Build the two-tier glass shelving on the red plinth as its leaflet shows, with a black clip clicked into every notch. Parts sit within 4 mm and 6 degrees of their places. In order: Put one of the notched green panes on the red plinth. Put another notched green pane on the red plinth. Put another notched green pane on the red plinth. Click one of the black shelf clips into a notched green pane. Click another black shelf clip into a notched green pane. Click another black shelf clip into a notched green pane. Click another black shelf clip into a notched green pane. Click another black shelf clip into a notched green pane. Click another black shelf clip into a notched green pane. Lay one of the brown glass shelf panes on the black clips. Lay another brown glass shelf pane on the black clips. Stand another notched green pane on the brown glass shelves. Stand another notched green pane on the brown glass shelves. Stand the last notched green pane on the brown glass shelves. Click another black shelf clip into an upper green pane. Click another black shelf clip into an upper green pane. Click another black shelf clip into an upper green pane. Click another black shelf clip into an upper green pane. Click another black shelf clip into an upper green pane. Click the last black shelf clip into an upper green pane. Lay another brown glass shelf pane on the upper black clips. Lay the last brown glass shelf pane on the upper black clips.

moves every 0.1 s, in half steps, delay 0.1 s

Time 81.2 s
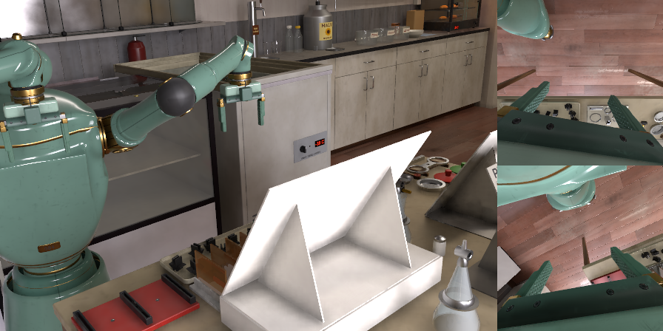C520 R375585521500600500590500544110e319545478 L492595599500600499590500543110e455558540

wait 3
Re498496500 Le500500500
R500502500e498494500 Le498498500
Re498492500 Le498498500
Re498490500 Le498498500
Re496488499 Le498496500
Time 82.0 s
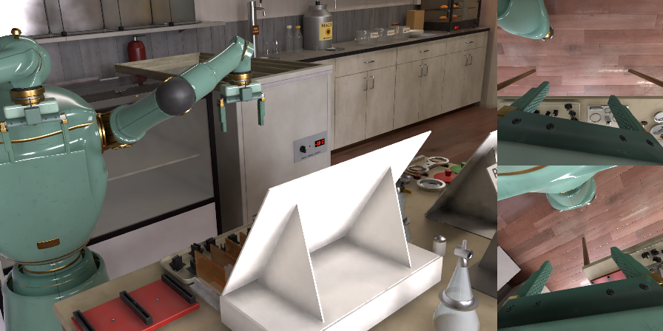C520 R375585521500600500590500544110e318544478 L492595599500600499590500543110e454557540

R498500502e496486501 Le496496499
R498502502e496486501 Le496496499
Re496484501 L500500502e496496501
Re495482503 Le494496501
Re495482503 Le494496501
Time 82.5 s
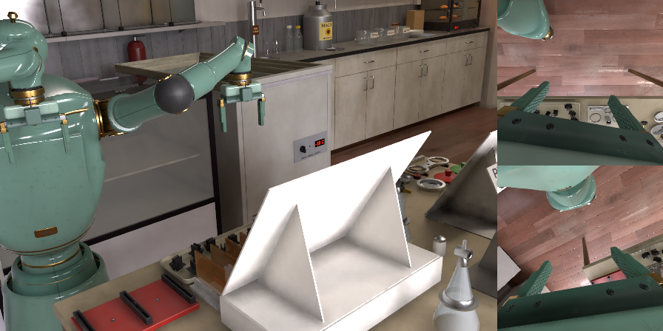C520 R375585521500600500590500544110e317540478 L492595599500600499590500543110e454556540

Re495484503 Le493496503
R498500500e495482503 Le491496502
Re495480505 Le491494504
Re495480505 Le491494504
Re495480505 L500498502e491496504
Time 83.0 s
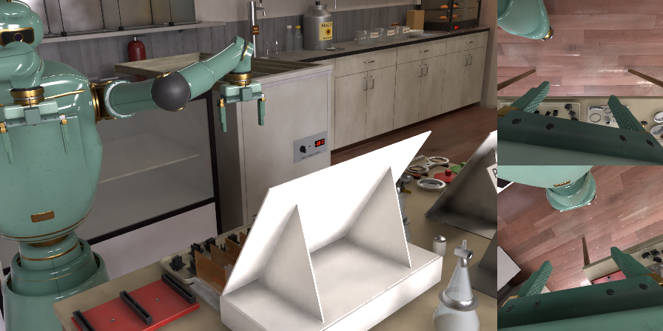C520 R375585521500600500590500544110e316535479 L492595599500600499590500543110e452555541

Re497480505 Le491496506
R498500502e497478505 Le489494506
Re497478505 L498498502500500498500e487494505
Re497480505 L500498502e487496505
Re497480505 Le488496508
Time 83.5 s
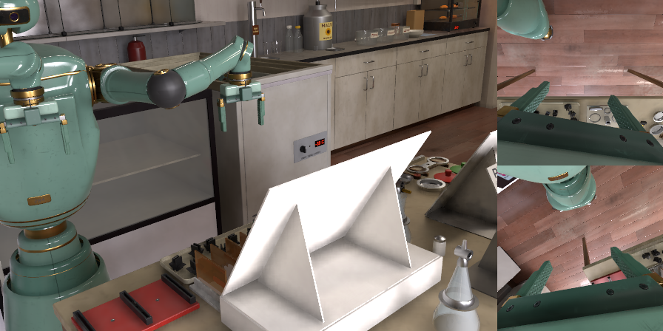C520 R375585521500600500590500544110e315529481 L492595599501600499590500543110e449553543

R500498502e497480505 L500498502e488494510
Re499480506 Le488494508
R498498502e499484506 Le491496506
Re499488504 L500498500e492498507
Re499490504 Le493496505
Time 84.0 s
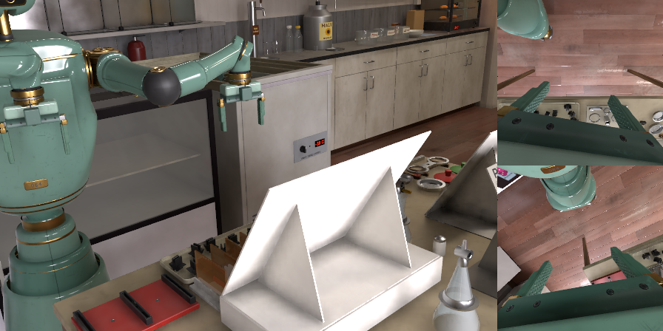C520 R375585521500600500590500544110e314524482 L492595599500600499590500543110e446552545

hold
R498496502e500494502 Le498498502
hold
hold
hold
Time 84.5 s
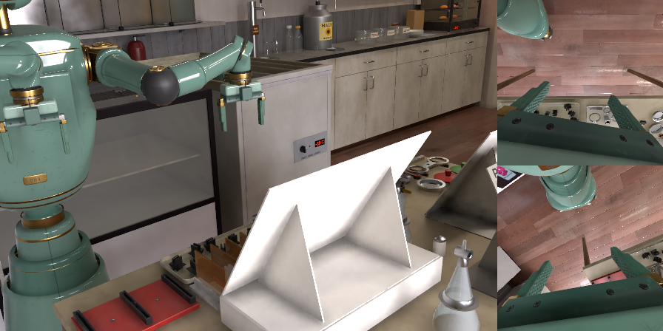C520 R375585521500600500590500544110e314523483 L492595599500600499590500543110e445552546

hold
B500501500
B501505500
L500498502 B503512500
B505519500
B507526500
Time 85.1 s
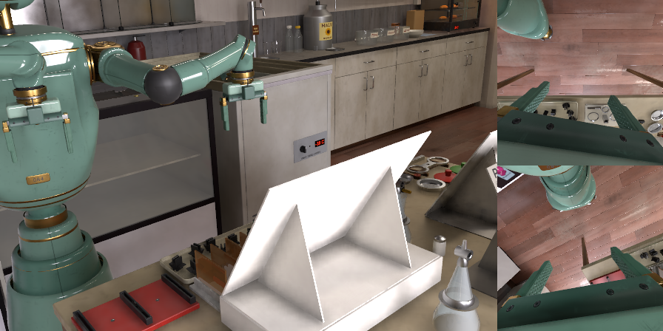C520 R378585521500600500590500544110e316523483 L495595599501600499590500543110e447552546

B509533500
B511540500
B512546500
B514550500
B515555500
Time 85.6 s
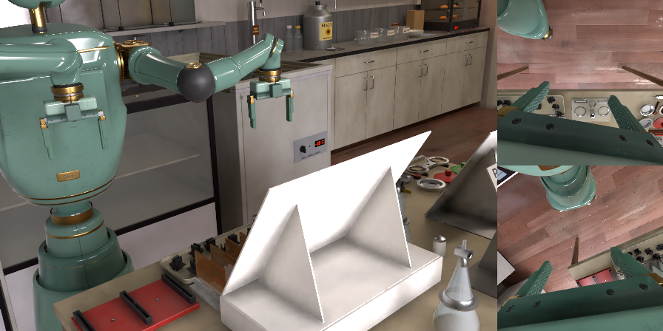C520 R399585525500600500590500544110e335523487 L516595603501600499590500543110e467552550

R500500500 B516559500
B516562500
B517564500
B518566500
B518567500
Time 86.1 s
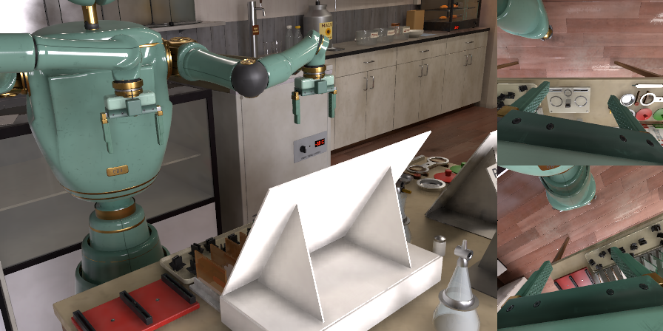C520 R433585532500600500590500544110e368523493 L550595610501600499590500543110e499552556

B517567500
B517565500
B517563500
B517561500
B516558500
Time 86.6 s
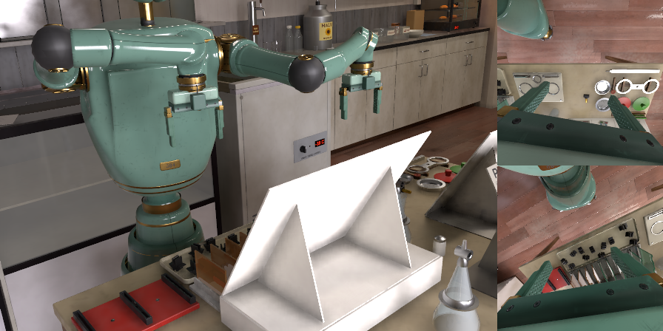C520 R468585538500600500590500544110e404523500 L585595617500600499590500543110e535552563

B514554500
B513549500
B511544500
B510538500
B509531500
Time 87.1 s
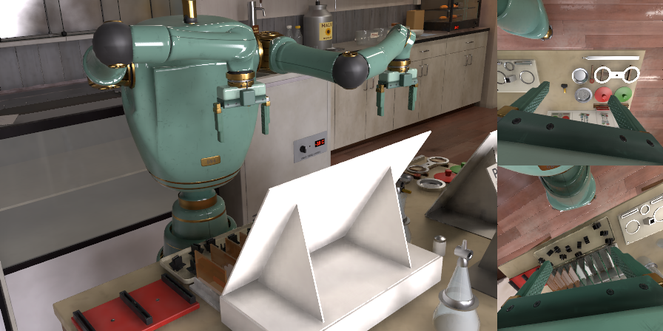C520 R496585544500600500590500544110e432523505 L613595622500600499590500543110e563552568

B507524500
B504517500
B502510500
hold
hold
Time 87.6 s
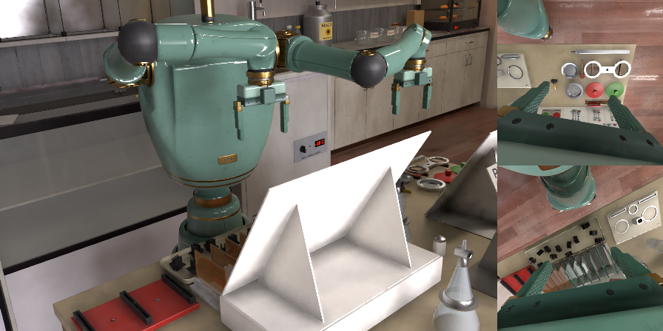C520 R506585546500600500590500544110e444523508 L623595624500600499590500543110e575552571

hold
hold
hold
R502482500500510498460
R506462501503524496460
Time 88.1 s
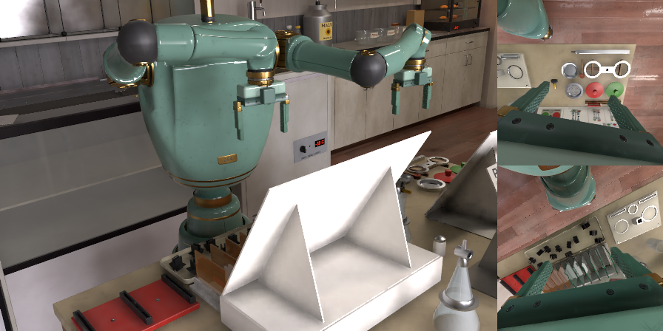C520 R506585546500600500590500543110e444523508 L623595624500600499590500543110e575552571

R518442502506540493460
R532432503506552489460
R545436501506560489465
R555450499506562489500
R564466499507562487500
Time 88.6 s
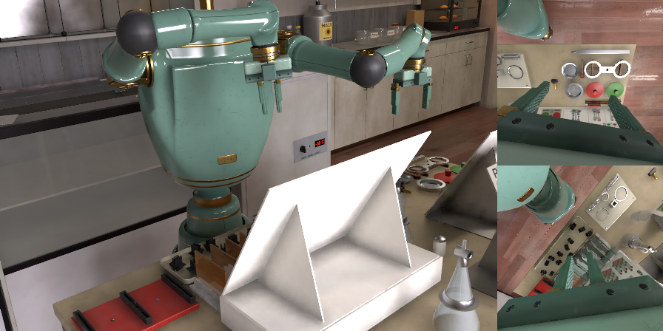C520 R513569546509600503600491500024e444518509 L622595624501600499590500543110e575552571

R566478495507562487500
R565494491507562487500
R562506488507562487500
R557516483507562487500
R552524476505562487500
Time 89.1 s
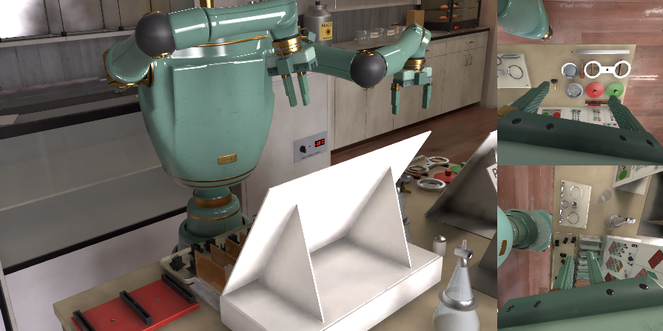C520 R531567544521598501581483444024e453520513 L623595624501600499590500543110e575552571

R545532473505562487500e517542497
R537536471507562485500e513546495
R531542470507562487500
R525546470505562487500
R518548471505562487500
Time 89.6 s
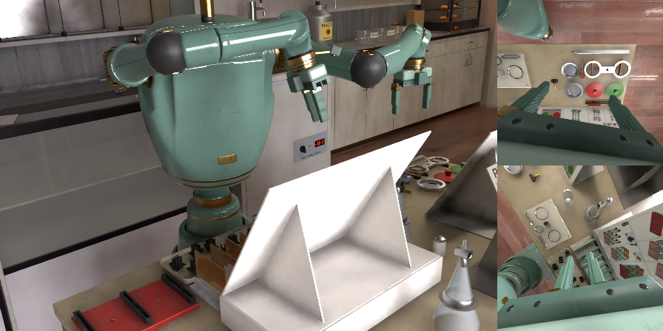C520 R541576536530595492535482408024e458529513 L623595624501600499590500543110e575552570

R514552472507560487500
R512556474507560487500
R511558478504562489500
R508560479504562489500
R506562481507562487500
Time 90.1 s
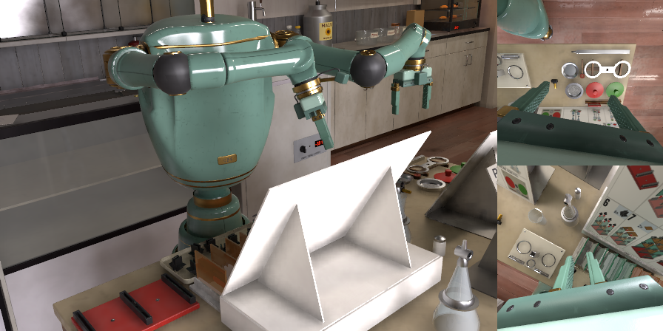C520 R546590529532592480477487404024e460540513 L623595624501600499590500543110e575552570

R503570484507562487500
R500572488506560489500e514538513
R500568492504552491500e514520513
R499560494504542491500e514516511
R496546497504530493500e509516508
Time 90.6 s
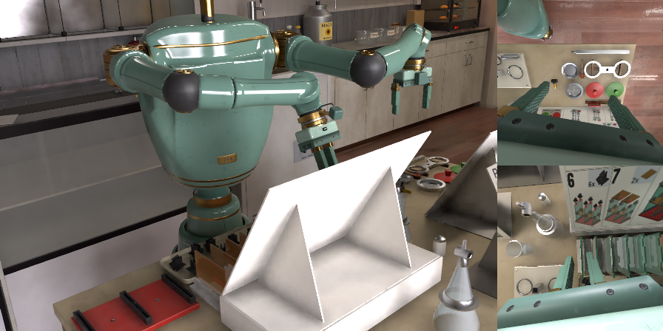C520 R547609525528591469430497428024e464550516 L623595624500600499590500543110e575552571

R496528499501518496500e505510505
R498512502500508498500e502504502
hold
hold
hold
R502522500
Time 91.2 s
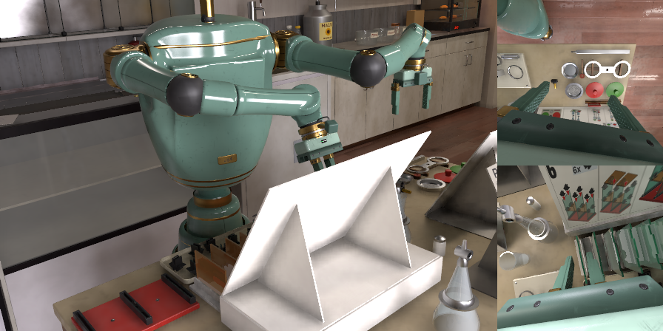C520 R546615524527591467422500437024e465552517 L623595624501600499590500543110e575552571

R504546499
R502556498e504528509
R500552500e504516509
R500546502e504518509
R500540502e504522509
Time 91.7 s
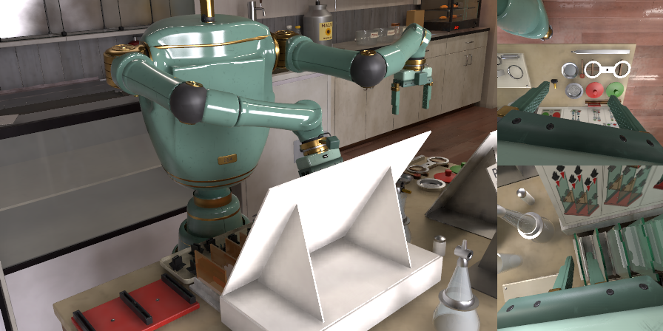C520 R547625524526591467422500437024e466558519 L623595624501600499590500543110e575552571

R498534502
R498522500
R498510502
R500502502
hold
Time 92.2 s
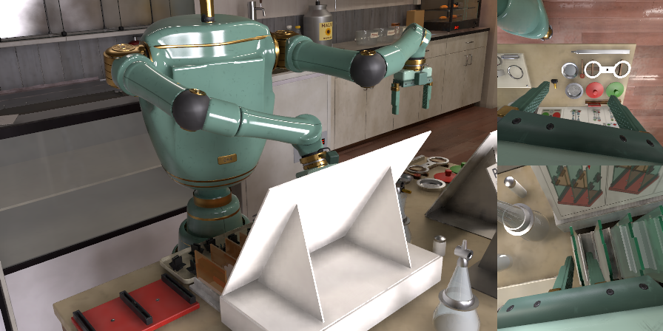C520 R547633524526591467422500437024e467562521 L623595624500600499590500543110e575552571

R500498500500500500476
hold
hold
hold
hold
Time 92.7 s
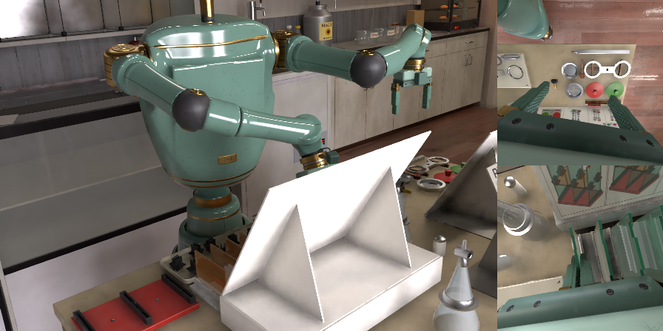C520 R547633524526591467422500437004e467562521 L623595624500600499590500543110e575552571

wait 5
R498482500
R498460500
R498428500
R495400495
R485390485
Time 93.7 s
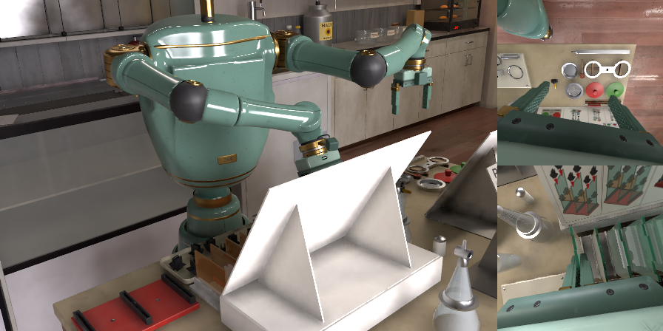C520 R547622524527591467422500437004e466557519 L623595624500600499590500543110e575552571

R473396472
R456412456502500500500
R439432442
R419456430
R406476421
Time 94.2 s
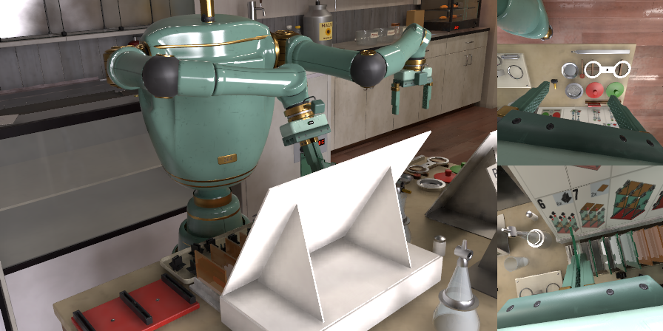C520 R535599513527591468422501437004e454540510 L623595624500600499590500543110e575552571

R399490418
R395502417
R390510418
R390516420
R390518422
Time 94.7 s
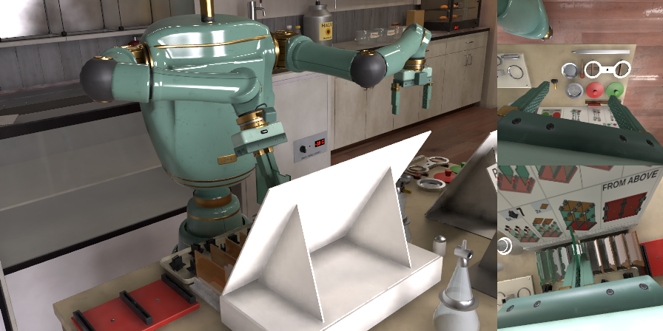C520 R508599491527591468422501437004e425539500 L623595624500600499590500543110e575552571

R390520422
R389522424
R387524425500502502500
R386526429
R386526429
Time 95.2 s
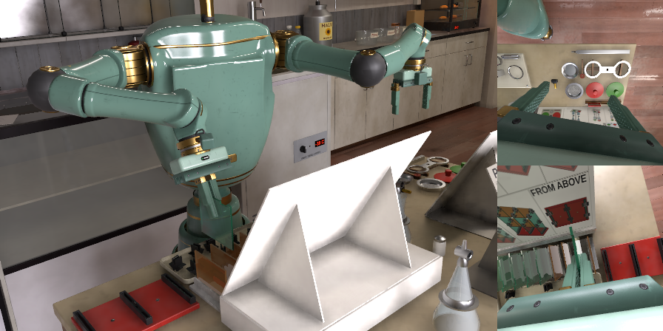C520 R478605470526591467422500437004e396543502 L622595624500600499590500543110e575552571

R386528431
R385528433e434506531
R384530437
R384530437
R384532441
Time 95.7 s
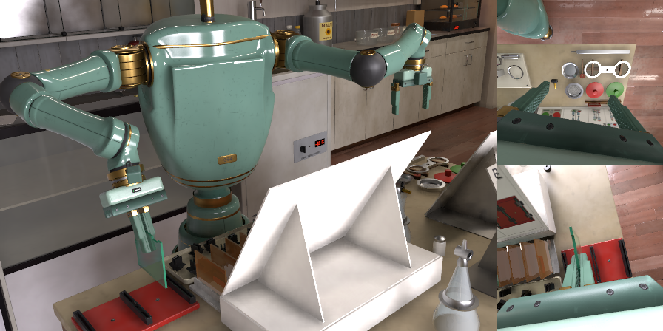C520 R448613452526591467422500437004e377547510 L622595624500600499590500543110e575552571

R386532448
R401530457
R421524467
R449518481
R469512491
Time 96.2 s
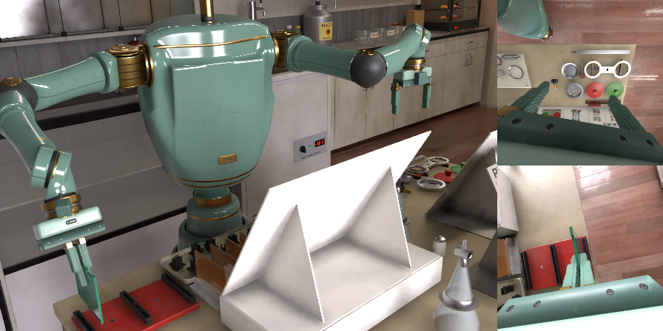C520 R422621439527591467422500438004e370550515 L622595624500600499590500543110e575552571

R486504497
hold
R500498502
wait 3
R502498502
hold
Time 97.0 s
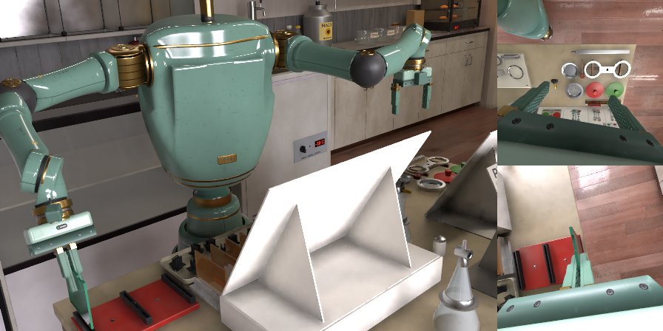C520 R420622439526591467422500438004e369551516 L622595624501600499590500543110e575552571

hold
hold
R506510499
R513520499498498498500
R509518498502498500500
R502510500507500506500
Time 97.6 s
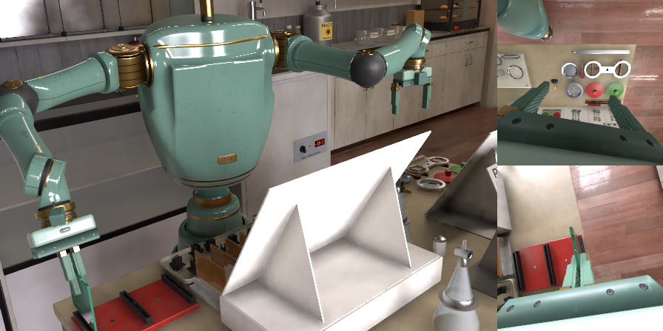C520 R421625439527590467422501437004e370552515 L622595624501600499590500543110e575552571

R500508502
R500508500502500502500
R500510500
R500510500
hold
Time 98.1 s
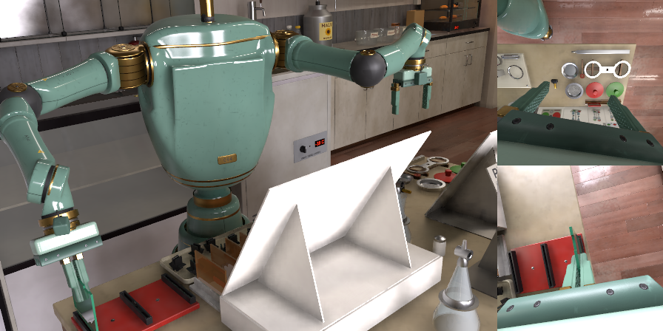C520 R422628438525592470422501437004e373553514 L622595624501600499590500543110e575552571

R500500502
hold
hold
R503498496
R505498495
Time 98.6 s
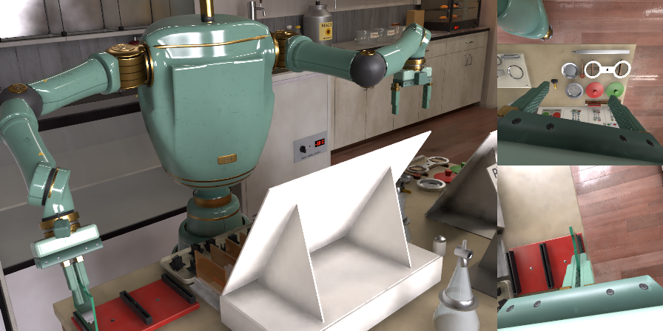C520 R422629438525592470422501437004e373553514 L622595624501600499590500543110e575552571

R502502498496500497500
R500504502491500492500
R499508504
R499510504496500497500
R500510502
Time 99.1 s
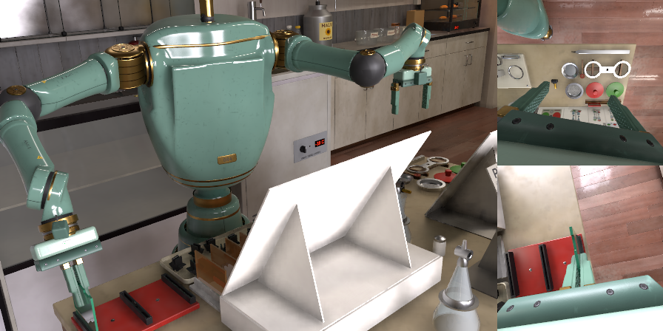C520 R422630438528590467422501437004e372554515 L622595624501600499590500543110e575552571

R500508502
R500504502
hold
hold
R502500502500500500520
R500498502
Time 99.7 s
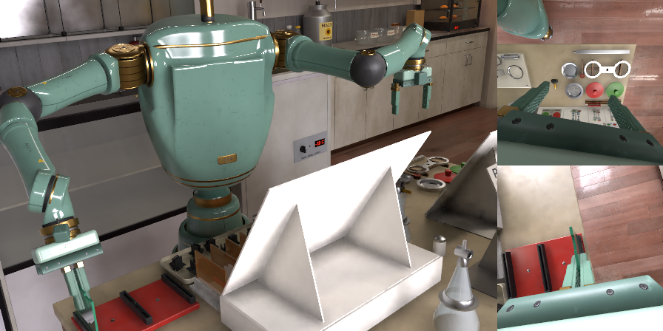C520 R422632439528590466422500437004e372555515 L622595624501600499590500543110e575552571

R500496500
hold
hold
hold
hold
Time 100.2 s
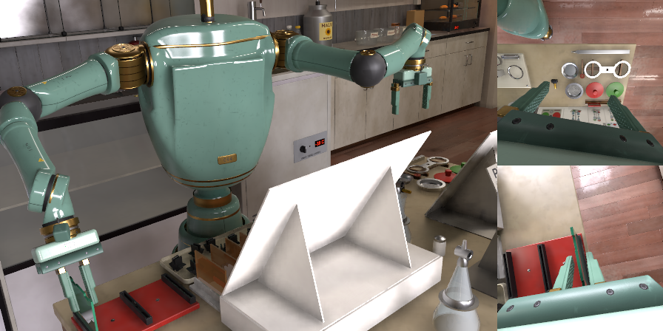C520 R422632439528590467422501437024e372555515 L622595624501600499590500543110e575552571

R500500502
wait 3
R500482500
R500462500
R500438500e489470502
R507422504
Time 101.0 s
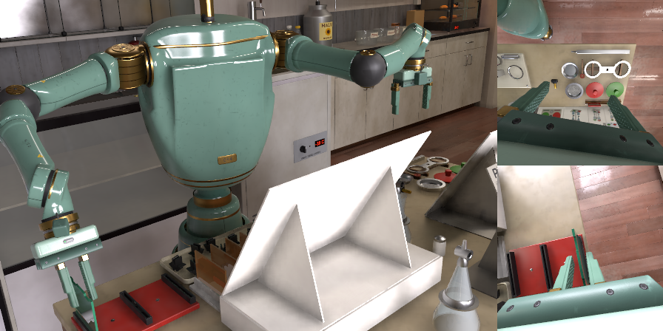C520 R422628439528590467422501437024e371554515 L622595623501600499590500543110e575552571

R544432524504500501500
R584454546507500504500
R612468558511500508500
R619472564512500511500
R621476568514500511500
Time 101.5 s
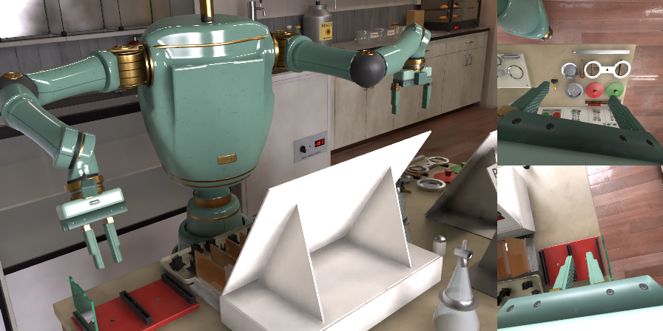C520 R437613447525592470422501437024e373547513 L622595624501600499590500543110e575552571

R618480570514500511500e580478459
R618486572514500511500e592478460
R618490572514500511500e599482466
R617496574514500511500
R615500575514500511500
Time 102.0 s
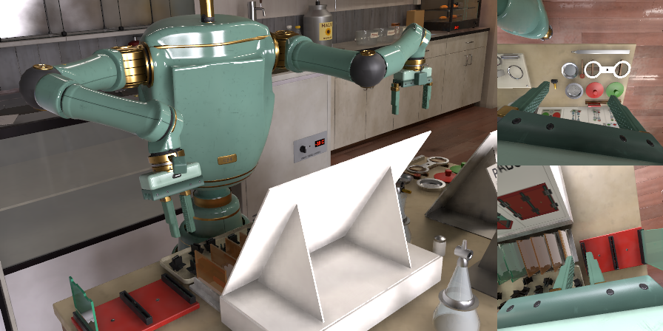C520 R469609466514597482422500438024e395542503 L622595624501600499590500543110e575552570

R614508579514500511500
R612512579514500511500
R608520580512498509500
R600528580511498508500
R585532573509500506500
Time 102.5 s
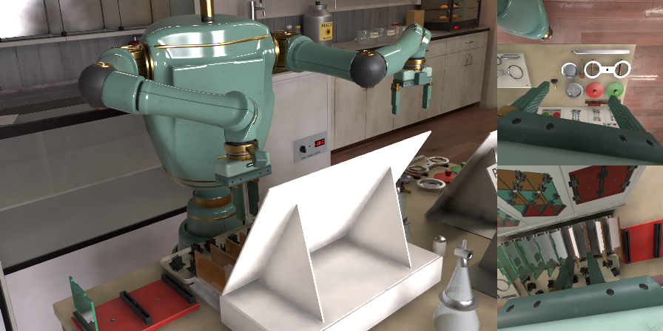C520 R499611486504600495422500437024e427543500 L623595624501600499590500543110e575552570

R567530559505500503500
R541522539
R522514523500500500500
R508508510
hold
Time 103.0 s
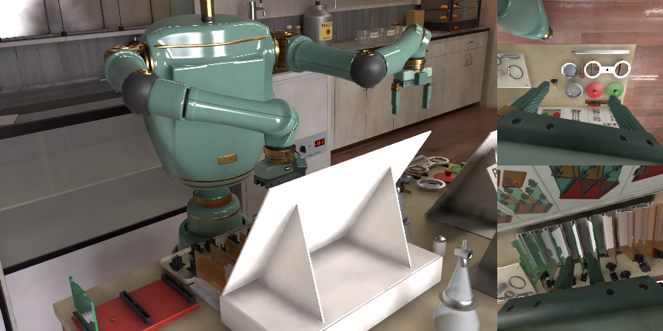C520 R515618500500600500422500437024e444548505 L623595624501600499590500543110e575552571

hold
hold
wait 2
R498498500
hold
hold
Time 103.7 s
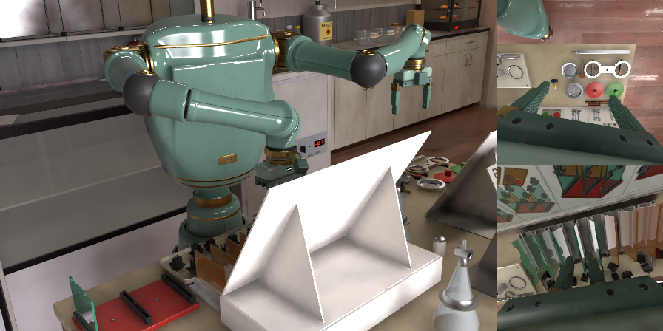C520 R515619500500600500422500437024e444548505 L623595624500600499590500543110e575552571

hold
R500510500
R500524500
R500536500
R500544502
R500544502
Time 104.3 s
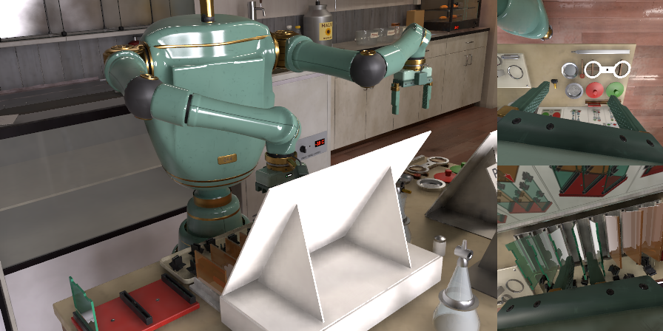C520 R515623500500600500422500437024e445551505 L623595624500600499590500543110e575552571

R500540502
R498530500
R498522500
hold
R500502502
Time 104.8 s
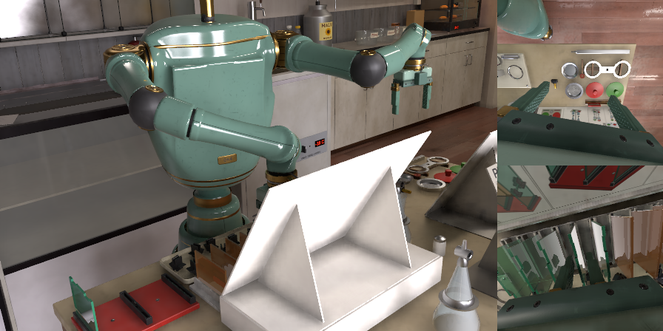C520 R515633500500600500422500437024e446557507 L623595624500600499590500543110e575552571

hold
R500498500500500500476
hold
hold
hold
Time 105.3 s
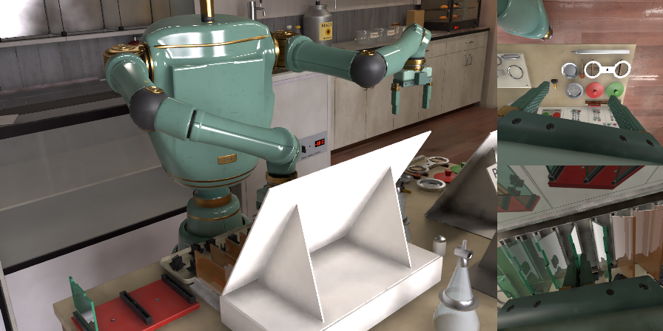C520 R515633500500600500422500437003e446557507 L623595624500600499590500543110e575552571

hold
hold
R500484502
R498464502
R496432499
R493404496
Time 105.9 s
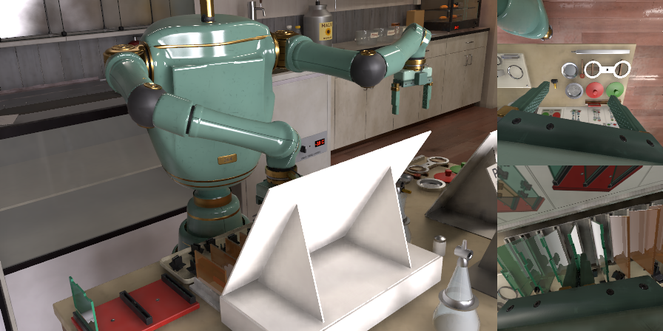C520 R515629500500600500422500437004e445555506 L623595624500600499590500543110e575552571

R479394494502500500500
R462400488
R441416478
R423432468
R409456458
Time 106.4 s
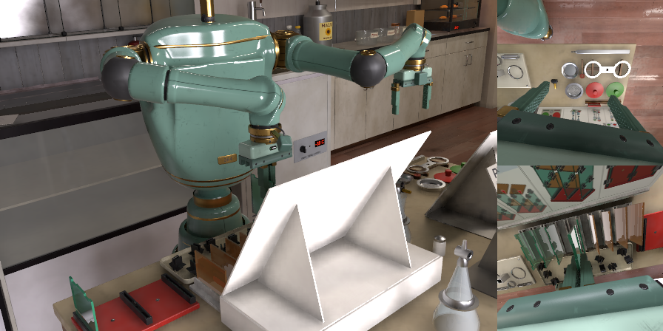C520 R505604496501600500422500437004e435539502 L623595624500600499590500543110e575552571

R400476451
R393498445
R392516441
R394534439
R400548442
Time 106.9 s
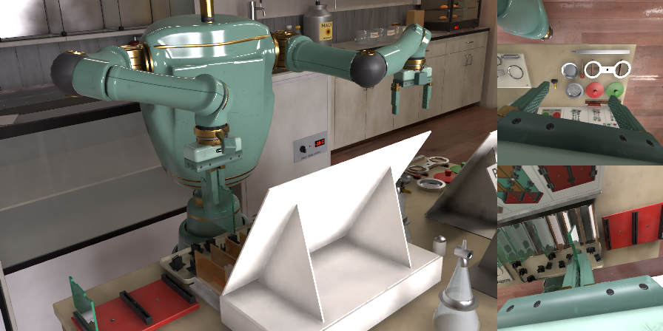C520 R478602482501600500422501437004e411536500 L622595624500600499590500543110e575552571

R413560449
R429568459
R452568474
R472560488
R488546498
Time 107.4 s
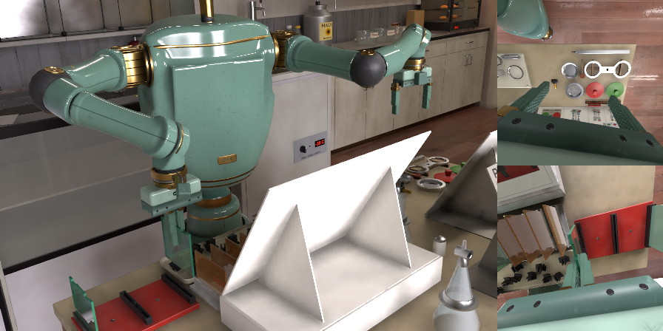C520 R460619471500600500422501437004e397544502 L622595624500600499590500543110e575552571

R496530501
R500514502
hold
hold
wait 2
R497506504505500503500
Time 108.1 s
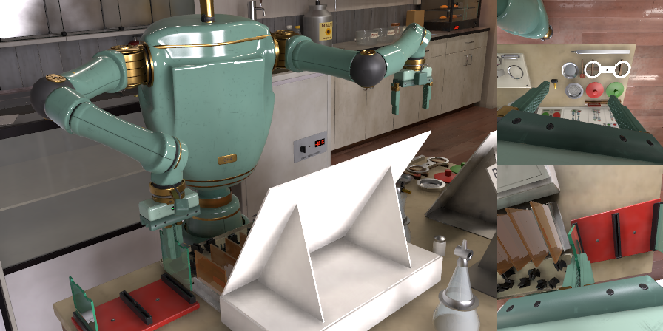C520 R459625471500600500422500437004e397548502 L622595624501600499590500543110e575552571

R497512505509498506500
R497514504
R498512502502500502500
R500510502
R500510502
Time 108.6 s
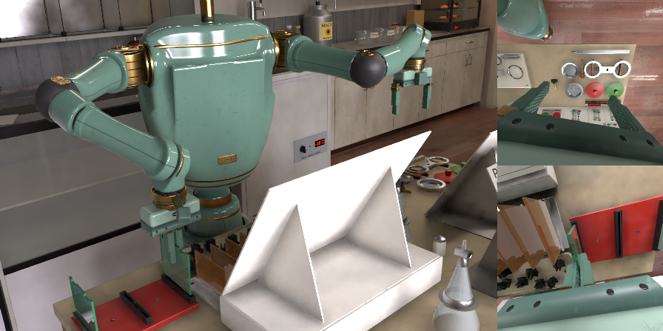C520 R458628471497600504423501437004e400549502 L623595623500600499590500543110e575552571

hold
R500500500
hold
hold
R503498496
R505500495
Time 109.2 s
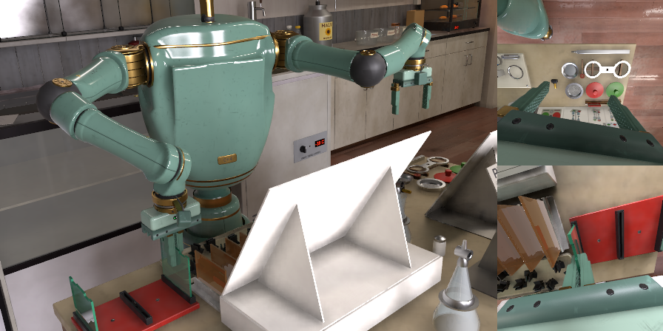C520 R458629471497600504422500437004e400550502 L622595624501600499590500543110e575552571

R502502498496500497500
R497506504491500492500
R497508504
R497510504
R499512504500500500500
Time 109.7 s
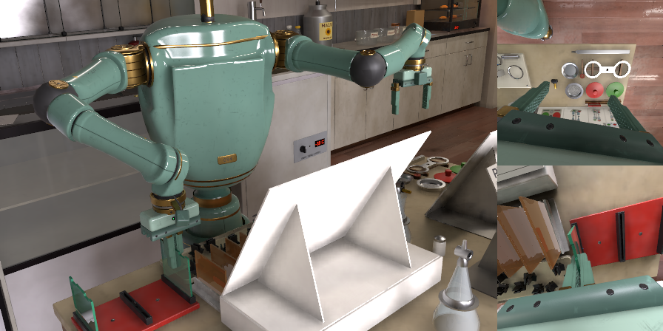C520 R458631471501600500422501437004e398551502 L622595624501600499590500543110e575552571

R500510502
R500504502
hold
hold
R498502502502500500520
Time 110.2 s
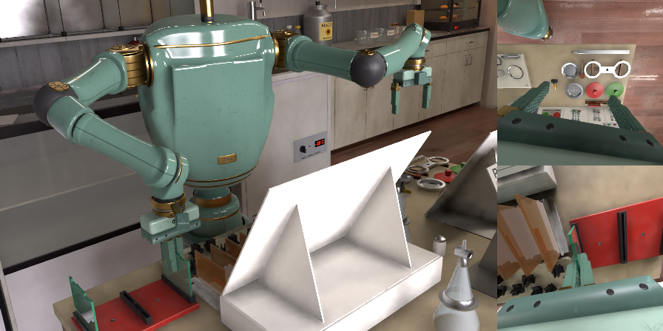C520 R458632471501600500422500437004e398552502 L622595624501600499590500543110e575552571

R498500502
hold
hold
hold
hold
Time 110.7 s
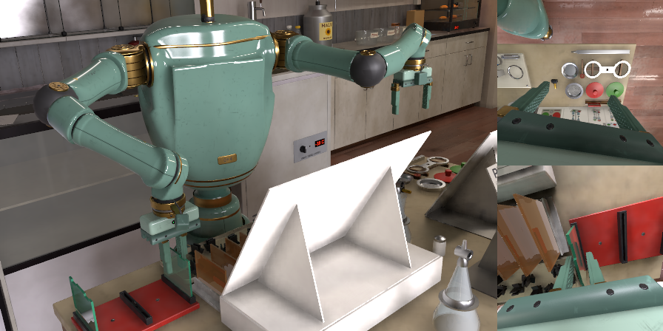C520 R458633471501600501422501437024e398552502 L622595624500600499590500543110e575552571

hold
hold
hold
R500484500
R500466500
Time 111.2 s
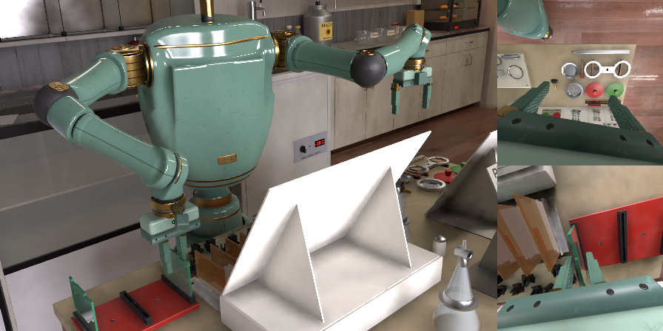C520 R458633471501600501422501437024e398552502 L622595624501600499590500543110e575552571

R502442500
R507430506
R536434522
R569448541
R593462552
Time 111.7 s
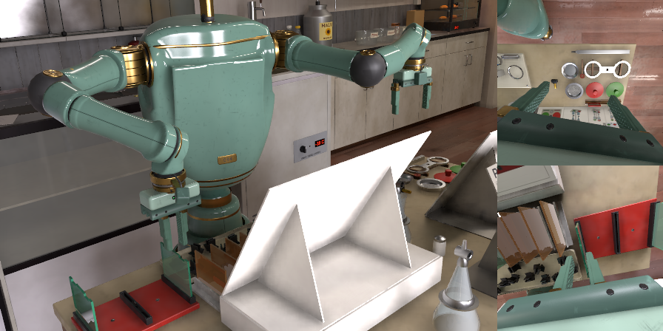C520 R461618473501600500422501437024e397545502 L622595624501600499590500543110e575552571

R603470556
R607480557500500500500
R607488557
R607500557
R607508557
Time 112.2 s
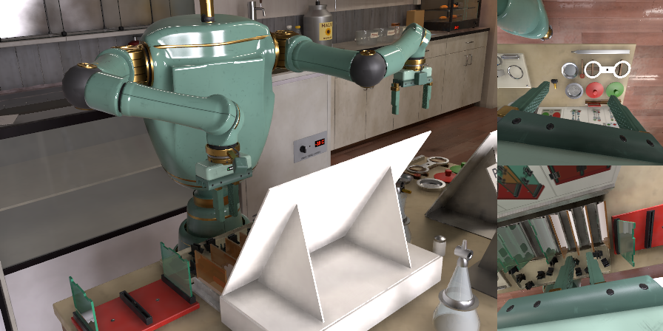C520 R488611487500600500422500437024e418542500 L622595624501600499590500543110e575552571

R607516555
R603522554498500500500
R590524549
R571522541
R547518528
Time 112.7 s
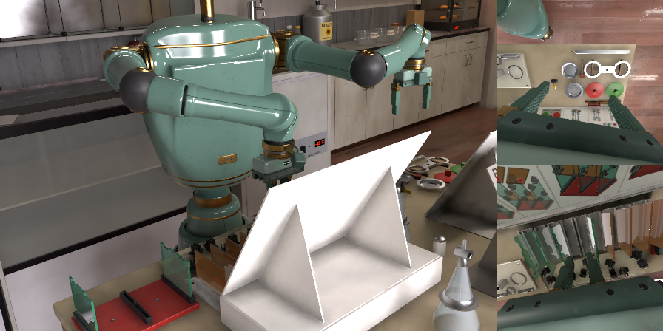C520 R516616502499600500422500437024e445547505 L623595624501600499590500543110e575552570

R527510516
R513504507
hold
hold
hold
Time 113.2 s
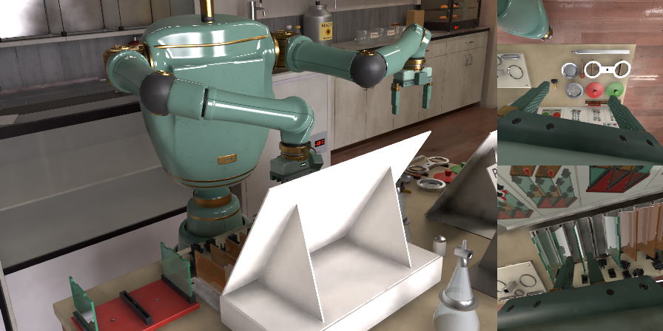C520 R523619506500600500422500437024e452549509 L623595624500600499590500543110e575552571

R498512502500500498500
R498524502
R498536500
R500542500
R500546502
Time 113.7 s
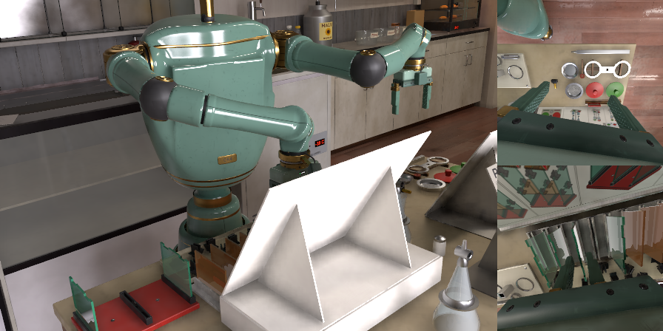C520 R523625506500600501422501437024e452552509 L623595624501600499590500543110e575552571

R500540502
R498530500
R498520502
R500510500
R500502500
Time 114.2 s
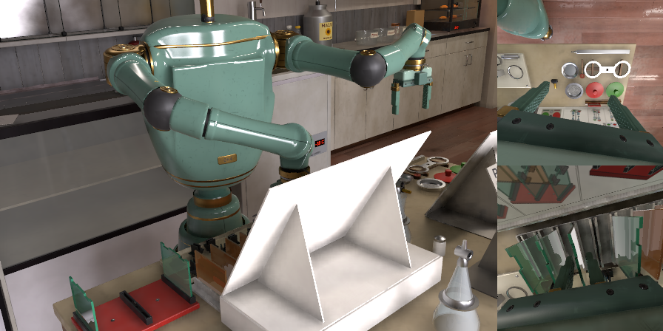C520 R523633507500600501422501437024e453558510 L623595624501600499590500543110e575552571

hold
R500498502500500500476
hold
hold
hold
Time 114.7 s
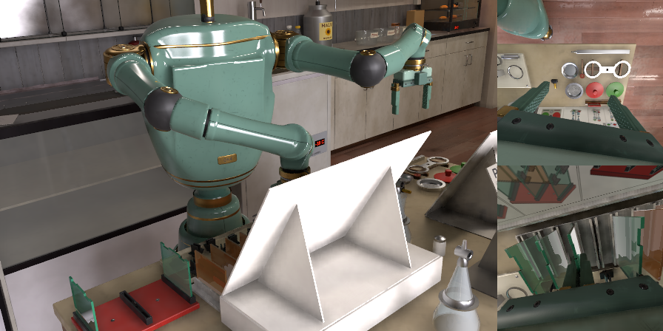C520 R523634507500600501422501437003e453558510 L623595624500600499590500543110e575552571

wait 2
R500484500
R498466500
R496438497
R491416496
R474408486
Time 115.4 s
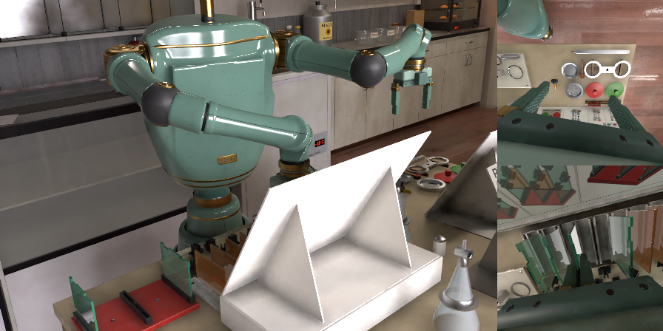C520 R523627506501600500422501437004e452554509 L623595624500600499590500543110e575552571

R454414476
R434426464
R418436452
R407446446
R400456440
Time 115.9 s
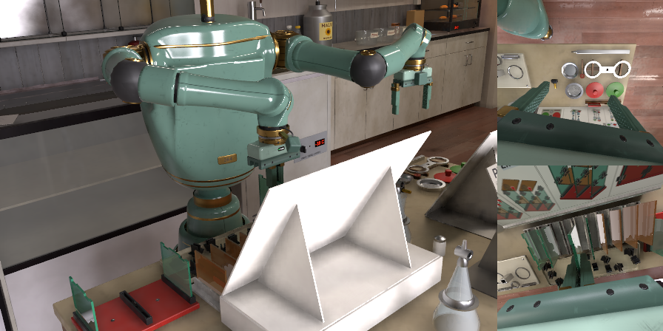C520 R509606499501600500422501437004e437540502 L623595624500600499590500543110e575552571

R397468438
R393478435
R393490433
R394500431
R396510431
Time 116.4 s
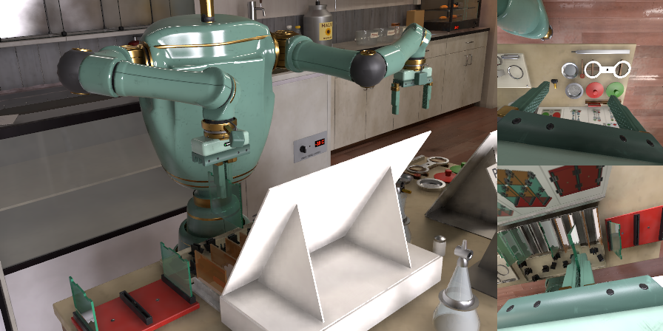C520 R482598482501600500422501437004e412534500 L622595624500600499590500543110e575552571

R397522434
R402538439500500502500
R408550444
R413562449
R419572457
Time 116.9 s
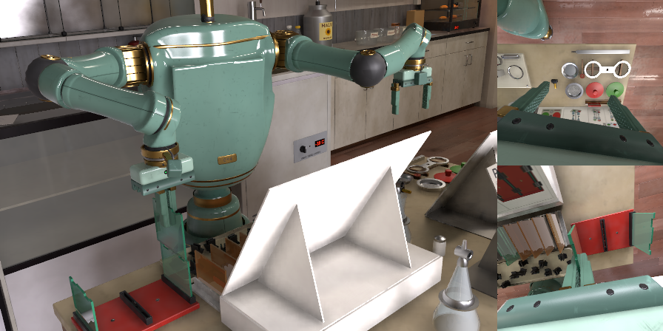C520 R456606464500600501422501437004e396538503 L622595624500600499590500543110e575552571

R435572468
R452564478
R468546487
R483526494
R494510499
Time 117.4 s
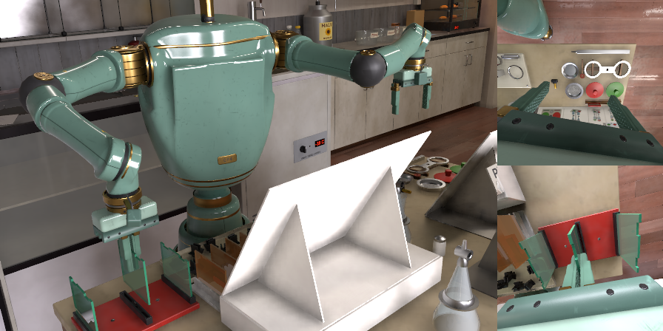C520 R440623456500600500422501437004e390547504 L622595623500600499590500543110e575552571

hold
hold
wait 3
R502498502
hold
hold
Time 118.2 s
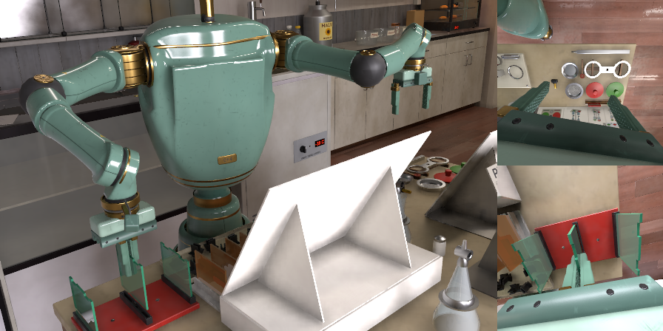C520 R440625456500600500422500437004e390548504 L622595624500600499590500543110e575552571

hold
R498506502505500503500
R498514502509500506500
R498516500507500506500
R500512500
R498510502
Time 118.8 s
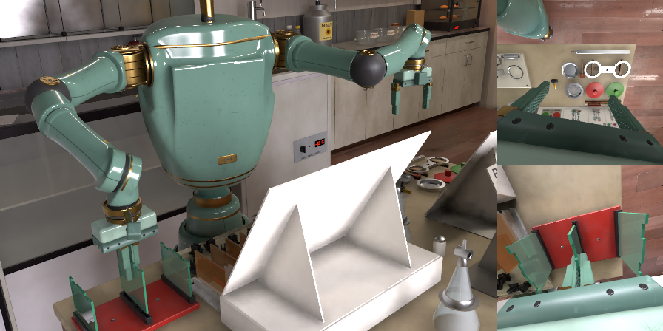C520 R440627456497600505422501437004e394549503 L623595623500600499590500543110e575552571

R500508502
R500506500
hold
hold
hold
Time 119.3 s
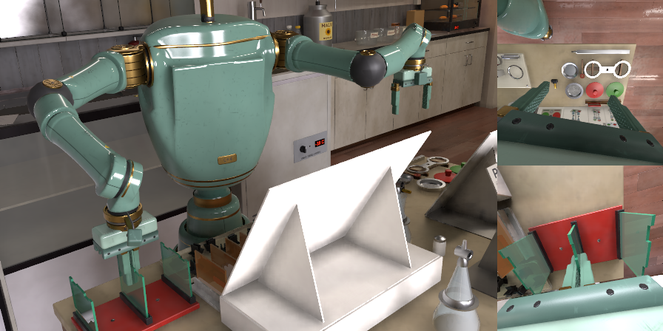C520 R439630456497600505422501437004e395550503 L622595624501600499590500543110e575552571

R500498502
hold
R502498498
R505498495
R505500497496500497500
R500504502493500494500
R497506504491500492500
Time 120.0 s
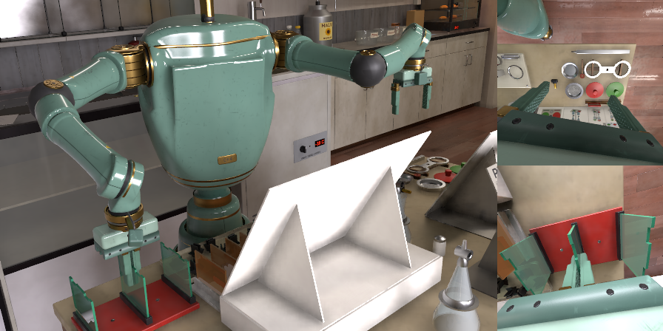C520 R440630455498600503422500437004e395550503 L622595623500600499590500543110e575552570

R497510504
R499510504
R500510502
R500508502
hold
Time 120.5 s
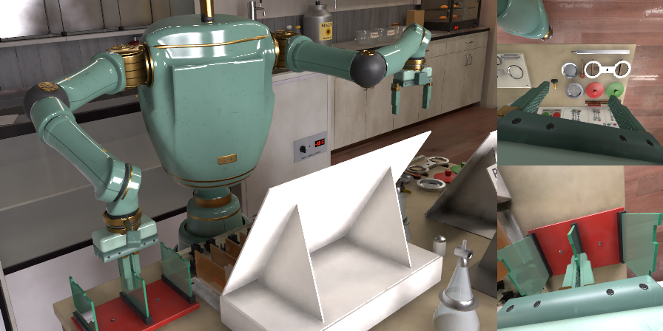C520 R440633456501600500422500437004e392552504 L622595624500600499590500543110e575552571

hold
hold
R500502502502500500520
R500500502
hold
hold
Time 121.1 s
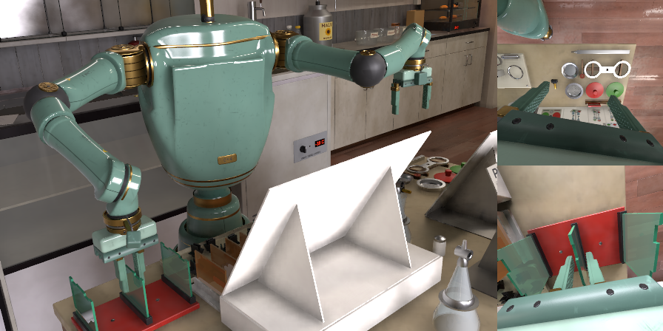C520 R440633456501600501422501437024e392552504 L622595624500600499590500543110e575552571

hold
hold
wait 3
R498498502
hold
hold
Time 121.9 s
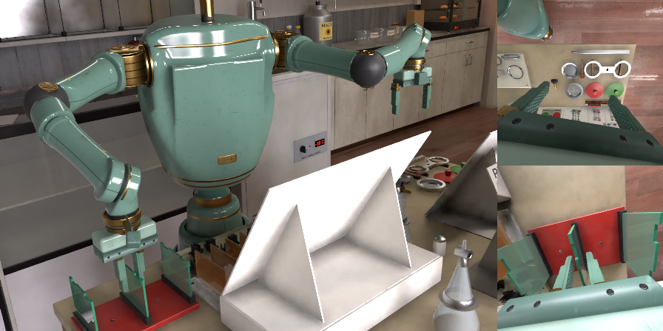C520 R439633456501600501422501437024e392552504 L622595624500600499590500543110e575552571

hold
R500484500500500500504
R500466500
R500442500
R503426507500496500500
R517430534500480500500
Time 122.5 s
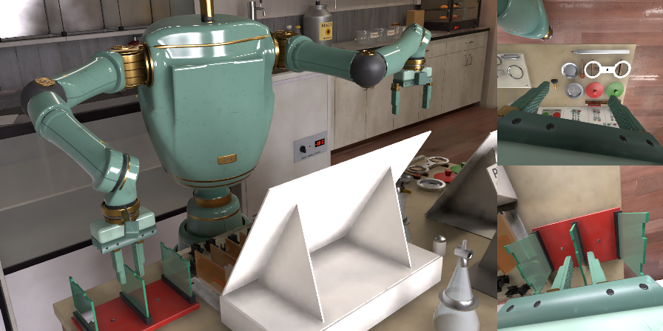C520 R439626456501600501422501437028e390548504 L622595624500600499590500543110e575552571

R533446568500462500500
R541462586502446500500
R545476589502438500500
R547492589502434498500e504482499
R549502588502432498500e511488496
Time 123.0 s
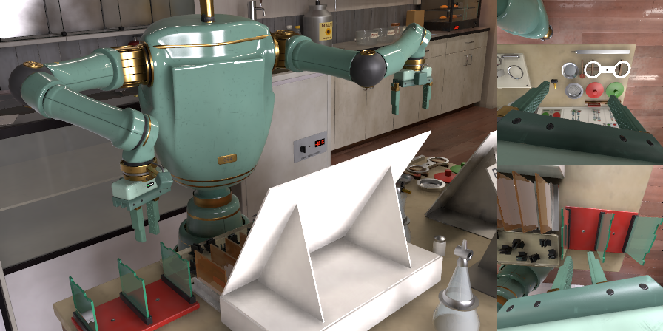C520 R447613472500600500450500413028e385541506 L622595624501600499590500543110e575552571

R547514587502430500500e520498492
R546524585502428500500e527504489
R546534583502428500500e533508487
R546540581502428498500e546512485
R544548581502430498500
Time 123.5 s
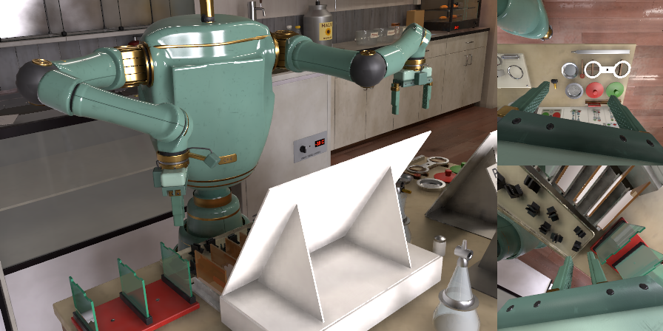C520 R460617495500600500513500401028e392540504 L622595624501600499590500543110e575552570

R543554578500436498500
R537554569500446500500
R531548558500458500500
R520536541500472498500
R512522523500486498500
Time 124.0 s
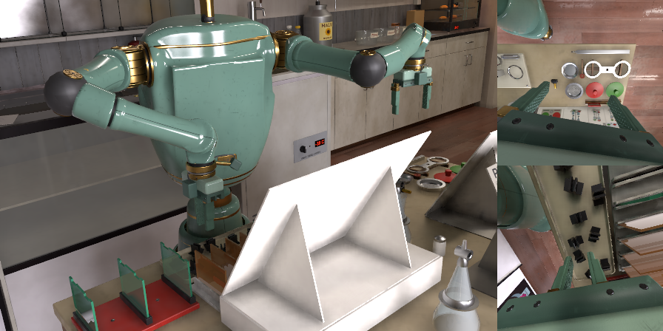C520 R471631514499600500563500422028e407546500 L623595624501600499590500543110e575552570

R504508509
R502502502500498500500
hold
hold
R496520499
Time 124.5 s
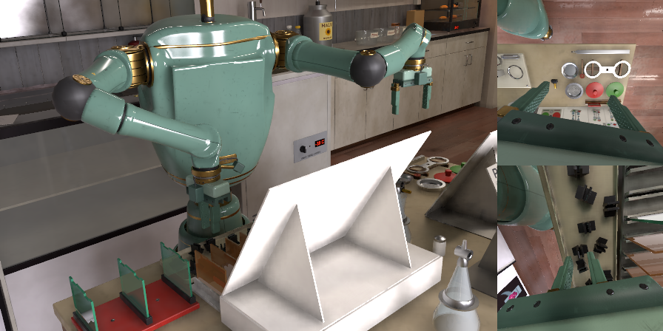C520 R472634517500600500569500427028e409548500 L623595624501600499590500543110e575552570

R494540499
R496542499500500498500
R498532500
R500522500
R500516502
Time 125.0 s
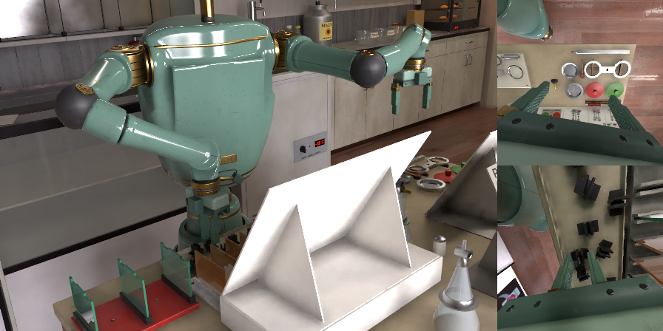C520 R472642516500600500568500427028e410553500 L622595624500600499590500543110e575552571

hold
hold
hold
R500498500500500500472
hold
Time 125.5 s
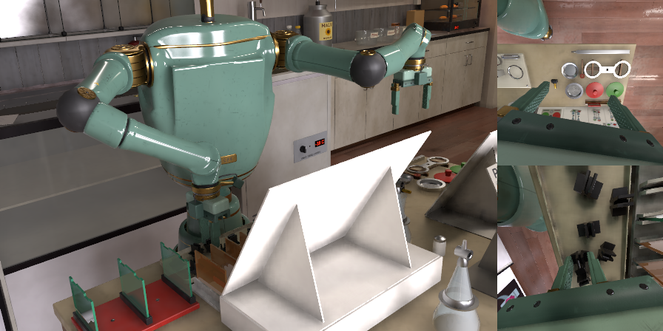C520 R472644516501600500568500427028e410555501 L622595624501600499590500543110e575552571

hold
hold
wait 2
R500484500
R499462496500504500500
R495438476500520500500
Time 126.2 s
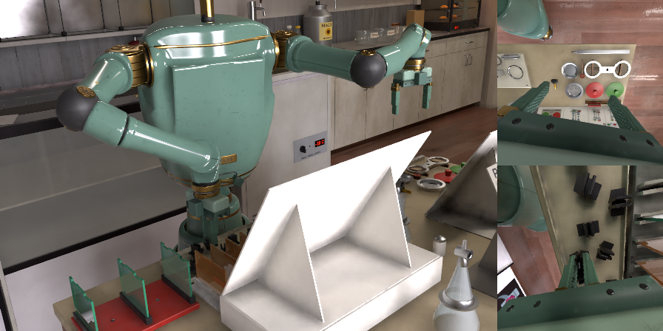C520 R472642516501600500568500427012e410554501 L623595624500600499590500543110e575552571

R489420455500538500500
R485414434500554502500
R480420418500564502500
R478430412500570502500
R474440409500572500500
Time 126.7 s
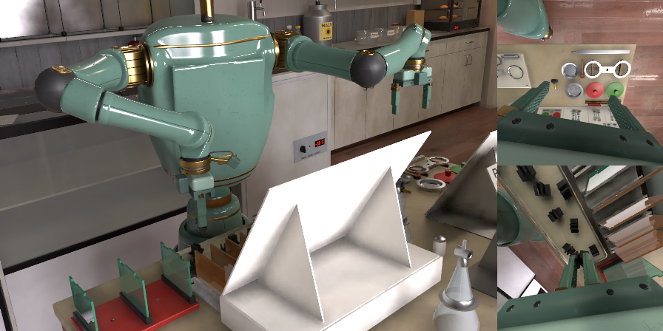C520 R468621500500600500530500405012e401543501 L623595624500600499590500543110e575552571

R469452404500572500500
R463464402500572502500
R457476401498572502500
R453488400498570502500
R447502401498568502500
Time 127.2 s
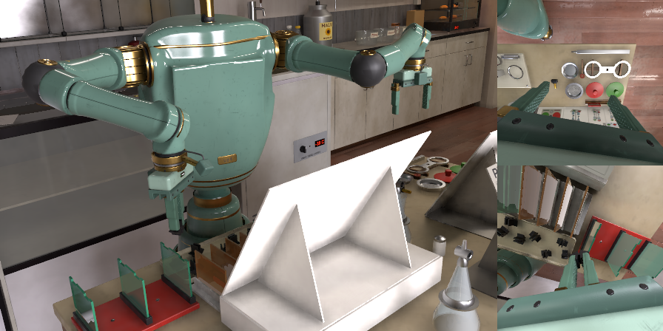C520 R459611474500600501464501407012e394540503 L623595624500600499590500543110e575552571

R445514403498562502500
R449520414498552502500
R455520431498540502500
R469516453496524501500
R481512474498512502500
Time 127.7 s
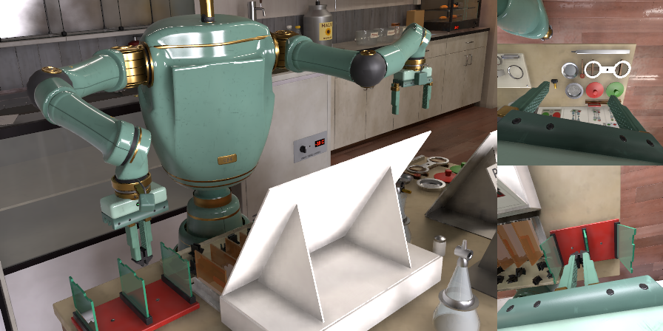C520 R446615452500600501424501435012e396544502 L622595623501600499590500543110e575552571

R492506488
hold
hold
hold
hold
R500508502498500498500
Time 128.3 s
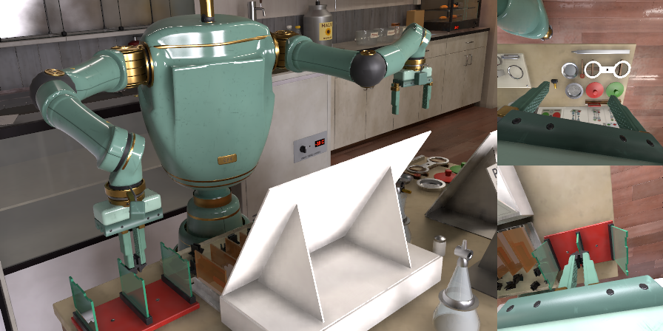C520 R444616449500600500422500437012e397545502 L622595624501600499590500543110e575552571

R500516502
R500518502498500498500
R500514500
R500512500
R500512502
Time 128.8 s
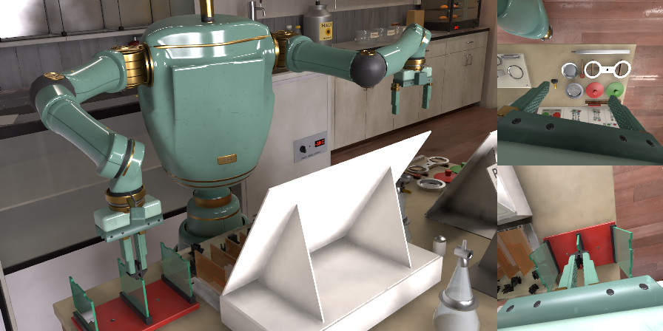C520 R444620449501600499422501437012e397547502 L622595624500600499590500543110e575552571

R500510502
R500508500
R500506500
hold
hold
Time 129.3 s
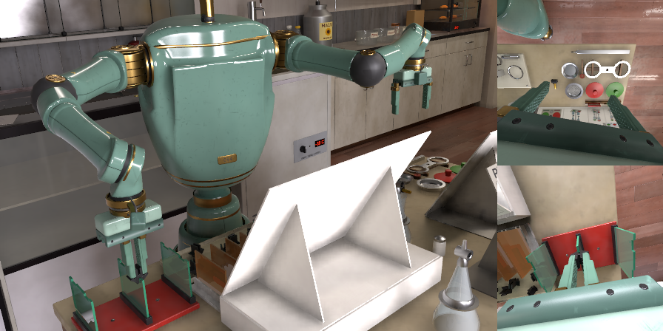C520 R445622450501600499422501437012e397548502 L622595624501600499590500543110e575552571

R500500500
R500494500
hold
R500496500
R500502500
R500508500
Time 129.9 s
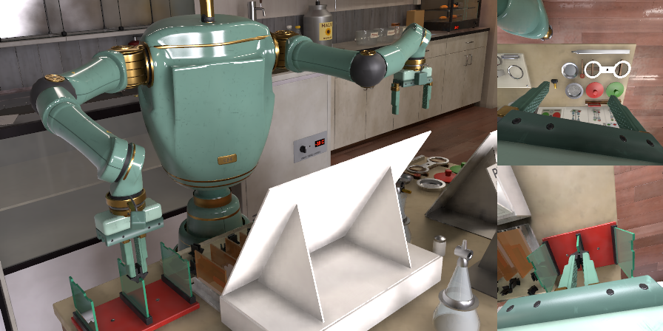C520 R445621449501600499422501437012e397548502 L622595624501600499590500543110e575552571

R500508500
hold
hold
R500506502
R499512504
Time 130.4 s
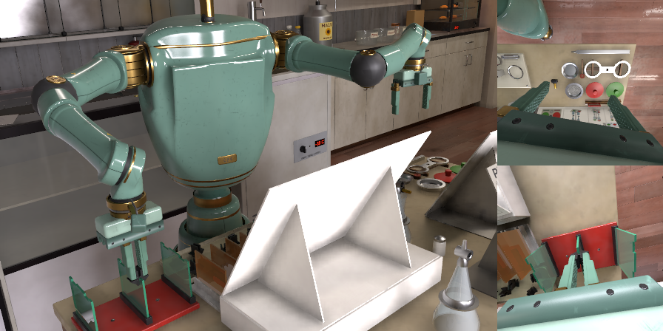C520 R445622449502600499422501437012e397548502 L622595624501600499590500543110e575552571

hold
hold
R498498502
R498488502
R498486500
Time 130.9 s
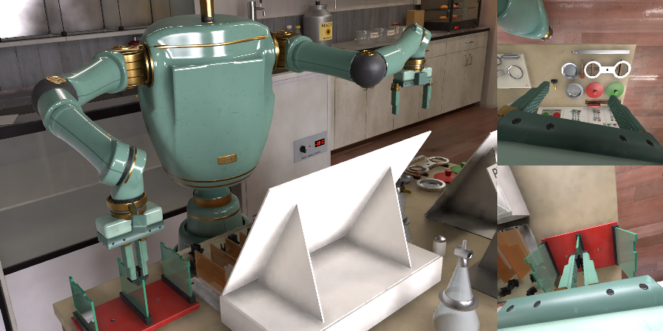C520 R445622449501600499422501437012e398549502 L622595624500600499590500543110e575552571

R500490502
hold
hold
R500504500
R500508500
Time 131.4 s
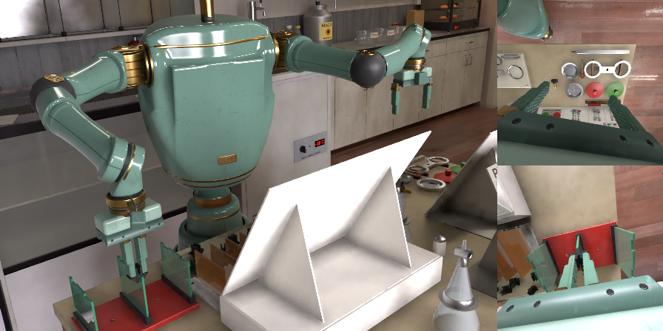C520 R444621450502600499422501437012e397548502 L622595623501600499590500543110e575552571

R500510500
R500506502500500500516
hold
hold
hold
hold
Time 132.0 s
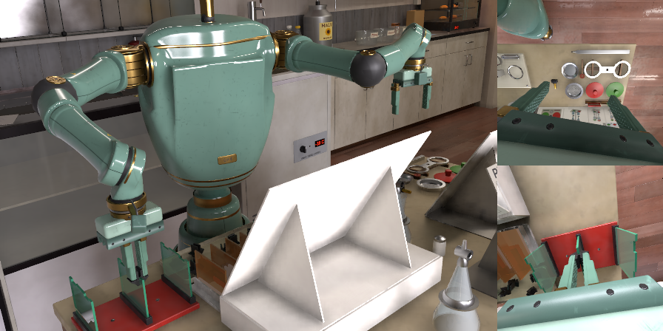C520 R445623450501600499422501437012e397549502 L622595624500600499590500543110e575552571

hold
hold
hold
hold
hold
R500484500
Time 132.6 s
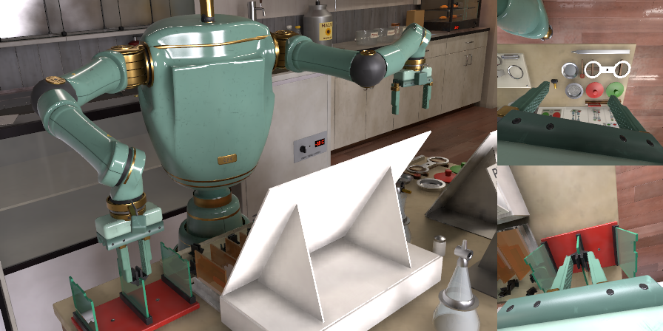C520 R445623450501600499422501437028e397549502 L622595624501600499590500543110e575552571

R501468504
R511454525500498500500
R524452552500496500500
R537462577500492500500
R545478595502488500500e485478505
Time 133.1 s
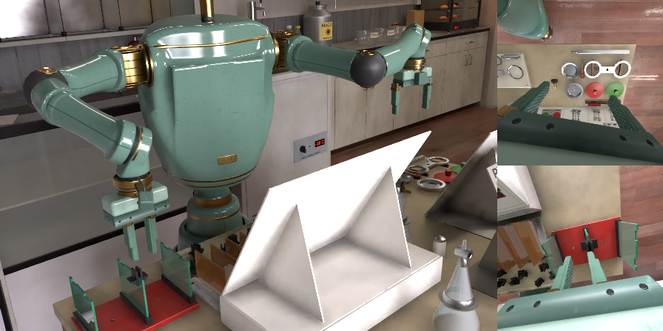C520 R448614457502600499424500436028e394544503 L622595624501600499590500543110e575552571

R548498604502486500500
R547516608502486500500
R540536611502484500500
R532552611502482500500
R525564607502484500500
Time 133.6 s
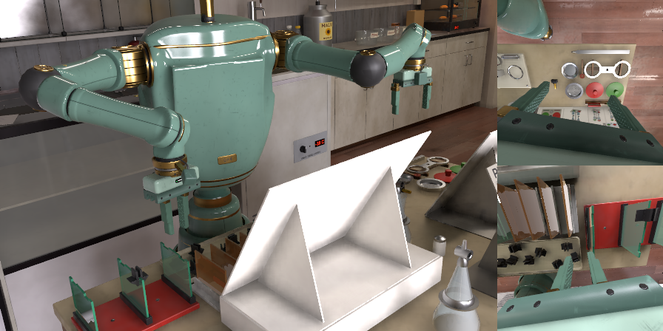C520 R460617485501600499433500426028e392543504 L622595624500600499590500543110e575552571

R517572604502486500500
R512570590502488500500
R507558573502490500500
R502540549
R501524527500496498500
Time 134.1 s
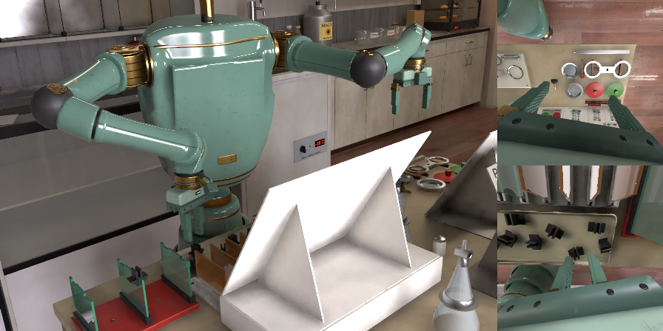C520 R463635508499600500442499419028e396553503 L622595624500600499590500543110e575552571

R500510512
hold
hold
hold
R500510498
R498522498502500500500
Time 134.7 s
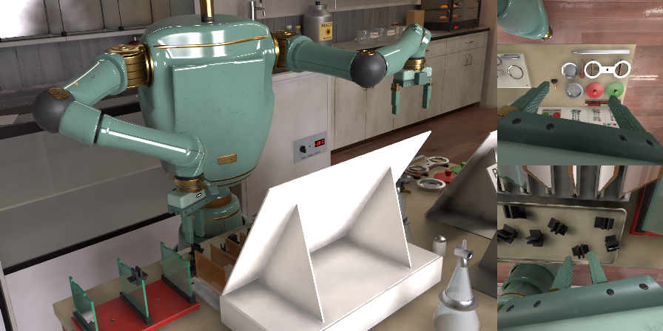C520 R463637510500600500443500418028e396555503 L622595624501600499590500543110e575552571

R498528498
R500528500
R500522502
R500514500
hold
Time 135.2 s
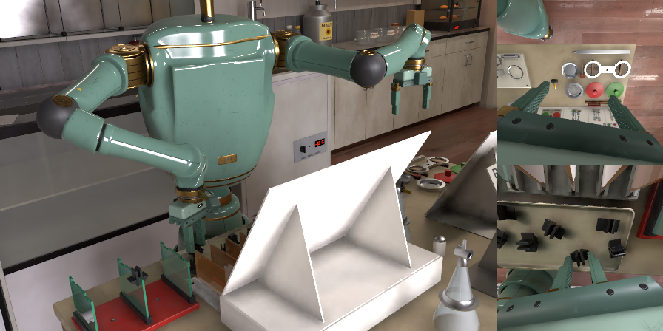C520 R464643510500600501443501418028e398559503 L622595624500600499590500543110e575552571

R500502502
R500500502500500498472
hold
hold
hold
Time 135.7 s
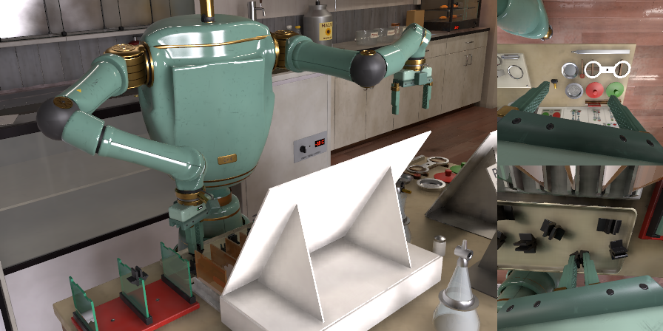C520 R464644510501600501443501418012e397559504 L622595624501600499590500543110e575552571

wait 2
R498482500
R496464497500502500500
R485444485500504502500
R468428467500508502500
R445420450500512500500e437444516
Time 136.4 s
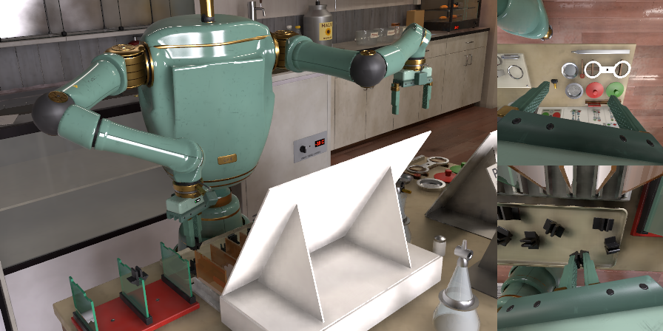C520 R462638508501600501442501419013e395555504 L623595624500600499590500543110e575552571

R428422434500514500500
R422430422500516502500
R422438414500518502500
R421452408500516502500
R422466402500516502500
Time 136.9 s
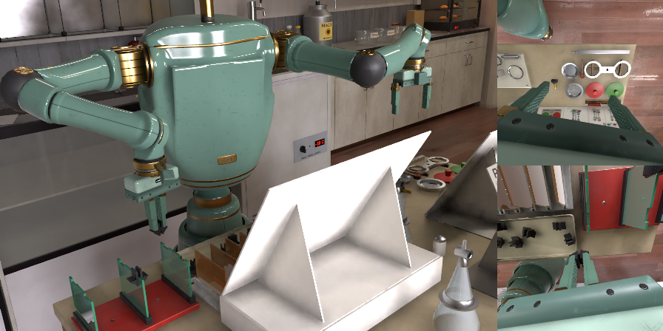C520 R444618490501600500431501427012e377543510 L622595624500600499590500543110e575552571

R426480397500516502500
R428492393500514502500
R432502394498510502500
R435508399
R447510413498502502500
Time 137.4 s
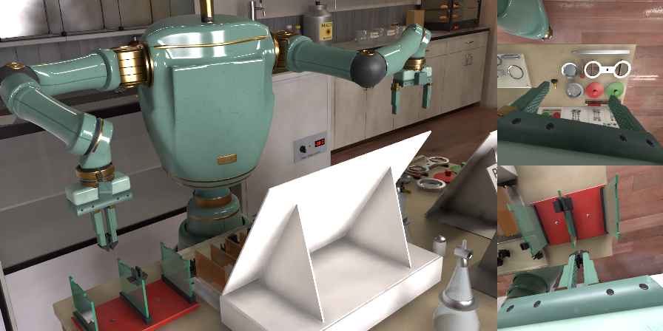C520 R425613463501600501423501437012e374542512 L622595624500600499590500543110e575552571

R459510430
R473510453
R483506474
R492504488498500502500
hold
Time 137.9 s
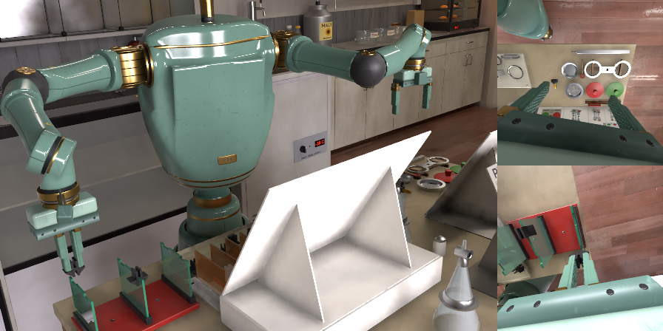C520 R416616447501600501422501437012e380544508 L622595623501600499590500543110e575552570

hold
hold
R500508500
R500518498500500498500
R500518498
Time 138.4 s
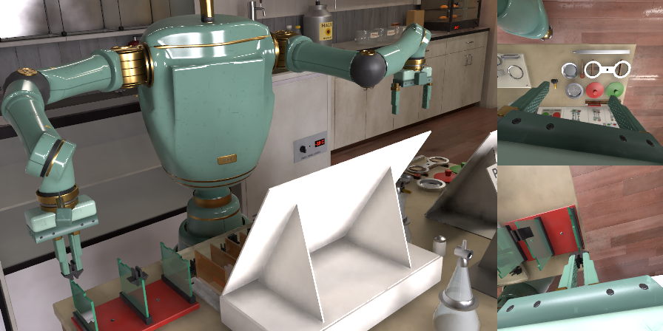C520 R415617447500600500422500437012e381545508 L622595624501600499590500543110e575552570

R500514500
R500512502498500500500
R500512502
R500512502
R500510500
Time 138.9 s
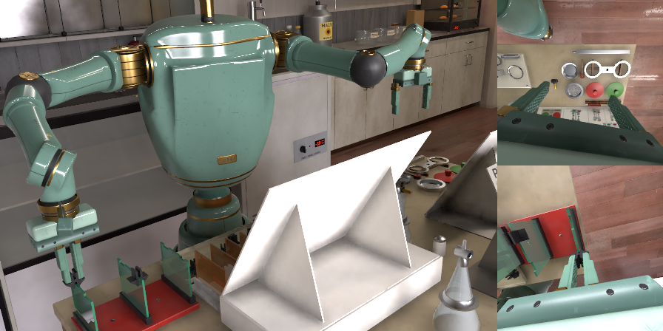C520 R415621446501600499422500437012e381547508 L622595624501600499590500543110e575552570

hold
hold
R500498502
hold
R500500500
R500506500
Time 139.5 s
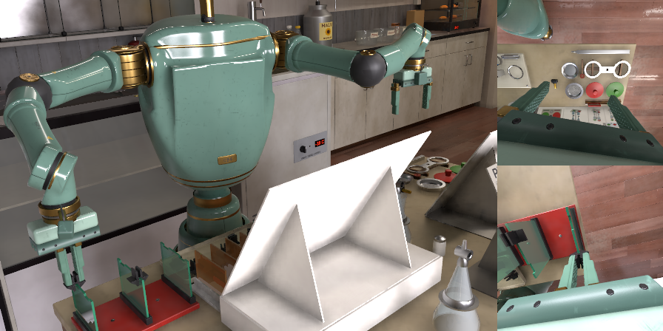C520 R416622446501600499422500437012e382547508 L622595624501600499590500543110e575552570

R500512502
hold
R500508500
R500498500
R498486500
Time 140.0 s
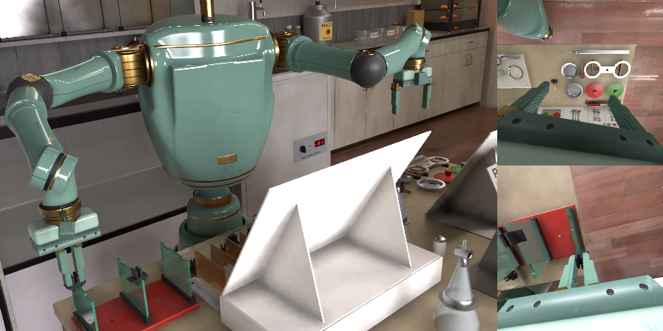C520 R416623446501600500422500437012e382548508 L623595624500600499590500543110e575552571

R500484500
hold
hold
hold
hold
hold
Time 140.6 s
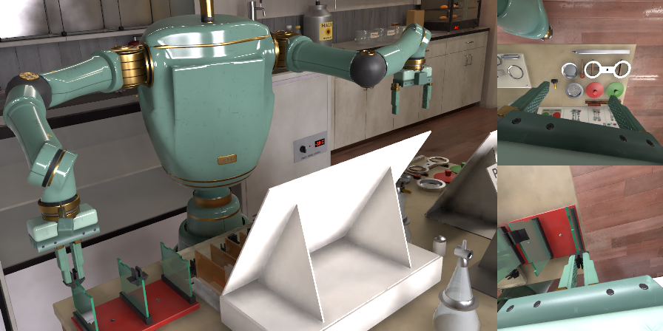C520 R416621446501600500422500437012e382547508 L622595624501600499590500543110e575552570

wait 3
R500504500
R500508500
R500510500
R500506500500500500516
hold
R500500500
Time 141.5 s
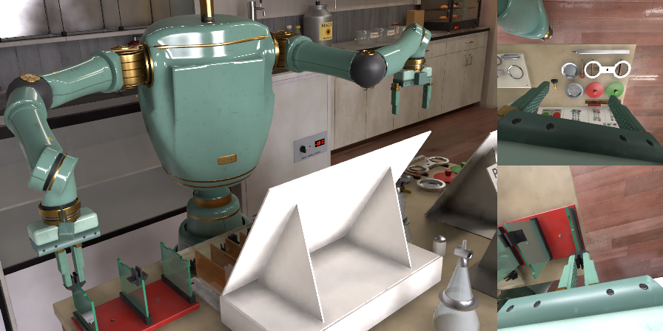C520 R416623446501600500422501437026e382548508 L622595624501600499590500543110e575552570

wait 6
R498500502
hold
hold
hold
R500484500e500486500
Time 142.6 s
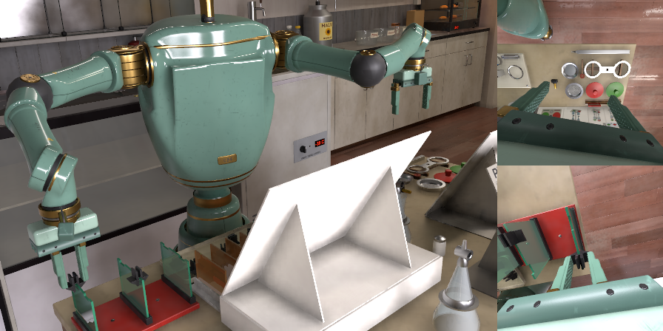C520 R415623446501600500422501437028e382548508 L622595624501600499590500543110e575552570

R503468505
R512458521500508500500
R524458542500516500500
R537464557500526500500
R545470569500534500500
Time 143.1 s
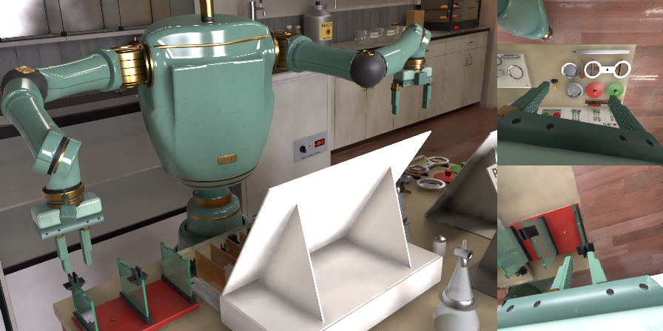C520 R418615451501600499419500442028e379543509 L622595624500600499590500543110e575552571

R550474572500540500500
R553476568502542500500
R554478564502544498500
R554482562502544498500
R552490562502544500500
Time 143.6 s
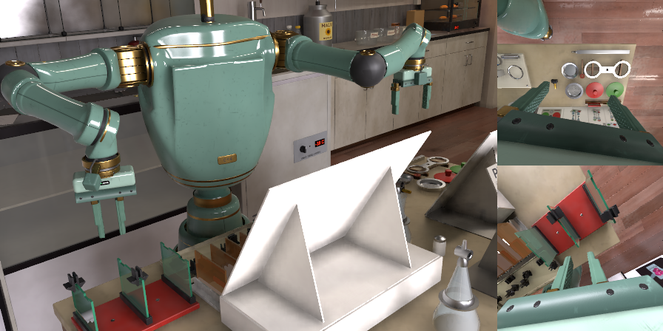C520 R431609468500600499403500474028e374541512 L622595624501600499590500543110e575552571

R553500560500542500500
R550514555500542500500
R546528553502542500500
R543542550502542500500e523518486
R539554547500542498500e525524487
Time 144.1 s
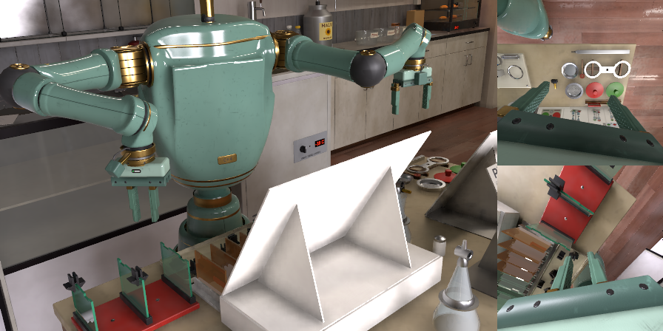C520 R444610483500600500401500514028e378543510 L622595624501600499590500543110e575552571

R534568544500542498500
R526576540500542500500
R518574532500536500500
R514568523500528500500
R507550514500520500500
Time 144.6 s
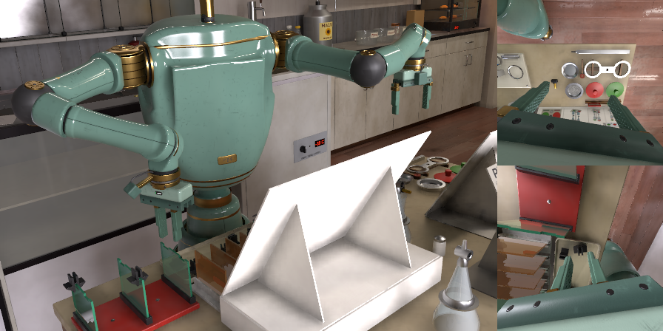C520 R453629494500600500413500550028e385552507 L623595624501600499590500543110e575552570

R503532507498512500500
R500514502
hold
hold
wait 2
R500510502500498498500
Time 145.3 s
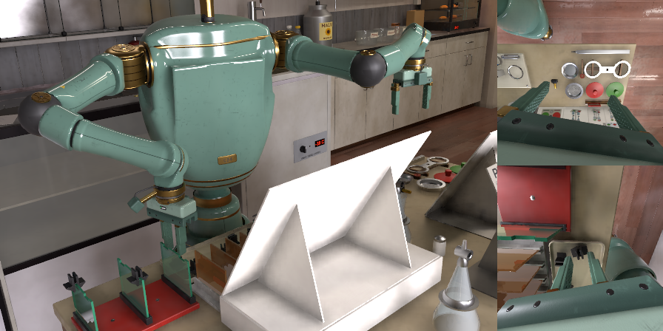C520 R454637496500600500419500558028e387557507 L622595624501600499590500543110e575552570

R502522502
R502528500
R500528500500498500500
R500522502
R500516502
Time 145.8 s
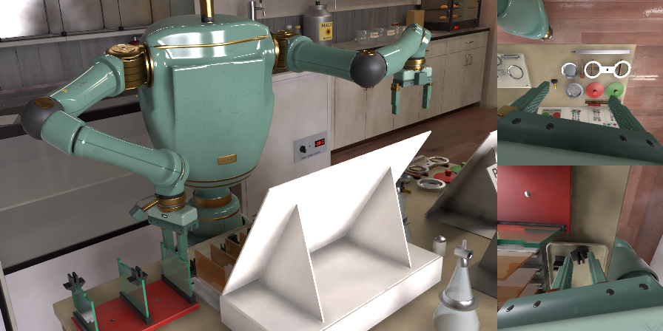C520 R454642496500600500418500557028e388560507 L623595624500600499590500543110e575552570

hold
hold
R500500500500500500472
hold
hold
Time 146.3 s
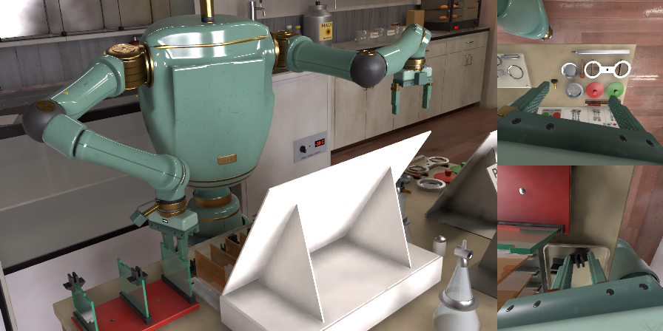C520 R454644496500600500418500557021e388561507 L622595624501600499590500543110e575552570

hold
R498498502
hold
hold
hold
R500484500
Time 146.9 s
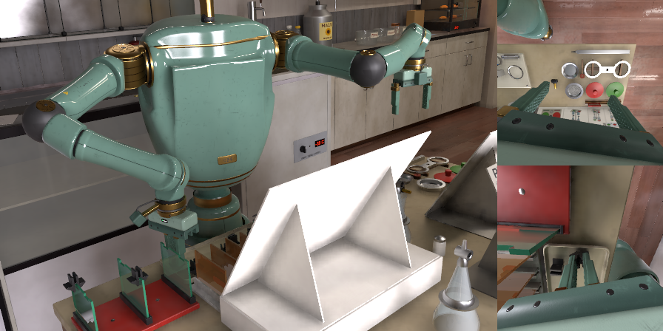C520 R454644496500600500418500557012e388561507 L622595624501600499590500543110e575552570

R500466500500496500500
R501446496500478500500
R501434494500458500500
R500432490500448500500
R500438488502444500500e497454495
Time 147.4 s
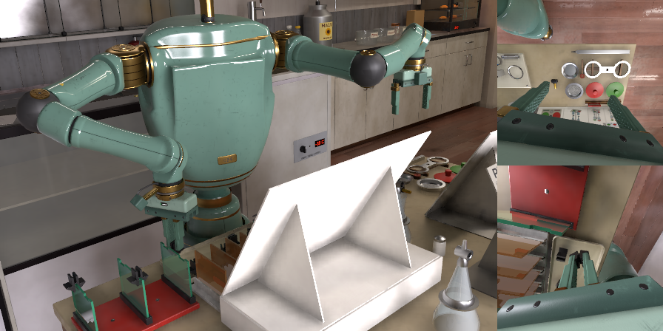C520 R454632495501600500408501538012e386555507 L622595624501600499590500543110e575552570

R500444488502444500500e501458496
R500446488500444500500e500462498
R501450486500446500500
R500454480500448500500
R500462471500450500500
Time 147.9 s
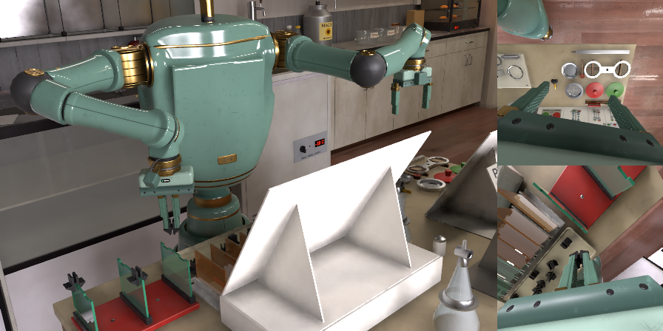C520 R454618491500600500401500488012e386545506 L622595624501600499590500543110e575552571

R500472463500452500500
R499484457500454500500
R498494453500456500500
R496506458500464500500
R496514469500472500500
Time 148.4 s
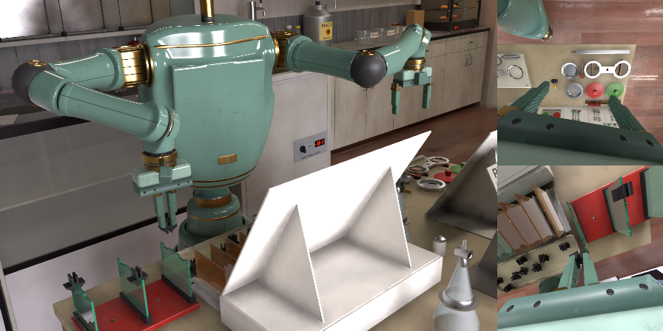C520 R454613480500600501415500447012e388540505 L622595624501600499590500543110e575552571

R497516483500482500500
R498512491498490500500
R498506498
hold
R500500500500500500500
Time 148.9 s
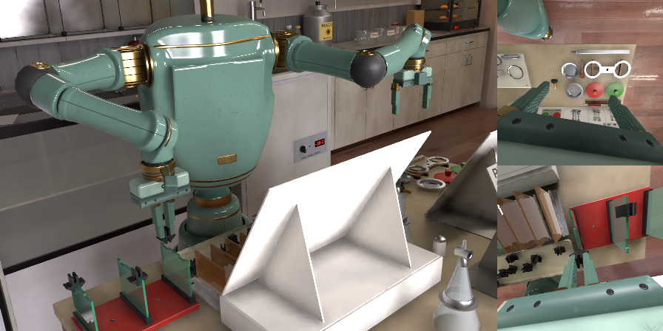C520 R454616477500600500422500438012e389542504 L622595624501600499590500543110e575552571

hold
hold
R497508504
R495518505498498498500
R495520505
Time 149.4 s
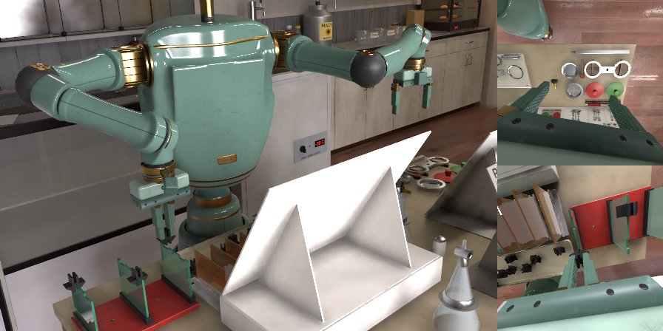C520 R453617477500600500422500437012e389542504 L623595624500600499590500543110e575552571

R498516502
R500512500
R502512500
R500510502
R498508502
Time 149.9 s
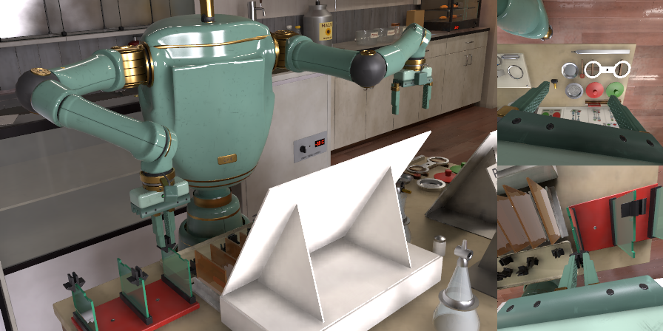C520 R453622477501600500422501437012e389544505 L623595624500600499590500543110e575552571

hold
R500502500
hold
hold
R500506500
R500512502
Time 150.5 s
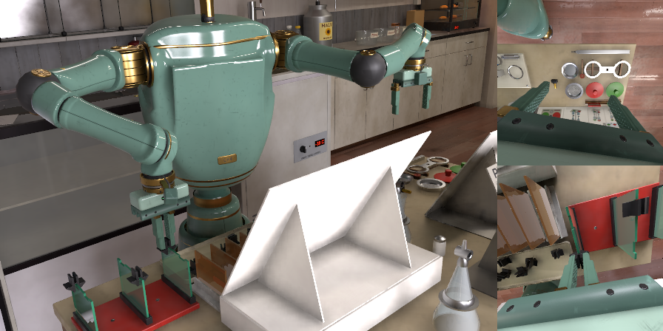C520 R453623477501600500422501437012e389545505 L622595624501600499590500543110e575552571

R500512502
R500508502
R498498500
R498488500
R500486500
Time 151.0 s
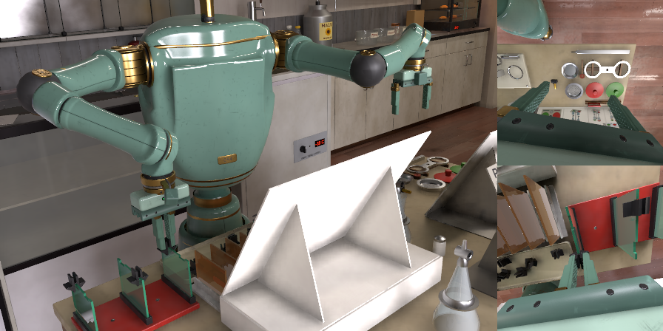C520 R453623477501600500422500437012e389545504 L622595624500600499590500543110e575552571

hold
hold
hold
R500504502
R500508502
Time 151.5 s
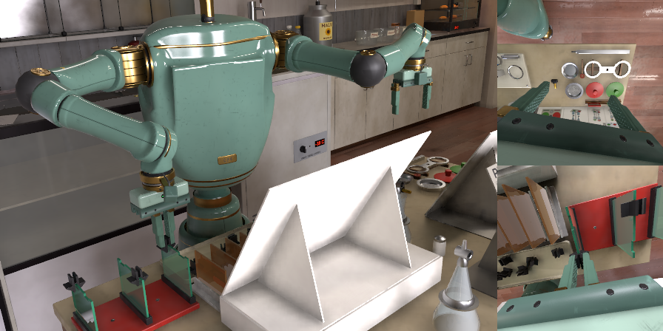C520 R453621477501600500422501437012e389544505 L622595623501600499590500543110e575552571

R500510500
R500506500500500500516
hold
hold
hold
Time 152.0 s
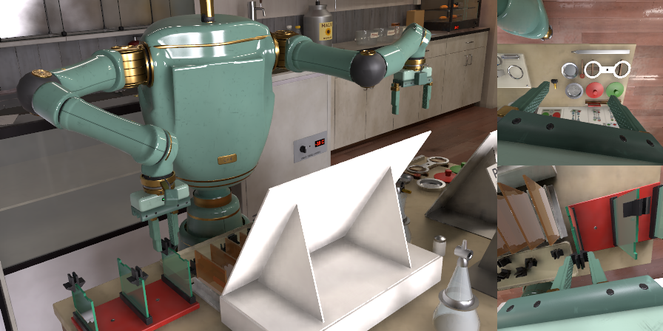C520 R453623477501600500422501437028e389545504 L622595624501600499590500543110e575552571

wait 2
R500486500
R503470505500498500500
R516458520500488500500
R531456537500472500500
R546464555500454500500
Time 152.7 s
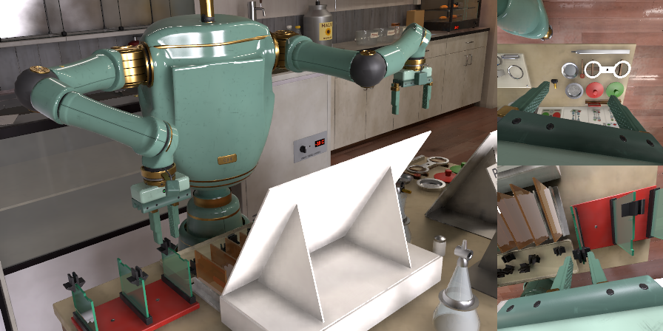C520 R455618479501600500425501434028e389543505 L622595624501600499590500543110e575552571

R554480564502440500500
R554496564502434500500e541486488
R549510561502434500500e543492489
R543524558500434500500e547502489
R540538555500432500500
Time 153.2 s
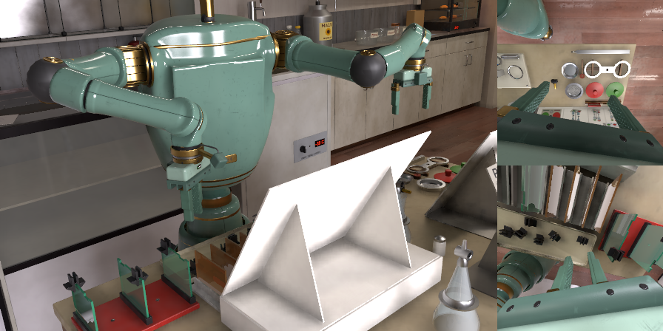C520 R468614495500600500469500405028e398539502 L623595624501600499590500543110e575552570

R536546552500430498500
R536550552502430498500
R536550554502432500500
R538552555500434500500
R536548552500442498500
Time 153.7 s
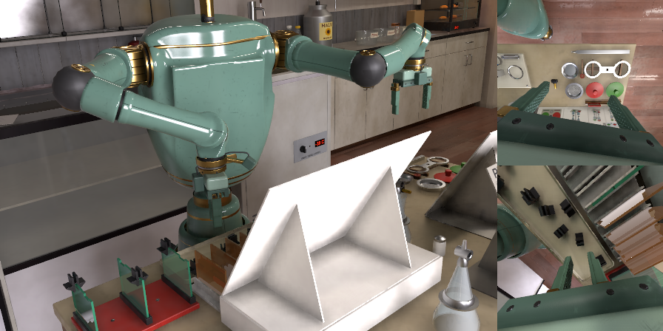C520 R478627509500600500533501405028e412543500 L622595624501600499590500543110e575552570

R533540548500454498500
R522528533500470500500
R512516519500484500500
R504508509
hold
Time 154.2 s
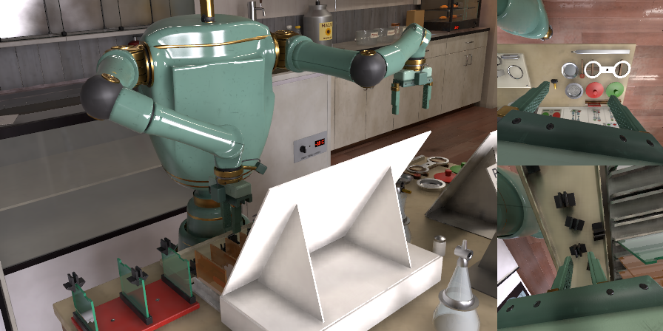C520 R485636519499600500565501424028e424548500 L623595624501600499590500543110e575552570

hold
hold
R497510504498498498500
R497522505
R497528504
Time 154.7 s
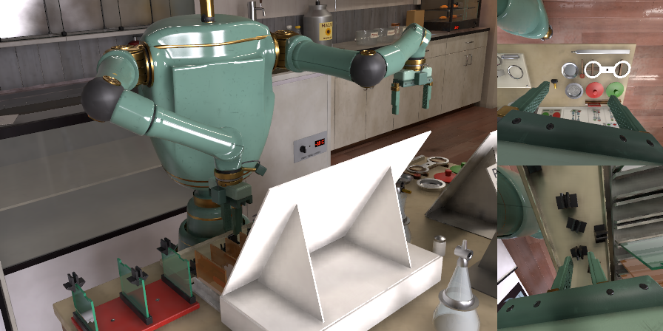C520 R485638520501600500566500425028e424549500 L623595624500600499590500543110e575552571

R498528502
R498524502
R500514500
R500506500
hold
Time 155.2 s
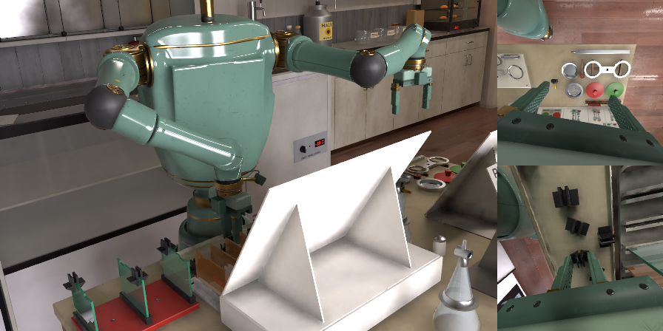C520 R485644520501600500566499425028e425554501 L622595624501600499590500543110e575552571

hold
R500500500500500500472
hold
hold
R498498502
hold
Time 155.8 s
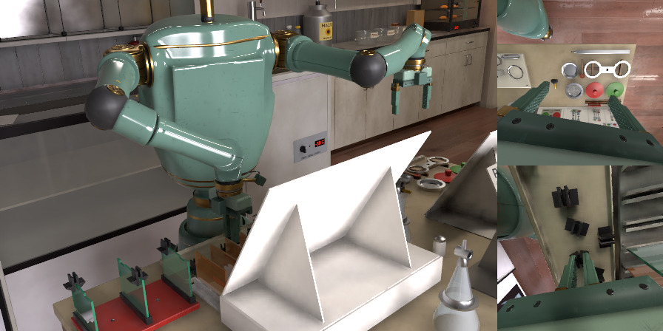C520 R485644520501600500566499425012e425554501 L623595624500600499590500543110e575552571

hold
hold
R500484500
R500466498500502500500
R496442489500518500500
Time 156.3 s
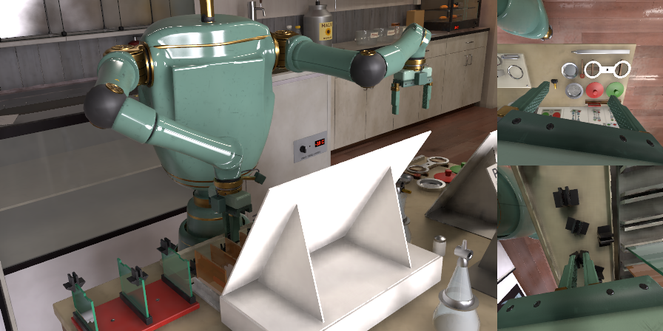C520 R485642520501600500566499424012e424553501 L623595624500600499590500543110e575552571

R491424476500538500500
R482422457502552500500
R477428442502560500500
R473438433500566502500
R474446429500568502500
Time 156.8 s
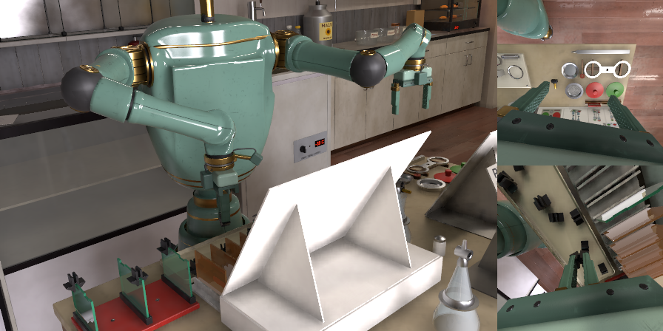C520 R481623510501600500529500404012e415543500 L622595624500600499590500543110e575552571

R473458423500568502500
R470470420500568500500
R468480418498570500500
R467486415498570502500
R463494413498566502500
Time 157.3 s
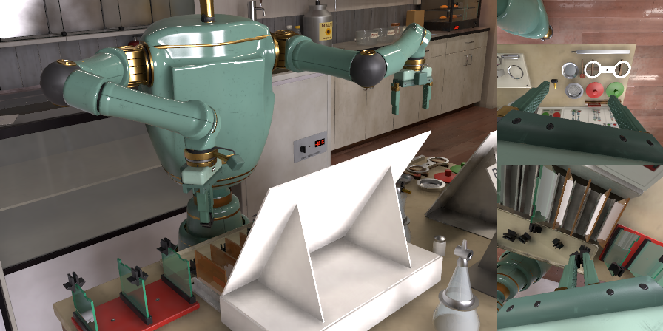C520 R473614489501600500465501406012e404540501 L622595624500600499590500543110e575552571

R463502411498562502500
R466506419500554500500
R472508431498542500500
R480506451498526502500
R487504473498514502500
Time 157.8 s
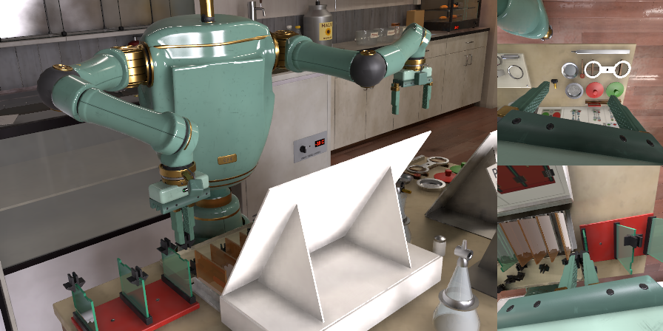C520 R464615467501600501425501434012e402543501 L622595623501600499590500543110e575552571

R494502489
hold
hold
hold
R500510502502500500500
R499520504
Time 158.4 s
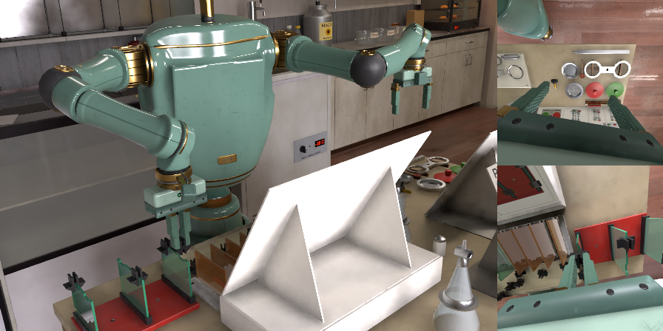C520 R463616465500600500422500437012e403543501 L622595624501600499590500543110e575552571

R500520502
R500514500
R500512502
R500512502
R500510500
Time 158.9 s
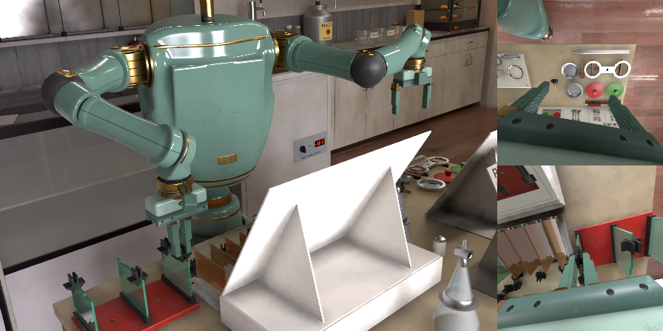C520 R463620465500600501422500437012e404546501 L622595624500600499590500543110e575552571

R500508500
R500506502
R500502502
hold
hold
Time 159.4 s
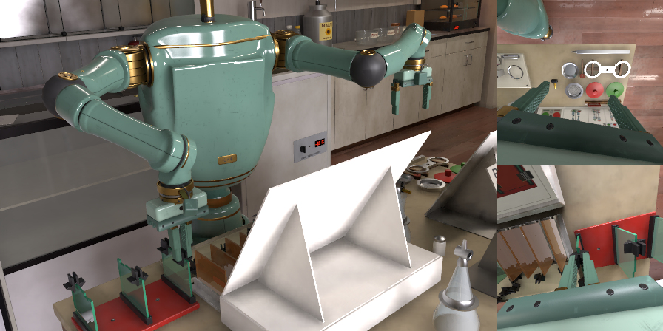C520 R463622465500600501422500437012e404547501 L622595624501600499590500543110e575552571

R500506500
R500512502
R500512502
R498510502
R498498502
R498488502
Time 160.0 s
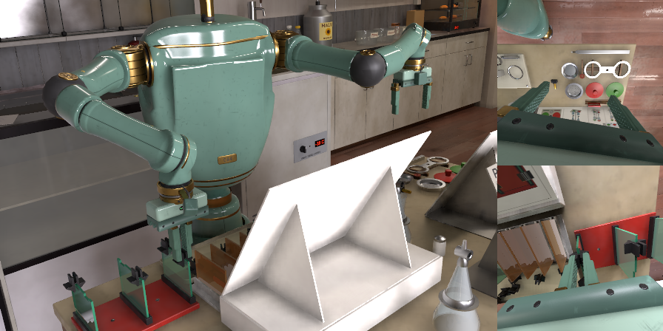C520 R464623465500600500422500437012e404547501 L622595624500600499590500543110e575552571

R500486500
hold
hold
hold
R500504502
R500508502
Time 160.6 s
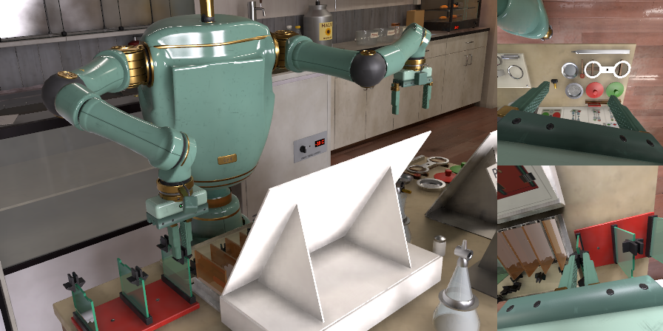C520 R463621465500600501422500437012e404546501 L622595623501600499590500543110e575552571

R500510502
R500506500502498500516
hold
R498502502500500500500
hold
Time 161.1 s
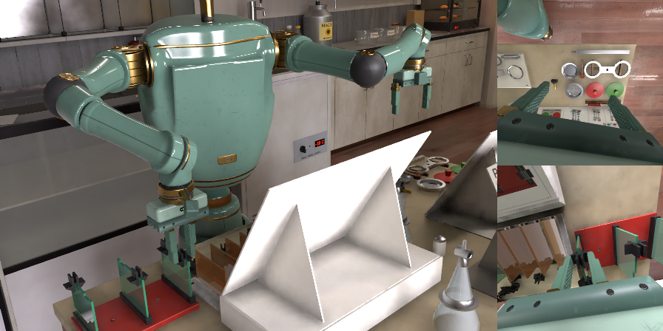C520 R464623465500600501423501436028e405547501 L622595624501600499590500543110e575552571

hold
R500500500
hold
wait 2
R500486500
R501470504
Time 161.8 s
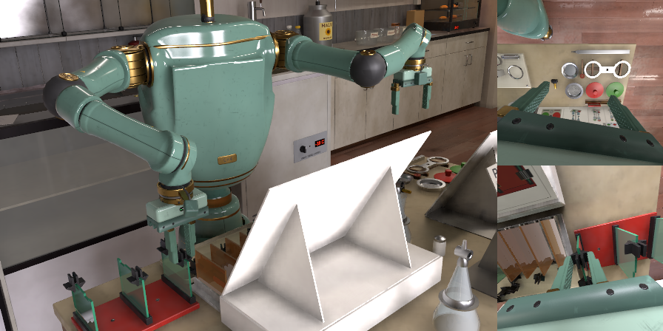C520 R463623465500600501423500437028e404547501 L622595624501600499590500543110e575552571

R505460524500506500500e489470502
R511458547500510500500
R514468570500516500500
R517482585500522500500
R517500587500524500500
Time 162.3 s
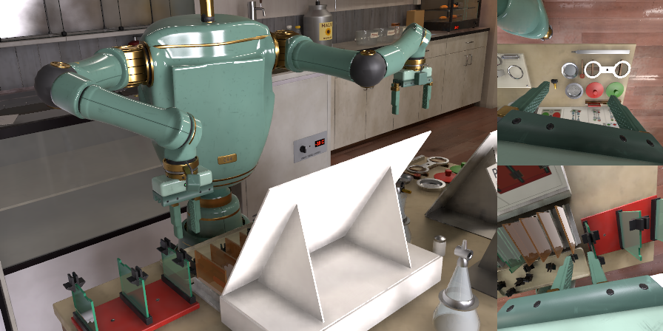C520 R466614476500600500417500444028e401541501 L622595624500600499590500543110e575552571

R520514582500524500500
R523534576502526500500
R528548569502528498500
R535562567500528498500
R538568563498528500500
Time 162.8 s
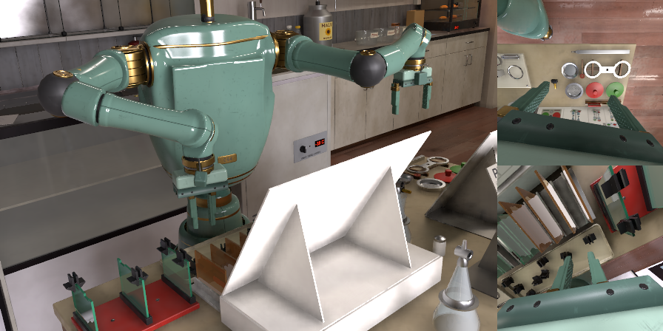C520 R472622497500600500406500466028e402546501 L622595624500600499590500543110e575552571

R536564554500522500500
R530554543500518500500
R519536528
R509520516500504500500
R503508505
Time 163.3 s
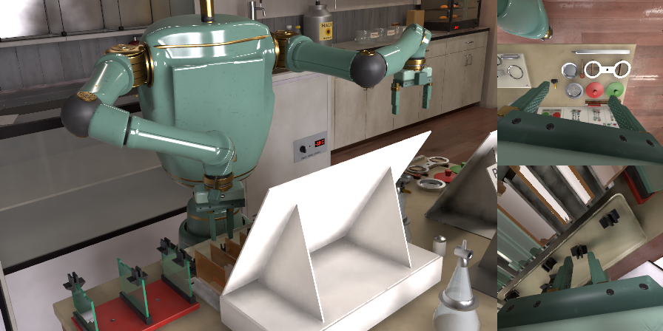C520 R480636508500600500402500482028e412557501 L623595624501600499590500543110e575552571

hold
hold
hold
R498510500500500498500
R498522500
R500528500
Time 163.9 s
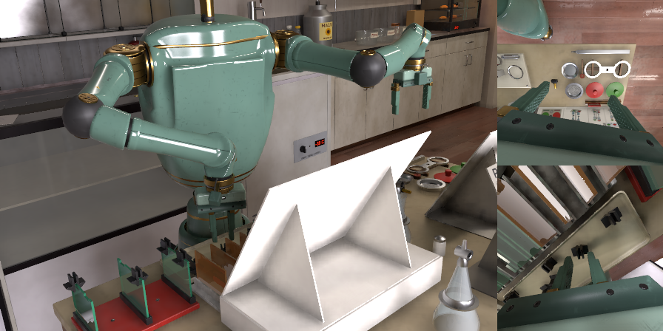C520 R480638508500600500402500482028e412559501 L623595624500600499590500543110e575552571

R500526500
R500522500
R500514502
R500506502
hold
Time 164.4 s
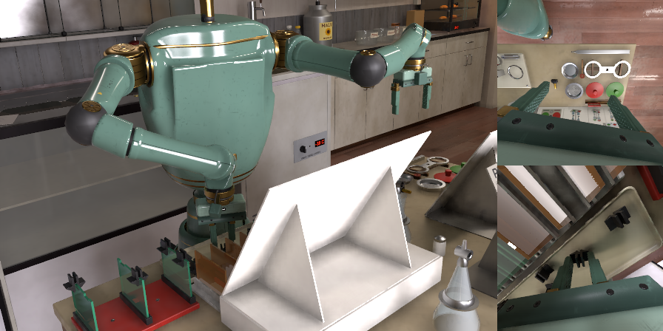C520 R480644508500600501402500482028e413562502 L622595624500600499590500543110e575552571

R500500500
R500500500500500500472
hold
hold
hold
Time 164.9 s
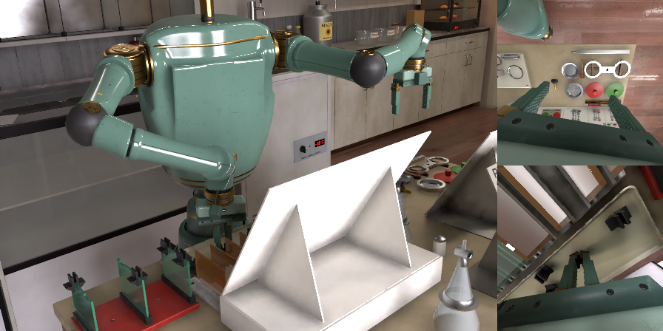C520 R480644508500600501402500482012e413563502 L622595624500600499590500543110e575552571

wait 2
R500484502
R494468499500498498500
R473450484500492500500
R445438468500488500500
R428428463500482500500
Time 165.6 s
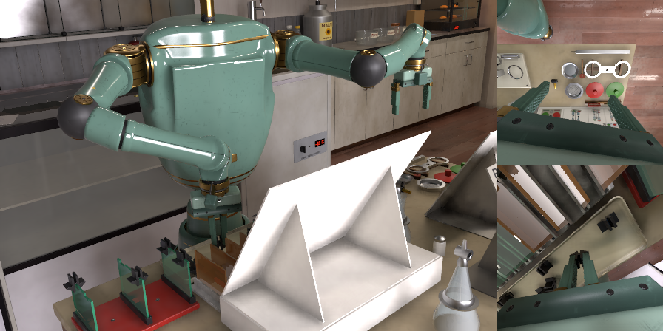C520 R477636506501600500402501478012e409559501 L623595624500600499590500543110e575552571

R420426461500478500500
R420430461502476502500
R423434459502476502500
R426444454500476502500
R431456449500478502500e450466522
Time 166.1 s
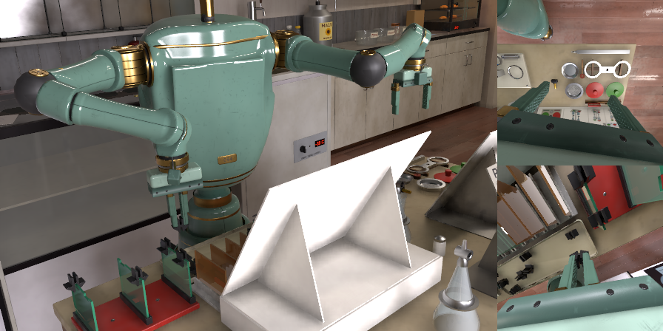C520 R456618495501600500409501459012e388545505 L623595624500600499590500543110e575552571

R437472440502480502500
R441484429500480502500
R447498420500480500500
R452508414500482500500
R459512420498486502500
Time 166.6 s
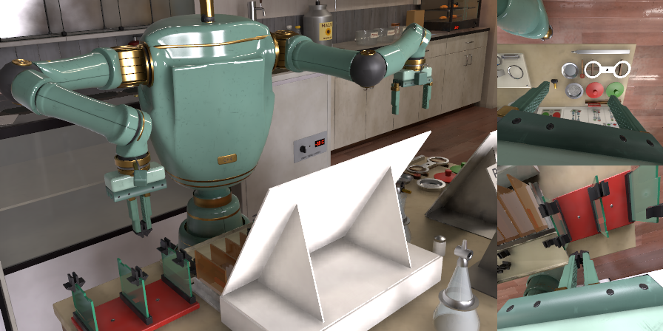C520 R440613476501600501419501442012e378540510 L622595624500600499590500543110e575552571

R470514430498490502500
R482512451
R488508469
R495502487
hold
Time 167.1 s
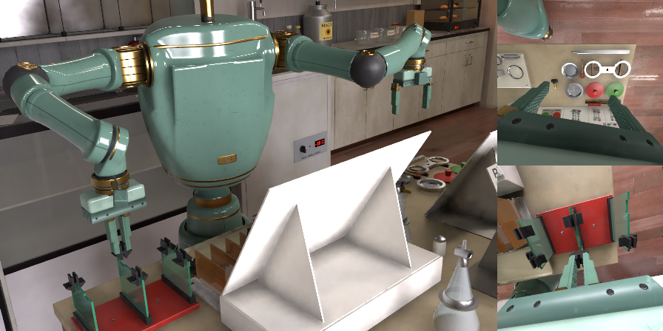C520 R434616462500600501422501437012e381542508 L622595624501600499590500543110e575552571

hold
hold
R500510500498500500500
R500520500
R500520502
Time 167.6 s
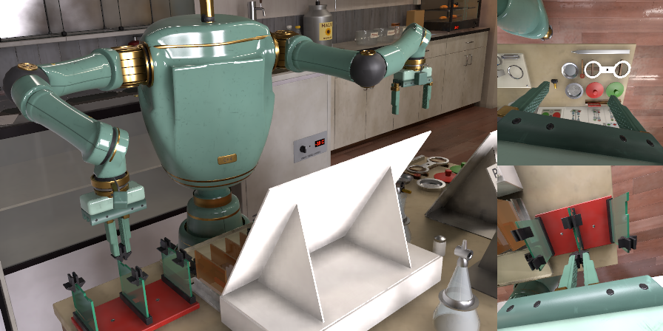C520 R434618462500600500422500437012e381542508 L622595624501600499590500543110e575552571

R500514502
R500512502
R500512500
R500510500
R500508502
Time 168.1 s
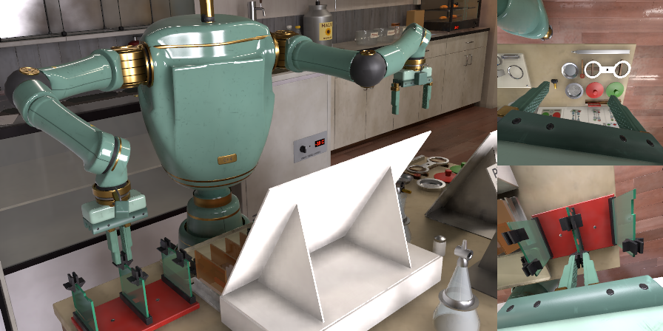C520 R434622462500600500422500437012e382544508 L622595624501600499590500543110e575552571

R498504502
hold
R500500500
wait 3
R498506502
R500512502
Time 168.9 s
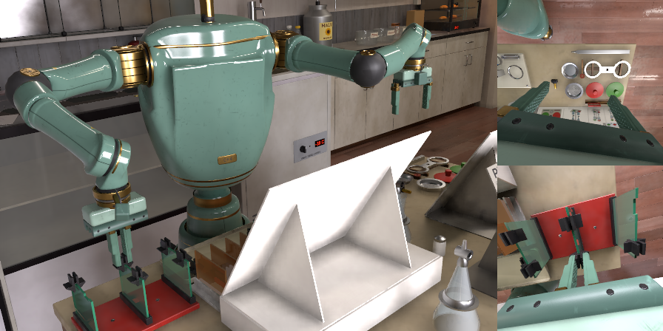C520 R434623462500600500422500437012e382545508 L622595624501600499590500543110e575552571

R500512500
R498510500
R498500500
R498488500
R500486500
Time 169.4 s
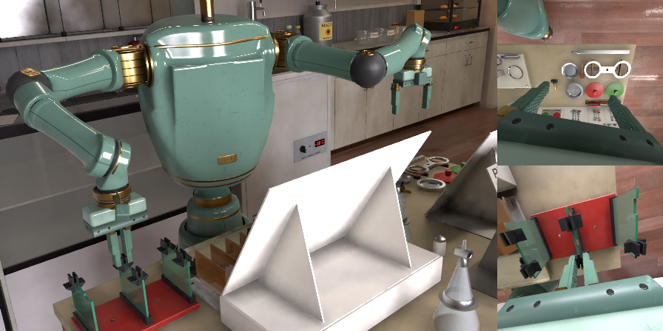C520 R434623462500600500422500437012e382545507 L622595624500600499590500543110e575552571

R500490502
hold
hold
R500504500
R500510502
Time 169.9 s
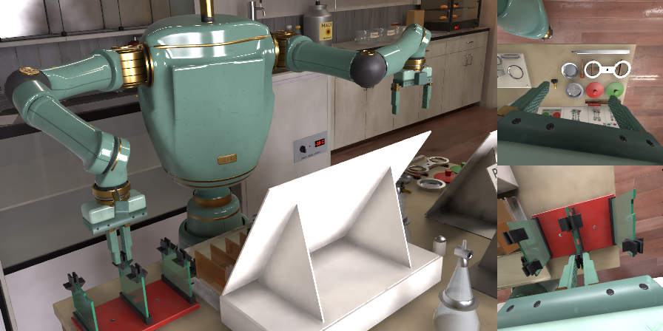C520 R434621462500600500422500437012e382544508 L622595623501600499590500543110e575552571

R500510502
R500506500500500500516
hold
hold
hold
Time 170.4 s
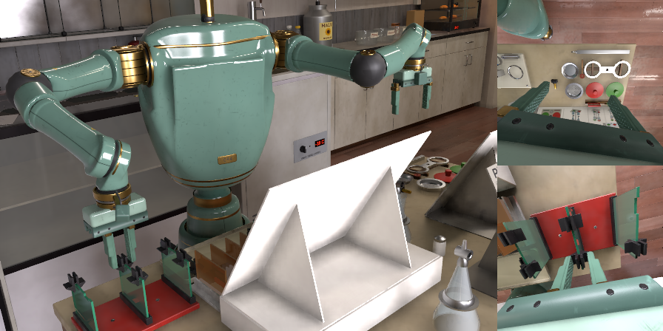C520 R434623462500600500422500437028e383545507 L622595624500600499590500543110e575552571

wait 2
R500486500
R503468505
R519454524496500497500
R537450549495500495500
R556458567491502492500e484480509
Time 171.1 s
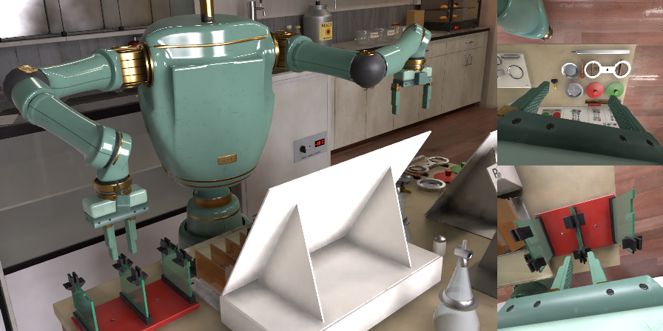C520 R436618464501600499422500437028e381543508 L622595623501600499590500543110e575552571

R568470577488504489500e491486506
R572484578486504489500
R570498574484502487500
R566516567484502487500
R560532555484502487500
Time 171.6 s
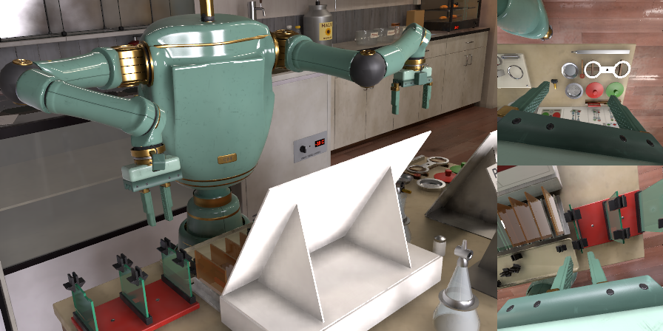C520 R453611483510599486421499439028e379540509 L622595624501600499590500543110e575552571

R548556536486502487500
R536574522486502489500
R522580511488502489500
R512576502489502492500e515542497
R502558498493500494500e508530500
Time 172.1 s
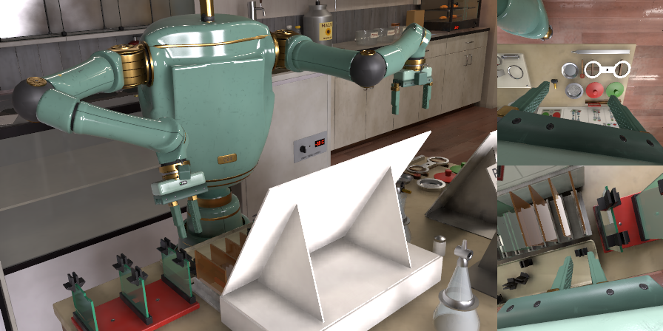C520 R465626492519594473419500441028e386551506 L623595624500600499590500543110e575552571

R498536498495500497500e504520501
R498518500
hold
hold
hold
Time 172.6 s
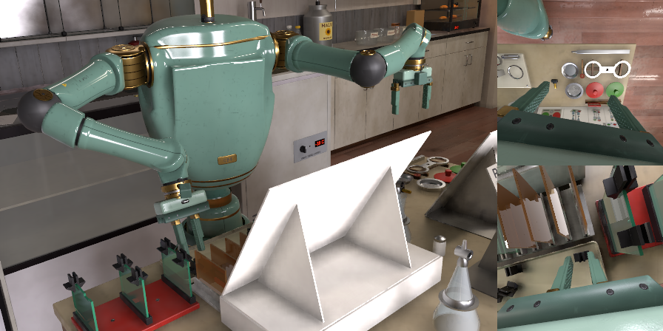C520 R465636491522593469419500442028e387555506 L622595624501600499590500543110e575552570

R500510498
R501522496500498498500
R500528498
R498526500
R498522500
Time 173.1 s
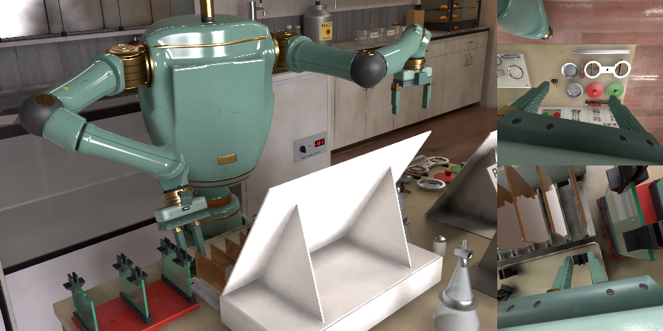C520 R465640491523593470419501441028e387558506 L622595624501600499590500543110e575552571

R498514500
R500506502
R500502502
hold
R500500500500500500472
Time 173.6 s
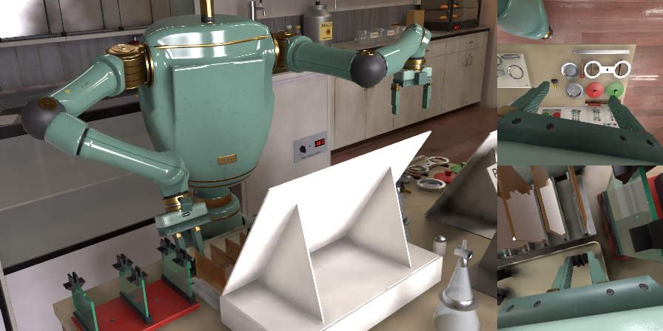C520 R465643491523593470419501441028e388560507 L622595624501600499590500543110e575552570

hold
hold
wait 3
R500484500
R500462500
R500424498
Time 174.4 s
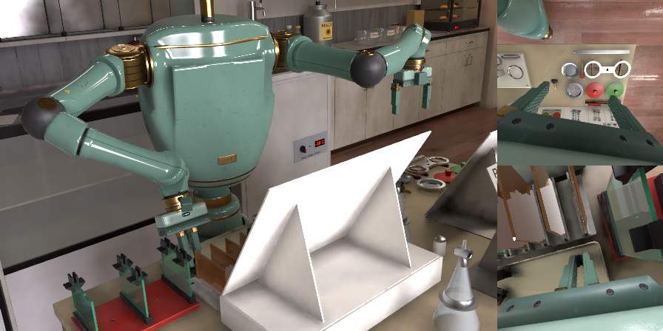C520 R465642491523593470419501441012e388559507 L622595624500600499590500543110e575552570

R499394494e482440500
R495386485e477434503
R492392472502498500500
R483410456
R471428441500498502500
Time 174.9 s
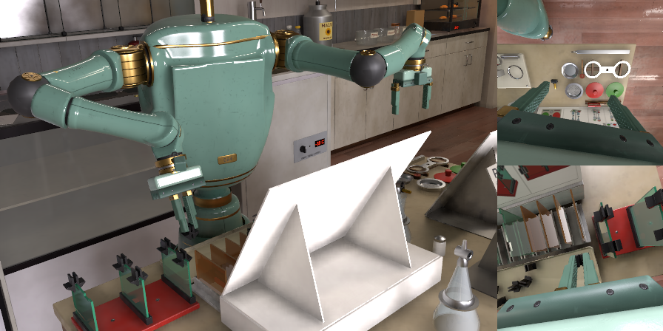C520 R464617487523592470420501440012e382546508 L622595624500600499590500543110e575552571

R460448426
R451466414
R442484406500498500500
R436500405
R430512406
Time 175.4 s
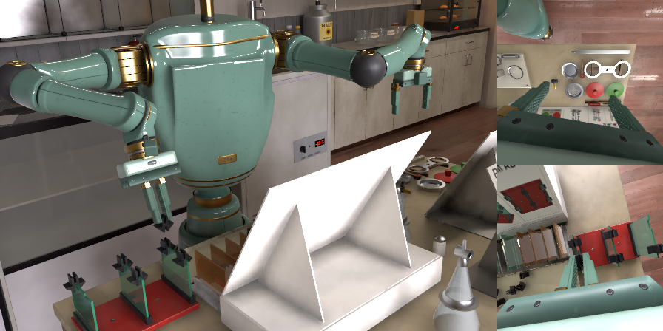C520 R453605467523593471421500439012e375541512 L622595624500600499590500543110e575552571

R427520407498498500500
R427526409e502508498
R428532415
R434528427498500502500
R444526445
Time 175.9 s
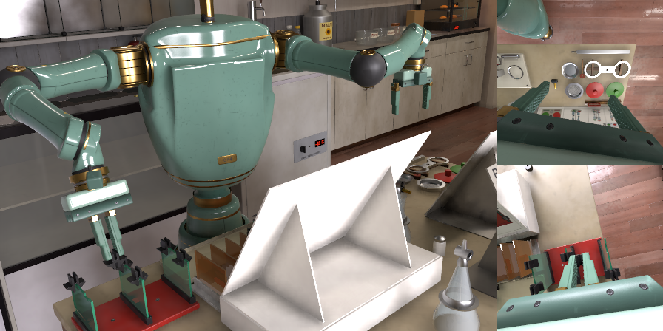C520 R434610443524593471422501438012e375544512 L622595624501600499590500543110e575552571

R463518464
R479512481
R491506492
hold
hold
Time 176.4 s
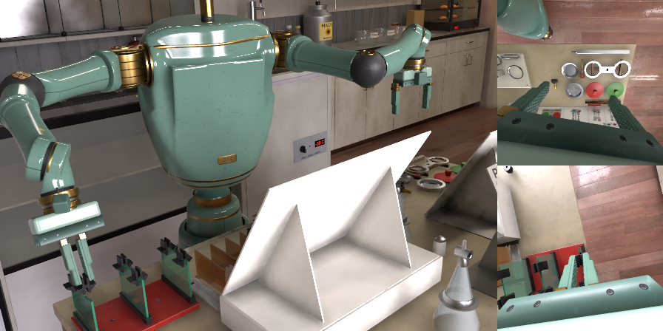C520 R426615433524593471422500438012e377547510 L622595624501600499590500543110e575552571

hold
R502506500500498500500
R504514501
R502516500
R500514500
R500512502
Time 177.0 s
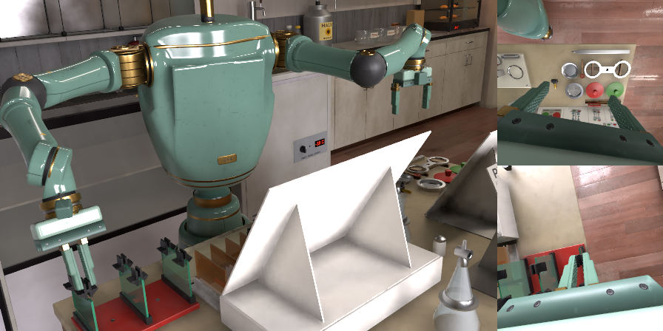C520 R426618433524593471422500437012e378548510 L622595624500600499590500543110e575552571

R500510502
R500510502
R500510500
hold
hold
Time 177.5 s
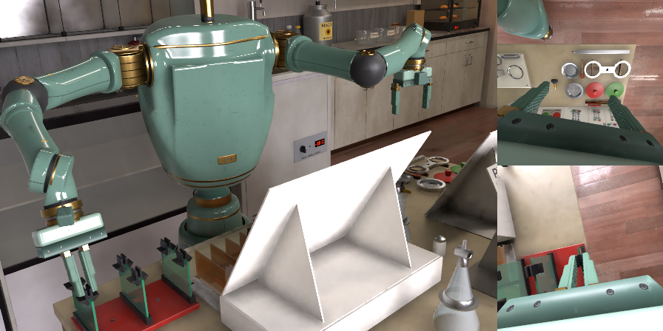C520 R426621433524593471422500437012e379549510 L622595624501600499590500543110e575552571

hold
R500506502
R500512502
hold
R498506500
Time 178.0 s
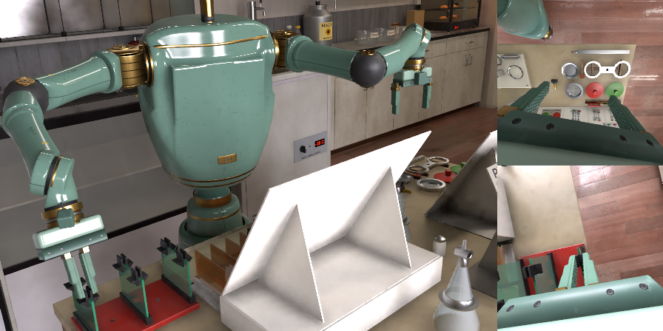C520 R426622433524592470422500437012e379550510 L622595624501600499590500543110e575552571

R498496500
R500486500
R500484500
hold
R500496502
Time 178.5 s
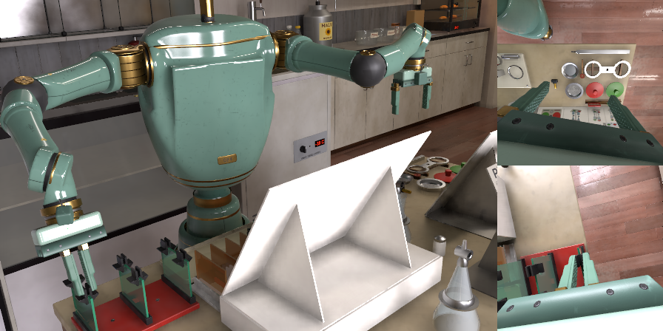C520 R426620433524593471422500437012e378549510 L622595624501600499590500543110e575552571

hold
hold
R500504502
R500510500
R500510500
R500506500500500500516
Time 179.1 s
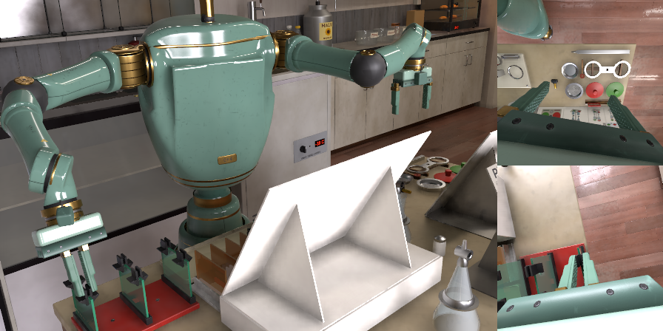C520 R426621433524593471422500437012e378549510 L622595624501600499590500543110e575552571

R500500502
hold
hold
hold
hold
R500482500500500500494
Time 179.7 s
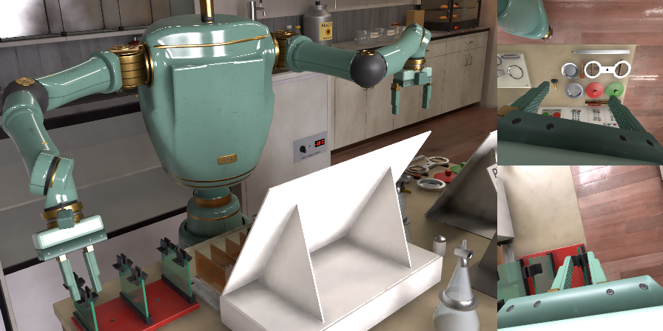C520 R426622433524593471422500437028e379550510 L622595624501600499590500543110e575552571

R502464502498498498500
R508446512493490494500
R515434524488480489500
R530438541481466482500
R543450558476456477500
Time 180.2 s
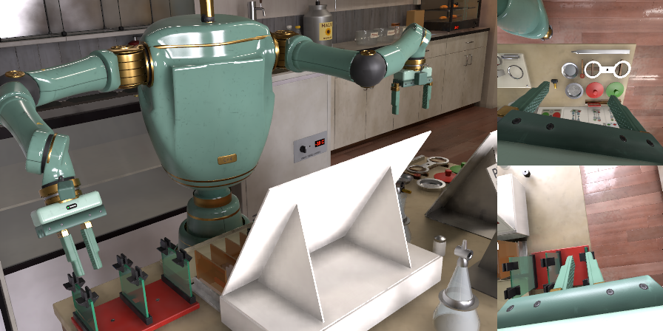C520 R428609437532589468429500429022e373546513 L622595624500600499590500543110e575552571

R549464567473454474500
R553476570474454470500
R555488571476454470500
R553494568477458471500
R551502568482464470500
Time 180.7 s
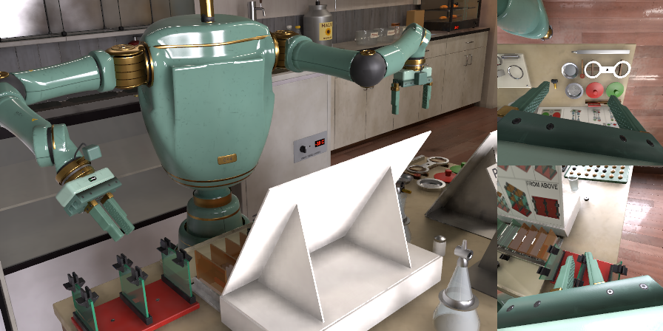C520 R442602454565569469463492407022e360548524 L622595624500600499590500543110e575552571

R551508570486472470500
R552516572487480473500
R553524577491490474500
R554532575497504477500
R551538568500516480500
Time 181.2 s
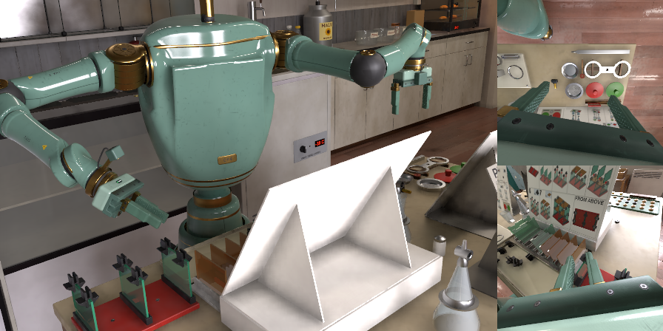C520 R456606473585547475478488403022e356553528 L622595624500600499590500543110e575552571

R543538560503526484500
R534538550506532491500e511532496
R530534541506534493500e516534491
R524538540507534495500e523540488
R523538536505534497500e529550490
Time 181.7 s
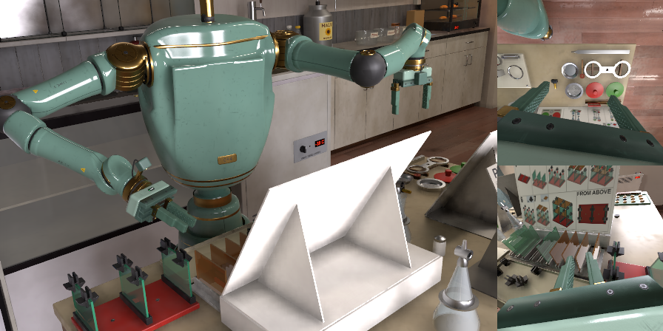C520 R466617487580539455453495412022e359561528 L622595624501600499590500543110e575552571

R519542535504534499500
R516546532504534501500
R511548525504534501500
R507538506502526500500
R503526486502518502500
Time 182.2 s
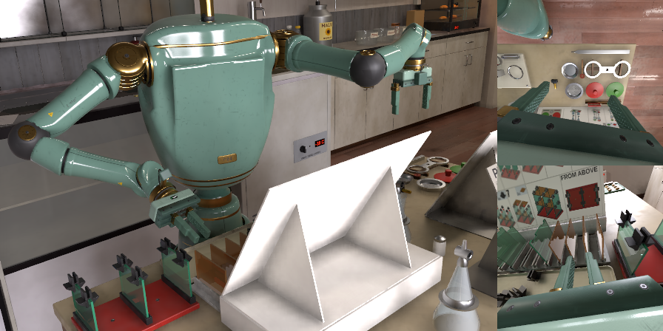C520 R471629494563541435428500430022e368577527 L622595624500600499590500543110e575552571

R502516480502512502500
R504508482500510500500
R504502491500506500500
hold
hold
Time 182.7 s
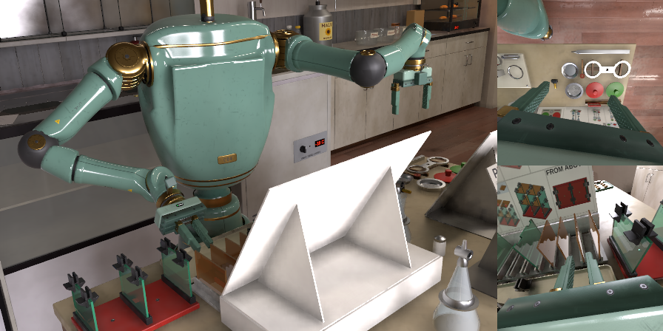C520 R472632490557542429422500437022e373583526 L622595624500600499590500543110e575552571

hold
R507502485
R516506471500500498500
R523512466
R525518466
R527518469
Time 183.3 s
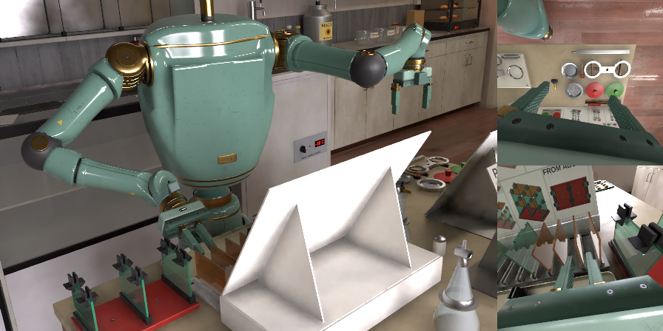C520 R475633486557542430422501437022e376584525 L622595624501600499590500543110e575552571

R524516474
R517512479
R511508486
R506502493
hold
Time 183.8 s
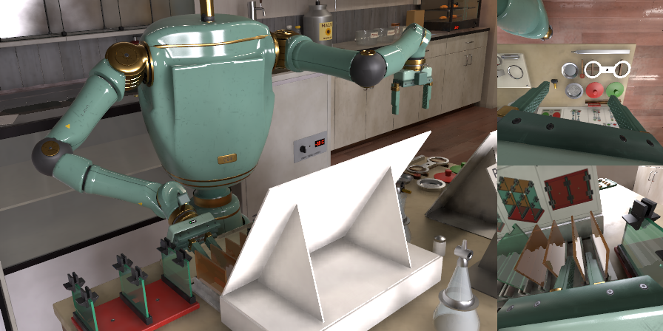C520 R480637479557542430422501437022e382587522 L622595624501600499590500543110e575552571

hold
R498500502500500500478
hold
hold
hold
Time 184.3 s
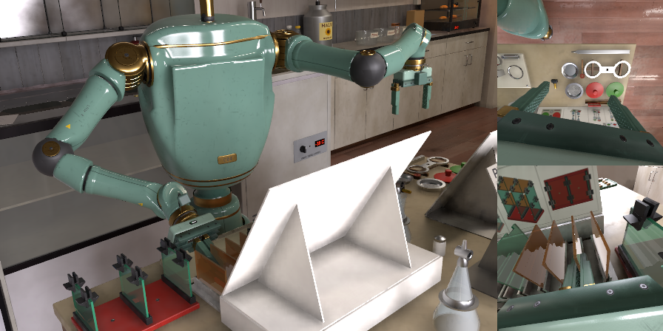C520 R480638479557542430422501437003e382587522 L622595624501600499590500543110e575552571

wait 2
R500482500
R500462500e492480488
R498430500492500509500e490466481
R492406498484500519500e488460479
R480396496475500530500
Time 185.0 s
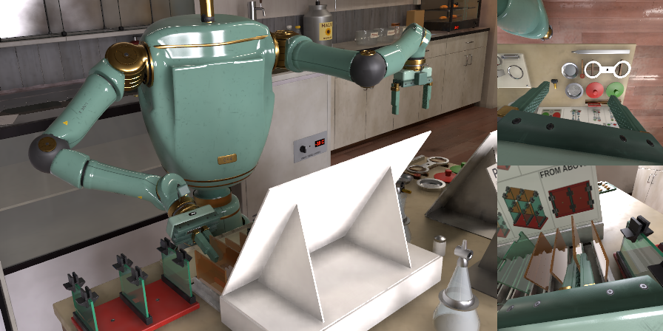C520 R480630479556542429422498437003e381583520 L622595623500600499590500543110e575552571

R465400493470500537500
R448412485465500542500
R434426476462500545500
R421448467461500549500
R412468459459500551500
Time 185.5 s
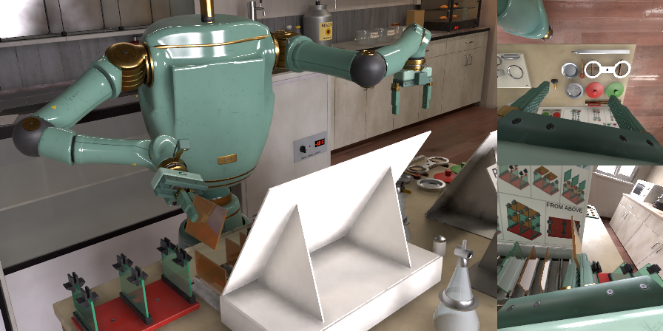C520 R469606476543537418430455444003e375571518 L622595624500600499590500543110e575552571

R408484452457500550500
R406498450457500550500
R408510450459500551500
R410518451459500551500
R412528451461500549500
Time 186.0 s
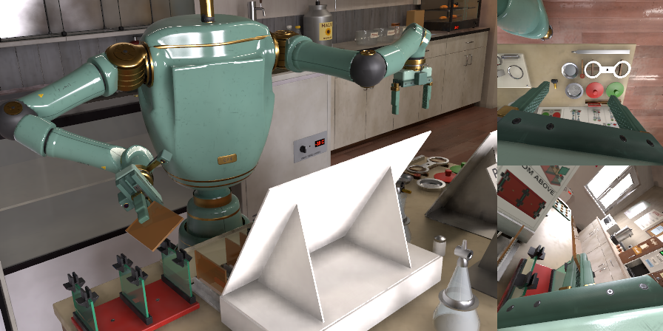C520 R445603463528520406463412470003e363563524 L622595624500600499590500543110e575552571

R418536452464500544500e492498507
R436538464475500534500
R459534479483500523500
R479530492489500512500
R493520496494500507500
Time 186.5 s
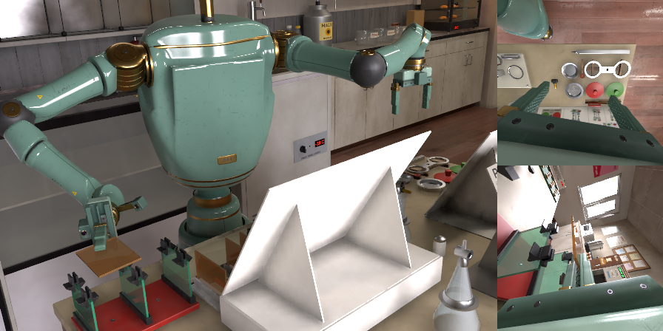C520 R427612452524502403497400497003e362564526 L622595623501600499590500543110e575552571

R498510500
hold
hold
hold
R496506499498500498500
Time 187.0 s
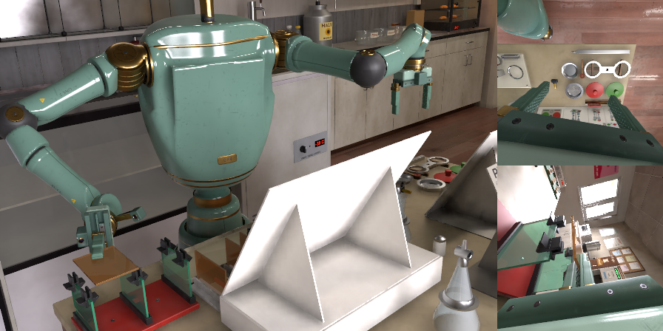C520 R426615452524500403500400500003e363566525 L622595624501600499590500543110e575552571

R495512497497500495500
R496514497
R500514500500502498500
R500512502
R500512502
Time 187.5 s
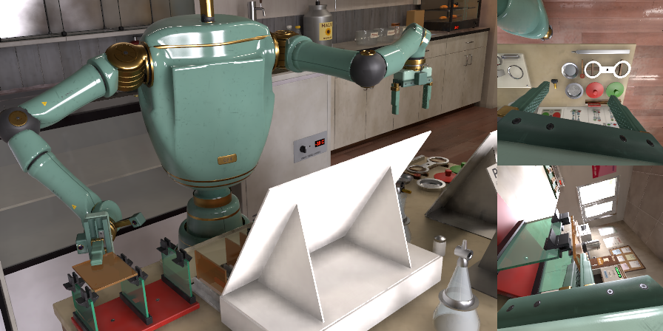C520 R425619451524499403498400501003e364568525 L622595624501600499590500543110e575552571

hold
R500502500
hold
hold
R500506500
R500512500
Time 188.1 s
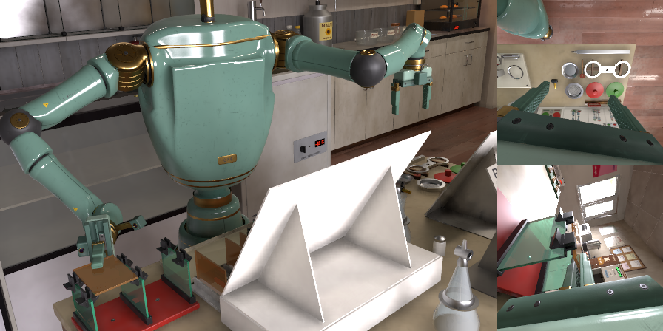C520 R425620451523499403498400500003e365569525 L622595624501600499590500543110e575552571

R500512502
R498508502500500500518
R500504500
hold
hold
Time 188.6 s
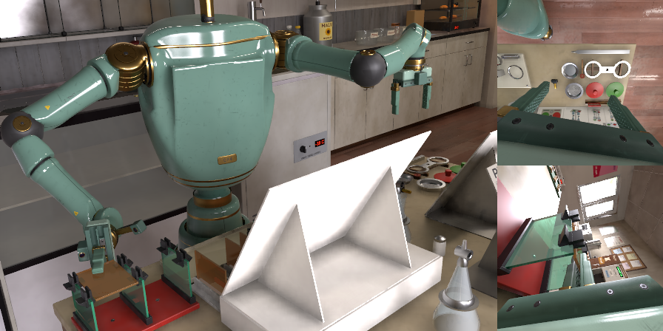C520 R425623451523499403498400500003e366571525 L622595624501600499590500543110e575552571

hold
hold
hold
hold
R495500515
R491500533
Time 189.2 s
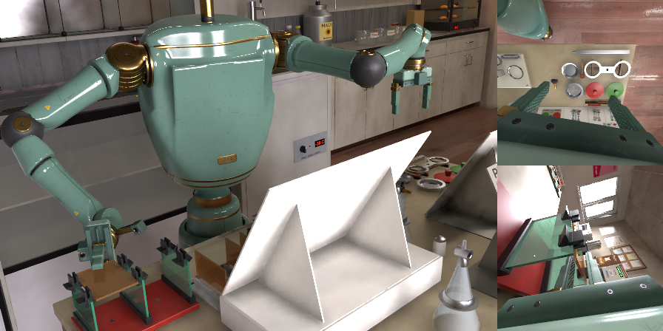C520 R425623451523499403498400500021e366571524 L622595624501600499590500543110e575552571

R486498556
R487498573501500496500
R509506584512500482500
R537514587525500466500
R554518583535500458500
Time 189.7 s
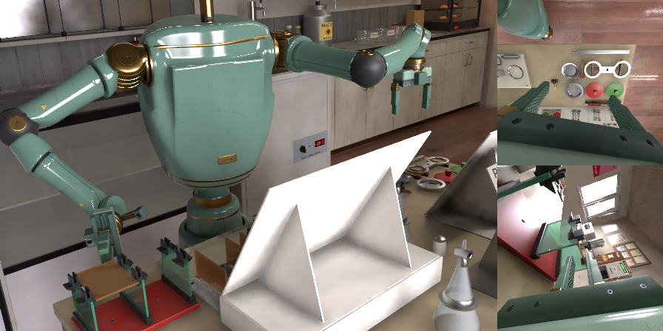C520 R425624469524503403489401494021e361570529 L622595624501600499590500543110e575552571

R562518576538500453500e509514498
R566516565541500449500
R570516556541498449500
R574516548541498449500
R578512539541500449500
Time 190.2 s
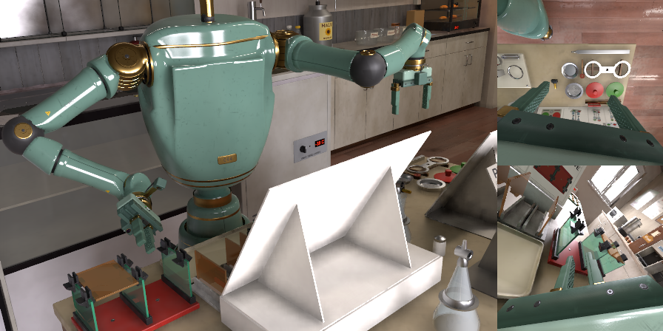C520 R442629487532526409449424460021e363575529 L622595624501600499590500543110e575552571

R583510532541500449500
R588508527541500449500
R594506520541498449500e537520481
R595504514538498453500e543520478
R590502511533498460500
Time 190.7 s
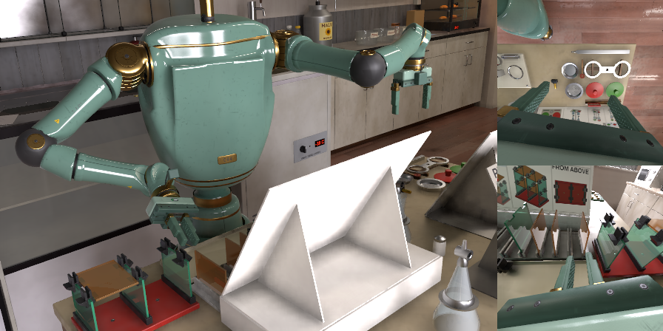C520 R466631494549540422424475440021e371581526 L622595624501600499590500543110e575552571

R576502508527498471500
R546500504516500483500
R520500500506500491500
R506500499
hold
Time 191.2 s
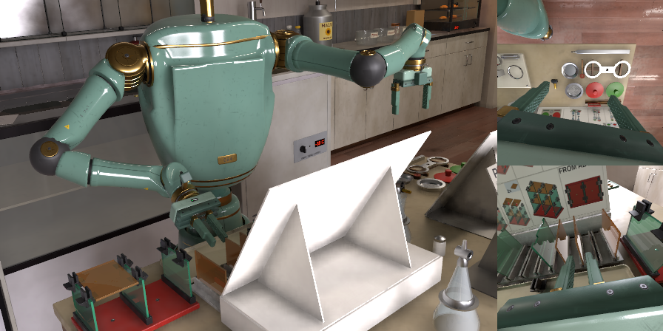C520 R480631495557542429422500437021e380586523 L622595624501600499590500543110e575552571

hold
hold
R506506493
R513512484500500498500
R521516476
R525518470
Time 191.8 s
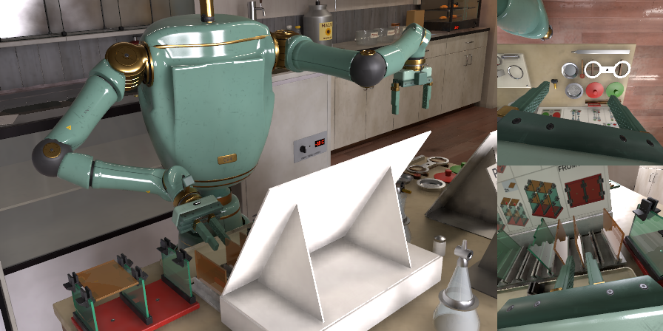C520 R482633493557541429422501437021e381587523 L622595624501600499590500543110e575552571

R525518468
R522516472
R517512479
R511508486
R506504493
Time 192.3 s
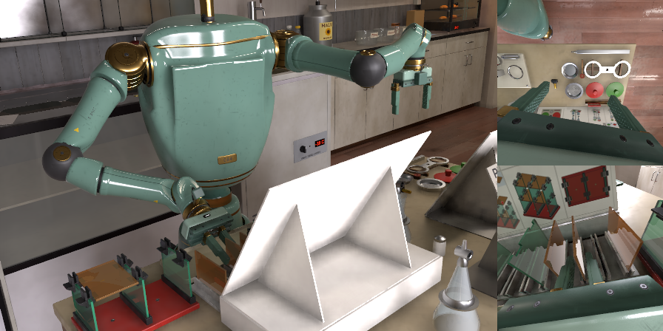C520 R488637485557541429422501437021e388589521 L623595624501600499590500543110e575552571

hold
hold
R500498502500500500478
hold
hold
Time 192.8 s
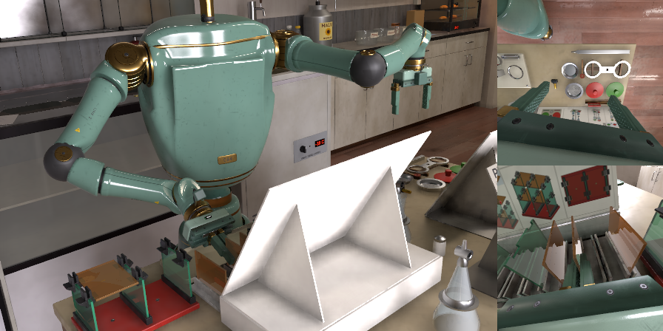C520 R488638485557542430422501437003e389589521 L622595624500600499590500543110e575552571

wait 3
R500484500
R498464500498500502500
R486438499492500511500
R470418496481500523500
R457412493470500535500e479458481
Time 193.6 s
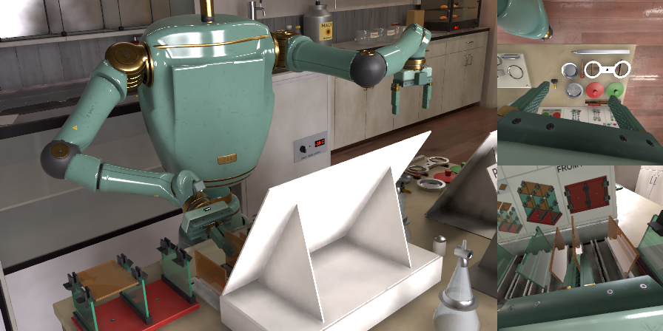C520 R487631485556542429422497437003e387586519 L623595624500600499590500543110e575552571

R450416487462500545500
R446424483458500553500
R443432478456500554500
R438442473456500554500
R435454468456500554500
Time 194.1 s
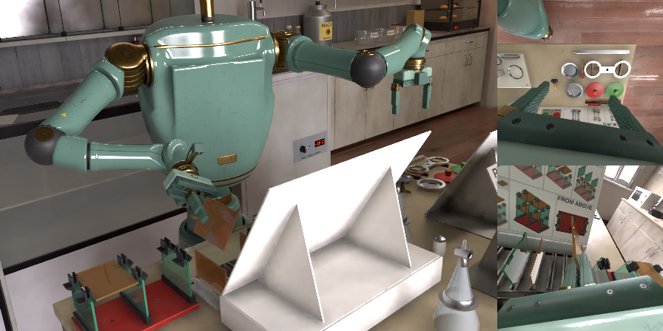C520 R474610482540536416435447446003e381577516 L623595624500600499590500543110e575552571

R432476463456500552500
R430494463457500550500
R430514463457500550500
R434530466459500551500e484492509
R440538473464500544500e492500507
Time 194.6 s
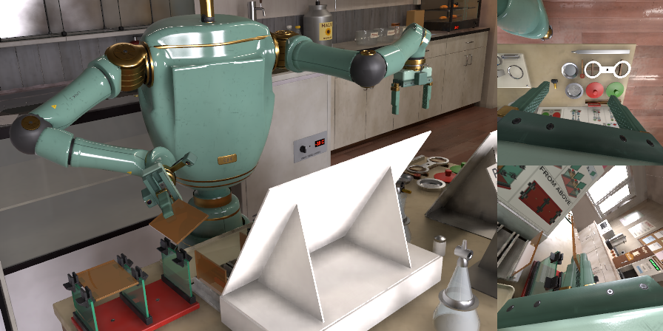C520 R456605472527515405471407477003e374571518 L622595624500600499590500543110e575552571

R451538480470500535500
R466532489481500523500
R479520494489500514500
hold
R498502500
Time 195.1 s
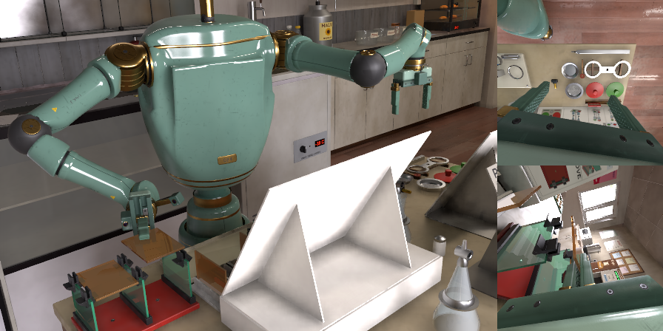C520 R444614467525500403500400500003e372572520 L622595624501600499590500543110e575552571

hold
hold
R498506502500500498500
R498514502499500496500
R500516500
R500514500
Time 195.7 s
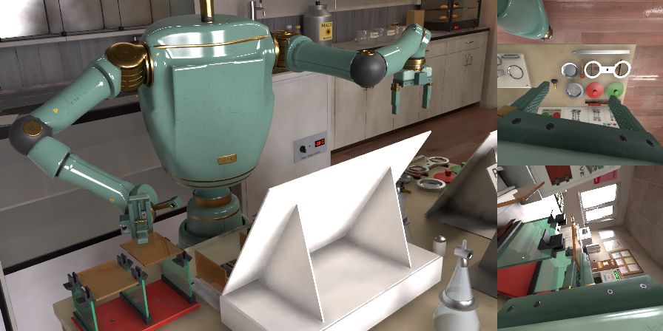C520 R444617467524499403499400500003e373573520 L622595624501600499590500543110e575552571

R498514500
R500512502
R500508502
R500502500
hold
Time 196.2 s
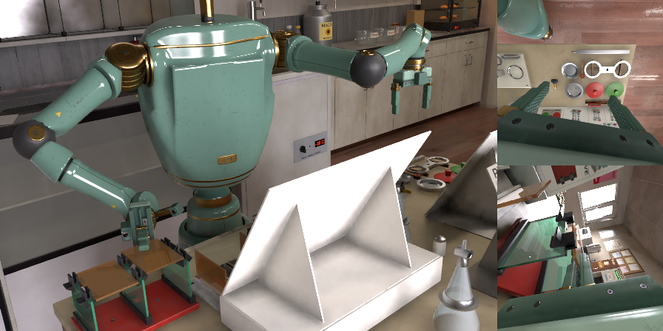C520 R444620467524499403498400501003e374575520 L622595624501600499590500543110e575552571

hold
R502504502
R502512502
R500512502
R500510502500500500518
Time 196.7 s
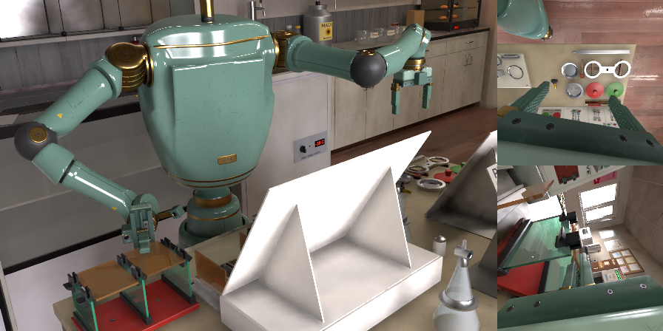C520 R444622467524499403498400501003e375576520 L622595624501600499590500543110e575552571

hold
hold
hold
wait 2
R495498515
R491498533500500500503
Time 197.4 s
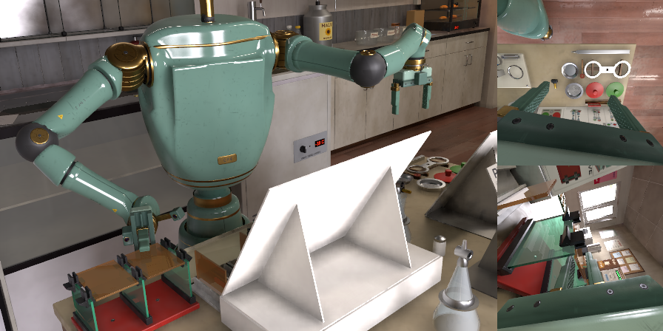C520 R444623467524499403498400501021e375577520 L622595624501600499590500543110e575552571

R486500556
R483500574502502498500
R484496574510506490500e486512519
R494494566518512483500
R521488547523516478500
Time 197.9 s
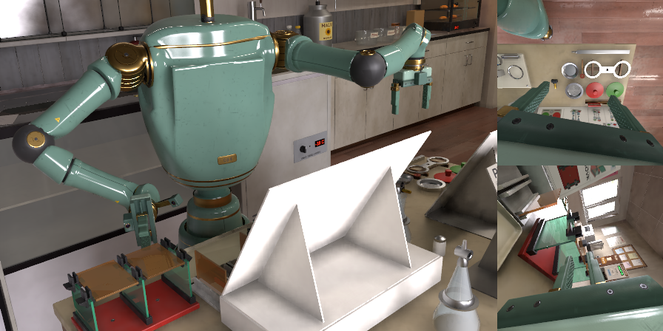C520 R441623484522503402494400495024e371579524 L622595624501600499590500543110e575552571

R547482530528516475500
R566480518533518470500
R572480509535518469500
R575484503539518469500
R575486503541516470500e565536493
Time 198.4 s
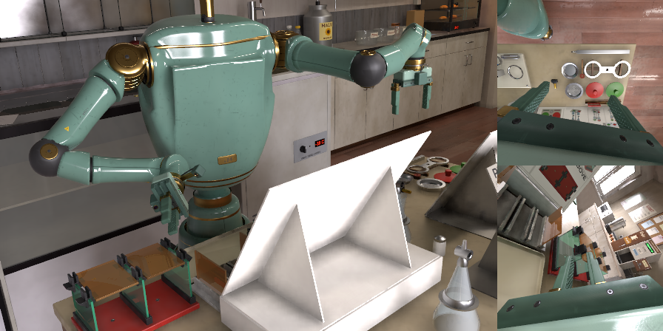C520 R455618490510528405466411470024e379588525 L623595624501600499590500543110e575552570

R575488503541516470500e569534494
R575488503543514470500
R576490506544512474500
R580490507544512476500
R582492507545510479500
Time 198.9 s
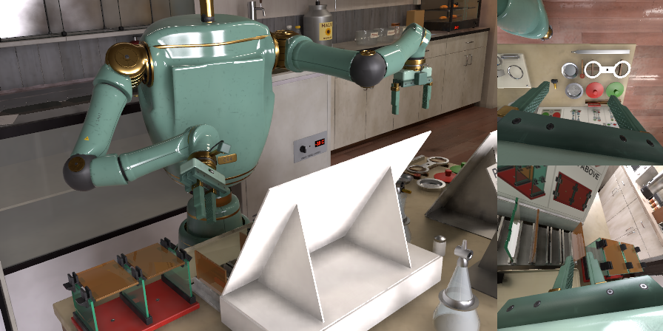C520 R475615490510561422441440446024e397597524 L622595624501600499590500543110e575552571

R585492512546510483500
R587492516548508487500
R590494519547508491500
R592494521546508497500e611480497
R593496526545508501500e597450475
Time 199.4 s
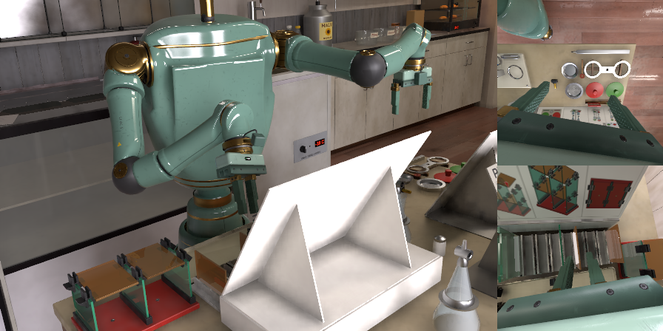C520 R499614494514588454430476433024e425602526 L622595624501600499590500543110e575552571

R590500531542508505500e582426462
R582502536537508508500e574420467
R577508541533510509500e580436490
R574512546531510510500e585456516
R562516548525508509500
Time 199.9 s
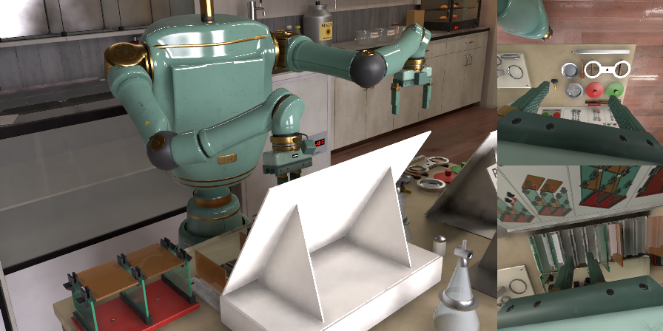C520 R523615503505599488425495434024e450585520 L622595624501600499590500543110e575552571

R544518544517508506500
R523514529510506502500
R509508514504502501500
R501504504
hold
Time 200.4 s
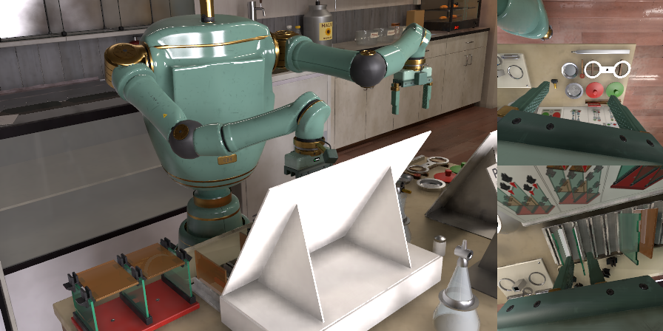C520 R531618512500600500422500437024e462581526 L622595624501600499590500543110e575552570

hold
hold
R500514502500502498500
R499528506501502496500
R497538505
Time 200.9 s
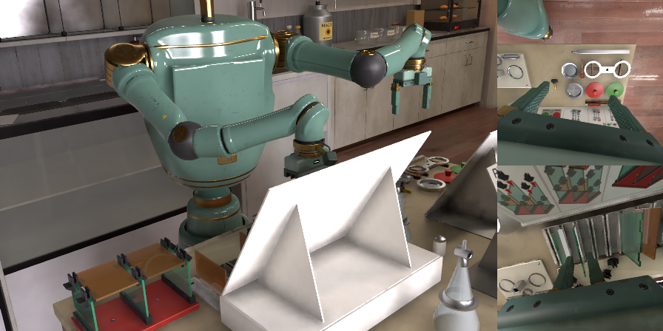C520 R531620512501600500422501438024e462582526 L623595624500600499590500543110e575552570

R498544502
R500544500
R500540502
R500530502
R500520502
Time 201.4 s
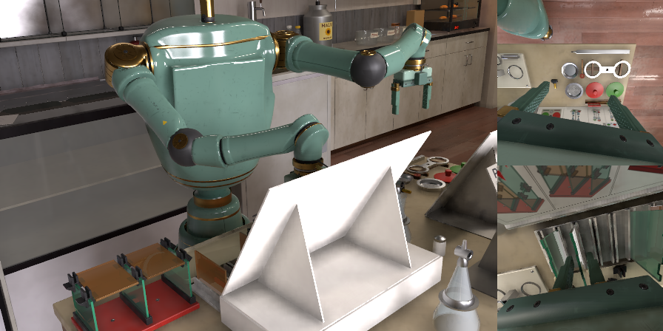C520 R531632512501600500422501438024e460586529 L623595624500600499590500543110e575552571

R500510502
hold
hold
R498498500500500500475
hold
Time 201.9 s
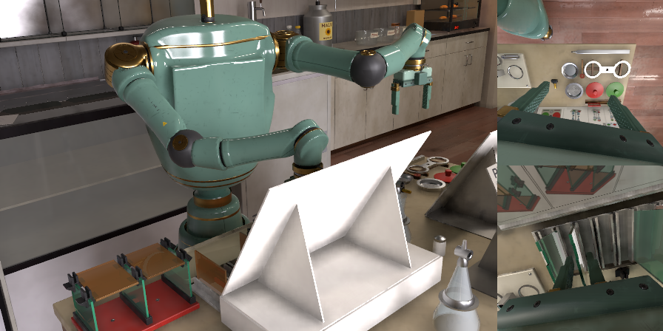C520 R531634512502600500422501438024e460587529 L623595624500600499590500543110e575552570

hold
hold
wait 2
R500484500
R500466500
R498440500
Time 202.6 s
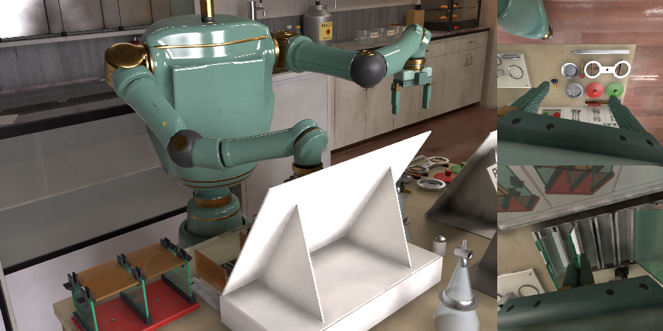C520 R531633512502600500422501438004e460587529 L623595624500600499590500543110e575552570

R491420496
R474418486
R456426475e462458445
R436434462e436444425
R418442450e421448428
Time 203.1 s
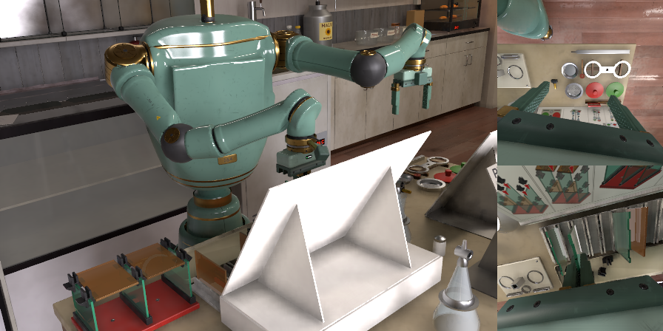C520 R526614509502600500422501437004e456580521 L623595624500600499590500543110e575552571

R406456443e413460439
R399464438e405460447
R393472435
R391476434502500502500
R389484434
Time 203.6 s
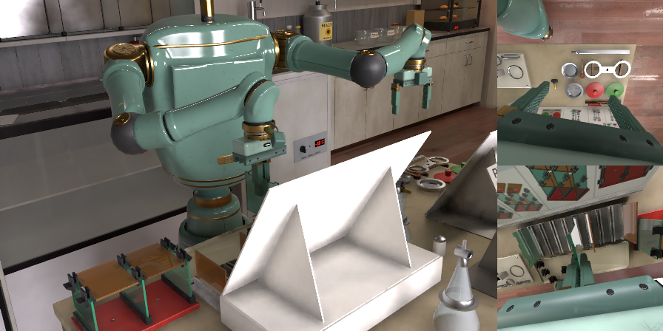C520 R501603494502600500422501437004e432570506 L623595624500600499590500543110e575552571

R387490434
R387494435502500502500e414502500
R388498440e420496504
R400500449e425488505
R417502458
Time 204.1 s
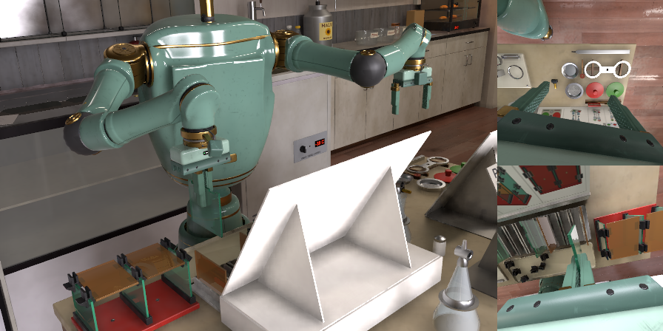C520 R472601477501600500422501437004e408568504 L622595624500600499590500543110e575552571

R442502474500500502500
R466502485
R485500495
hold
hold
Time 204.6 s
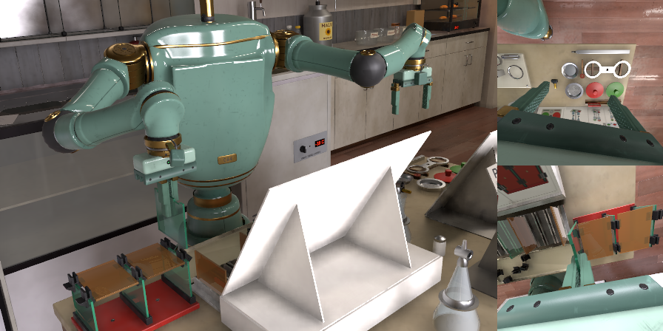C520 R458601470500600500422500437004e398567506 L622595624500600499590500543110e575552571

R500498500
R500500500
R497508504498500498500
R496516507499500496500
R499518506
R500514502
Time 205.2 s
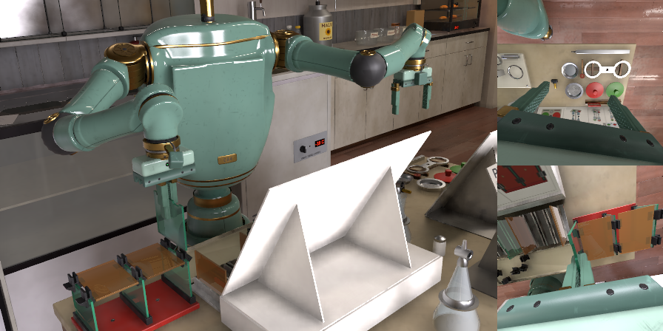C520 R458603471502600499422501437004e397569507 L622595624500600499590500543110e575552571

R500512502
R500512502
R500508500
R500502500
hold
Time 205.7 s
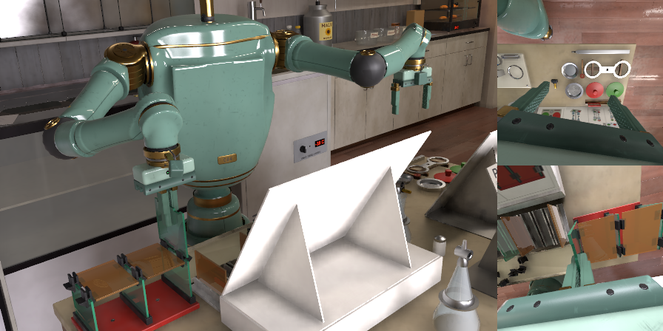C520 R458607471502600499422501437004e397572507 L622595624501600499590500543110e575552571

R500498502
hold
R500504502
R500510502
R500508500
R500504500500500500520
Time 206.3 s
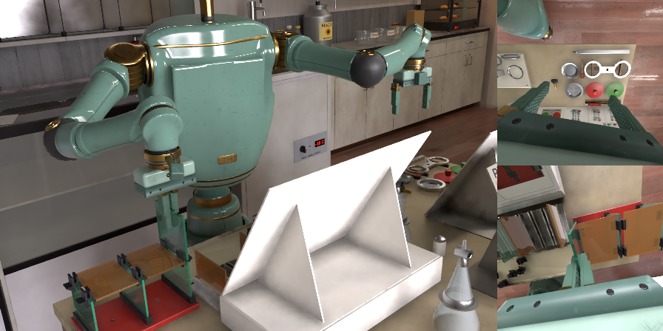C520 R458609471502600499422501437004e397572508 L622595624500600499590500543110e575552571

hold
hold
hold
hold
hold
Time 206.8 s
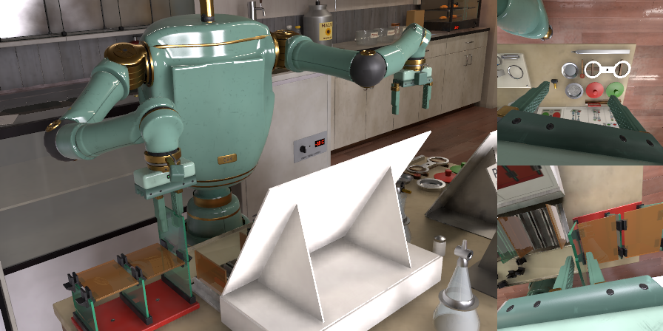C520 R458609471502600499422501437024e397573508 L622595624500600499590500543110e575552571

hold
hold
R500484502
R500464500
R500440500
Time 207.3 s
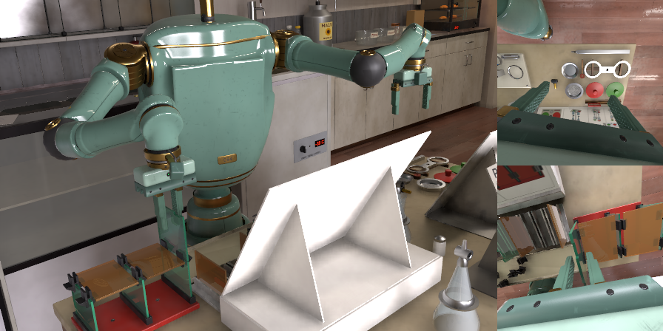C520 R458607471502600499422501437024e397572508 L622595624500600499590500543110e575552571

R505426503500506500500
R530434514500522500500
R554454528500540500500
R567468532500552500500
R569472531500558500500
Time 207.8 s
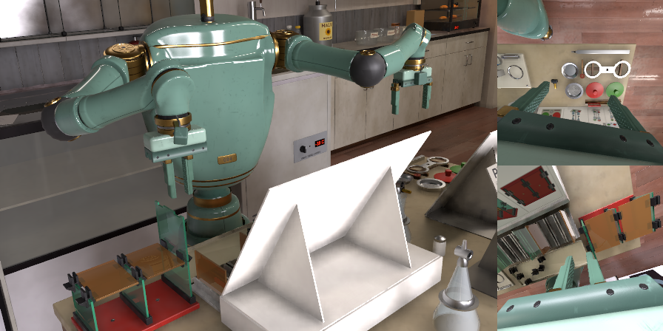C520 R466592475501600499411501455024e400560503 L622595624501600499590500543110e575552571

R568476528500562500500
R566480526500562498500
R566484526498564498500
R564488526498564500500e554476497
R564492526498566500500
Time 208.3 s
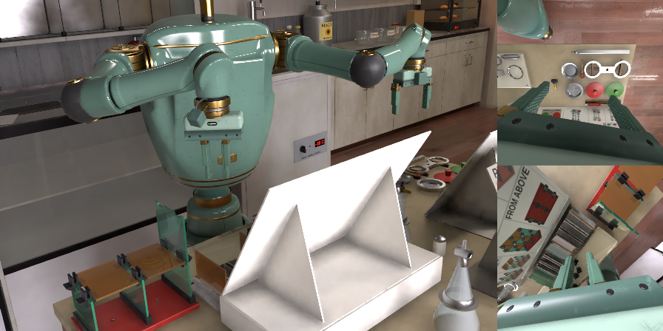C520 R484586482501600499401501511024e413549500 L622595624501600499590500543110e575552571

R564498528500568498500
R562504527500568498500
R560510527498568500500
R558516526498568500500
R555520528498568498500
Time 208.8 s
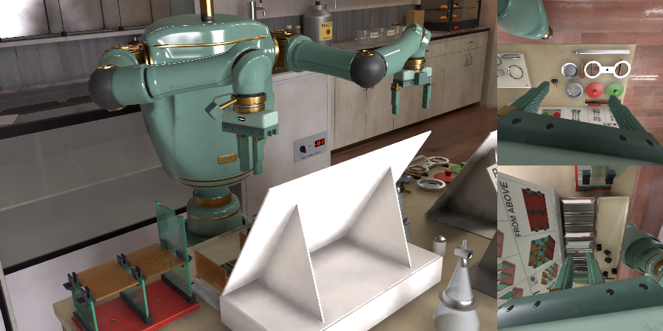C520 R501588489500600499426501567024e428544501 L622595624501600499590500543110e575552571

R554524528498568498500
R551526529498568500500
R550530533500568500500
R550534533500568498500
R548538535498568498500
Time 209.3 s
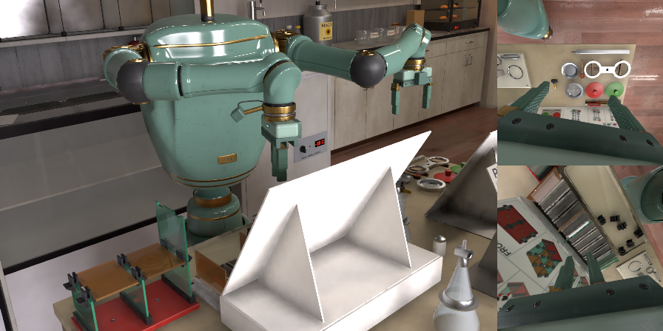C520 R516595497500600499481501598024e442542504 L623595624501600499590500543110e575552571

R546540536498568498500
R547542538498568498500
R547544540498568498500
R546548544498568498500
R545550548500564498500
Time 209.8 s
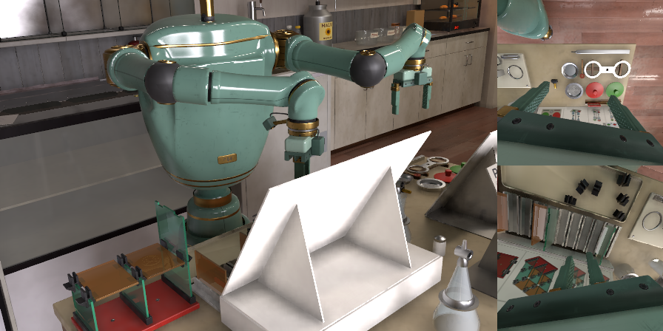C520 R529607507500600499544501590024e455544510 L623595624501600499590500543110e575552571

R544546546500556498500
R538540541498546498500
R526530530498530500500
R514518521500518500500
R506508511500508498500
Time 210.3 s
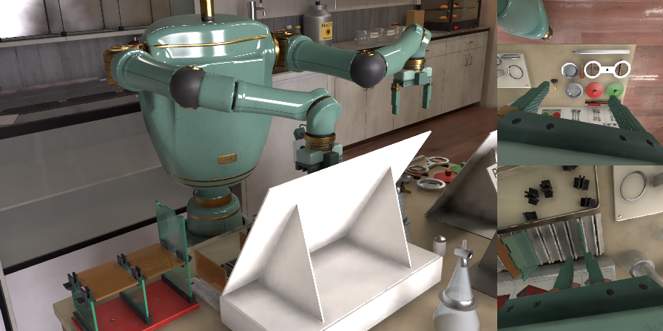C520 R538618517499600499577501564024e467549518 L623595624501600499590500543110e575552571

hold
hold
R499512504500500498500
R500526508501500496500
R499538506
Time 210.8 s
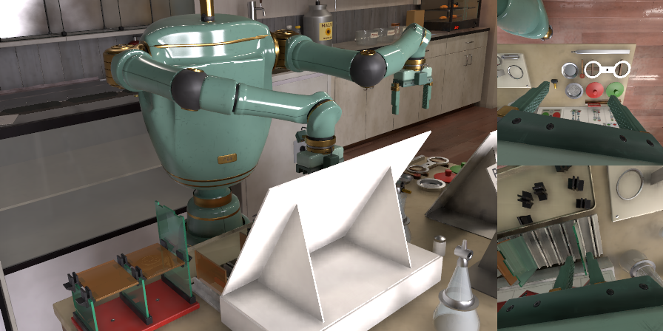C520 R539621519501600500578499562024e468550519 L623595624500600499590500543110e575552571

R500544502500498498500
R500544502
R500540502
R500530500
R500520500
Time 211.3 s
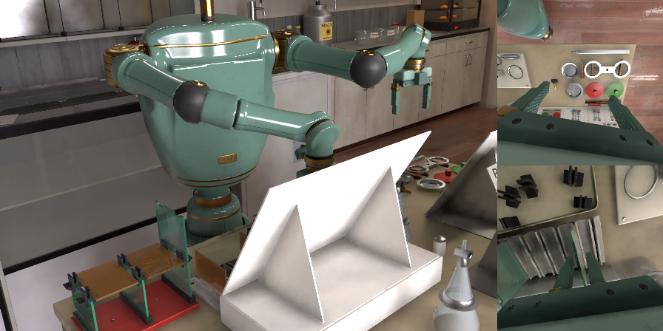C520 R539632519502600501578498563024e468557521 L623595624500600499590500543110e575552571

R500510502
hold
hold
R500498500500500500476
hold
hold
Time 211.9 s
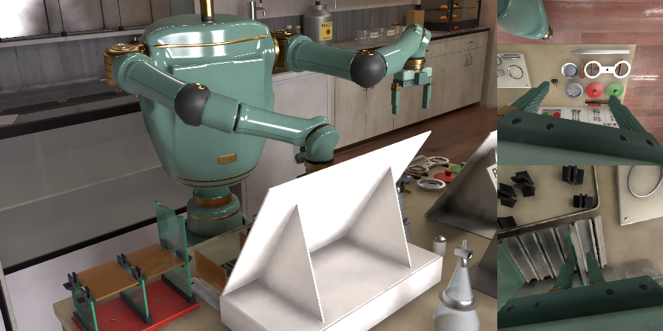C520 R539634519502600500578498563020e468559521 L623595624500600499590500543110e575552571

hold
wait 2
R500484502
R496466499
R480444488
R457432471
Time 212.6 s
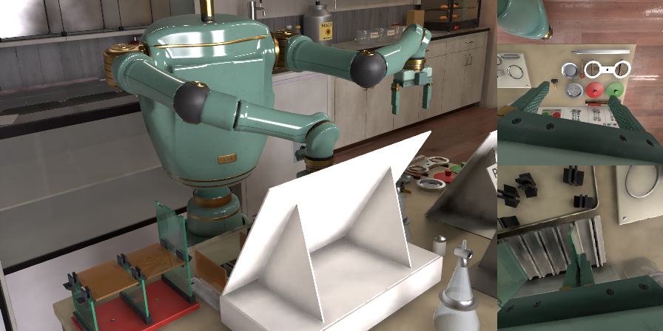C520 R539631519502600500578498563004e468557520 L623595624500600499590500543110e575552571

R432426455
R416426444
R409424438
R407424436502502502500
R407424436
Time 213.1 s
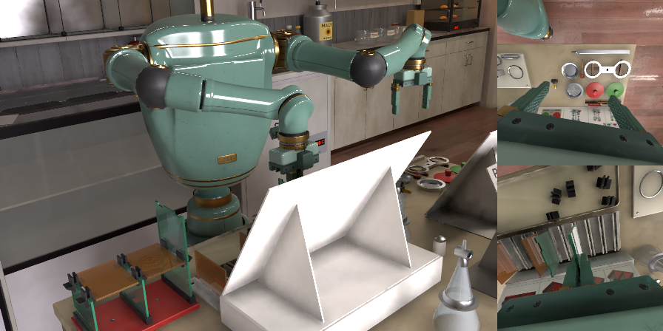C520 R521612507503600500578498563004e448544506 L623595624500600499590500543110e575552571

R407426436
R405426435
R404428433502500502500
R402434432
R400440432501500504500
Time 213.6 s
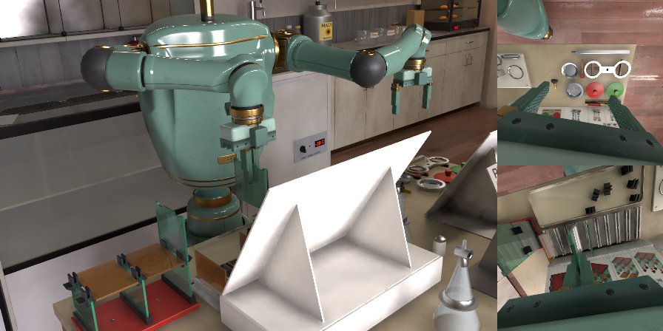C520 R497592490503600500578498563004e424533501 L622595624500600499590500543110e575552571

R396448431
R394458431
R392472432
R391488434
R394510439
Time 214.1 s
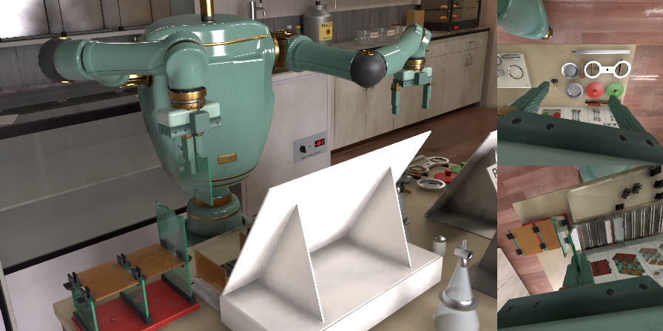C520 R470580472501600500578499563004e403529502 L622595624500600499590500543110e575552571

R399530446500500502500
R407552454
R420566463500500502500
R442570476
R464564486
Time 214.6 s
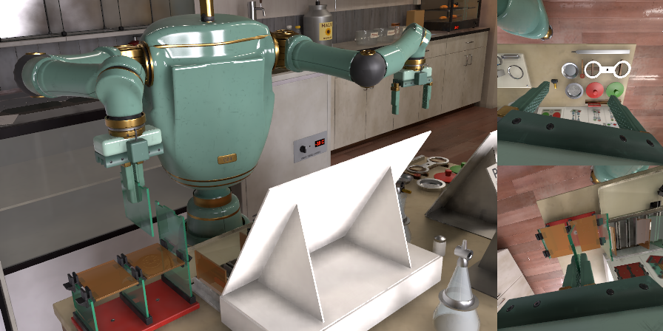C520 R444590458501600500578499563004e389537505 L622595624500600499590500543110e575552571

R482546496
R492528500
R498512502
hold
R500498500
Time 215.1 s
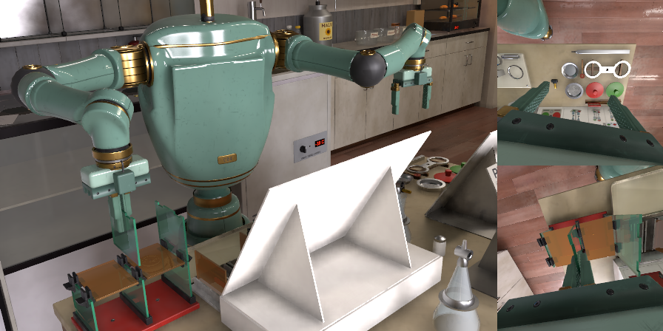C520 R439601456500600500578500563004e387543506 L622595624501600499590500543110e575552571

hold
R500500502
R502508500498500498500
R502518500496500497500
R500518500
R500514500
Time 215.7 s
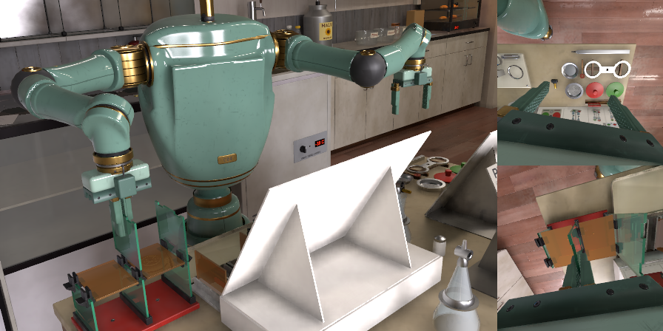C520 R440604455501600498578500563004e386544506 L622595624500600499590500543110e575552571

R500512500
R500512502
R500506502
hold
hold
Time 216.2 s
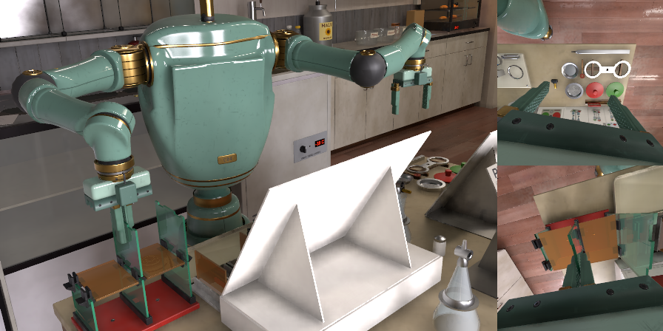C520 R440607455502600498578500563004e386545506 L622595624501600499590500543110e575552571

R500504500e500496500
R500510500e502498498
R500508500
R500504502500500500520
R500502502
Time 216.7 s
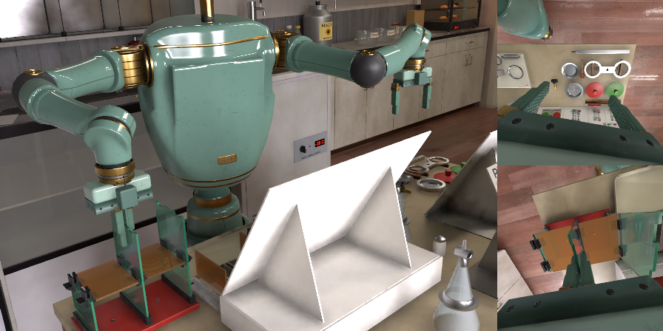C520 R440609455502600498578500563004e387545506 L622595623501600499590500543110e575552571

hold
hold
hold
hold
R500484502
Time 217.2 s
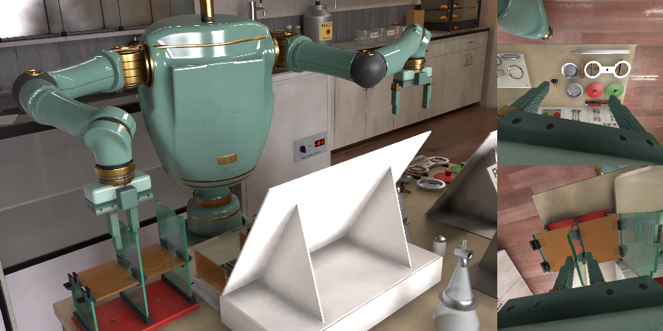C520 R440609455502600498578500563024e387545506 L622595624501600499590500543110e575552571

R500466502
R500442500
R504428501
R530438514
R559458529
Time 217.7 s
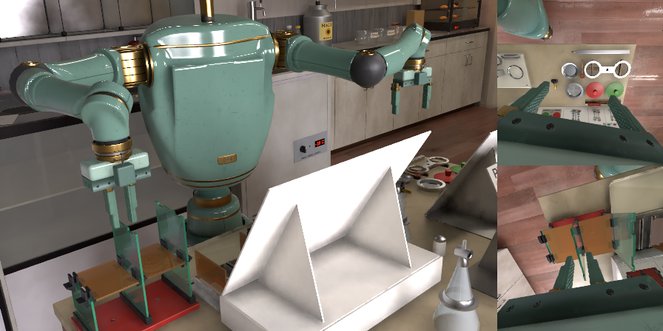C520 R441596456502600498578500562024e386541506 L622595624501600499590500543110e575552571

R585476542
R602488552
R607500557
R606512559
R604524559
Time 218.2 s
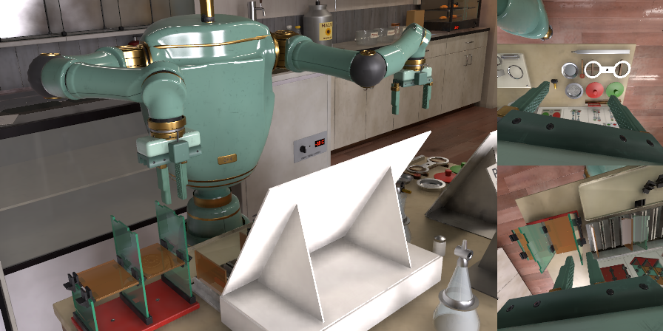C520 R465593468501600499578500563024e398536502 L622595624501600499590500543110e575552570

R602534560502500500500
R598546559e581510494
R592556558500500500500
R588562557
R582568556
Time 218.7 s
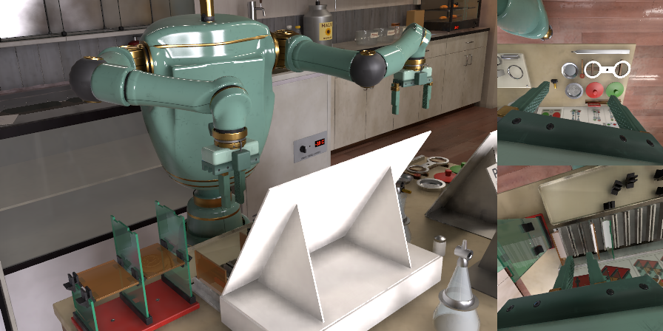C520 R492604484500600500578500562024e420539500 L623595624501600499590500543110e575552571

R569566549
R555556540
R534536525
R518520512
R505508503500500500500
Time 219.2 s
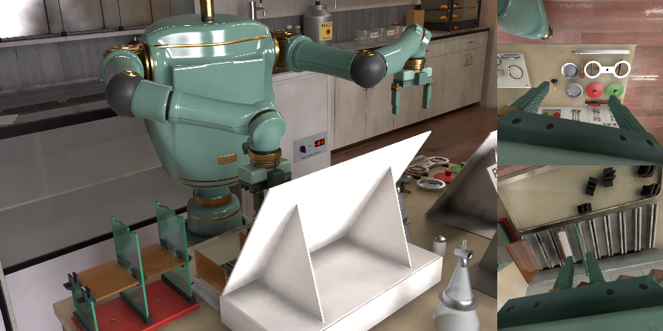C520 R507618495500600500578500562024e436548502 L623595624500600499590500543110e575552571

hold
hold
hold
hold
R501508496500500498500
R503520495501498496500
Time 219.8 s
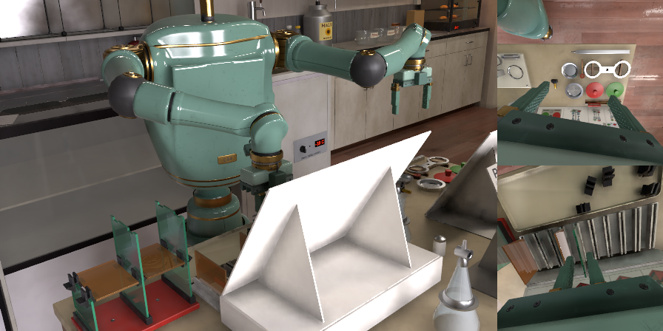C520 R507619495500600500578500562024e437548503 L623595624500600499590500543110e575552571

R503534496
R502542498500500498500
R500544502
R500540502
R500530502
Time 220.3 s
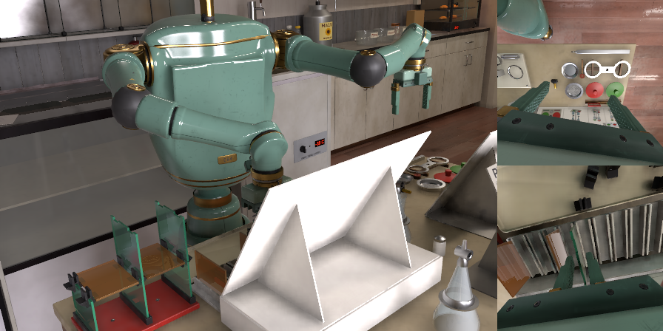C520 R508630494502600501578498563024e438555504 L623595624500600499590500543110e575552571

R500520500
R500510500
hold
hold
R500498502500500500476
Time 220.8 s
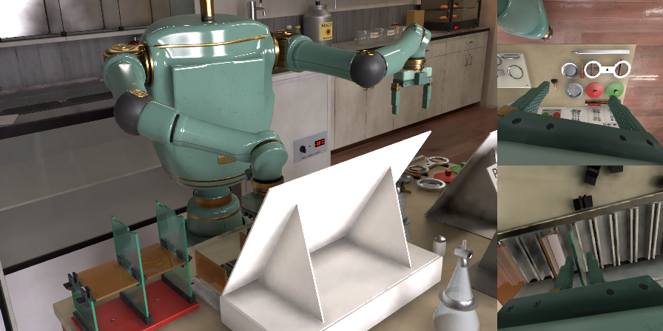C520 R508634494502600501578498563024e438558504 L623595624500600499590500543110e575552571

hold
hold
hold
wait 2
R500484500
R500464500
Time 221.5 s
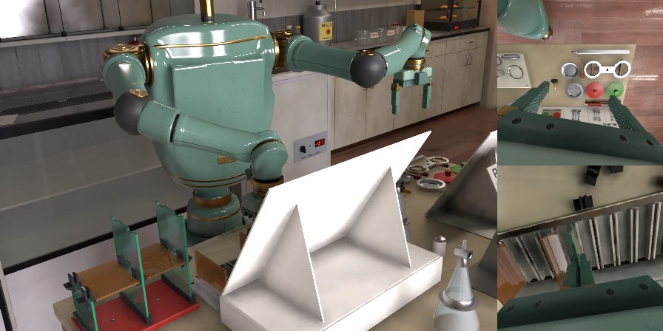C520 R508633494502600501578498563004e439558504 L622595624500600499590500543110e575552571

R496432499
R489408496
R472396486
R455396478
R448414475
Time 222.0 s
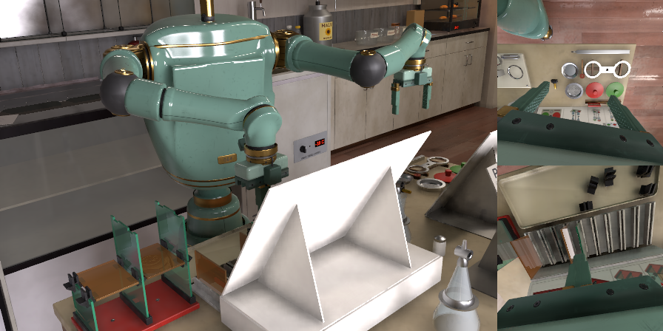C520 R504612492502600500578498563000e433547502 L623595624500600499590500543110e575552571

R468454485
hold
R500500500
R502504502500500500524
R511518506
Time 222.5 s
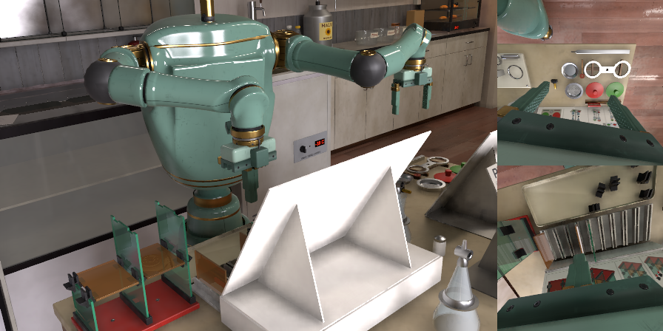C520 R499604489502600501578498563000e427540500 L623595624500600499590500543110e575552571

R524538513
R535556518500500502500
R539562520499500504500
R529548516
R516528512
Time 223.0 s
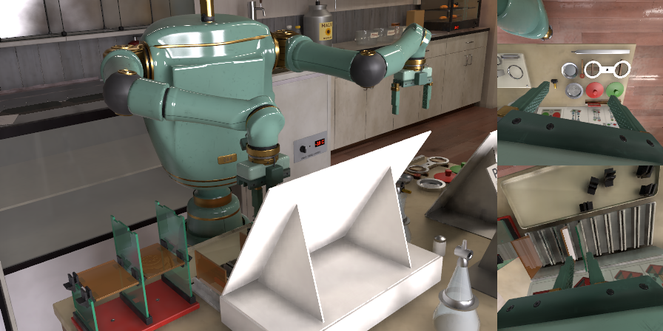C520 R507616493500600501578499563024e435547502 L623595624500600499590500543110e575552571

R507510506
hold
R500500500
hold
R498500500
R496504499501500496500
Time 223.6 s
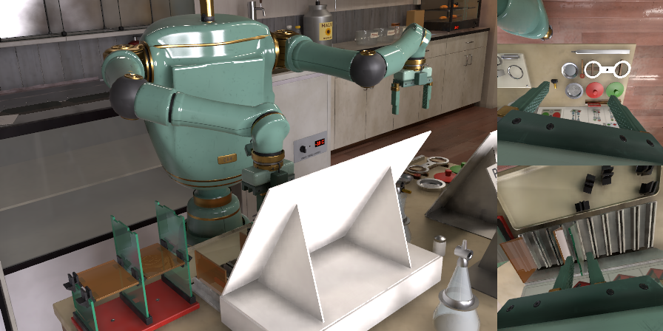C520 R508619494500600501578499563024e438549503 L623595624500600499590500543110e575552571

R493510496504500493500
R491514496506500491500
R493518496506500491500
R498530500
R502542502
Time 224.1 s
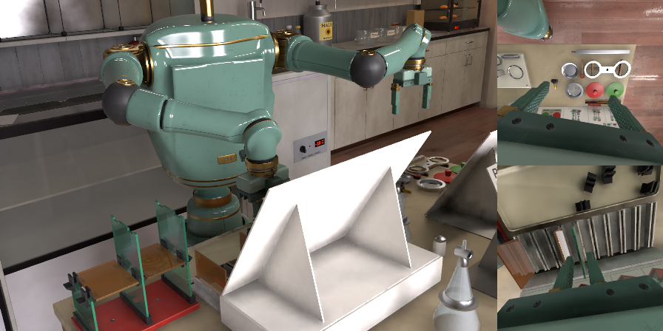C520 R507622493506600504578493563024e433552502 L622595624500600499590500543110e575552571

R503544505
R502540502
R502530502
R500520502
hold
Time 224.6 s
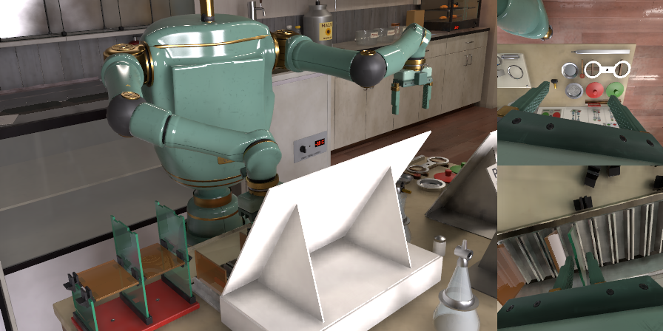C520 R508633493507600505578492562024e435559504 L622595624501600499590500543110e575552571

hold
R500498502500500498476
hold
R500500500
hold
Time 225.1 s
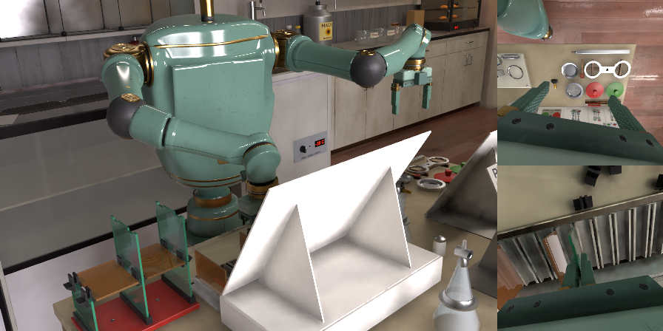C520 R507634493507600504578491563004e434560504 L622595624500600499590500543110e575552571

hold
hold
R502484502
R500464500500500500500
R498432498
R491408496
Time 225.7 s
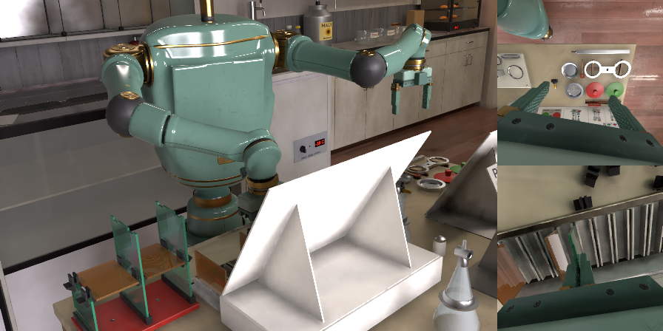C520 R508630493507600504578492563004e434558503 L623595623500600499590500543110e575552571

R473396484500500502500
R454394474
R440398465
R429404459500500502500
R418410452499500504500
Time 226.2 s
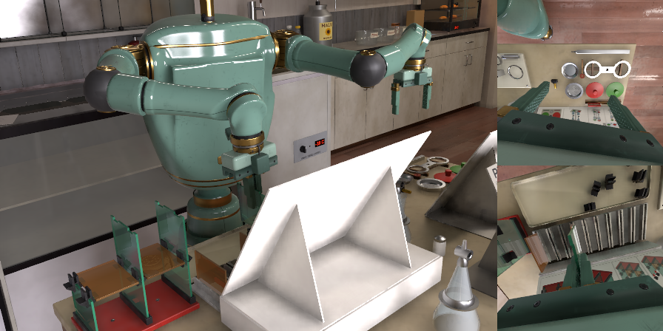C520 R499605488507600504578492563004e424543500 L623595624500600499590500543110e575552571

R411418449
R405426445499502504500
R400434442
R396444439499500504500
R393454437499500504500
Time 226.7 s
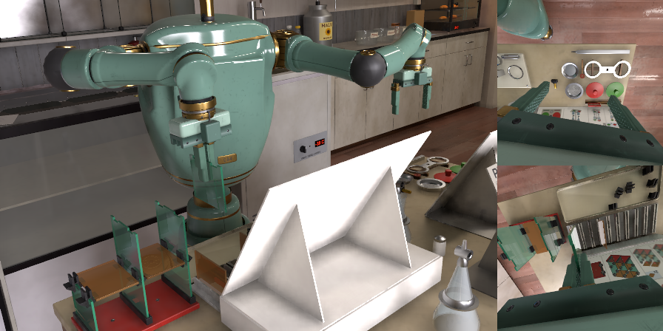C520 R475584474505600502578495562004e405532501 L623595624500600499590500543110e575552571

R391466436499500504500
R391478436499500504500
R393494437499500504500
R397510438497500504500
R404530441497500504500
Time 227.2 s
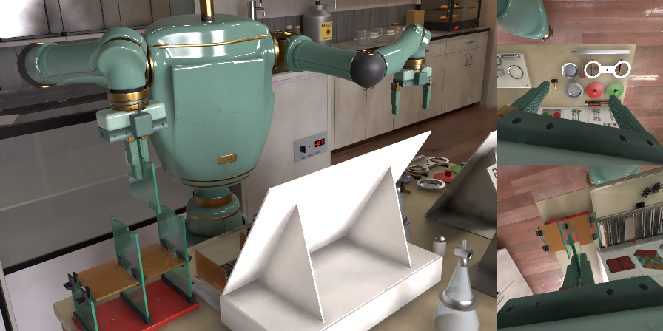C520 R447577457503600502578497563004e392532505 L622595624500600499590500543110e575552571

R413548447
R422568451497500504500
R431580457
R450572467
R467556481
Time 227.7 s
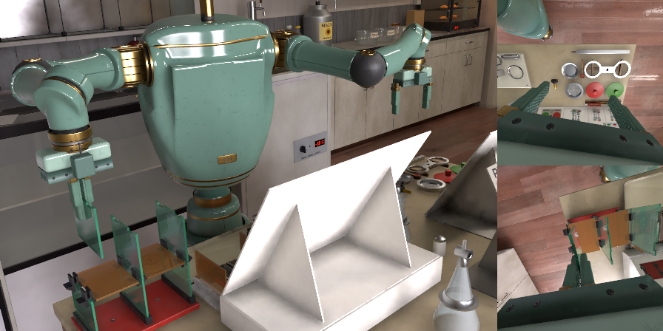C520 R425591443501600501578499563004e388540505 L622595624500600499590500543110e575552571

R484538490
R493526496
R498512500500500502500
hold
hold
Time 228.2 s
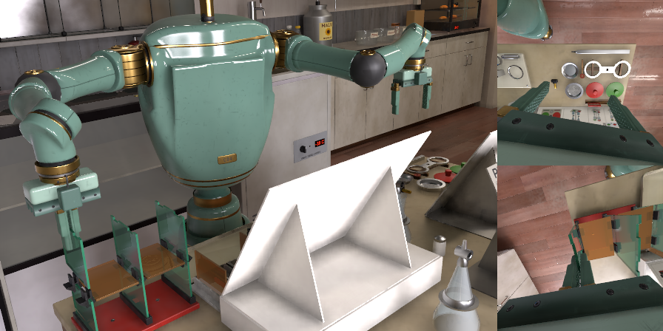C520 R421601440500600500578500562004e388545505 L622595624501600499590500543110e575552571

R500498502
R500500502
R498506500498500498500
R498512500
R498512500498498498500
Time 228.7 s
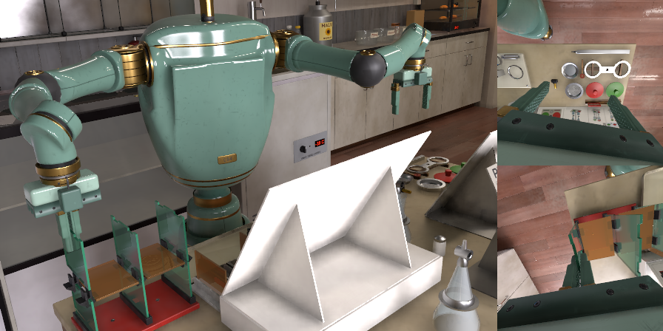C520 R421602440501600499578500562004e388545505 L622595624500600499590500543110e575552571

R500512502
R500512502
R500512502
R500506500e502496498
hold
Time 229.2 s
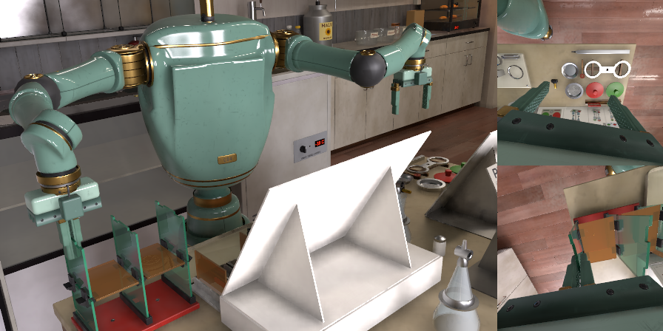C520 R421606440501600499578500563004e387547505 L622595624500600499590500543110e575552571

hold
hold
hold
R500504502
R500510502
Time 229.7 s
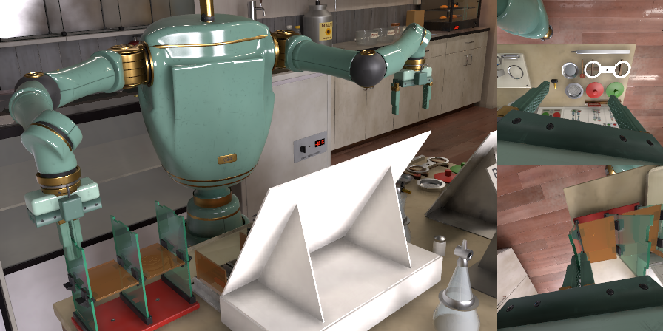C520 R421606440501600499578500563004e388546505 L622595624501600499590500543110e575552571

R500510500
R500504500500500500520
hold
hold
hold
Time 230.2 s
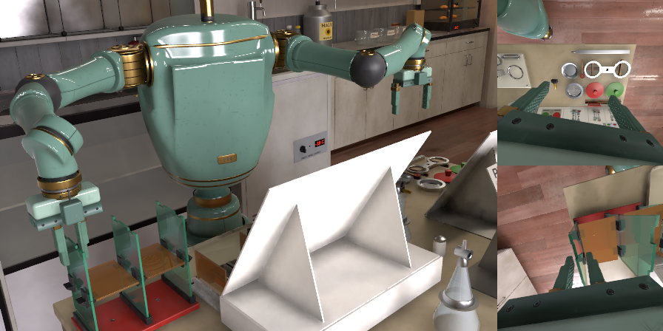C520 R421608440501600499578500563024e388547505 L622595624500600499590500543110e575552571

hold
hold
hold
R500484500500500500504
R500466502
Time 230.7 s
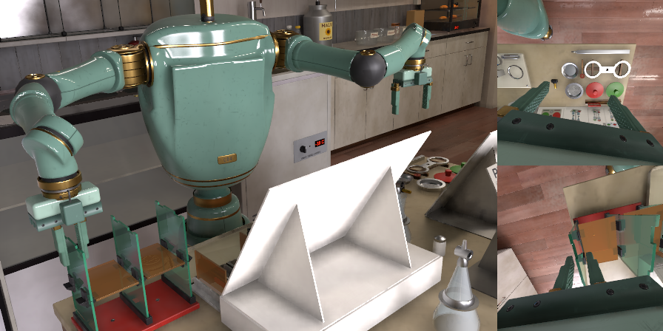C520 R421608440501600499578500563024e388547505 L622595624501600499590500543110e575552571

R500442502
R503428505
R525436526
R549458551
R569474570500502500500
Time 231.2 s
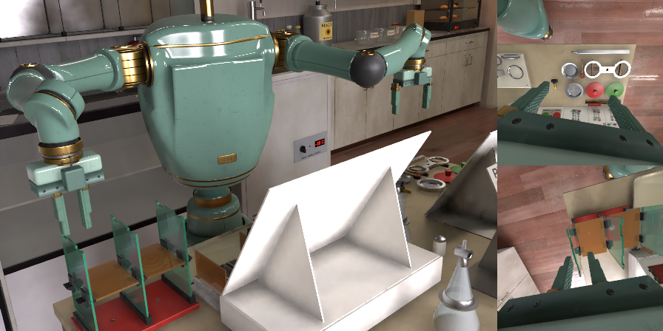C520 R424593444501600498578500563028e386541506 L622595624501600499590500543110e575552571

R584482579
R593490583
R597496582e524482491
R597506582
R599514582
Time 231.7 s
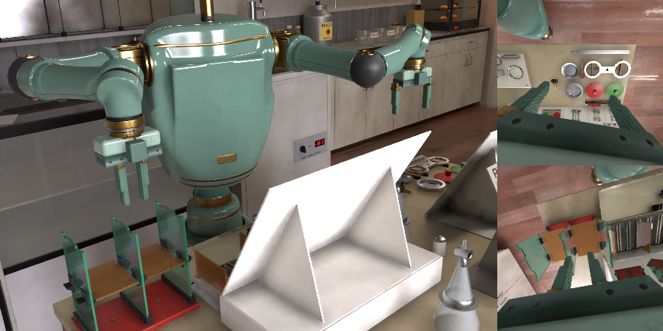C520 R447590464501600498578501562028e386537506 L622595624501600499590500543110e575552571

R597526582
R598532580502502500500
R594540579
R590548580
R584558579
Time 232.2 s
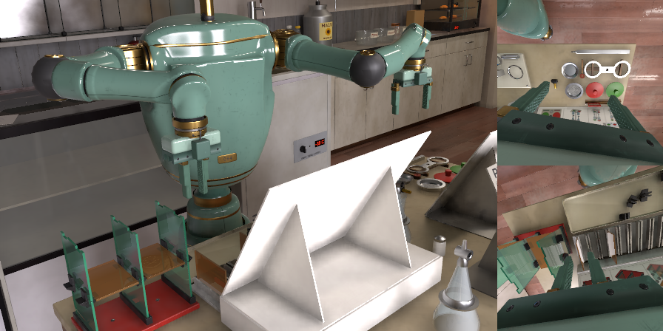C520 R473598485500600499579501562028e400537502 L623595624501600499590500543110e575552571

R580566578
R573574579
R566580577
R557588571
R546592563
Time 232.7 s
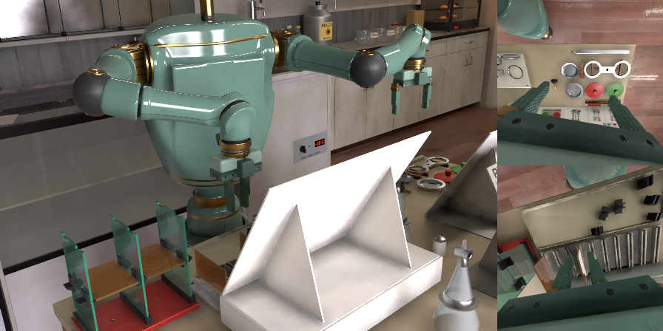C520 R492617506500600500579500561028e420546500 L623595624501600499590500543110e575552571

R533584550
R519570535
R508550518
R502532509498500500500
R499516504
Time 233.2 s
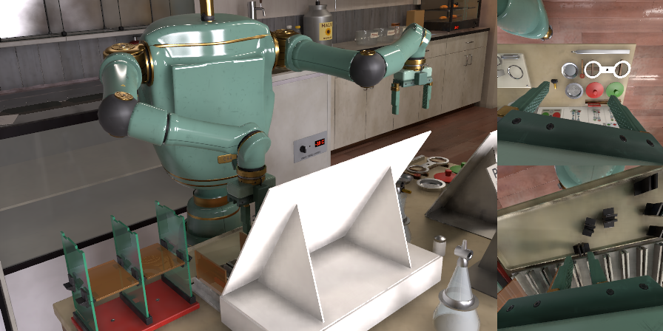C520 R499635515500600500579500561028e430558503 L623595624501600499590500543110e575552571

hold
hold
R500498500
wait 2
R502510502502500498500
R503520507
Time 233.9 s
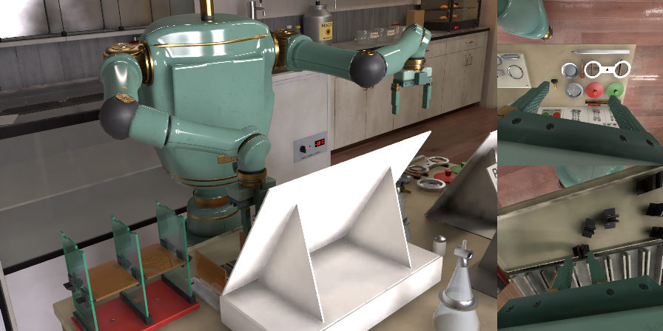C520 R499637515500600500579500561028e431560503 L623595624500600499590500543110e575552571

R501526506
R502526502
R500522500
R498516500
hold
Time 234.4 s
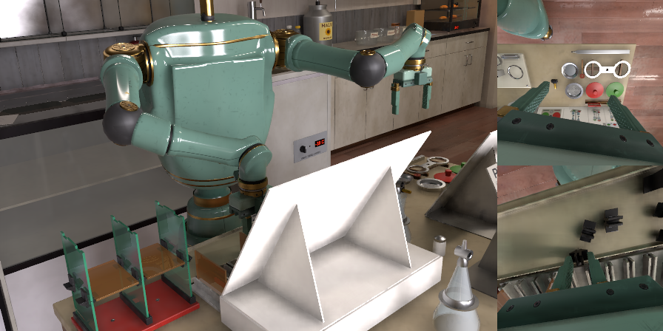C520 R499643516501600501579499561028e432564504 L623595624500600499590500543110e575552571

R500502502
hold
R500500500500500498472
hold
hold
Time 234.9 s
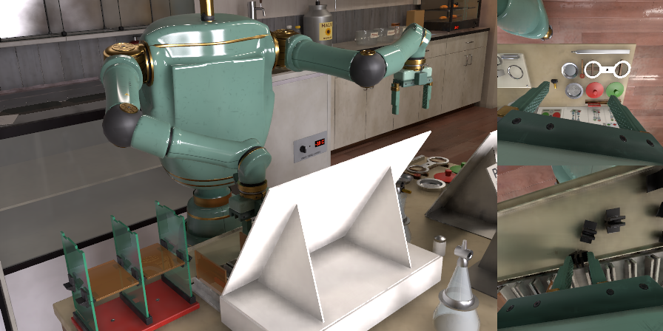C520 R499644516501600501579498561014e431565504 L623595624500600499590500543110e575552571

hold
R500498502
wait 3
R500484500
R496464497
R481434482
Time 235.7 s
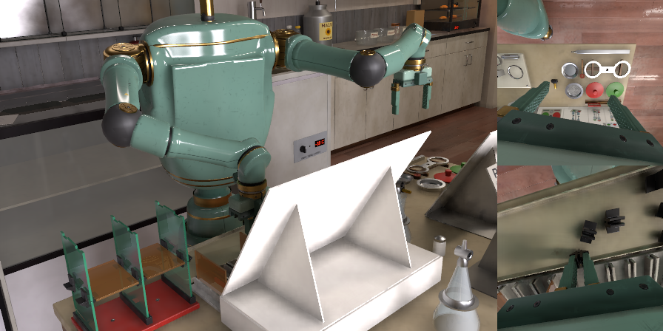C520 R499643516502600501579498561012e431564504 L623595624500600499590500543110e575552571

R467408464
R454396447500502502500
R450394438
R447396432502500502500
R444400427
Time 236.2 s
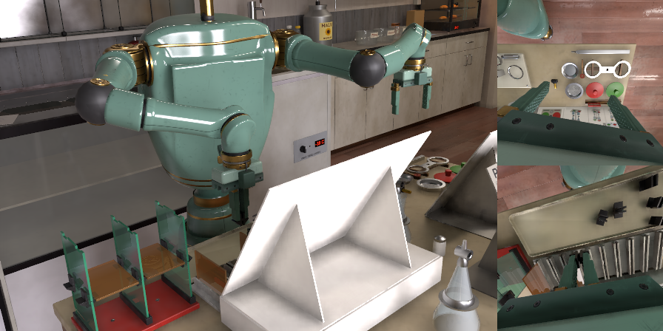C520 R490620505502600500579499561012e419549500 L622595624500600499590500543110e575552571

R441406420
R438414416
R433424410
R430434406500498502500
R426448405
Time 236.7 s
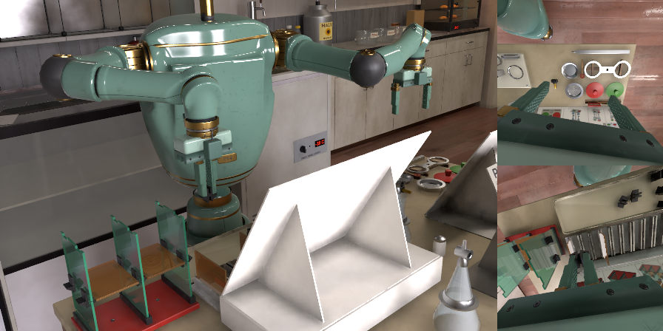C520 R474596484501600500579499561012e403536501 L623595624500600499590500543110e575552571

R424462404
R420480404500498502500
R419498408
R430512422
R443520441
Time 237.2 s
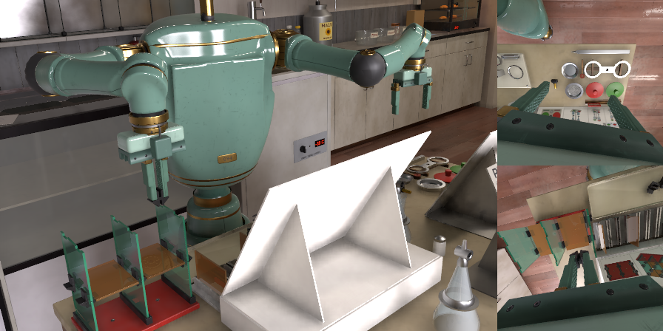C520 R454588459501600501578499563012e397536503 L622595624500600499590500543110e575552571

R461520461
R476514479
R489506492
hold
hold
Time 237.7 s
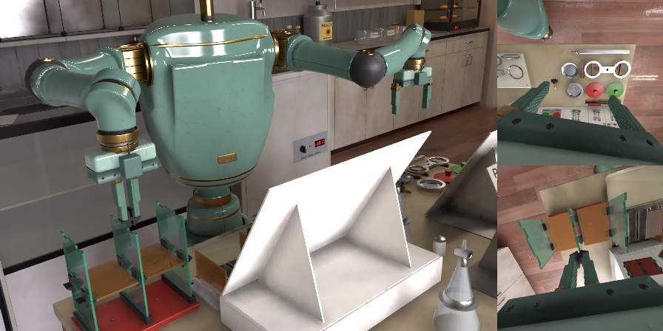C520 R445592449501600500578500563012e396539503 L622595624500600499590500543110e575552571

R500510502
R500520502500500498500
R498520502
R500514500
R500512502
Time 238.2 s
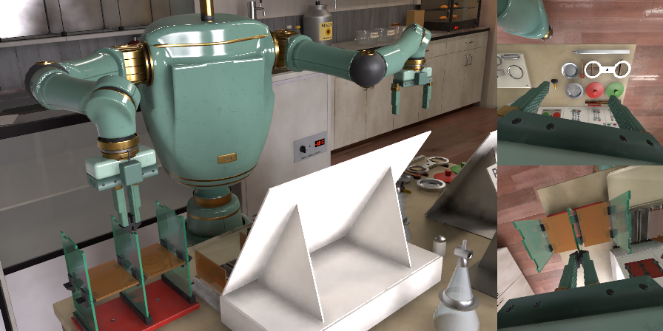C520 R445595449501600500578499563012e395541503 L622595623500600499590500543110e575552571

R502512502
R500510500
R500508500
hold
R500502502
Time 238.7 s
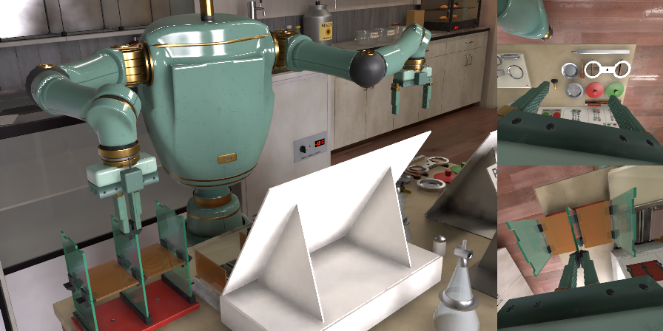C520 R445598449501600500578499563012e396542503 L622595624500600499590500543110e575552571

hold
hold
R500506500
R500512500
R500512502
R498510502
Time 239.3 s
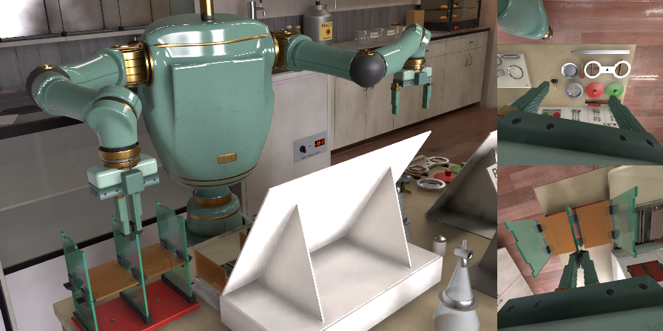C520 R445599449501600500578499563012e396542503 L622595624501600499590500543110e575552571

R498498500
R498488500
R498486500
R500490502
hold
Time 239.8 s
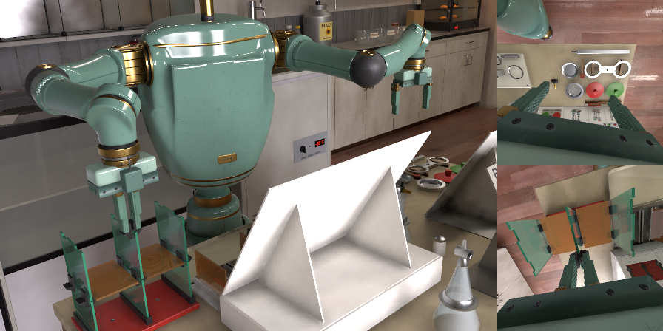C520 R445597449501600500578499563012e395542503 L622595623500600499590500543110e575552571

hold
hold
hold
R500504502
R499510504
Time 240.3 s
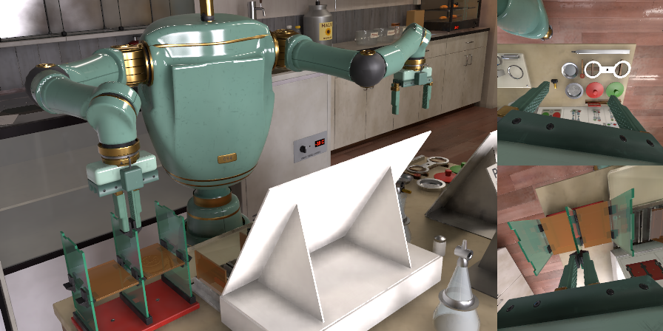C520 R445597449501600500578499563012e395542503 L622595624501600499590500543110e575552571

R499510504
R500506502500500500516
hold
hold
hold
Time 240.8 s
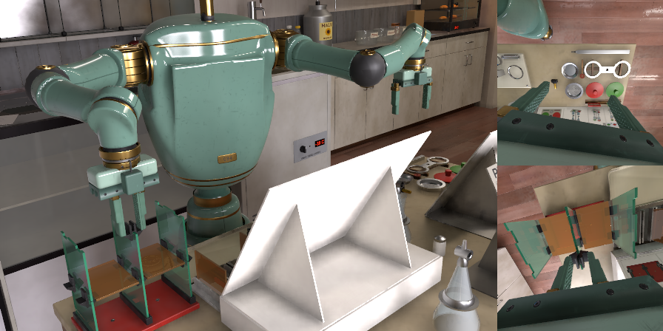C520 R445599449501600500578499563028e395543503 L622595624500600499590500543110e575552571

hold
hold
R500484500
R502468502
R518458520
R540458541500504500500
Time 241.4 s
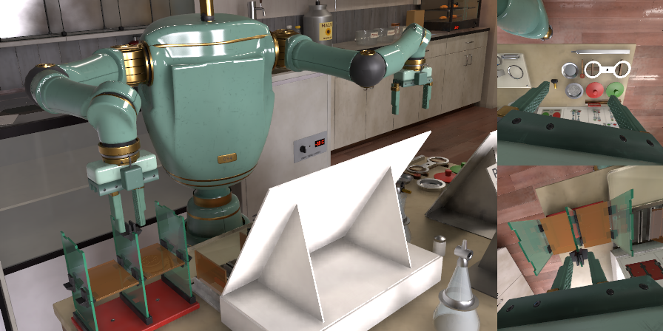C520 R445596449501600500578499563028e395541503 L622595623500600499590500543110e575552571

R567470563500506500500
R586486579500508500500
R596498589500510500500
R597508594500510500500
R595518593502510500500
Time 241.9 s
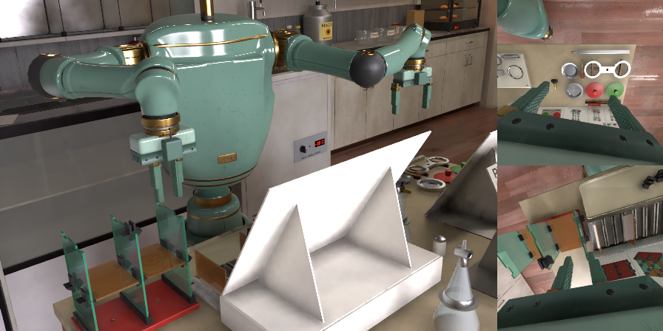C520 R463590467501600499581499558028e399536502 L622595624501600499590500543110e575552571

R595524593502512498500
R595534593500514498500
R593542593500514500500
R591548593500512500500
R589554590500512500500
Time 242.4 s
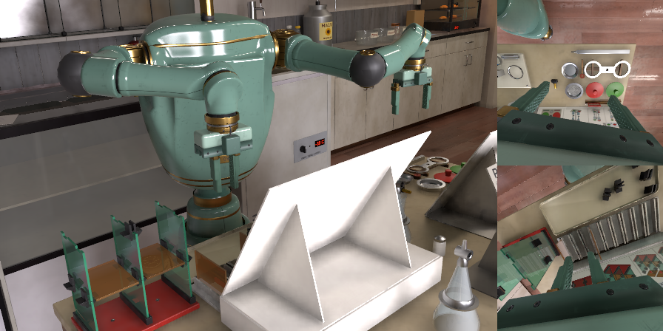C520 R488598491500600500588500548028e417536500 L622595624501600499590500543110e575552571

R586560589500512498500
R583566591500512498500
R581570591500512498500
R579572590498512498500
R575574591498512498500
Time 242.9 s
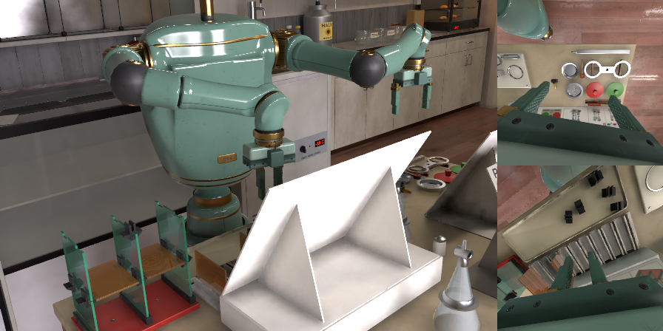C520 R511615515499600500592500538028e442543504 L622595624501600499590500543110e575552571

R569576590498510498500
R559568580500506498500
R548554565500504498500
R533536546498504498500
R519522528
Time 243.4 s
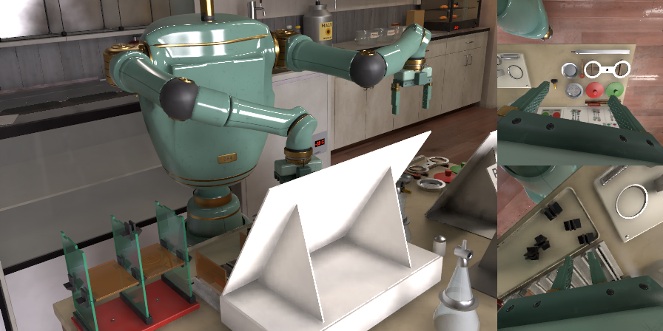C520 R528633537499600501595501531028e463555516 L623595624501600499590500543110e575552571

R508510512
hold
R502500500
hold
hold
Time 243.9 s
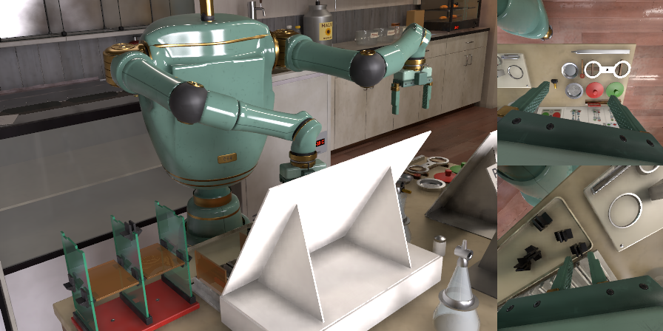C520 R531636541500600500595500530028e466557519 L622595624500600499590500543110e575552571

R495514505500492498500
R490528508501486496500
R492532507500490498500
R498528502
R500524500
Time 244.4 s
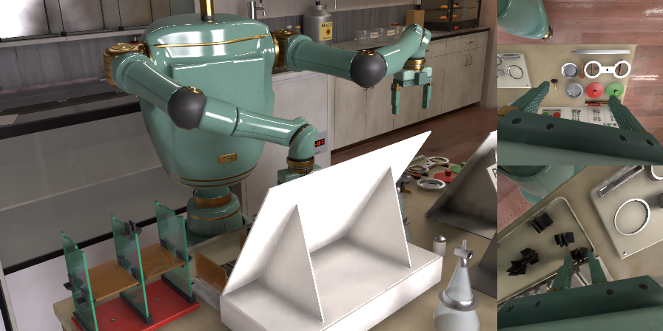C520 R530641542502600500593499536028e465561519 L622595624500600499590500543110e575552571

R500516500
hold
hold
R500498502500498500472
hold
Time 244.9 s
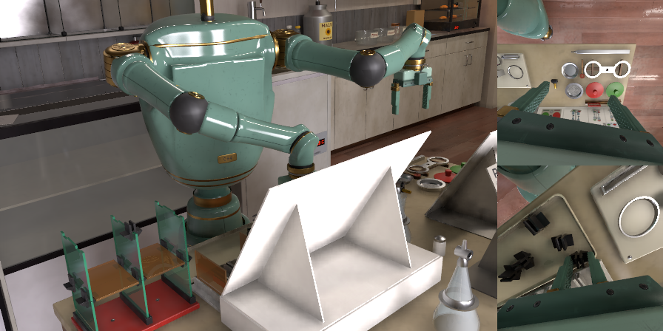C520 R530644542501600500593499536028e465563520 L623595624500600499590500543110e575552571

hold
hold
hold
R498500500
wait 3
R500484500
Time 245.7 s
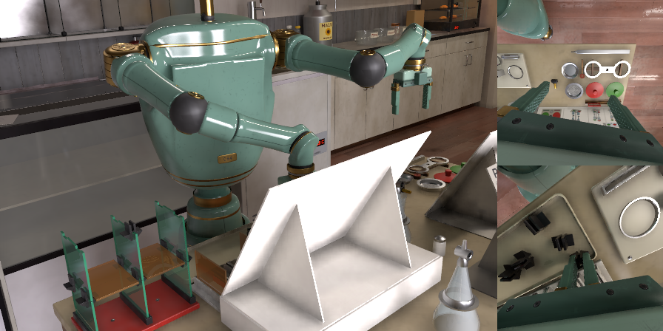C520 R530644542501600500593499537012e465563520 L623595624500600499590500543110e575552571

R497468495
R479456471
R459448442500498500500e455456454
R445440423500494500500
R438436416502490502500
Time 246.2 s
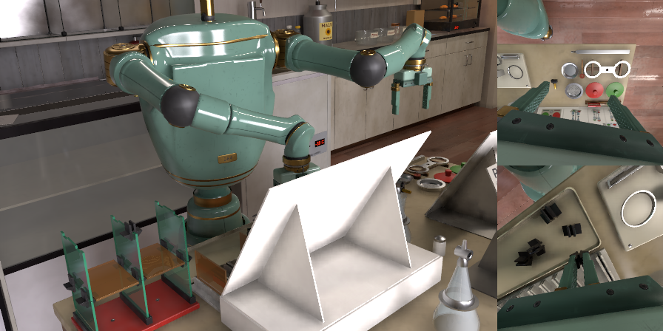C520 R526636536502600500593498537012e460557514 L623595624500600499590500543110e575552571

R434432415502488502500
R432432416502488502500
R430432416502486502500
R429434418500486502500
R427436417500486502500
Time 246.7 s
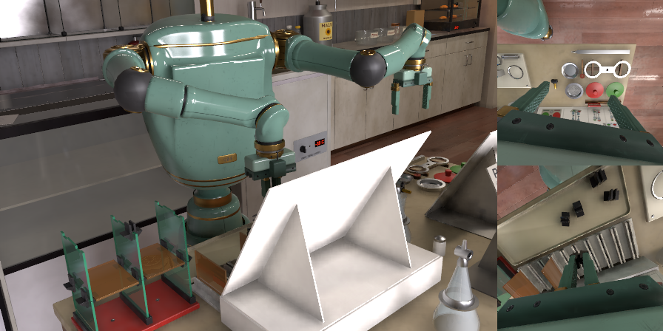C520 R508618513502600500588498547012e438545503 L623595624500600499590500543110e575552571

R425438417501486504500
R423440417502486502500
R423444417500488502500
R421450416500488502500
R420452416502490502500
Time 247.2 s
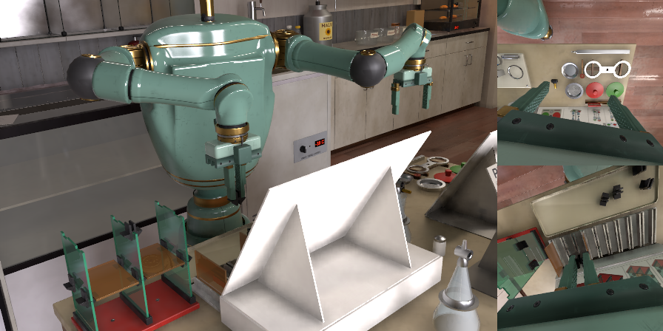C520 R489602491501600500581499558012e417537500 L622595624500600499590500543110e575552571

R418460415502494502500
R419468418500496502500
R431478428
R446488444
R466496466
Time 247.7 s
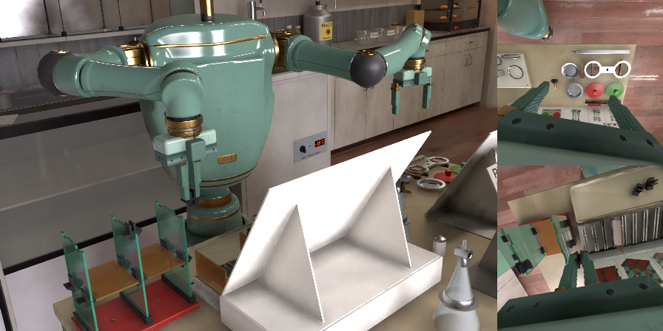C520 R468592469500600501578499563012e403535501 L622595624500600499590500543110e575552571

R484500487
hold
R500500500
hold
hold
R498510502502500498500
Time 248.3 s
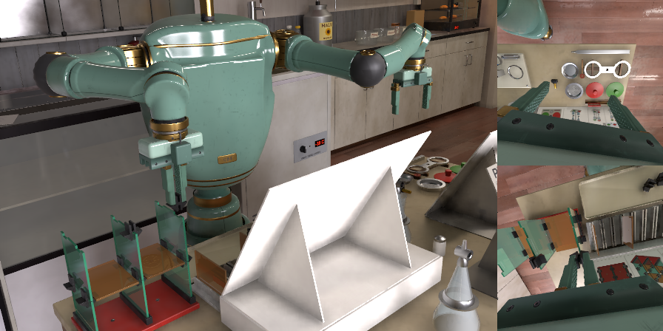C520 R464592465500600500578500563012e401536502 L622595624500600499590500543110e575552571

R495518503
R497520504502500498500
R500514502
R500512502
R500512502
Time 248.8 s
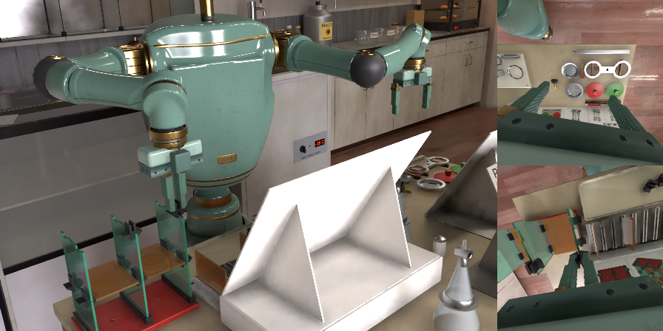C520 R463596465501600502578498563012e401538501 L622595624500600499590500543110e575552571

R500510500
R500508500
hold
hold
hold
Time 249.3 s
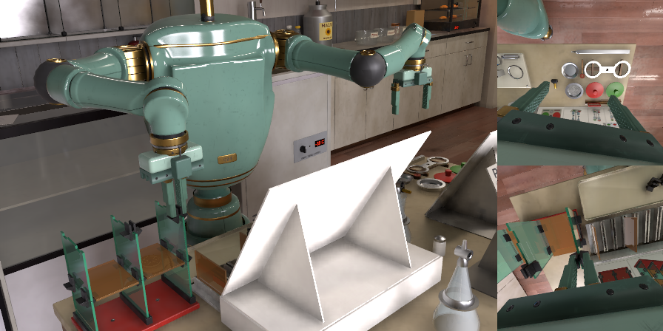C520 R463598465501600502578498563012e401539501 L622595624500600499590500543110e575552571

R500508502
R500514502
hold
R498510500
R498500500
R498488500
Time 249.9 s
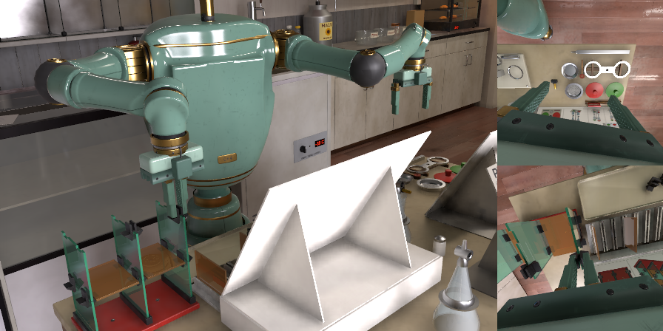C520 R464599465501600501578498563012e401540501 L623595624500600499590500543110e575552571

R498486500
hold
hold
hold
hold
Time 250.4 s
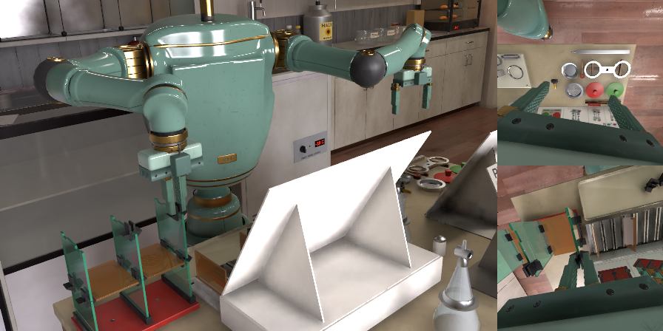C520 R463597465501600502578498563012e401539501 L622595624501600499590500543110e575552571

R500498502
R500500502
R500504502
R502510502
R502510502
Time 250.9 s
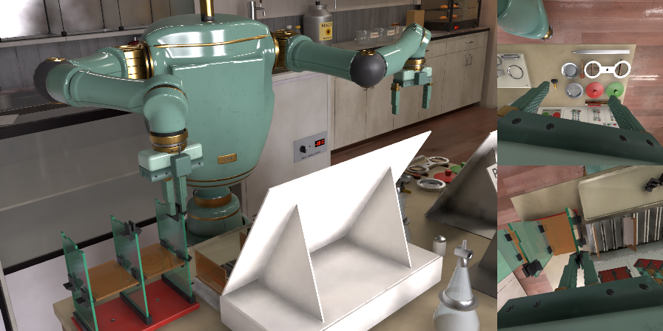C520 R463598465501600502578498563012e401539501 L622595624501600499590500543110e575552571

R500506502500500500516
hold
hold
hold
hold
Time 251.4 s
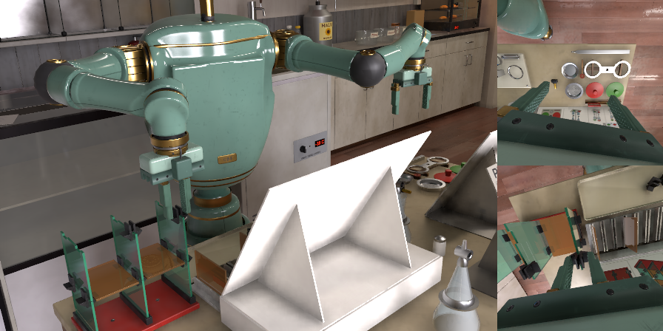C520 R464599465501600501578498563028e401540501 L622595624500600499590500543110e575552571

hold
R500486502
R501470504
R511460517500502500500
R525460536500504500500
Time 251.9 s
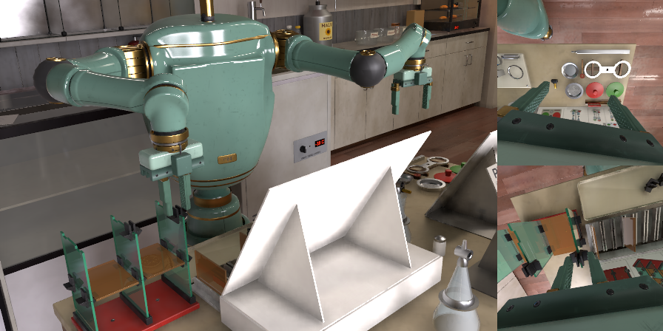C520 R464596465501600502578498563028e401538501 L622595623500600499590500543110e575552571

R546476565500506500500
R564496587500508500500
R574514595500510500500
R576526596500512500500
R574538595500514500500
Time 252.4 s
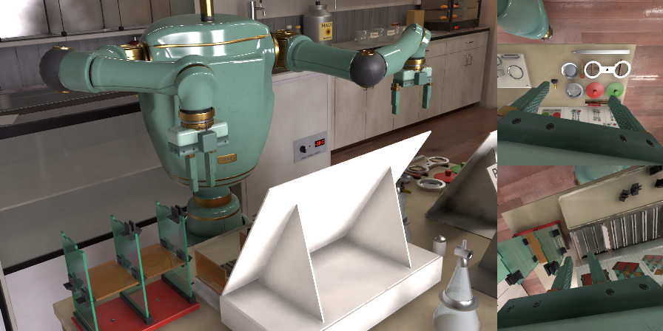C520 R477592483501600501582499558028e406533501 L622595624501600499590500543110e575552571

R572546595500516500500
R571554592498516500500
R571560590498514500500
R569566590500514498500
R565570591500514498500
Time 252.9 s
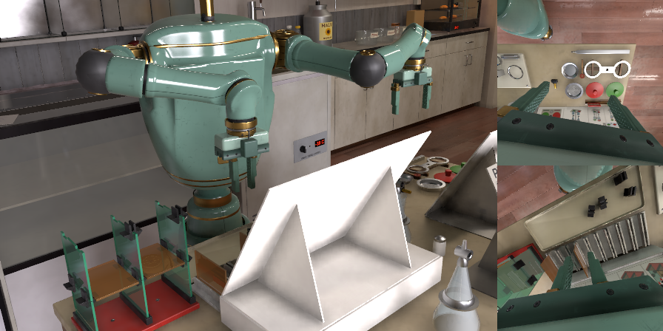C520 R496605508500600500589500546028e426536501 L622595624501600499590500543110e575552571

R560572592498514500500
R558572592498514500500
R558572594498512498500
R554572593500510498500
R546564583500506498500
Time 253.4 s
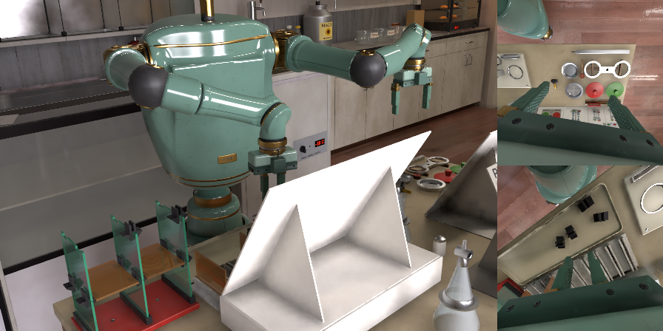C520 R513625532499600500594501534028e450546507 L623595624501600499590500543110e575552571

R537550569
R523534548498502498500
R512520529
R506508511
hold
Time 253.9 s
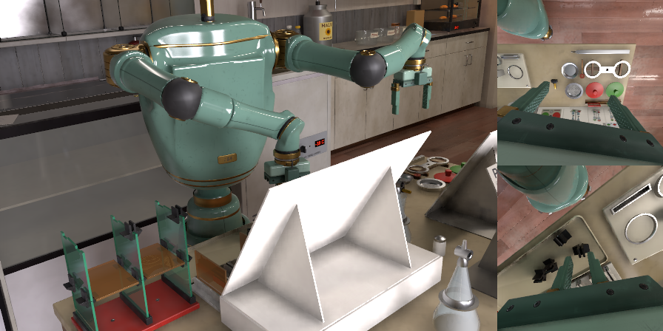C520 R521637548500600500595500530028e463555516 L623595624501600499590500543110e575552571

hold
hold
hold
R500508502500500498500
R500518502
R498526500498500498500
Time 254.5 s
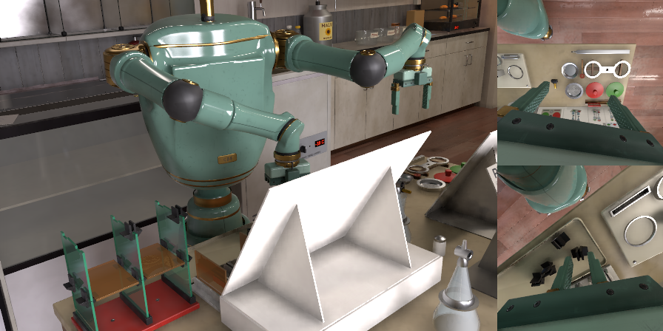C520 R521639549501600500595499530028e463555516 L623595624500600499590500543110e575552571

R498528500
R500522502
R500514500
R500508500
hold
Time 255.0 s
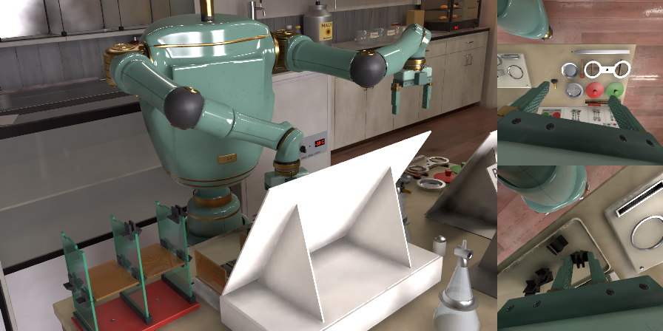C520 R521644549501600500595499530028e463560517 L623595624500600499590500543110e575552571

hold
R498498502500500500472
hold
R500498500
hold
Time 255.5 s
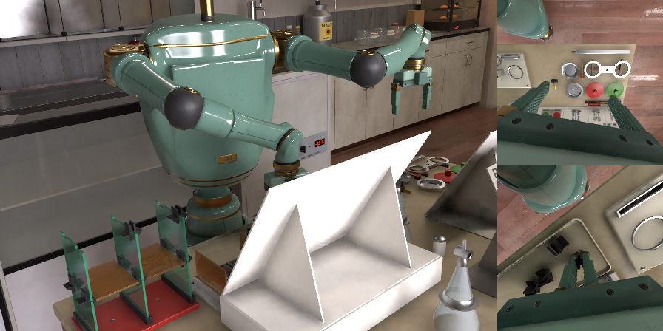C520 R521644549501600500595499530012e463560517 L623595624500600499590500543110e575552571

hold
hold
R498484500
R495466495
R476444468500496500500
R455426442502490500500
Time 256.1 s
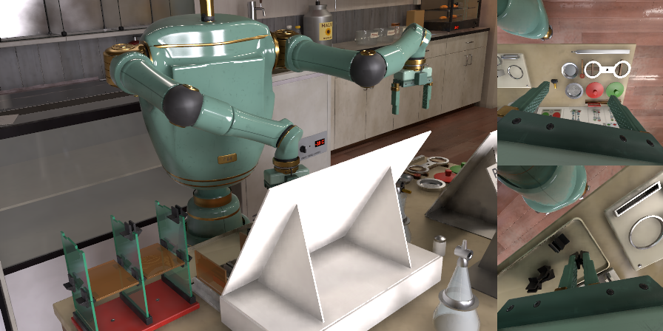C520 R521641548502600499595499530012e462557516 L623595624500600499590500543110e575552571

R440414424502486502500
R435410419502484502500
R431410418502482502500
R430414416502480502500
R426418415501480504500
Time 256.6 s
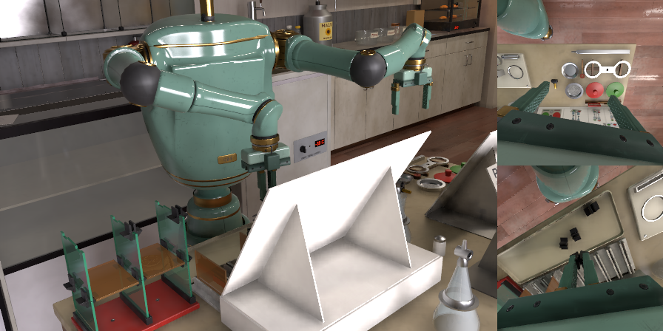C520 R506619529502600500591498542012e441541504 L623595624500600499590500543110e575552571

R424422415499480504500
R420430414500482502500e397472493
R416438413502482502500e398482499
R411450410502484502500e405492505
R407458409502488502500
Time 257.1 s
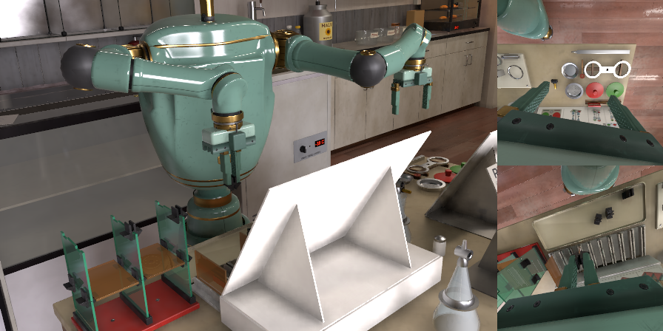C520 R486599506501600500581499558012e414532501 L622595624500600499590500543110e575552571

R402468412500492502500
R400476412
R408488422
R423498437
R449502459500500502500
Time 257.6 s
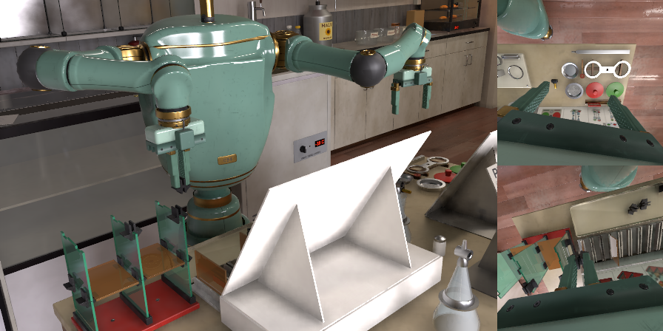C520 R461592483501600500578499563012e391533505 L622595624500600499590500543110e575552571

R474502478
R489500492500500502500
hold
hold
hold
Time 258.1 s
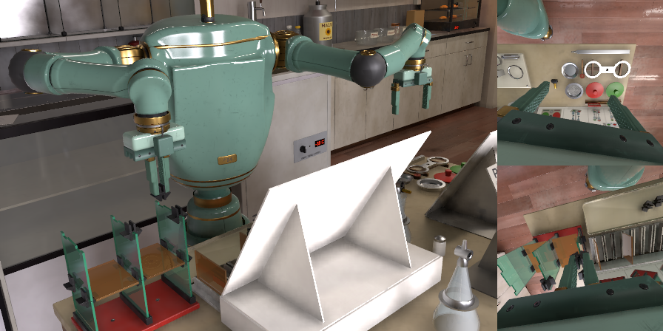C520 R454592477500600500578500563012e387534506 L622595624500600499590500543110e575552571

R498510502500500498500
R497518504
R497520504498500498500
R498516502
R500512502
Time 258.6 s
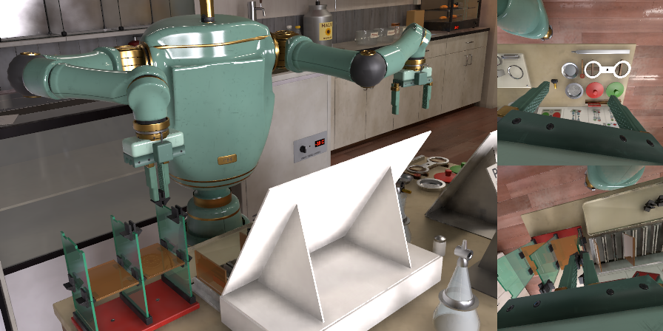C520 R453596477501600500578499563012e386536506 L622595624500600499590500543110e575552570

R500512500
R500510500
R500508502
R500504502
hold
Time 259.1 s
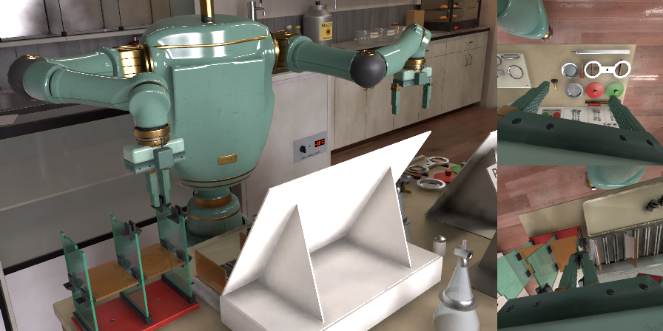C520 R453599477501600499578499563012e386537506 L622595624501600499590500543110e575552570

R500500500
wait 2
R500506502
R500512502
R500512500
R500508500
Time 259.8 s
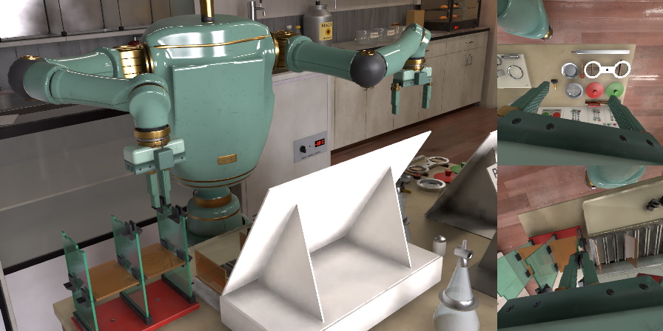C520 R453599478502600499578499563012e386538506 L622595624501600499590500543110e575552570

R498498500
R498488500
R500486502
hold
R500496502
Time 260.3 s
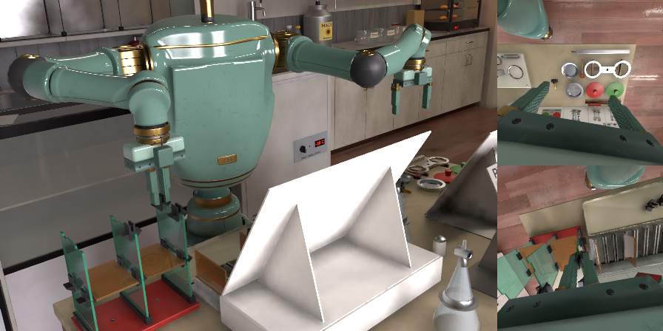C520 R453597477501600499578499563012e386537506 L622595624501600499590500543110e575552570

hold
hold
hold
R500504502
R500510502
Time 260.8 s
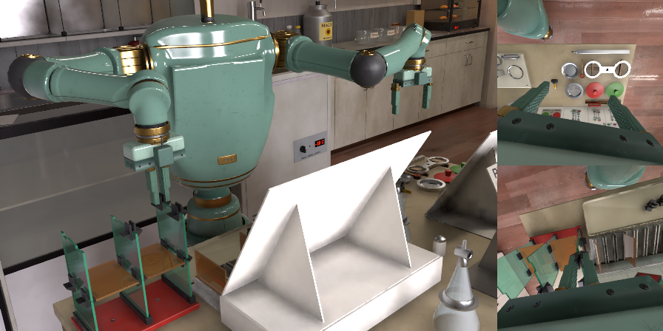C520 R453597477501600499578499563012e386537506 L622595624501600499590500543110e575552570

R500510500
R500506500500500500516
hold
hold
hold
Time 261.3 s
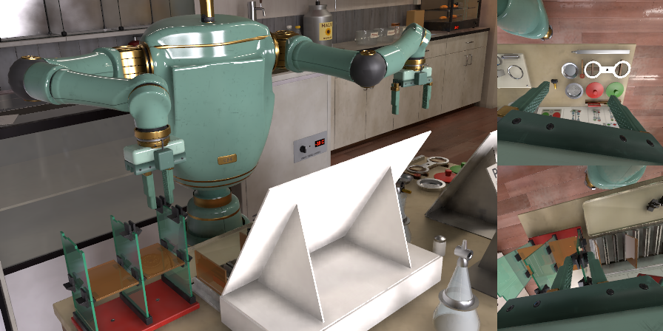C520 R453599478501600499578499563028e386538506 L622595624501600499590500543110e575552570

hold
hold
R500484500
R502468502
R512460511500496500500
R529464527500490500500
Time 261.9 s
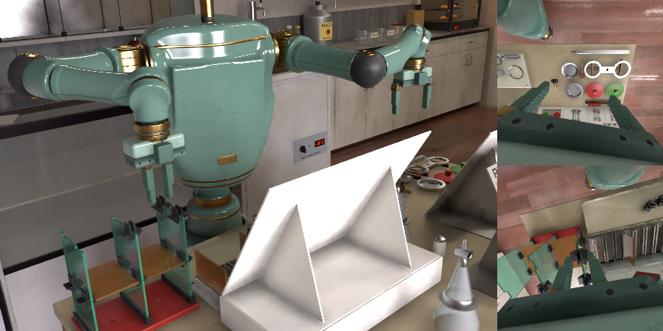C520 R454595478501600499577499563028e386536506 L622595623501600499590500543110e575552570

R556484553500478500500
R578508576500464500500
R586530585502456500500
R584544587502450500500
R574558585500448500500
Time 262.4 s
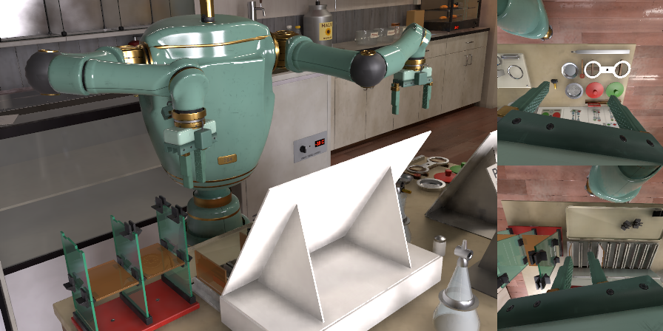C520 R471596495501600500556500583028e397535503 L623595624501600499590500543110e575552570

R564572583500446500500
R555586579500446498500
R548594573500446498500
R545600571500448500500
R545602569500450500500
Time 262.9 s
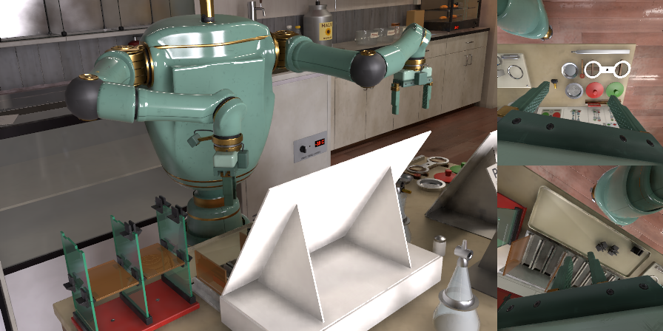C520 R487618516500600500510500600028e416548500 L622595624501600499590500543110e575552570

R543592560500460498500
R537574549500472498500
R523546529500484500500
R512524513500492500500
R503510505
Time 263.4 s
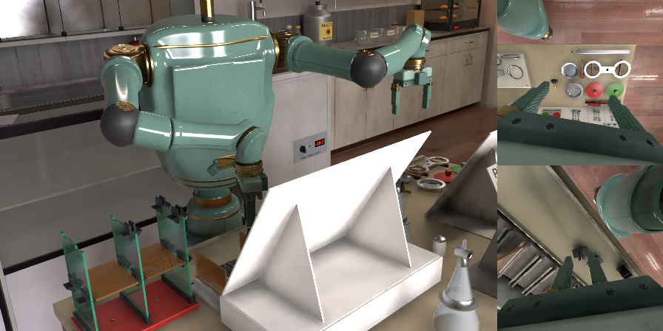C520 R497637528499600500482500598028e430564504 L623595624501600499590500543110e575552570

hold
hold
hold
R500508498500500498500
R502518498
R502524500
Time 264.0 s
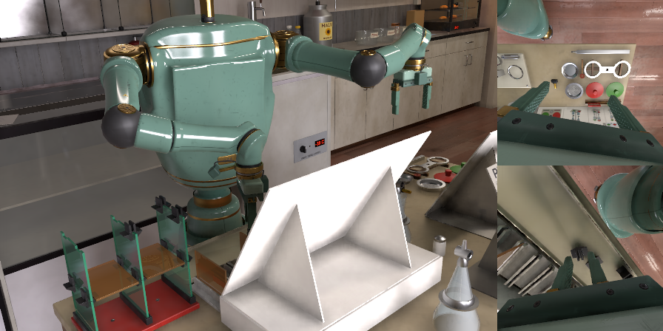C520 R497638528500600500481500598028e431566504 L623595624500600499590500543110e575552571

R502526500
R500522500
R498514500
R498506502
R500502502
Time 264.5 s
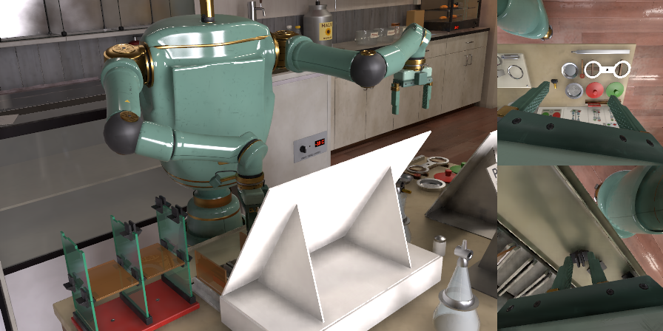C520 R497644528500600501482500598028e431570505 L623595624500600499590500543110e575552571

hold
R500498500500500500472
hold
hold
hold
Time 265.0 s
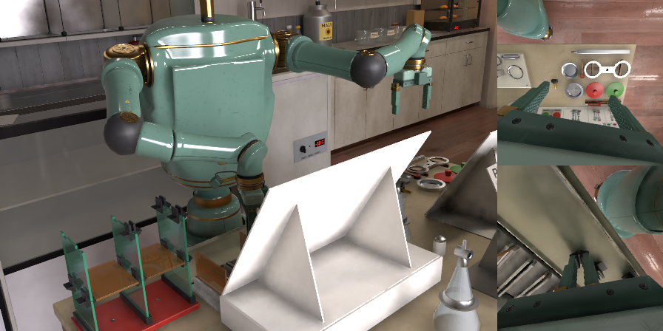C520 R497644528500600501482500598012e431570505 L623595624500600499590500543110e575552570

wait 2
R498484500
R491466494500504500500
R462442476500512500500
R432426455500522500500
R415416446500532500500
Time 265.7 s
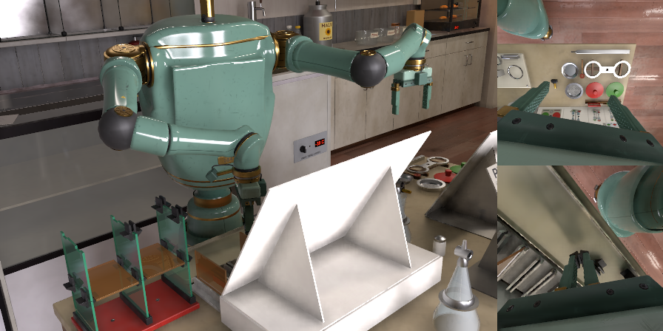C520 R494637526501600500485500599012e427565503 L623595624500600499590500543110e575552571

R411414447502536502500
R411412449502538502500
R413410447500542502500
R412412443500544502500
R413418439502544502500
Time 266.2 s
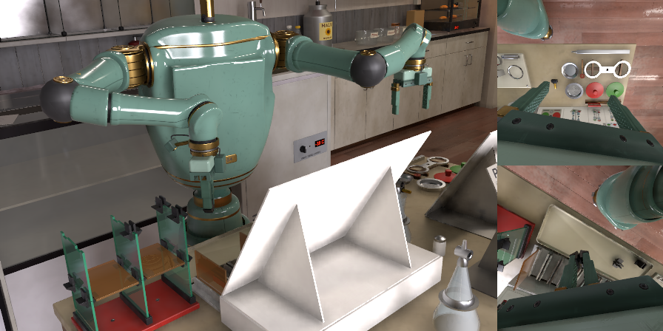C520 R471614511501600500518500598012e399547502 L623595624500600499590500543110e575552571

R417426429502544502500
R418432422500544502500
R422444412500542502500
R428456403500540502500
R436472395500538502500
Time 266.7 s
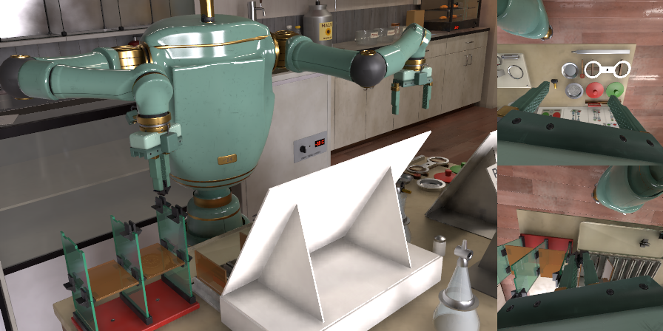C520 R449595492501600500555499583012e378537510 L622595624500600499590500543110e575552571

R443484392500534502500
R453494402500526502500
R466502419498520502500
R479506445498512502500
R489504467498506502500
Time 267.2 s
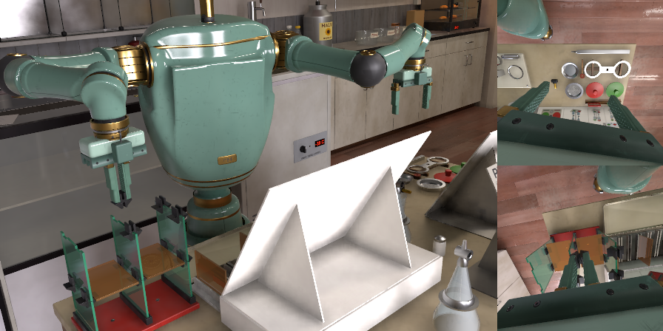C520 R436591466501600501576499565012e378537510 L622595624501600499590500543110e575552570

hold
R499500496
hold
hold
R500508500502502500500
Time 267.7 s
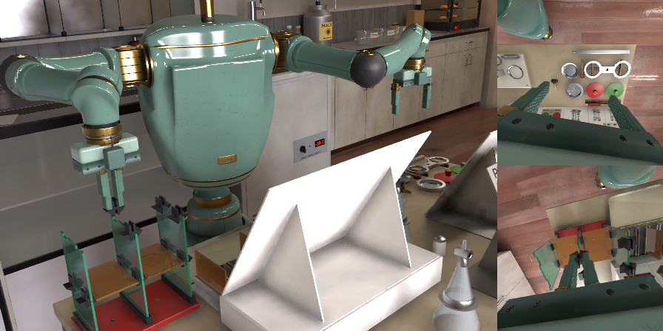C520 R434592462500600500577500563012e379537509 L622595624501600499590500543110e575552570

R500518500
R500520500
R500514500
R500510502
R500512502
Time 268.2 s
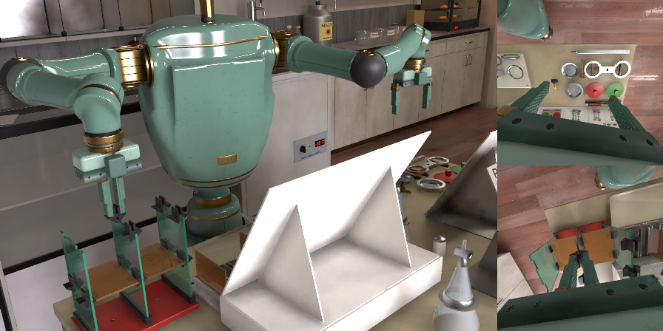C520 R435596461500600501578499563012e380538509 L622595624500600499590500543110e575552570

R500512500
R500510500500500498500
hold
hold
hold
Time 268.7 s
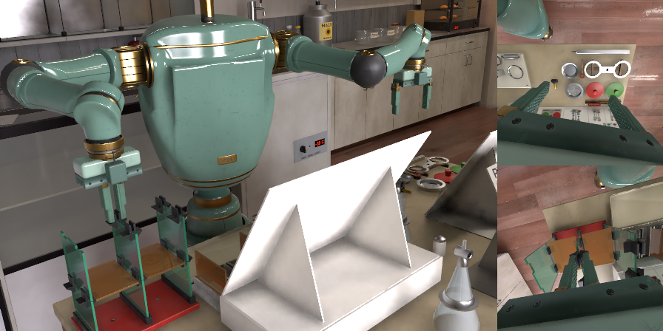C520 R435598461501600501578499563012e380540509 L622595624501600499590500543110e575552570

R500506502
R500512502
R498512500
R498508500
R498498500
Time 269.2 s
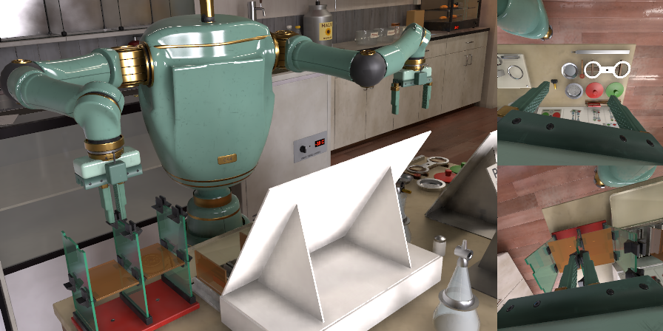C520 R435599462501600500578499563012e380540509 L622595624500600499590500543110e575552571

R498488500
R500486502
hold
hold
hold
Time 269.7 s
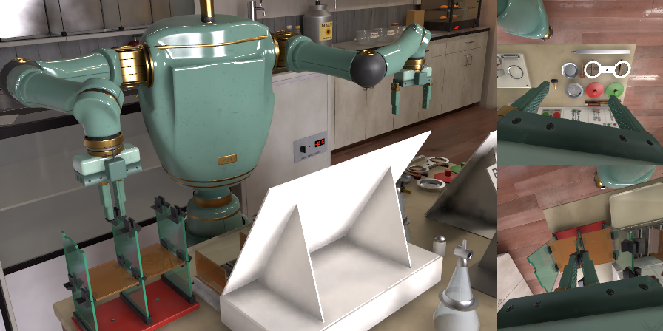C520 R435597462501600501578499563012e380539509 L622595624501600499590500543110e575552570

hold
hold
R500502500
R500508500
R500510502
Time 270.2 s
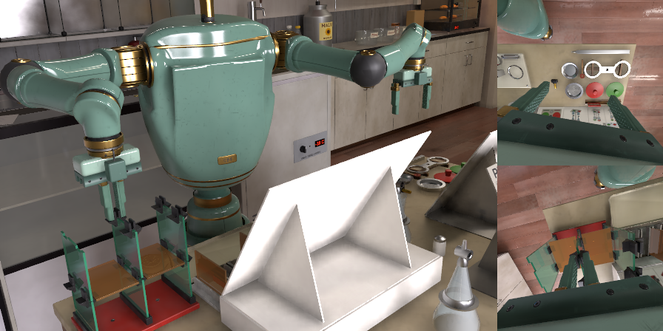C520 R435598461501600501578499563012e380539509 L622595624501600499590500543110e575552570

R500506502500500500516
hold
hold
hold
hold
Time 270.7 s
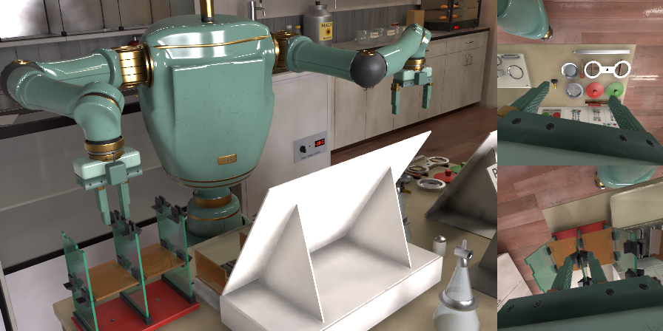C520 R435599462501600501578499563028e380540509 L622595624501600499590500543110e575552570

hold
R500484500
R501466504
R515452528
R532448554
R551458578500498500500
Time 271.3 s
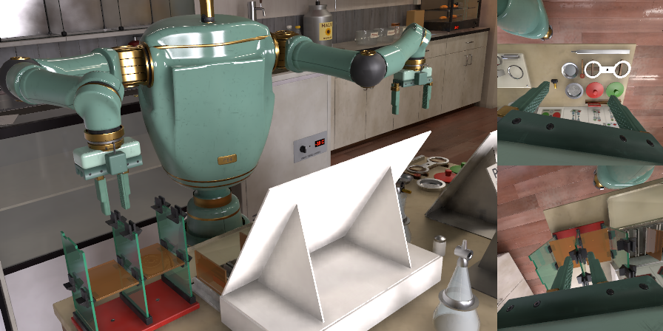C520 R436593464501600501578499563028e379538509 L622595623501600499590500543110e575552570

R566474594
R577490600500498500500
R583504601500498500500
R587520600
R588532596502498500500
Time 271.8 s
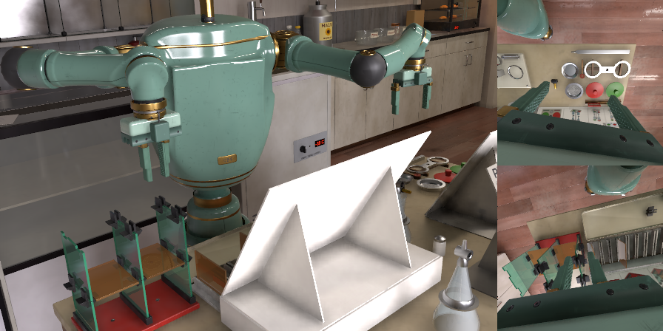C520 R453588488500600500577500564028e383532508 L622595624501600499590500543110e575552570

R587544592
R587552590500496498500
R586560589
R584566587500496498500
R582570585
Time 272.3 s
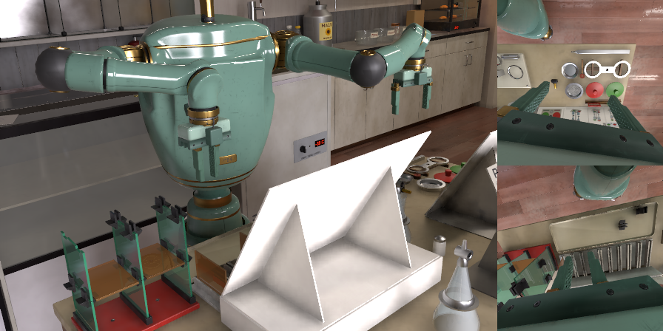C520 R476600512500600500576500565028e406534501 L622595624501600499590500543110e575552570

R580574584498498498500
R576576585
R574576587500498498500
R571578588500498498500
R568576588
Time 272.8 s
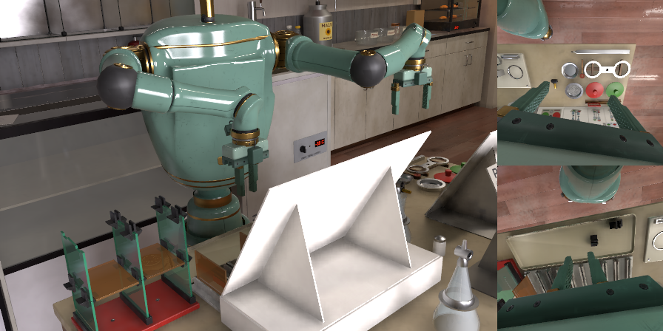C520 R497619534499600500575501567028e435545502 L623595624501600499590500543110e575552570

R557566579
R545552569
R529536549
R516522530500498498500
R507510514
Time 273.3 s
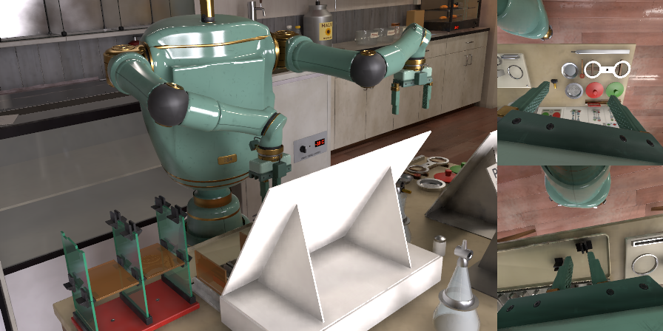C520 R511635552499600500574500567028e456557511 L623595624501600499590500543110e575552570

hold
hold
hold
R497512504500500498500
R495524505501500496500
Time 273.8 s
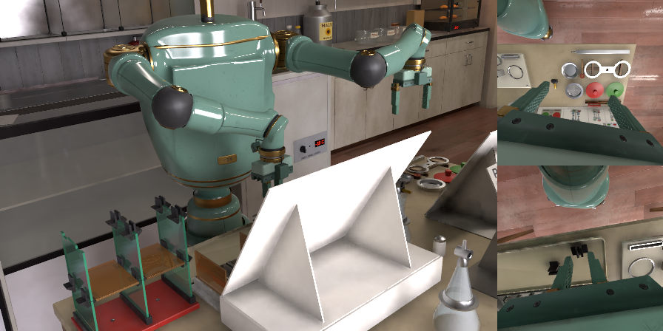C520 R512637554500600500574500567028e457558512 L623595624500600499590500543110e575552570

R495530503
R498528502
R500522500
R500514502
R498508502
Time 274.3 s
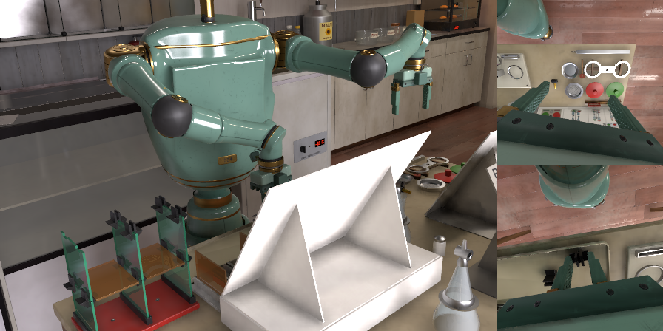C520 R511644554501600501574499567028e456563513 L623595624500600499590500543110e575552571

R498502500
hold
R500498500500500500472
hold
hold
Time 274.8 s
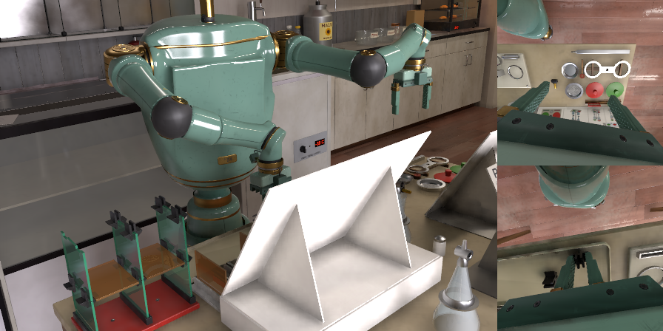C520 R511644554501600501574498567012e456564513 L623595624500600499590500543110e575552570

hold
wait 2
R500484500
R495468495
R476456470
R453450443
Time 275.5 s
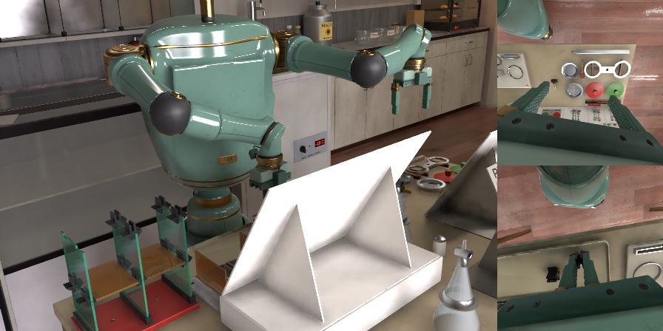C520 R510640553502600501574498567012e456561512 L623595624500600499590500543110e575552570

R434444425
R425438419502502502500
R425432417e395450466
R425430419
R425430421500502502500
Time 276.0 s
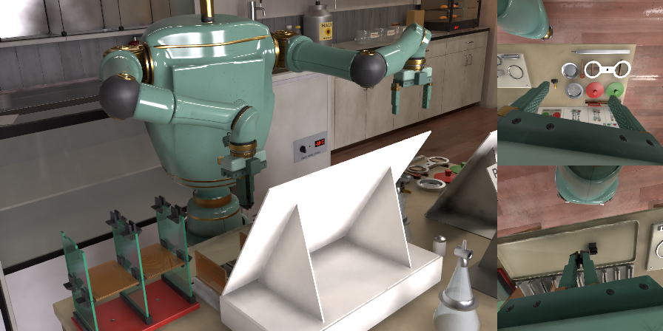C520 R493624533502600501574498567012e433549501 L623595624500600499590500543110e575552571

R425428421
R423426420501502504500
R421428420
R421430420500502502500
R421432420500504502500
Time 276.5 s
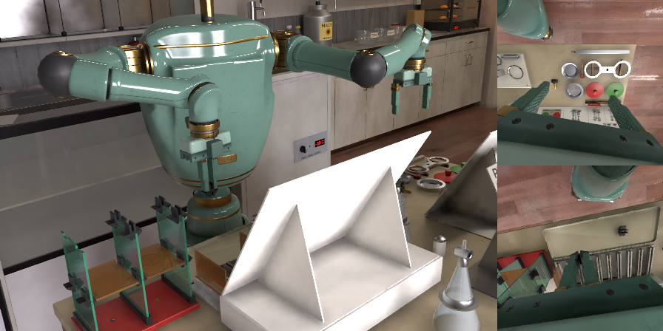C520 R472605512501600501575498566012e404536501 L623595624500600499590500543110e575552571

R419436418
R418440415
R416448413500502502500
R414456411
R413468406500502502500
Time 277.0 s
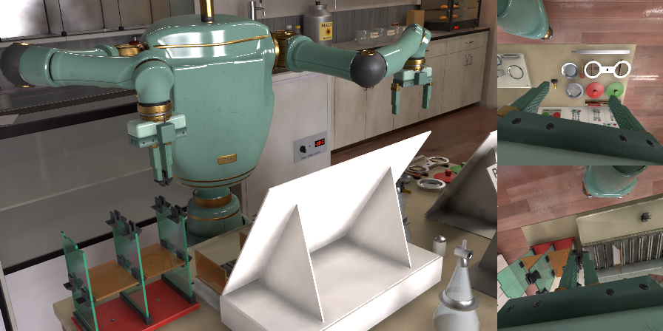C520 R451589489501600500577499564012e382531509 L622595624500600499590500543110e575552571

R416478405
R416490405
R418500405
R420512406500502502500
R425522409
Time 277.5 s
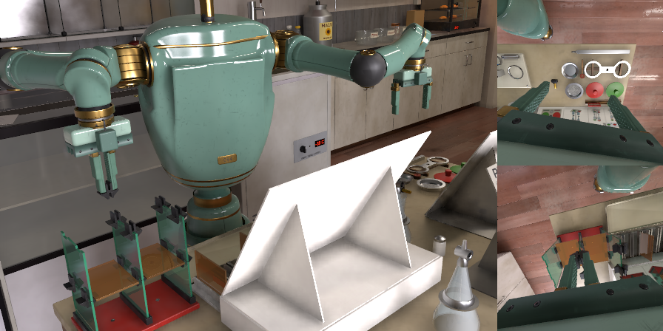C520 R429585464501600501577498563012e375533513 L622595624500600499590500543110e575552571

R437528421
R450526438
R468520459
R482512478
R492506490498500502500
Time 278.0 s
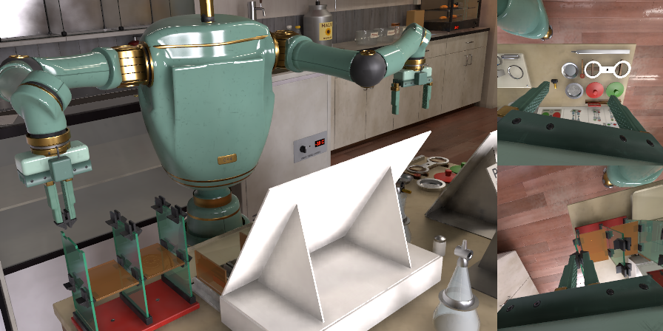C520 R416591447501600501578499563012e379537510 L622595624501600499590500543110e575552571

hold
R500500500
hold
hold
R500508502498500500500
R502516500
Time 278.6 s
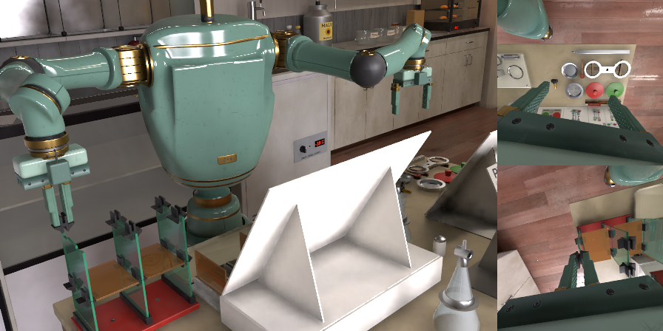C520 R415592446500600500578500563012e379538509 L622595624501600499590500543110e575552571

R502518500
R500516500
R500512502
R500510502
R500510502
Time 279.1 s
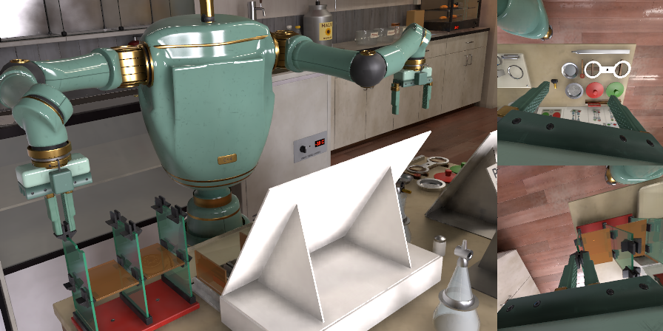C520 R416597446500600499578500563012e379540509 L622595624501600499590500543110e575552571

R500510500
R500506500
hold
hold
R500506502
R500512502
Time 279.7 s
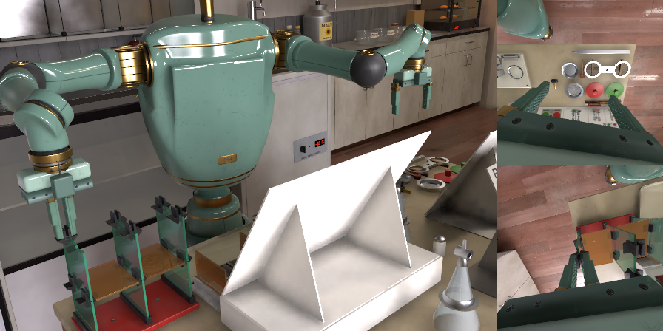C520 R416598446500600499578500563012e379540509 L622595624501600499590500543110e575552571

hold
R498508500
R498498500
R498486500
R500484502
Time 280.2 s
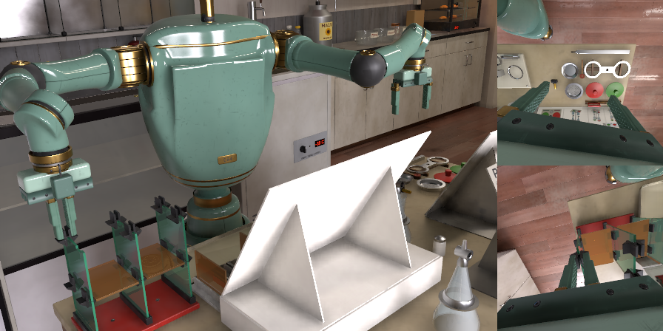C520 R416599446501600499578500563012e379541509 L622595624500600499590500543110e575552571

R500490502
hold
hold
hold
hold
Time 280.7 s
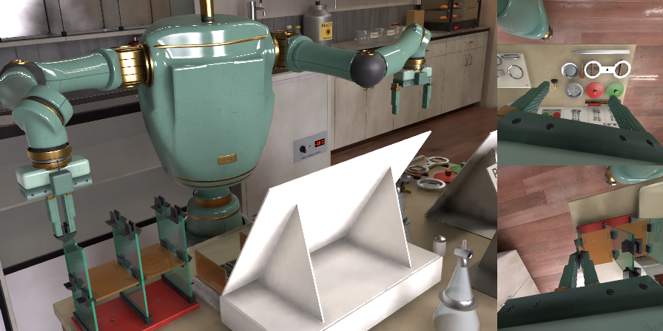C520 R416597446500600499578500563012e379540509 L622595623501600499590500543110e575552571

R500504500
R500510500
R498510500
R498504500498500500516
hold
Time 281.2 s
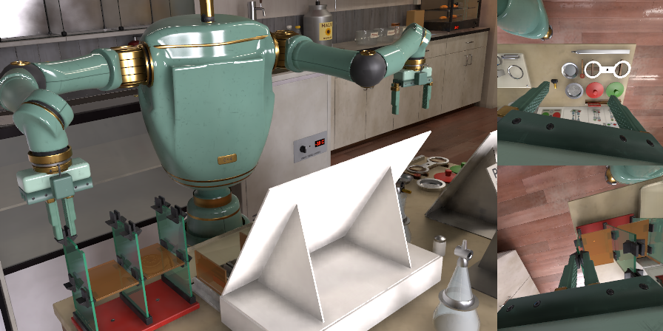C520 R416599446501600499578500563012e379541509 L622595624501600499590500543110e575552571

R500502502
hold
hold
hold
hold
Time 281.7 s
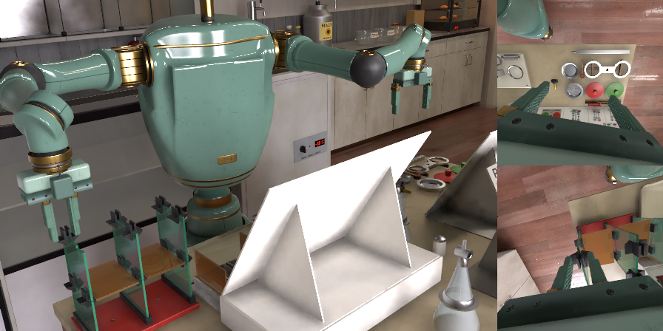C520 R416599446501600498578500563028e379541510 L622595624500600499590500543110e575552571

hold
hold
hold
R500482500
R501466504500498500500
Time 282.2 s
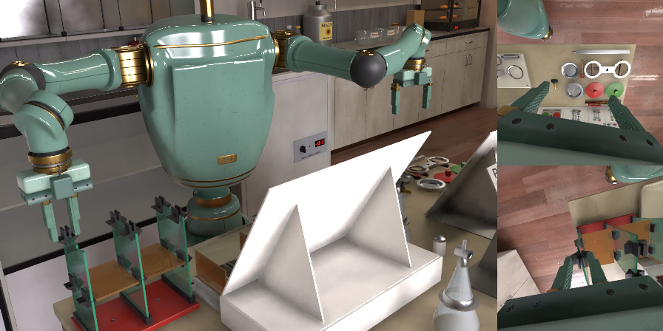C520 R416599446501600498578500563028e379541510 L622595624501600499590500543110e575552571

R511458525500494502500
R522462550502488502500
R539470576503482505500
R552482593502474509500e481480514
R565492601502468509500
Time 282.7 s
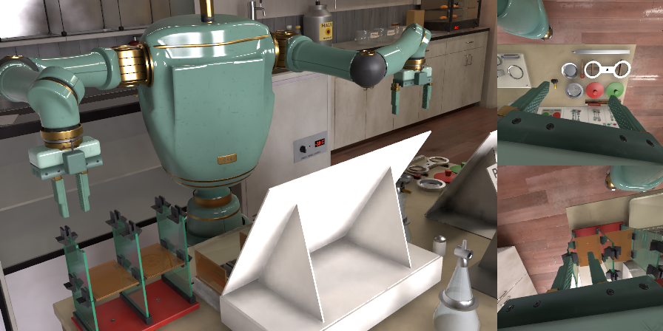C520 R420590456499600499572502569028e375537512 L622595624501600499590500543110e575552571

R572498603504464509500
R579508600504462511500
R584514595503458513500
R587524592503456513500
R590532586503456513500
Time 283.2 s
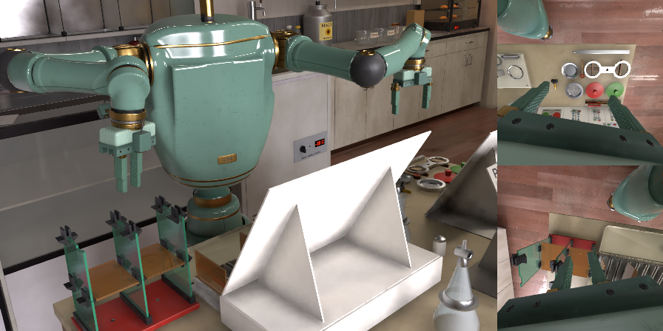C520 R440591482489599497545508589028e379534510 L622595624501600499590500543110e575552571

R591538582506454511500
R592544578506454511500
R591550574503454513500
R589556572501454513500
R590560570502454511500
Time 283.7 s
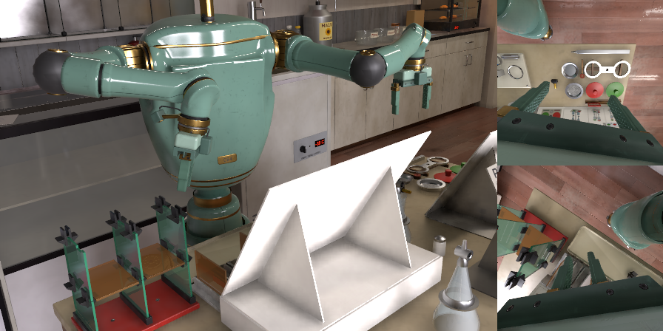C520 R464602503478597493504508600028e405535501 L622595624501600499590500543110e575552571

R588564567504456511500
R586568569504456511500
R584570569502458511500
R584572569502462509500
R580574568502466509500e600570548
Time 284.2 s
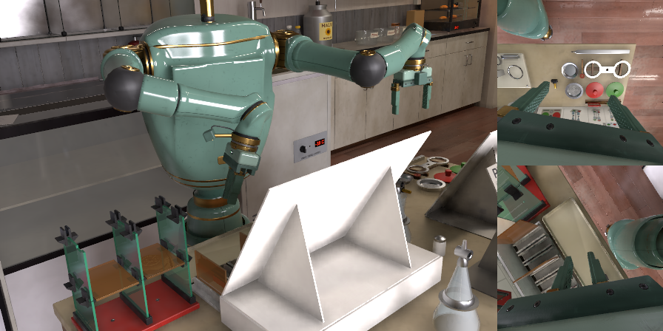C520 R487619521470594485464504593028e439546503 L623595624501600499590500543110e575552571

R567568561501472506500e582568550
R553556552502478502500
R534538534500486500500
R517520516500492500500
R505508505
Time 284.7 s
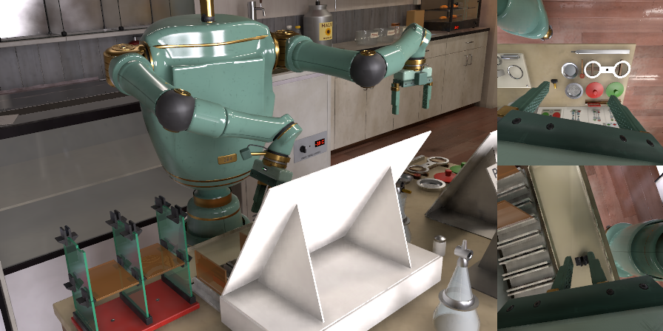C520 R503635535469593479444500583028e459561515 L623595624501600499590500543110e575552571

hold
hold
hold
R500510502500502498500
R500522502
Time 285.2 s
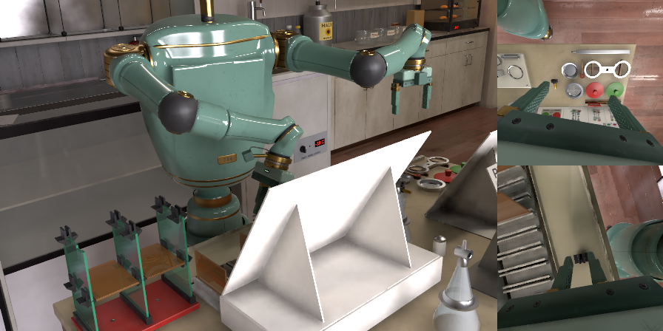C520 R503636536469593479442500582028e460562515 L623595624500600499590500543110e575552571

R500530502
R500528502
R500522502
R500514500
R500508500
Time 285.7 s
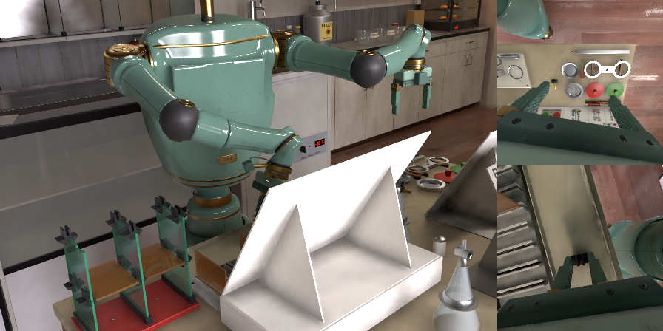C520 R503643536469593479443500582028e460567517 L623595624500600499590500543110e575552571

hold
hold
R500498500500500500472
hold
hold
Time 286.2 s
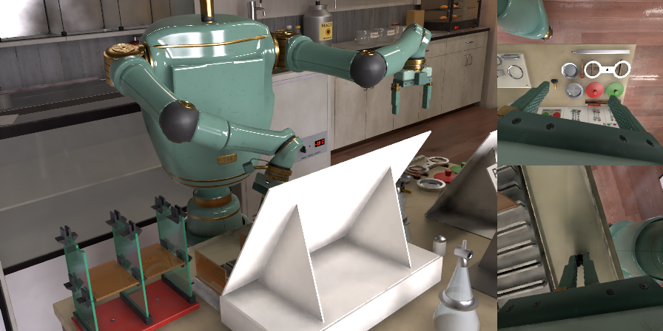C520 R504644536469593479443500582012e460568517 L623595624500600499590500543110e575552571

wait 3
R498484500
R498466491500498500500
R498446453500490500500
R496432413500480500500
R492426392500472502500
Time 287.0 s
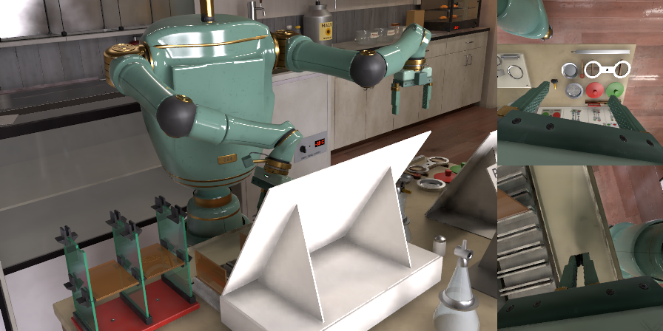C520 R503637532471593478440500580012e458563514 L623595624500600499590500543110e575552571

R492426390500468502500e446468466
R492428392500466500500
R489432396500464500500
R486434399500464502500
R484436403500464502500
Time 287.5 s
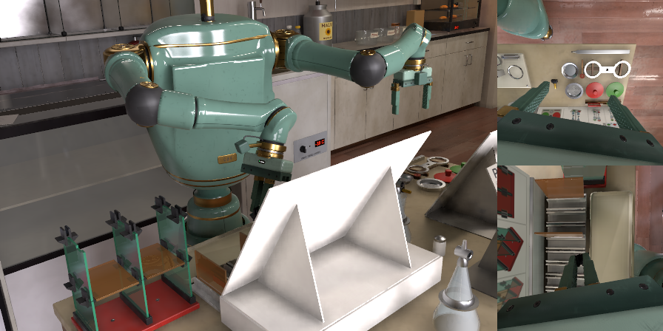C520 R501618503479593471419500559012e443554505 L623595624500600499590500543110e575552571

R478438408498464500500
R474440411498464500500
R467444415500464500500
R460448418500464500500
R453452423500464500500
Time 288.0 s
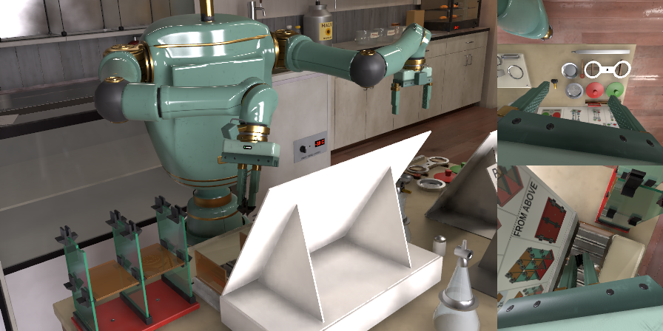C520 R495601478489593465404500529012e428550501 L622595624500600499590500543110e575552571

R443456429500464500500
R436460436500464500500
R429464440500464500500
R422468443500464500500
R419472448500464500500
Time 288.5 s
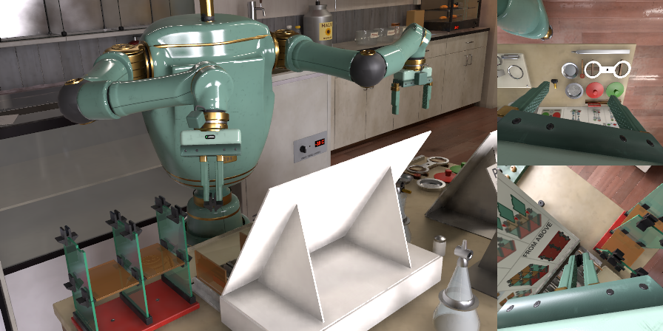C520 R479590459502593463400500496012e410550500 L622595624500600499590500543110e575552571

R416478454500466500500
R413482455500468500500
R409484456500468500500
R406488460502468500500
R406492462500470500500
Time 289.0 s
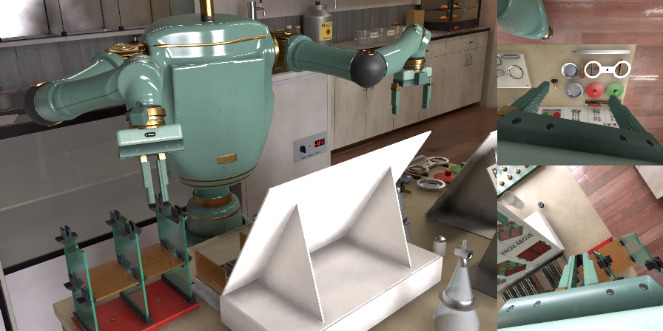C520 R456584446513593465406500465012e391551505 L622595624500600499590500543110e575552571

R404498462500472500500
R406508462500474500500
R413518466500478500500
R436526474500484500500
R460528486500488502500
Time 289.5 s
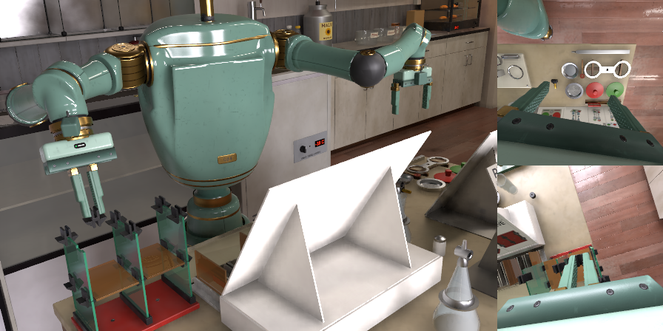C520 R432585435522593469418501443012e379553510 L622595624500600499590500543110e575552571

R481526494500492502500
R492520498
R498512502500498500500
hold
hold
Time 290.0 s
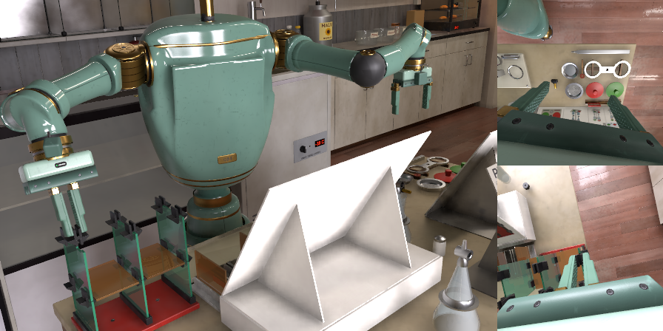C520 R426591433523593471422500437012e378555511 L622595624500600499590500543110e575552571

R502504502496500497500
R501512504495500497500
R499516504
R498514502
R500512500
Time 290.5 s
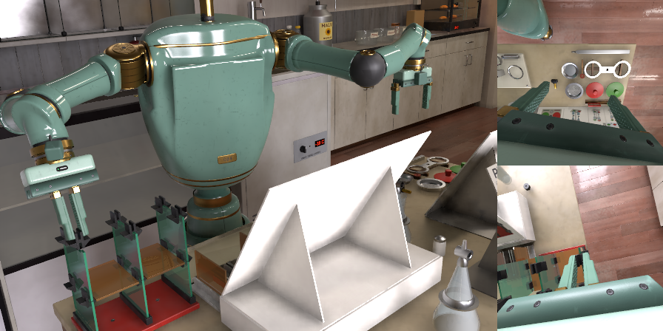C520 R426593434525592469422499437012e376556512 L622595624501600499590500543110e575552571

R500512500
R500510502
R500508502
R500504500
R500502500
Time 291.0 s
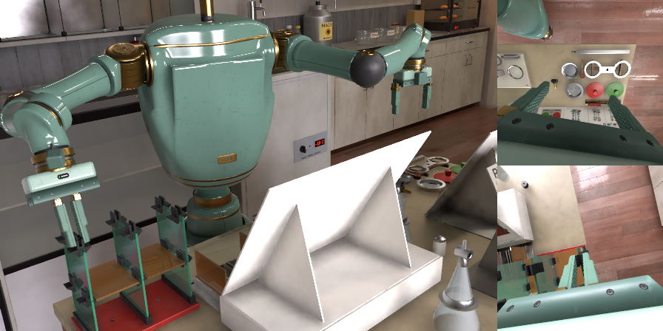C520 R426596434525592469422500437012e376557513 L622595624501600499590500543110e575552571

hold
hold
R500506502
R500512502
hold
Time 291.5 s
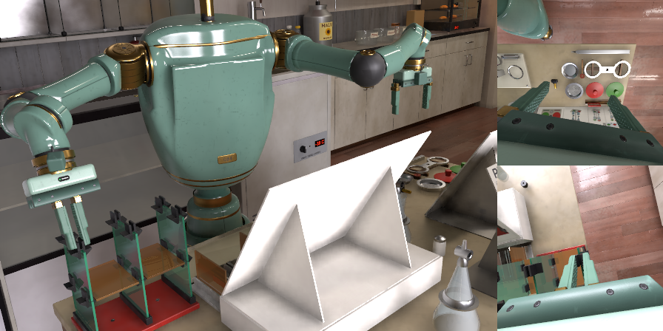C520 R426597433525592468422500437012e376558513 L622595624501600499590500543110e575552571

R500506500
R500496500
R500484500
R500482500
R500490502
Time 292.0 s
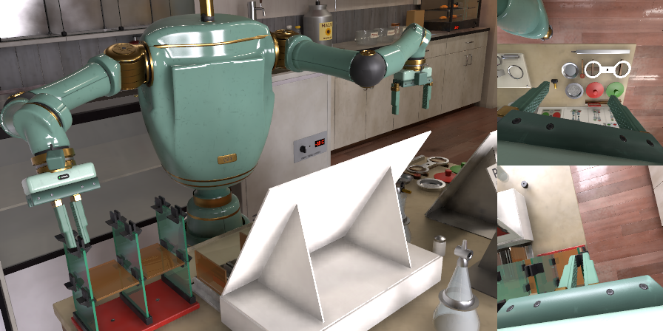C520 R426596433525592469422500437012e376557512 L622595623501600499590500543110e575552571

hold
hold
hold
hold
R498502500
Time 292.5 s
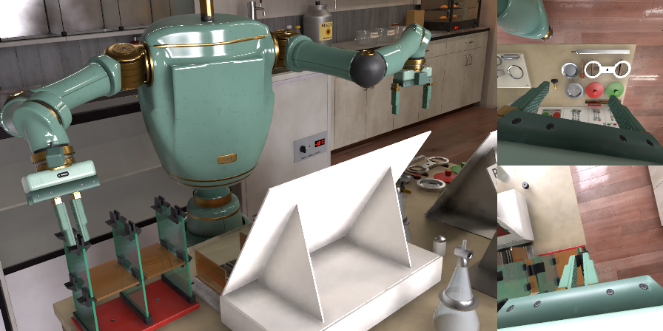C520 R426595433525592469422500437012e376557512 L622595624501600499590500543110e575552571

R496508499
R498510500
R498506500500500500516
R500502500
hold
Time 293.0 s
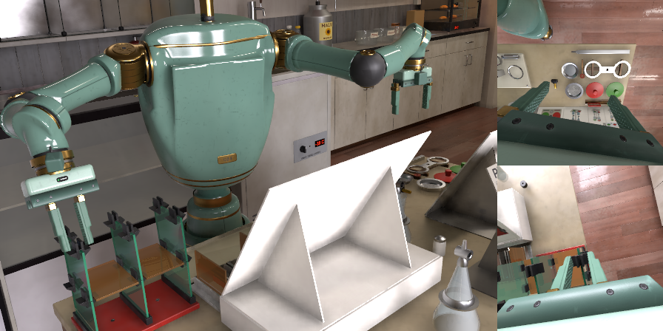C520 R426597433525592469422500437028e376558512 L622595624501600499590500543110e575552571

hold
hold
hold
hold
hold
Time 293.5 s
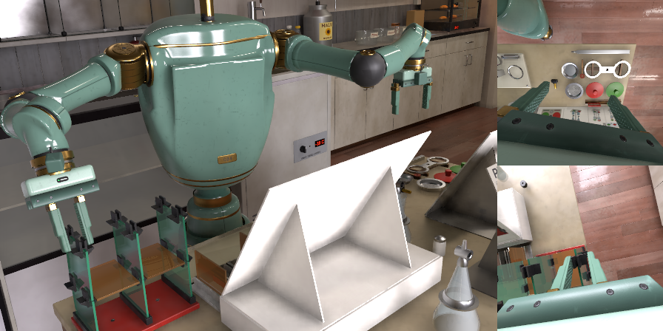C520 R426597433525592469422500437028e376558512 L622595624501600499590500543110e575552571

hold
hold
hold
hold
hold
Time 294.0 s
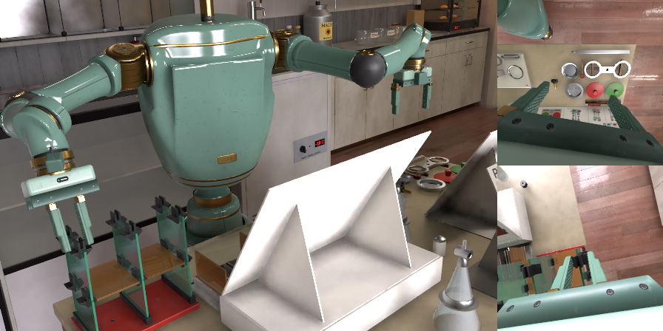C520 R426597433525592469422500437028e376558512 L622595624501600499590500543110e575552571

hold
R500482502500500500494
R500464502498500500500
R503444505491504502500
R510432512483508505500
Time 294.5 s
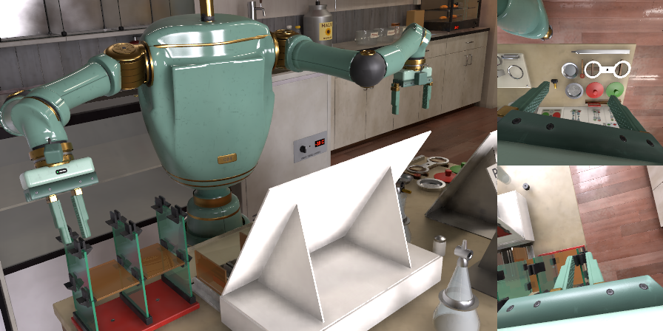C520 R426593433524591468422499438022e376557512 L622595624501600499590500543110e575552571

R519438526474510507500
R526452540466512507500
R530468551462514506500
R529480557461514508500
R524496560461512508500
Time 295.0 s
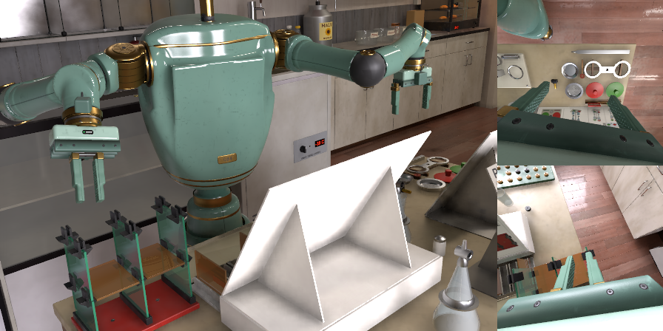C520 R432579443514579441416477451022e368553517 L622595624501600499590500543110e575552571

R522506562460512508500
R516518563457510509500
R512528562457508509500
R506538560460504508500
R500544557462502506500
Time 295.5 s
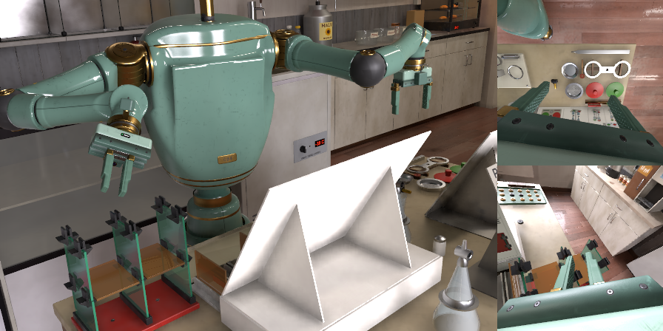C520 R436584460501552414415455472022e364557521 L622595624500600499590500543110e575552571

R499548555467498503500
R499552555469494500500
R500558557474488497500
R502564558479484494500
R506568558486480489500
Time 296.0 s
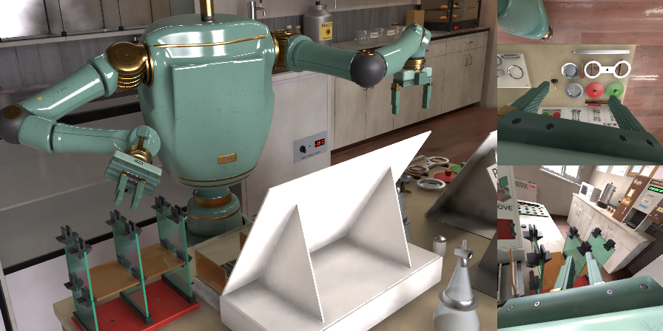C520 R436598475506526404416449481022e363567526 L622595624500600499590500543110e575552571

R512570560491476484500
R523574558496472479500e495516513
R531576556503470474500
R545572546508470471500
R557568532510470469500
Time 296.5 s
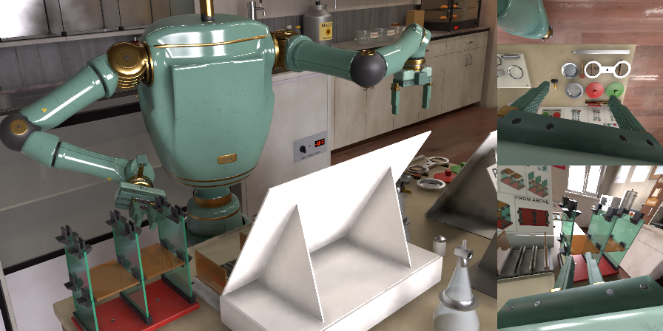C520 R442618490532519407414465463022e361573531 L622595624500600499590500543110e575552571

R570558508513472468500
R576548487512474470500
R570532468512478472500
R560520459511482478500
R543508462510488484500
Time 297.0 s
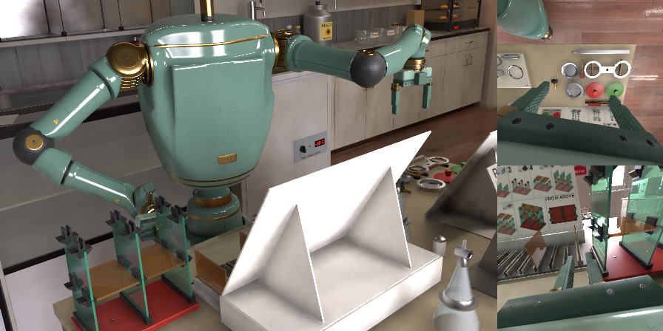C520 R460632488557515419419493441022e369581529 L623595624500600499590500543110e575552571

R526502473506492491500
R512498484
hold
hold
R500498500500500498500
hold
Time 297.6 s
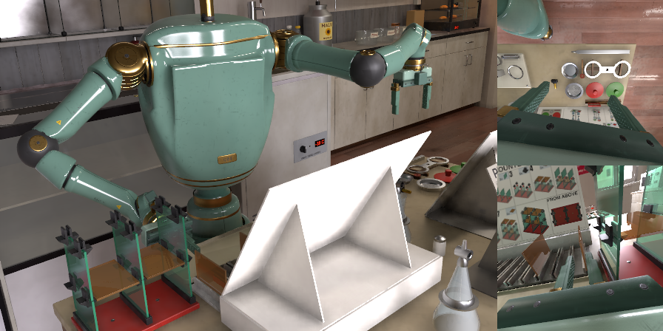C520 R465632484562514423422499437022e372582526 L622595624501600499590500543110e575552571

R500498500500500500500
hold
hold
R500498490500500498500e506496491
R504498478
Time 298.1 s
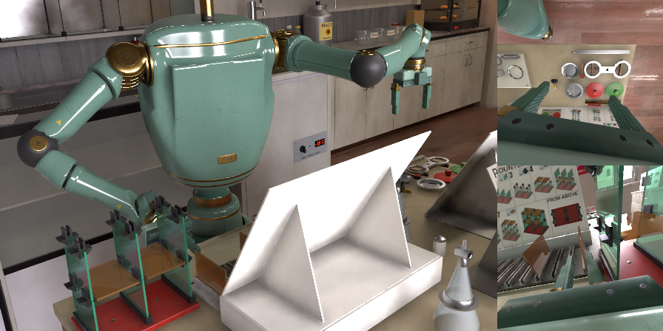C520 R465632483562514423422500437022e372582526 L622595624500600499590500543110e575552571

R514502472500500498500
R520504472
R517504477
R512502484
R506500493
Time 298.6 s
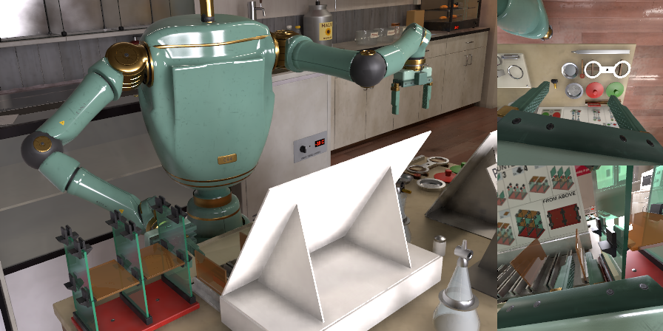C520 R469633477562513423422501437022e376583523 L623595624501600499590500543110e575552571

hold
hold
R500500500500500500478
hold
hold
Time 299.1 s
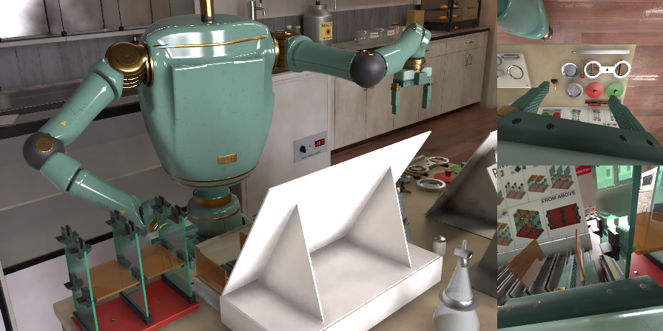C520 R470633476562513423422501437003e377583523 L622595624501600499590500543110e575552571

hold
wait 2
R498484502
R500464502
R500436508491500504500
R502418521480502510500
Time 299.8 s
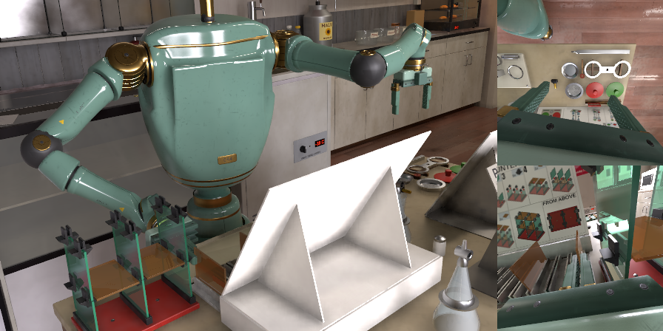C520 R469630476562514423422501437004e375581523 L622595624500600499590500543110e575552571

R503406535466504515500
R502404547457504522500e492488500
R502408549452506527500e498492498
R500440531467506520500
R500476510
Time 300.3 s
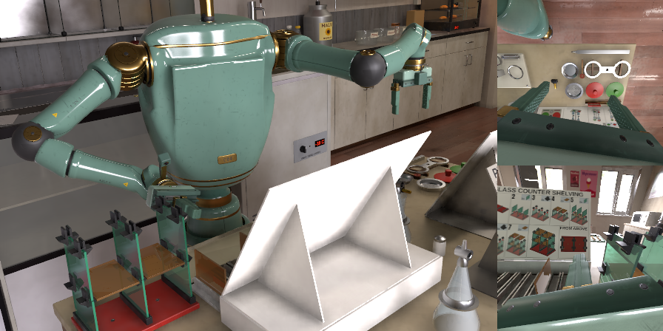C520 R470606486559500419423469444000e372577523 L622595624501600499590500543110e575552571

hold
R500500500500500500522
R499506504502500500500
R499516506505500497500
R496544509512498492500
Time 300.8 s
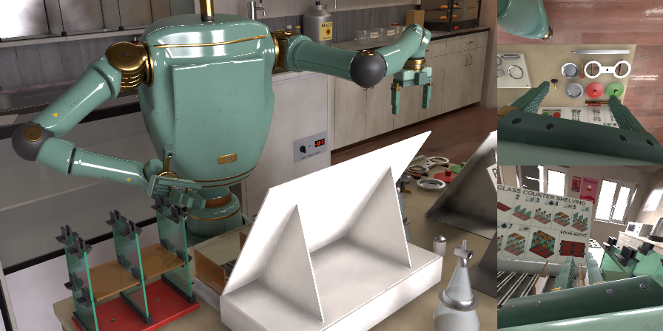C520 R470604487557498418423464447022e372577523 L622595624500600499590500543110e575552571

R495578515526496485500
R491590512532496482500
R485582501530496484500
R481566486528496485500
R475554472525498487500
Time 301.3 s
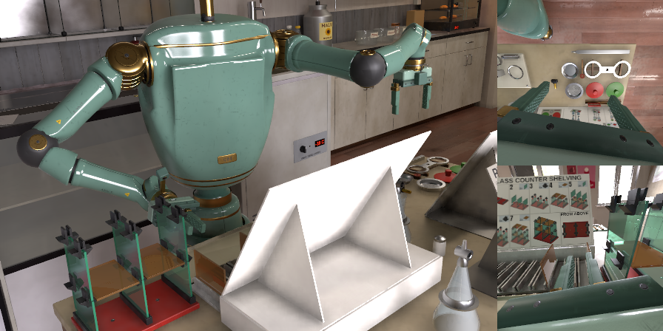C520 R468622489560507420422486439022e372582526 L622595624500600499590500543110e575552571

R477540471518498492500e497490495
R486524479509498496500
R494512489504500499500
hold
hold
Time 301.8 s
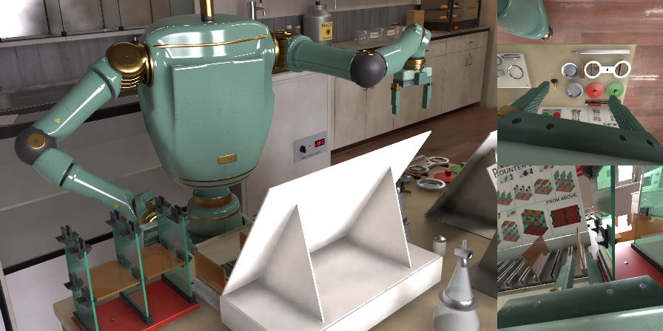C520 R464632483562514423422500437022e371581526 L622595624500600499590500543110e575552571

R502498500
R508500491500500498500
R516504481
R522506474
R524506472502500500500
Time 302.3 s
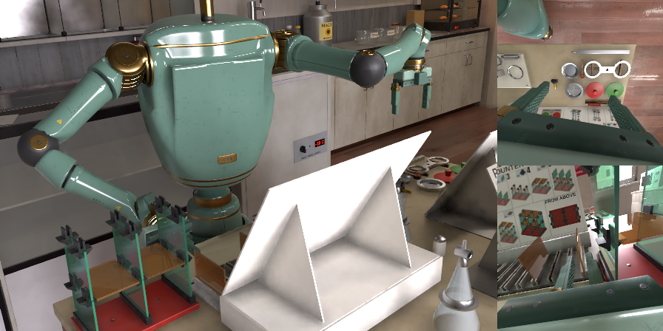C520 R466632480562513423422501437022e373581525 L622595624501600499590500543110e575552571

R519504479
R513500486
R506500493
hold
hold
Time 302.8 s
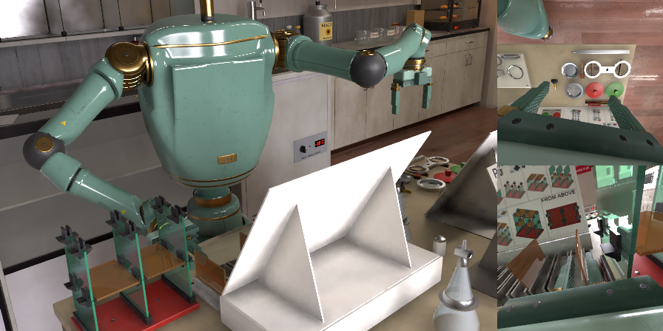C520 R470633476562514423422502437022e377583523 L622595624501600499590500543110e575552571

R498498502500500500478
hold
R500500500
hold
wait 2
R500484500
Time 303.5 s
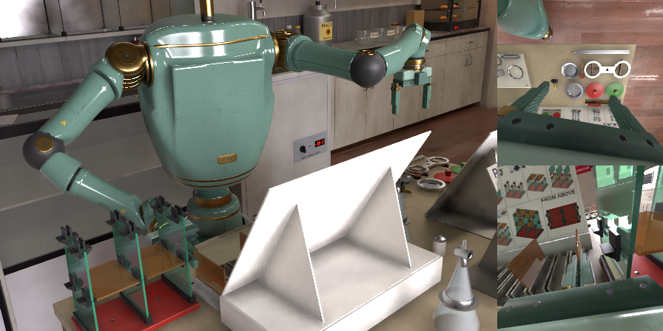C520 R470633476562514423422502437003e377583523 L622595624501600499590500543110e575552571

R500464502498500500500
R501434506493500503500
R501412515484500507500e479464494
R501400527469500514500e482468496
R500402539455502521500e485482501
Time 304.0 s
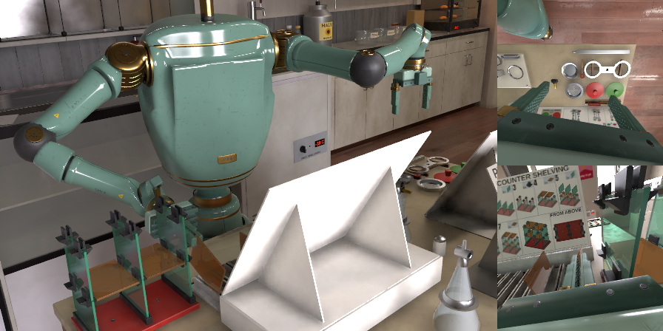C520 R470618478562511422422493437005e373577522 L622595624501600499590500543110e575552571

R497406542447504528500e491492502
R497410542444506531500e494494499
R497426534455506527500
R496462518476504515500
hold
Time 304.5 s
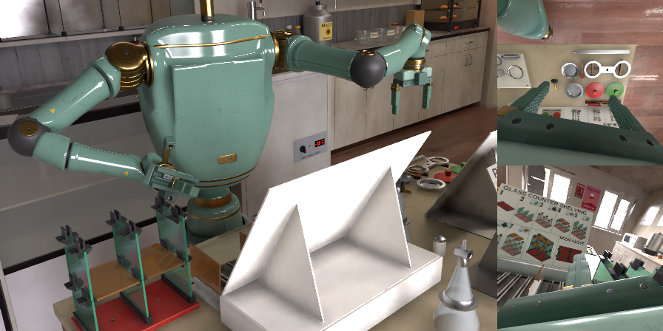C520 R469596488558493419427451452000e370574522 L622595624500600499590500543110e575552571

hold
R495516505507500497522
R490538510513500495500
R486568518526500491500
R483592521540500486500
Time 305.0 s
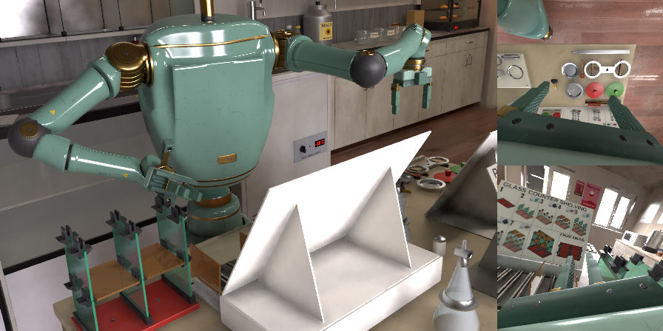C520 R467602489558496418426455450022e370575523 L622595624500600499590500543110e575552571

R481600512546500483500
R480594500546500483500
R478582487540500486500e496496501
R481566482529500490500
R489542483517500495500
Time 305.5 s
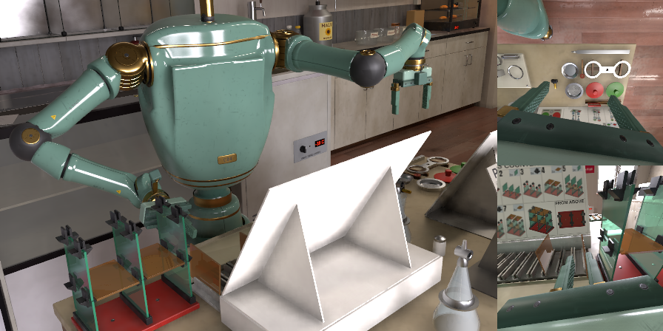C520 R463626490559518422422488438022e369578526 L622595624500600499590500543110e575552571

R496520491509500498500
hold
R498500500
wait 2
R504500493502500498500
R510502482505500495500
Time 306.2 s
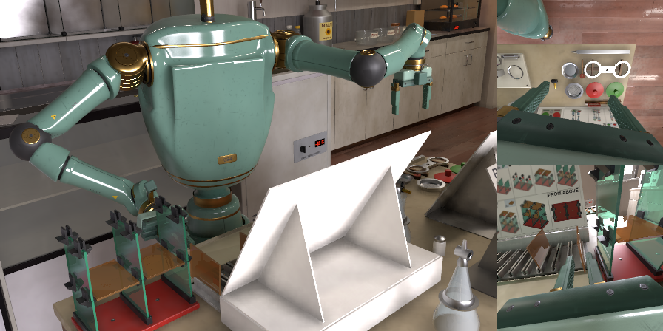C520 R462630488560522423422493438022e369578526 L622595624501600499590500543110e575552571

R520506473
R525508470
R525508470
R522506474
R517504479
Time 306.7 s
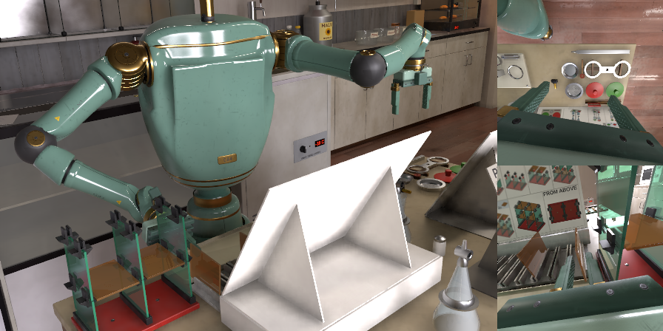C520 R467632481560522423422496437022e373579524 L622595624500600499590500543110e575552571

R511504486
R506502493
hold
hold
R500500502500500500478
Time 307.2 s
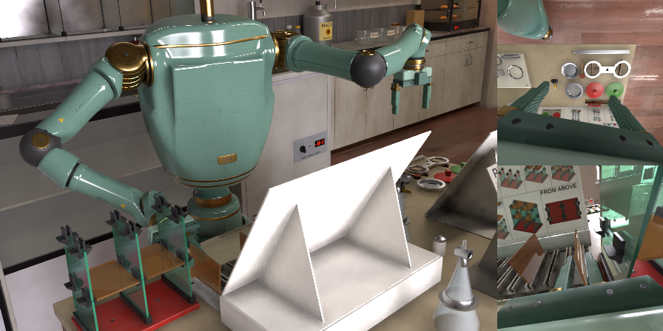C520 R469633477560522423422496437022e376581522 L622595624501600499590500543110e575552571

hold
hold
hold
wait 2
R498484502
R498464502500500498500
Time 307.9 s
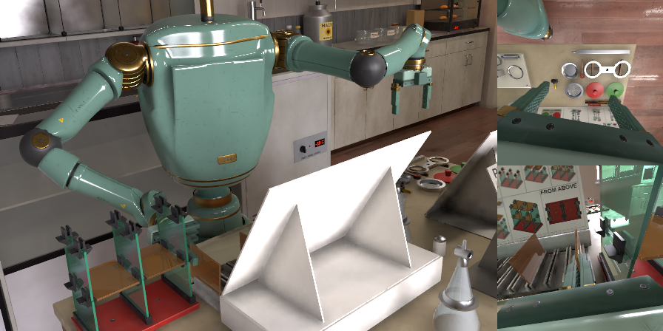C520 R469633477560522423422496437003e376581522 L622595624501600499590500543110e575552571

R496438511506500489500e476466497
R493418523514500481500
R486408536525502466500
R480406545534502454500
R477408540537502449500
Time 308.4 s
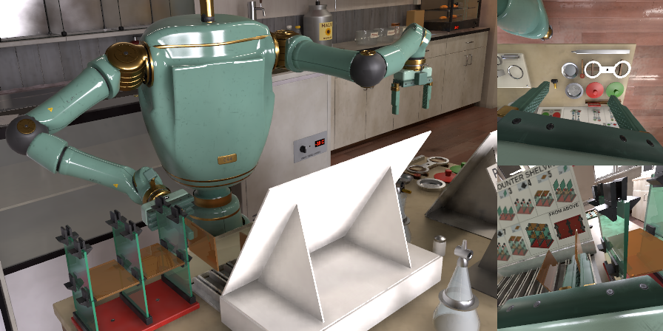C520 R467616482563522426423514438003e368572523 L623595623500600499590500543110e575552571

R477412530537502449500
R476416515537502449500
R475422503535502450500
R474430486532502454500
R473442474531502458500
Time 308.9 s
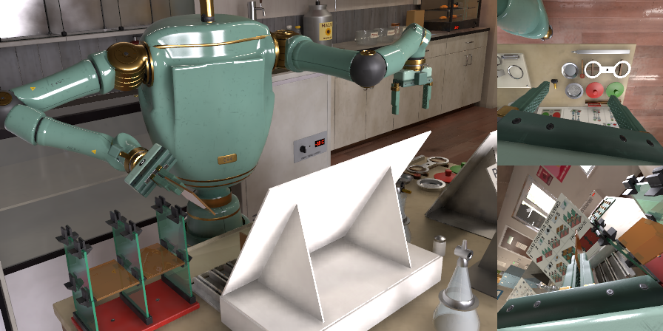C520 R461594489571516432441566454003e355558532 L622595624500600499590500543110e575552571

R473456464531502461500
R472468457528502465500
R473478453523502468500
R475488454521502470500
R474500456520502472500
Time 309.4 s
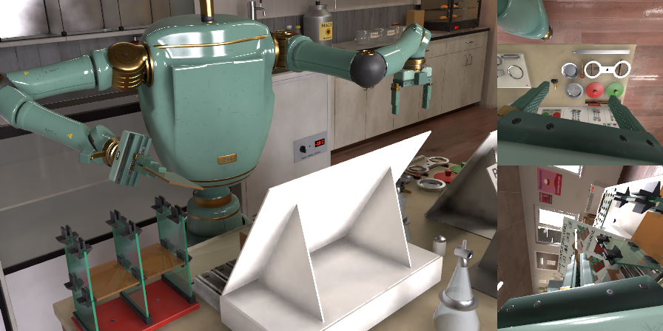C520 R454583479575509434468592476003e350549537 L622595624500600499590500543110e575552571

R474508458520502473500
R473514462519502475500
R474520466517502477500
R477524475514502481500
R479526483512500484500
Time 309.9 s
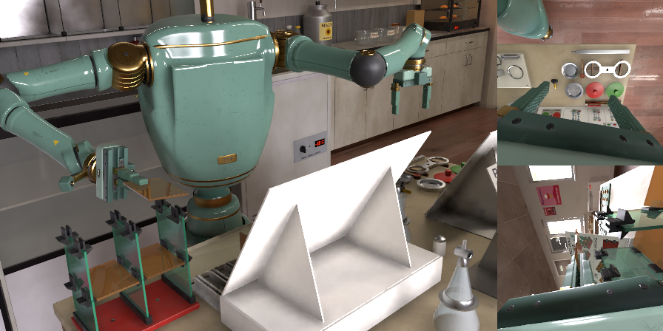C520 R447585468576502435491599493003e350550537 L622595624500600499590500543110e575552571

R486520491508500489500
R493514496506500493500
R498508500
hold
hold
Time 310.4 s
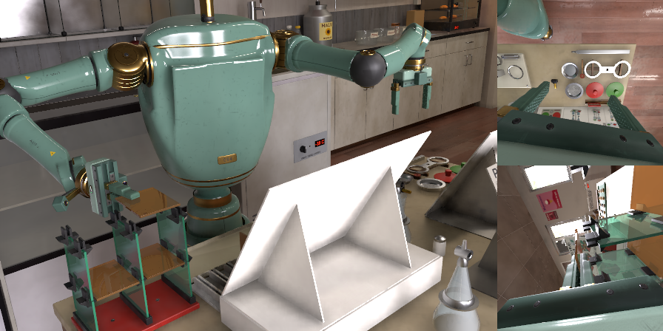C520 R444590465576500435500600500003e351552536 L622595624501600499590500543110e575552571

hold
R492502500492500507500
R486506499487498512500
R490512500490498510500
R498516502495498505500
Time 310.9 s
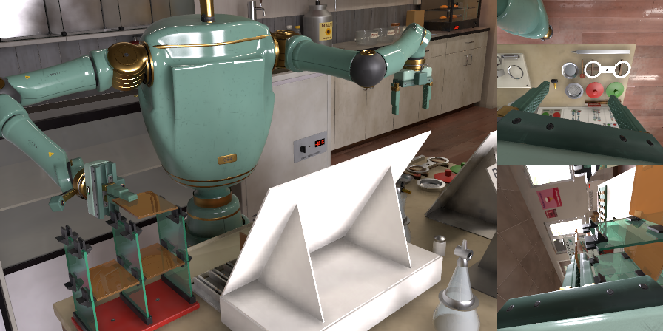C520 R442592465576501435495600494003e351552536 L622595624501600499590500543110e575552571

R505512505
R507506506
R503506505506500491500
R502510502513500484500
R500508500511500488500
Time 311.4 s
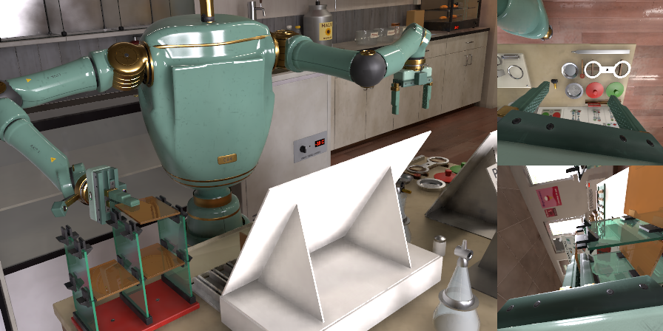C520 R443595466577500436497600496003e351554536 L622595624501600499590500543110e575552571

hold
hold
hold
hold
hold
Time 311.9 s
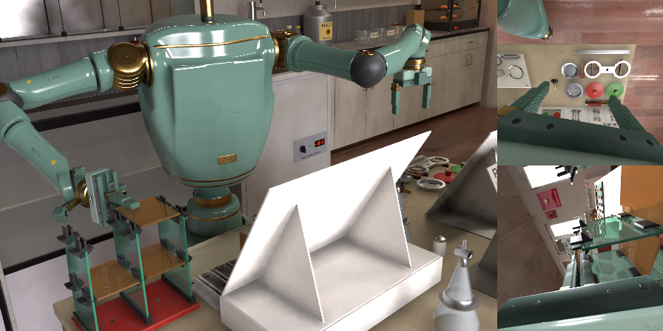C520 R443596466576499436501600500003e352555535 L622595624501600499590500543110e575552571

R500506500
R498512500
R498512500
R498508500500500500518
R500504502
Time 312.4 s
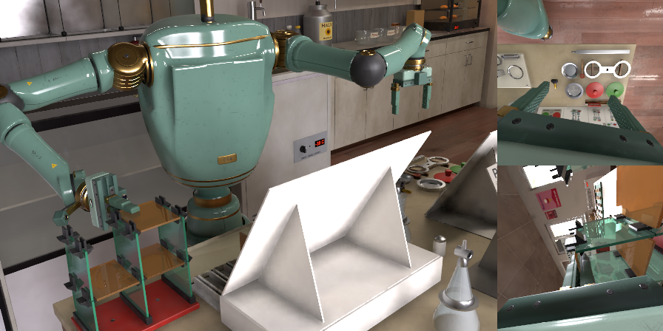C520 R443598466576499436501600500008e352556535 L622595624501600499590500543110e575552571

hold
hold
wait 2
R487500512
R475500523
R461502541
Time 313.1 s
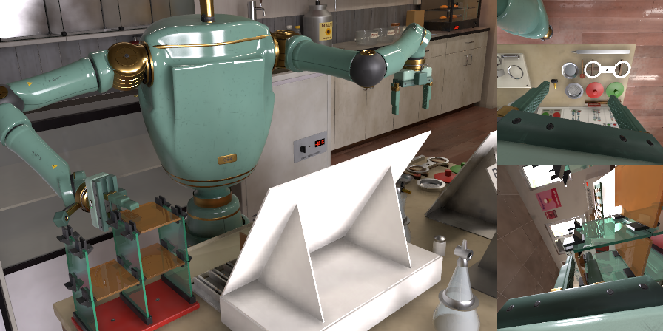C520 R442599467576499436501600500021e352555535 L623595624500600499590500543110e575552571

R458506555498500502500
R485524562491498512500
R519544563484496525500
R535548558479494532500
R534544554478494536500
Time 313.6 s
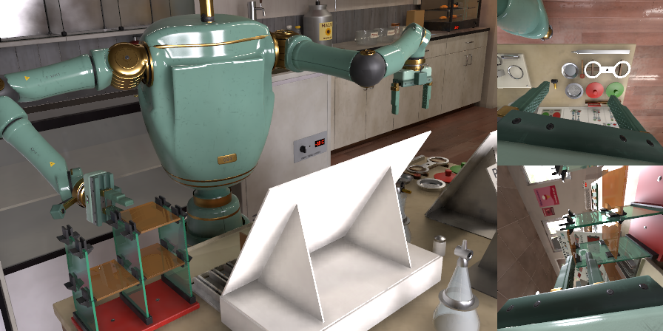C520 R437604481577503436491599494021e349551539 L622595624501600499590500543110e575552571

R531538547478494536500
R532534541479494534500
R533530536479494532500
R532528531481494533500e513520486
R534526525481494533500
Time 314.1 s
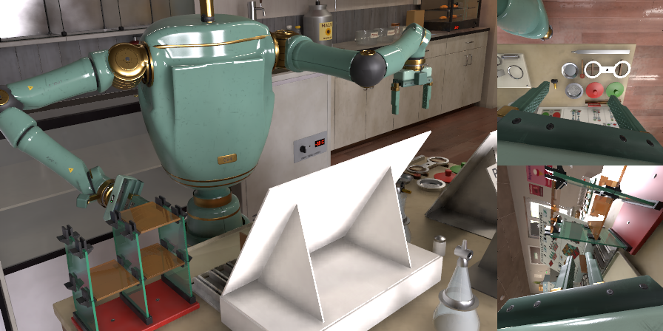C520 R446614492577515438462588473021e351558538 L622595624501600499590500543110e575552571

R539522520481494533500
R539520518481496531500
R539518516479496530500
R542518513479494532500
R547518512478494536500
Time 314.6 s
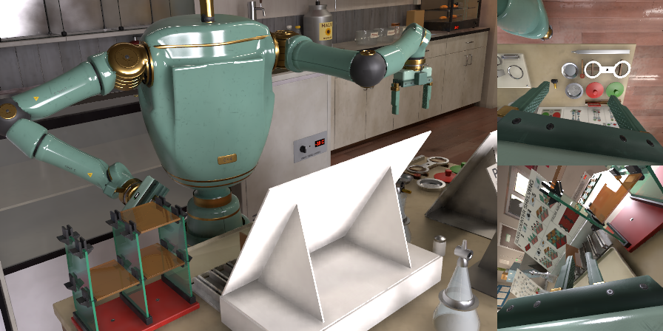C520 R456620498574526437440568457021e356565533 L622595624501600499590500543110e575552571

R553518509478494538500
R560520508475494540500e559544463
R568522508473494543500
R574524507472494545500
R574524507475494542500
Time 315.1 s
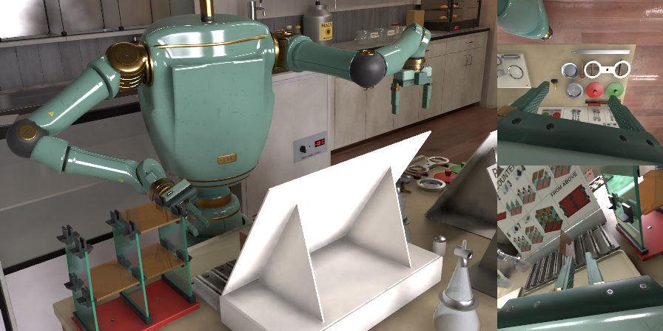C520 R472626500566536434425532442021e370577525 L622595624501600499590500543110e575552571

R566520506480494535500
R548514506487496524500
R530508504491498512500
R514502501497500505500
hold
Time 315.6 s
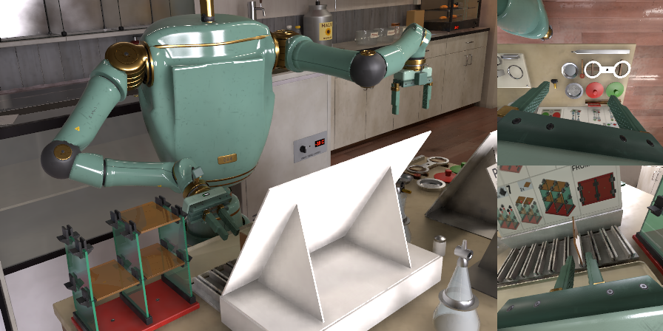C520 R487631501558542430423501437021e388588520 L623595624501600499590500543110e575552571

hold
R498500502
R500502500
R508506493500500498500
R515512485501500496500
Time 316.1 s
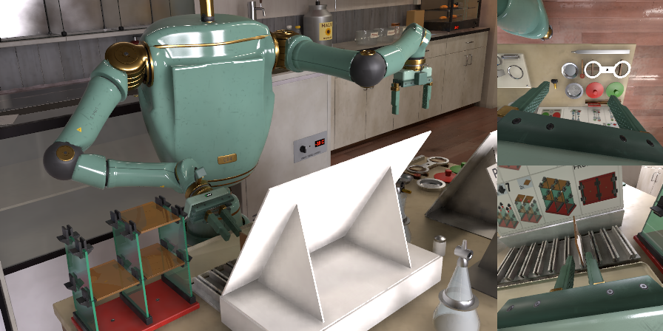C520 R488631501557543430422500437021e389588520 L622595624501600499590500543110e575552571

R521516476e522500490
R525518470e527498487
R525518470
R522516472
R517512479
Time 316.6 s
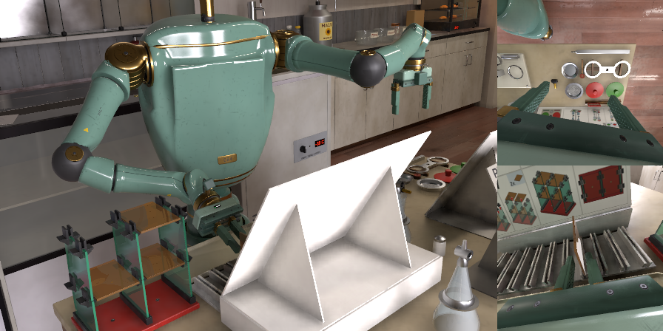C520 R494636494558542430422501437021e395589518 L623595624501600499590500543110e575552571

R511508486
R506502493
hold
hold
R500500500500500500478
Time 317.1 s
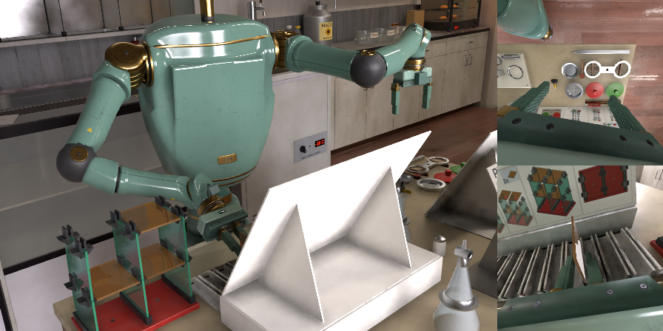C520 R496637491558542430422502437021e398589517 L622595624501600499590500543110e575552571

hold
hold
hold
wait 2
R500484502
R498464502
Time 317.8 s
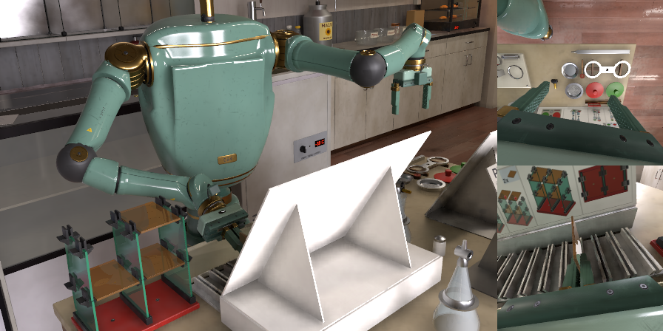C520 R496638491558542430422502437003e398589517 L622595624500600499590500543110e575552571

R496434497495500505500
R491410494489500512500
R480394490481502521500e491456476
R467388483475500530500
R454390476470500535500
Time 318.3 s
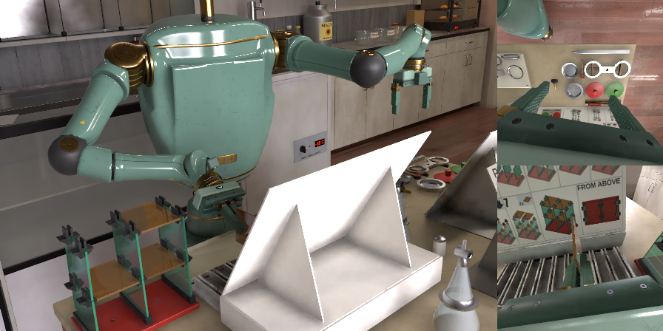C520 R494619490554542427423490437003e395582513 L622595624500600499590500543110e575552571

R444394474468500538500
R435402470467500540500
R428410464467502542500
R423420459465502542500
R417432458465500542500
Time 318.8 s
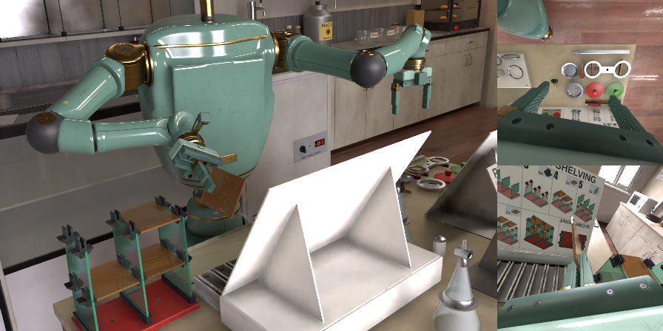C520 R478593483540536416434448446003e386567510 L622595624500600499590500543110e575552571

R411446455465500542500
R408460452467500542500
R405476447467500540500
R405490447468500538500
R407502446470500537500
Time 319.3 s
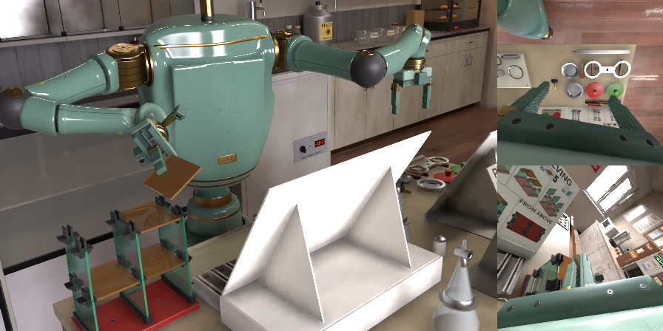C520 R454580471529521407462413469003e367555518 L622595624500600499590500543110e575552571

R409514446472500535500
R413526447473500533500
R419534448475500530500
R437536460483500523500
R457532473488500516500
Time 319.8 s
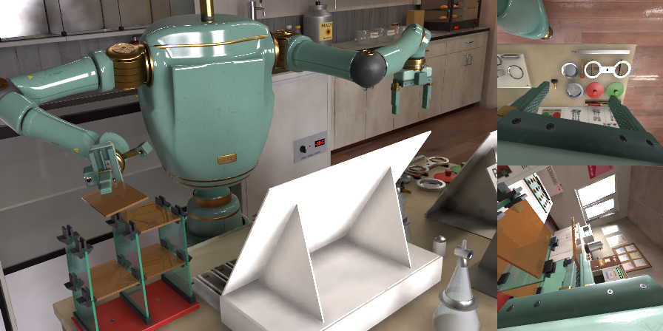C520 R431585456525504403492401494003e355552530 L622595624500600499590500543110e575552571

R477522485492500509500
R491514494
hold
hold
hold
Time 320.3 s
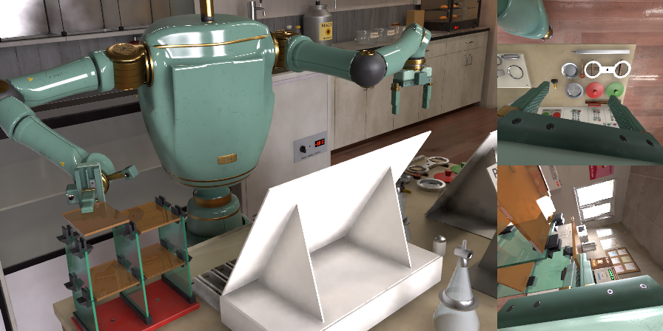C520 R425591451525500403500400500003e355553531 L622595624501600499590500543110e575552571

R507504508504502491500
R512510511510502484500e508500489
R511516508509500486500
R504516503504500493500
R493512496
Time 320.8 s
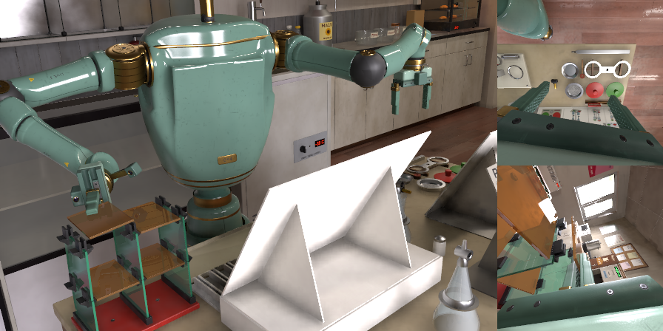C520 R427593453524503403492401495003e356553529 L622595624500600499590500543110e575552571

R486506491
R489504492492500509500
R496508497487500516500
R502506502489500512500
hold
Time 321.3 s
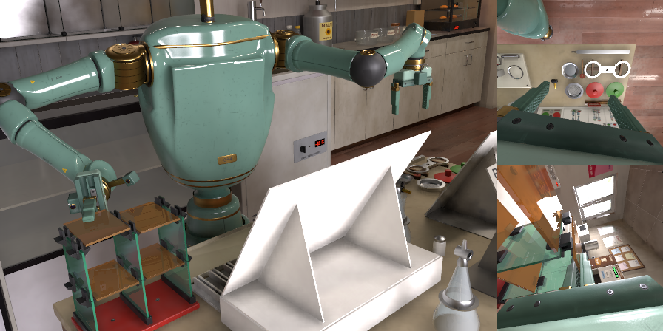C520 R425596451524500403496400499003e357554528 L622595624501600499590500543110e575552571

hold
hold
R500506500
R500512500
R500512502
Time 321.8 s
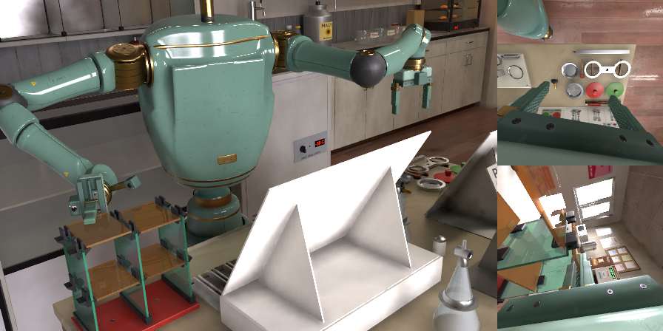C520 R425597451524499403498400501003e357555528 L622595624501600499590500543110e575552571

R500508502500500500518
R500504500
hold
hold
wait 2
R496500518
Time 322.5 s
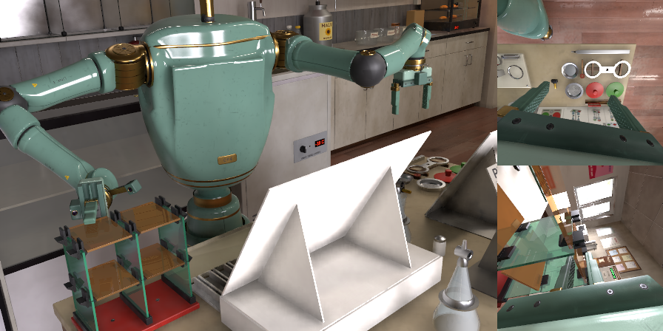C520 R425599451524499403498400501021e358556527 L622595624501600499590500543110e575552571

R490498537
R483498564
R478498587
R471500610
R468500622500500500540
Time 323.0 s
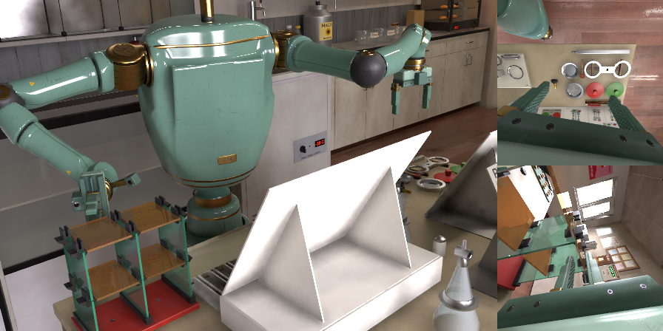C520 R422599464524499403499400500021e354554532 L622595624501600499590500543110e575552571

R470498616500500500540
R476496597498500500540
R484496566498500498540
R489498541498500498540
R494500519498500500512
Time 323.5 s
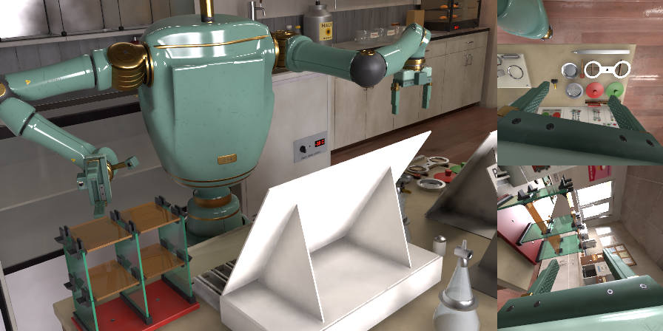C520 R415599491524499403498400500098e348551541 L622595624501600499590500543110e575552571

hold
hold
hold
hold
hold
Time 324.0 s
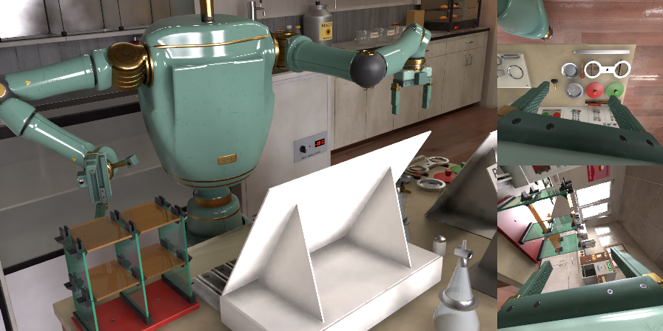C520 R414599493524499403498400501110e347551542 L622595624501600499590500543110e575552571

hold
hold
hold
hold
hold
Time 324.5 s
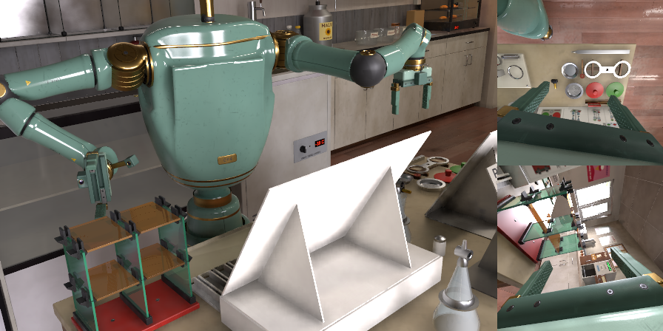C520 R414599493524499403498400501110e347551542 L622595624501600499590500543110e575552571

done
